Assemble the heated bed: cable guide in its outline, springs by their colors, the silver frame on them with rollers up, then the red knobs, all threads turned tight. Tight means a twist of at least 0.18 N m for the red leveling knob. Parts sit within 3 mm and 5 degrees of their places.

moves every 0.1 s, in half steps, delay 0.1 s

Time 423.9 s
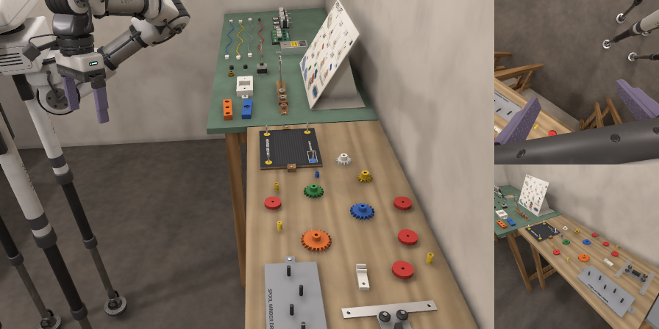C535 R413605458494599484426507567110e446580546

hold
B501499500
B502495500
B504490500
B507484500
B509480500
B511475500
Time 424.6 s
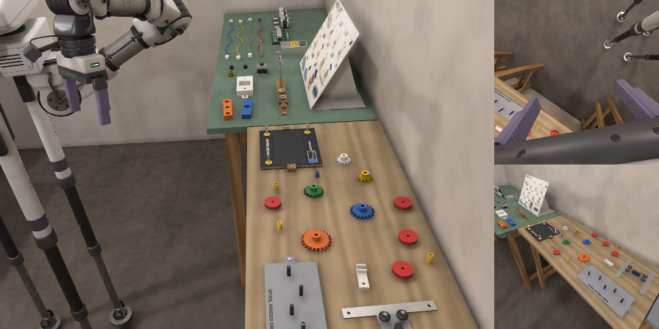C535 R415605454495599484426507567110e450580540

B513471500
B515467501
B517464501
B518461500
B519458500
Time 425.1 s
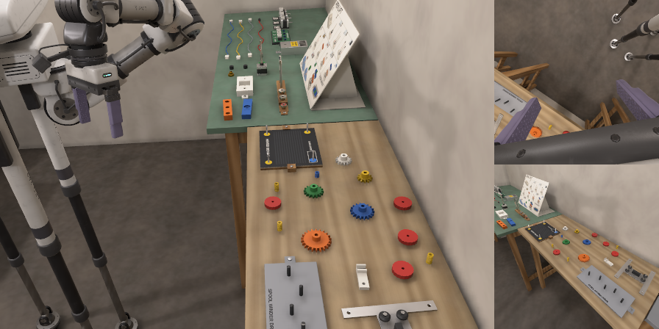C535 R426605439495599484426507567110e460580525

B519456500
B520455500
B520455500
B520455501
B520456501
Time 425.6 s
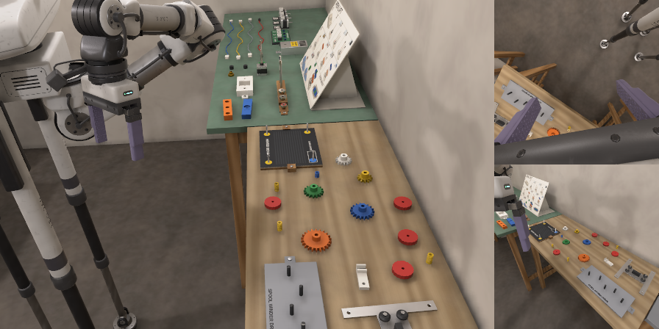C535 R440605418494599484426507567110e475580504

B520457500
B519459500
B517461500
B516464500
B515467500
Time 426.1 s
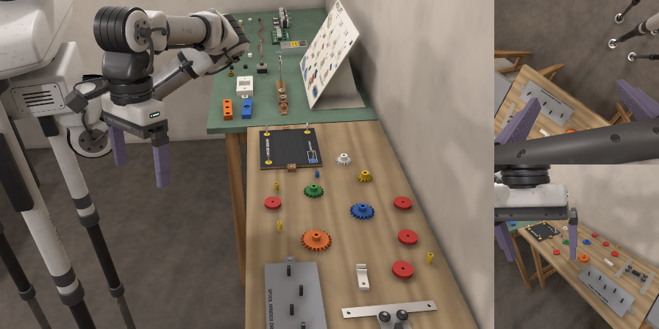C535 R454605399494599484426507567110e488580485

B513471501
B511475501
B509480500
B507485500
B504490500
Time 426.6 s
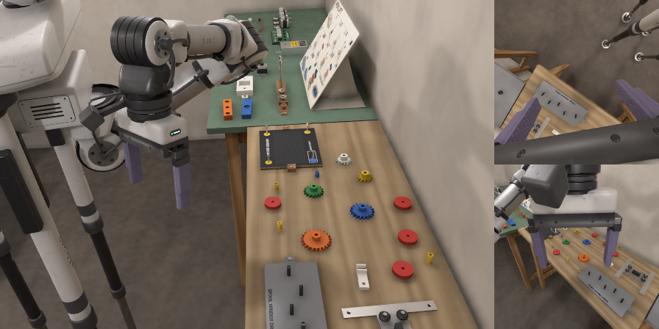C535 R462605387495599484426507567110e495580474

B502495500
hold
hold
hold
hold
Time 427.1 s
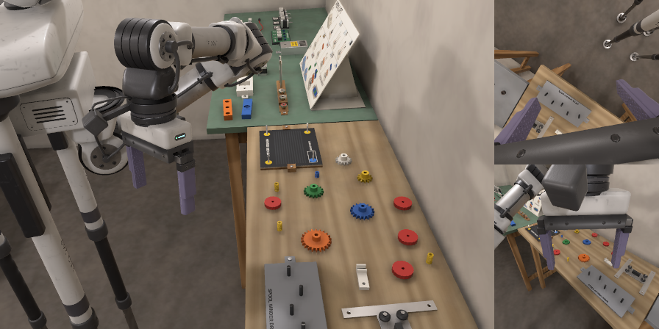C535 R463605385495599484426507567110e496580473

R512510504500500500460
R527520508499498498500
R545532514498488497500
R552538516498476497500
R553538515497466495500
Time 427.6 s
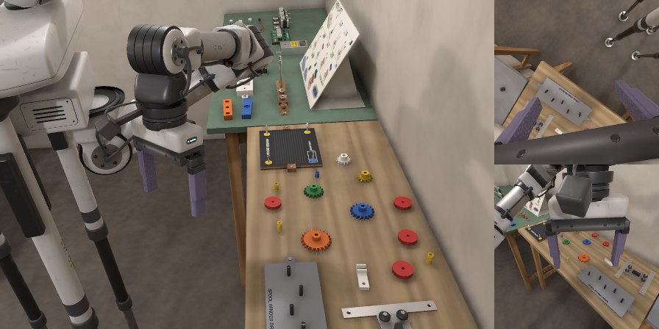C535 R470610387497598483422509563091e496584479

R549536513497462495500
R549534513496460493500
R549534513496460493500
R549534513493460493500
R548534514493462493500
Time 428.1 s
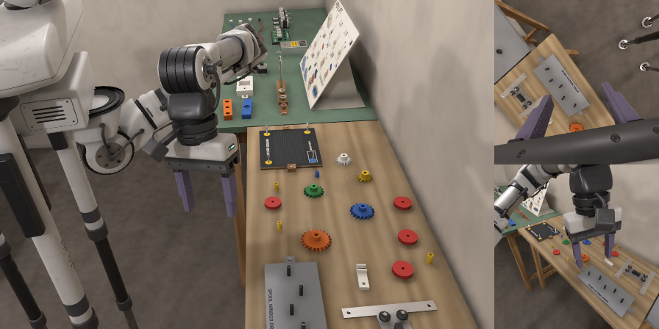C535 R483619391508598480406514532070e493585489

R549534516491462494500
R549532513491462494500
R549532513491462494500
R549534513491460494500
R549534516491460494500e491508523
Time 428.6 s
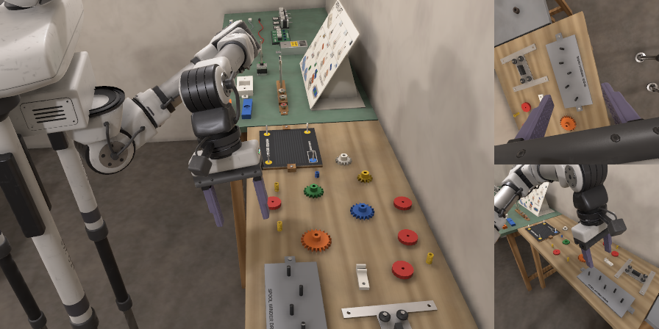C535 R495628395521595478402521497070e489586497

R549534516492460496500
R549534516492462498500
R549536516491462497500
R550536517491462497500
R550534517491460497500
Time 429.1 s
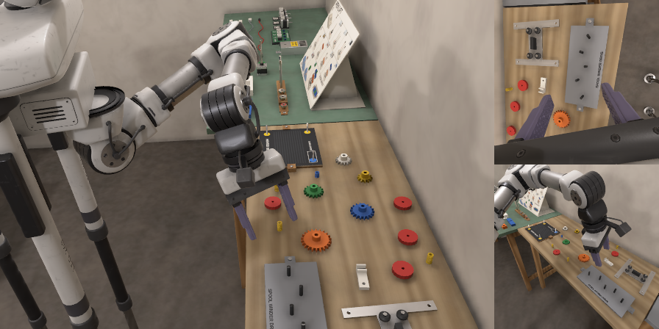C535 R508637399532593480410522462070e488588501

R550534515491460497500
R549534516491462497500
R549534516489462498500
R550534517489462498500
R549536516490462499500
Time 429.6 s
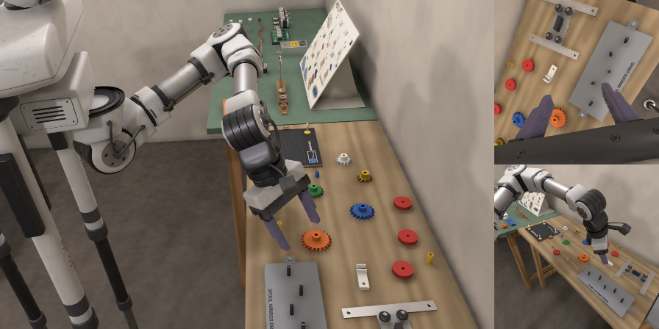C535 R521646403540590484430519431070e488590502

R549538516490462499500
R549538516488460500500
R547538517488460500500
R546538515487462499500
R546538515489462498500
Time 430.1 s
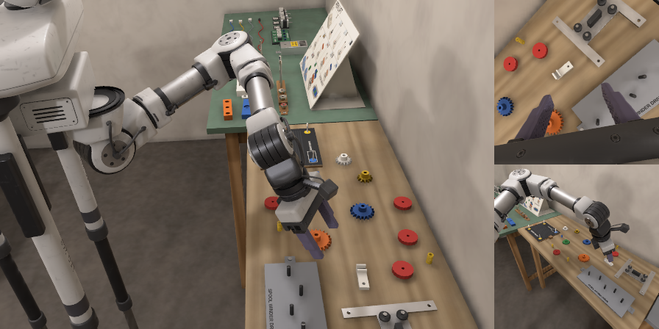C535 R534656408544589490458511410070e490596501

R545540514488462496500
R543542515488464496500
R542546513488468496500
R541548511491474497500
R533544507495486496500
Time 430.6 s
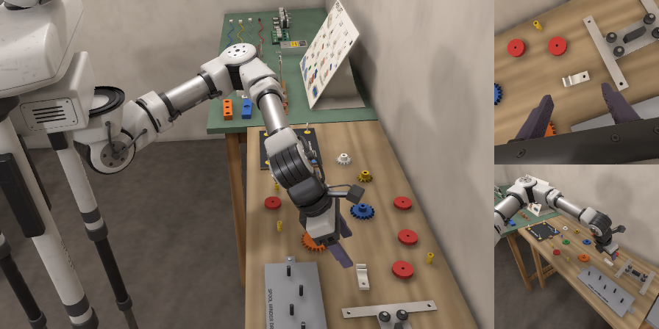C535 R545668411549587496489501401070e494604500

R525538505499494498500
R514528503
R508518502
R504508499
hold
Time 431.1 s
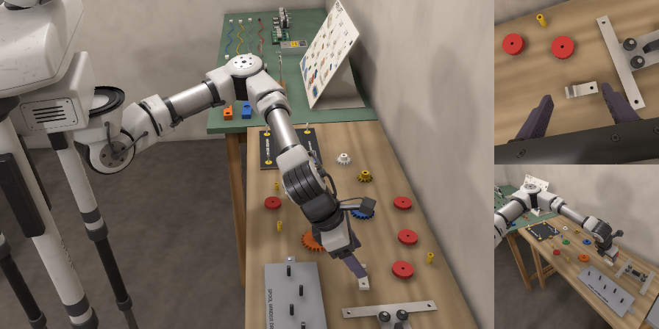C535 R550675412550587497494500400070e495608499

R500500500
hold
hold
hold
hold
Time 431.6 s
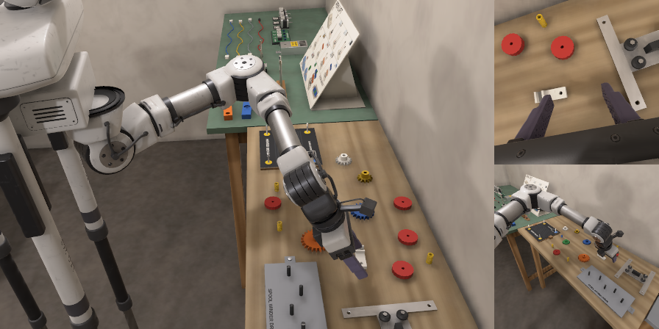C535 R550676412550587497493500400070e495608499

R499500503
R505500516
R512502533
R518502553
R521504565500502500500
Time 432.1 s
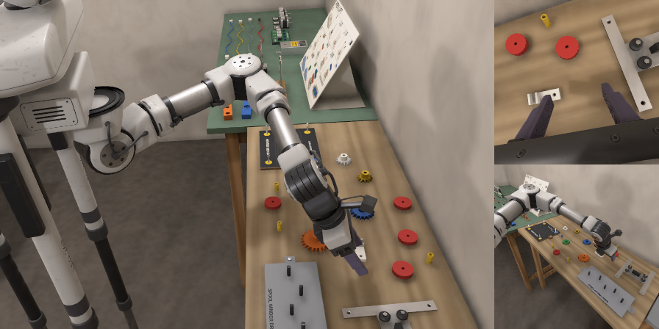C535 R552676417550587497493500400070e492608504

R520514563
R518528553
R511540531
R505542511500500500460
R500534500500500500460
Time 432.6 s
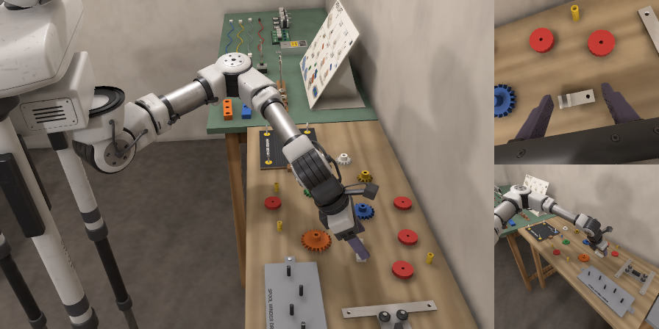C535 R556682429550587496493500400070e488612511

R500522500500500500460
R500510500
R500502500500500500460
R500500500500500500490
R500500500500500500490
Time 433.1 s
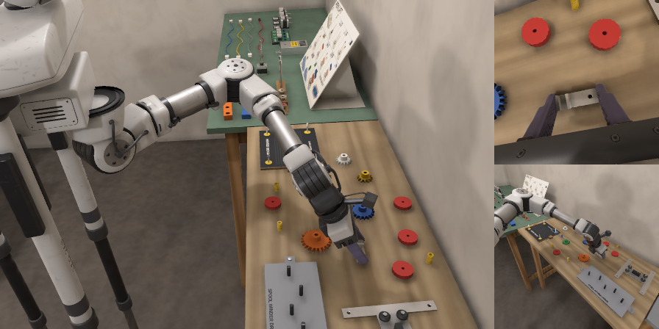C535 R556686429550587496492500400055e488614511

R500500500500500500490
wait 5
R500486500
R500468500
R499448503
R498436511
R493432533500498500500
R486434559
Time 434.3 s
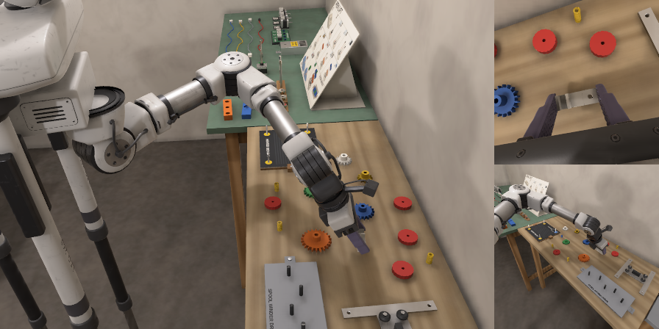C535 R555675431550587496493500400055e485607513

R481450584500498500500
R480466597
R480482604500498500500
R479490607
R478496608500498500500
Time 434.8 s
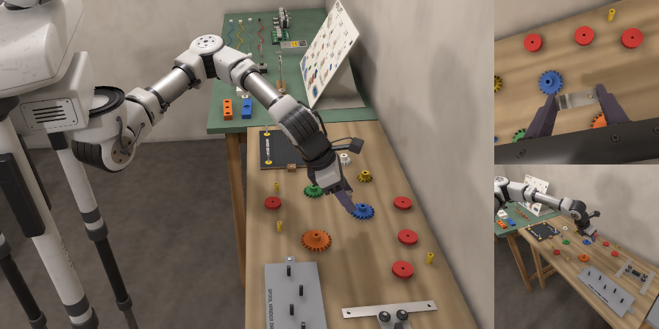C535 R550665454550586497494500400055e465603529

R479498607500496500500
R479500607
R479500607
R478500608501498502500
R479500607
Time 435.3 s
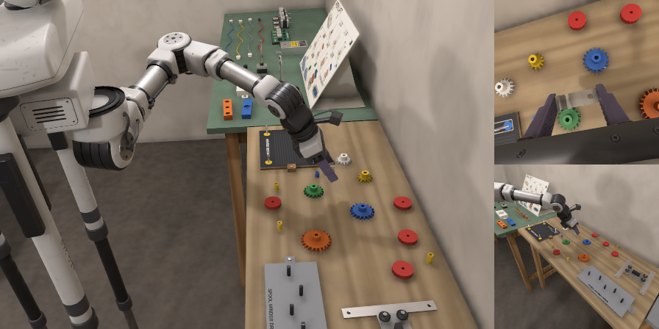C535 R544664482550586498496500400055e442604540

R480502604500498500500e424504519
R479502603500496500500
R480504597
R483504588
R484508578500498500500
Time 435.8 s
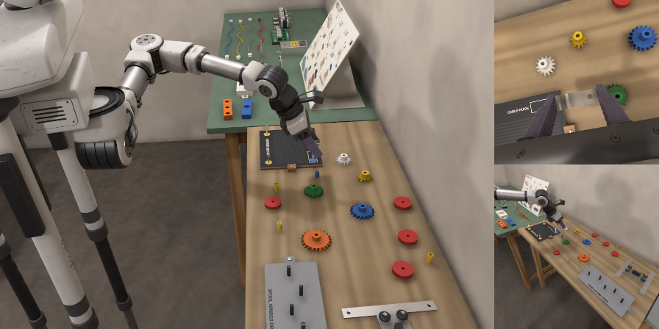C535 R539665509550587499498500400055e425606544

R486510569
R488514558
R491514549
R494518535
R496518527
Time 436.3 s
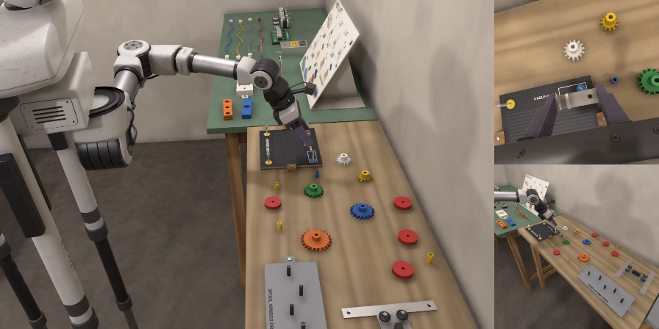C535 R536668524550587500499500400055e418610544

R497518514
R497514507
hold
hold
hold
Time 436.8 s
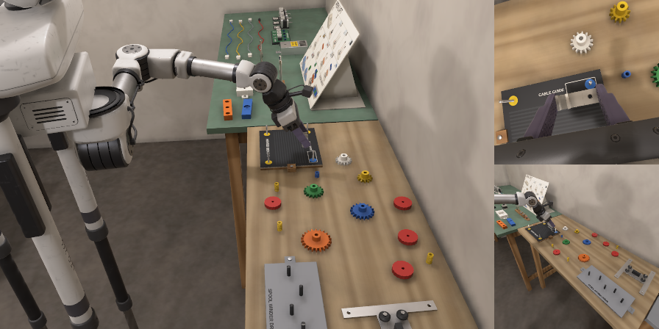C535 R535671527550587500499500400055e417612545

R508500497
R514502496
R518504495
R519506497
R518506495
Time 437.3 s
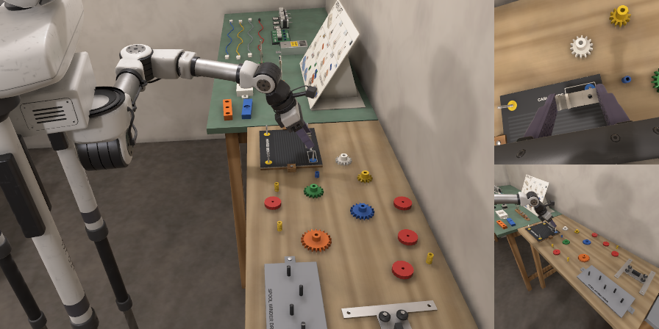C535 R538672526550587500499500400055e421612545

R514508496
R508512497
R504514499
R502512499
R500510500
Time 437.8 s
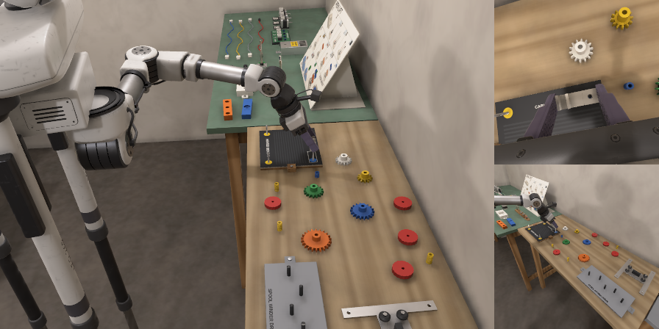C535 R540675526550587500499500400055e423614545

R500510500
R500510500
R500514500
R500518500
R500520500
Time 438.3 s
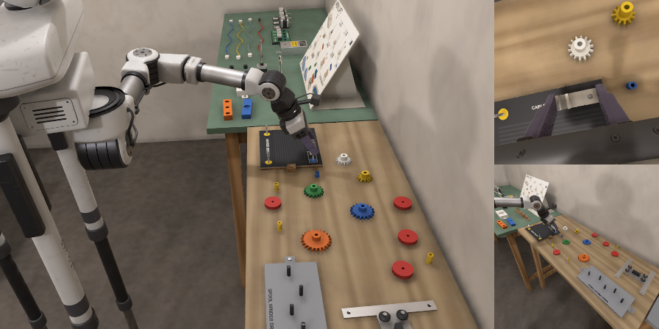C535 R540678526550587500499500400055e423616545

R500520500
R500520500
R500518500500500500512
R500514500
R500510500
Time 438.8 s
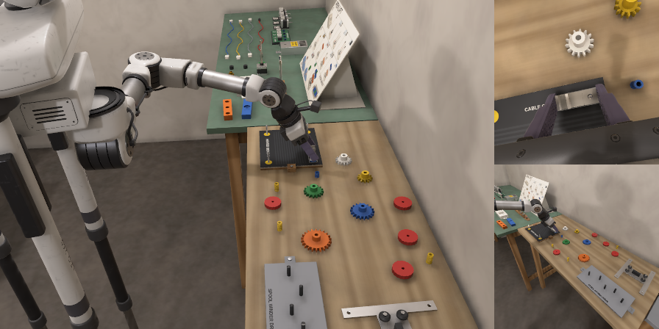C535 R540683526550587500499500400060e424618545

hold
hold
hold
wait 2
R500486500
R500468500500500500463
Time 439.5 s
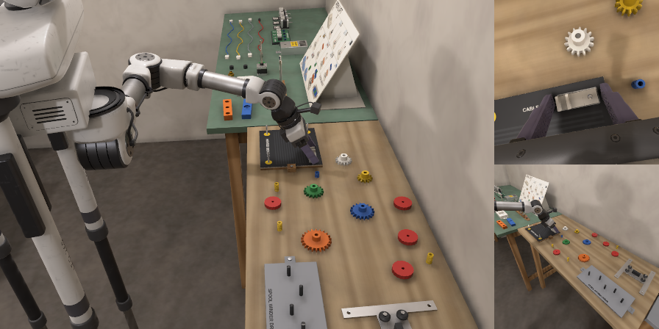C535 R540683526550587500499500400067e424618545

R499450498500498500500
R497442492500492500500
R494444468501482502500
R489454443501472504500
R488474427499470503500
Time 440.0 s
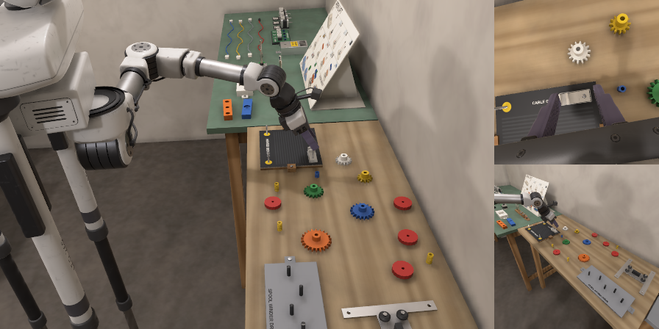C535 R539669520549587506511501401034e425608544

R489492428500470500500
R491508436499474498500
R494516447501478497500
R497524463499484498500
R502528477500490500500
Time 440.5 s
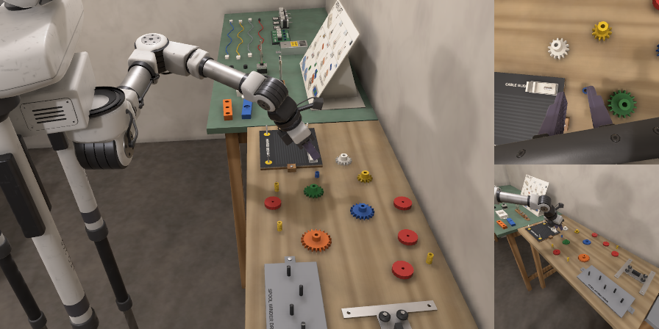C535 R537671504547587516532500405030e434605542

R506524491
R505516497
hold
hold
hold
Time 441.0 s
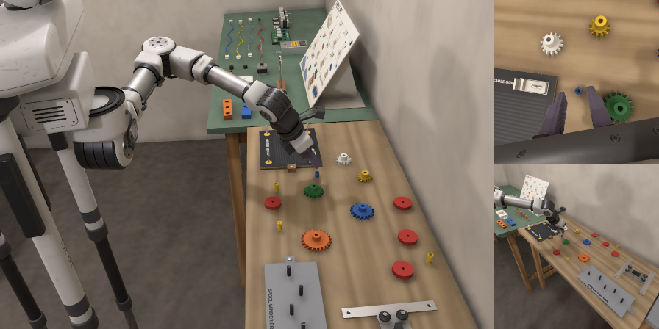C535 R538675503547587517534500406030e436607542

R507510503
R512522504
R515534505
R511538502
R507536503
R503530501499500498470
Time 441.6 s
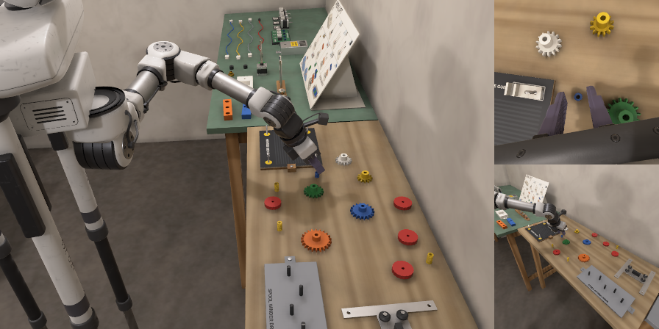C535 R541682504547587517534500406030e439612542

R501522502
R500514500
R500508500
hold
hold
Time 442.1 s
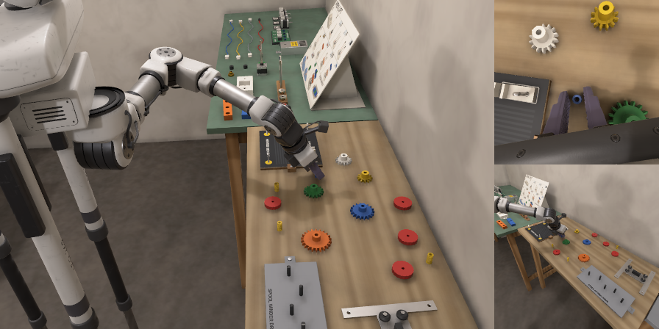C535 R541686504547586517534500406012e439615542

hold
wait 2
R500486500
R500470500
R498454501500498500500
R498444504500496500500
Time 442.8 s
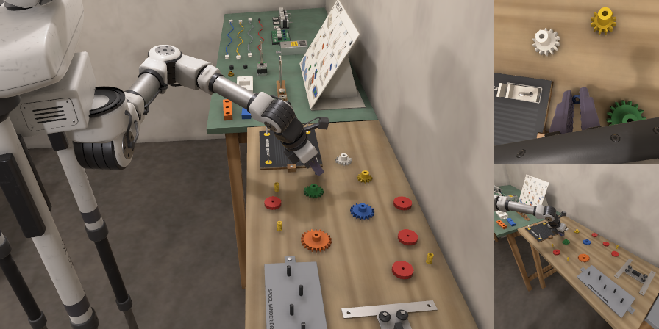C535 R541681504547586517534500406011e438612542

R495438515501490502500
R494440528501486502500
R491458542500484500500
R488478551500486500500e475484502
R488496551500488500500e472488504
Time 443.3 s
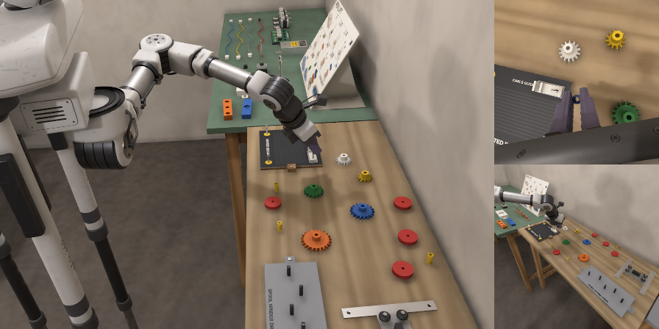C535 R539668512545587522544500410011e434605542

R490506543500490500500e481498503
R492512532500492500500
R495514522
R498514511500498500500
R499512506
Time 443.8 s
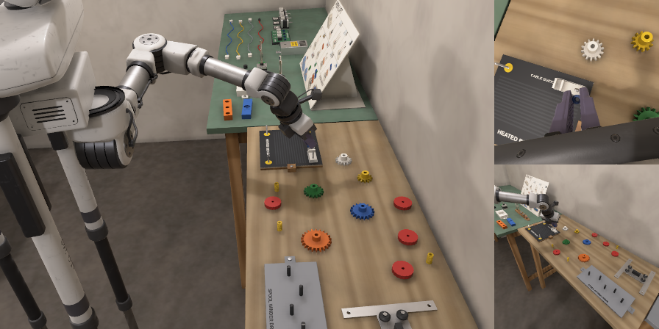C535 R537671520543587524549500413011e431605543

hold
R500502500
hold
hold
R507502503
R514504507
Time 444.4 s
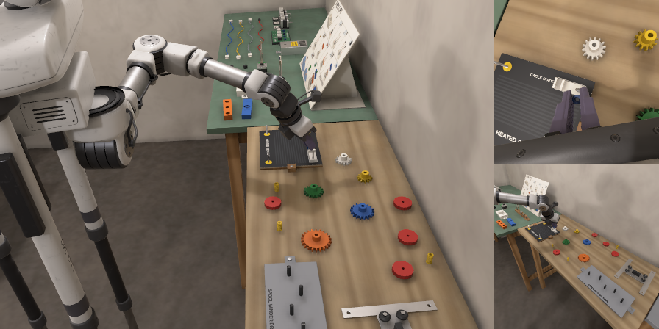C535 R537672520543587525550500413011e431606543

R515506509
R513506508
R508508504
R504508502
R501510502
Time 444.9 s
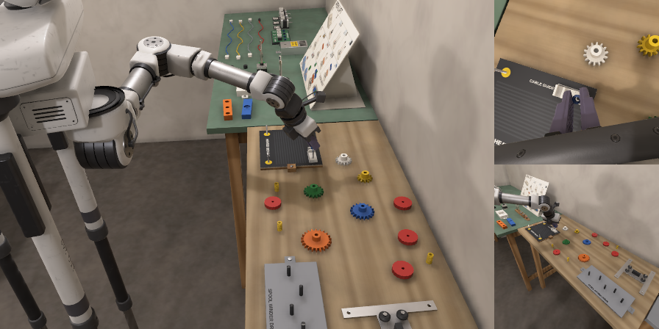C535 R540674522543587525550500413011e433607543

R500508500
R500510500
R499510498
R500514500
R500520500
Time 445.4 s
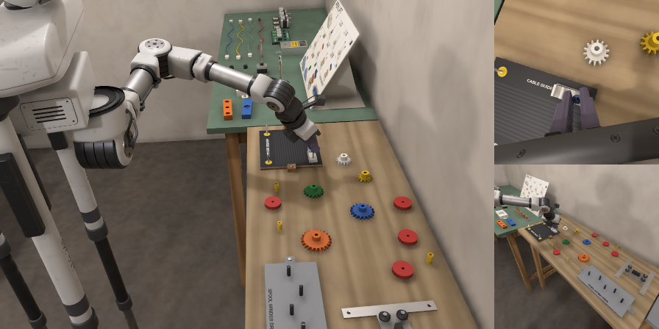C535 R540677522543587525550500413011e433609543

R500522500
R500520500500500500512
R500516500
R500510500
hold
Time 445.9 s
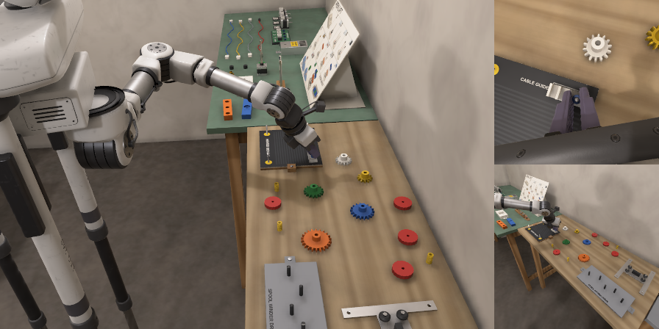C535 R540681522543587525550500413011e434612543

R500502500
hold
hold
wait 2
R500484500
R501466497500500500507
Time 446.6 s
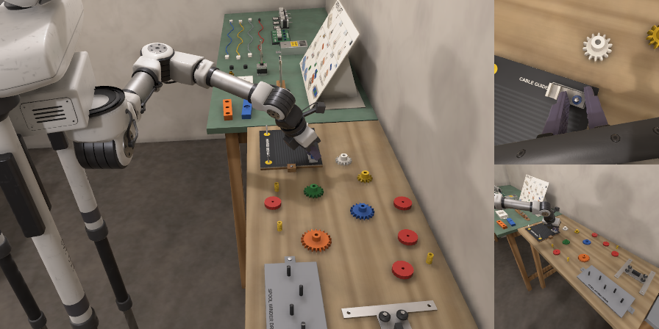C535 R540681522543587525550500413023e434611543

R503448493
R508438483499502498500
R521442455501508497500
R533452426501514497500
R542466408499520498500
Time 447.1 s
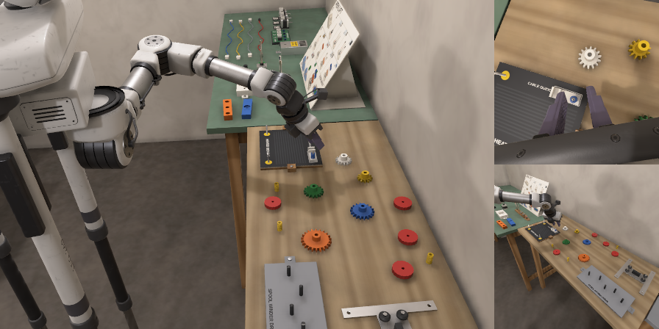C535 R543668515545586523546499411030e438604541

R545480401499522498500
R545490398501522497500
R546496395501522497500
R546498395501522497500e573496466
R545500394499522498500
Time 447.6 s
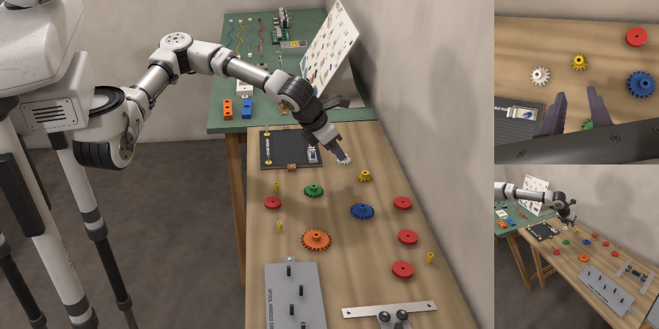C535 R555664489550585514528499404030e456604535

R543498395499522498500
R544498397501522497500
R546500395501522497500
R546500395501522497500
R546500395501522497500
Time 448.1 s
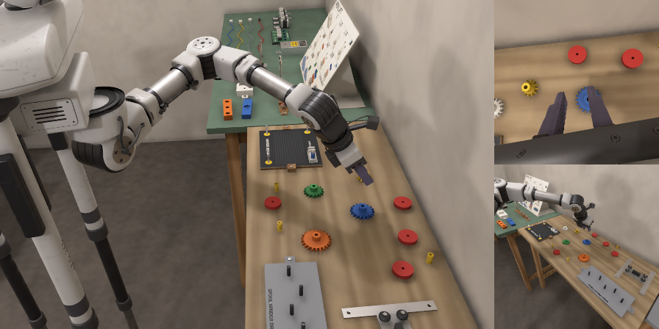C535 R567664462553585504509499400030e475605523

R544500397501522497500
R545504398501520497500
R545506401501520497500
R542512410502520496500
R539518421502516496500
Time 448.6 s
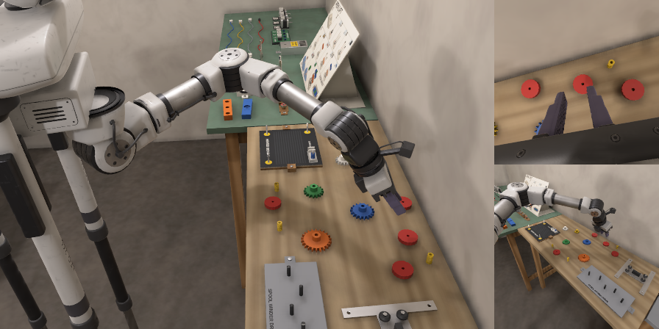C535 R579665436554584495490500400030e490608506

R535524436501512497500
R531526449499508498500
R524528467
R517528479
R512524490497500499500
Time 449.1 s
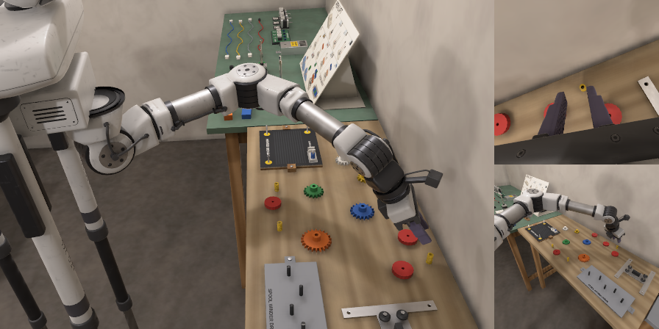C535 R587671422555583491482501402030e497614496

R508518494
hold
hold
hold
hold
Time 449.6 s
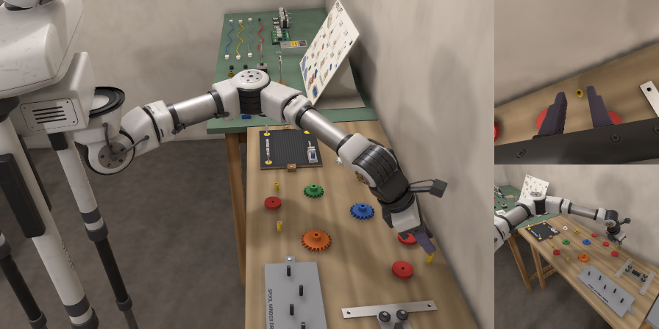C535 R588674421555583490482500402030e498615495

R506512498
R509524496
R511536495
R511540498
R507538500
R504532499500500500470
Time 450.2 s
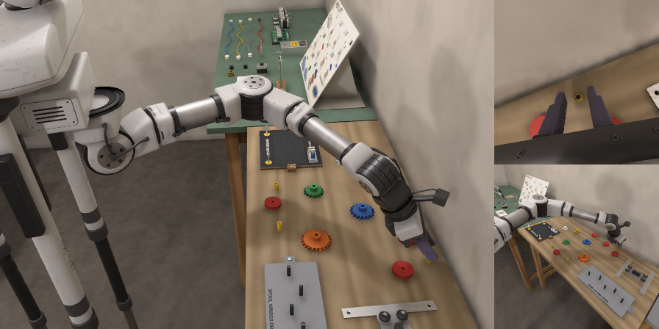C535 R591682420555583490482500402030e499620493

R502522499
R500514500
R500506500
hold
hold
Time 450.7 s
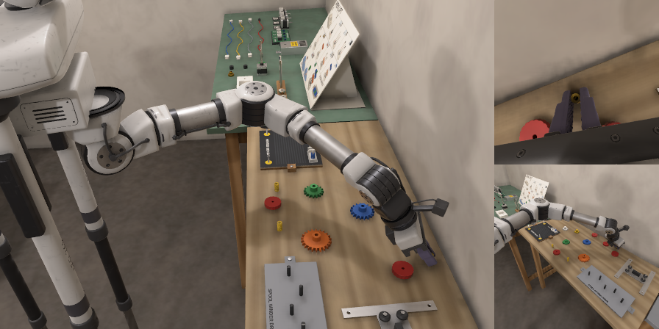C535 R591686420555583490482500402011e499622493

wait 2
R500484500
R498466501
R498442504
R496428512500498500500
R486422538500492500500e483448528
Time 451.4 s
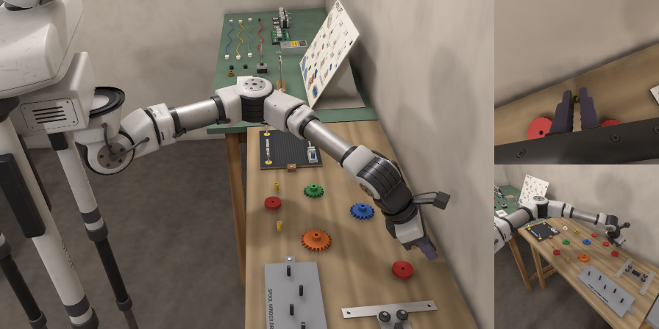C535 R591678421555583490482500402011e498616494

R476428566500488500500
R468444590500482500500
R462464602501480502500
R460480610501478502500
R458490611500478500500
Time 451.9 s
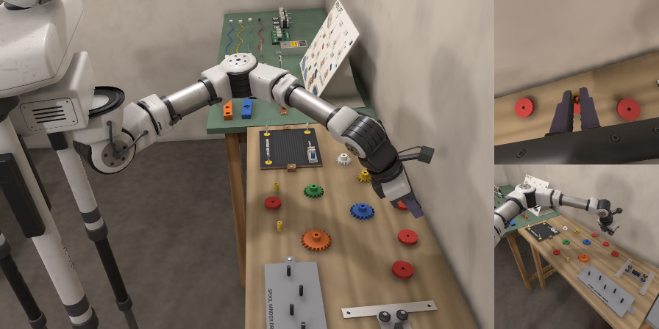C535 R583663441556583498496500400011e487607510

R459498613500478500500
R459500613501478502500
R459502613501478502500
R457502612500478500500
R457502612500480500500
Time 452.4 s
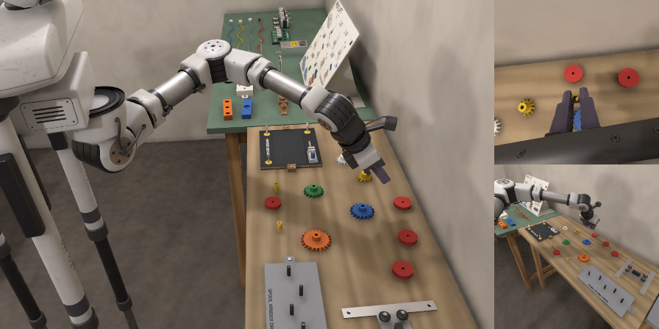C535 R572662470555583509516500401011e470605526

R458500611500480500500
R459500613501478502500
R459500613501478502500
R458500611500478500500e432492531
R458500611500478500500e429488527
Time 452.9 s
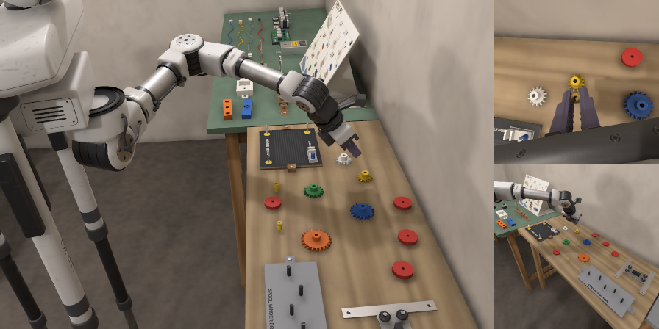C535 R561662500552583519534500406011e452604536

R457500612500478500500e432492523
R457500612501478502500e435500521
R457500612500478500500e436502519
R460500610500478500500
R461502605500480500500
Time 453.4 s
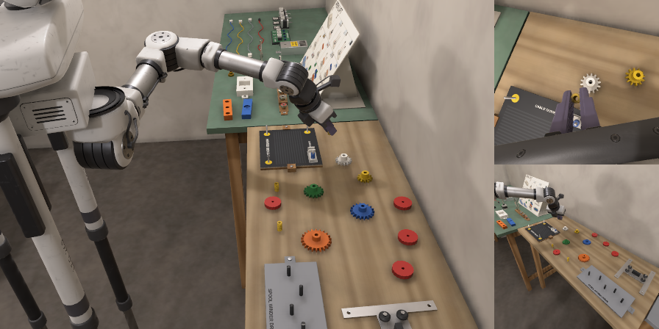C535 R549662529548583529552500415011e435603542

R463506596501482502500
R466510587500484500500
R470512578500488500500
R475518564502492499500
R480520554
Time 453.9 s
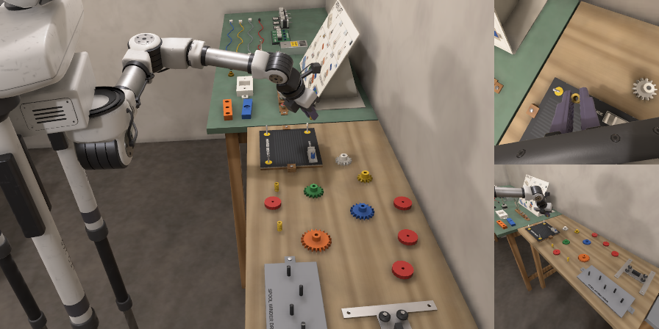C535 R540664552543583535563500423011e425606543

R486524538
R490524528
R495522515
R499516506
R500508500
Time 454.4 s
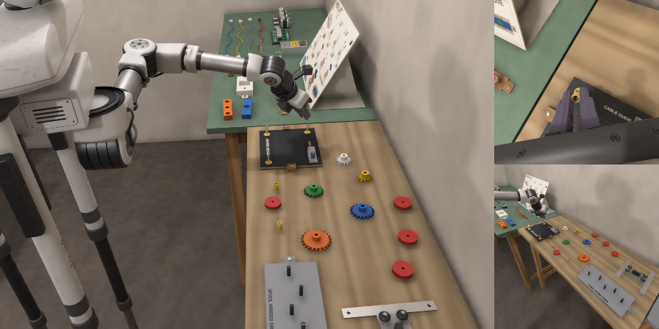C535 R537670560543583536564500423011e423609544

hold
hold
R505502504
R511506509
R513508513
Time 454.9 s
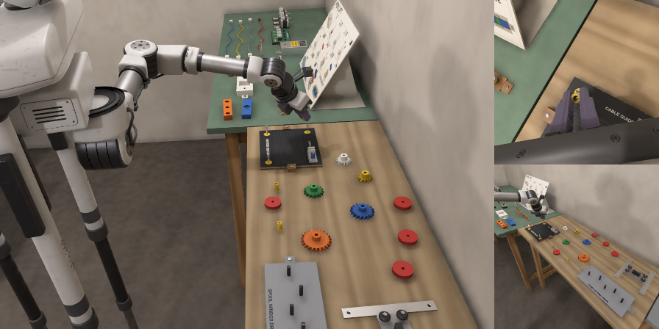C535 R538671560543583536564500423011e424610544

R512508511
R507510507
R504514502
R501512502
R500510500
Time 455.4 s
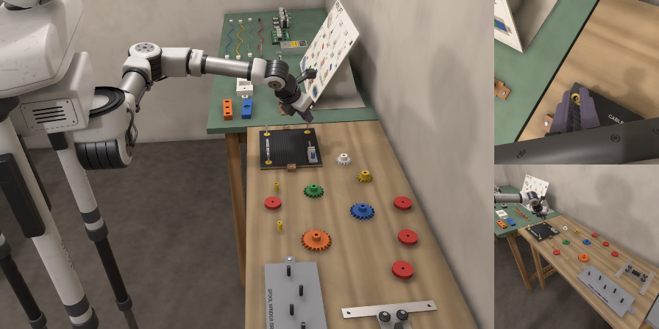C535 R540674562543583536564500423011e426612544

R500508500
R500510500
R500514500
R500518500
R500520500
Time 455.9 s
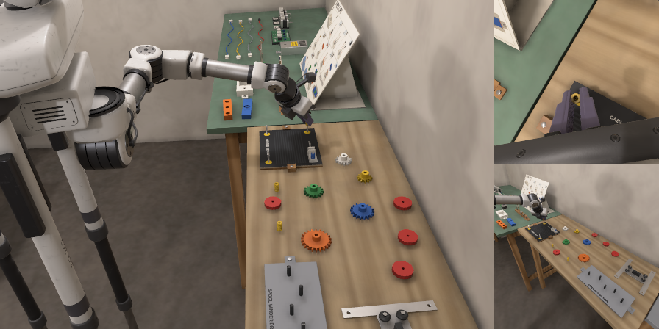C535 R540678562543583536564500423011e426613544

R500522500
R500522500
R500520500498500501512
R500514500
R500510500
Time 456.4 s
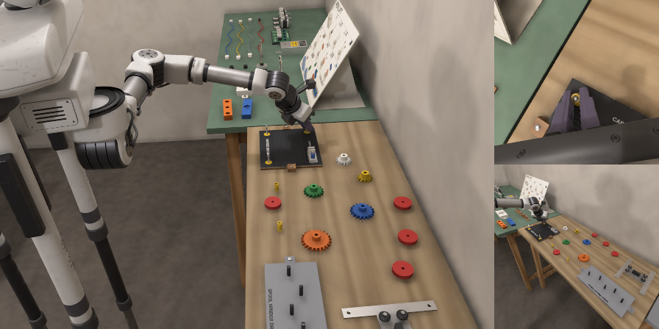C535 R540683562543583536564500423011e426616545

hold
hold
hold
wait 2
R500482500
R499464498500500500507
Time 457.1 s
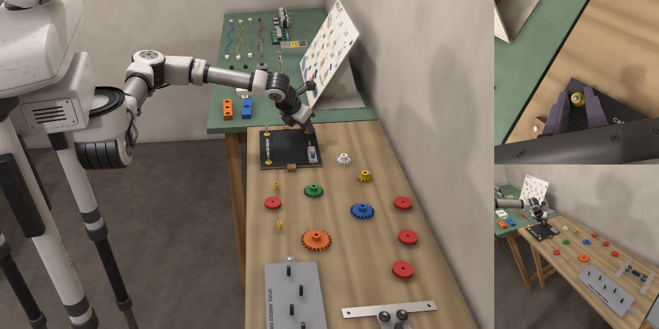C535 R540682562543583536564500423023e426616545

R498442494
R496432483
R486434454498498501500
R477446424498496504500e491450494
R471464402498496504500
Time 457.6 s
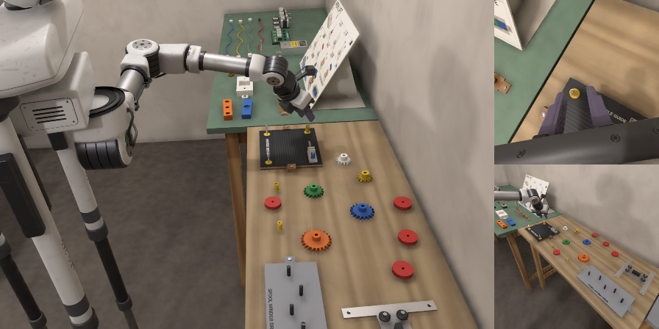C535 R537667553542584536565500424030e424606544

R467480392499494506500
R467492388498494504500
R466496386498494504500
R466500386498494504500
R466502386498494504500
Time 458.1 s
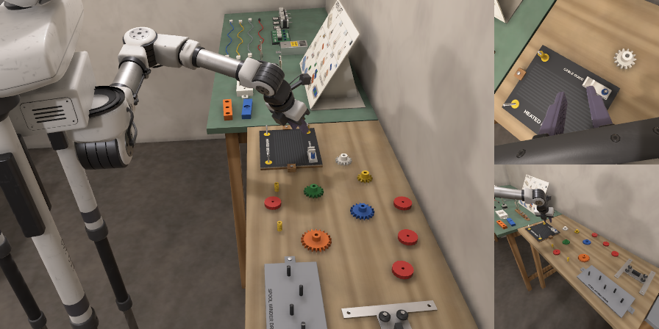C535 R529663525537585537569501427030e427599542

R468502387496496505500
R467502388494496506500
R467502388496494505500
R466502386496494505500
R466502386496494505500
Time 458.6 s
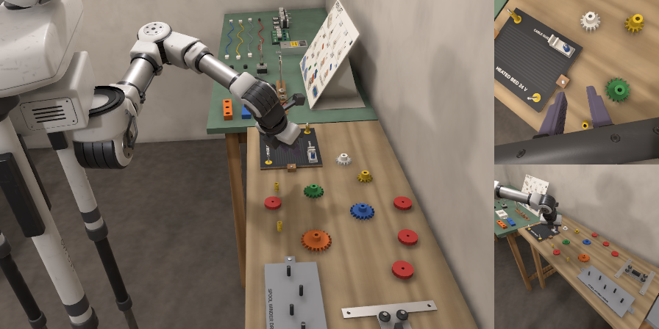C535 R521664495533588535572501431030e440596539

R467502388494494506500
R468502389497494507500
R468504389497494507500
R471510397498494504500
R476516408
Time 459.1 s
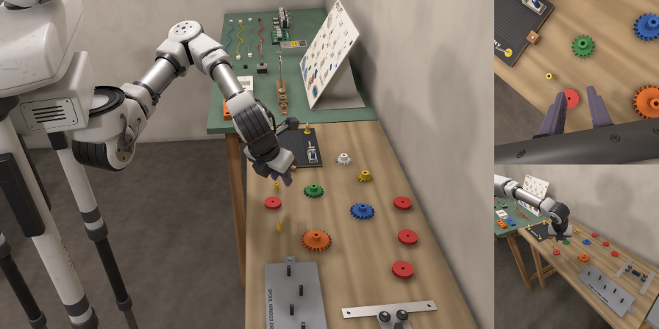C535 R513665466527590534576502435030e463595528

R480522422499498498500
R484528436
R492534455498500497500
R500536474
R501530490
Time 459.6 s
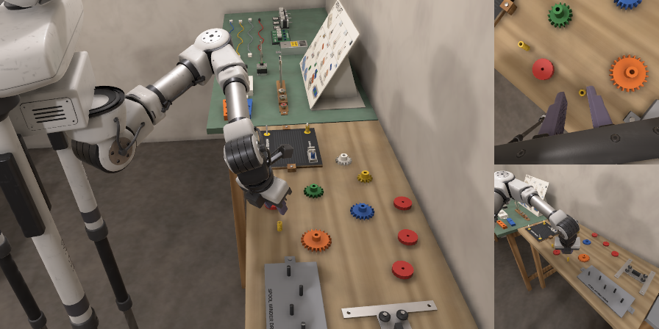C535 R509672451528590534576500435030e478598518

R501520497
R500510500
hold
hold
hold
R506516506
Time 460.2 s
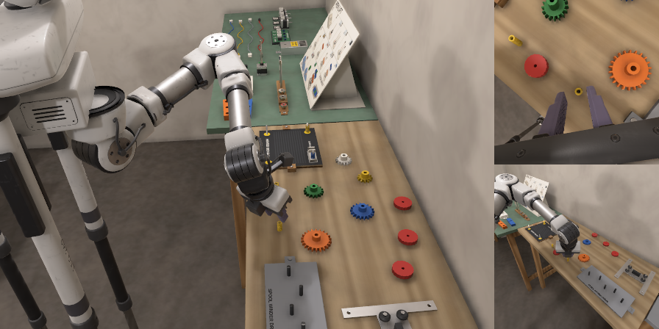C535 R510675451528590534576500435030e479600517

R510532508
R510542508
R506542506500500500470
R502534503
R500522500
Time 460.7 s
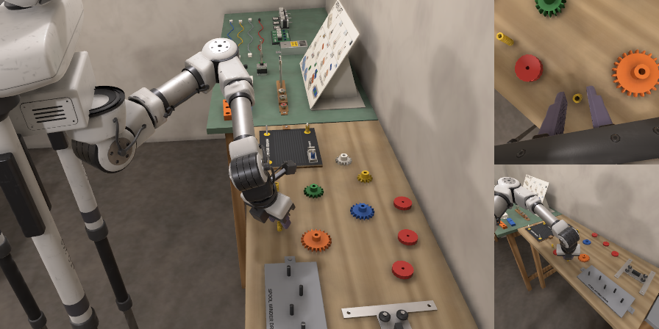C535 R511684453528590534576501435030e480605518

R500510500
hold
hold
hold
hold
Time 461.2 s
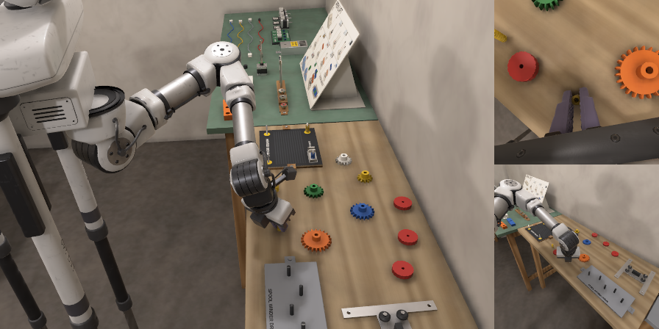C535 R511686453528590534576500435011e480605518

hold
R500484500
R500464500
R501444504
R500434514
R497432543
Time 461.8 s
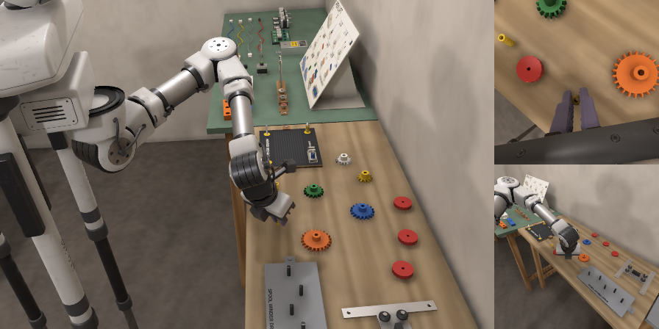C535 R511677453528590534576500435011e477600520

R495438573
R493454595
R496472606
R494486611500500500500
R496494613
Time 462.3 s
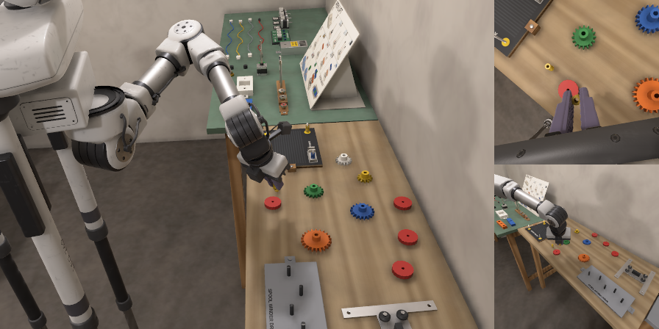C535 R510665475528590533576500435011e449594535

R494498614
R496500613
R496500613
R496500613
R494500614
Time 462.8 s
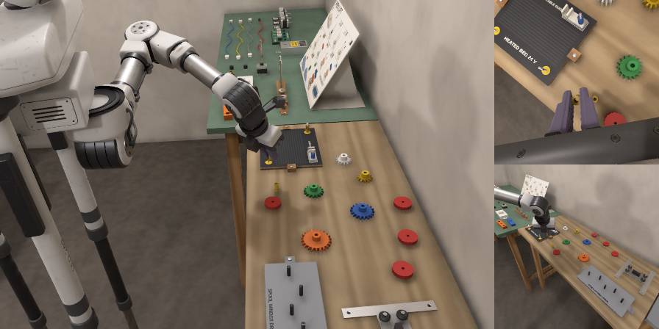C535 R509665505528590533576500435011e421597542

R494500614
R494500611
R496500610
R496502606
R495504597
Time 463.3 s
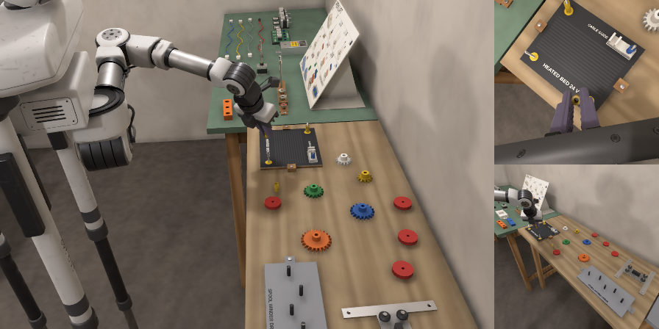C535 R507665534528590533576500435011e404601542

R497506586
R497510576
R497512564
R497516554
R499518542
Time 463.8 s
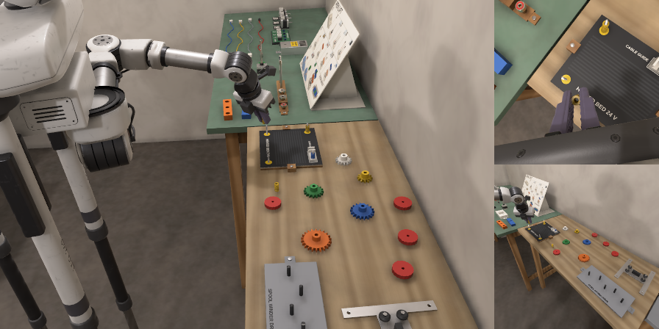C535 R505667554528590534576500435011e399604542

R498520530
R498518516
R500514507
R501508502
hold
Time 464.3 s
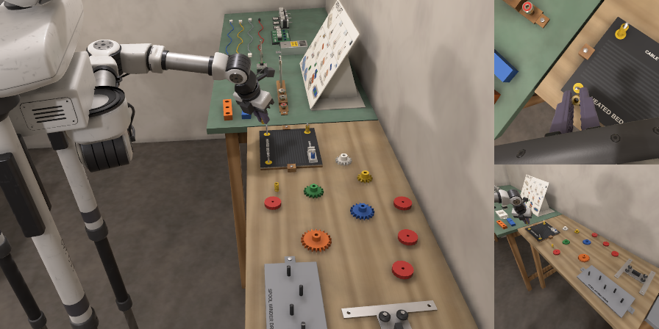C535 R505672560528590534576501435011e399607542

hold
hold
R506502506
R510502512
R512504514
R509506511
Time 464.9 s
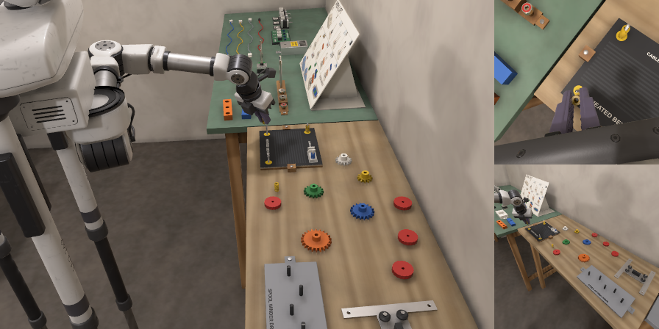C535 R507672561528590534576500436011e401608543

R506506506
R502506503
R499508503
R500510500
R500510500
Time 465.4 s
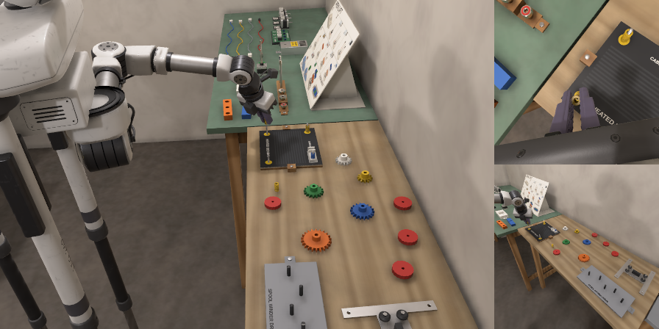C535 R508674563528590534576500435011e402609543

R500510500
R498514501
R500518500
R500520500499500498500
R500520500
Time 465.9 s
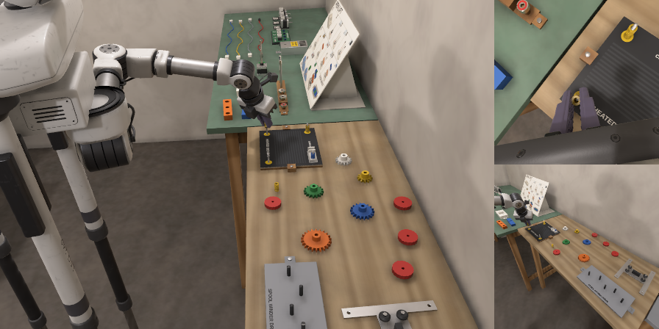C535 R508678563528590534576501435011e402611543

R500522500
R500520500500500500512
R500516500
R500508500
R500504500
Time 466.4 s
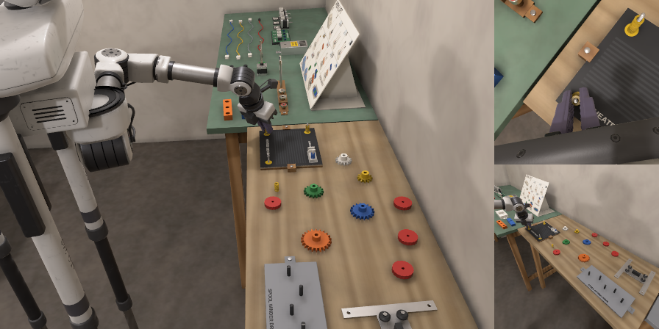C535 R508683563529590533576500435011e402614544

hold
hold
hold
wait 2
R500484500
R500468500500500500507
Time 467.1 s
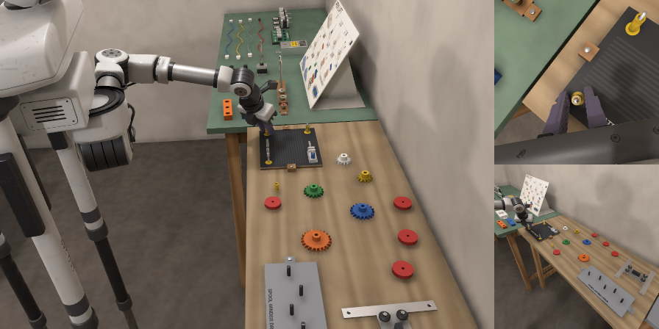C535 R508682563529590533576500435023e402613543

R499448496
R501440487
R501442458499504503500
R499454426499506506500
R500470402498506504500
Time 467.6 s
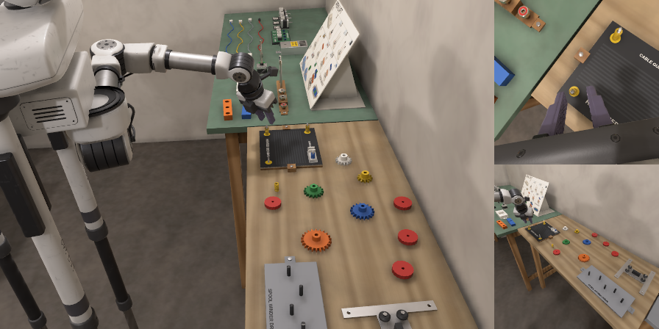C535 R508669554528590532575501434030e402605542

R500482395498506504500e519470497
R501492392498508504500
R499496390498508504500
R499500390498508504500
R499500390498508504500
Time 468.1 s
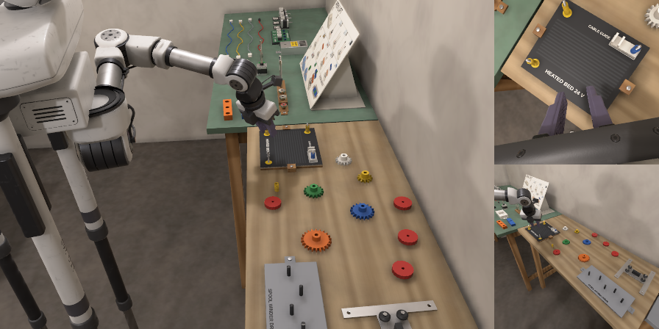C535 R508666526527592529571502429030e409599542

R501502392498508504500
R503506395498508501500
R502510405498508501500
R502514415497506502500
R503518428497506502500
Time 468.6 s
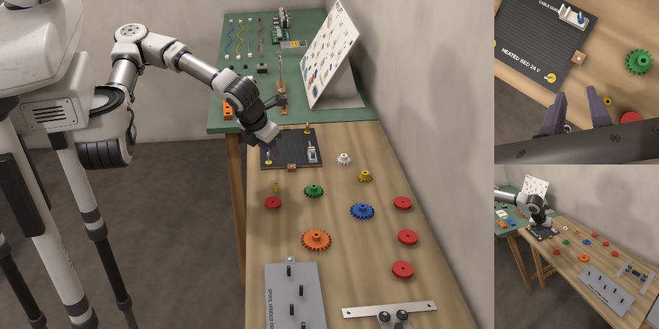C535 R509667500527593526566502425030e424598542

R505522442497504499500
R506526458
R506526472497502499500
R506522487
R502516496499500498500
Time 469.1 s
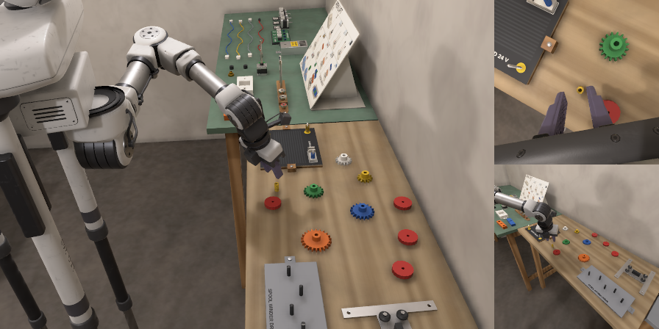C535 R510674490528593524564500423030e433601541

R500508500
hold
hold
R504512502
R508524504
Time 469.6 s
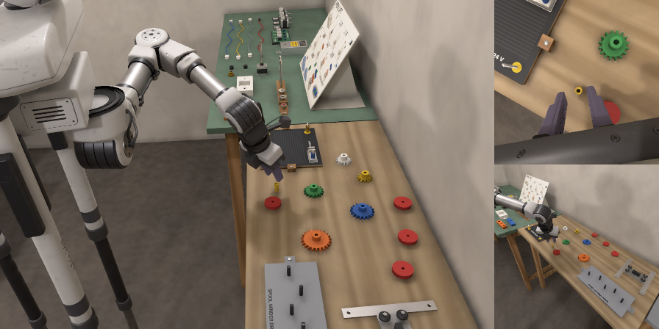C535 R510675490529593524564500423030e434602542

R511534505
R509536506
R505534504
R501530502500500500470
R500522500
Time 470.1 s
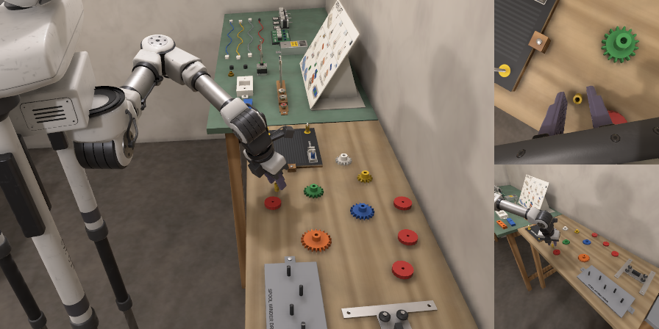C535 R512684492529593524564500423030e436607542

R500514500
R500506500
hold
hold
hold
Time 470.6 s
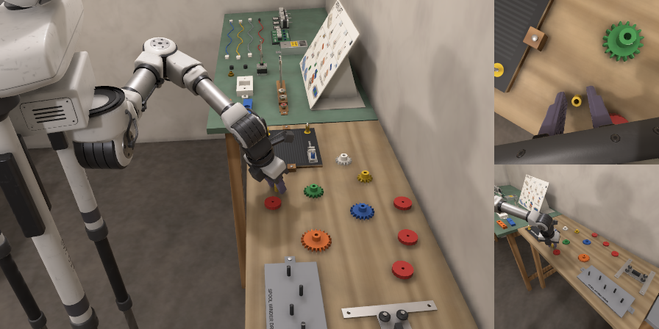C535 R512686492529593524564500423023e436608542

hold
hold
R500486500
R500468500
R499450503
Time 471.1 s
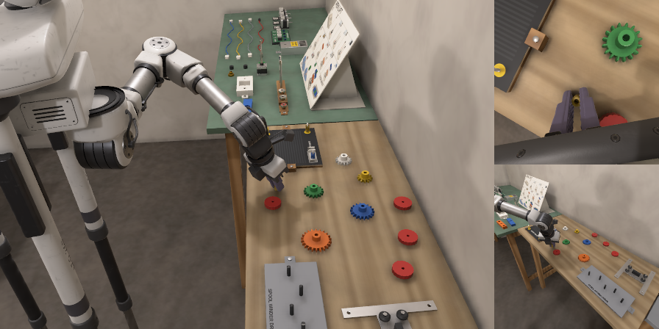C535 R512683492529593524564500423010e436606542

R498440508500502500500
R493436529500504500500
R487440549500506500500
R484460566500506500500
R482480574500506500500
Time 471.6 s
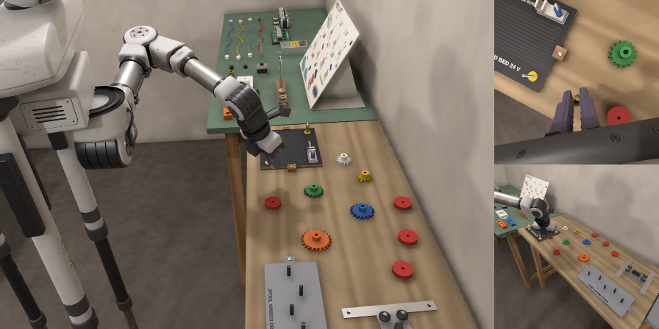C535 R510668501530593523561500421010e422599542

R484496573500506500500
R485502565500506500500
R486506555
R489508545500504500500
R492512534
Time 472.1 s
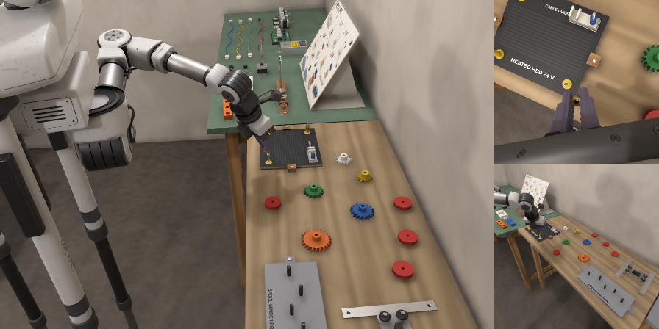C535 R506669517531593521557500418010e407601542

R493516526
R495514515
R500510507
R501506502
hold
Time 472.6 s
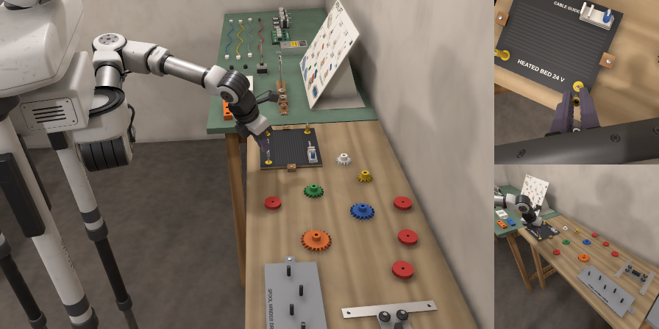C535 R505672521531593521557500418010e404603542

hold
hold
R507502503
R513504508
R514506510
R513506508
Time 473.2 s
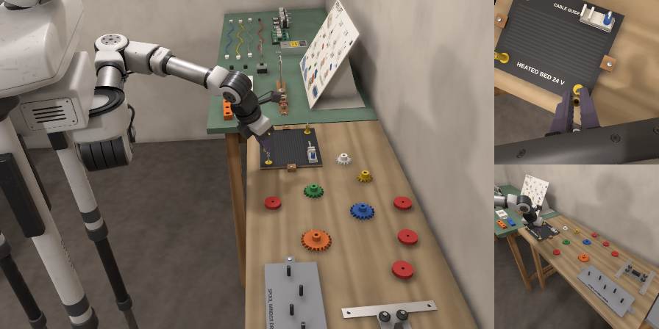C535 R507673522531593521557500418010e406604543

R508506504
R506508501
R503510501
R500510500
R498508501
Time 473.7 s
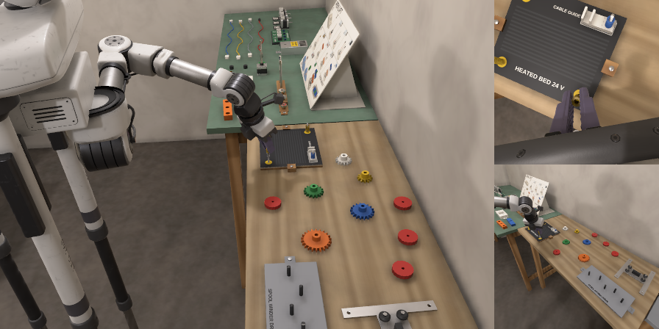C535 R508675522531593521557500418010e407605543

R500510500
R500514500
R500518500
R500520500
R500522500
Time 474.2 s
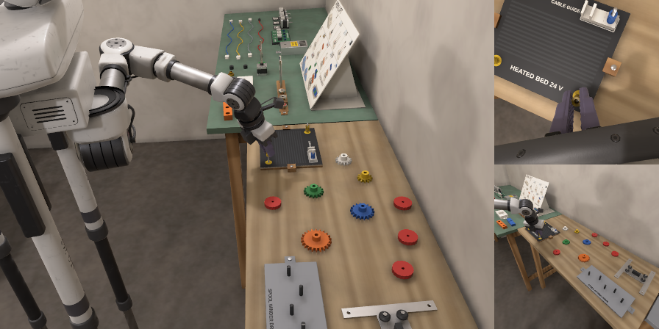C535 R508679522531593521557500418010e408607544

R500520500
R500520500500500500512
R500516500
R500510500
hold
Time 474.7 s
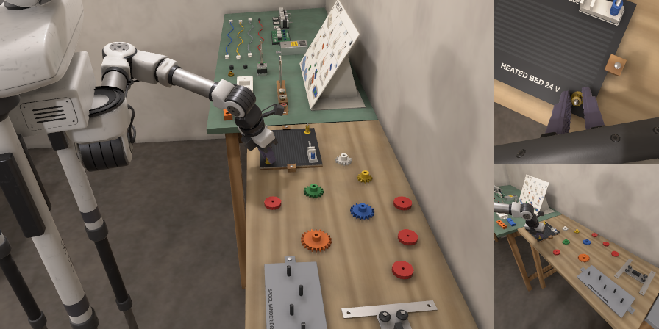C535 R508683522531593521557500418022e408610544

hold
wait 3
R500484500
R500464500500500500511
R501444497
R504432488500502500500
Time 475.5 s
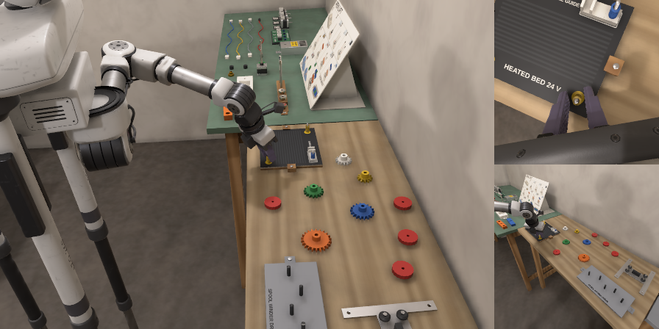C535 R508678522531593521557500418025e407606543

R515432464500514500500
R526440435497526499500
R533456419498534497500
R535472415499536496500
R537486414501538494500
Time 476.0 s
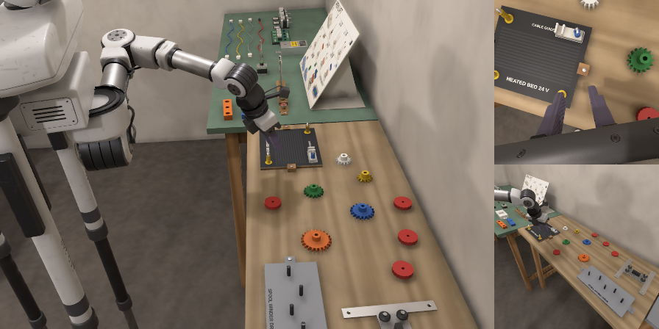C535 R513663509536592514540499409033e415600543

R537492414502540492500
R537494414501540490500
R535496415501538490500
R537498414501538487500
R535500412501538487500
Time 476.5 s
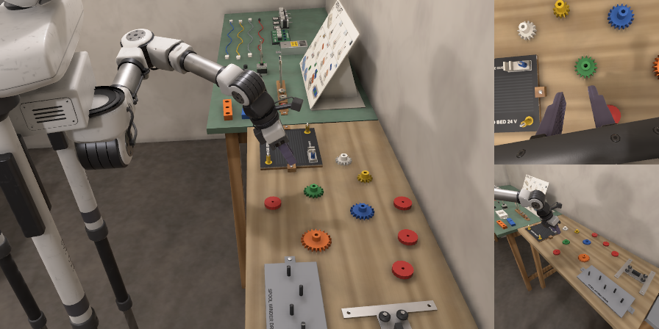C535 R523661486545589502507499400033e429603543

R535500412501540490500
R534500410500540493500
R534500410499540496500
R534498410499538498500
R533498411500540500500
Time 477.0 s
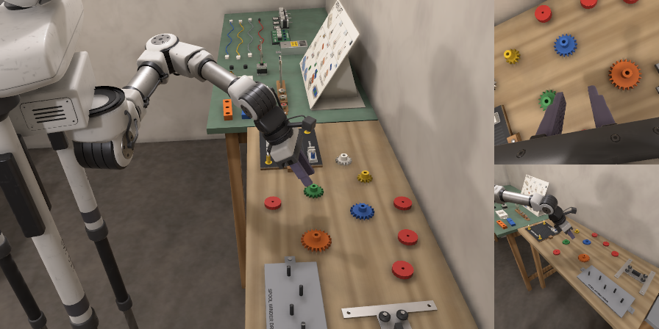C535 R532661463549586485471500404033e446606539

R532498410501540497500
R532500410501540497500
R532500410501540497500
R533500409501540497500
R532498410501538497500
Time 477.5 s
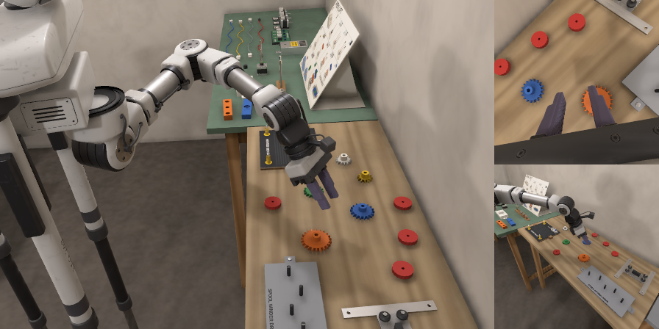C535 R541661439542586469439501421033e466608530

R530498411500538500500
R529500414502540503500
R528500415502540503500
R528500415502540503500
R528498415502540503500
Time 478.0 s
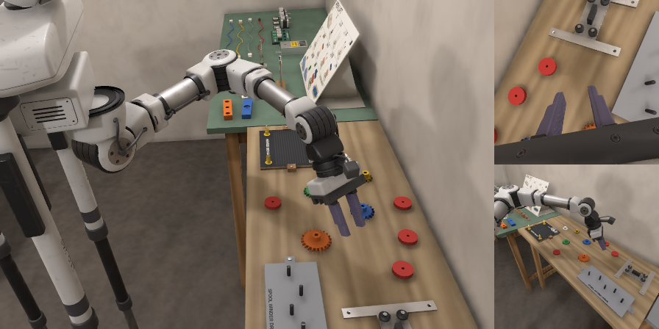C535 R549662416527587458415501447033e485612514

R528500415502538503500
R529504414498538501500
R529508414499540498500
R528514415498538497500
R527518417498532497500
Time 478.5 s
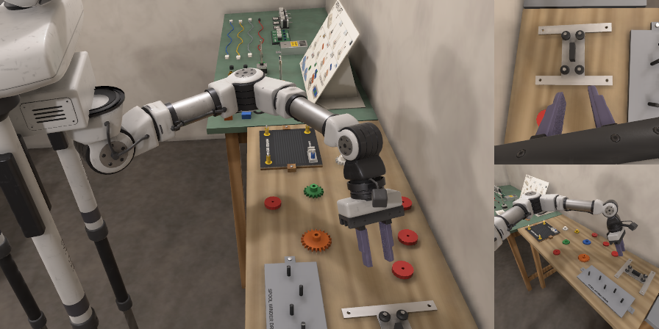C535 R556663394509587453402500480033e499617493

R525524429498522497500
R520528439497512499500
R514532455
R508532468
R505526482500500500500
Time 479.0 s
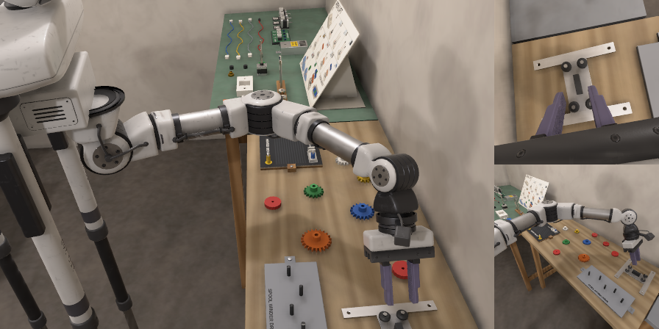C535 R561670378503587450400500494033e505623478

R503520491
hold
hold
hold
hold
R500500500
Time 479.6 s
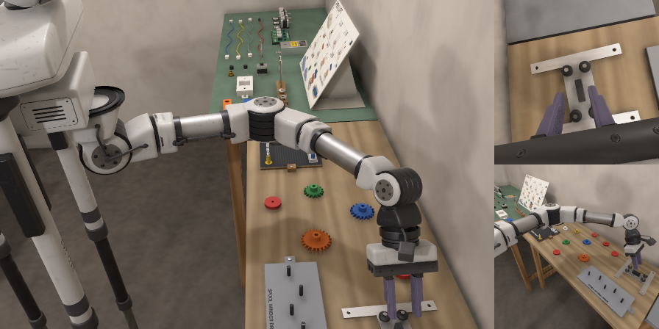C535 R562673376503587450400500494033e505624477

R499506496
R499516491
R497528488
R496538486
R497540488
R498538494
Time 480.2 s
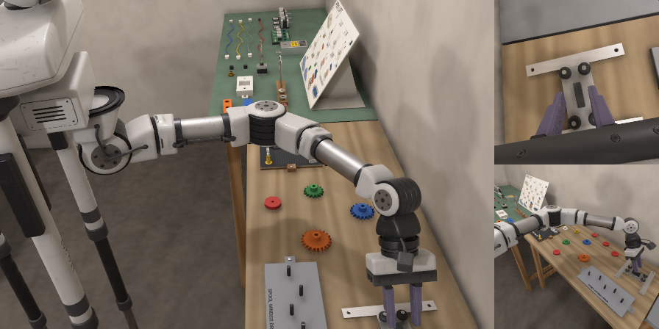C535 R561680374503587450400500494033e505628475

R501528497500500500466
R500518500
R500510500
hold
hold
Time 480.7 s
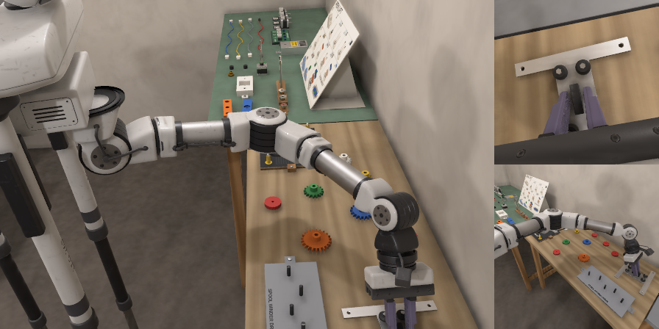C535 R561685373503587450400500494012e505630474

hold
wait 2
R500484500
R500466500
R499440503
R496424512500498500500
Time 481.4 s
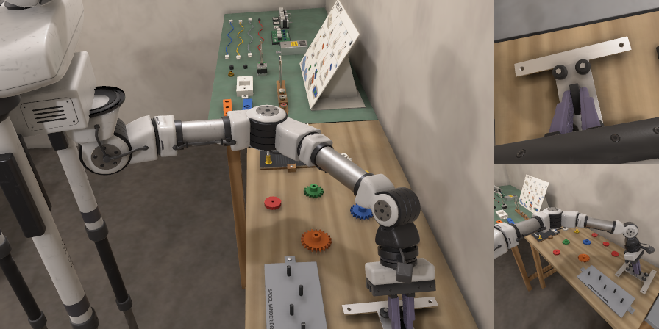C535 R561679373503587450400500494011e505627475

R493416536500490500500
R487422564500482500500
R485440589500474500500
R480460604500470500500
R478478612498470501500
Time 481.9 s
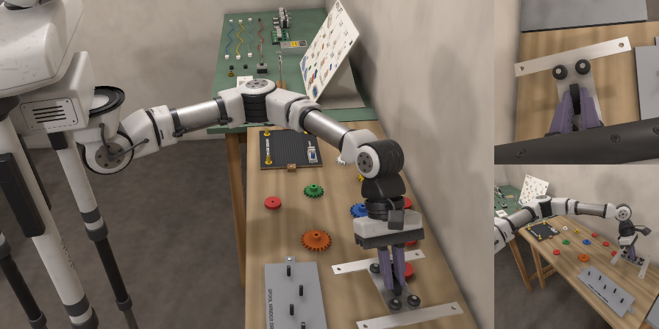C535 R558662391512587452403500477011e499616493

R478490615498470501500
R479496617501468502500
R478500615501468502500
R478500615501468502500
R478500615500468500500
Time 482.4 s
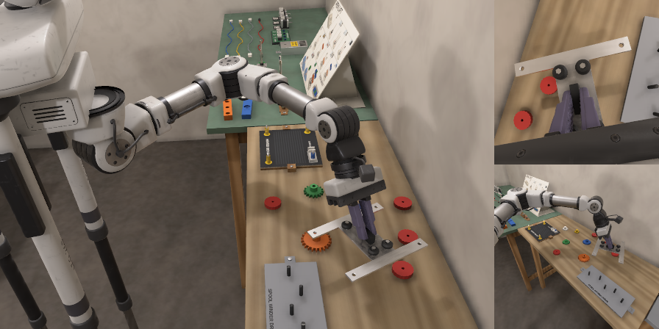C535 R552660421525587456413500450011e482612517

R479500617500468500500
R477500618500468500500
R476500616501468502500
R478500615501470502500
R478500615500470500500
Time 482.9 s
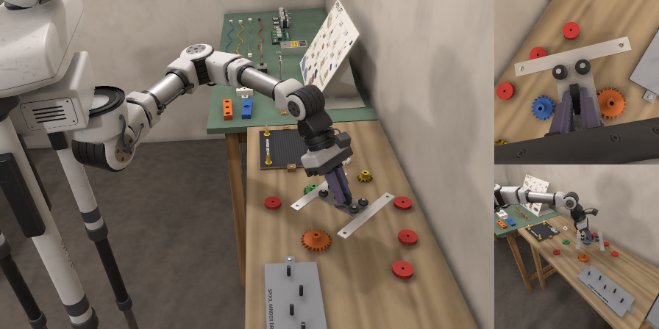C535 R546660451536587465431500428011e460610534

R477500618500468500500
R477498618500468500500
R476498616501468502500
R476500616501468502500
R477500618500468500500
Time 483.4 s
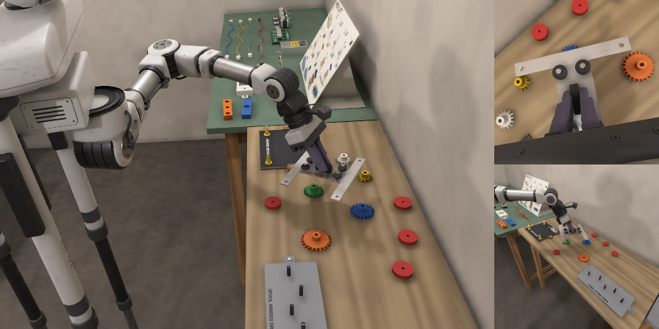C535 R539660482544587477455500411011e437609542

R477500618500468500500
R477500618500468500500
R476500616502468499500
R476500616502468499500
R477502611500470500500
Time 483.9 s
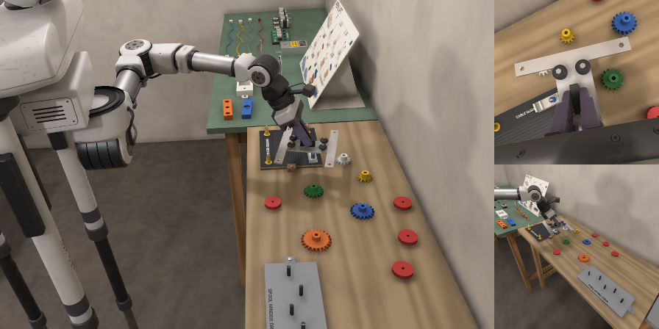C535 R533661512549586491482500402011e418609544

R479504603500472500500
R481510591500478500500
R482512581500486500500
R485518568500492500500
R488522554
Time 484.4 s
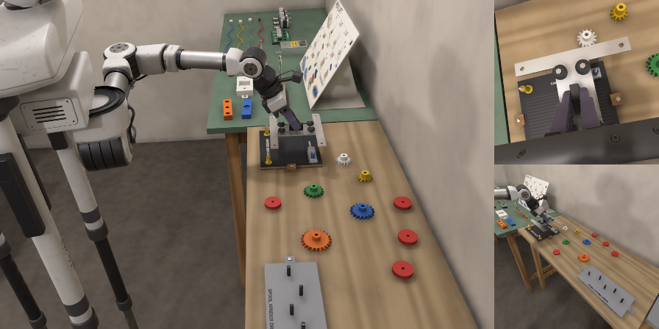C535 R528664535550587499499499400011e409611544

R492526539
R495526525
R497520514
R499514506
R498508501
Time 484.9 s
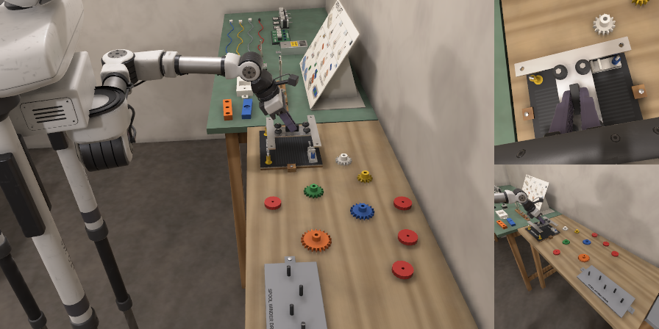C535 R527670542550587499499500400011e407615544

hold
hold
hold
R494500499
R490502499
R487504499
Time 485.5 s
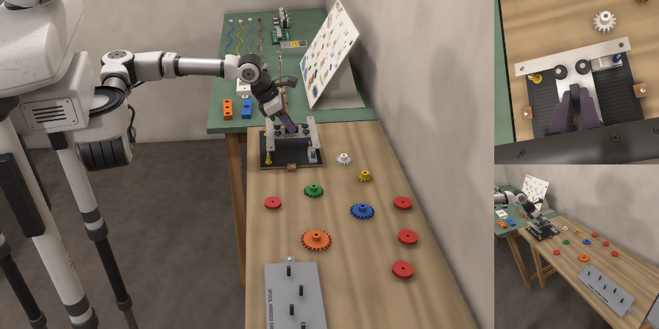C535 R525671541550587499499500400011e406615544

R490506499
R494508499
R497510499
R498510501
R498508501
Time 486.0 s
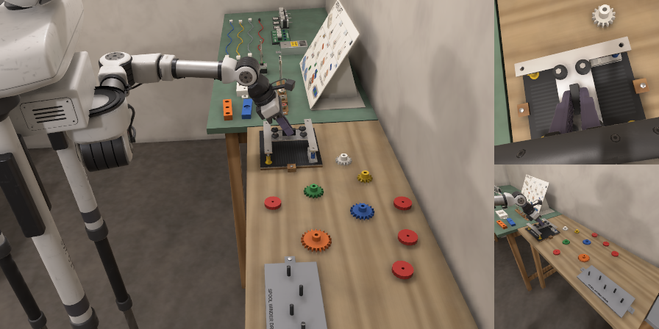C535 R524673541550587499499500400011e405617544

R498506501
R500506500500500500517
R500510500
R500512500
R500508500
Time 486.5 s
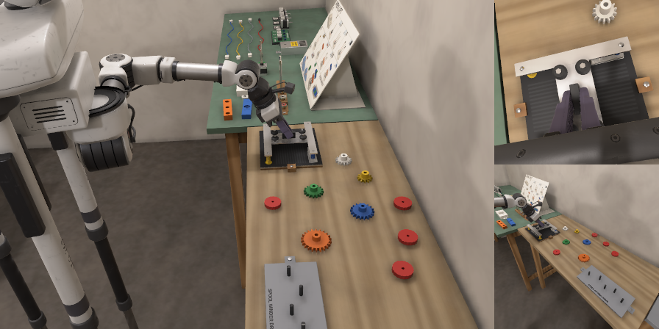C535 R524676541550587499499500400025e405618544

hold
hold
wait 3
R500484500
R501466497500500500534
R505450489
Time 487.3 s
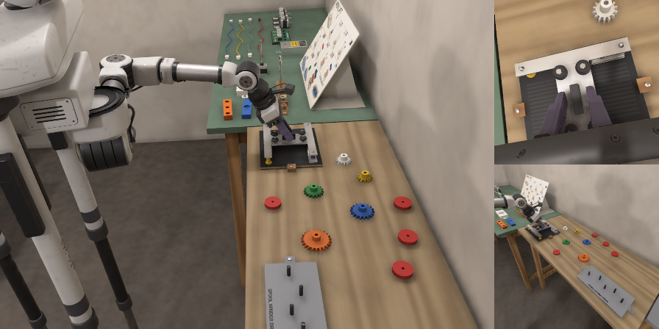C535 R524674541550587499499500400028e405616544

R510442475497498502500
R520446446491494504500
R530458422489488505500
R538474405488484503500
R542482400488480500500e558482500
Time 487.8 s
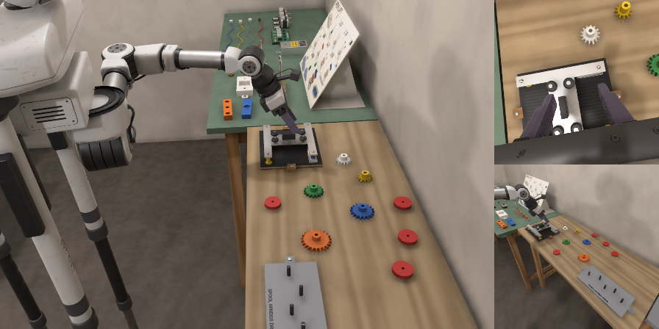C535 R529661529548588497505494400062e413608544

R544490397488480496500
R544496397490480492500
R544498397489480491500
R545498398486480490500
R543500398483480497500
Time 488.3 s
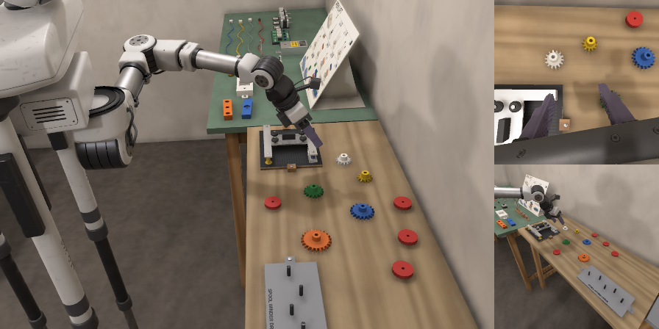C535 R541659502553585497522483404062e430606543

R540502397481480508500
R539500395482482512500
R540500394483482514500
R539500395483482514500
R540502397484480515500
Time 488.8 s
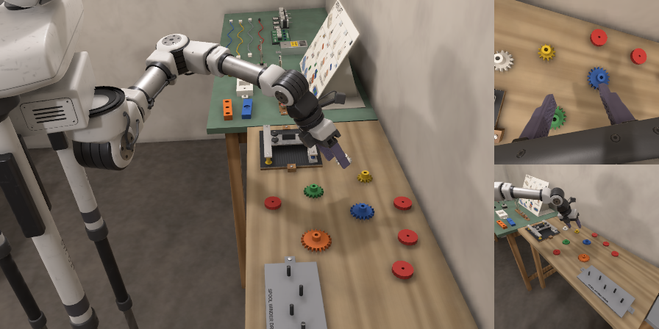C535 R552660475548588493540471413062e456605535

R538502401486480519500
R535502405489482524500
R532502410494482528500
R529502414497482531500
R528502415499482532500
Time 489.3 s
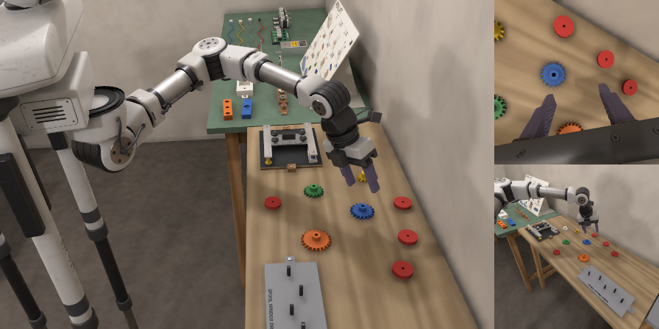C535 R561660450530595491560474425062e481603516

R528502415502482532500
R530506411505480530500
R533512409508478526500
R532520414508480519500
R530528425506484513500
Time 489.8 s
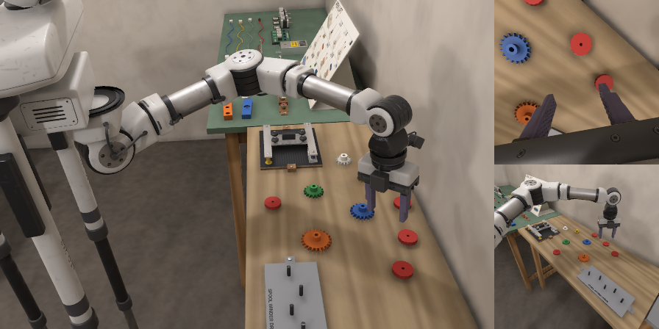C535 R569662427504600497577495437062e500604487

R525536440504490507500
R520540454502494503500
R512540471
R507538486
R504528495
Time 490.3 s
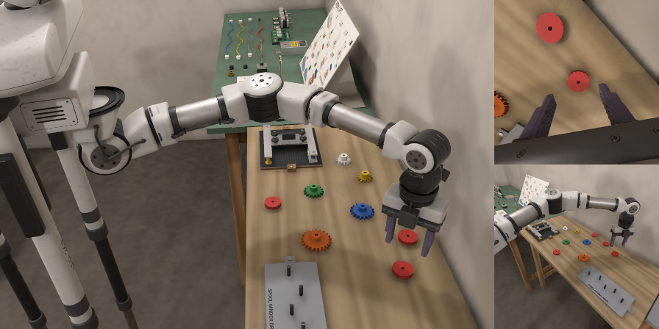C535 R574672415499600500582501442062e505610473

R503518498
R501510497
hold
hold
hold
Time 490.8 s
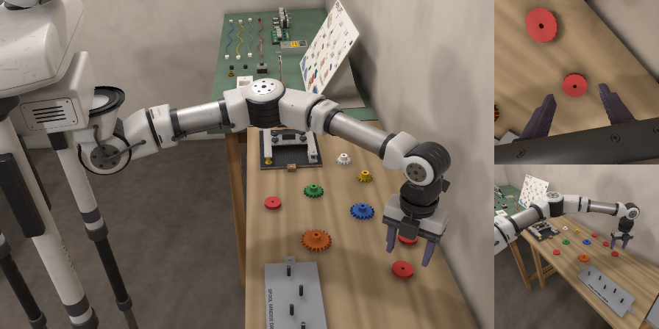C535 R574676414499600500582500442062e505611472

R497512502
R496524501
R496536501
R497538499
R496536501
R497530499500500500460
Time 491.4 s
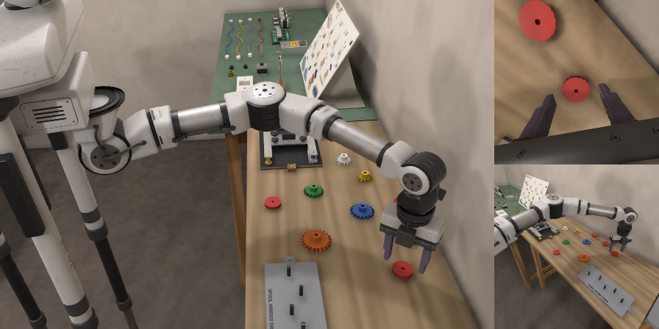C535 R573683414499600500582500442062e506615473

R500522500500500500460
R500514500500500500460
R500508500500500500460
R500504500500500500460
R500504500500500500490
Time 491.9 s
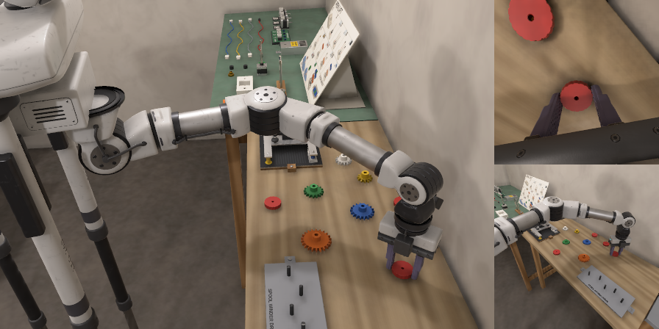C535 R573687414500600500582500442043e506617473

R500504500500500500490
R500504500500500500490
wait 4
R500488500
R500468500
R499444503
R496428508500498500500
R489418527501490497500
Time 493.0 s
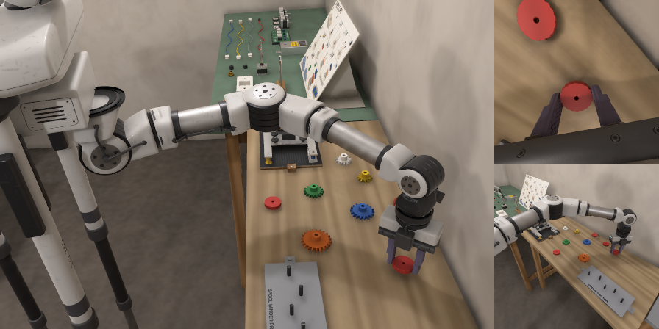C535 R573679414500600500582500442043e505612474

R482416545499480496500
R475432567496472491500
R471450579496468486500
R471470584495468482500e445474606
R473482583495470477500
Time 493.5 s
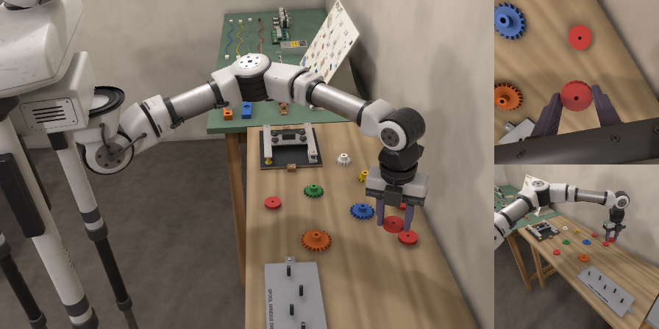C535 R567662429509600499592491461043e495600496

R475492579495472474500
R476494576494472473500
R475498574494474473500
R475498574494474473500
R474498577494474473500
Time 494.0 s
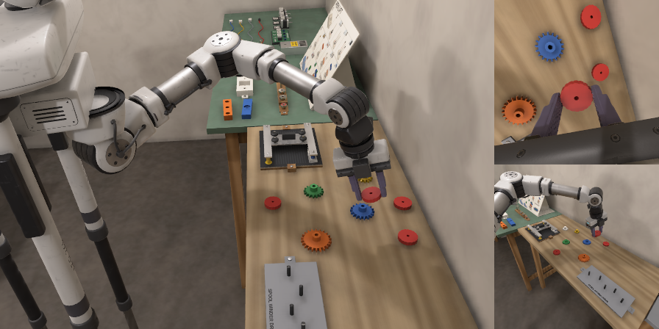C535 R561660449533594499593467486043e477596517

R473498583495472474500
R466500594495468484500
R460500603494464494500
R457500610494464499500
R457500610496464501500
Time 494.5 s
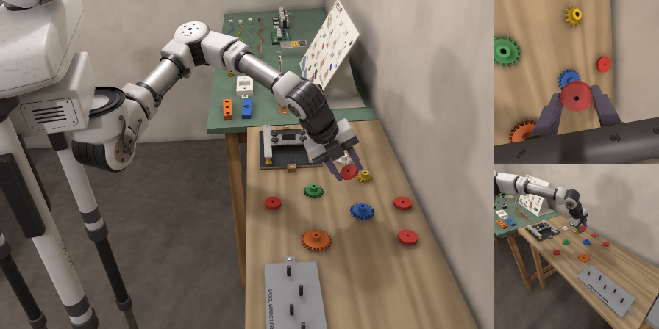C535 R552659473547588506587453514043e457595532

R456500608496464501500
R456500608494462502500
R457502605492464503500
R458502600492466506500
R458502590490468514500
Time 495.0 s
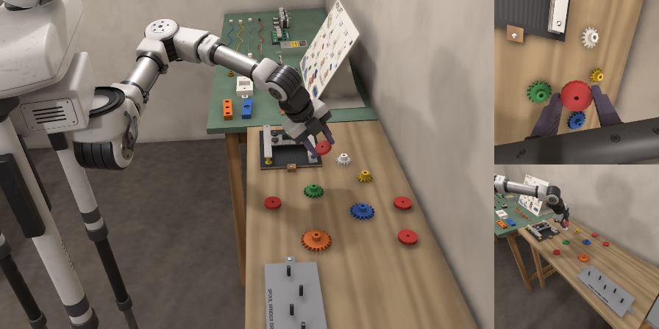C535 R540659501542589515578455544043e437595539

R460502581488470522500
R463502575485472524500
R464502572485474524500
R464502572485474524500
R464502572485472524500
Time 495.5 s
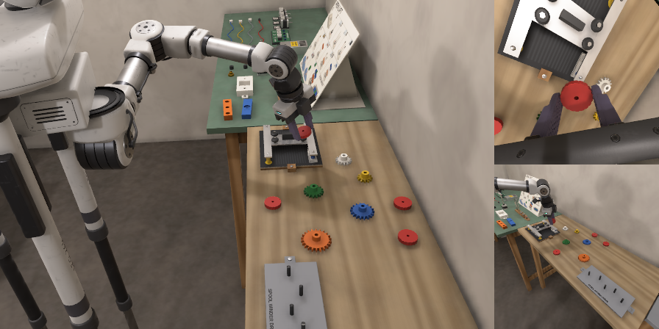C535 R530660522521597512570477567043e431596540

R462502577485470522500
R460502581486470519500
R460506584488470515500
R463510582491470511500
R467516577493474507500
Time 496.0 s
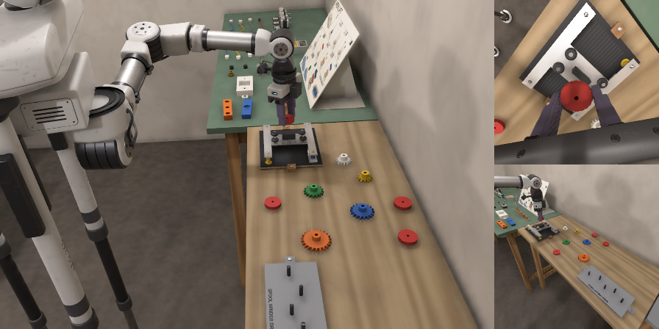C535 R519661542502600502552497586043e427597541

R471520569498482504500
R476526559501490502500
R482530545
R488532529
R493530519
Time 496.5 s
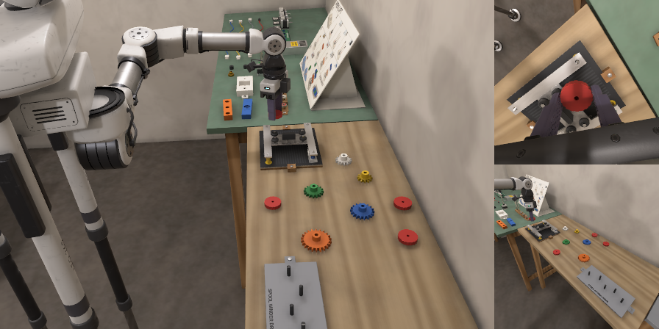C535 R513667557499600500542500591043e424602543

R497524509
R499518503
hold
R500502500499500498500
hold
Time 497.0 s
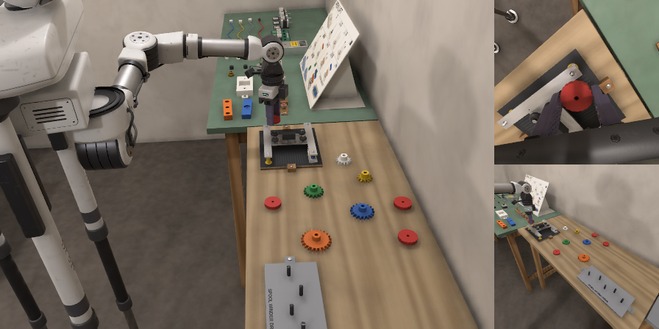C535 R512672559499600500542500591043e424603543

R500500500
R500500500
R494500502
R486502504
R481502508
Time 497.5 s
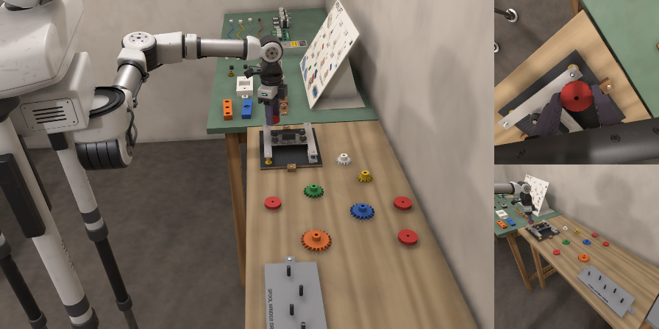C535 R511672560500600500542500591043e422604543

R479504509
R481506508
R486508507
R491510504
R497510502
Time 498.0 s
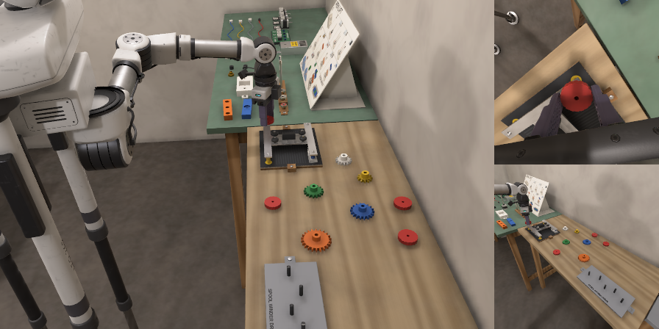C535 R507674561500600500542500591043e419604544

R498510501
R500508500
R500508500
R500506500
R500506500
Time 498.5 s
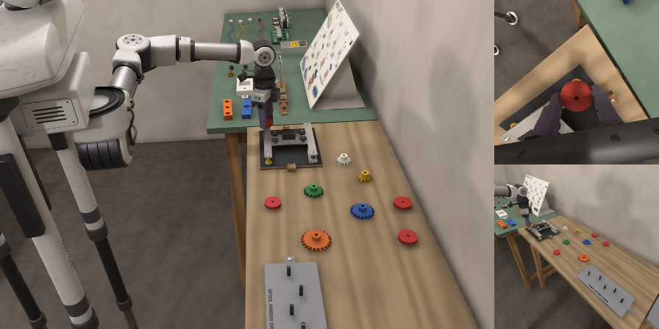C535 R507676561500600500542500591043e419605544

R500506500
hold
hold
R500504500500546500500
R500504500500590500500
R500504500500614500500
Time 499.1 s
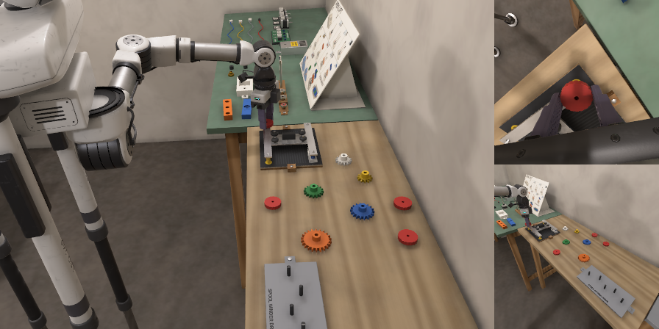C535 R507676561500600500559500581043e419606544

R500504500500616500500
R500504500500616500500
R500504500500616500500
R500504500500616500500
R500504500500616500500
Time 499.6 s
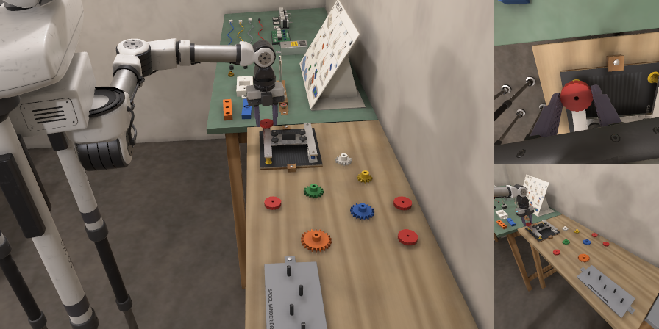C535 R506676561500600500600500492043e418609544

R501504502500616500500
R501502502500618500500
R503502501500618500500
R502502499500616500500
R502502499500616500500
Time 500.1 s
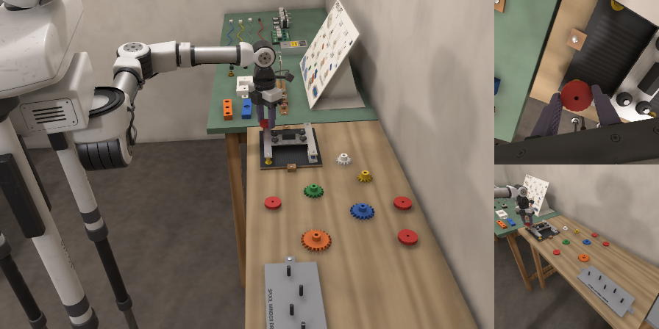C535 R506676561500600500544500410043e418611545

R502502499500616500500
R503502501500616500500
R502502499500616500500
R502502499500616500500
R502502499500616500500
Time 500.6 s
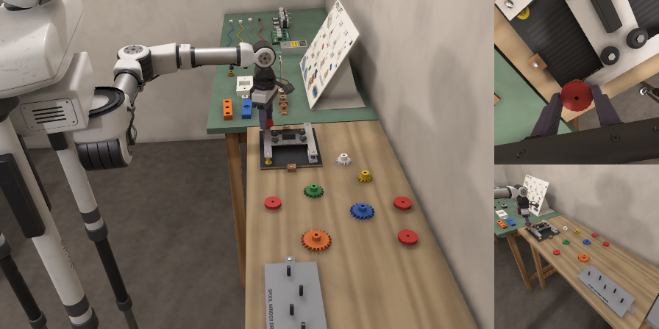C535 R506676562500600500445500416043e418613545

R502502499499614498500
R502502499500614500500
R502502499500616500500
R502502499500616500500
R502502499500616500500
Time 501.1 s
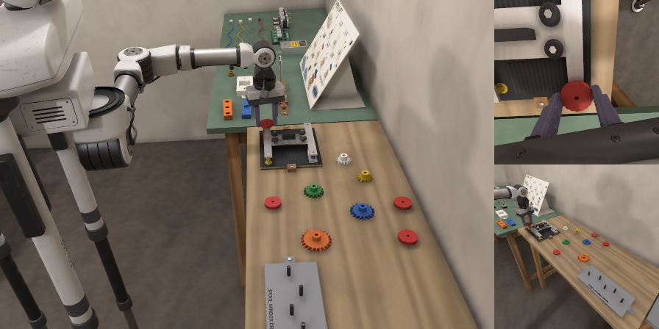C535 R506676562500600500400500504043e418614545

R502502499500616500500
R502502499500614500500
R500502500500608500511
R500502500500576500500
R500500500500538500500
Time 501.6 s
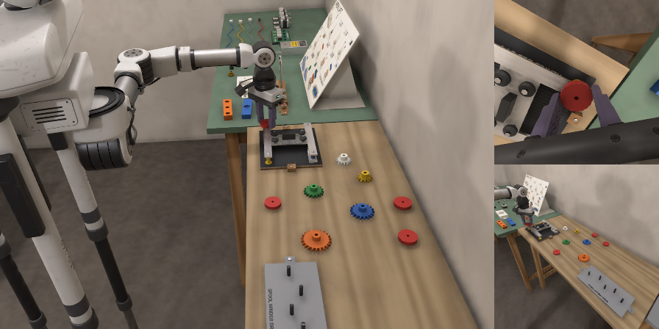C535 R507677562500600500448500585043e418615545

R500500500500512500500
hold
hold
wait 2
R500500500500454500500e506506501
R500500500500410500500
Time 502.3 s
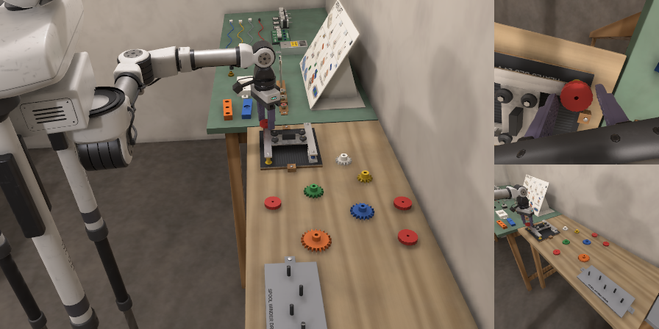C535 R506677562500600500454500589054e418616545

R502502499500388500500
R500502500500386500500
R500500500500384500500
R500500500500384500500
R500500500500386500500
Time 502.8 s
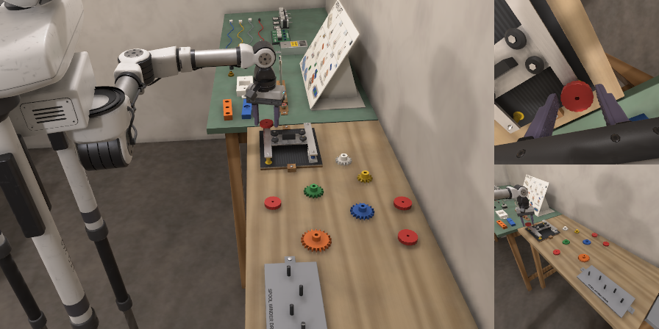C535 R507677561500600500400500509054e418615545

R500500500500386500500
R500500500499386498500
R500500500499384498500e500500500
R500500500500384500500
R500500500500386500500
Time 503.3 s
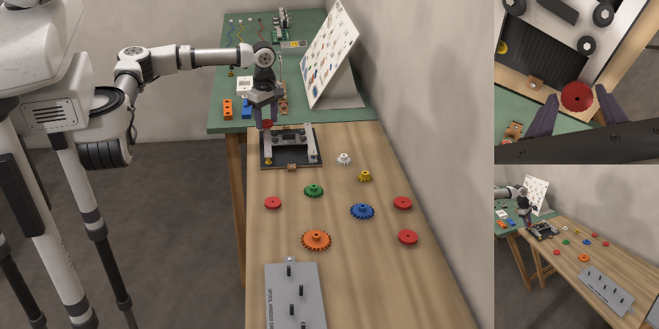C535 R507677561500600500441500419054e418614545

R500500500500386500500
R500500500500386500500e500496500
R500500500500386500500
R500500500500386500500
R498500501500384500500
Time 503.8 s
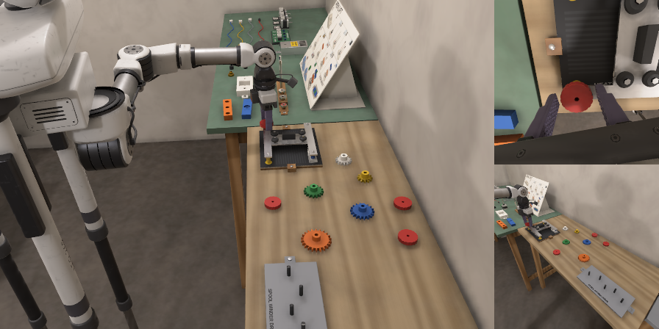C535 R507677561500600500538500407054e418612545

R500500500500384500500
R500500500500386500500
R500500500500386500500e500496500
R500500500500386500500
R500502500500384500500
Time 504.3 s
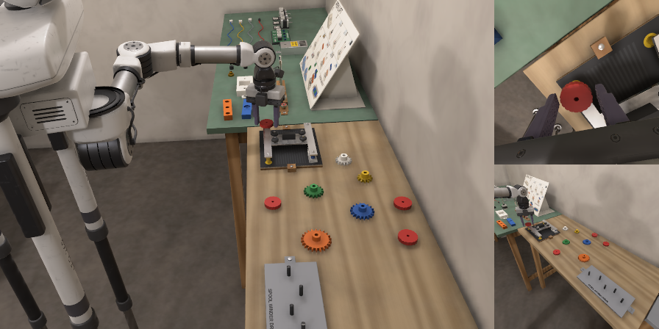C535 R507677562500600500599500485054e418610544

R500500500500384500500
R500500500500386500500
R500500500500386500500
R500500500500390500482
R500500500500412500500e502496499
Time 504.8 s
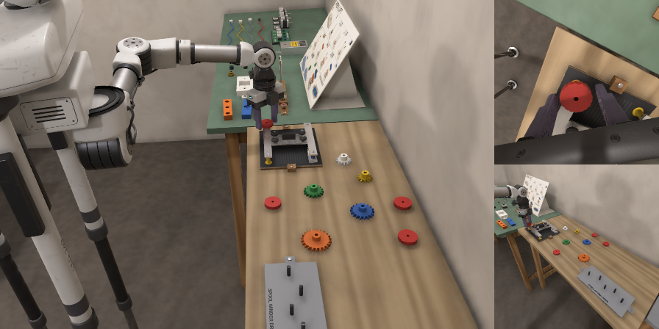C535 R507677562500600500564500576054e419606544

R500500500500446500500
R500500500498514501500
R500500500500576500500
R500500500500610500500
R500500500500618500500
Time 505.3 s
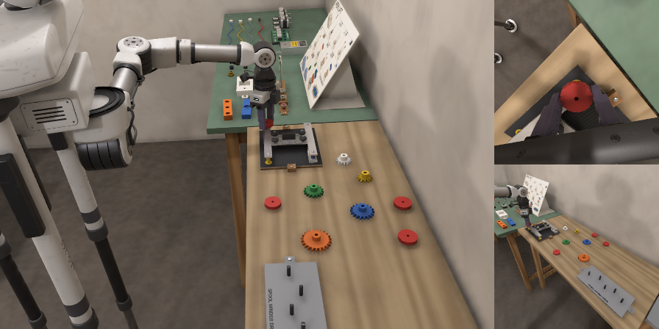C535 R507677561500600500566500575042e419607544

R500500500500618500492
R500500500500616500500
R500500500500616500500
R501500502500618500500
R501500502500618500500
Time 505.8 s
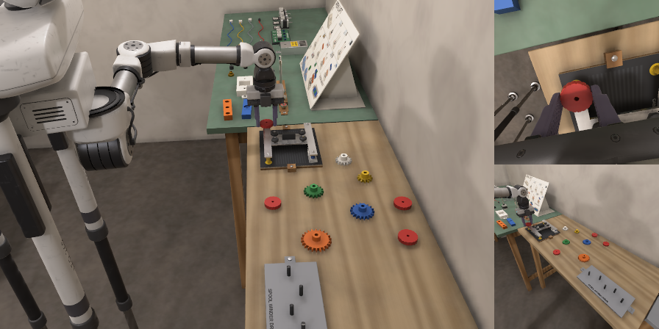C535 R506677561500600500598500480042e418610544

R501500502500616500500
R501500502500616500500
R503500501500616500500
R503500501500616500500
R503500501500616500500
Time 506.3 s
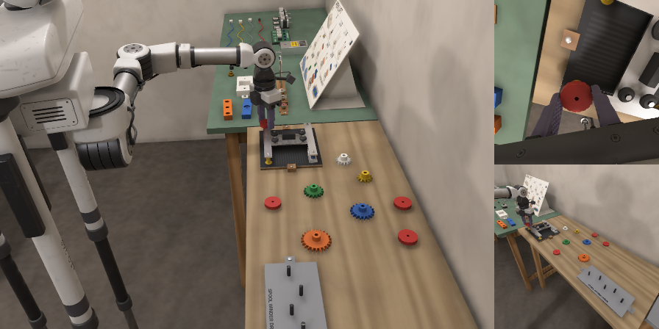C535 R506677561500600500532500405042e418612545

R503500501500618500500
R503500501500618500500
R502500499500616500500
R502500499500616500500
R502500499500618500500
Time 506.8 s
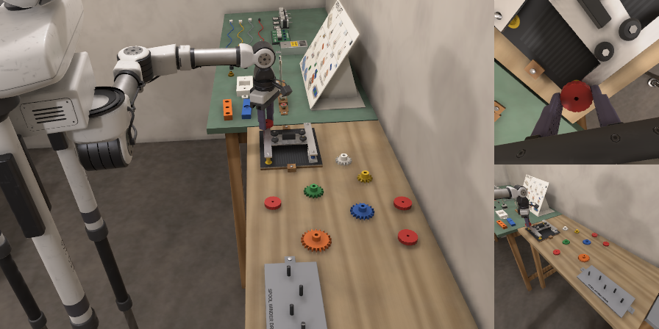C535 R506677562500600500435500424042e418614545

R502500499500618500500
R502500499500616500500
R502500499500616500500
R502500499500616500500
R502500499500618500500
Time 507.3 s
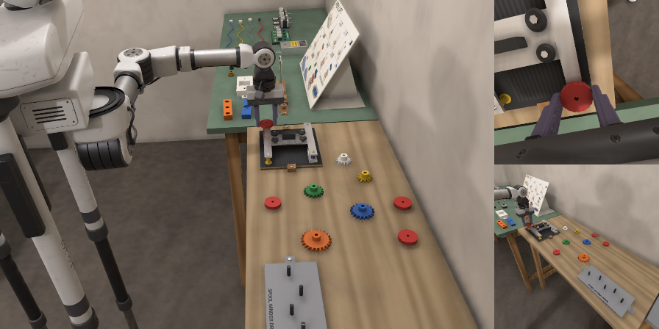C535 R506677562500600500402500519042e418615545

R502500499500618500500
R502500499500610500512
R500500500500576500500
R500500500500538500500
R500500500500514500500
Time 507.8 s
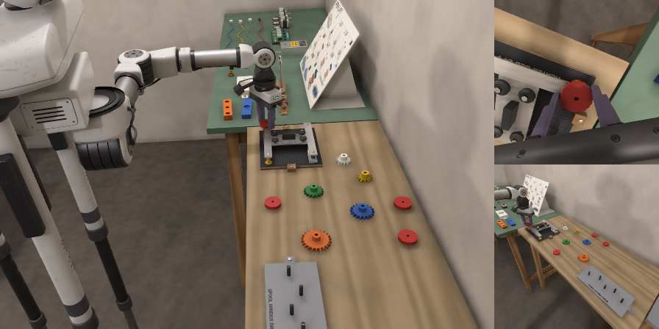C535 R507677561500600500450500587046e418616545

hold
R500500500
hold
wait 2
R500500500500454500500e503504501
R500500500500408500500
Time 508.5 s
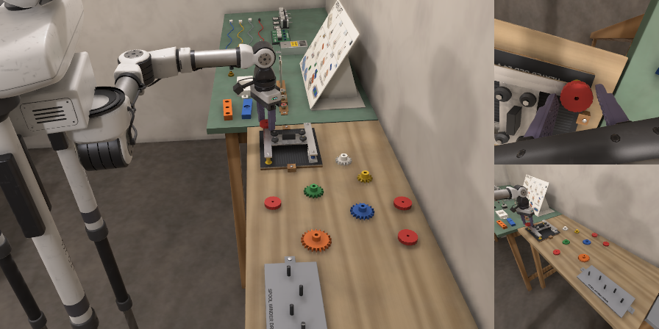C535 R507677561500600500451500587054e418616545

R500500500500388500500
R500500500500386500500
R500500500500386500500
R500500500500386500500
R500500500500386500500e503500501
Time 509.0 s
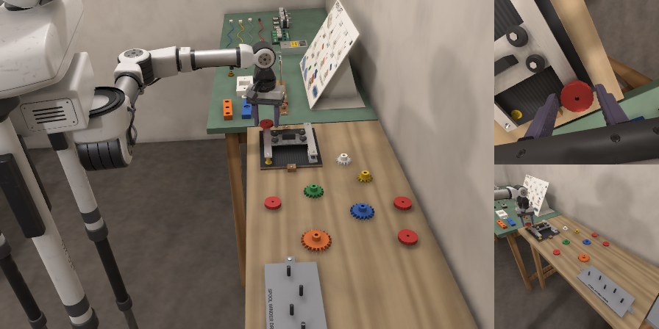C535 R507677562500600500400500506054e418615545

R500500500500386500500
R500500500500386500500
R500500500500386500500
R500500500500386500500
R500500500500386500500
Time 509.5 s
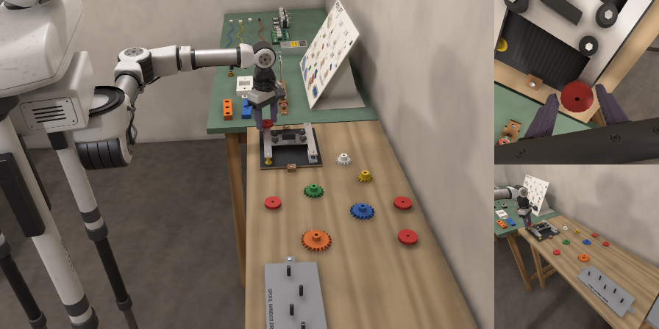C535 R507677561500600500443500418054e418614545

R500500500500386500500
R500500500500386500500
R500500500500386500500e497500499
R500500500500386500500
R500500500500386500500
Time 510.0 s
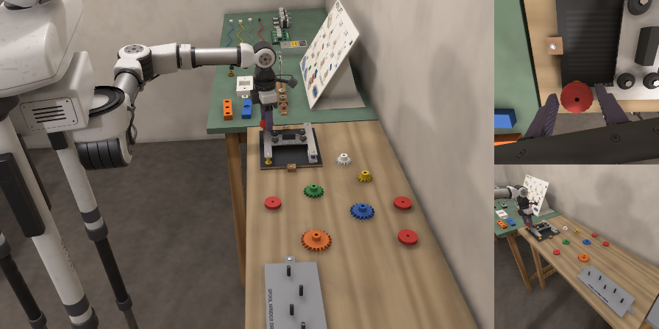C535 R507677561500600500540500408054e418613545

R500498500500386500500
R499500498500386500500
R500500500500386500500
R500500500500386500500
R500500500500386500500e500496500
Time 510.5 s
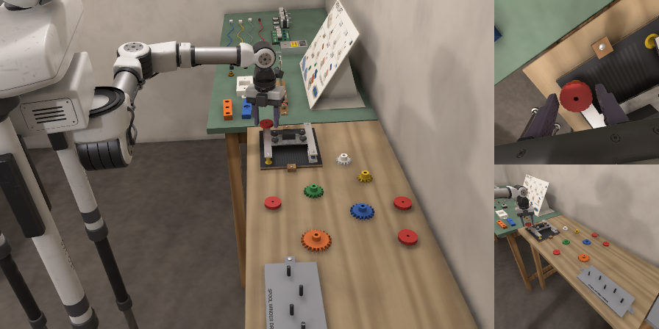C535 R507677561500600500599500486054e418610544

R500500500500386500500
R500500500500386500500
R500500500501386502500
R500500500500390500482
R500500500500412500500
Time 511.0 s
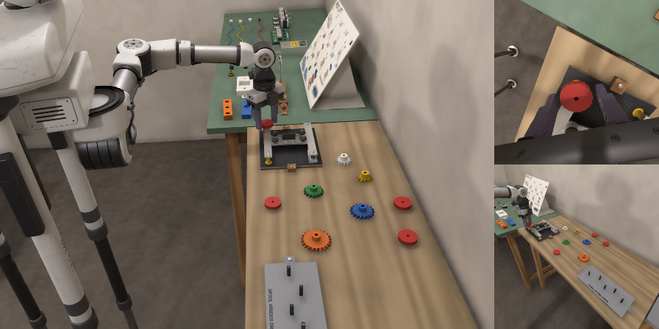C535 R507677561500600500564500577054e419607544

R498500501500446500500
R500500500500514500500
R500500500500578500500
R500500500500610500500
R500500500500616500492
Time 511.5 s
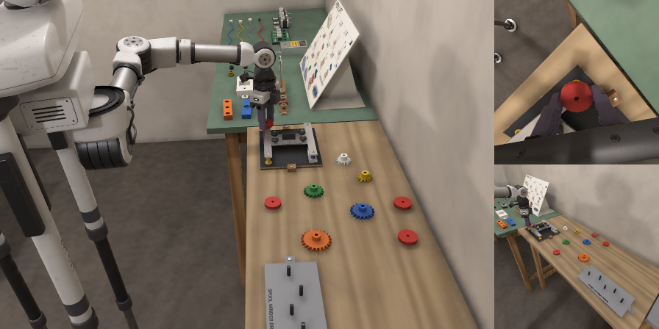C535 R507677561500600500567500575042e419607544

R500500500500616500500
R500500500500618500500e499520503
R500500500500618500500
R500500500500616500500
R500500500500616500500
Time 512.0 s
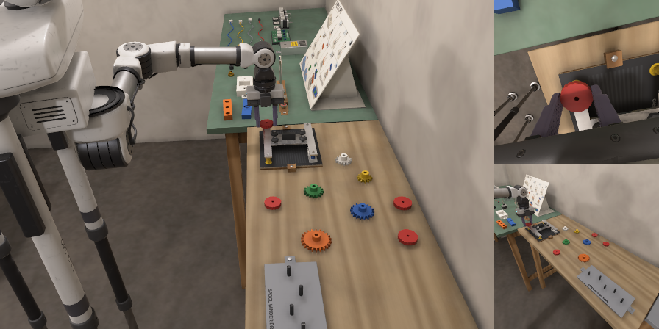C535 R506677561500600500598500480042e418611545

R501500502500616500500
R501500502500616500500
R501500502500616500500
R503500501500618500500
R502500499500618500500
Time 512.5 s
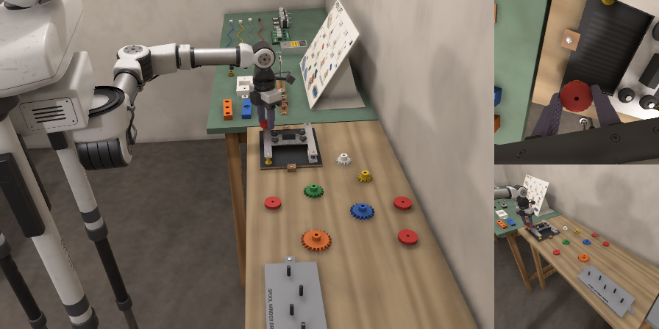C535 R506677561500600500533500406042e418613545

R502500499500616500500
R502500499500616500500
R502500499500618500500
R502500499500618500500
R502500499500616500500
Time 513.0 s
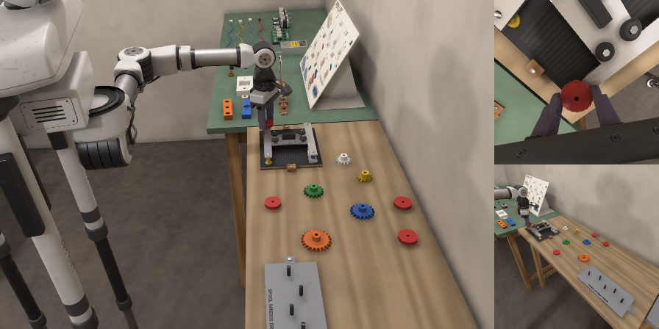C535 R506677562499600500435500424042e418614545

R502500499500616500500
R502500499499618498500
R502500499499618498500
R502500499500616500500
R502500499500616500500
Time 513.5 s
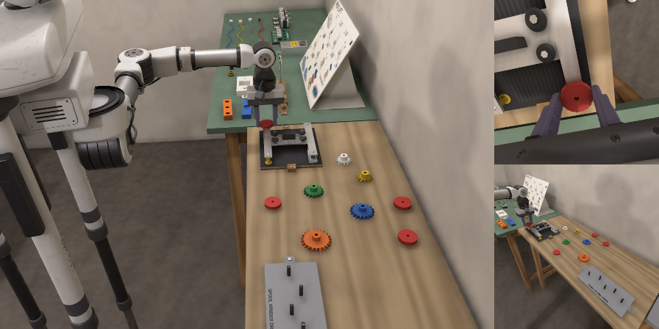C535 R506677562499600500402499518042e418615545

R502500499500616500500
R500500500499610498512
R500500500500576500500
R500500500500538500500
R500500500500514500500
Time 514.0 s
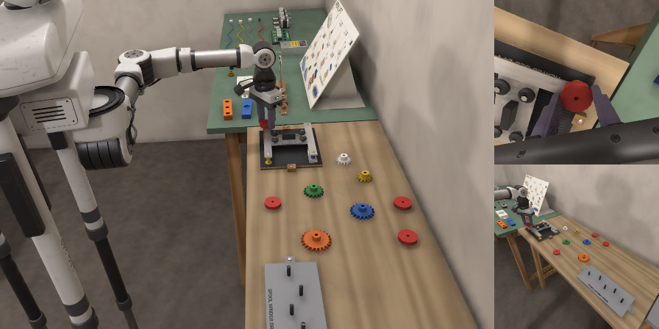C535 R507677562499600500449500586042e418616545

hold
hold
hold
hold
R500500500500454500500
R500500500500410500500e500502500
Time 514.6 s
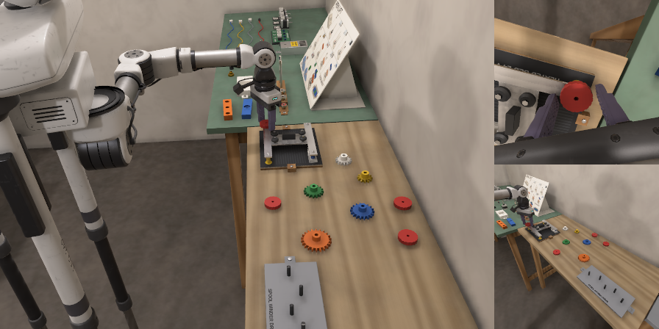C535 R507677562500600500443500582054e418616545

R500500500500388500500
R500500500500386500500
R500498500500386500500
R500500500500386500500
R500500500500386500500e500502500
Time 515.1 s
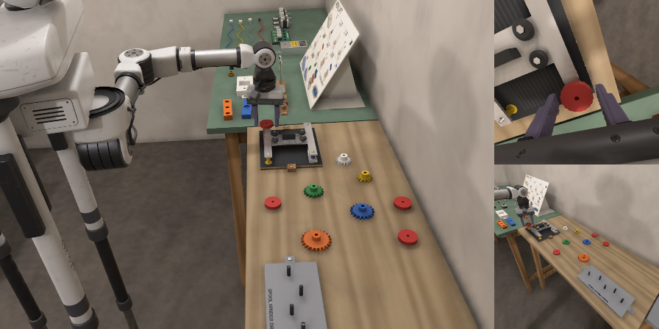C535 R507677562500600500400500495054e418615545

R500500500500386500500
R499500498500386500500
R500500500500386500500
R500500500500386500500
R500500500500386500500
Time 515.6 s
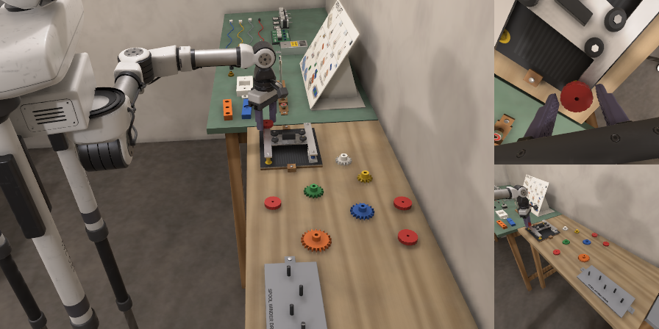C535 R507677561500600500452500412054e418614545

R500500500500386500500
R500500500500386500500e500496500
R500500500500388500500
R500500500500388500500
R500500500500386500500
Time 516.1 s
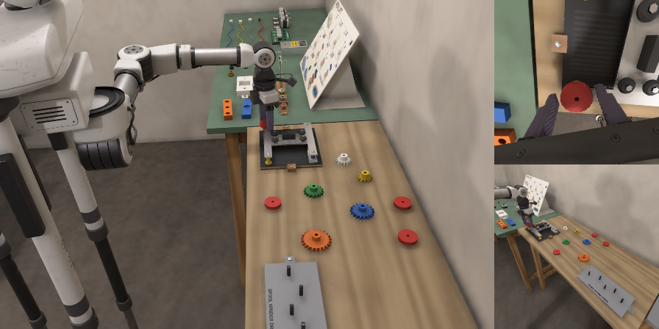C535 R507677561500600500549500413054e418612545

R500500500500386500500e500496500
R500500500500386500500
R500500500500386500500
R500500500500386500500
R500500500501386502500
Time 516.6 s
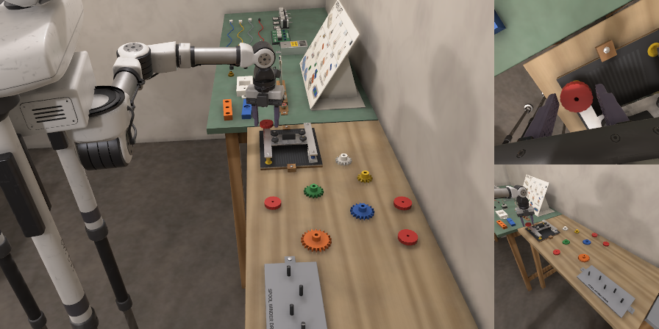C535 R507677561500600500600500496054e418610544

R500500500501386502500
R500500500500386500500e502494499
R500500500500386500500
R500500500500390500482
R500498500500412500500
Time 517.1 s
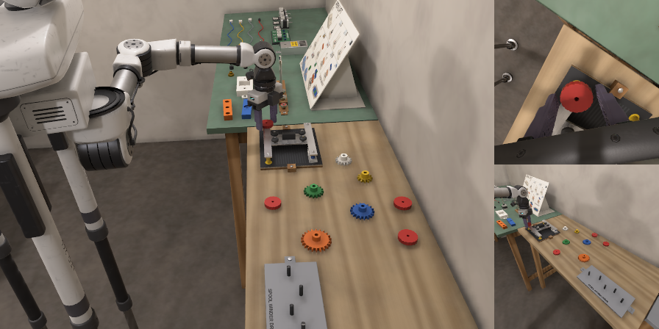C535 R507677562500600500556500583054e419607544

R499500498500448500500
R500500500500514500500
R500500500500576500500
R500500500500610500500
R500500500500618500500
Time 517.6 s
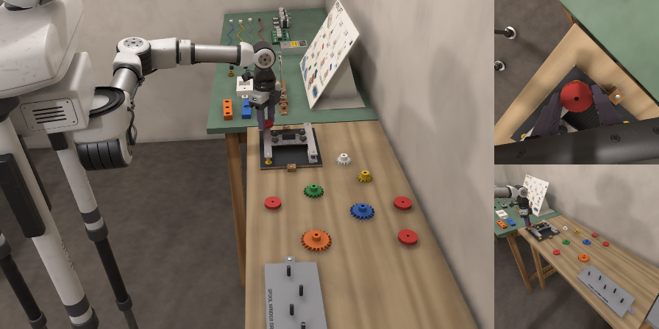C535 R506677561500600500574500567043e418608544

R500500500500618500500
R500500500500616500490
R500500500500616500500
R500500500500616500500
R500500500500616500500
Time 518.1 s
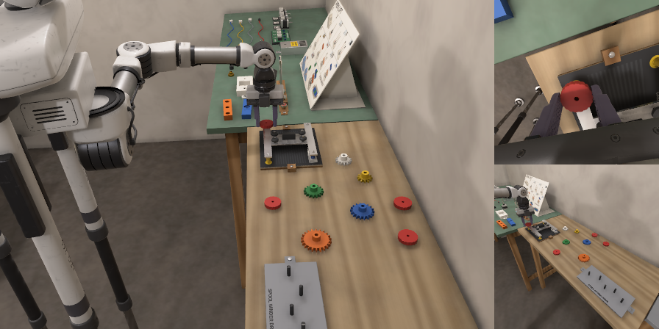C535 R506677561500600500595500470042e418610544

R500500500500618500500
R500500500500618500500e501514502
R500500500500616500500
R500500500500616500500
R500500500500616500500
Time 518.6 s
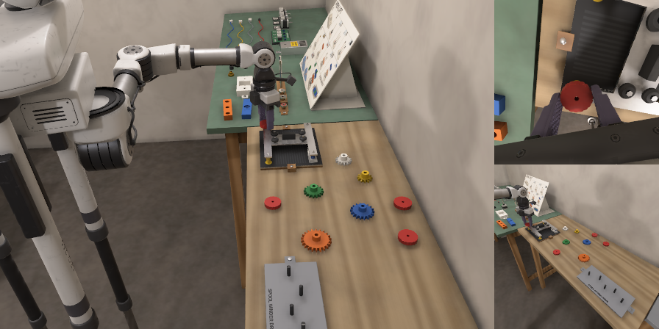C535 R506677561500600500522500403042e418613545

R500500500500616500500
R502500499500618500500
R502500499500618500500
R502500499500616500500
R500500500500616500500
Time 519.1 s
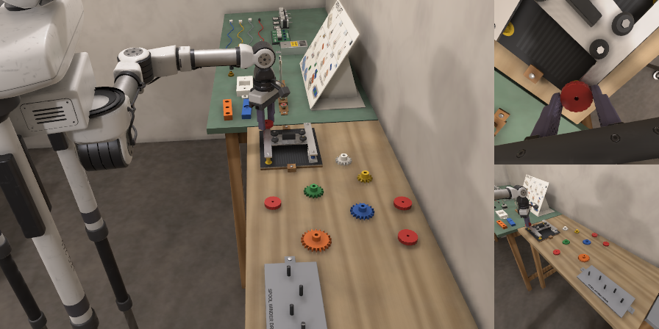C535 R506677561500600500427500432042e418615545

R500500500500616500500
R500500500500618500500
R500500500500618500500
R502500499500616500500
R502500499500616500500
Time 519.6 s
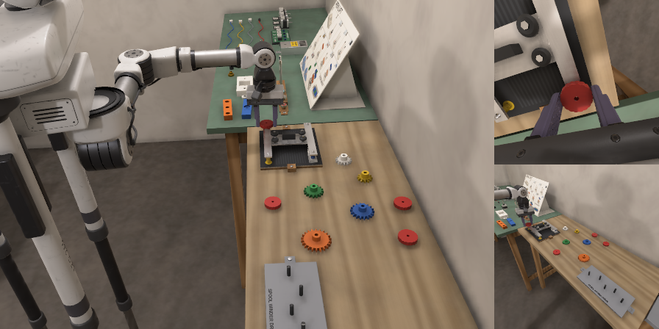C535 R506677561500600500404500529042e418616545

R500500500500616500500
R500500500500610500511
R500500500500576500500
R500500500500538500500
R500500500500514500500
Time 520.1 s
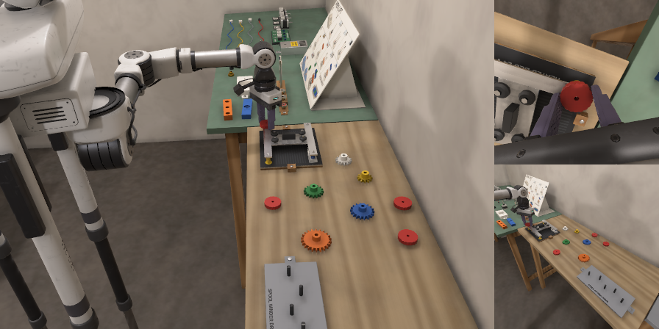C535 R506677561500600500451500587053e418616545

hold
hold
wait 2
R500500500500454500500
R500500500500410500500
R500500500500388500500e500500500
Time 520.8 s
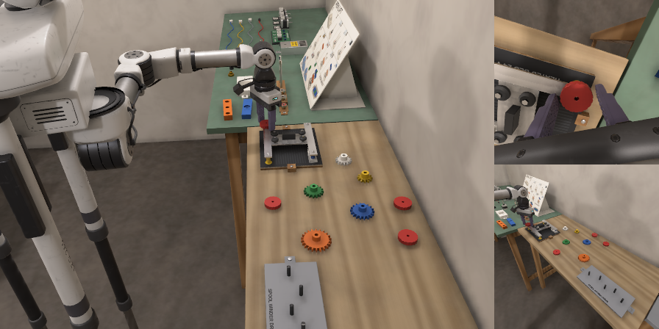C535 R506677561500600500435500576053e418616545

R500500500500386500500
R500500500500386500500
R500498500500386500500
R500500500500386500500
R500500500500386500500e500498500
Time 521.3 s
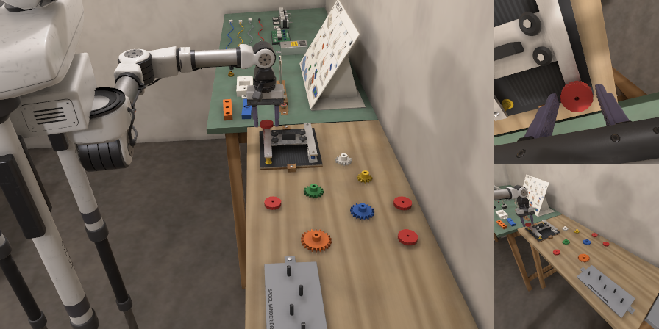C535 R507677561500600500401500485053e418615545

R500500500500386500500
R500500500500386500500
R500500500500386500500
R500500500500386500500e500498500
R500500500500386500500
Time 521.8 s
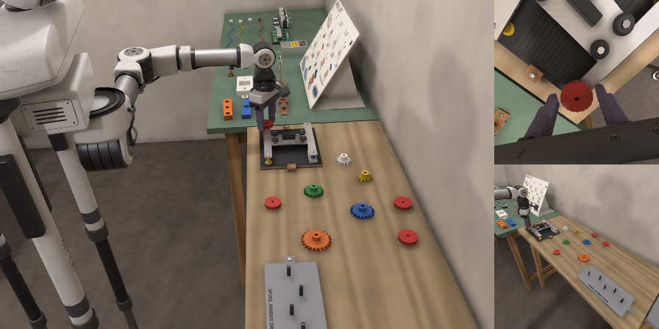C535 R506677561500600500461500408053e418614545

R500500500500386500500
R500500500500386500500
R500500500500386500500
R500500500500386500500e500496500
R500500500500386500500
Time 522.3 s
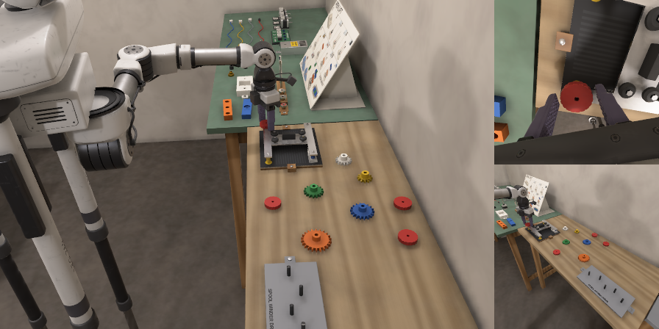C535 R507677562500600500558500419053e418612545

R499500498500386500500
R499500498500386500500
R500500500500386500500
R501500502500386500500e500498500
R500500500500388500500
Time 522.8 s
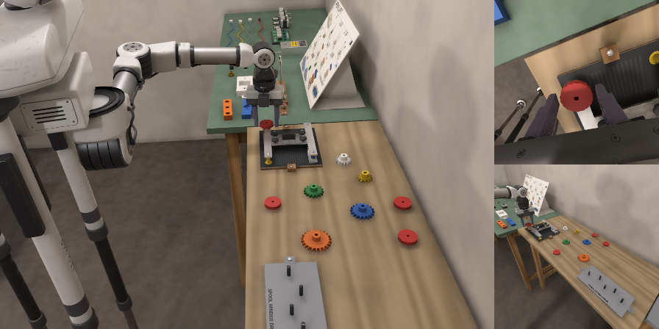C535 R506677561500600500600500507053e418610545

R500500500500388500500
R500500500500386500500
R500500500500390500474
R500500500498412501500
R500500500498446501500
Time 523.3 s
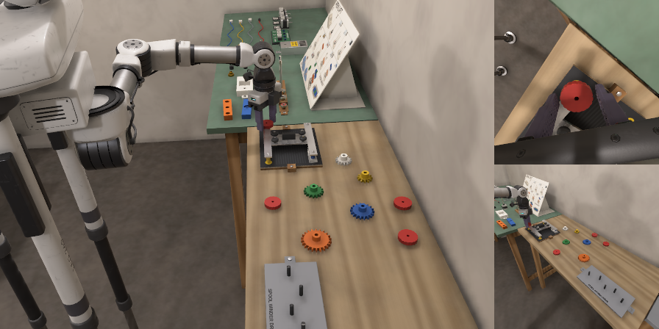C535 R506677561500600500550500587053e418608544

R500500500500514500500
R500500500500578500500
R500500500500610500500
R500500500500616500500
R500500500500616500500
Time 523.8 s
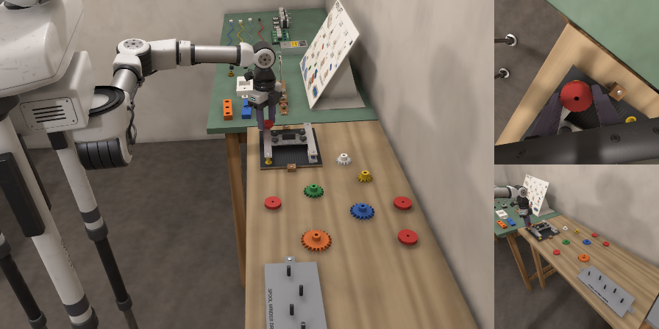C535 R507677561500600500581500559043e418609544

R500500500500616500500
R500500500500616500500
R500500500502618499500
R500500500502618499500
R500500500500616500500
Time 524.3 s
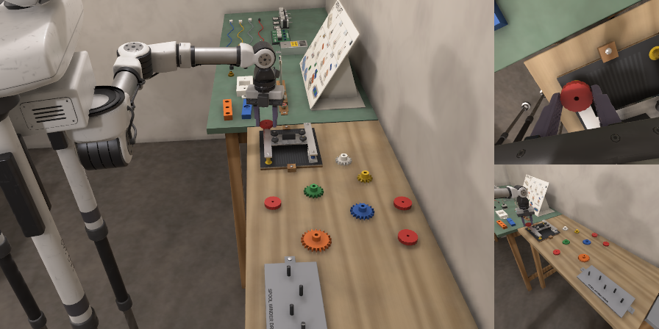C535 R506677561500600500592500460043e418611545

R500500500500616500500e498514501
R500500500500616500500
R500500500500616500500
R502500499500616500500
R502500499500618500500
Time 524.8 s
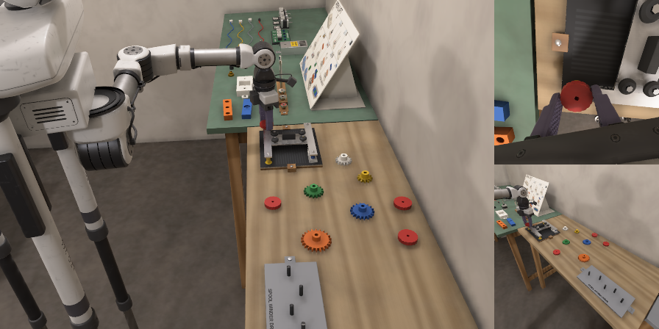C535 R506677561500600500513500401043e418614545

R502500499500618500500
R502500499500616500500
R502500499500616500500
R502500499500618500500
R502500499500618500500
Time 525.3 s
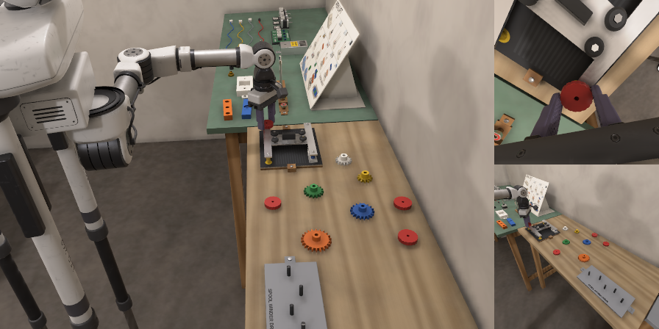C535 R506677562500600500421500439043e418615545

R502500499500618500500
R502500499500616500500
R500500500500594500500
R500500500500566500500
R500500500500536500500
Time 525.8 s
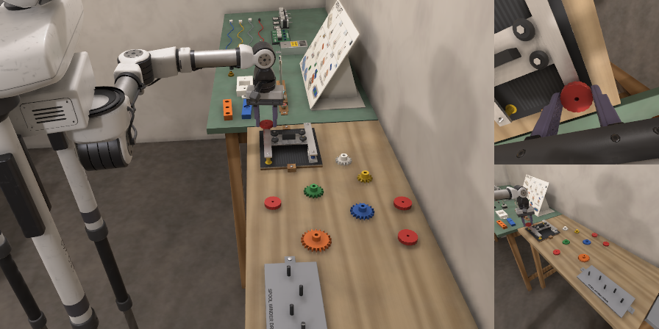C535 R506677561500600500403500525042e418616545

hold
hold
R501500502500504500516
hold
hold
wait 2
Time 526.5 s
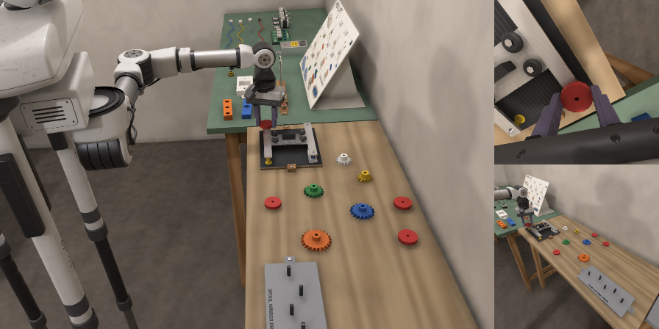C535 R506677561500600500406500534045e418616545

R500500500
R499498498
R499484498
R501466497500500500504
R507450488500496500500
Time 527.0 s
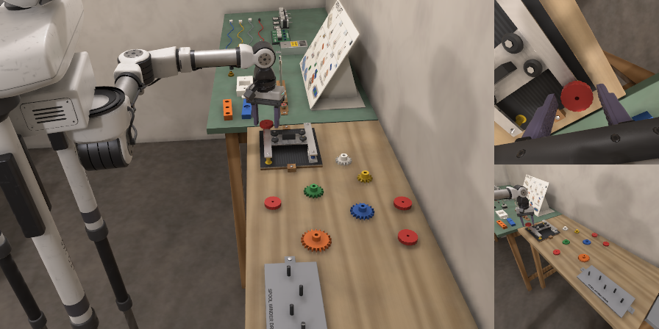C535 R506675561500600500406500535061e418614545

R515442476500490500500
R523450463502478499500
R529462457502466496500
R530476454504462495500
R529484457504462492500e513492498
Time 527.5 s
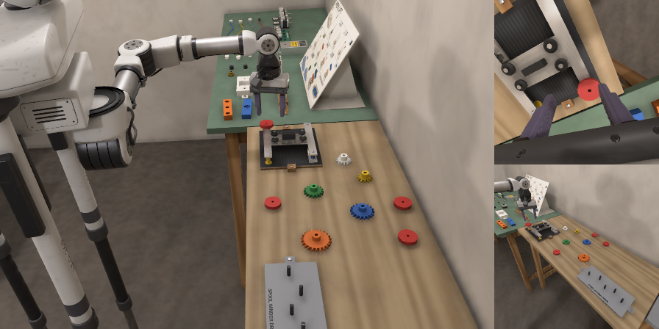C535 R512663553501600501401501517061e421607544

R527490458505462489500e512498500
R528492460505462489500
R528494460506464487500
R530496461505466485500
R527496461503466483500
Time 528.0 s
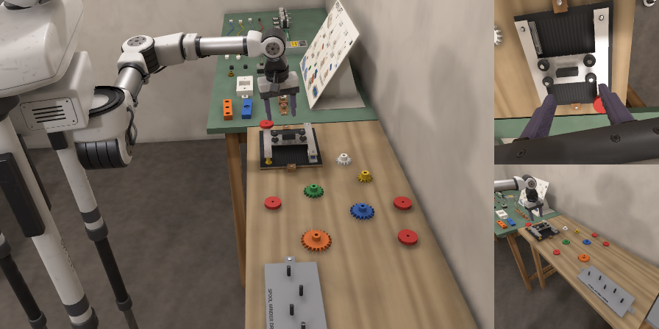C535 R519661543510599509402511484061e424606544

R530496461504466481500
R530498461503466479500
R528500462503466479500
R528500462500468478500
R528498462499468477500
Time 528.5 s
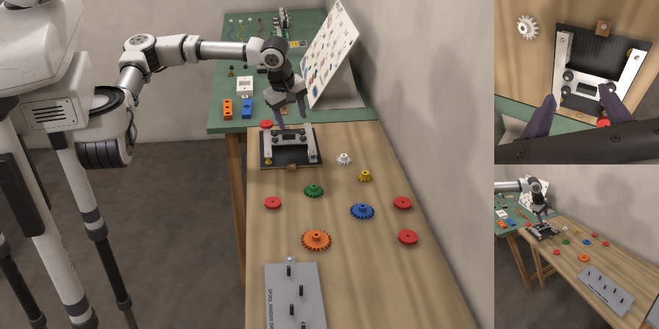C535 R527660533523596517415528456061e426605543

R528498462496468476500
R528498462496470476500
R530498461493470476500
R528500460492470477500
R527500458488468482500
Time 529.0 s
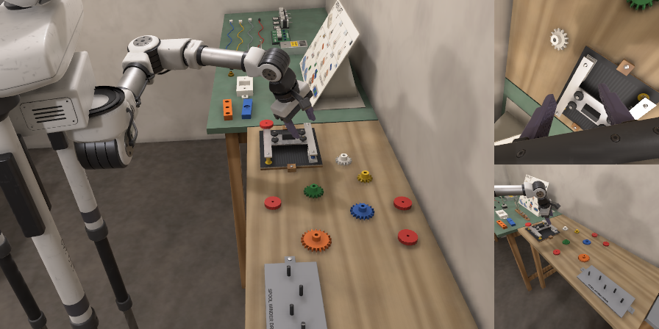C535 R534660523538590522438542434061e429607543

R527500458483468485500
R527498458481468489500
R528500455481470489500
R528500455479468490500
R528500455479468490500
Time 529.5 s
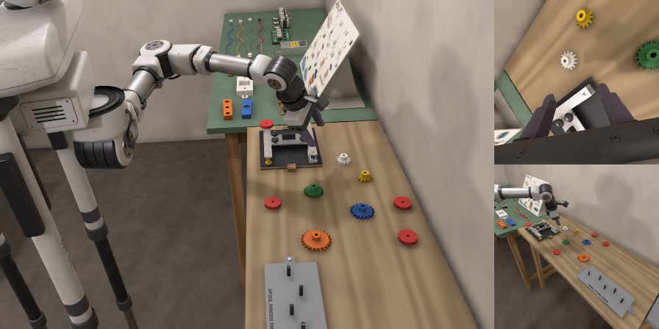C535 R542660512543588520464536414061e438611542

R528500455480468492500
R527500454478468493500e541522490
R527500454478468493500
R526500456478468493500
R528500455478468493500
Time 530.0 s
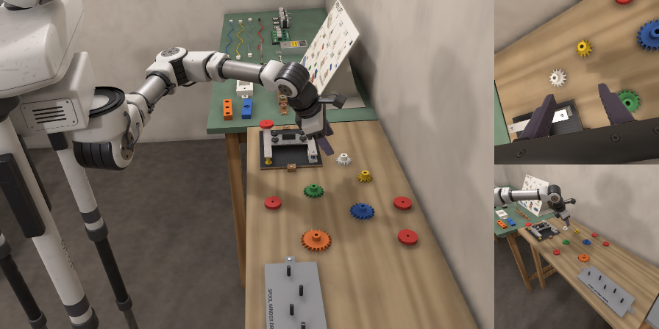C535 R549659500544588515494520402061e449616539

R528500455478468493500
R528500455478468493500
R526500456480468494500
R526498456478470495500
R525498455477470498500
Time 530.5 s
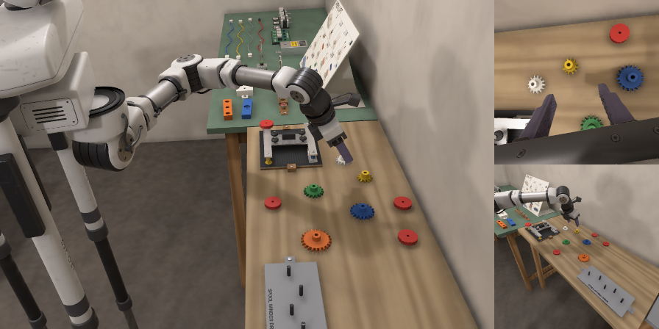C535 R556660488545588511523501403061e459619535

R524500456479468504500
R522502457481470510500
R523502459480470513500
R521502460481470515500
R520500458484468515500
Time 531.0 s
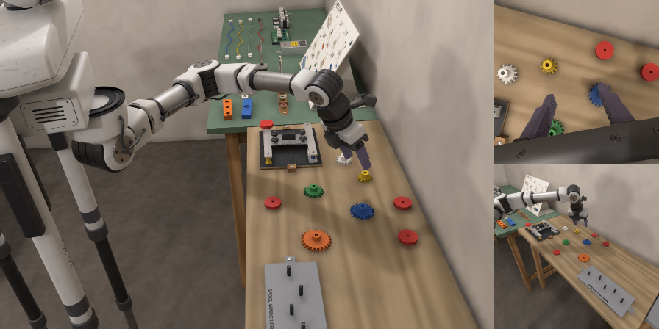C535 R562660477537593506550486415061e472621527

R520500458484468515500
R520500458487468516500
R520502461488468518500
R521500460489468517500
R521502460489466517500
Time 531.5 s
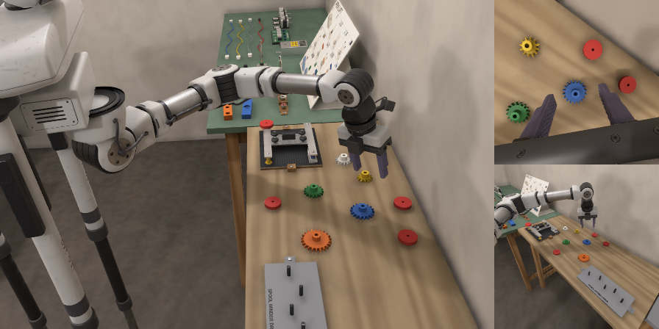C535 R568660467521598502574485435061e484619515

R520502458491466515500
R522502457494464516500
R522504457497464514500
R525506457498464511500
R525508457497464509500
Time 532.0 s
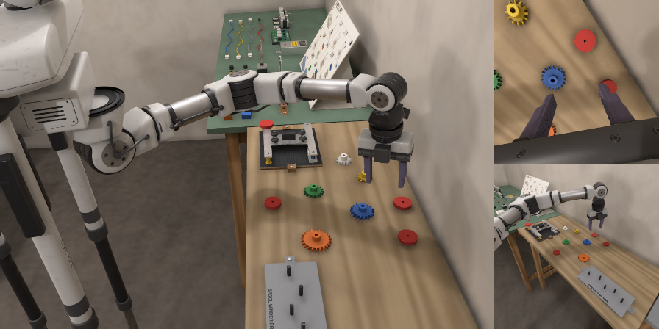C535 R573661455507600500592494462061e495618501

R525510457497462509500
R527516454500462507500
R530522451501464504500
R529532452501474502500
R524538460500484500500
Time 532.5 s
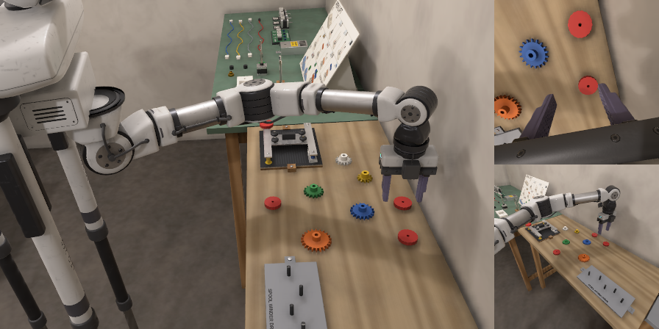C535 R580665444500600500600500495061e502619485

R515528476499492498500
hold
hold
hold
R502516496
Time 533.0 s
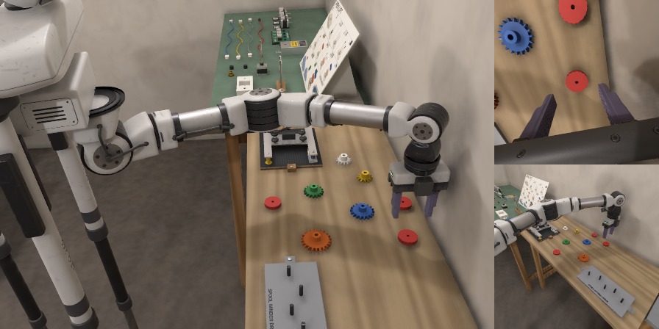C535 R583670439500600500600500500061e503620482

R504530492
R504532492
R503520498
R502510499
hold
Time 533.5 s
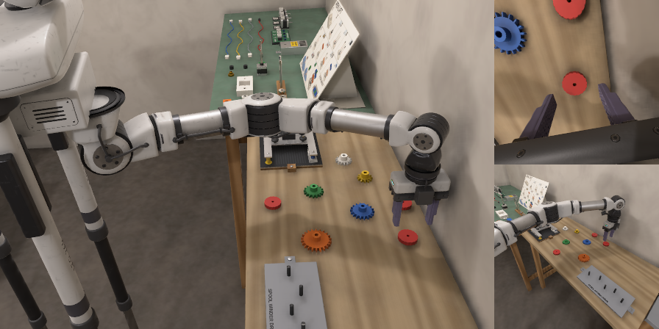C535 R584676438500600500600500500061e504623481

hold
hold
R497512499
R496524501
R496536501
R496540501e498528504
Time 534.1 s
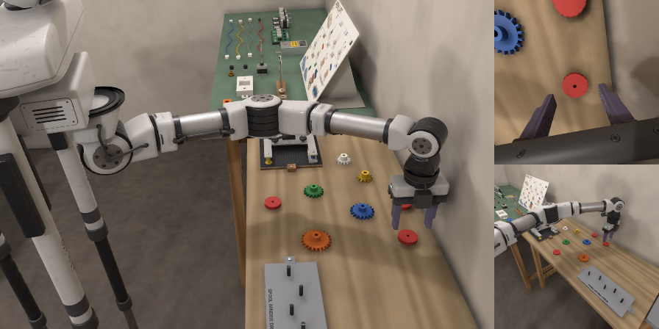C535 R583679438500600500600500500061e504625481

R497538499
R500532500500500500460
R500522500500500500460
R500514500500500500460
R500506500500500500460
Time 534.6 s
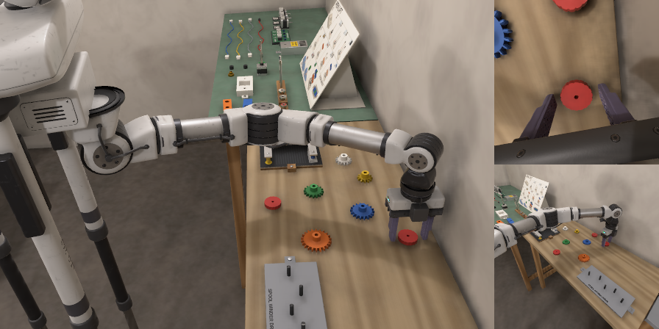C535 R583687438500600500600500500047e503630481

R500502500500500500460
R500502500500500500490
R500502500500500500490
R500502500500500500490
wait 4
R500484500
R498466501
R498442504500498500500
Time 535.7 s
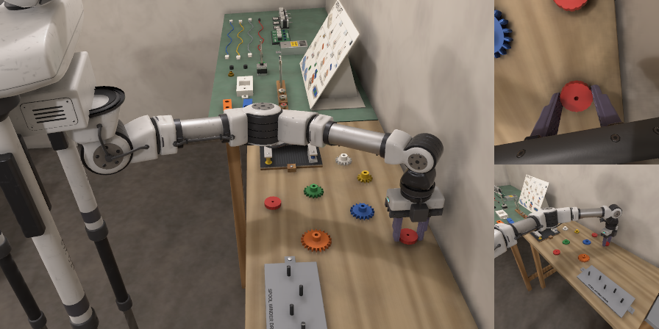C535 R583684438500600500600500500043e503628482

R495428511500496500500
R486422533500488493500
R476430554499480484500
R473448568497478473500
R475468567496480469500
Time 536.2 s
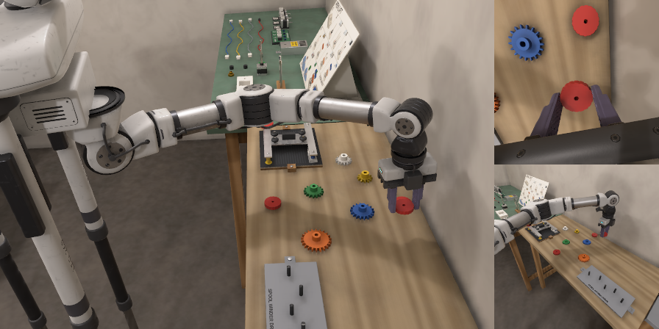C535 R579667448512599500599488512043e497622497

R478482565497482466500
R476488566497482466500
R470492575498480472500e431524581
R462494585500476481500
R456498596496472491500
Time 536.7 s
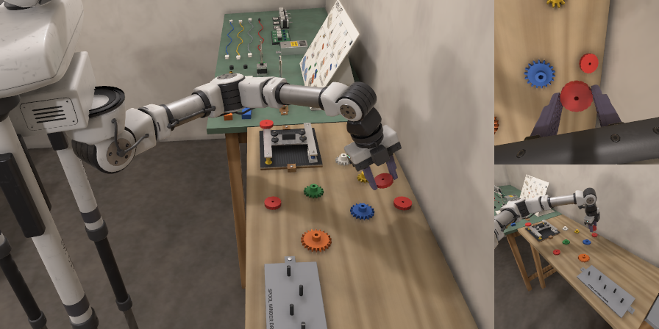C535 R571663467537593503588463529043e480626520

R450500602496472498500
R449500601497472507500
R451502592495474515500
R456504579493478526500
R459504568490480533500
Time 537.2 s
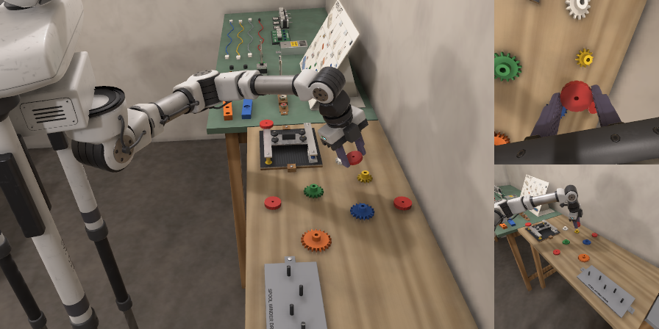C535 R558663491529596507581472551043e465627531

R461504564492482534500
R459506565490482533500
R459510568490480528500
R460512567493480522500e477476515
R468518560496484512500e469480518
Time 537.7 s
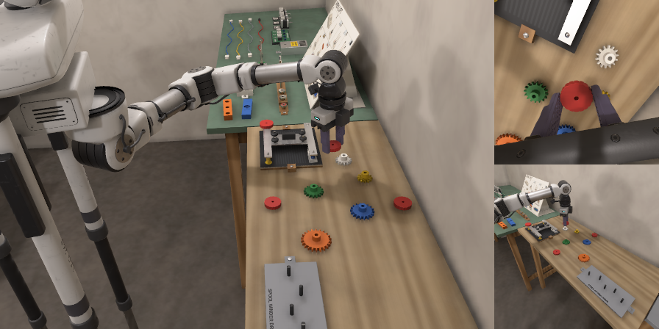C535 R548666508502600501575498566043e462624533

R474520551499490506500e466494518
R483524535
R488526525
R494522513
R496516505
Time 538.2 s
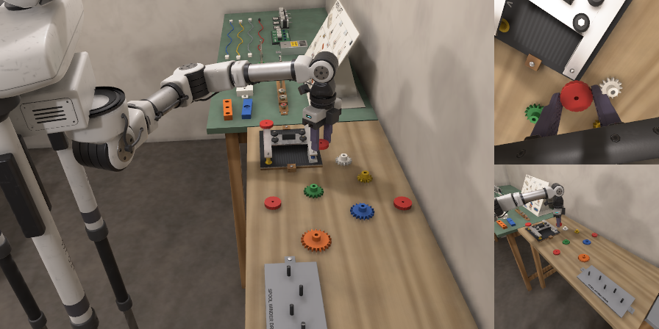C535 R543671517500600500572500569043e456625536

hold
R500502500
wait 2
R496502505
R489502509
R486502514
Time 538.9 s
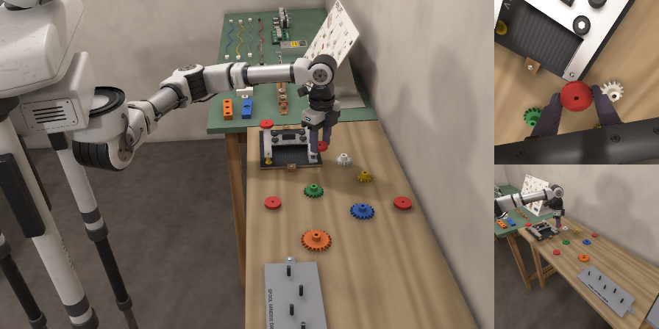C535 R542673518500600500572500569043e455625537

R486504514
R487506513
R489508509
R493508507
R496510505
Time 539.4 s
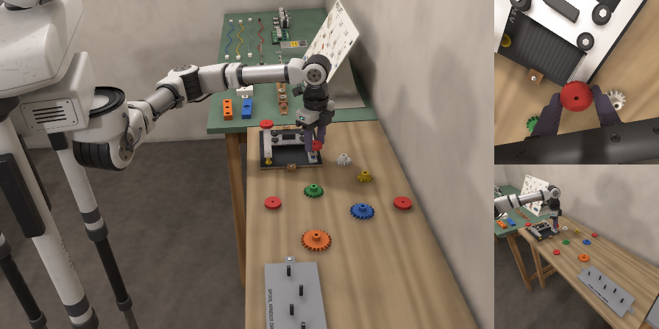C535 R539674521500600500572500569043e451626538

R499508503
R500508500
R500506500
R500506500
R500506500
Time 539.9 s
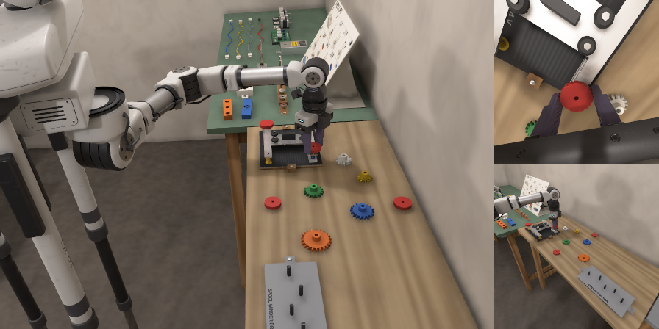C535 R539676521500600500572500569043e451627538

R500506500
R500504500
hold
hold
R500504500500544500500
R500504500500590500500
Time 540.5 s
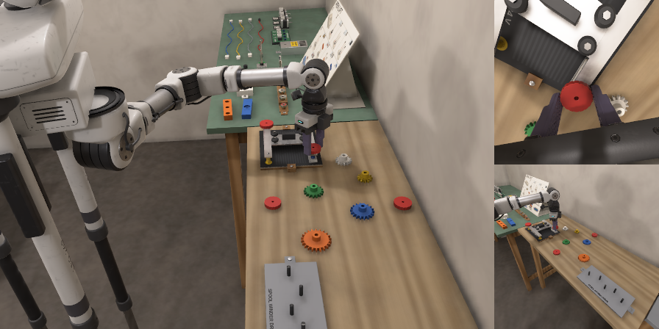C535 R539677521500600500574500568043e451627538

R500502500500614500500
R500502500500616500500
R500502500500618500500
R500502500500616500500
R500502500500616500500e500500500
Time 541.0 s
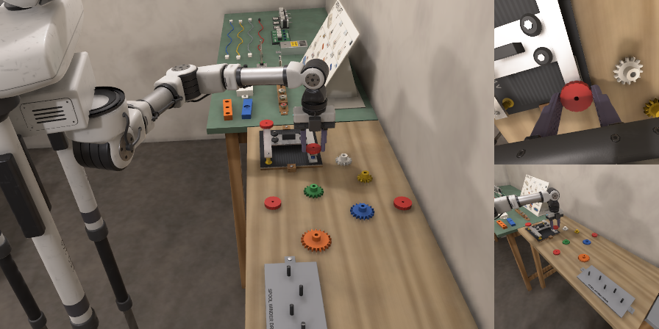C535 R539677521500600500597500474043e450625539

R500502500500616500500
R500502500500616500500
R500502500500616500500
R502502499500616500500
R502502499500614500500
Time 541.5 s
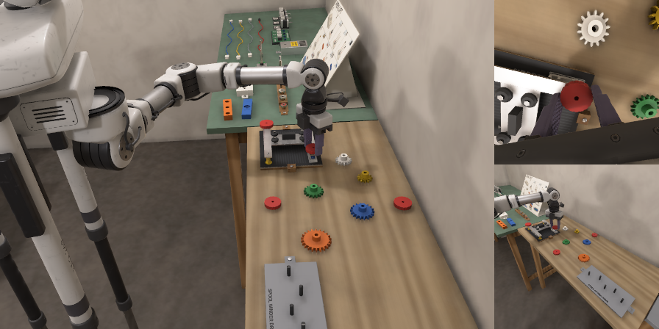C535 R539677521500600500527500404043e450624539

R502502499500614500500
R502502499500616500500
R502502499500616500500e502506499
R502502499500616500500
R502502499500616500500
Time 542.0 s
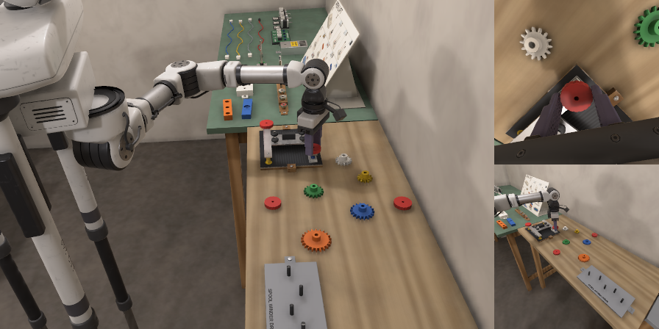C535 R539677521500600500432500427043e451624539

R502502499500616500500
R501502497500616500500
R501502497500616500500
R501502497500616500500
R501502497500616500500
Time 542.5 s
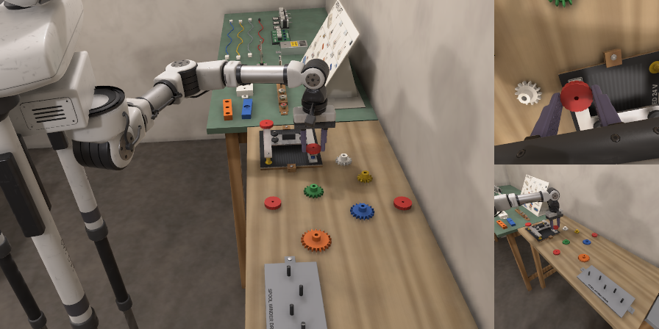C535 R539677521500600500402500522043e451622539

R501502497500616500500
R501502497500616500500
R499502498500616500500e500506500
R499502498500608500511
R499502498500576500500
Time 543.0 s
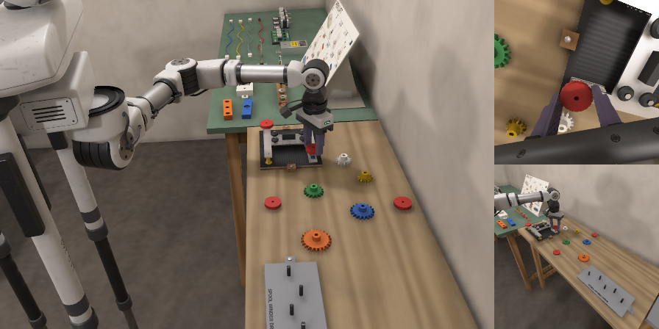C535 R539677521500600500468500595043e450622539

R499500498500538500500
hold
R500500500500502500500
hold
hold
hold
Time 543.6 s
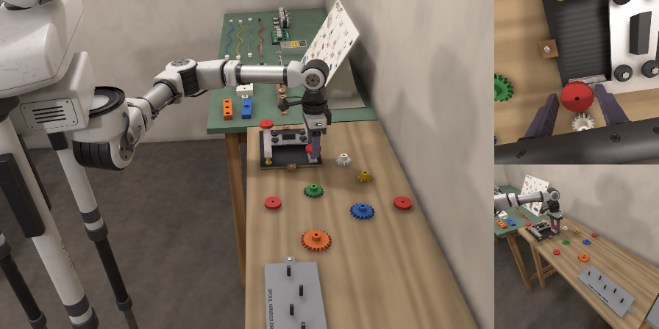C535 R539677521500600500494500600054e450622539

hold
R500500500500454500500
R500500500500410500500
R500500500500388500500
R500500500500386500500
R500500500500384500500
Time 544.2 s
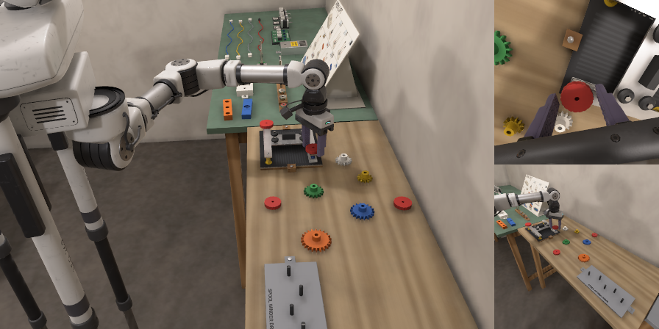C535 R539677521500600500430500571054e450622539

R500500500499384498500e500510500
R500500500499386498500
R500502500500386500500
R500502500500384500500
R500500500500384500500
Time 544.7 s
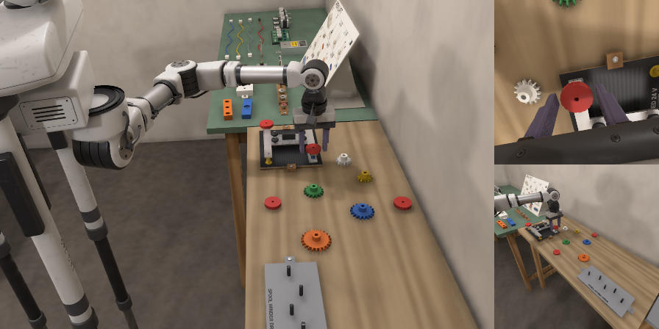C535 R539677521500600500403500477054e450623539

R500500500500386500500
R500500500500386500500e502510499
R500500500500386500500
R500500500499384498500
R500500500500384500500
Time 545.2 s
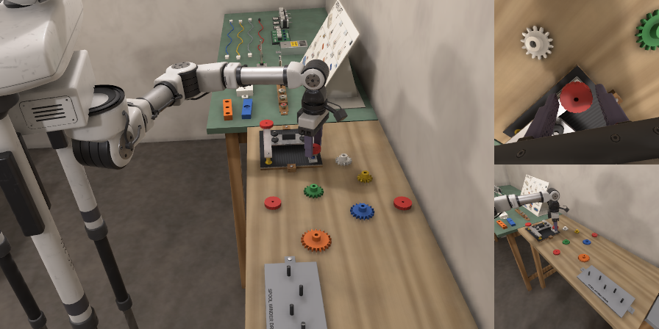C535 R539677521500600500470500405054e450624539

R500500500500386500500
R500500500500386500500
R500500500500384500500
R500500500500384500500e502512499
R500500500500386500500
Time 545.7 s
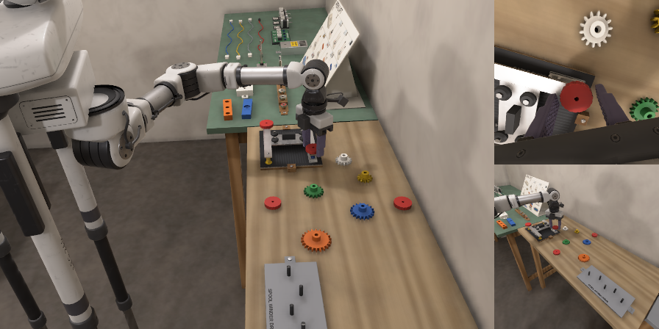C535 R539677521500600500566500425054e451625539

R500502500500386500500
R500500500500386500500
R500500500500384500500
R500500500500384500500
R500500500500386500500
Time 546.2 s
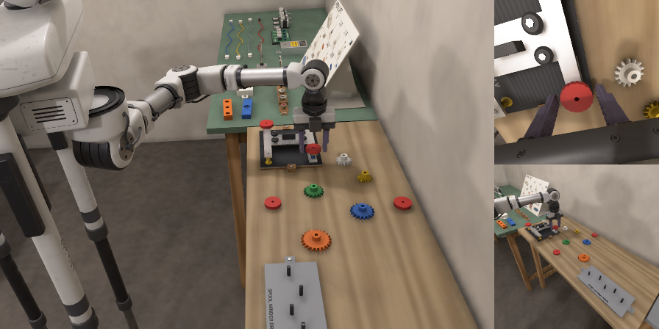C535 R539677521500600500598500518054e451627539

R500500500500390500482e502508499
R500500500500412500500
R500500500500446500500
R500500500500514500500
R500500500500576500500
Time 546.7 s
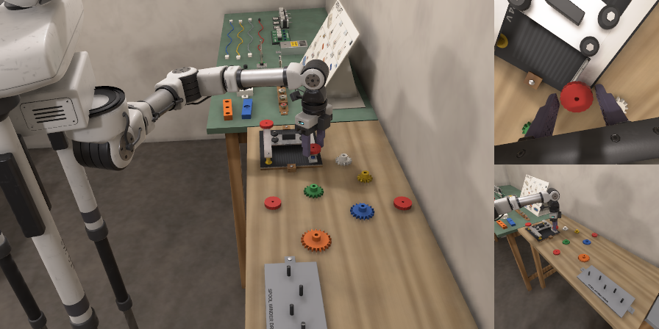C535 R539677521500600500574500567042e451628538

R500500500500610500500
R500500500500616500500
R500500500500618500492
R500500500500618500500e500500500
R500500500500616500500
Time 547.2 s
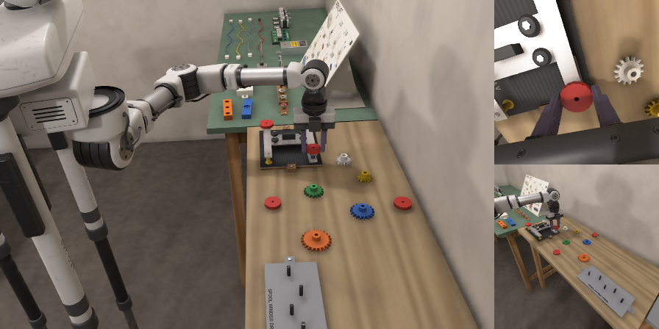C535 R539677521500600500596500472042e451626539

R500500500500616500500
R500500500500616500500
R500500500500616500500
R500500500500616500500
R500500500500618500500
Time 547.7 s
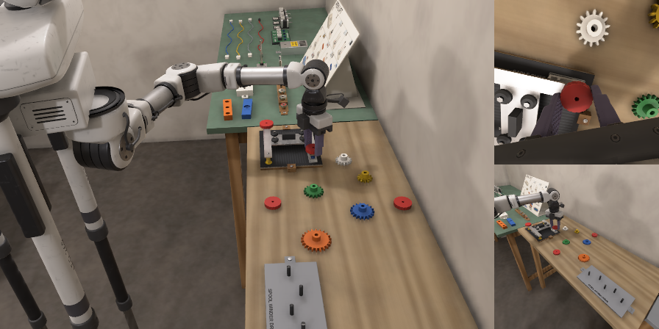C535 R539677521500600500525500403042e450624539

R502500499500618500500
R502500499500616500500
R501500497500616500500
R501500497500618500500
R499500498500618500500e500504500
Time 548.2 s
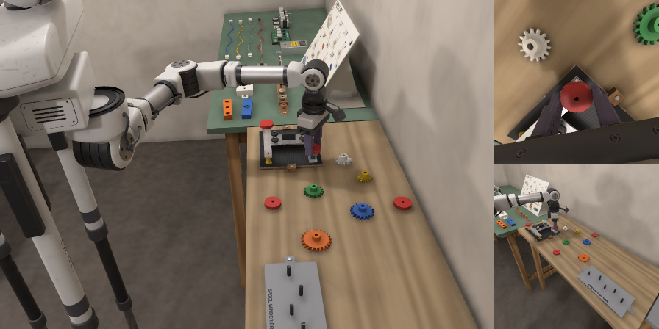C535 R539677521500600500429500430042e450623539

R499500498500616500500
R501500497500616500500
R501500497500618500500
R501500497500618500500
R499500498500616500500
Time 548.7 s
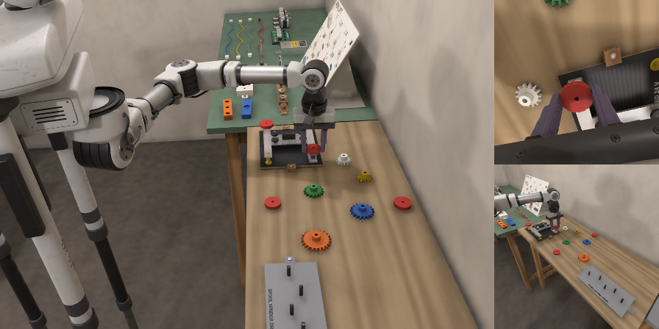C535 R539677521500600500403500526042e450622539

R499500498500616500500
R499500498500616500500
R499500498500618500500
R499500498500610500512
R499500498500576500500
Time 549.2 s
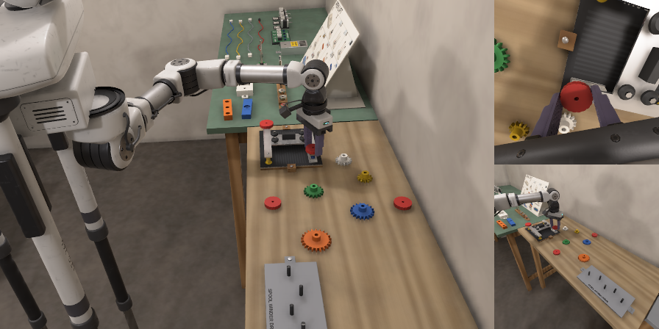C535 R539677521500600500472500596042e450621539

R499500498500538500500e502508499
R500500500500514500500
hold
R500502500
hold
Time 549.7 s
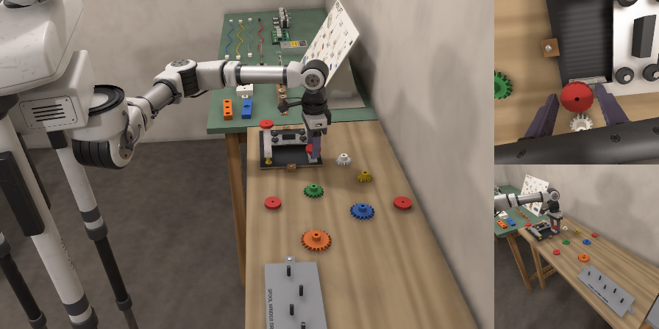C535 R539677521500600500489500599054e450622539

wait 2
R500500500500454500500
R500500500500408500500
R500500500500388500500
R500500500500388500500
R500500500500386500500
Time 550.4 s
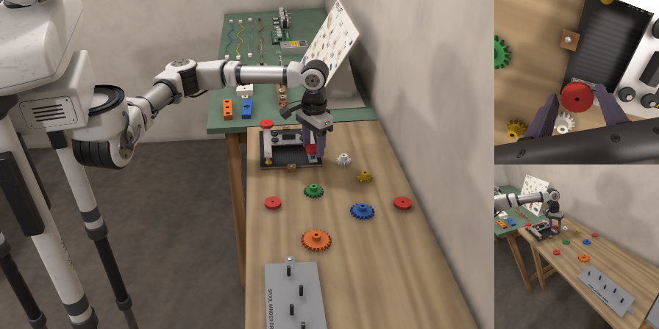C535 R539677521500600500434500575054e450622539

R500500500500386500500
R500500500500386500500e500506500
R500500500500386500500
R500500500500386500500
R500498500500386500500
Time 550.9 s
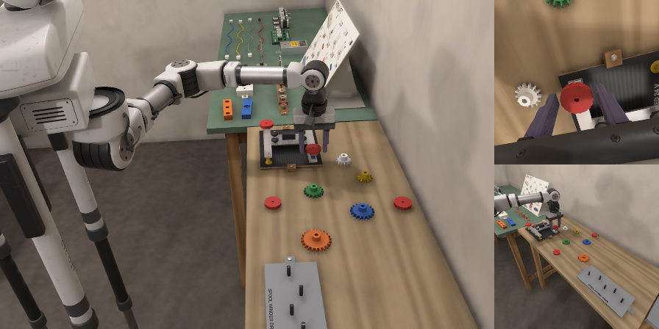C535 R539677521500600500401500483054e450623539

R500500500499386498500e500508500
R500500500499386498500
R500502500500386500500
R500500500500386500500
R500500500500386500500e502510499
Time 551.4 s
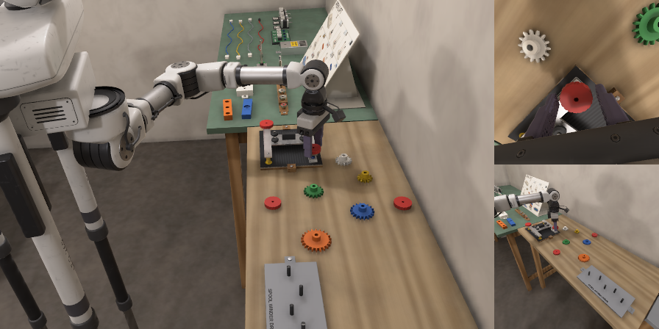C535 R539677521500600500463500407054e450624539

R500500500500386500500
R500500500500386500500
R500500500500386500500
R500500500500386500500
R500500500500386500500
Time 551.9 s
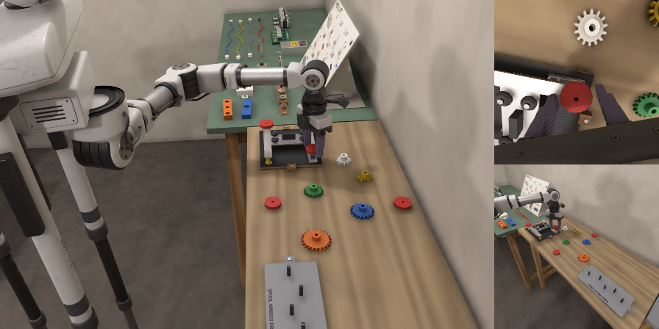C535 R539677521500600500560500420054e451625539

R500500500500386500500
R500500500500386500500e502510499
R500500500500386500500
R500500500500386500500
R500500500500386500500
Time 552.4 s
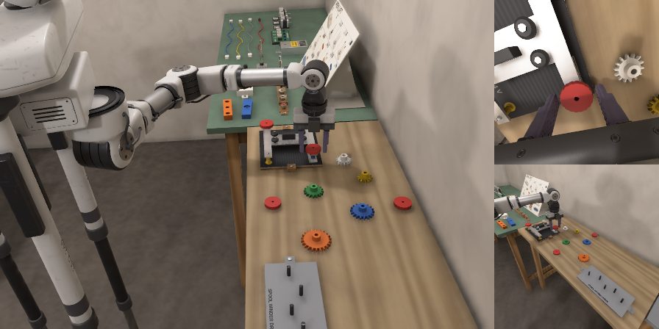C535 R539677521500600500600500509054e451627539

R500500500500390500482
R500500500500412500500
R500500500500446500500
R500500500500514500500e502508499
R500500500500578500500
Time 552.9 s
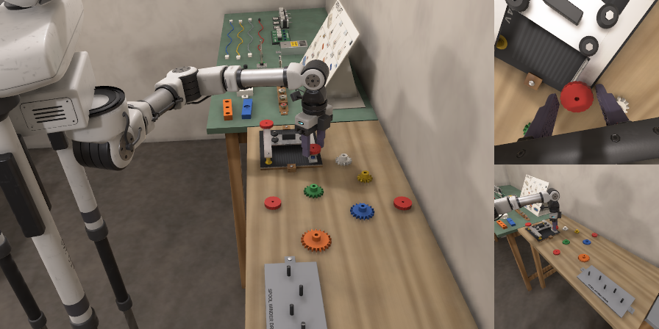C535 R539677521500600500569500572044e451628538

R499500498500610500500
R499500498500616500500
R499500498500618500492
R499500498500618500500
R499500498500616500500
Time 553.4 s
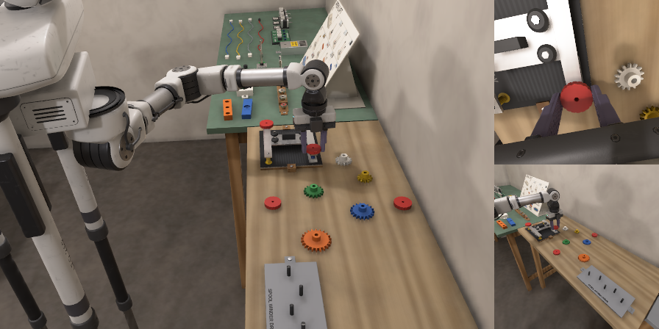C535 R539677521500600500599500483042e451626539

R499500498500616500500
R499500498500616500500
R499500498500618500500
R499500498500618500500
R499500498500616500500e500502500
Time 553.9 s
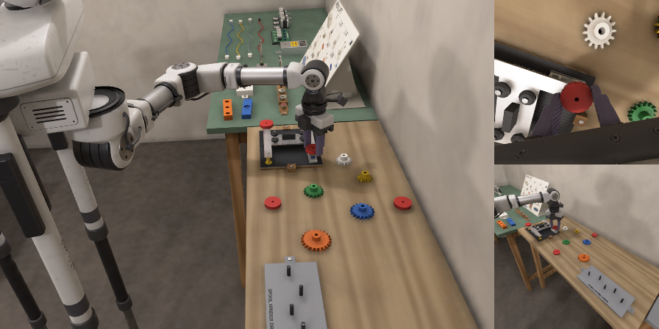C535 R539677521500600500535500406042e450624539

R499500498500616500500
R499500498500616500500
R499500498500618500500
R499500498500618500500
R499500498500616500500
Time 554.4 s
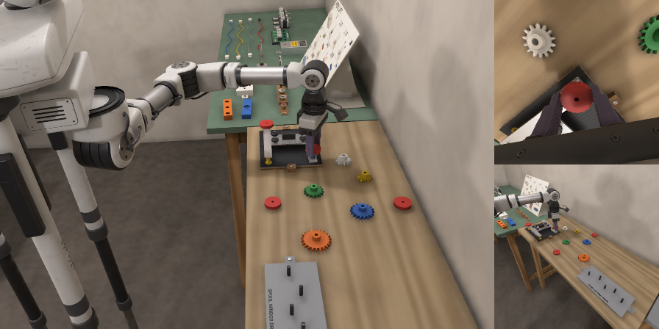C535 R539677521500600500437500422042e450623539

R499500498500616500500
R499500498500616500500
R499500498500618500500e500502500
R499500498500618500500
R499500498500616500500
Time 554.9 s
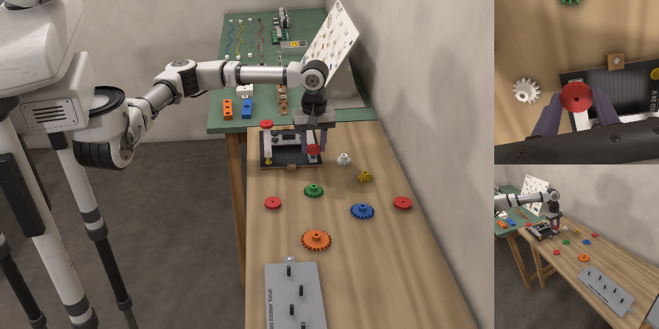C535 R539678521500600500401500515042e450623539

R499500498500616500500
R499500498500616500500
R499500498500618500500
R499500498500610500512
R499500498500576500500
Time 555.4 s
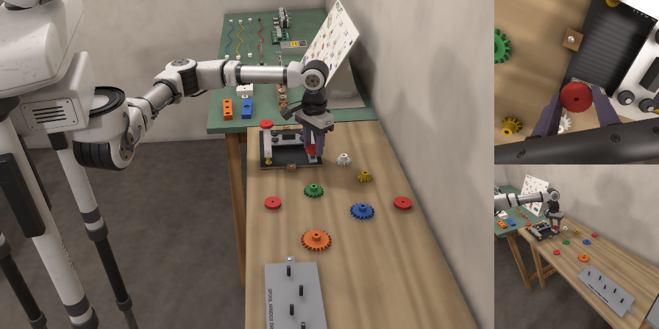C535 R539678521500600500463500593042e450622539

R499500498500538500500
R500500500500514500500
hold
hold
hold
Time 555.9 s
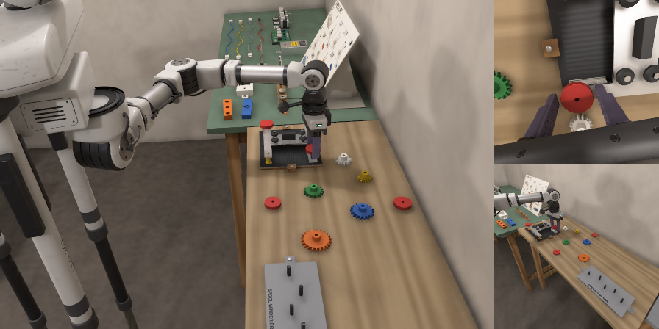C535 R539678521500600500489500599054e450622539

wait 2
R500500500500454500500
R500500500500410500500
R500500500500388500500
R500500500500386500500e499510498
R500500500500386500500
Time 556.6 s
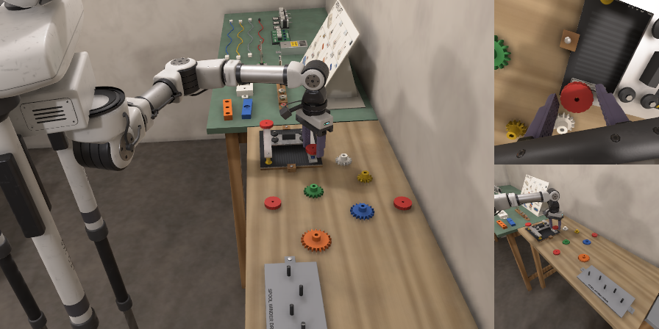C535 R539678521500600500434500575054e450622539

R502500499500386500500
R500500500500386500500
R500500500500386500500e500506500
R500500500500386500500
R500500500500386500500
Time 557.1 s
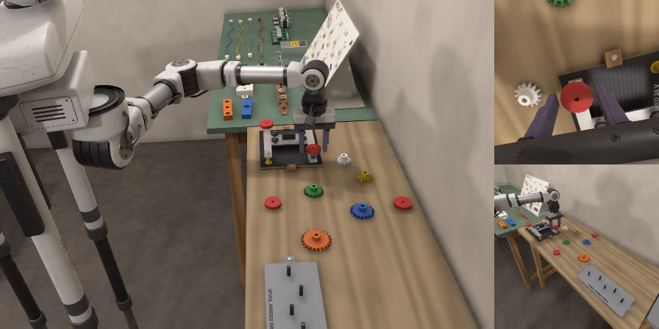C535 R539678521500600500402500483054e450623539

R500500500500386500500
R499500498500386500500e500506500
R500500500500386500500
R500500500500386500500
R500500500500386500500
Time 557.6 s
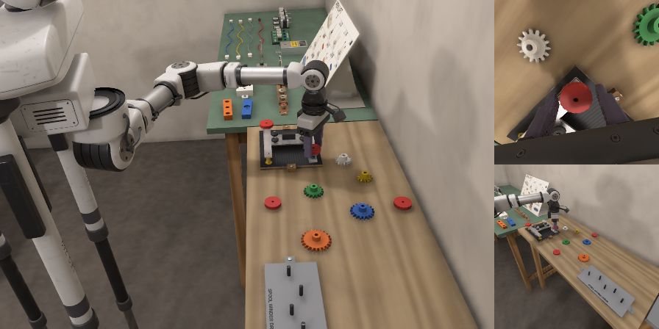C535 R539678521500600500463500407054e450624539

R500500500500386500500e502508499
R500500500500386500500
R500500500499386498500
R500500500500388500500
R500500500500388500500
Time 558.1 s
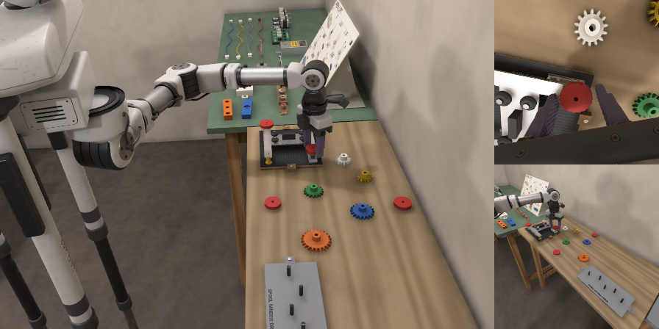C535 R539678521500600500560500420054e450625539

R500500500500386500500e502510499
R500500500500386500500
R500500500500386500500
R500500500500386500500
R500500500500386500500
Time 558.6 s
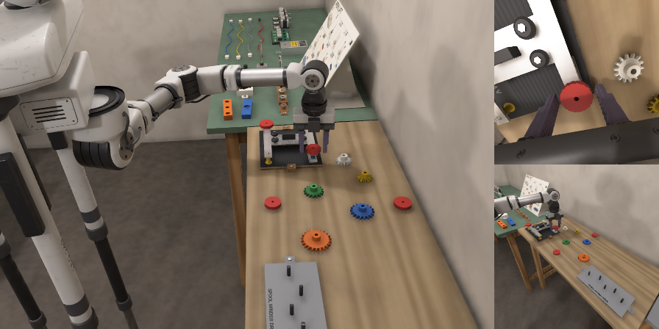C535 R539678521500600500600500509054e450627539

R500500500500390500482
R500500500500412500500e502510499
R500500500500446500500
R500500500500514500500
R499500498500578500500
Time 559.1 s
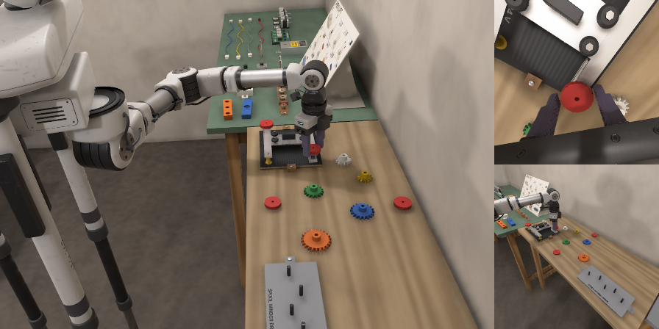C535 R539678521500600500569500572043e450628539

R499500498500610500500
R499500498500616500492
R500500500500618500500
R500500500500618500500
R500500500500618500500
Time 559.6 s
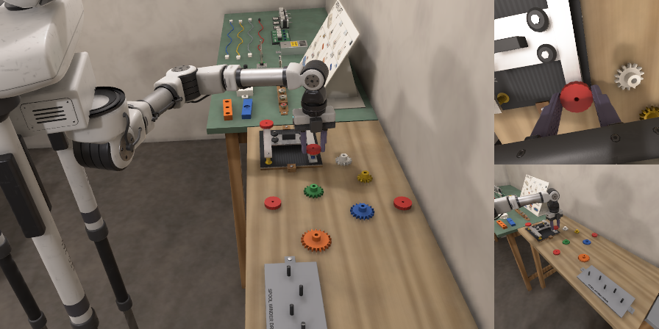C535 R539678521500600500599500484042e450626539

R500500500500616500500
R500500500502616499500
R500500500502616499500e500500500
R499500498500618500500
R501500497501618502500
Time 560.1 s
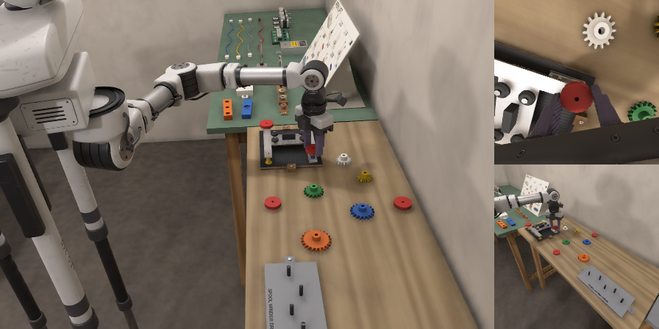C535 R539678521500600500536500407042e450625539

R501500497500616500500
R502500499500616500500
R500500500502616499500
R499500498502618499500
R501500497502618499500e500500500
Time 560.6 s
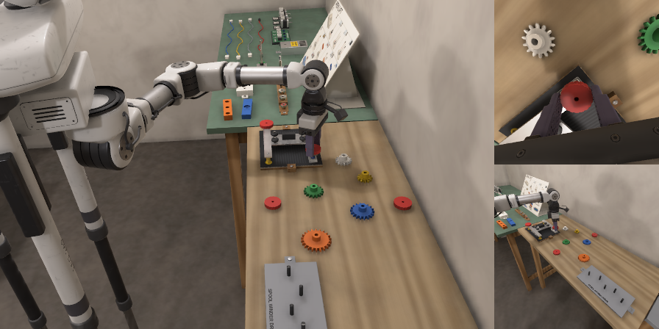C535 R539678521500600499437500422042e450623539

R501500497502616499500
R501500497502616499500
R501500497502618499500
R501500497502618499500
R501500497500616500500
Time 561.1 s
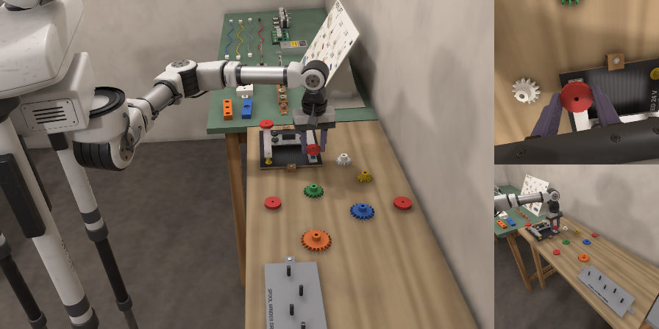C535 R539678521500600500401500515042e450622539

R499500498500616500500
R499500498500616500500
R499500498500618500500
R499500498500610500512e497506499
R499500498500576500500
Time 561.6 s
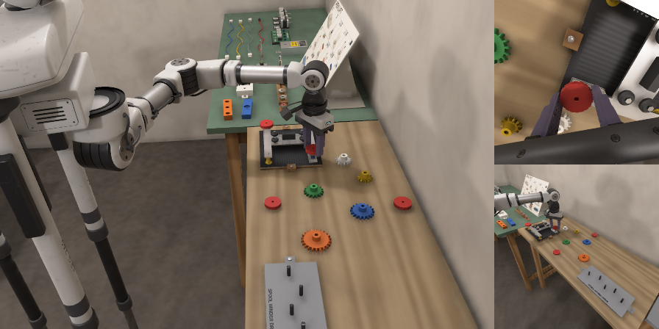C535 R539678521500600500463500593042e450622539

R499500498500538500500
R499500498500514500500
hold
hold
hold
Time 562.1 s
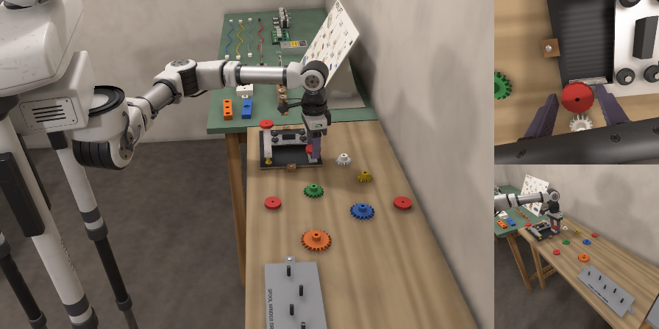C535 R539678521500600500489500599054e450622539

hold
R500500500500454500500
R500500500500410500500
R500500500500388500500
R500500500500386500500
R500500500500386500500
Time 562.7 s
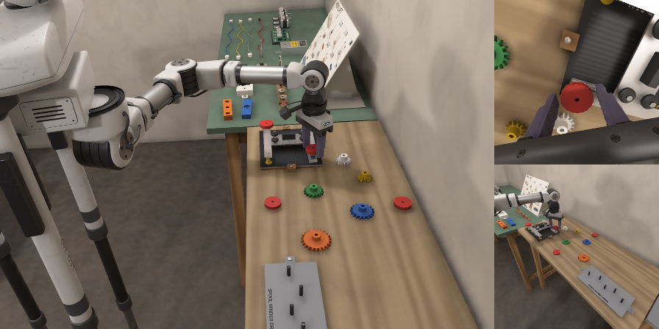C535 R539678521500600500434500575054e450622539

R502500499499386498500e500508500
R502500499499386498500
R500500500498386501500
R498498501498386501500
R500500500500386500500e502508499
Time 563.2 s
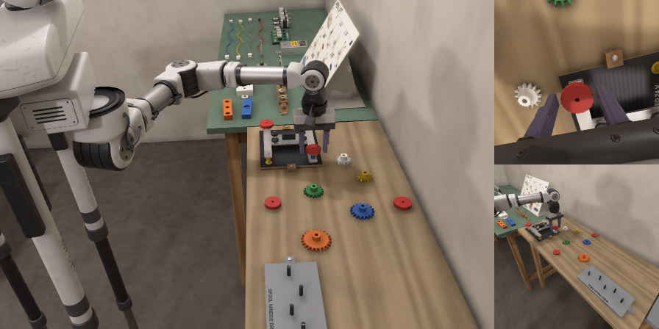C535 R539678521500600500402500483054e450623539

R500500500500386500500
R500502500500388500500
R500502500500388500500
R500500500500386500500
R500498500500386500500
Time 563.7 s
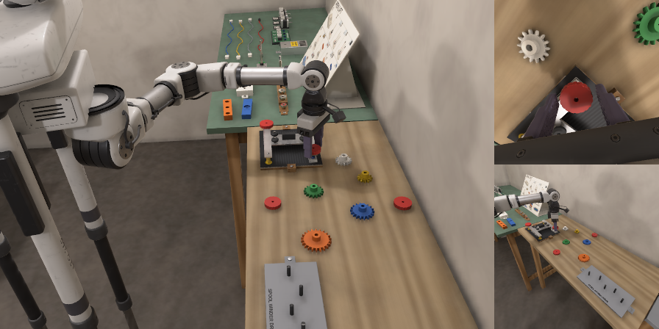C535 R539678521500600500463500407054e450624539

R500498500500386500500
R500500500500386500500e500508500
R500500500500386500500
R500500500500386500500
R500498500500386500500
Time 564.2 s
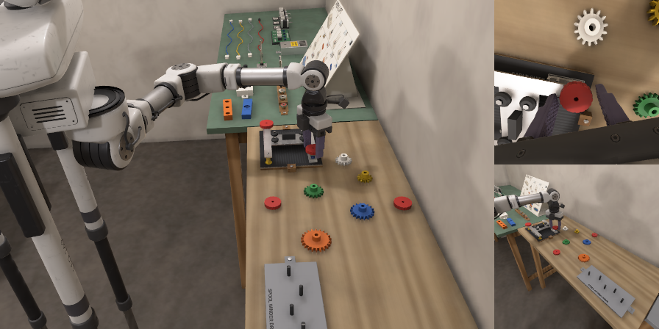C535 R539678521500600500560500420054e450625539

R500500500500386500500e502510499
R500502500500386500500
R500502500500386500500
R500500500500388500500
R500498500500388500500
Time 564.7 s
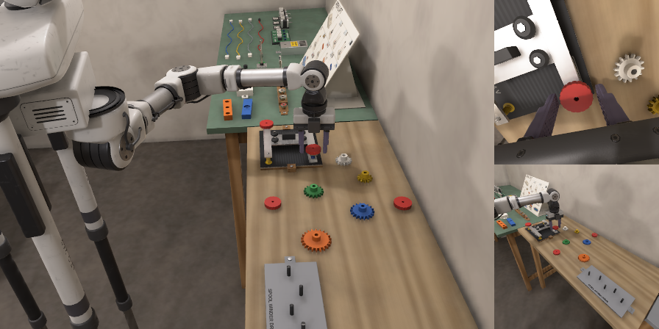C535 R539678521500600500600500509054e450627539

R500500500500390500474
R500500500500412500500
R500500500500446500500
R500500500500512500500e502506499
R500500500500574500500
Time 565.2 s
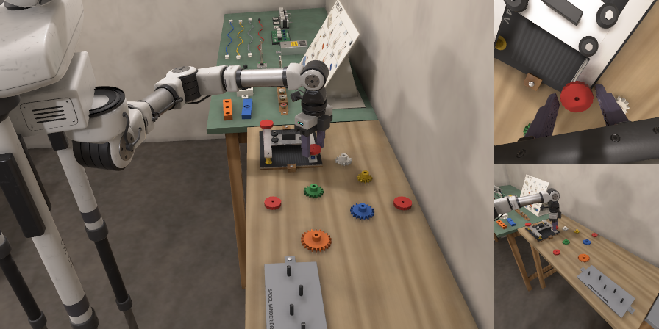C535 R539678521500600500569500572043e450628539

R500500500500608500500
R500500500500614500500
R500500500500612500500
R500500500500612500500
R500500500500614500500
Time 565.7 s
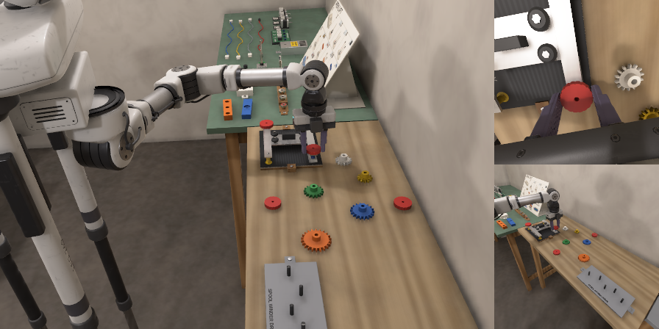C535 R539678521500600500599500487043e450626539

R500500500500614500500
R500500500500612500500
R500500500502612499500e500502500
R500500500502614499500
R502500499500614500500
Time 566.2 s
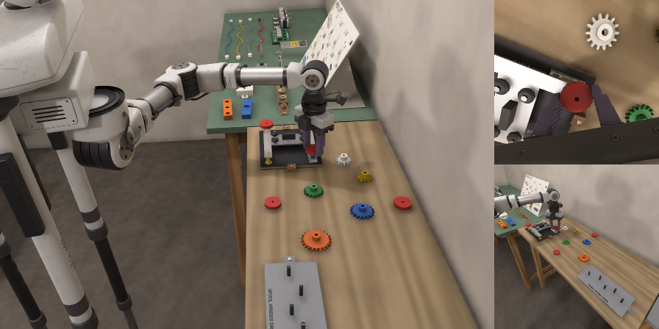C535 R539678521500600500541500409043e450625539

R502500499500614500500
R502500499502614499500
R500500500502616499500
R499500498502618499500
R499500498500618500500
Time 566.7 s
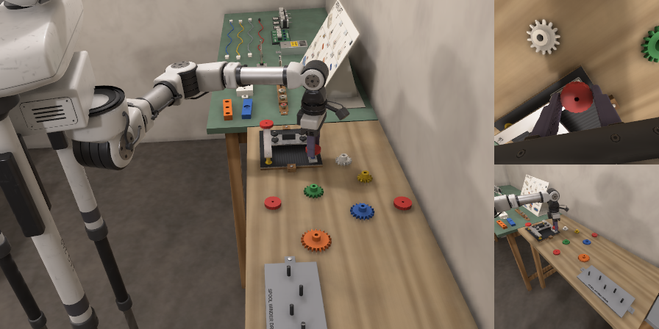C535 R539678521500600500446500416042e450623539

R499500498500616500500e500500500
R500500500500616500500
R500500500500614500500
R500500500502594499500
R500500500502568499500
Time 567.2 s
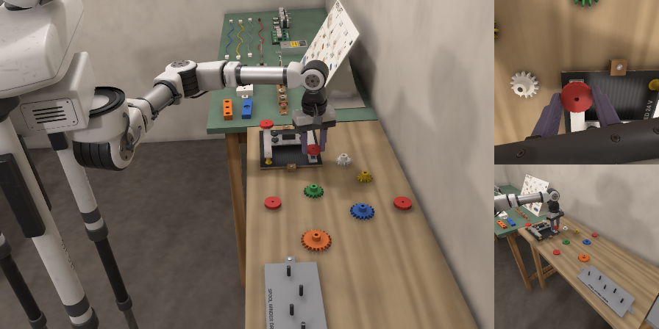C535 R539678521500600499400500497042e450623539

R500500500500538500500
R500500500500518500500
hold
hold
R499500498500508500515
hold
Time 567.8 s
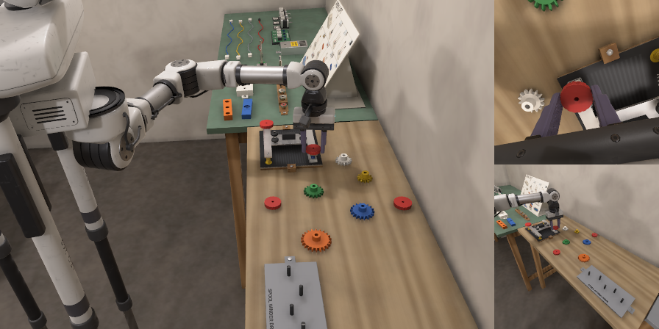C535 R539678521500600500402500517042e450622539

hold
hold
R500500500
hold
R500492500
R502476499
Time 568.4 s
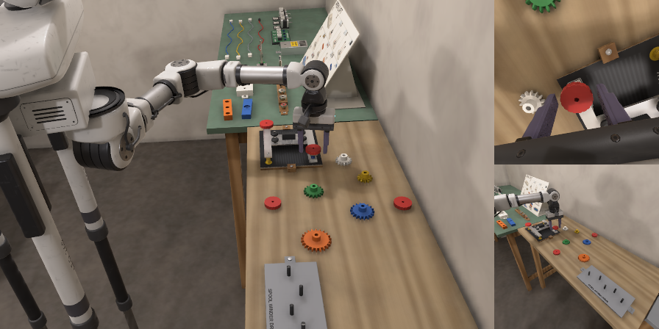C535 R539678521500600500402500520057e450622539

R508462490501496497505
R522460476499486496500
R534468461500476493500
R539478457498468489500
R539486457497464488500e524506489
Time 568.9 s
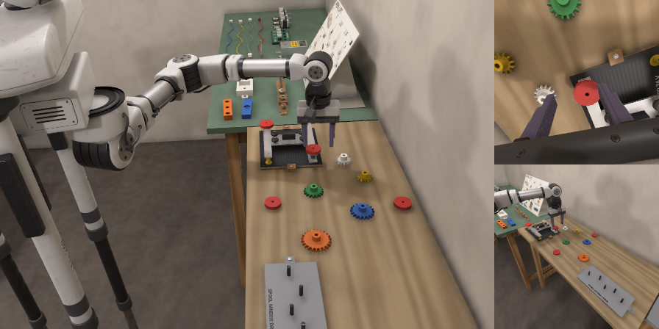C535 R544669515504600500400504508062e455618537

R539492457496464486500
R541494454493464486500
R540496455493464486500
R541496456491464487500
R541498456490464488500
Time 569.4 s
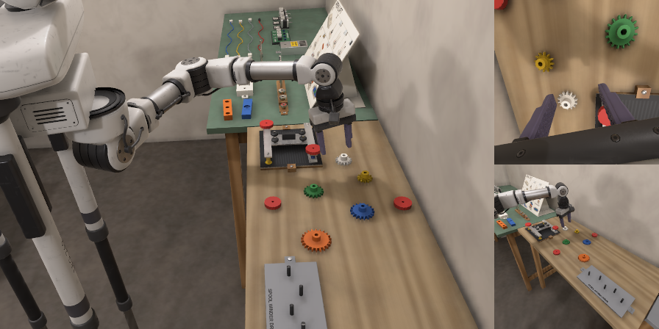C535 R554667504516599499404516475062e461620534

R541498456487464487500
R540498455487464487500
R540498455485464488500
R540500455485464488500
R538502456483466489500
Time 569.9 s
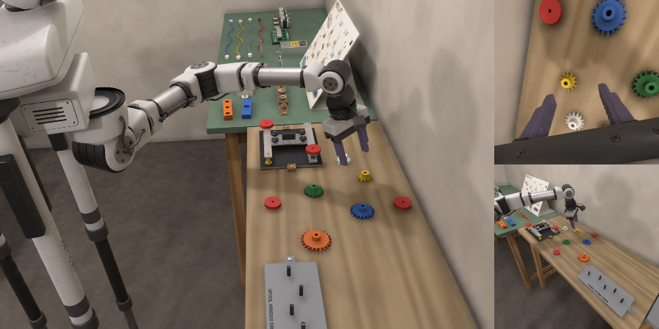C535 R565667493528596494420520444062e467623530

R538502456482466490500
R539502457482466490500e526522481
R541502456480468492500e521528481
R540506455479468490500
R539508457477468491500
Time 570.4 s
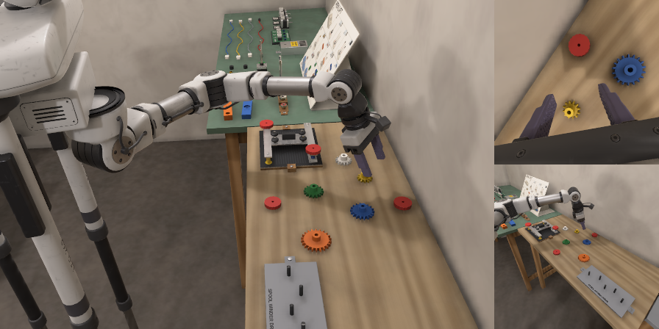C535 R575667481538592489442514420062e473629526

R539512457478468493500
R538514460478470495500
R535520462482478495500
R529524471488488496500
R521524481494494499500
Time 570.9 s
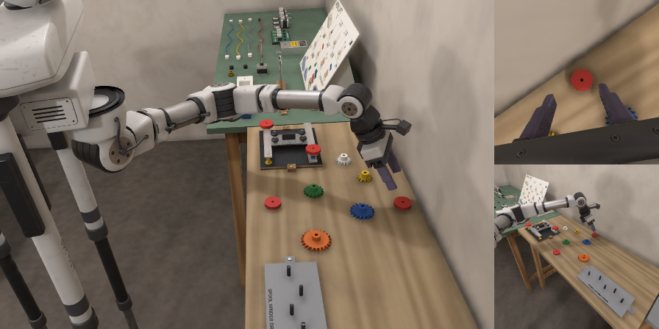C535 R585671471546587483464501407062e478635520

R513518491
R505512497
R500506500
hold
hold
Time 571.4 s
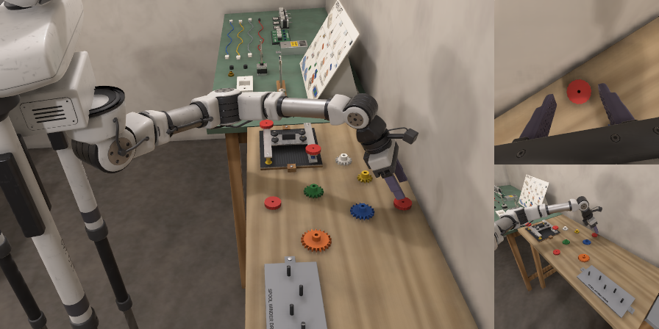C535 R587675469547587483466500406062e479636519

hold
R506510498
R509522496
R511534495
R511538495
R508536497
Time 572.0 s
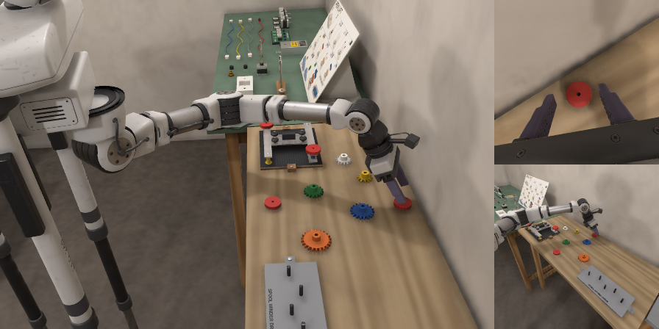C535 R589680468547587483466500406062e481638517

R503530498499500498460
R500522500499500498460
R501514502500500500460
R500506500
R500502500500500500460
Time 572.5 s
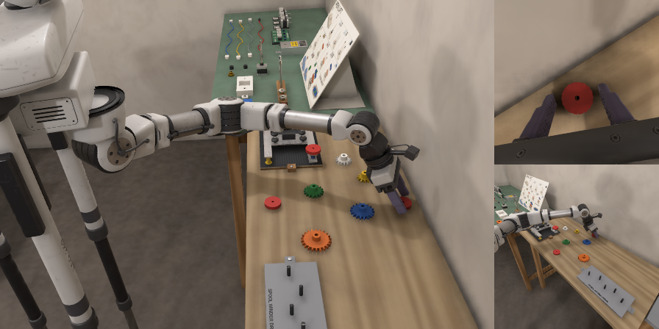C535 R590686468547587483466500406049e480641516

R500500500500500500460
R500500500500500500490
R500500500500500500490
R500500500500500500490
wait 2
R500484500
R498464501
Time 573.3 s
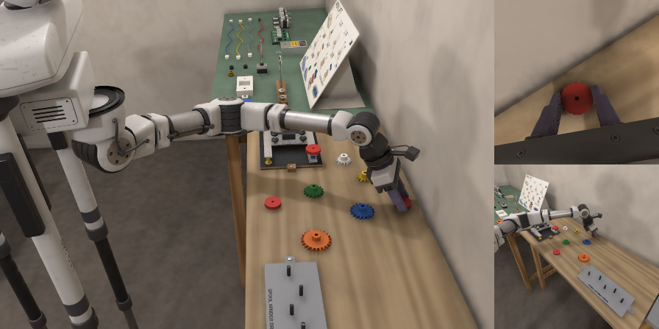C535 R590686468547587483466500406042e480641516

R495442503500498500500
R486432507500496500500
R461430521499484503500
R434438538498472504500
R413456553496464505500
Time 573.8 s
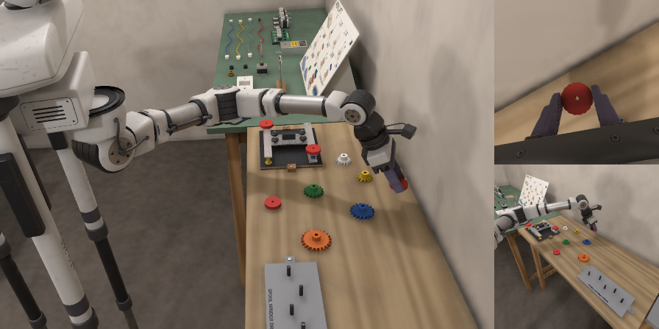C535 R582669472548587487476499403042e476633523

R403474557496462505500
R398488560497460502500
R398494560497458502500e418514547
R397500561498458504500e418514542
R398502560499460503500
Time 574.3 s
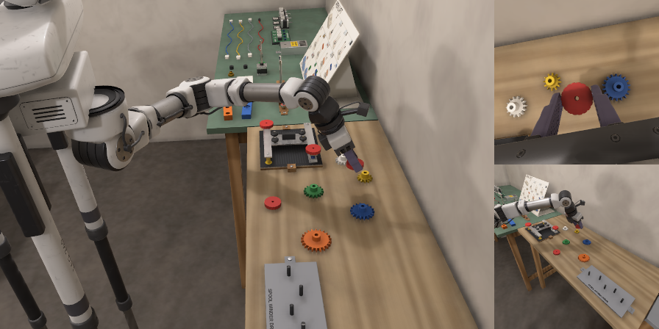C535 R556665487548587502512496401042e455634536

R398504560500460500500
R398502560498458501500
R398502560498458501500
R398504560501460502500
R402506558503462501500
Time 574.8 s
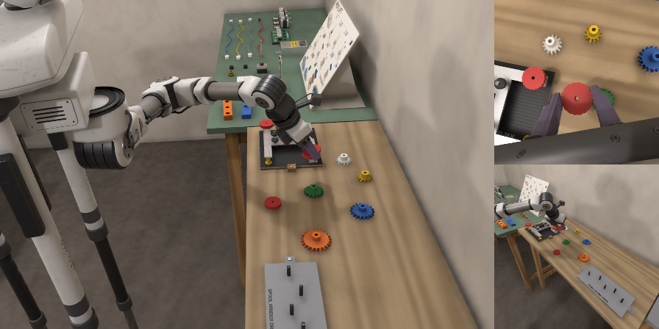C535 R530665502545587519546495411042e433636543

R408506553503464501500
R417508548503466501500
R425512542503470501500
R437514535504478502500
R449516529502486503500
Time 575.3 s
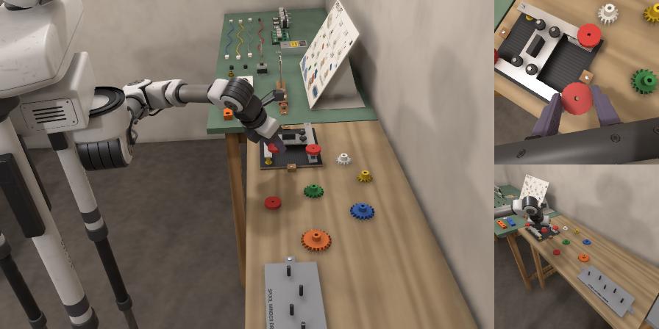C535 R509667514538586532568497427042e414637544

R462518523502492503500
R471520517
R482518509501500502500
R493514504501500502500
R498508501
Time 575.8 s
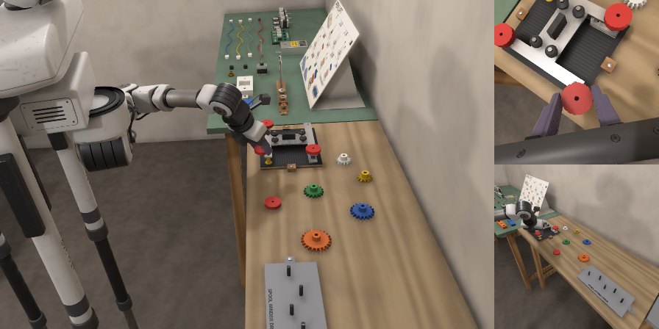C535 R503671518536587535571500429042e406639543

R500504500
hold
hold
R506500506
R512502511
R514502514
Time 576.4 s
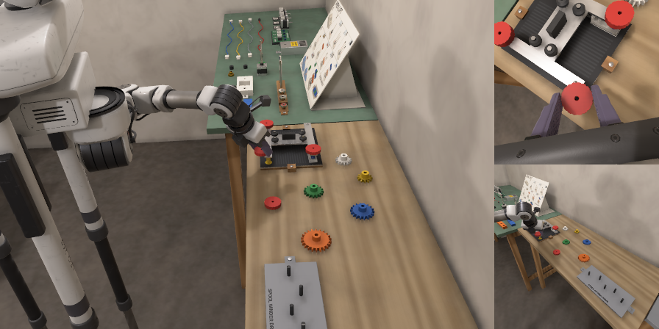C535 R503672518535587535571500429042e407639543

R515502516
R515504516
R513504513
R507506507
R502506503
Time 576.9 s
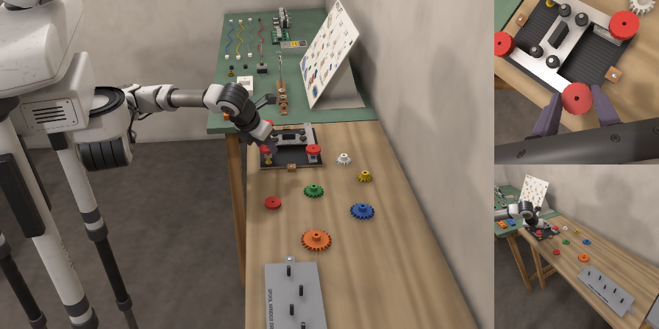C535 R507673522535587535571500429042e408639543

R501508502
R501508502
R500508500
R500506500
R500506500
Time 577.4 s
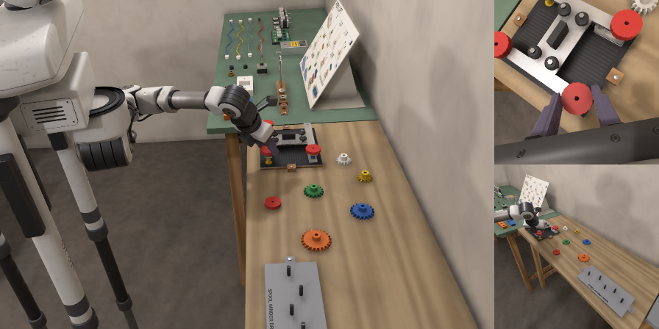C535 R507675522535587535571500429042e408640543

R500506500
hold
hold
R500502500500516500500
R502502499500532500500
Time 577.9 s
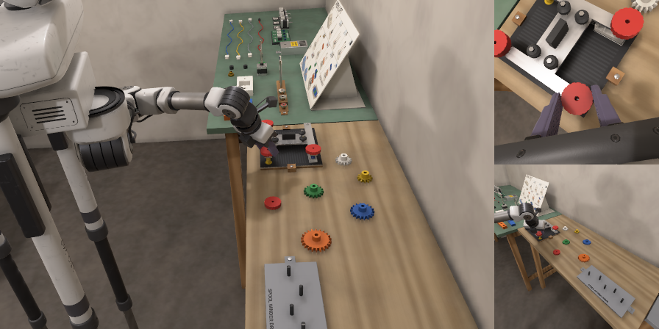C535 R507675522537587534568500427042e406641542

R501502497500538500500
R501502497500538500512
R501502497500540500500
R501502497500538500500
R499502498500524500500
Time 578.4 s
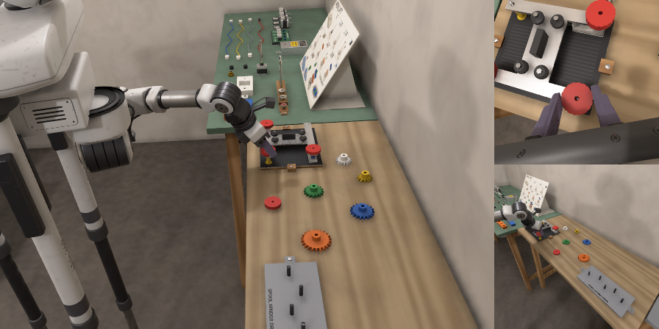C535 R507676522546587519539500408047e397640541

hold
R500500500
hold
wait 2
R500502500496494512500
R498504501491488523500
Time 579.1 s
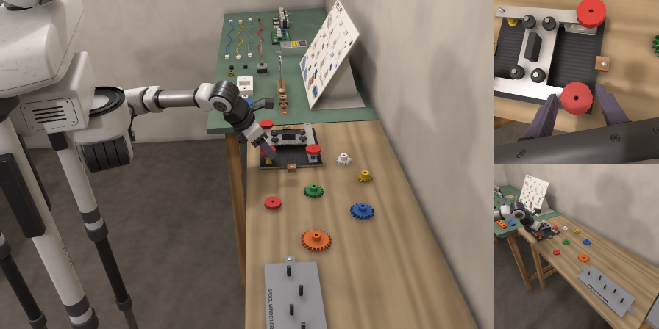C535 R507676522546587517536500407054e397639541

R499502503490484528500
R498502501487482528500
R497500499487482528500
R497502499484484527500
R497500499484484527500
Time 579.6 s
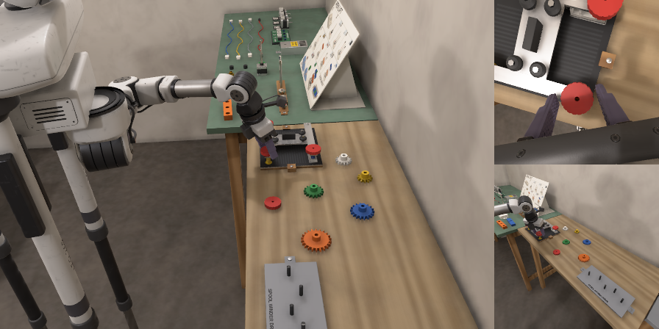C535 R507676522521597512549500413054e411632544

R499500498484484527500
R499500498487486523500
R499500498488482518500e532478501
R500500500492452510500e516468502
R500500500497418502500
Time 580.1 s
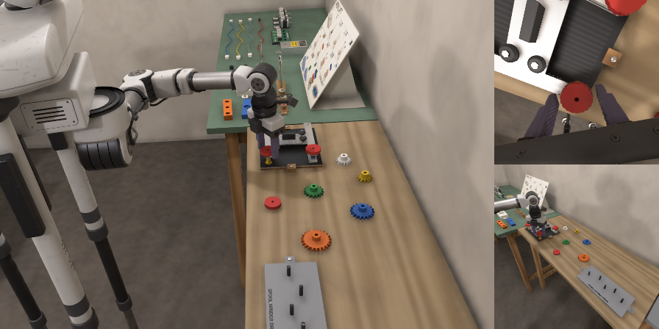C535 R507677522501600501563500422054e420627545

R500500500500400500500
R500500500500396500500
R500500500500394500500
R500500500500394500500
R500500500500396500500
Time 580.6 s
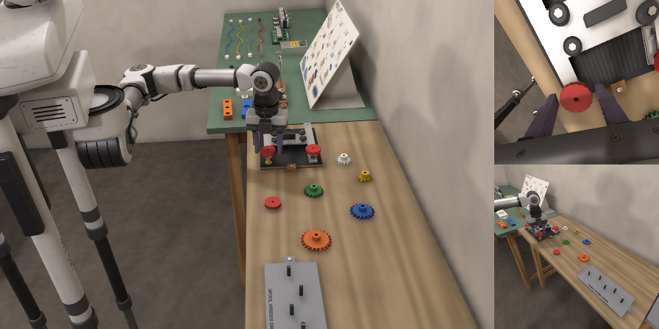C535 R506677522500600500600500501054e420626545

R500500500500400500482e500510500
R500500500500418500500
R500500500500448500500
R500498500500516500500
R500500500500578500500
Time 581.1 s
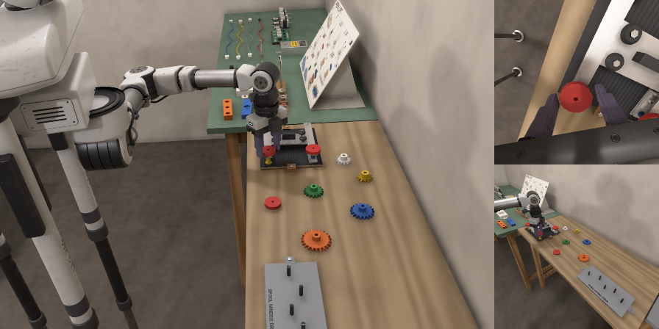C535 R506677521500600500578500563043e420628545

R501500502500610500500
R501500502500616500500
R501500502500618500500
R501500502500618500490
R501500502500618500500e500502500
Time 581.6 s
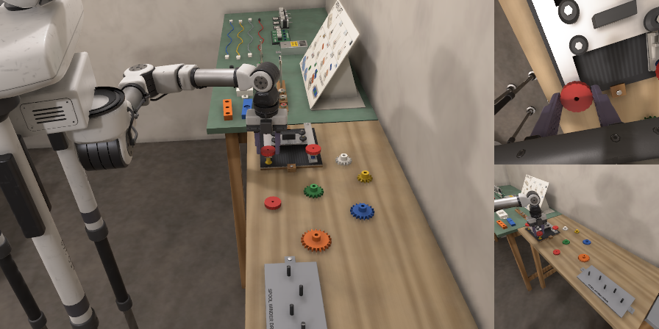C535 R506677521500600500596500471043e420626545

R501500502500618500500
R501500502500618500500
R503500501500616500500
R501500502500616500500
R501500502500618500500
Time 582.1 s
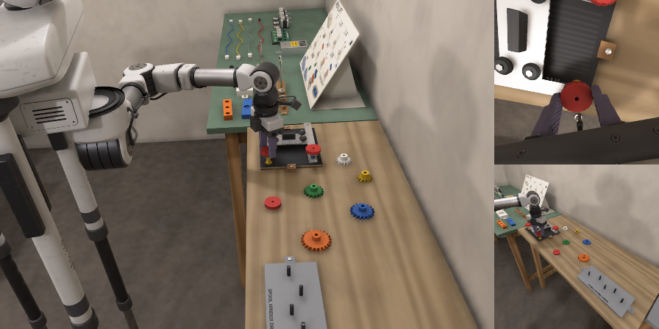C535 R506677521500600500523500403042e420625545

R501500502500618500500
R501500502500618500500e500506500
R503500501500618500500
R503500501500618500500
R501500502500618500500
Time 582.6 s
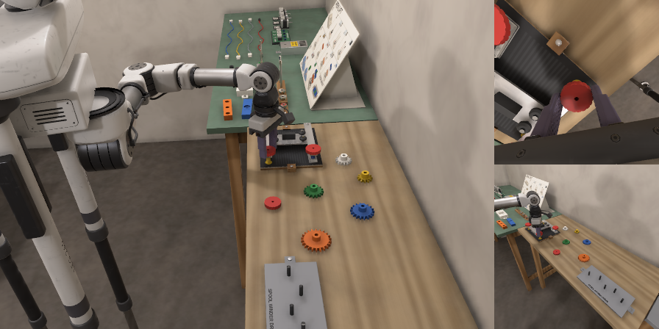C535 R506677521500600500427500431042e420625545

R501500502500616500500
R501500502500616500500
R501500502500618500500
R501500502500618500500
R501500502500618500500
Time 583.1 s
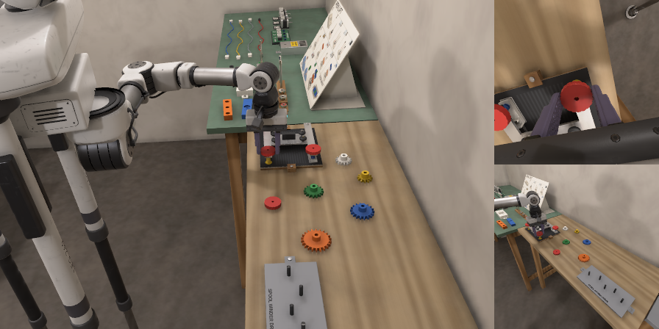C535 R506677521500600500404500528042e419624545

R501500502500618500500
R501500502500618500500
R501500502501616502500
R501500502500610500511
R501500502500578500500e500504500
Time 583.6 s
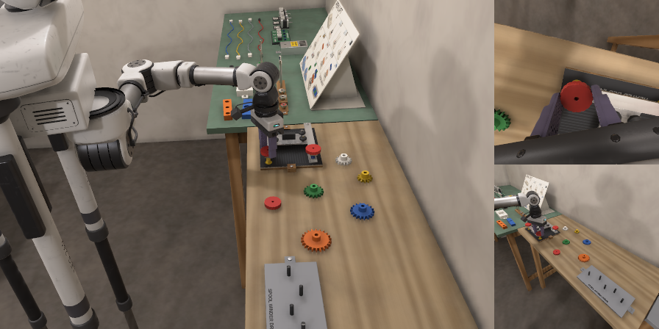C535 R506677521500600500475500597042e419623545

R501500502500540500500
hold
hold
hold
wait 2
R500500500502456499500
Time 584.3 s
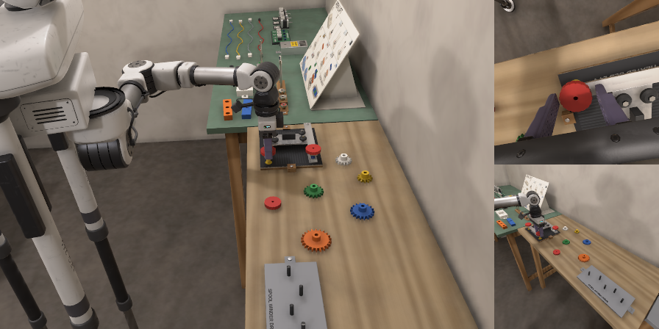C535 R507677522500600499502501600053e419623545

R500500500500410500500
R500500500500386500500e500504500
R500500500500384500500
R499500498500384500500
R500500500500384500500e500502500
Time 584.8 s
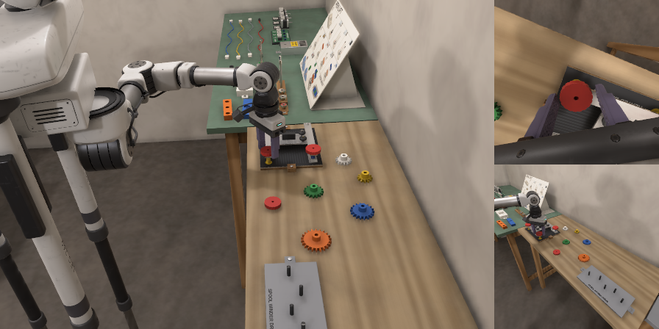C535 R507677522500600500428500569053e419623545

R500500500500384500500
R500500500500386500500
R500500500500386500500e500504500
R500500500500384500500
R502500499500384500500
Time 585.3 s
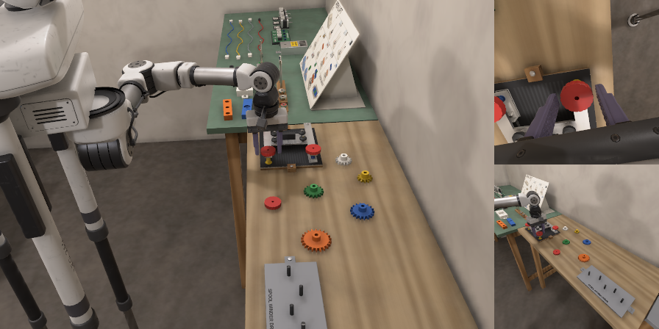C535 R506677522500600500404500474053e420624545

R500500500500384500500e500504500
R500500500500386500500
R500500500500386500500
R500500500500384500500e500504500
R500500500500384500500
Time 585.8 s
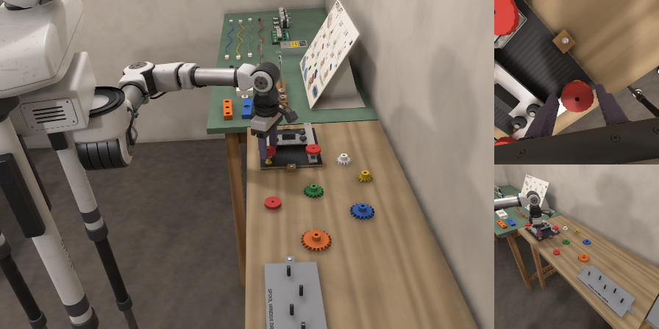C535 R507677522500600500473500404053e420625545

R500500500502384499500
R500500500502386499500e502506499
R499500498500386500500
R500500500500384500500
R500502500500384500500
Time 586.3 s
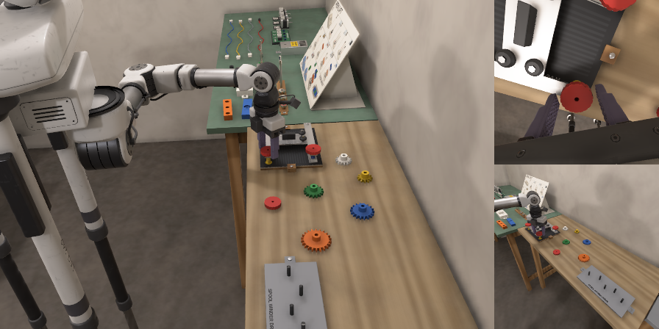C535 R506677521500600500569500427053e420626545

R500500500500384500500e500506500
R500500500500384500500
R500500500500386500500
R500500500500386500500e502508499
R500500500500388500482
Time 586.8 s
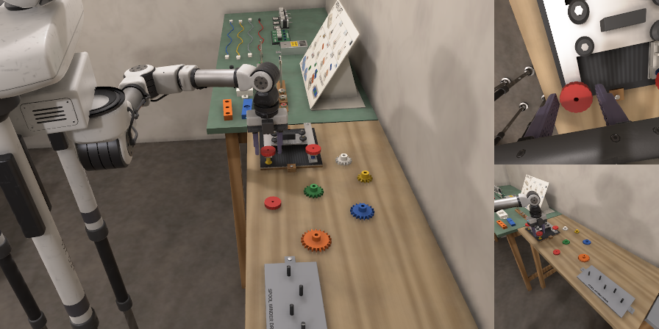C535 R506677522500600500598500522053e420627545

R500500500502410499500
R500500500500446500500
R500500500500514500500
R500500500500578500500
R500500500500612500500
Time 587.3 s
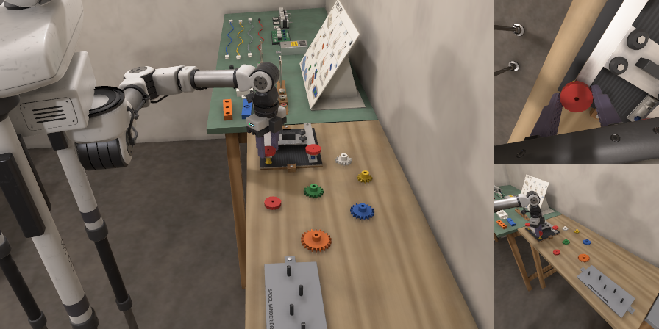C535 R506677521500600500582500557043e420627545

R500500500500616500500e500500500
R500500500500616500500
R500500500500618500490
R500500500500618500500
R500500500500616500500
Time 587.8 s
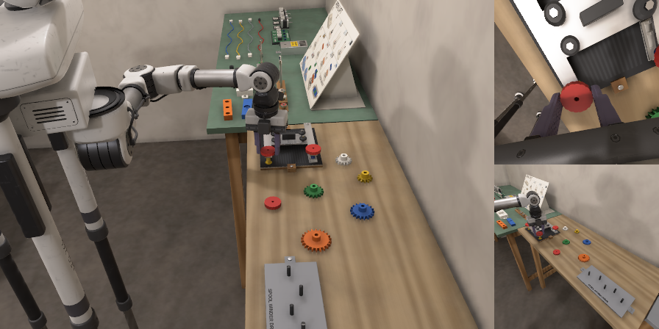C535 R506677521500600500590500457042e420626545

R500500500500616500500
R500500500500616500500
R500500500500616500500e500500500
R500500500500616500500
R500500500500618500500
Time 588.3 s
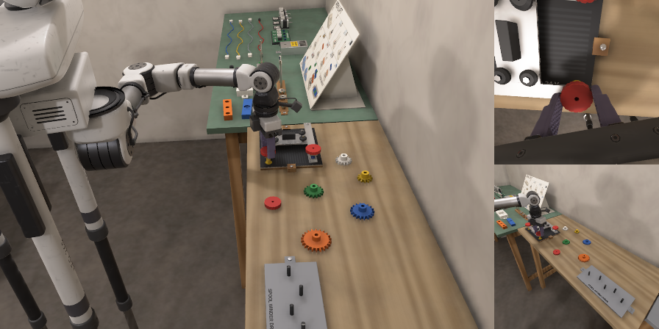C535 R506677521500600500509500400042e420625545

R500500500500618500500
R500500500500616500500
R500500500500616500500
R500500500500616500500e500504500
R500500500500618500500
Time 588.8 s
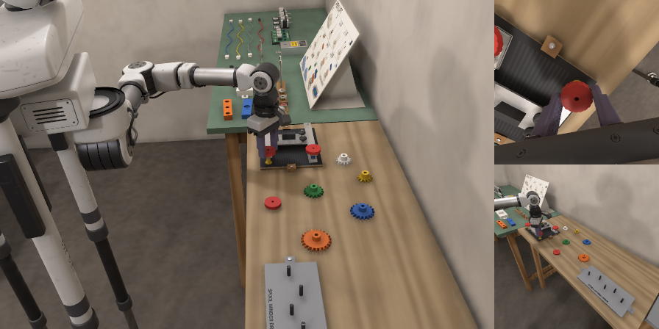C535 R506677521500600500418500442042e419624545

R500500500500618500500
R500500500500616500500
R500500500500616500500
R500500500500616500500
R500500500500616500500
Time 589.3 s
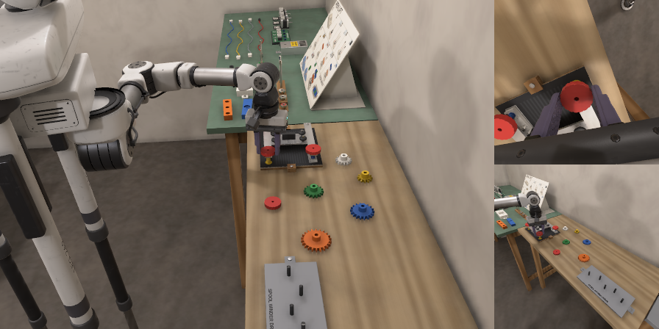C535 R506677521500600500409500541042e419624545

R500500500500616500500
R500500500500618500500
R500500500500610500511
R500500500500576500500
R500500500500538500500
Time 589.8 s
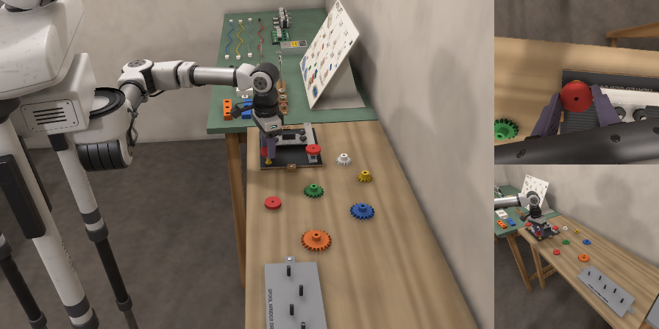C535 R506677521500600500485500599042e419623545

R500500500500514500500
hold
hold
hold
hold
R500500500500454500500e500506500
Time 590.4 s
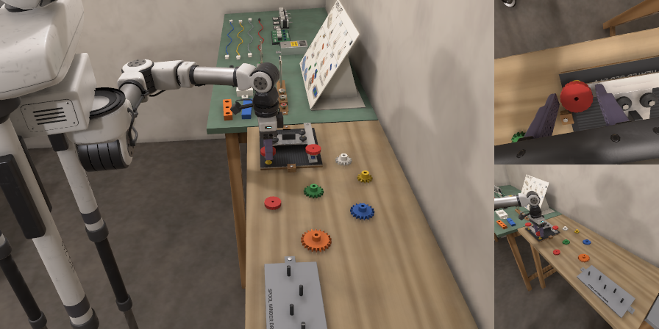C535 R506677521500600500495500600053e419623545

R500500500500410500500
R500500500500388500500
R500500500500386500500e500502500
R500500500500386500500
R500500500500386500500e502510499
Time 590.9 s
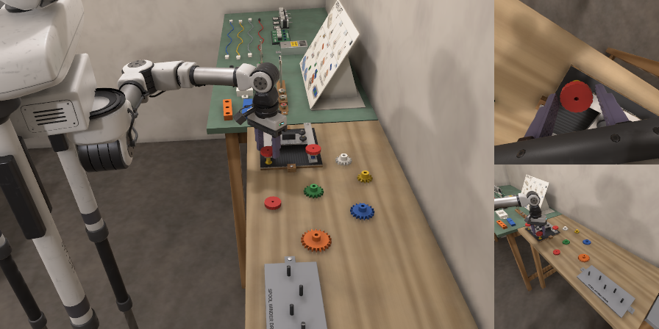C535 R506677521500600500418500557053e419624545

R500500500500386500500
R500502500500386500500
R500502500500386500500
R500500500500386500500
R500498500500386500500
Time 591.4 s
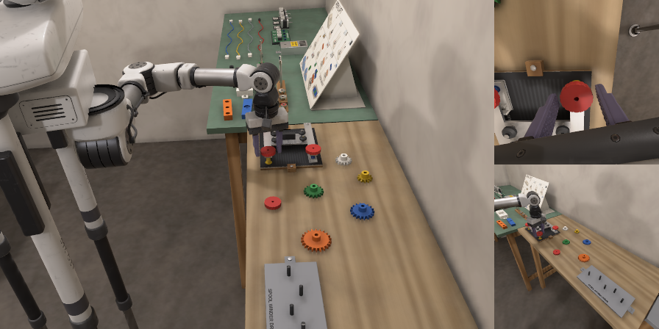C535 R506677521500600500408500460053e420624545

R500500500500386500500e500508500
R500500500500386500500
R500500500500386500500
R500498500502386499500
R500500500502386499500
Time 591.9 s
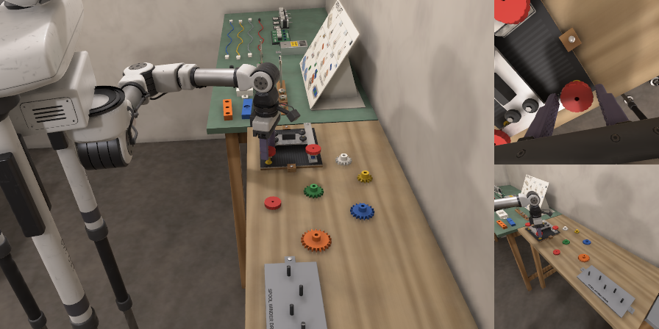C535 R506677522500600500486500401053e420625545

R500500500500386500500e500506500
R500500500500386500500
R500500500500386500500
R500500500500388500500e502508499
R500500500500388500500
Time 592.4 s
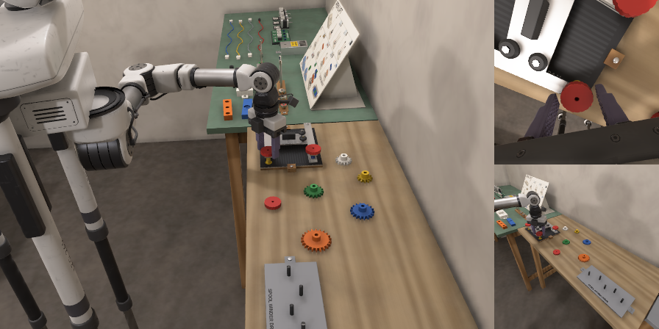C535 R506677522500600500577500436053e420626545

R502500499500386500500
R500500500500386500500
R500500500500386500500
R500500500500386500500e500506500
R500500500500390500482
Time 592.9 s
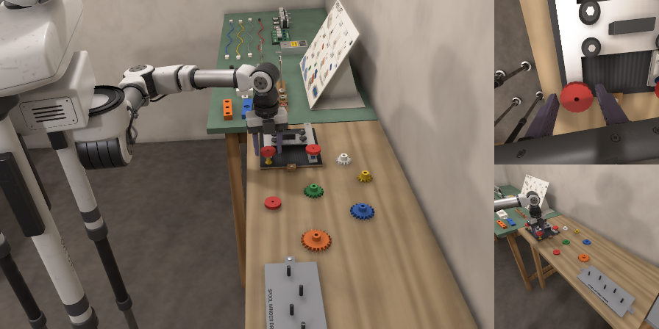C535 R506677521500600500595500532053e420627545

R500500500500412500500
R500500500500446500500
R500500500500514500500e500502500
R500500500500578500500
R500500500500610500500
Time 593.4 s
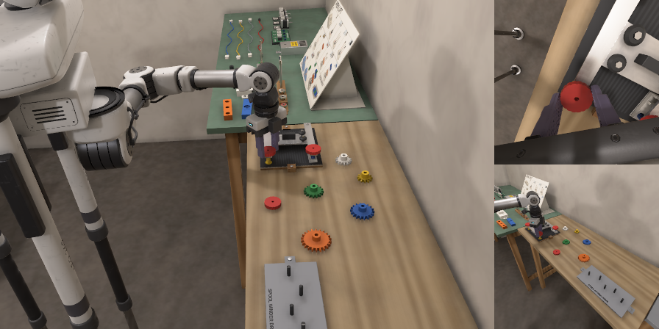C535 R506677521500600500588500548042e420628545

R500500500500616500500
R500500500500616500492
R500500500500618500500e500500500
R500500500500618500500
R500500500500616500500
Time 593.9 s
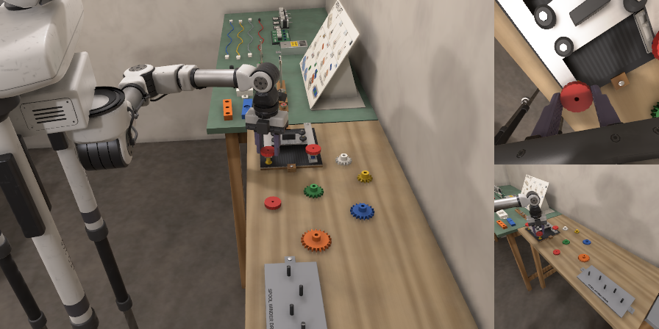C535 R506677521500600500585500448042e420626545

R500500500500616500500
R500500500500616500500
R500500500500616500500
R500500500500616500500e500500500
R500500500500618500500
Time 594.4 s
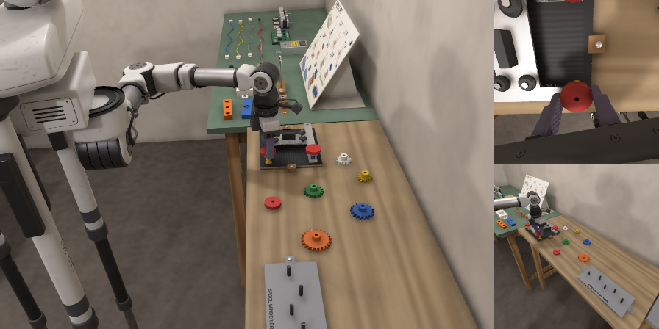C535 R506677521500600500499500400042e420625545

R500500500500618500500
R500500500500616500500
R500500500500616500500
R500500500500616500500
R500500500500618500500e502506499
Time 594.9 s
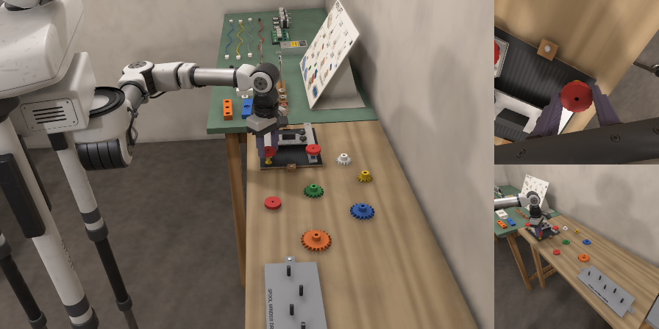C535 R506677521500600500413500451042e419624545

R500500500500618500500
R500500500500616500500
R500500500500616500500
R500500500500616500500
R500500500500616500500
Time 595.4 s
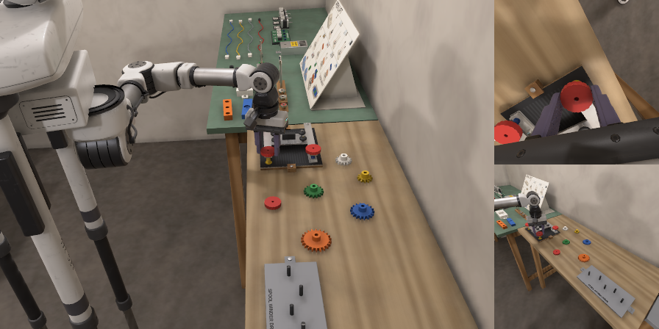C535 R506677521500600500414500550042e419624545

R500500500500616500500e500502500
R500500500500618500500
R500500500500610500512
R500500500500576500500
R500500500501538502500
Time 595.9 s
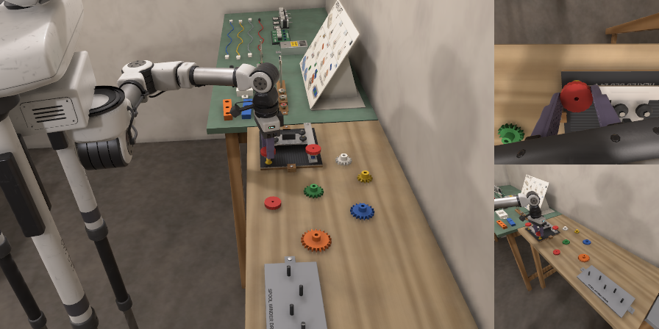C535 R506677521500600500489500599042e419623545

R500500500501514502500
hold
R500500500500500500500
hold
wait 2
R500500500500454500500
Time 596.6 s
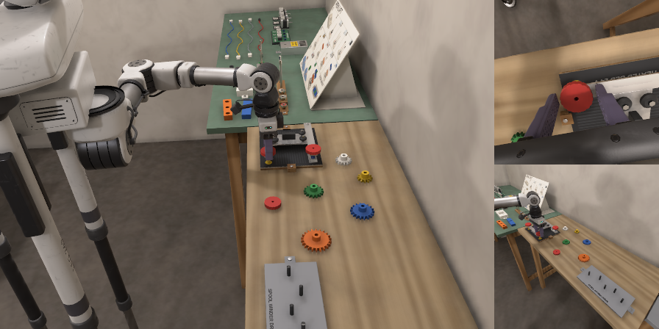C535 R506677521500600500495500600054e419623545

R500500500500410500500e500506500
R500500500500388500500
R500500500500386500500
R500500500500386500500e500502500
R500500500500386500500
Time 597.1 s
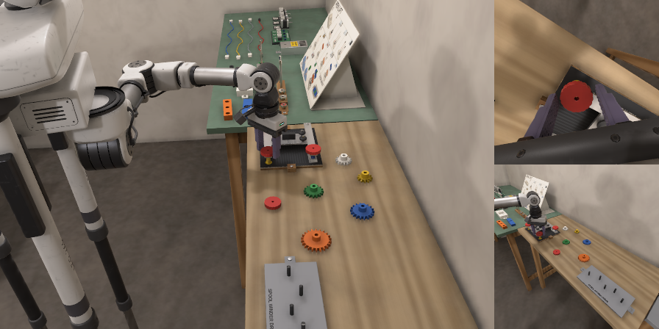C535 R506677521500600500418500557054e419624545

R500500500500386500500
R500500500500386500500e500504500
R500500500500386500500
R500500500500386500500
R501500502500386500500e502508499
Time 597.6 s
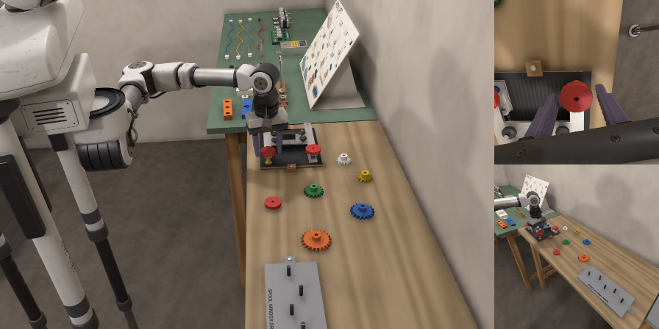C535 R506677521500600500408500460054e420624545

R500500500500386500500
R500500500502386499500
R500502500502388499500
R500500500500388500500
R500500500500386500500e500508500
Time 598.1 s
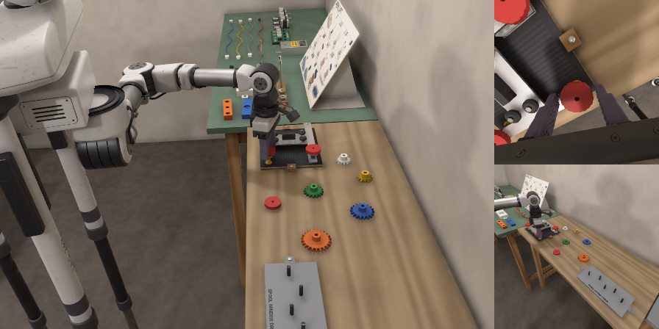C535 R506677522500600500486500401054e419625545

R500500500500386500500
R500500500500386500500
R500498500500386500500
R500500500500386500500
R500500500500386500500e500506500
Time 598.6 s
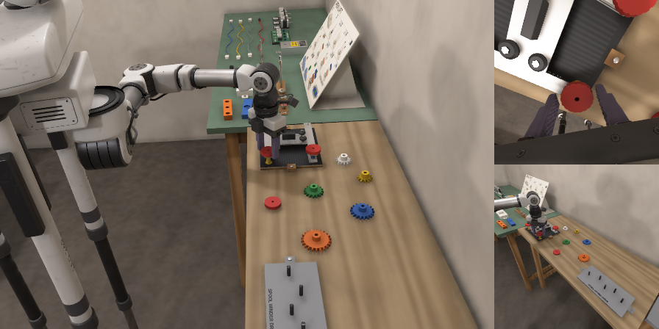C535 R506677522500600500577500436054e420626545

R500500500500386500500
R500500500500386500500
R500500500500386500500e502508499
R500500500500386500500
R500500500500390500482
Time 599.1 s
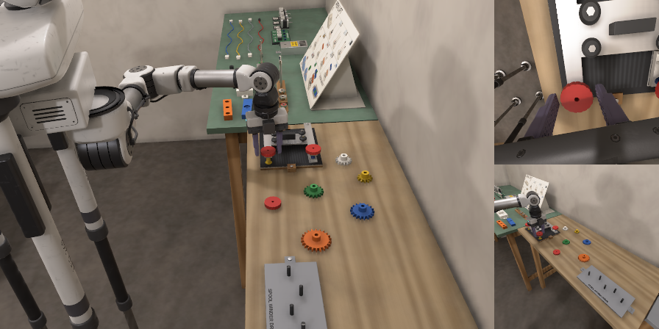C535 R506677522500600500595500532054e420628545

R500500500500412500500
R500500500500448500500
R500500500500514500500
R500500500501576502500e504502499
R500500500500610500500
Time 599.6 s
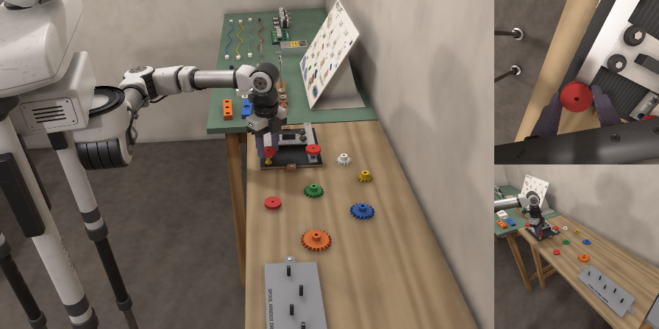C535 R506677521500600500588500548043e420628545

R500500500500618500500
R500500500500618500500
R500500500500616500492
R500500500500616500500
R500500500500616500500
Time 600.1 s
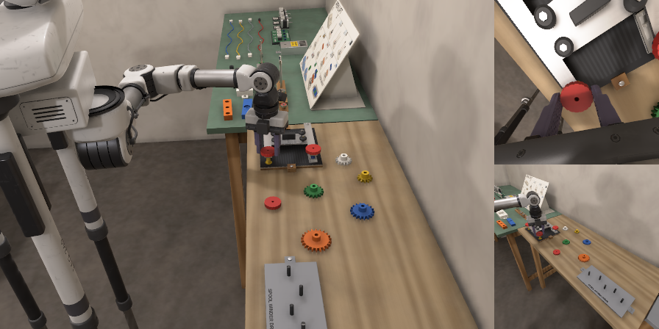C535 R506677521500600500586500448042e420626545

R500500500500616500500e500502500
R500500500500618500500
R500500500500618500500
R500500500500616500500
R500500500500616500500
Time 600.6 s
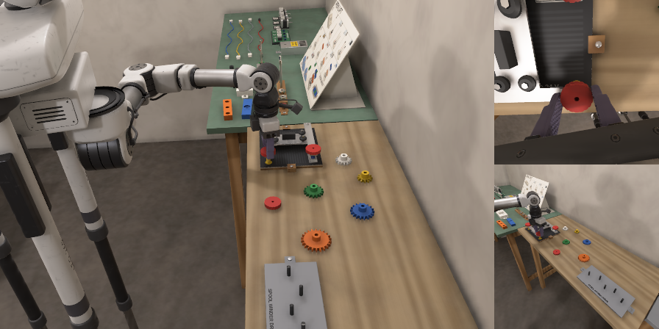C535 R506677521500600500498500400042e420625545

R500500500500616500500
R500500500500616500500
R500500500500618500500e500500500
R500500500500618500500
R500500500500616500500
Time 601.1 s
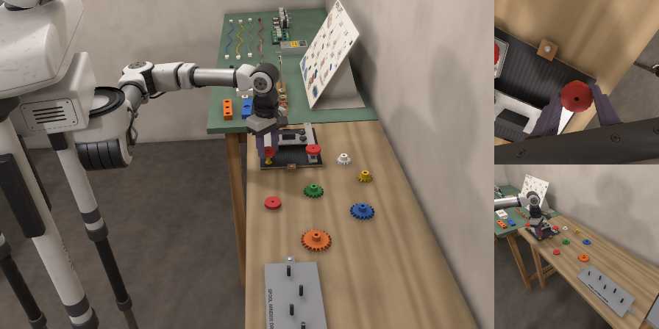C535 R506677521500600500413500451042e419624545

R500500500500616500500
R500500500500616500500
R501500502500616500500
R501500502500618500500e500502500
R501500502500618500500
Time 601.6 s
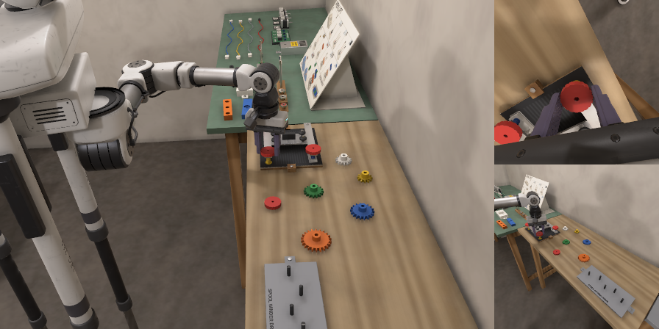C535 R506677521500600500414500551042e419624545

R500500500500616500500
R500500500500616500500
R500500500500610500511
R501500502500576500500
R501500502500538500500
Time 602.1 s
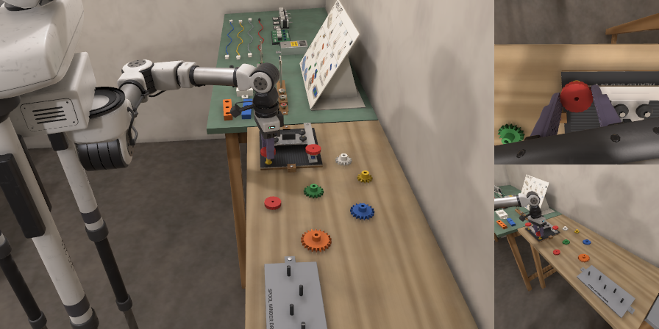C535 R506677521500600500489500599042e419623545

R500500500500514500500
hold
R500500500
hold
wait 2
R500500500500454500500e500506500
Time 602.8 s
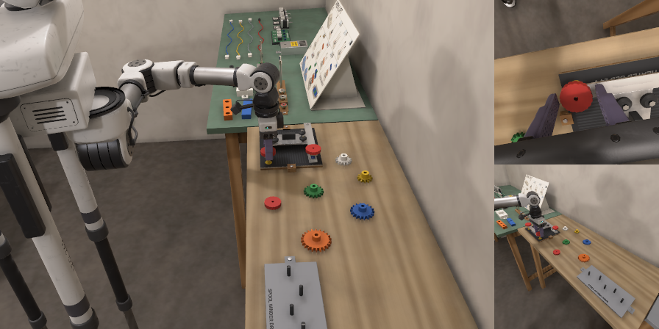C535 R506677522500600500496500600053e419623545

R500500500500408500500
R500500500500388500500
R500500500500386500500e502506499
R500500500500386500500
R500502500500386500500
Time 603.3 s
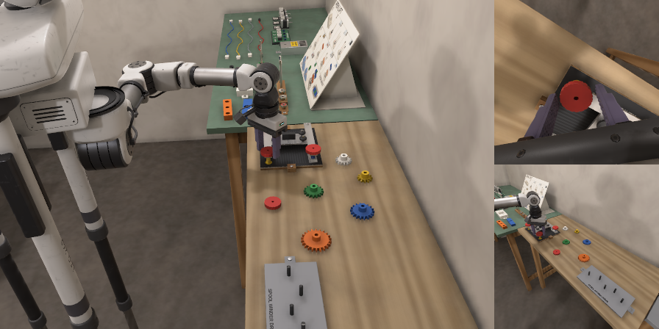C535 R506677522500600500418500557053e419624545

R500502500500386500500
R500500500500386500500
R500498500500386500500
R500500500500386500500e500510500
R500500500500386500500
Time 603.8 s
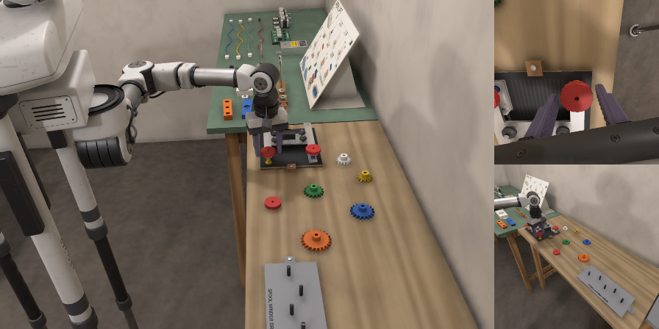C535 R506677522500600500409500460053e419624545

R500500500500386500500
R500498500500386500500
R499500498500386500500
R500502500500386500500e500504500
R500500500500386500500
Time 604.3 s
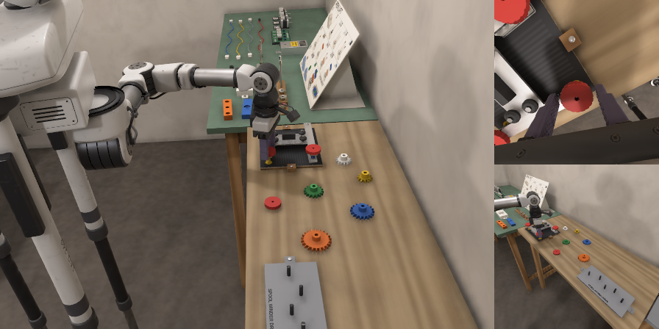C535 R506677522500600500487500401053e419625545

R500500500500386500500e500506500
R500498500500386500500
R500500500500386500500e502510499
R500500500500386500500
R500502500500386500500
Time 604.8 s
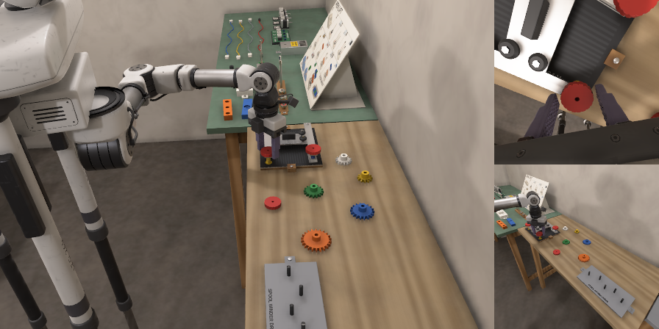C535 R506677522500600500577500437053e419627545

R500502500500386500500
R500500500500386500500e502508499
R500498500501386502500
R500500500501386502500
R500500500500392500474
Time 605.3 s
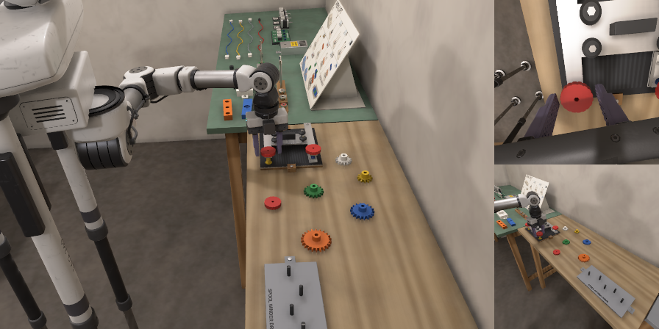C535 R506677522500600500594500533053e420628545

R500500500500412500500
R500500500500446500500
R500500500500512500500e500504500
R500500500500572500500
R500500500500604500500
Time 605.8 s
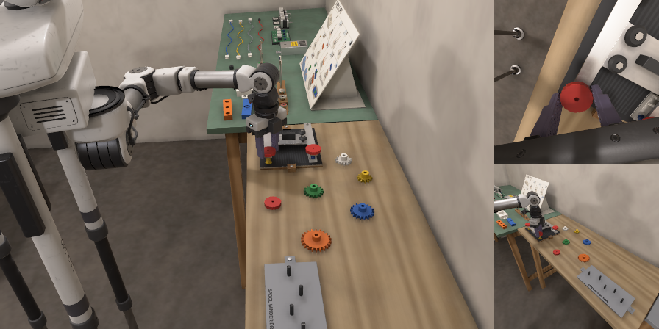C535 R506677521500600500587500550043e420628545

R500500500500610500500
R500500500500610500500
R500500500500610500500
R500500500500610500500e500500500
R500500500500610500500
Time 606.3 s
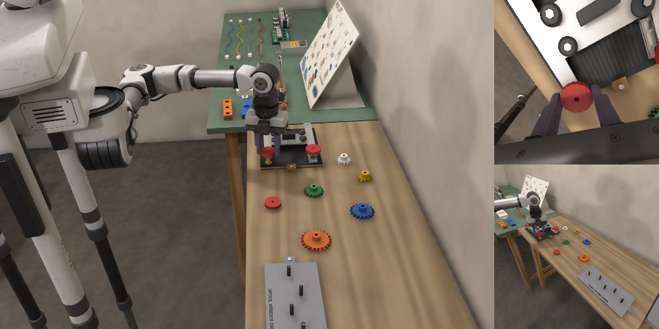C535 R506677522500600500589500455043e420626545

R500500500500610500500
R500500500500610500500
R500500500500610500500
R500500500500610500500
R498500501500610500500e502502499
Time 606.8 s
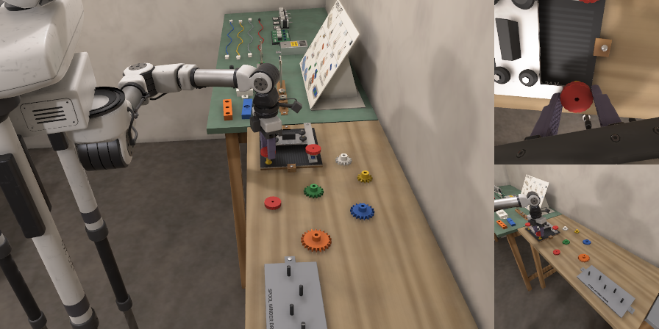C535 R506677521500600500512500401043e420625545

R498500501500608500500
R498500501500610500500
R500500500500610500500
R500500500500612500500
R498500501501608502500
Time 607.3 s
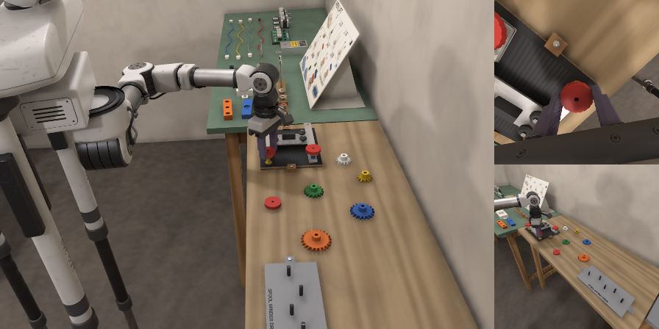C535 R506677521500600500426500433043e419625545

R498500501501590502500
R500500500500564500500
R502500499500536500500
hold
hold
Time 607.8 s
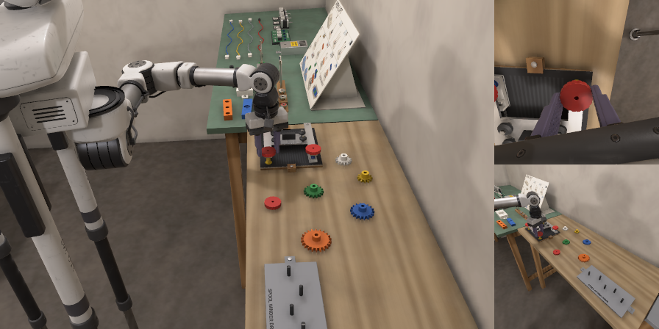C535 R506677522500600500404500474041e419624545

R499500498500506500516
Re502510499
hold
hold
hold
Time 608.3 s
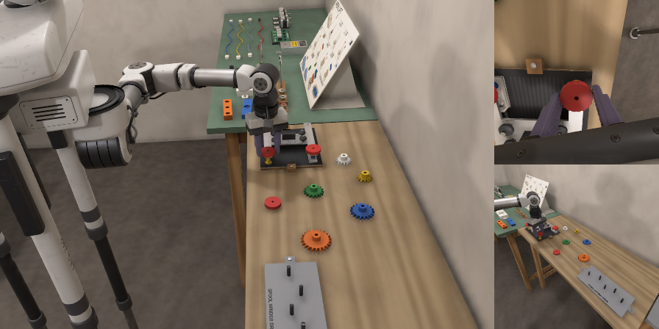C535 R506677521500600500403500475057e419625545

hold
R501498502
R500484500
R501468494500498500504
R501460476500490500500
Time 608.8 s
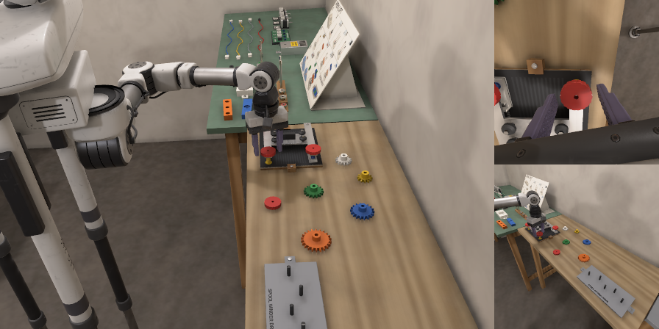C535 R506674521500600500403500476057e420623545

R502462456501480497500
R503472438503470493500
R503482431503464491500
R503492428502462492500
R502496427498462494500
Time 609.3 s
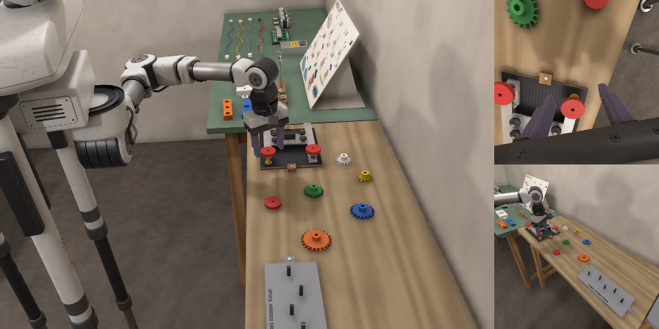C535 R507668506505600503413506451061e424619545

R501500425498460497500
R502502422496460498500
R500504423495462503500
R499508426494462506500
R498514432496462508500
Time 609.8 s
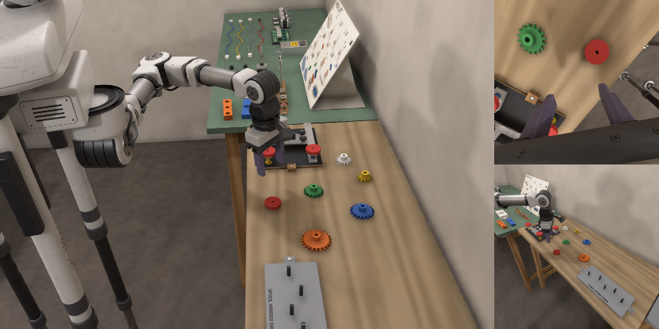C535 R507668486504600502435504424061e436618543

R498520439496466508500
R500524452496476505500
R501528468498486501500
R501524483
R500518493
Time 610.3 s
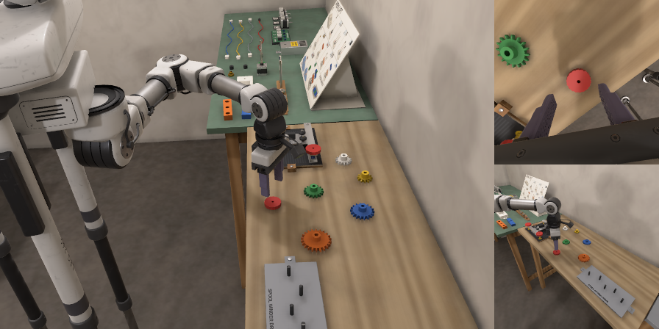C535 R507674475500600500450500413061e445620541

hold
hold
hold
R500512500e498512501
R500524500
R499534498
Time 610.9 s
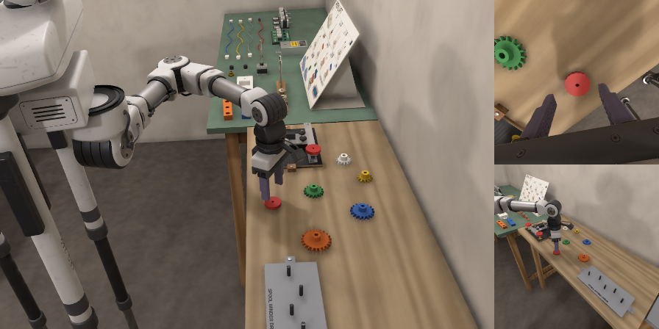C535 R507677475500600500450500413061e445622541

R499536498
R498536501
R500530500500500500460
R500520500500500500460
R500512500500500500460
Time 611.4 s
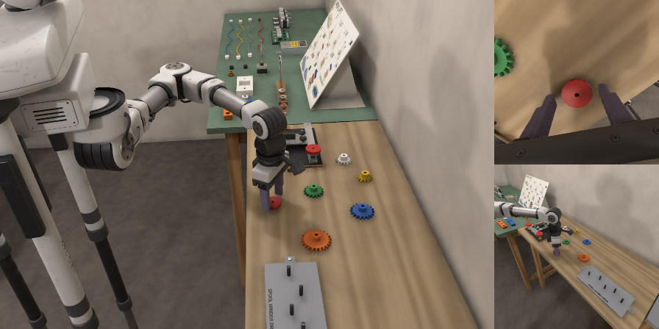C535 R507686475500600500450500413061e445626541

R501506502500500500460
R500502500500500500460
R500502500500500500490
R500502500500500500490
R500502500500500500490
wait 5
R500486500
R500466500
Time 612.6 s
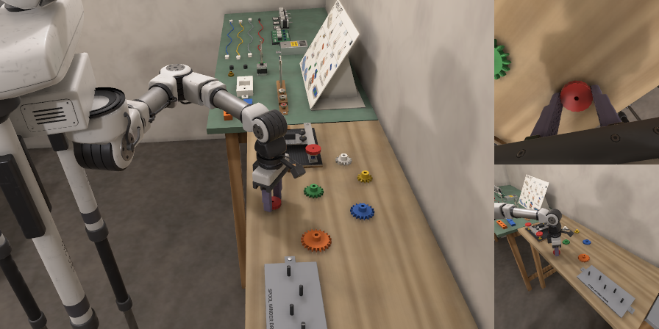C535 R507686475500600500450500413042e445626541

R501442504500496500500
R504430509500490500500e498472501
R509436518501478497500
R514452524501468494500
R515466531502462492500
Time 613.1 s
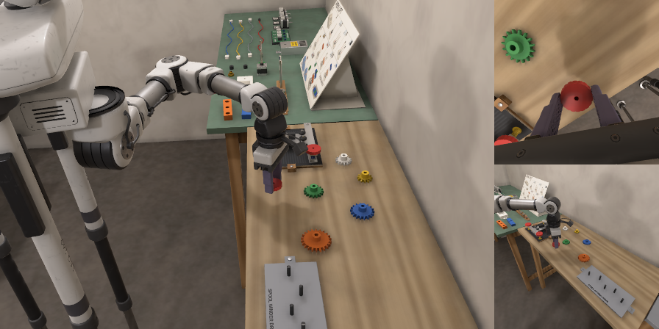C535 R509671478502600500463501407042e443619541

R518472534502462489500
R520480537503462486500
R520484537503464483500
R520486537502464482500
R520488537503466479500
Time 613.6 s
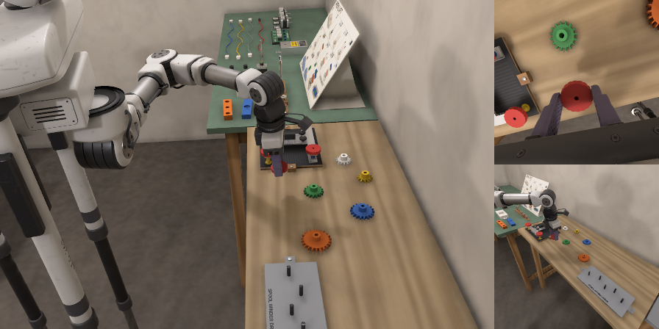C535 R514665488514599505496506400042e437616543

R521490539502466477500
R521492539502466477500
R521494539500466478500
R521494539500466478500
R519496540497466481500
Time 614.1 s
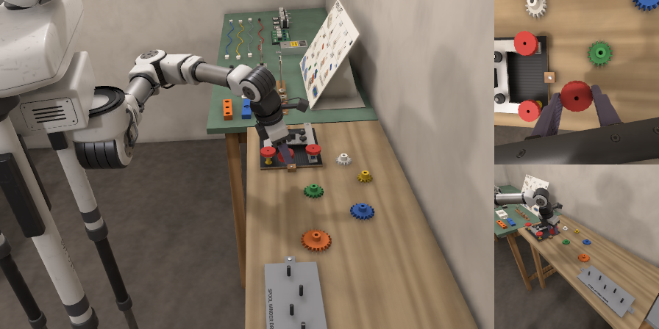C535 R519663498530594513528504404042e429617544

R520496542496466483500
R520498542492464488500
R519498543490462492500e498518501
R518500546489462495500
R518500546489462495500
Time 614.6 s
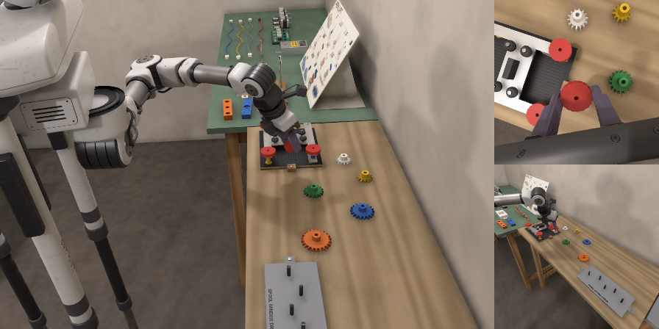C535 R524663509534592517558494419042e427621545

R520500544489462495500
R519498543488462493500
R519498543490462492500
R518500546490462492500
R519500543489462495500
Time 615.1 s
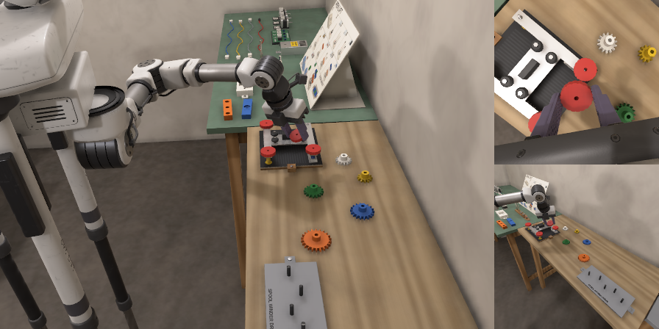C535 R529663521533592520581483444042e427624545

R518500541486462497500
R516500539485464503500
R514500536483466507500
R513500534483466511500
R510502534482466512500
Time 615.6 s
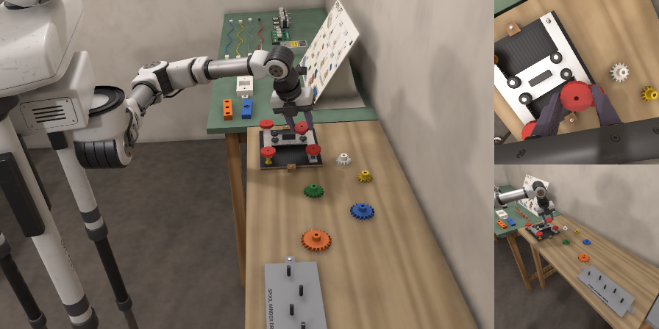C535 R532663531524596516595480476042e433624544

R511502536483466514500
R513502534484466513500
R513502534484466513500
R513502534486466512500
R514504536489464512500
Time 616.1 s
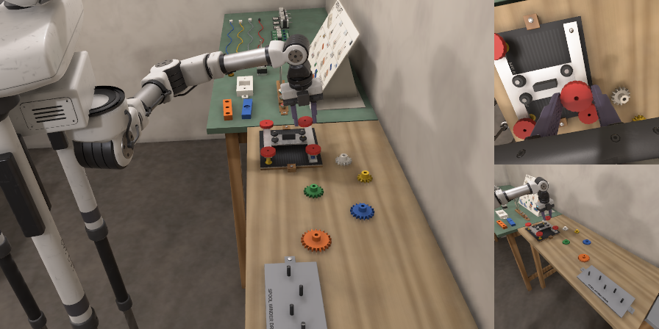C535 R535664540509599506599491508042e442623542

R514504539491462511500
R515506538491462508500
R516510539494462506500
R519514543498468504500
R519520543498476501500
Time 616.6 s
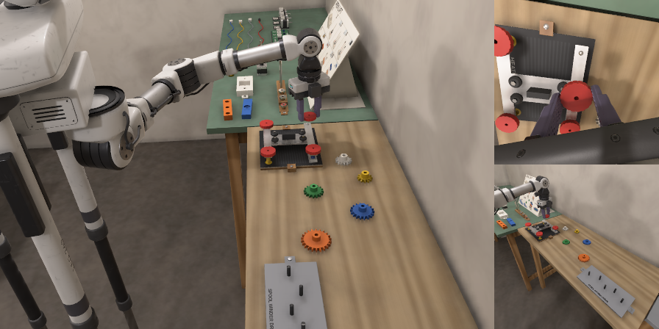C535 R539666550500600501591500541042e451622539

R516522535500486500500
R510526527
R507522514
R502516506
R501506502
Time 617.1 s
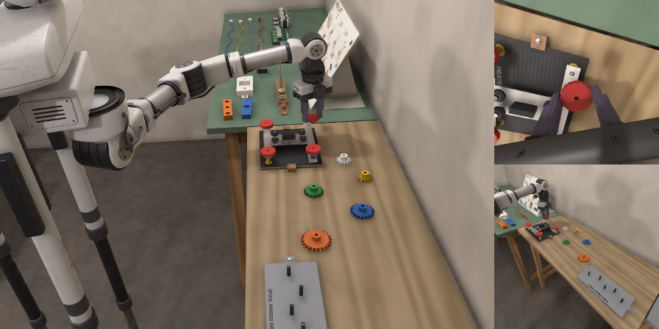C535 R542672556500600500589500546042e454623537

hold
R500500500
hold
R498500501
R496500505
R493502512
R489504517
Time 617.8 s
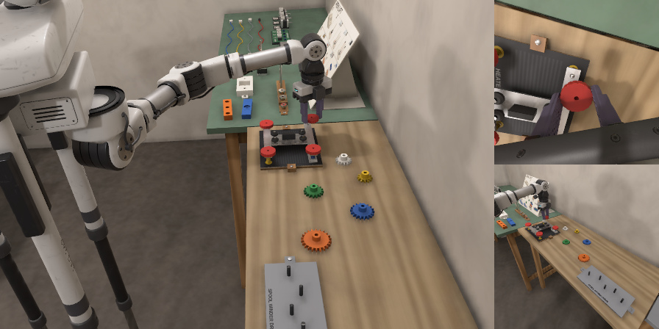C535 R541672557500600501589500546042e454624537

R489504517
R491506515
R492506513
R494510509
R498512504
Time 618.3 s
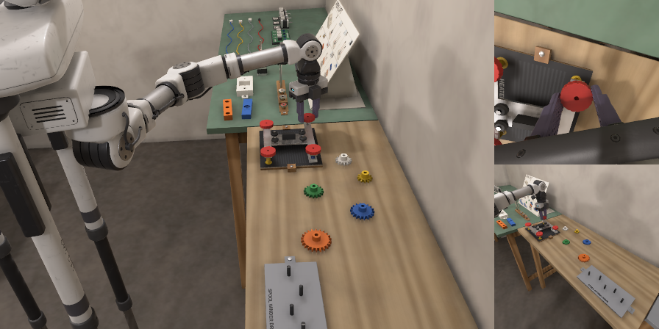C535 R539674561500600500589500546042e452624538

R498512501
R500510500
R500508500
R500506500
R500506500
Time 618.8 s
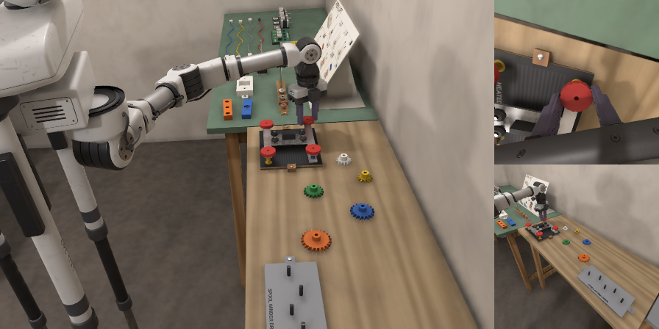C535 R539676561500600501589500546042e452625538

R500506500
hold
hold
R500502500500542500500
R500502500500584500500
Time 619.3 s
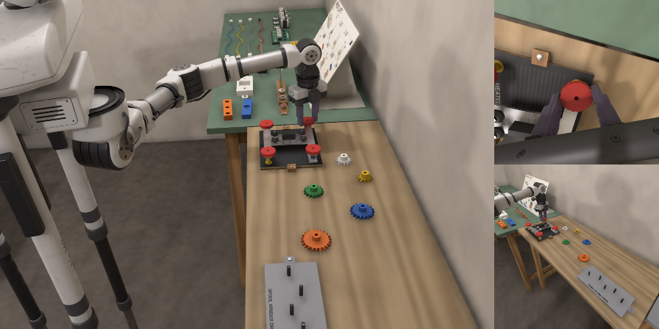C535 R539677561500600500593500537042e452626538

R500502500500606500500
R500502500500608500500
R500502500500608500500e500504500
R500502500500608500500
R500502500500608500500
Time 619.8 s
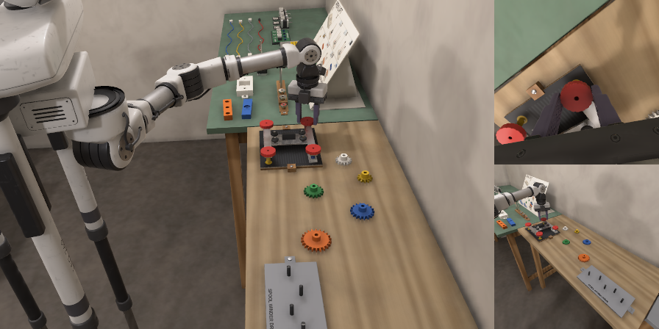C535 R539677561500600500584500445042e452625538

R500502500500608500500
R500502500501608502500
R500502500503608501500
R500502500502608499500
R500502500502608499500
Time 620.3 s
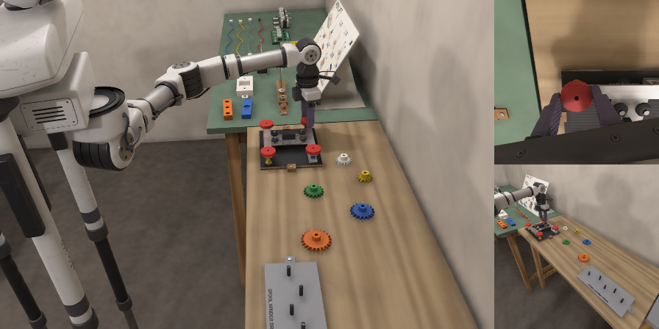C535 R539677561500600499503499400042e451624538

R500502500503608501500
R500502500503608501500
R500502500502608499500
R500502500502608499500
R499502498502608499500
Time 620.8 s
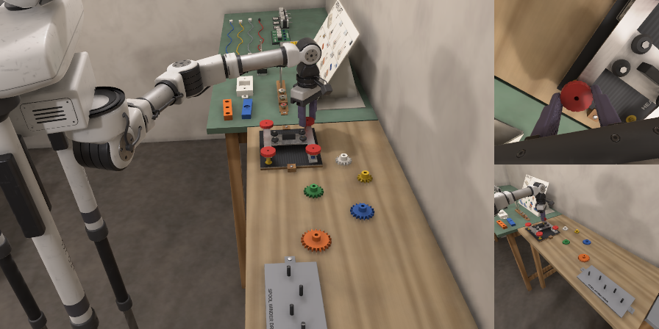C535 R539677561500600499419499441042e452622538

R499502498502608499500
R499502498502608499500
R499502498502608499500
R499502498500608500500
R499502498500608500500
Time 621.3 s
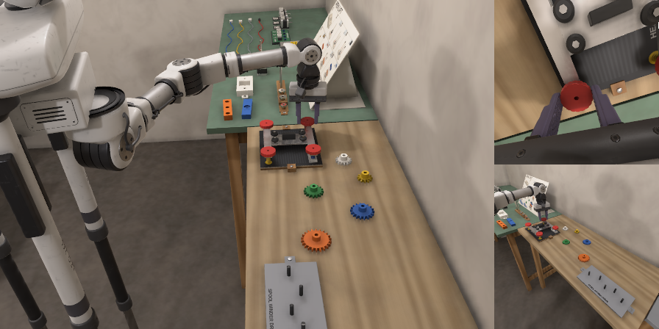C535 R539677561500600500405500532042e452621538

R499502498500608500500
R499502498500602500512
R499502498500572500500
R499502498500536500500
R499500498500512500500
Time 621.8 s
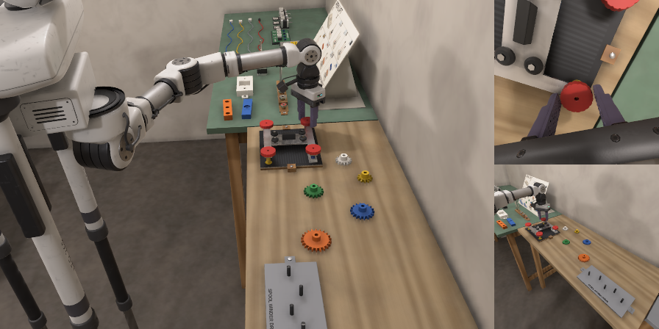C535 R539677561500600500450500587054e451621539

hold
hold
Re504508499
hold
hold
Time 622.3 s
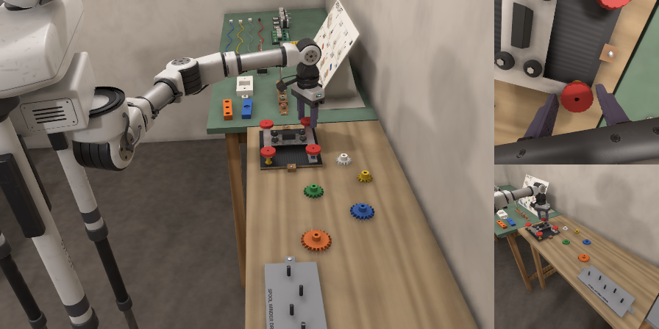C535 R539677561500600500451500587054e451621539

hold
R500500500500456500500
R500500500500410500500
R500500500500386500500
R500500500500386500500
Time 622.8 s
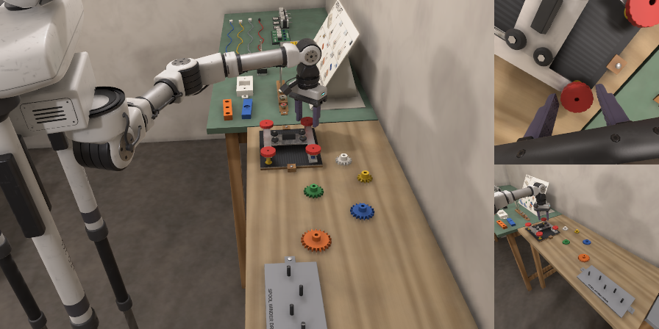C535 R539677561500600500415500552054e451621539

R500502500499386498500
R500502500499384498500
R500500500500384500500
R500500500498386501500
R500500500500386500500
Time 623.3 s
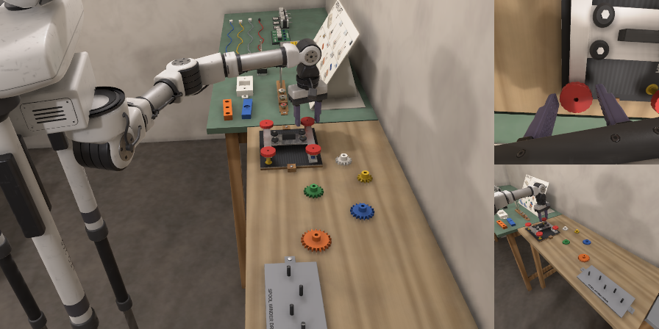C535 R539677561500600500411500454054e451621538

R500500500499384498500
R500500500500384500500
R500500500500386500500
R502500499500386500500
R500500500499386498500
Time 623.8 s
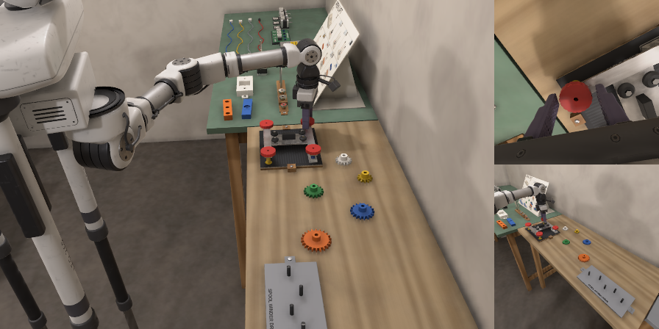C535 R539677561500600500494500400054e451621538

R500500500499386498500
R500500500500384500500
R500500500500384500500
R500500500500386500500
R500500500500386500500
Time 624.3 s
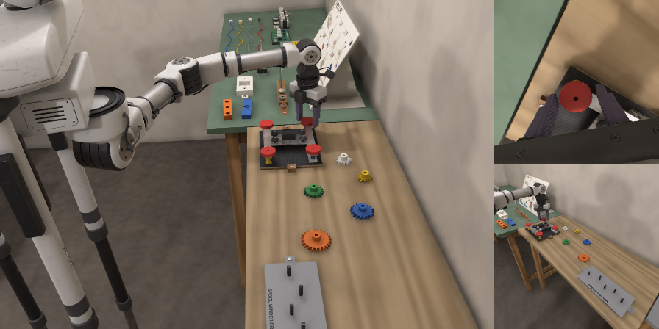C535 R539677561500600500582500443054e451621539

R500500500498386501500
R500500500500384500500
R500500500500384500500
R500500500499386498500
R500500500499386498500
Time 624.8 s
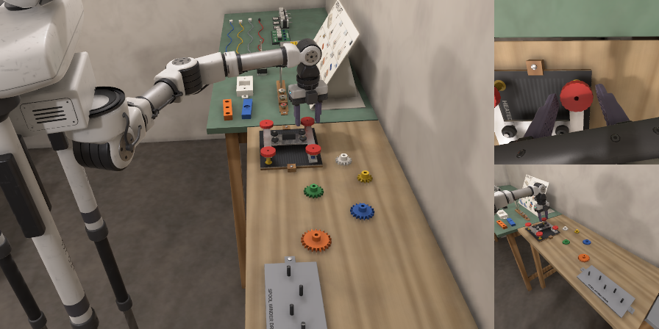C535 R539677561500600500591500541054e451621539

R500502500500386500500
R500502500498390501482
R500500500498410501500
R500500500500446500500
R500500500500514500500
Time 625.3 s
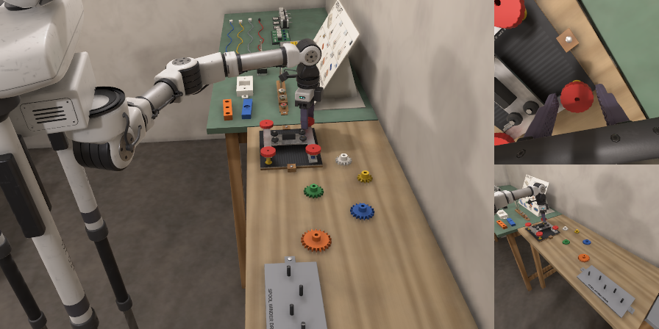C535 R539677561500600500532500595044e451621538

R500500500500578500500
R499500498500610500500
R499500498500616500500
R500500500500616500492
R500500500500618500500
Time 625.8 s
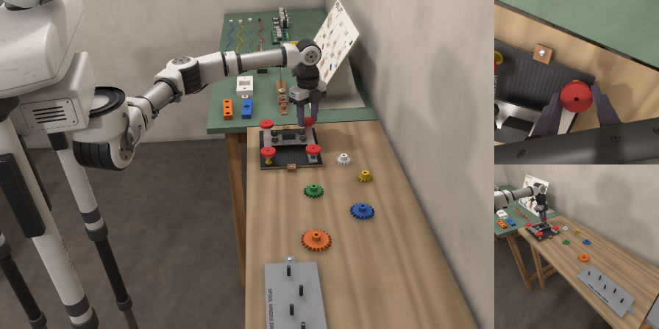C535 R539677561500600500593500537042e451620539

R500500500502618499500
R500500500502616499500
R500500500502616499500
R500500500502616499500
R500500500502618499500
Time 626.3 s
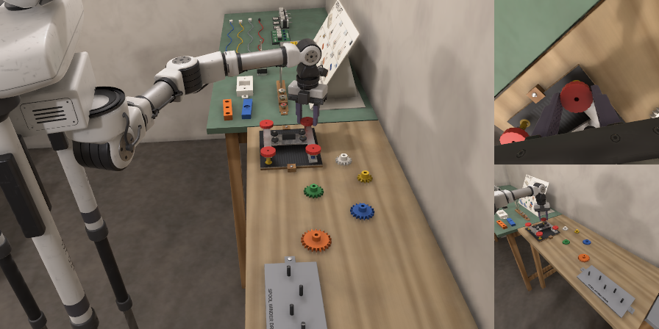C535 R539678561500600500579500439042e451620538

R500500500502618499500
R500500500502616499500
R500500500502616499500
R500500500502616499500
R500500500502616499500
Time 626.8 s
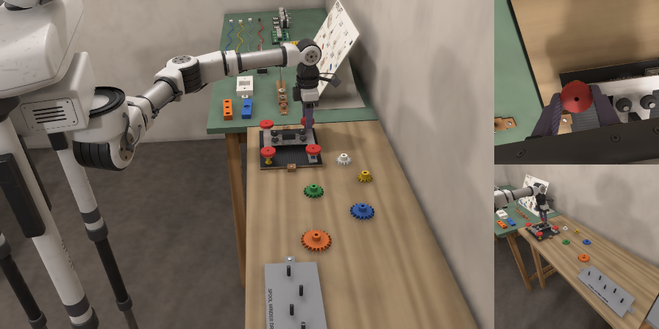C535 R539678561500600500487500401042e451620538

R501500497502618499500
R501500497502618499500
R501500497502616499500
R499500498502616499500
R499500498502618499500
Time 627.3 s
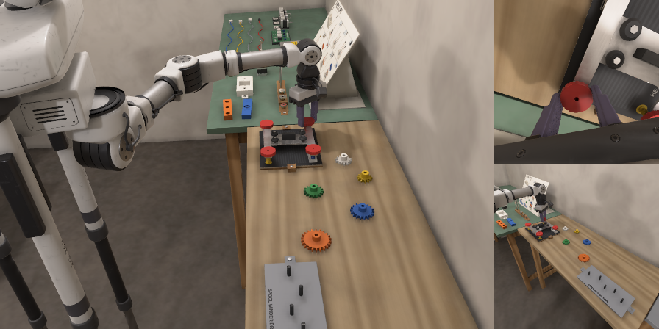C535 R539678561499600500408499461042e452619538

R499500498502618499500
R501500497502616499500
R499500498500616500500
R499500498499616498500
R499500498499610498512
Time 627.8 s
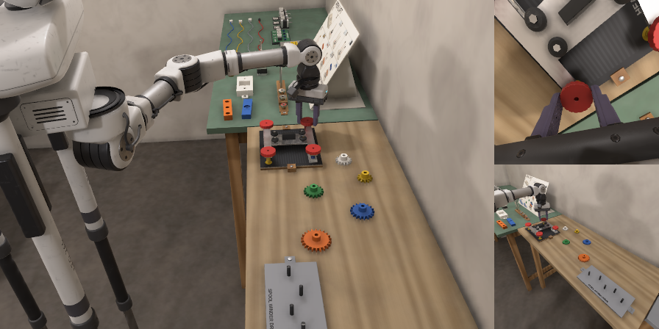C535 R539678561500600500420500560042e452619538

R499500498500576500500
R499500498500538500500
R499500498499514498500
Re499524498
Re503524501
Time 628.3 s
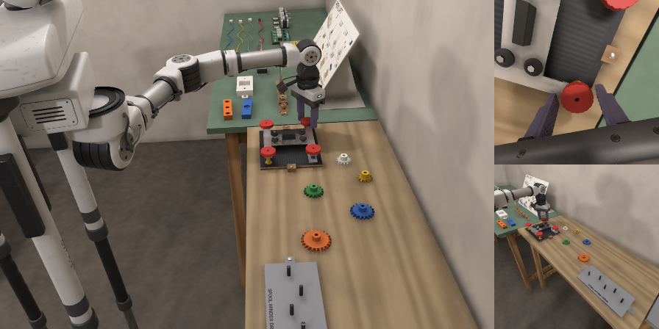C535 R539678561500600500448500585054e451620539

Re504520499
Re503516498
R500500500e503516498
Re503516498
hold
hold
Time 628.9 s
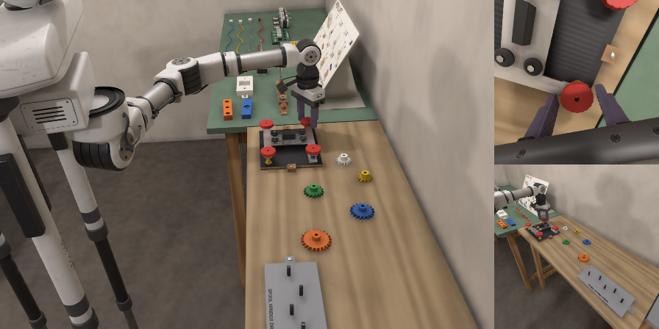C535 R539678561500600500448500585054e451621539

R500500500500454500500
R500500500500408500500
R500500500500388500500
R500500500500388500500
R500500500498386501500
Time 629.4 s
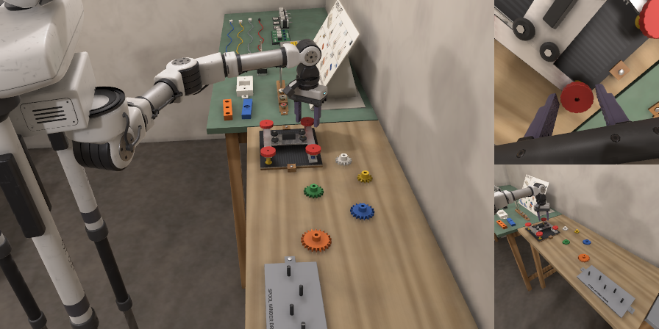C535 R539678561500600500408500540054e451621539

R500500500498386501500
R500500500500386500500
R500500500500386500500
R500500500500386500500
R500500500500386500500
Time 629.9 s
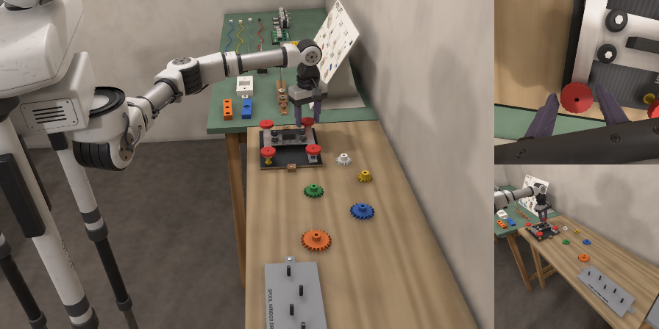C535 R539678561500600500418500442054e452621538

R500500500500386500500
R500500500499386498500
R500500500500386500500
R500500500500386500500
R500500500500386500500
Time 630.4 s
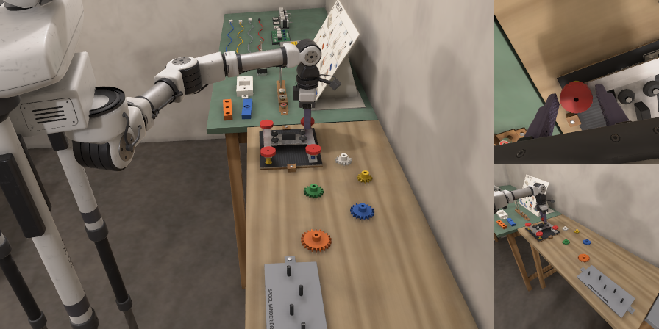C535 R539678561500600500506500400054e452620538

R498500501500386500500
R500500500500386500500
R500500500500386500500
R500500500500386500500
R500500500500386500500
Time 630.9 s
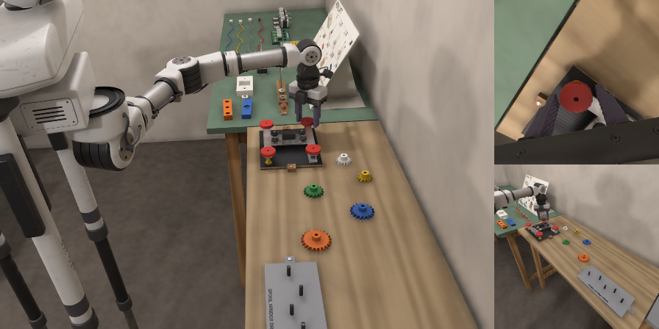C535 R539678561500600500588500453054e451620538

R500500500500386500500
R500500500500386500500
R500500500500386500500
R500500500500386500500
R500500500500386500500
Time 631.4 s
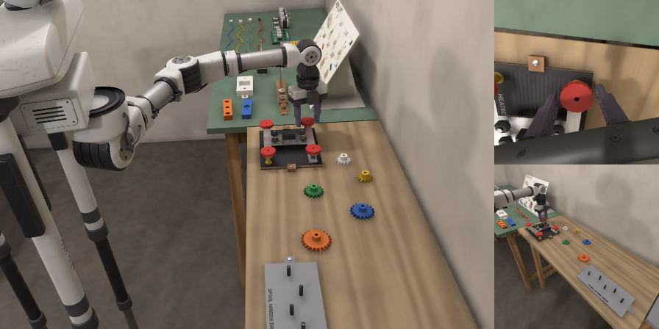C535 R539678561500600500586500551054e451620538

R500498500500390500482
R500498500500412500500
R500500500499446498500
R500500500500514500500
R501500497500578500500
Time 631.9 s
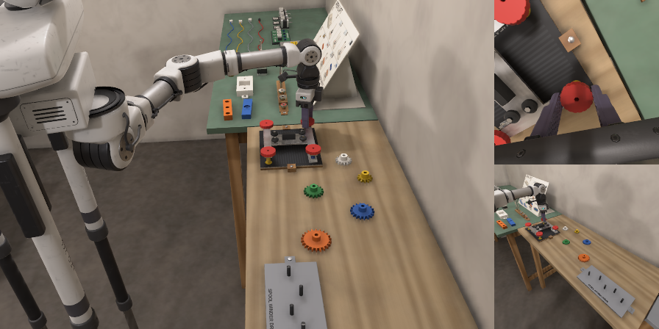C535 R539677561500600500531500595042e451619539

R501502497500610500500
R501502497500616500492
R499502498500618500500
R499502498500618500500
R499502498500618500500
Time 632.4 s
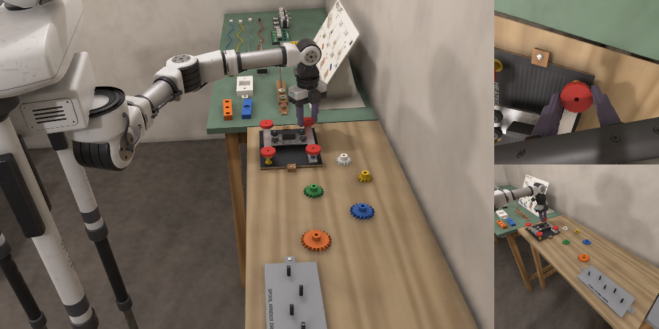C535 R539677561500600500596500528042e451619539

R501502497500618500500
R501502497500618500500
R499502498500618500500
R499502498500618500500
R499502498500618500500
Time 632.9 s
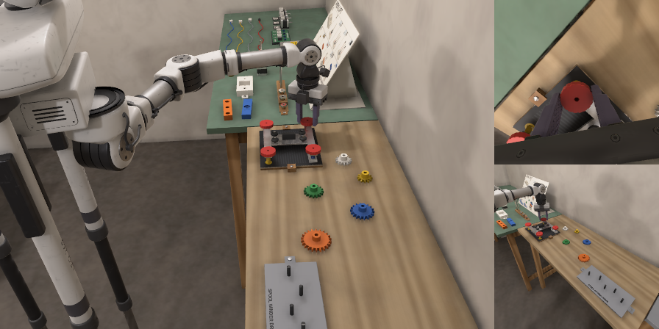C535 R539678561500600500573500431042e451619538

R499502498500618500500
R499502498500618500500
R499502498502618499500
R499502498503618501500
R499502498501618502500
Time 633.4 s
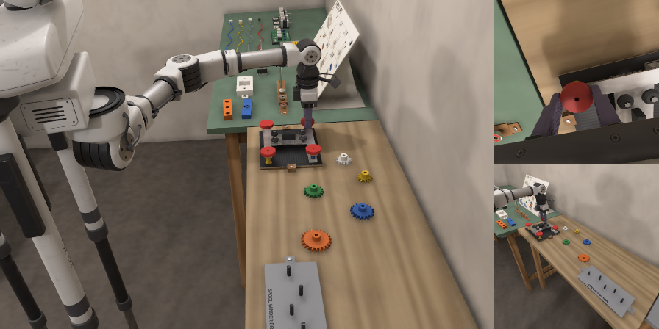C535 R539678561501600500477500403042e451619539

R499502498501618502500
R499502498500616500500
R499502498500616500500
R499502498502618499500
R499502498502618499500
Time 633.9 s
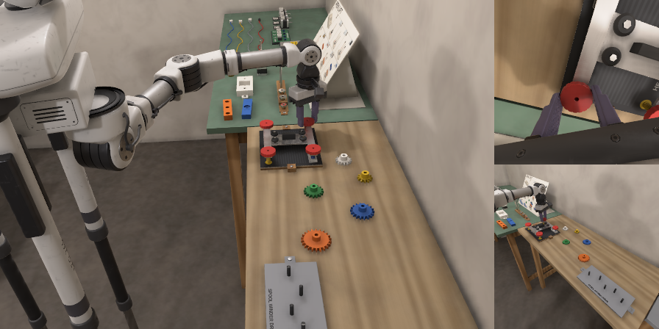C535 R539678561500600500404500470042e451619538

R499502498500616500500
R499502498500616500500
R499502498500618500500
R499502498500612500512
R499502498500576500500
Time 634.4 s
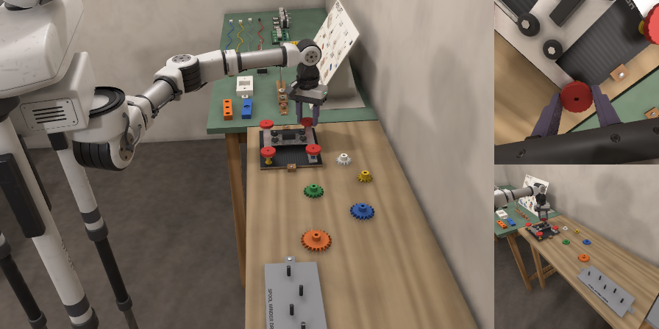C535 R539678561500600500426500568042e451619538

R499502498500538500500
R499502498500514500500
R500500500
hold
hold
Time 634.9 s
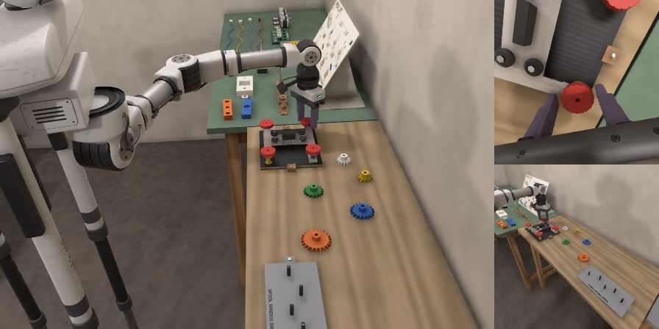C535 R539678561500600500447500585054e451619539

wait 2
R500500500500454500500
R500500500500410500500
R500500500500388500500
R500500500500386500500
R500500500500386500500
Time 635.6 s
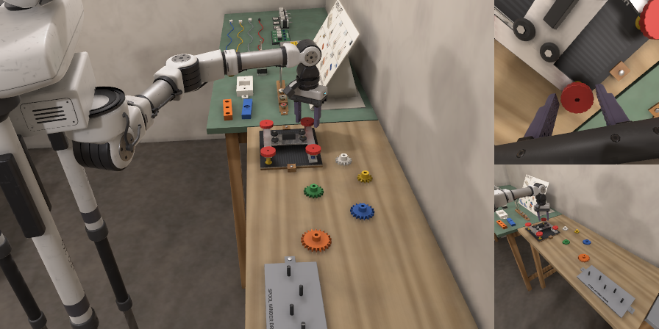C535 R539678561500600500408500539054e451618539

R500500500500386500500
R500500500500386500500
R500500500499386498500
R500500500499386498500
R500500500500386500500
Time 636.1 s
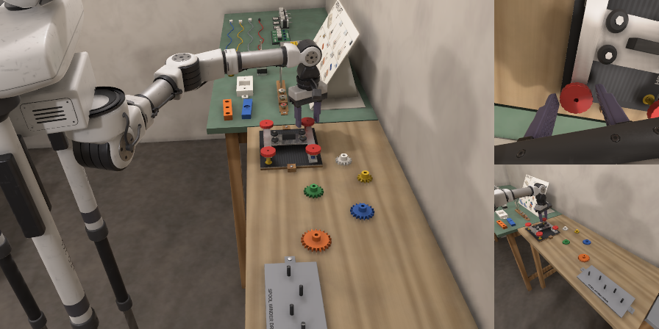C535 R539678561500600500419500442054e451618539

R500500500500386500500
R500500500500386500500
R500500500499386498500
R501500502499388498500
R501500502500388500500
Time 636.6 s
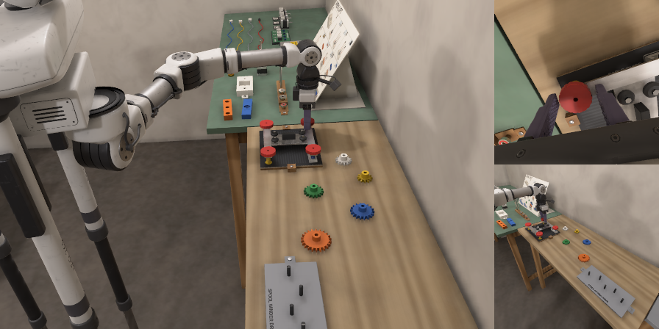C535 R539678561500600500507500400054e451617538

R500500500500386500500
R499500498500386500500
R498500501500386500500
R500500500500386500500
R500500500499386498500
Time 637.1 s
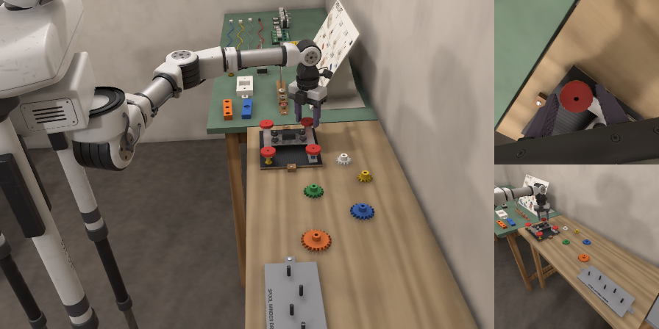C535 R539678561500600501589500453054e451616538

R500500500499386498500
R500500500500386500500
R502500499498386501500
R500498500500386500500
R500498500500386500500
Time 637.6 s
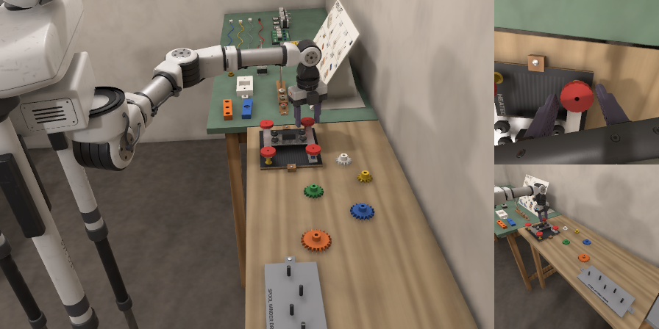C535 R539678561500600500586500551054e451614538

R500500500500390500482
R500502500500412500500
R500500500500448500500
R500500500500514500500
R500500500500576500500
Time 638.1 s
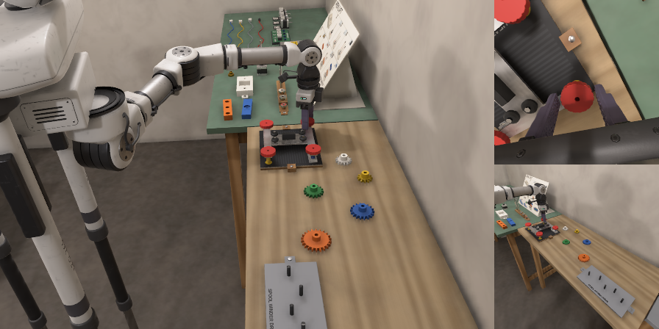C535 R539678561500600501531499595043e452613538

R499500498498610501500
R499500498500618500500
R499500498500618500500
R499500498500616500490
R499500498500616500500
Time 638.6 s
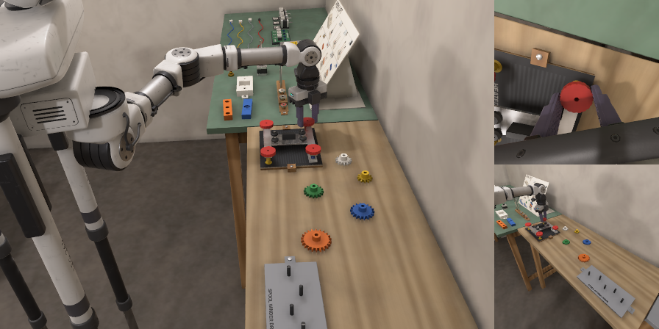C535 R539678561500600500596500528043e451615538

R499500498500618500500
R499500498501618502500
R499500498501616502500
R499500498501616502500
R499500498501616502500
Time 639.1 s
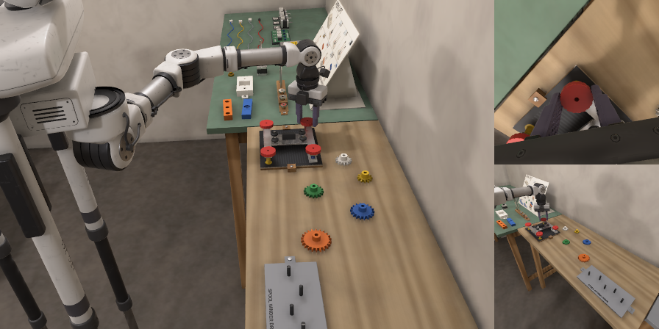C535 R539678561500600500572500431042e451616538

R499500498501616502500
R499500498501618502500
R499500498503618501500
R499500498503616501500
R499500498503616501500
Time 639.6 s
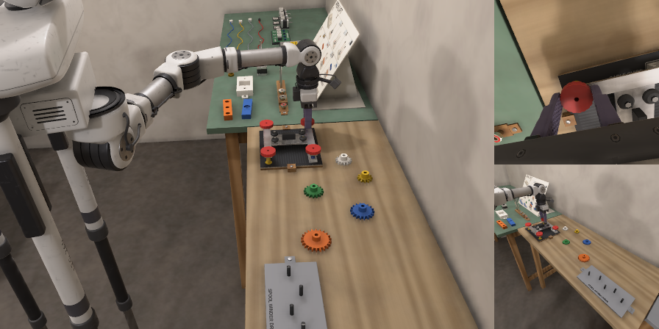C535 R539678561500600500477500403042e451616538

R499500498503618501500
R499500498503618501500
R499500498502616499500
R499500498502616499500
R499500498502616499500
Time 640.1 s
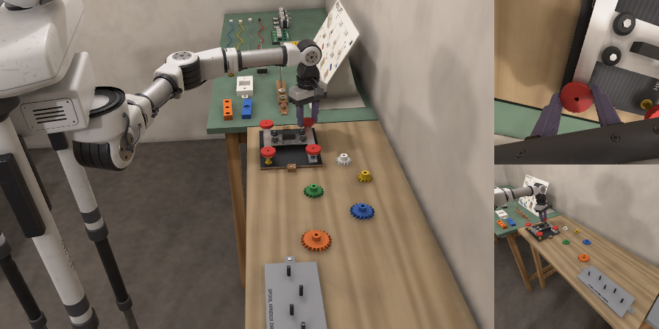C535 R539678561500600500404499471042e452617538

R499500498502616499500
R499500498500618500500
R499500498500618500500
R499500498500610500512
R499500498500576500500
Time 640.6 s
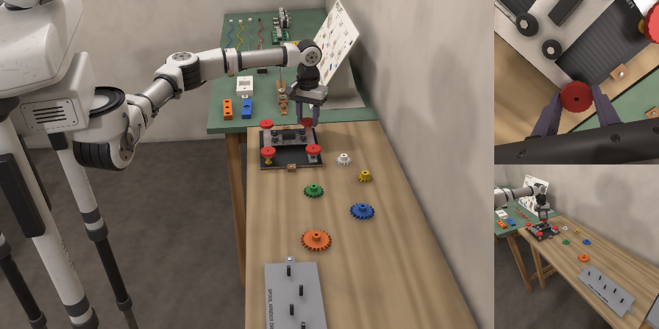C535 R539678561500600500426500568042e451617538

R499500498500538500500
hold
R500500500500502500500
hold
hold
hold
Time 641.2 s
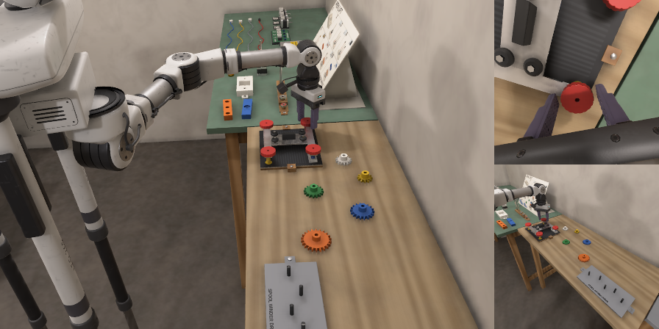C535 R539678561500600500447500584054e451617538

hold
R500500500500458500500
R500500500500414500500
R500500500500392500500
R500500500499390498500
R500500500499390498500
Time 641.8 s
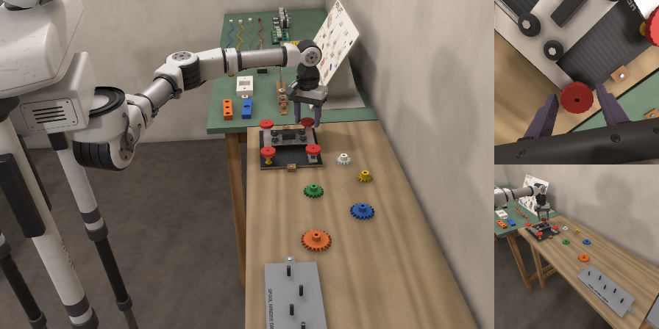C535 R539678561500600500405500532054e451617538

R500500500500390500500
R500500500500390500500
R500500500500390500500
R500500500497390499500
R500500500499390498500
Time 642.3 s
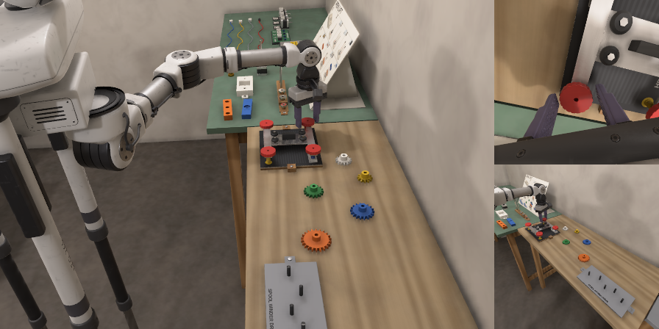C535 R539678561500600500421500439054e451616538

R500500500500390500500
R500500500500390500500
R500500500500390500500
R500500500500390500500
R500498500500390500500
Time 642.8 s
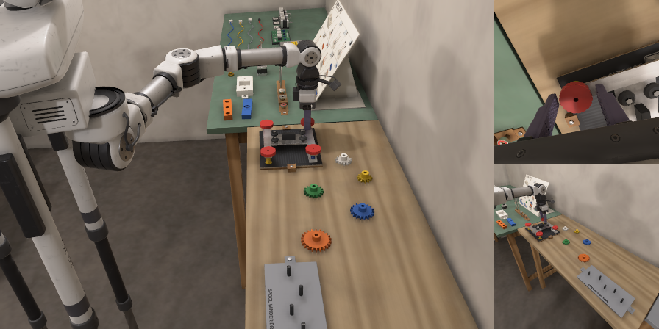C535 R539678561500600500508500400054e451615538

R500498500499390498500
R500500500499390498500
R500500500500390500500
R500500500498390501500
R500500500500390500500
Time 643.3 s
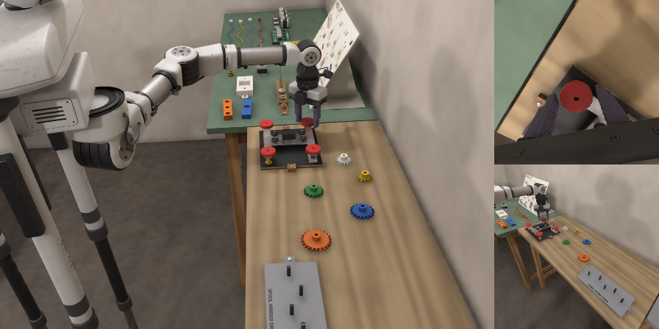C535 R539678561500600500587500451054e451613538

R500500500500390500500
R500500500500392500500
R500500500500390500500
R500500500500390500500
R500500500499390498500
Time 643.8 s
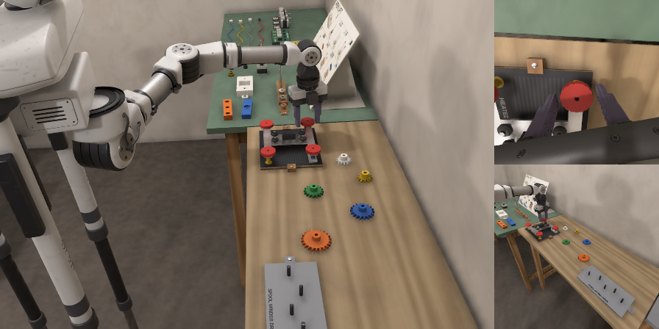C535 R539678561500600500589500546054e452611538

R500500500499394498474
R500500500500414500500e496582508
R500500500500448500500
R496506505498512501500
R497500499499576503500
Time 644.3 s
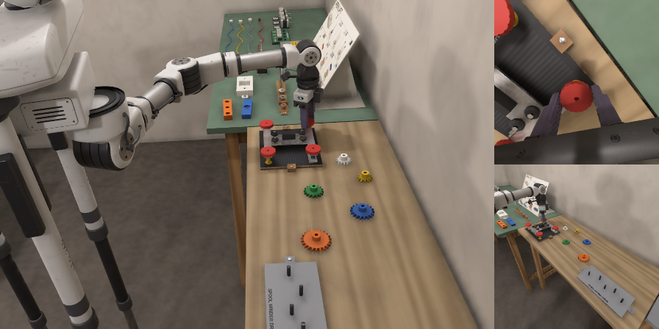C535 R539678561501600500553499585042e451621539

R499500498501610502500
R499500498501618502500
R499500498501618502500
R500500500501616502500
R500500500501616502500
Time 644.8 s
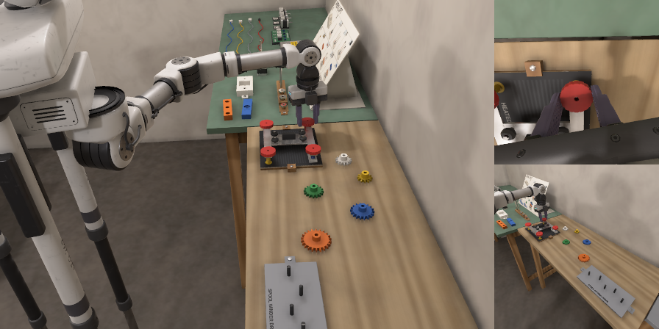C535 R539678561500600500600500500042e451621539

R500500500501616502500
R500500500501618502500
R500500500503618501500
R500500500503616501500
R500500500503616501500
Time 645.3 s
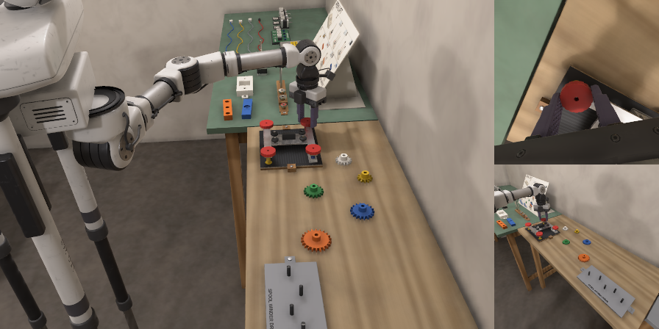C535 R539678561500600499551499414042e451620539

R500500500503616501500
R502500499503616501500
R502500499502616499500
R502500499502616499500
R502500499502616499500
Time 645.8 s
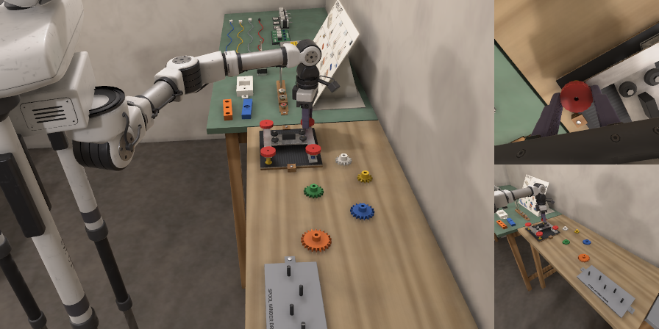C535 R539678561499600499452499412042e452620538

R501500497502616499500
R501500497502616499500
R501500497501618497500
R501500497501618497500
R501500497501614497500
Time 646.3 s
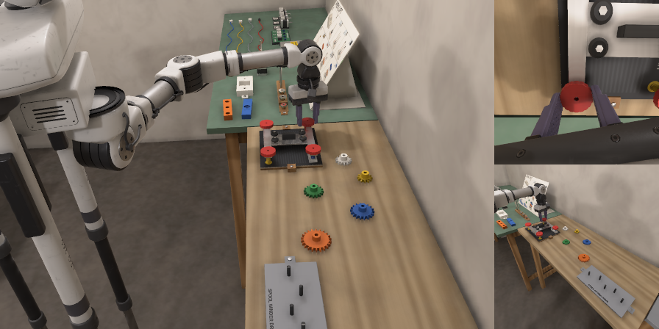C535 R539678561499600500400499497042e452619538

R501500497499592498500
R499500496499564498500
R499500496499536498500
hold
hold
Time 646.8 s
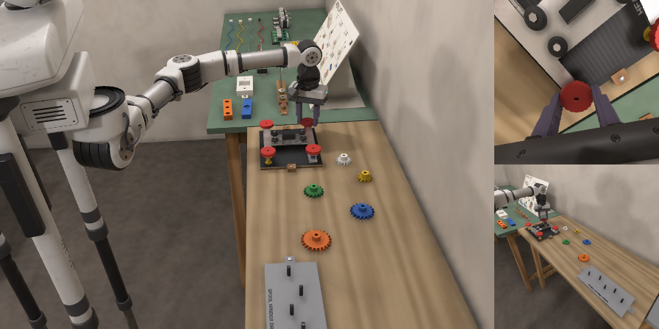C535 R539678561499600501410499543042e452619538

hold
R498500497499504498516
Re497526499
hold
Re499524498
Re500520500
Re502520499
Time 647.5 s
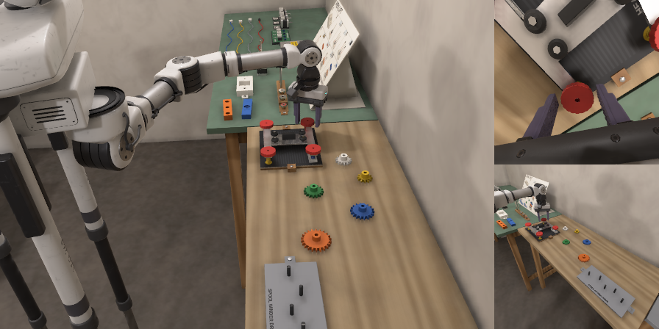C535 R539678561500600501410500544058e451620539

R501492502
R500478500e503508501
R499462498
R497450495502500496500
R491436494509498489500
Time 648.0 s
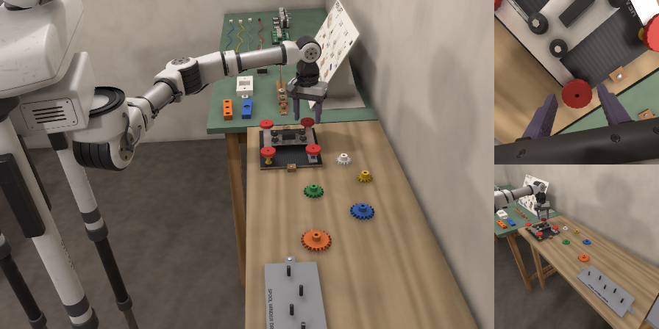C535 R539673561500600500410500544058e450619539

R485430488517496482500
R477432484520494475500
R473440477521496474500
R471450474518496476500
R472458473516496480500
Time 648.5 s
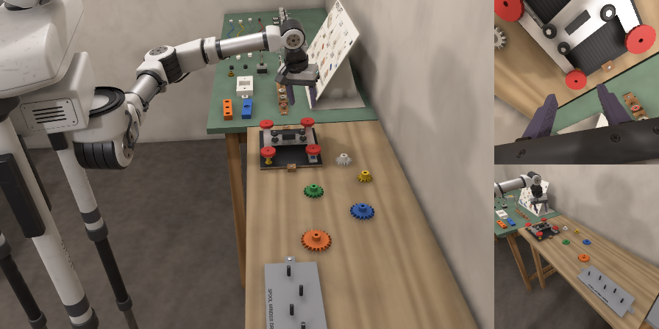C535 R534656557519597517410510542058e432612544

R474466479512496482500
R479472483510498486500
R485480488506498491500e475500502
R490488492e487504502
R494494494502500499500
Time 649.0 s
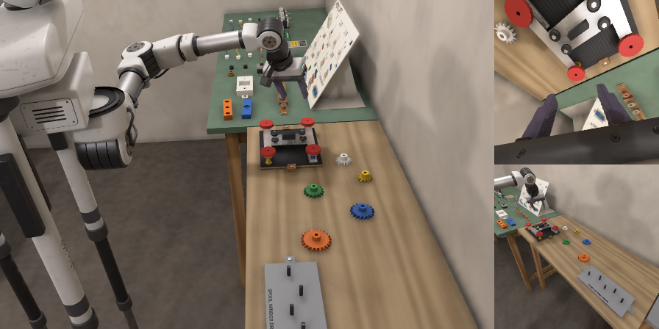C535 R528648552530592526410518541058e422611544

hold
R500500500500500500500
hold
hold
hold
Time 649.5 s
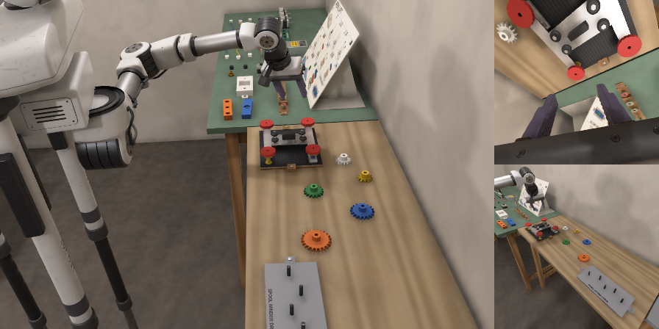C535 R528648551531591527411518541058e422611544

hold
hold
hold
hold
hold
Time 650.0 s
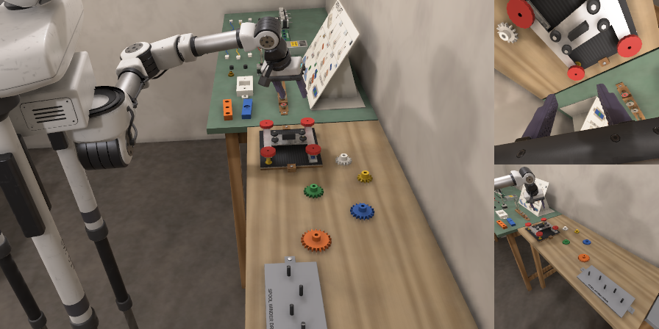C535 R528648551530591527411518541058e422611544

hold
hold
hold
hold
hold
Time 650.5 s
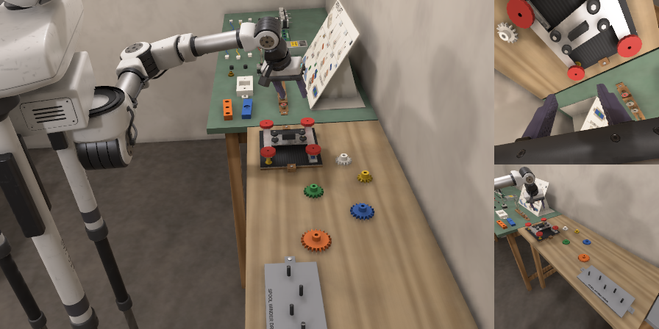C535 R528648551530591527411518541058e422611544

done
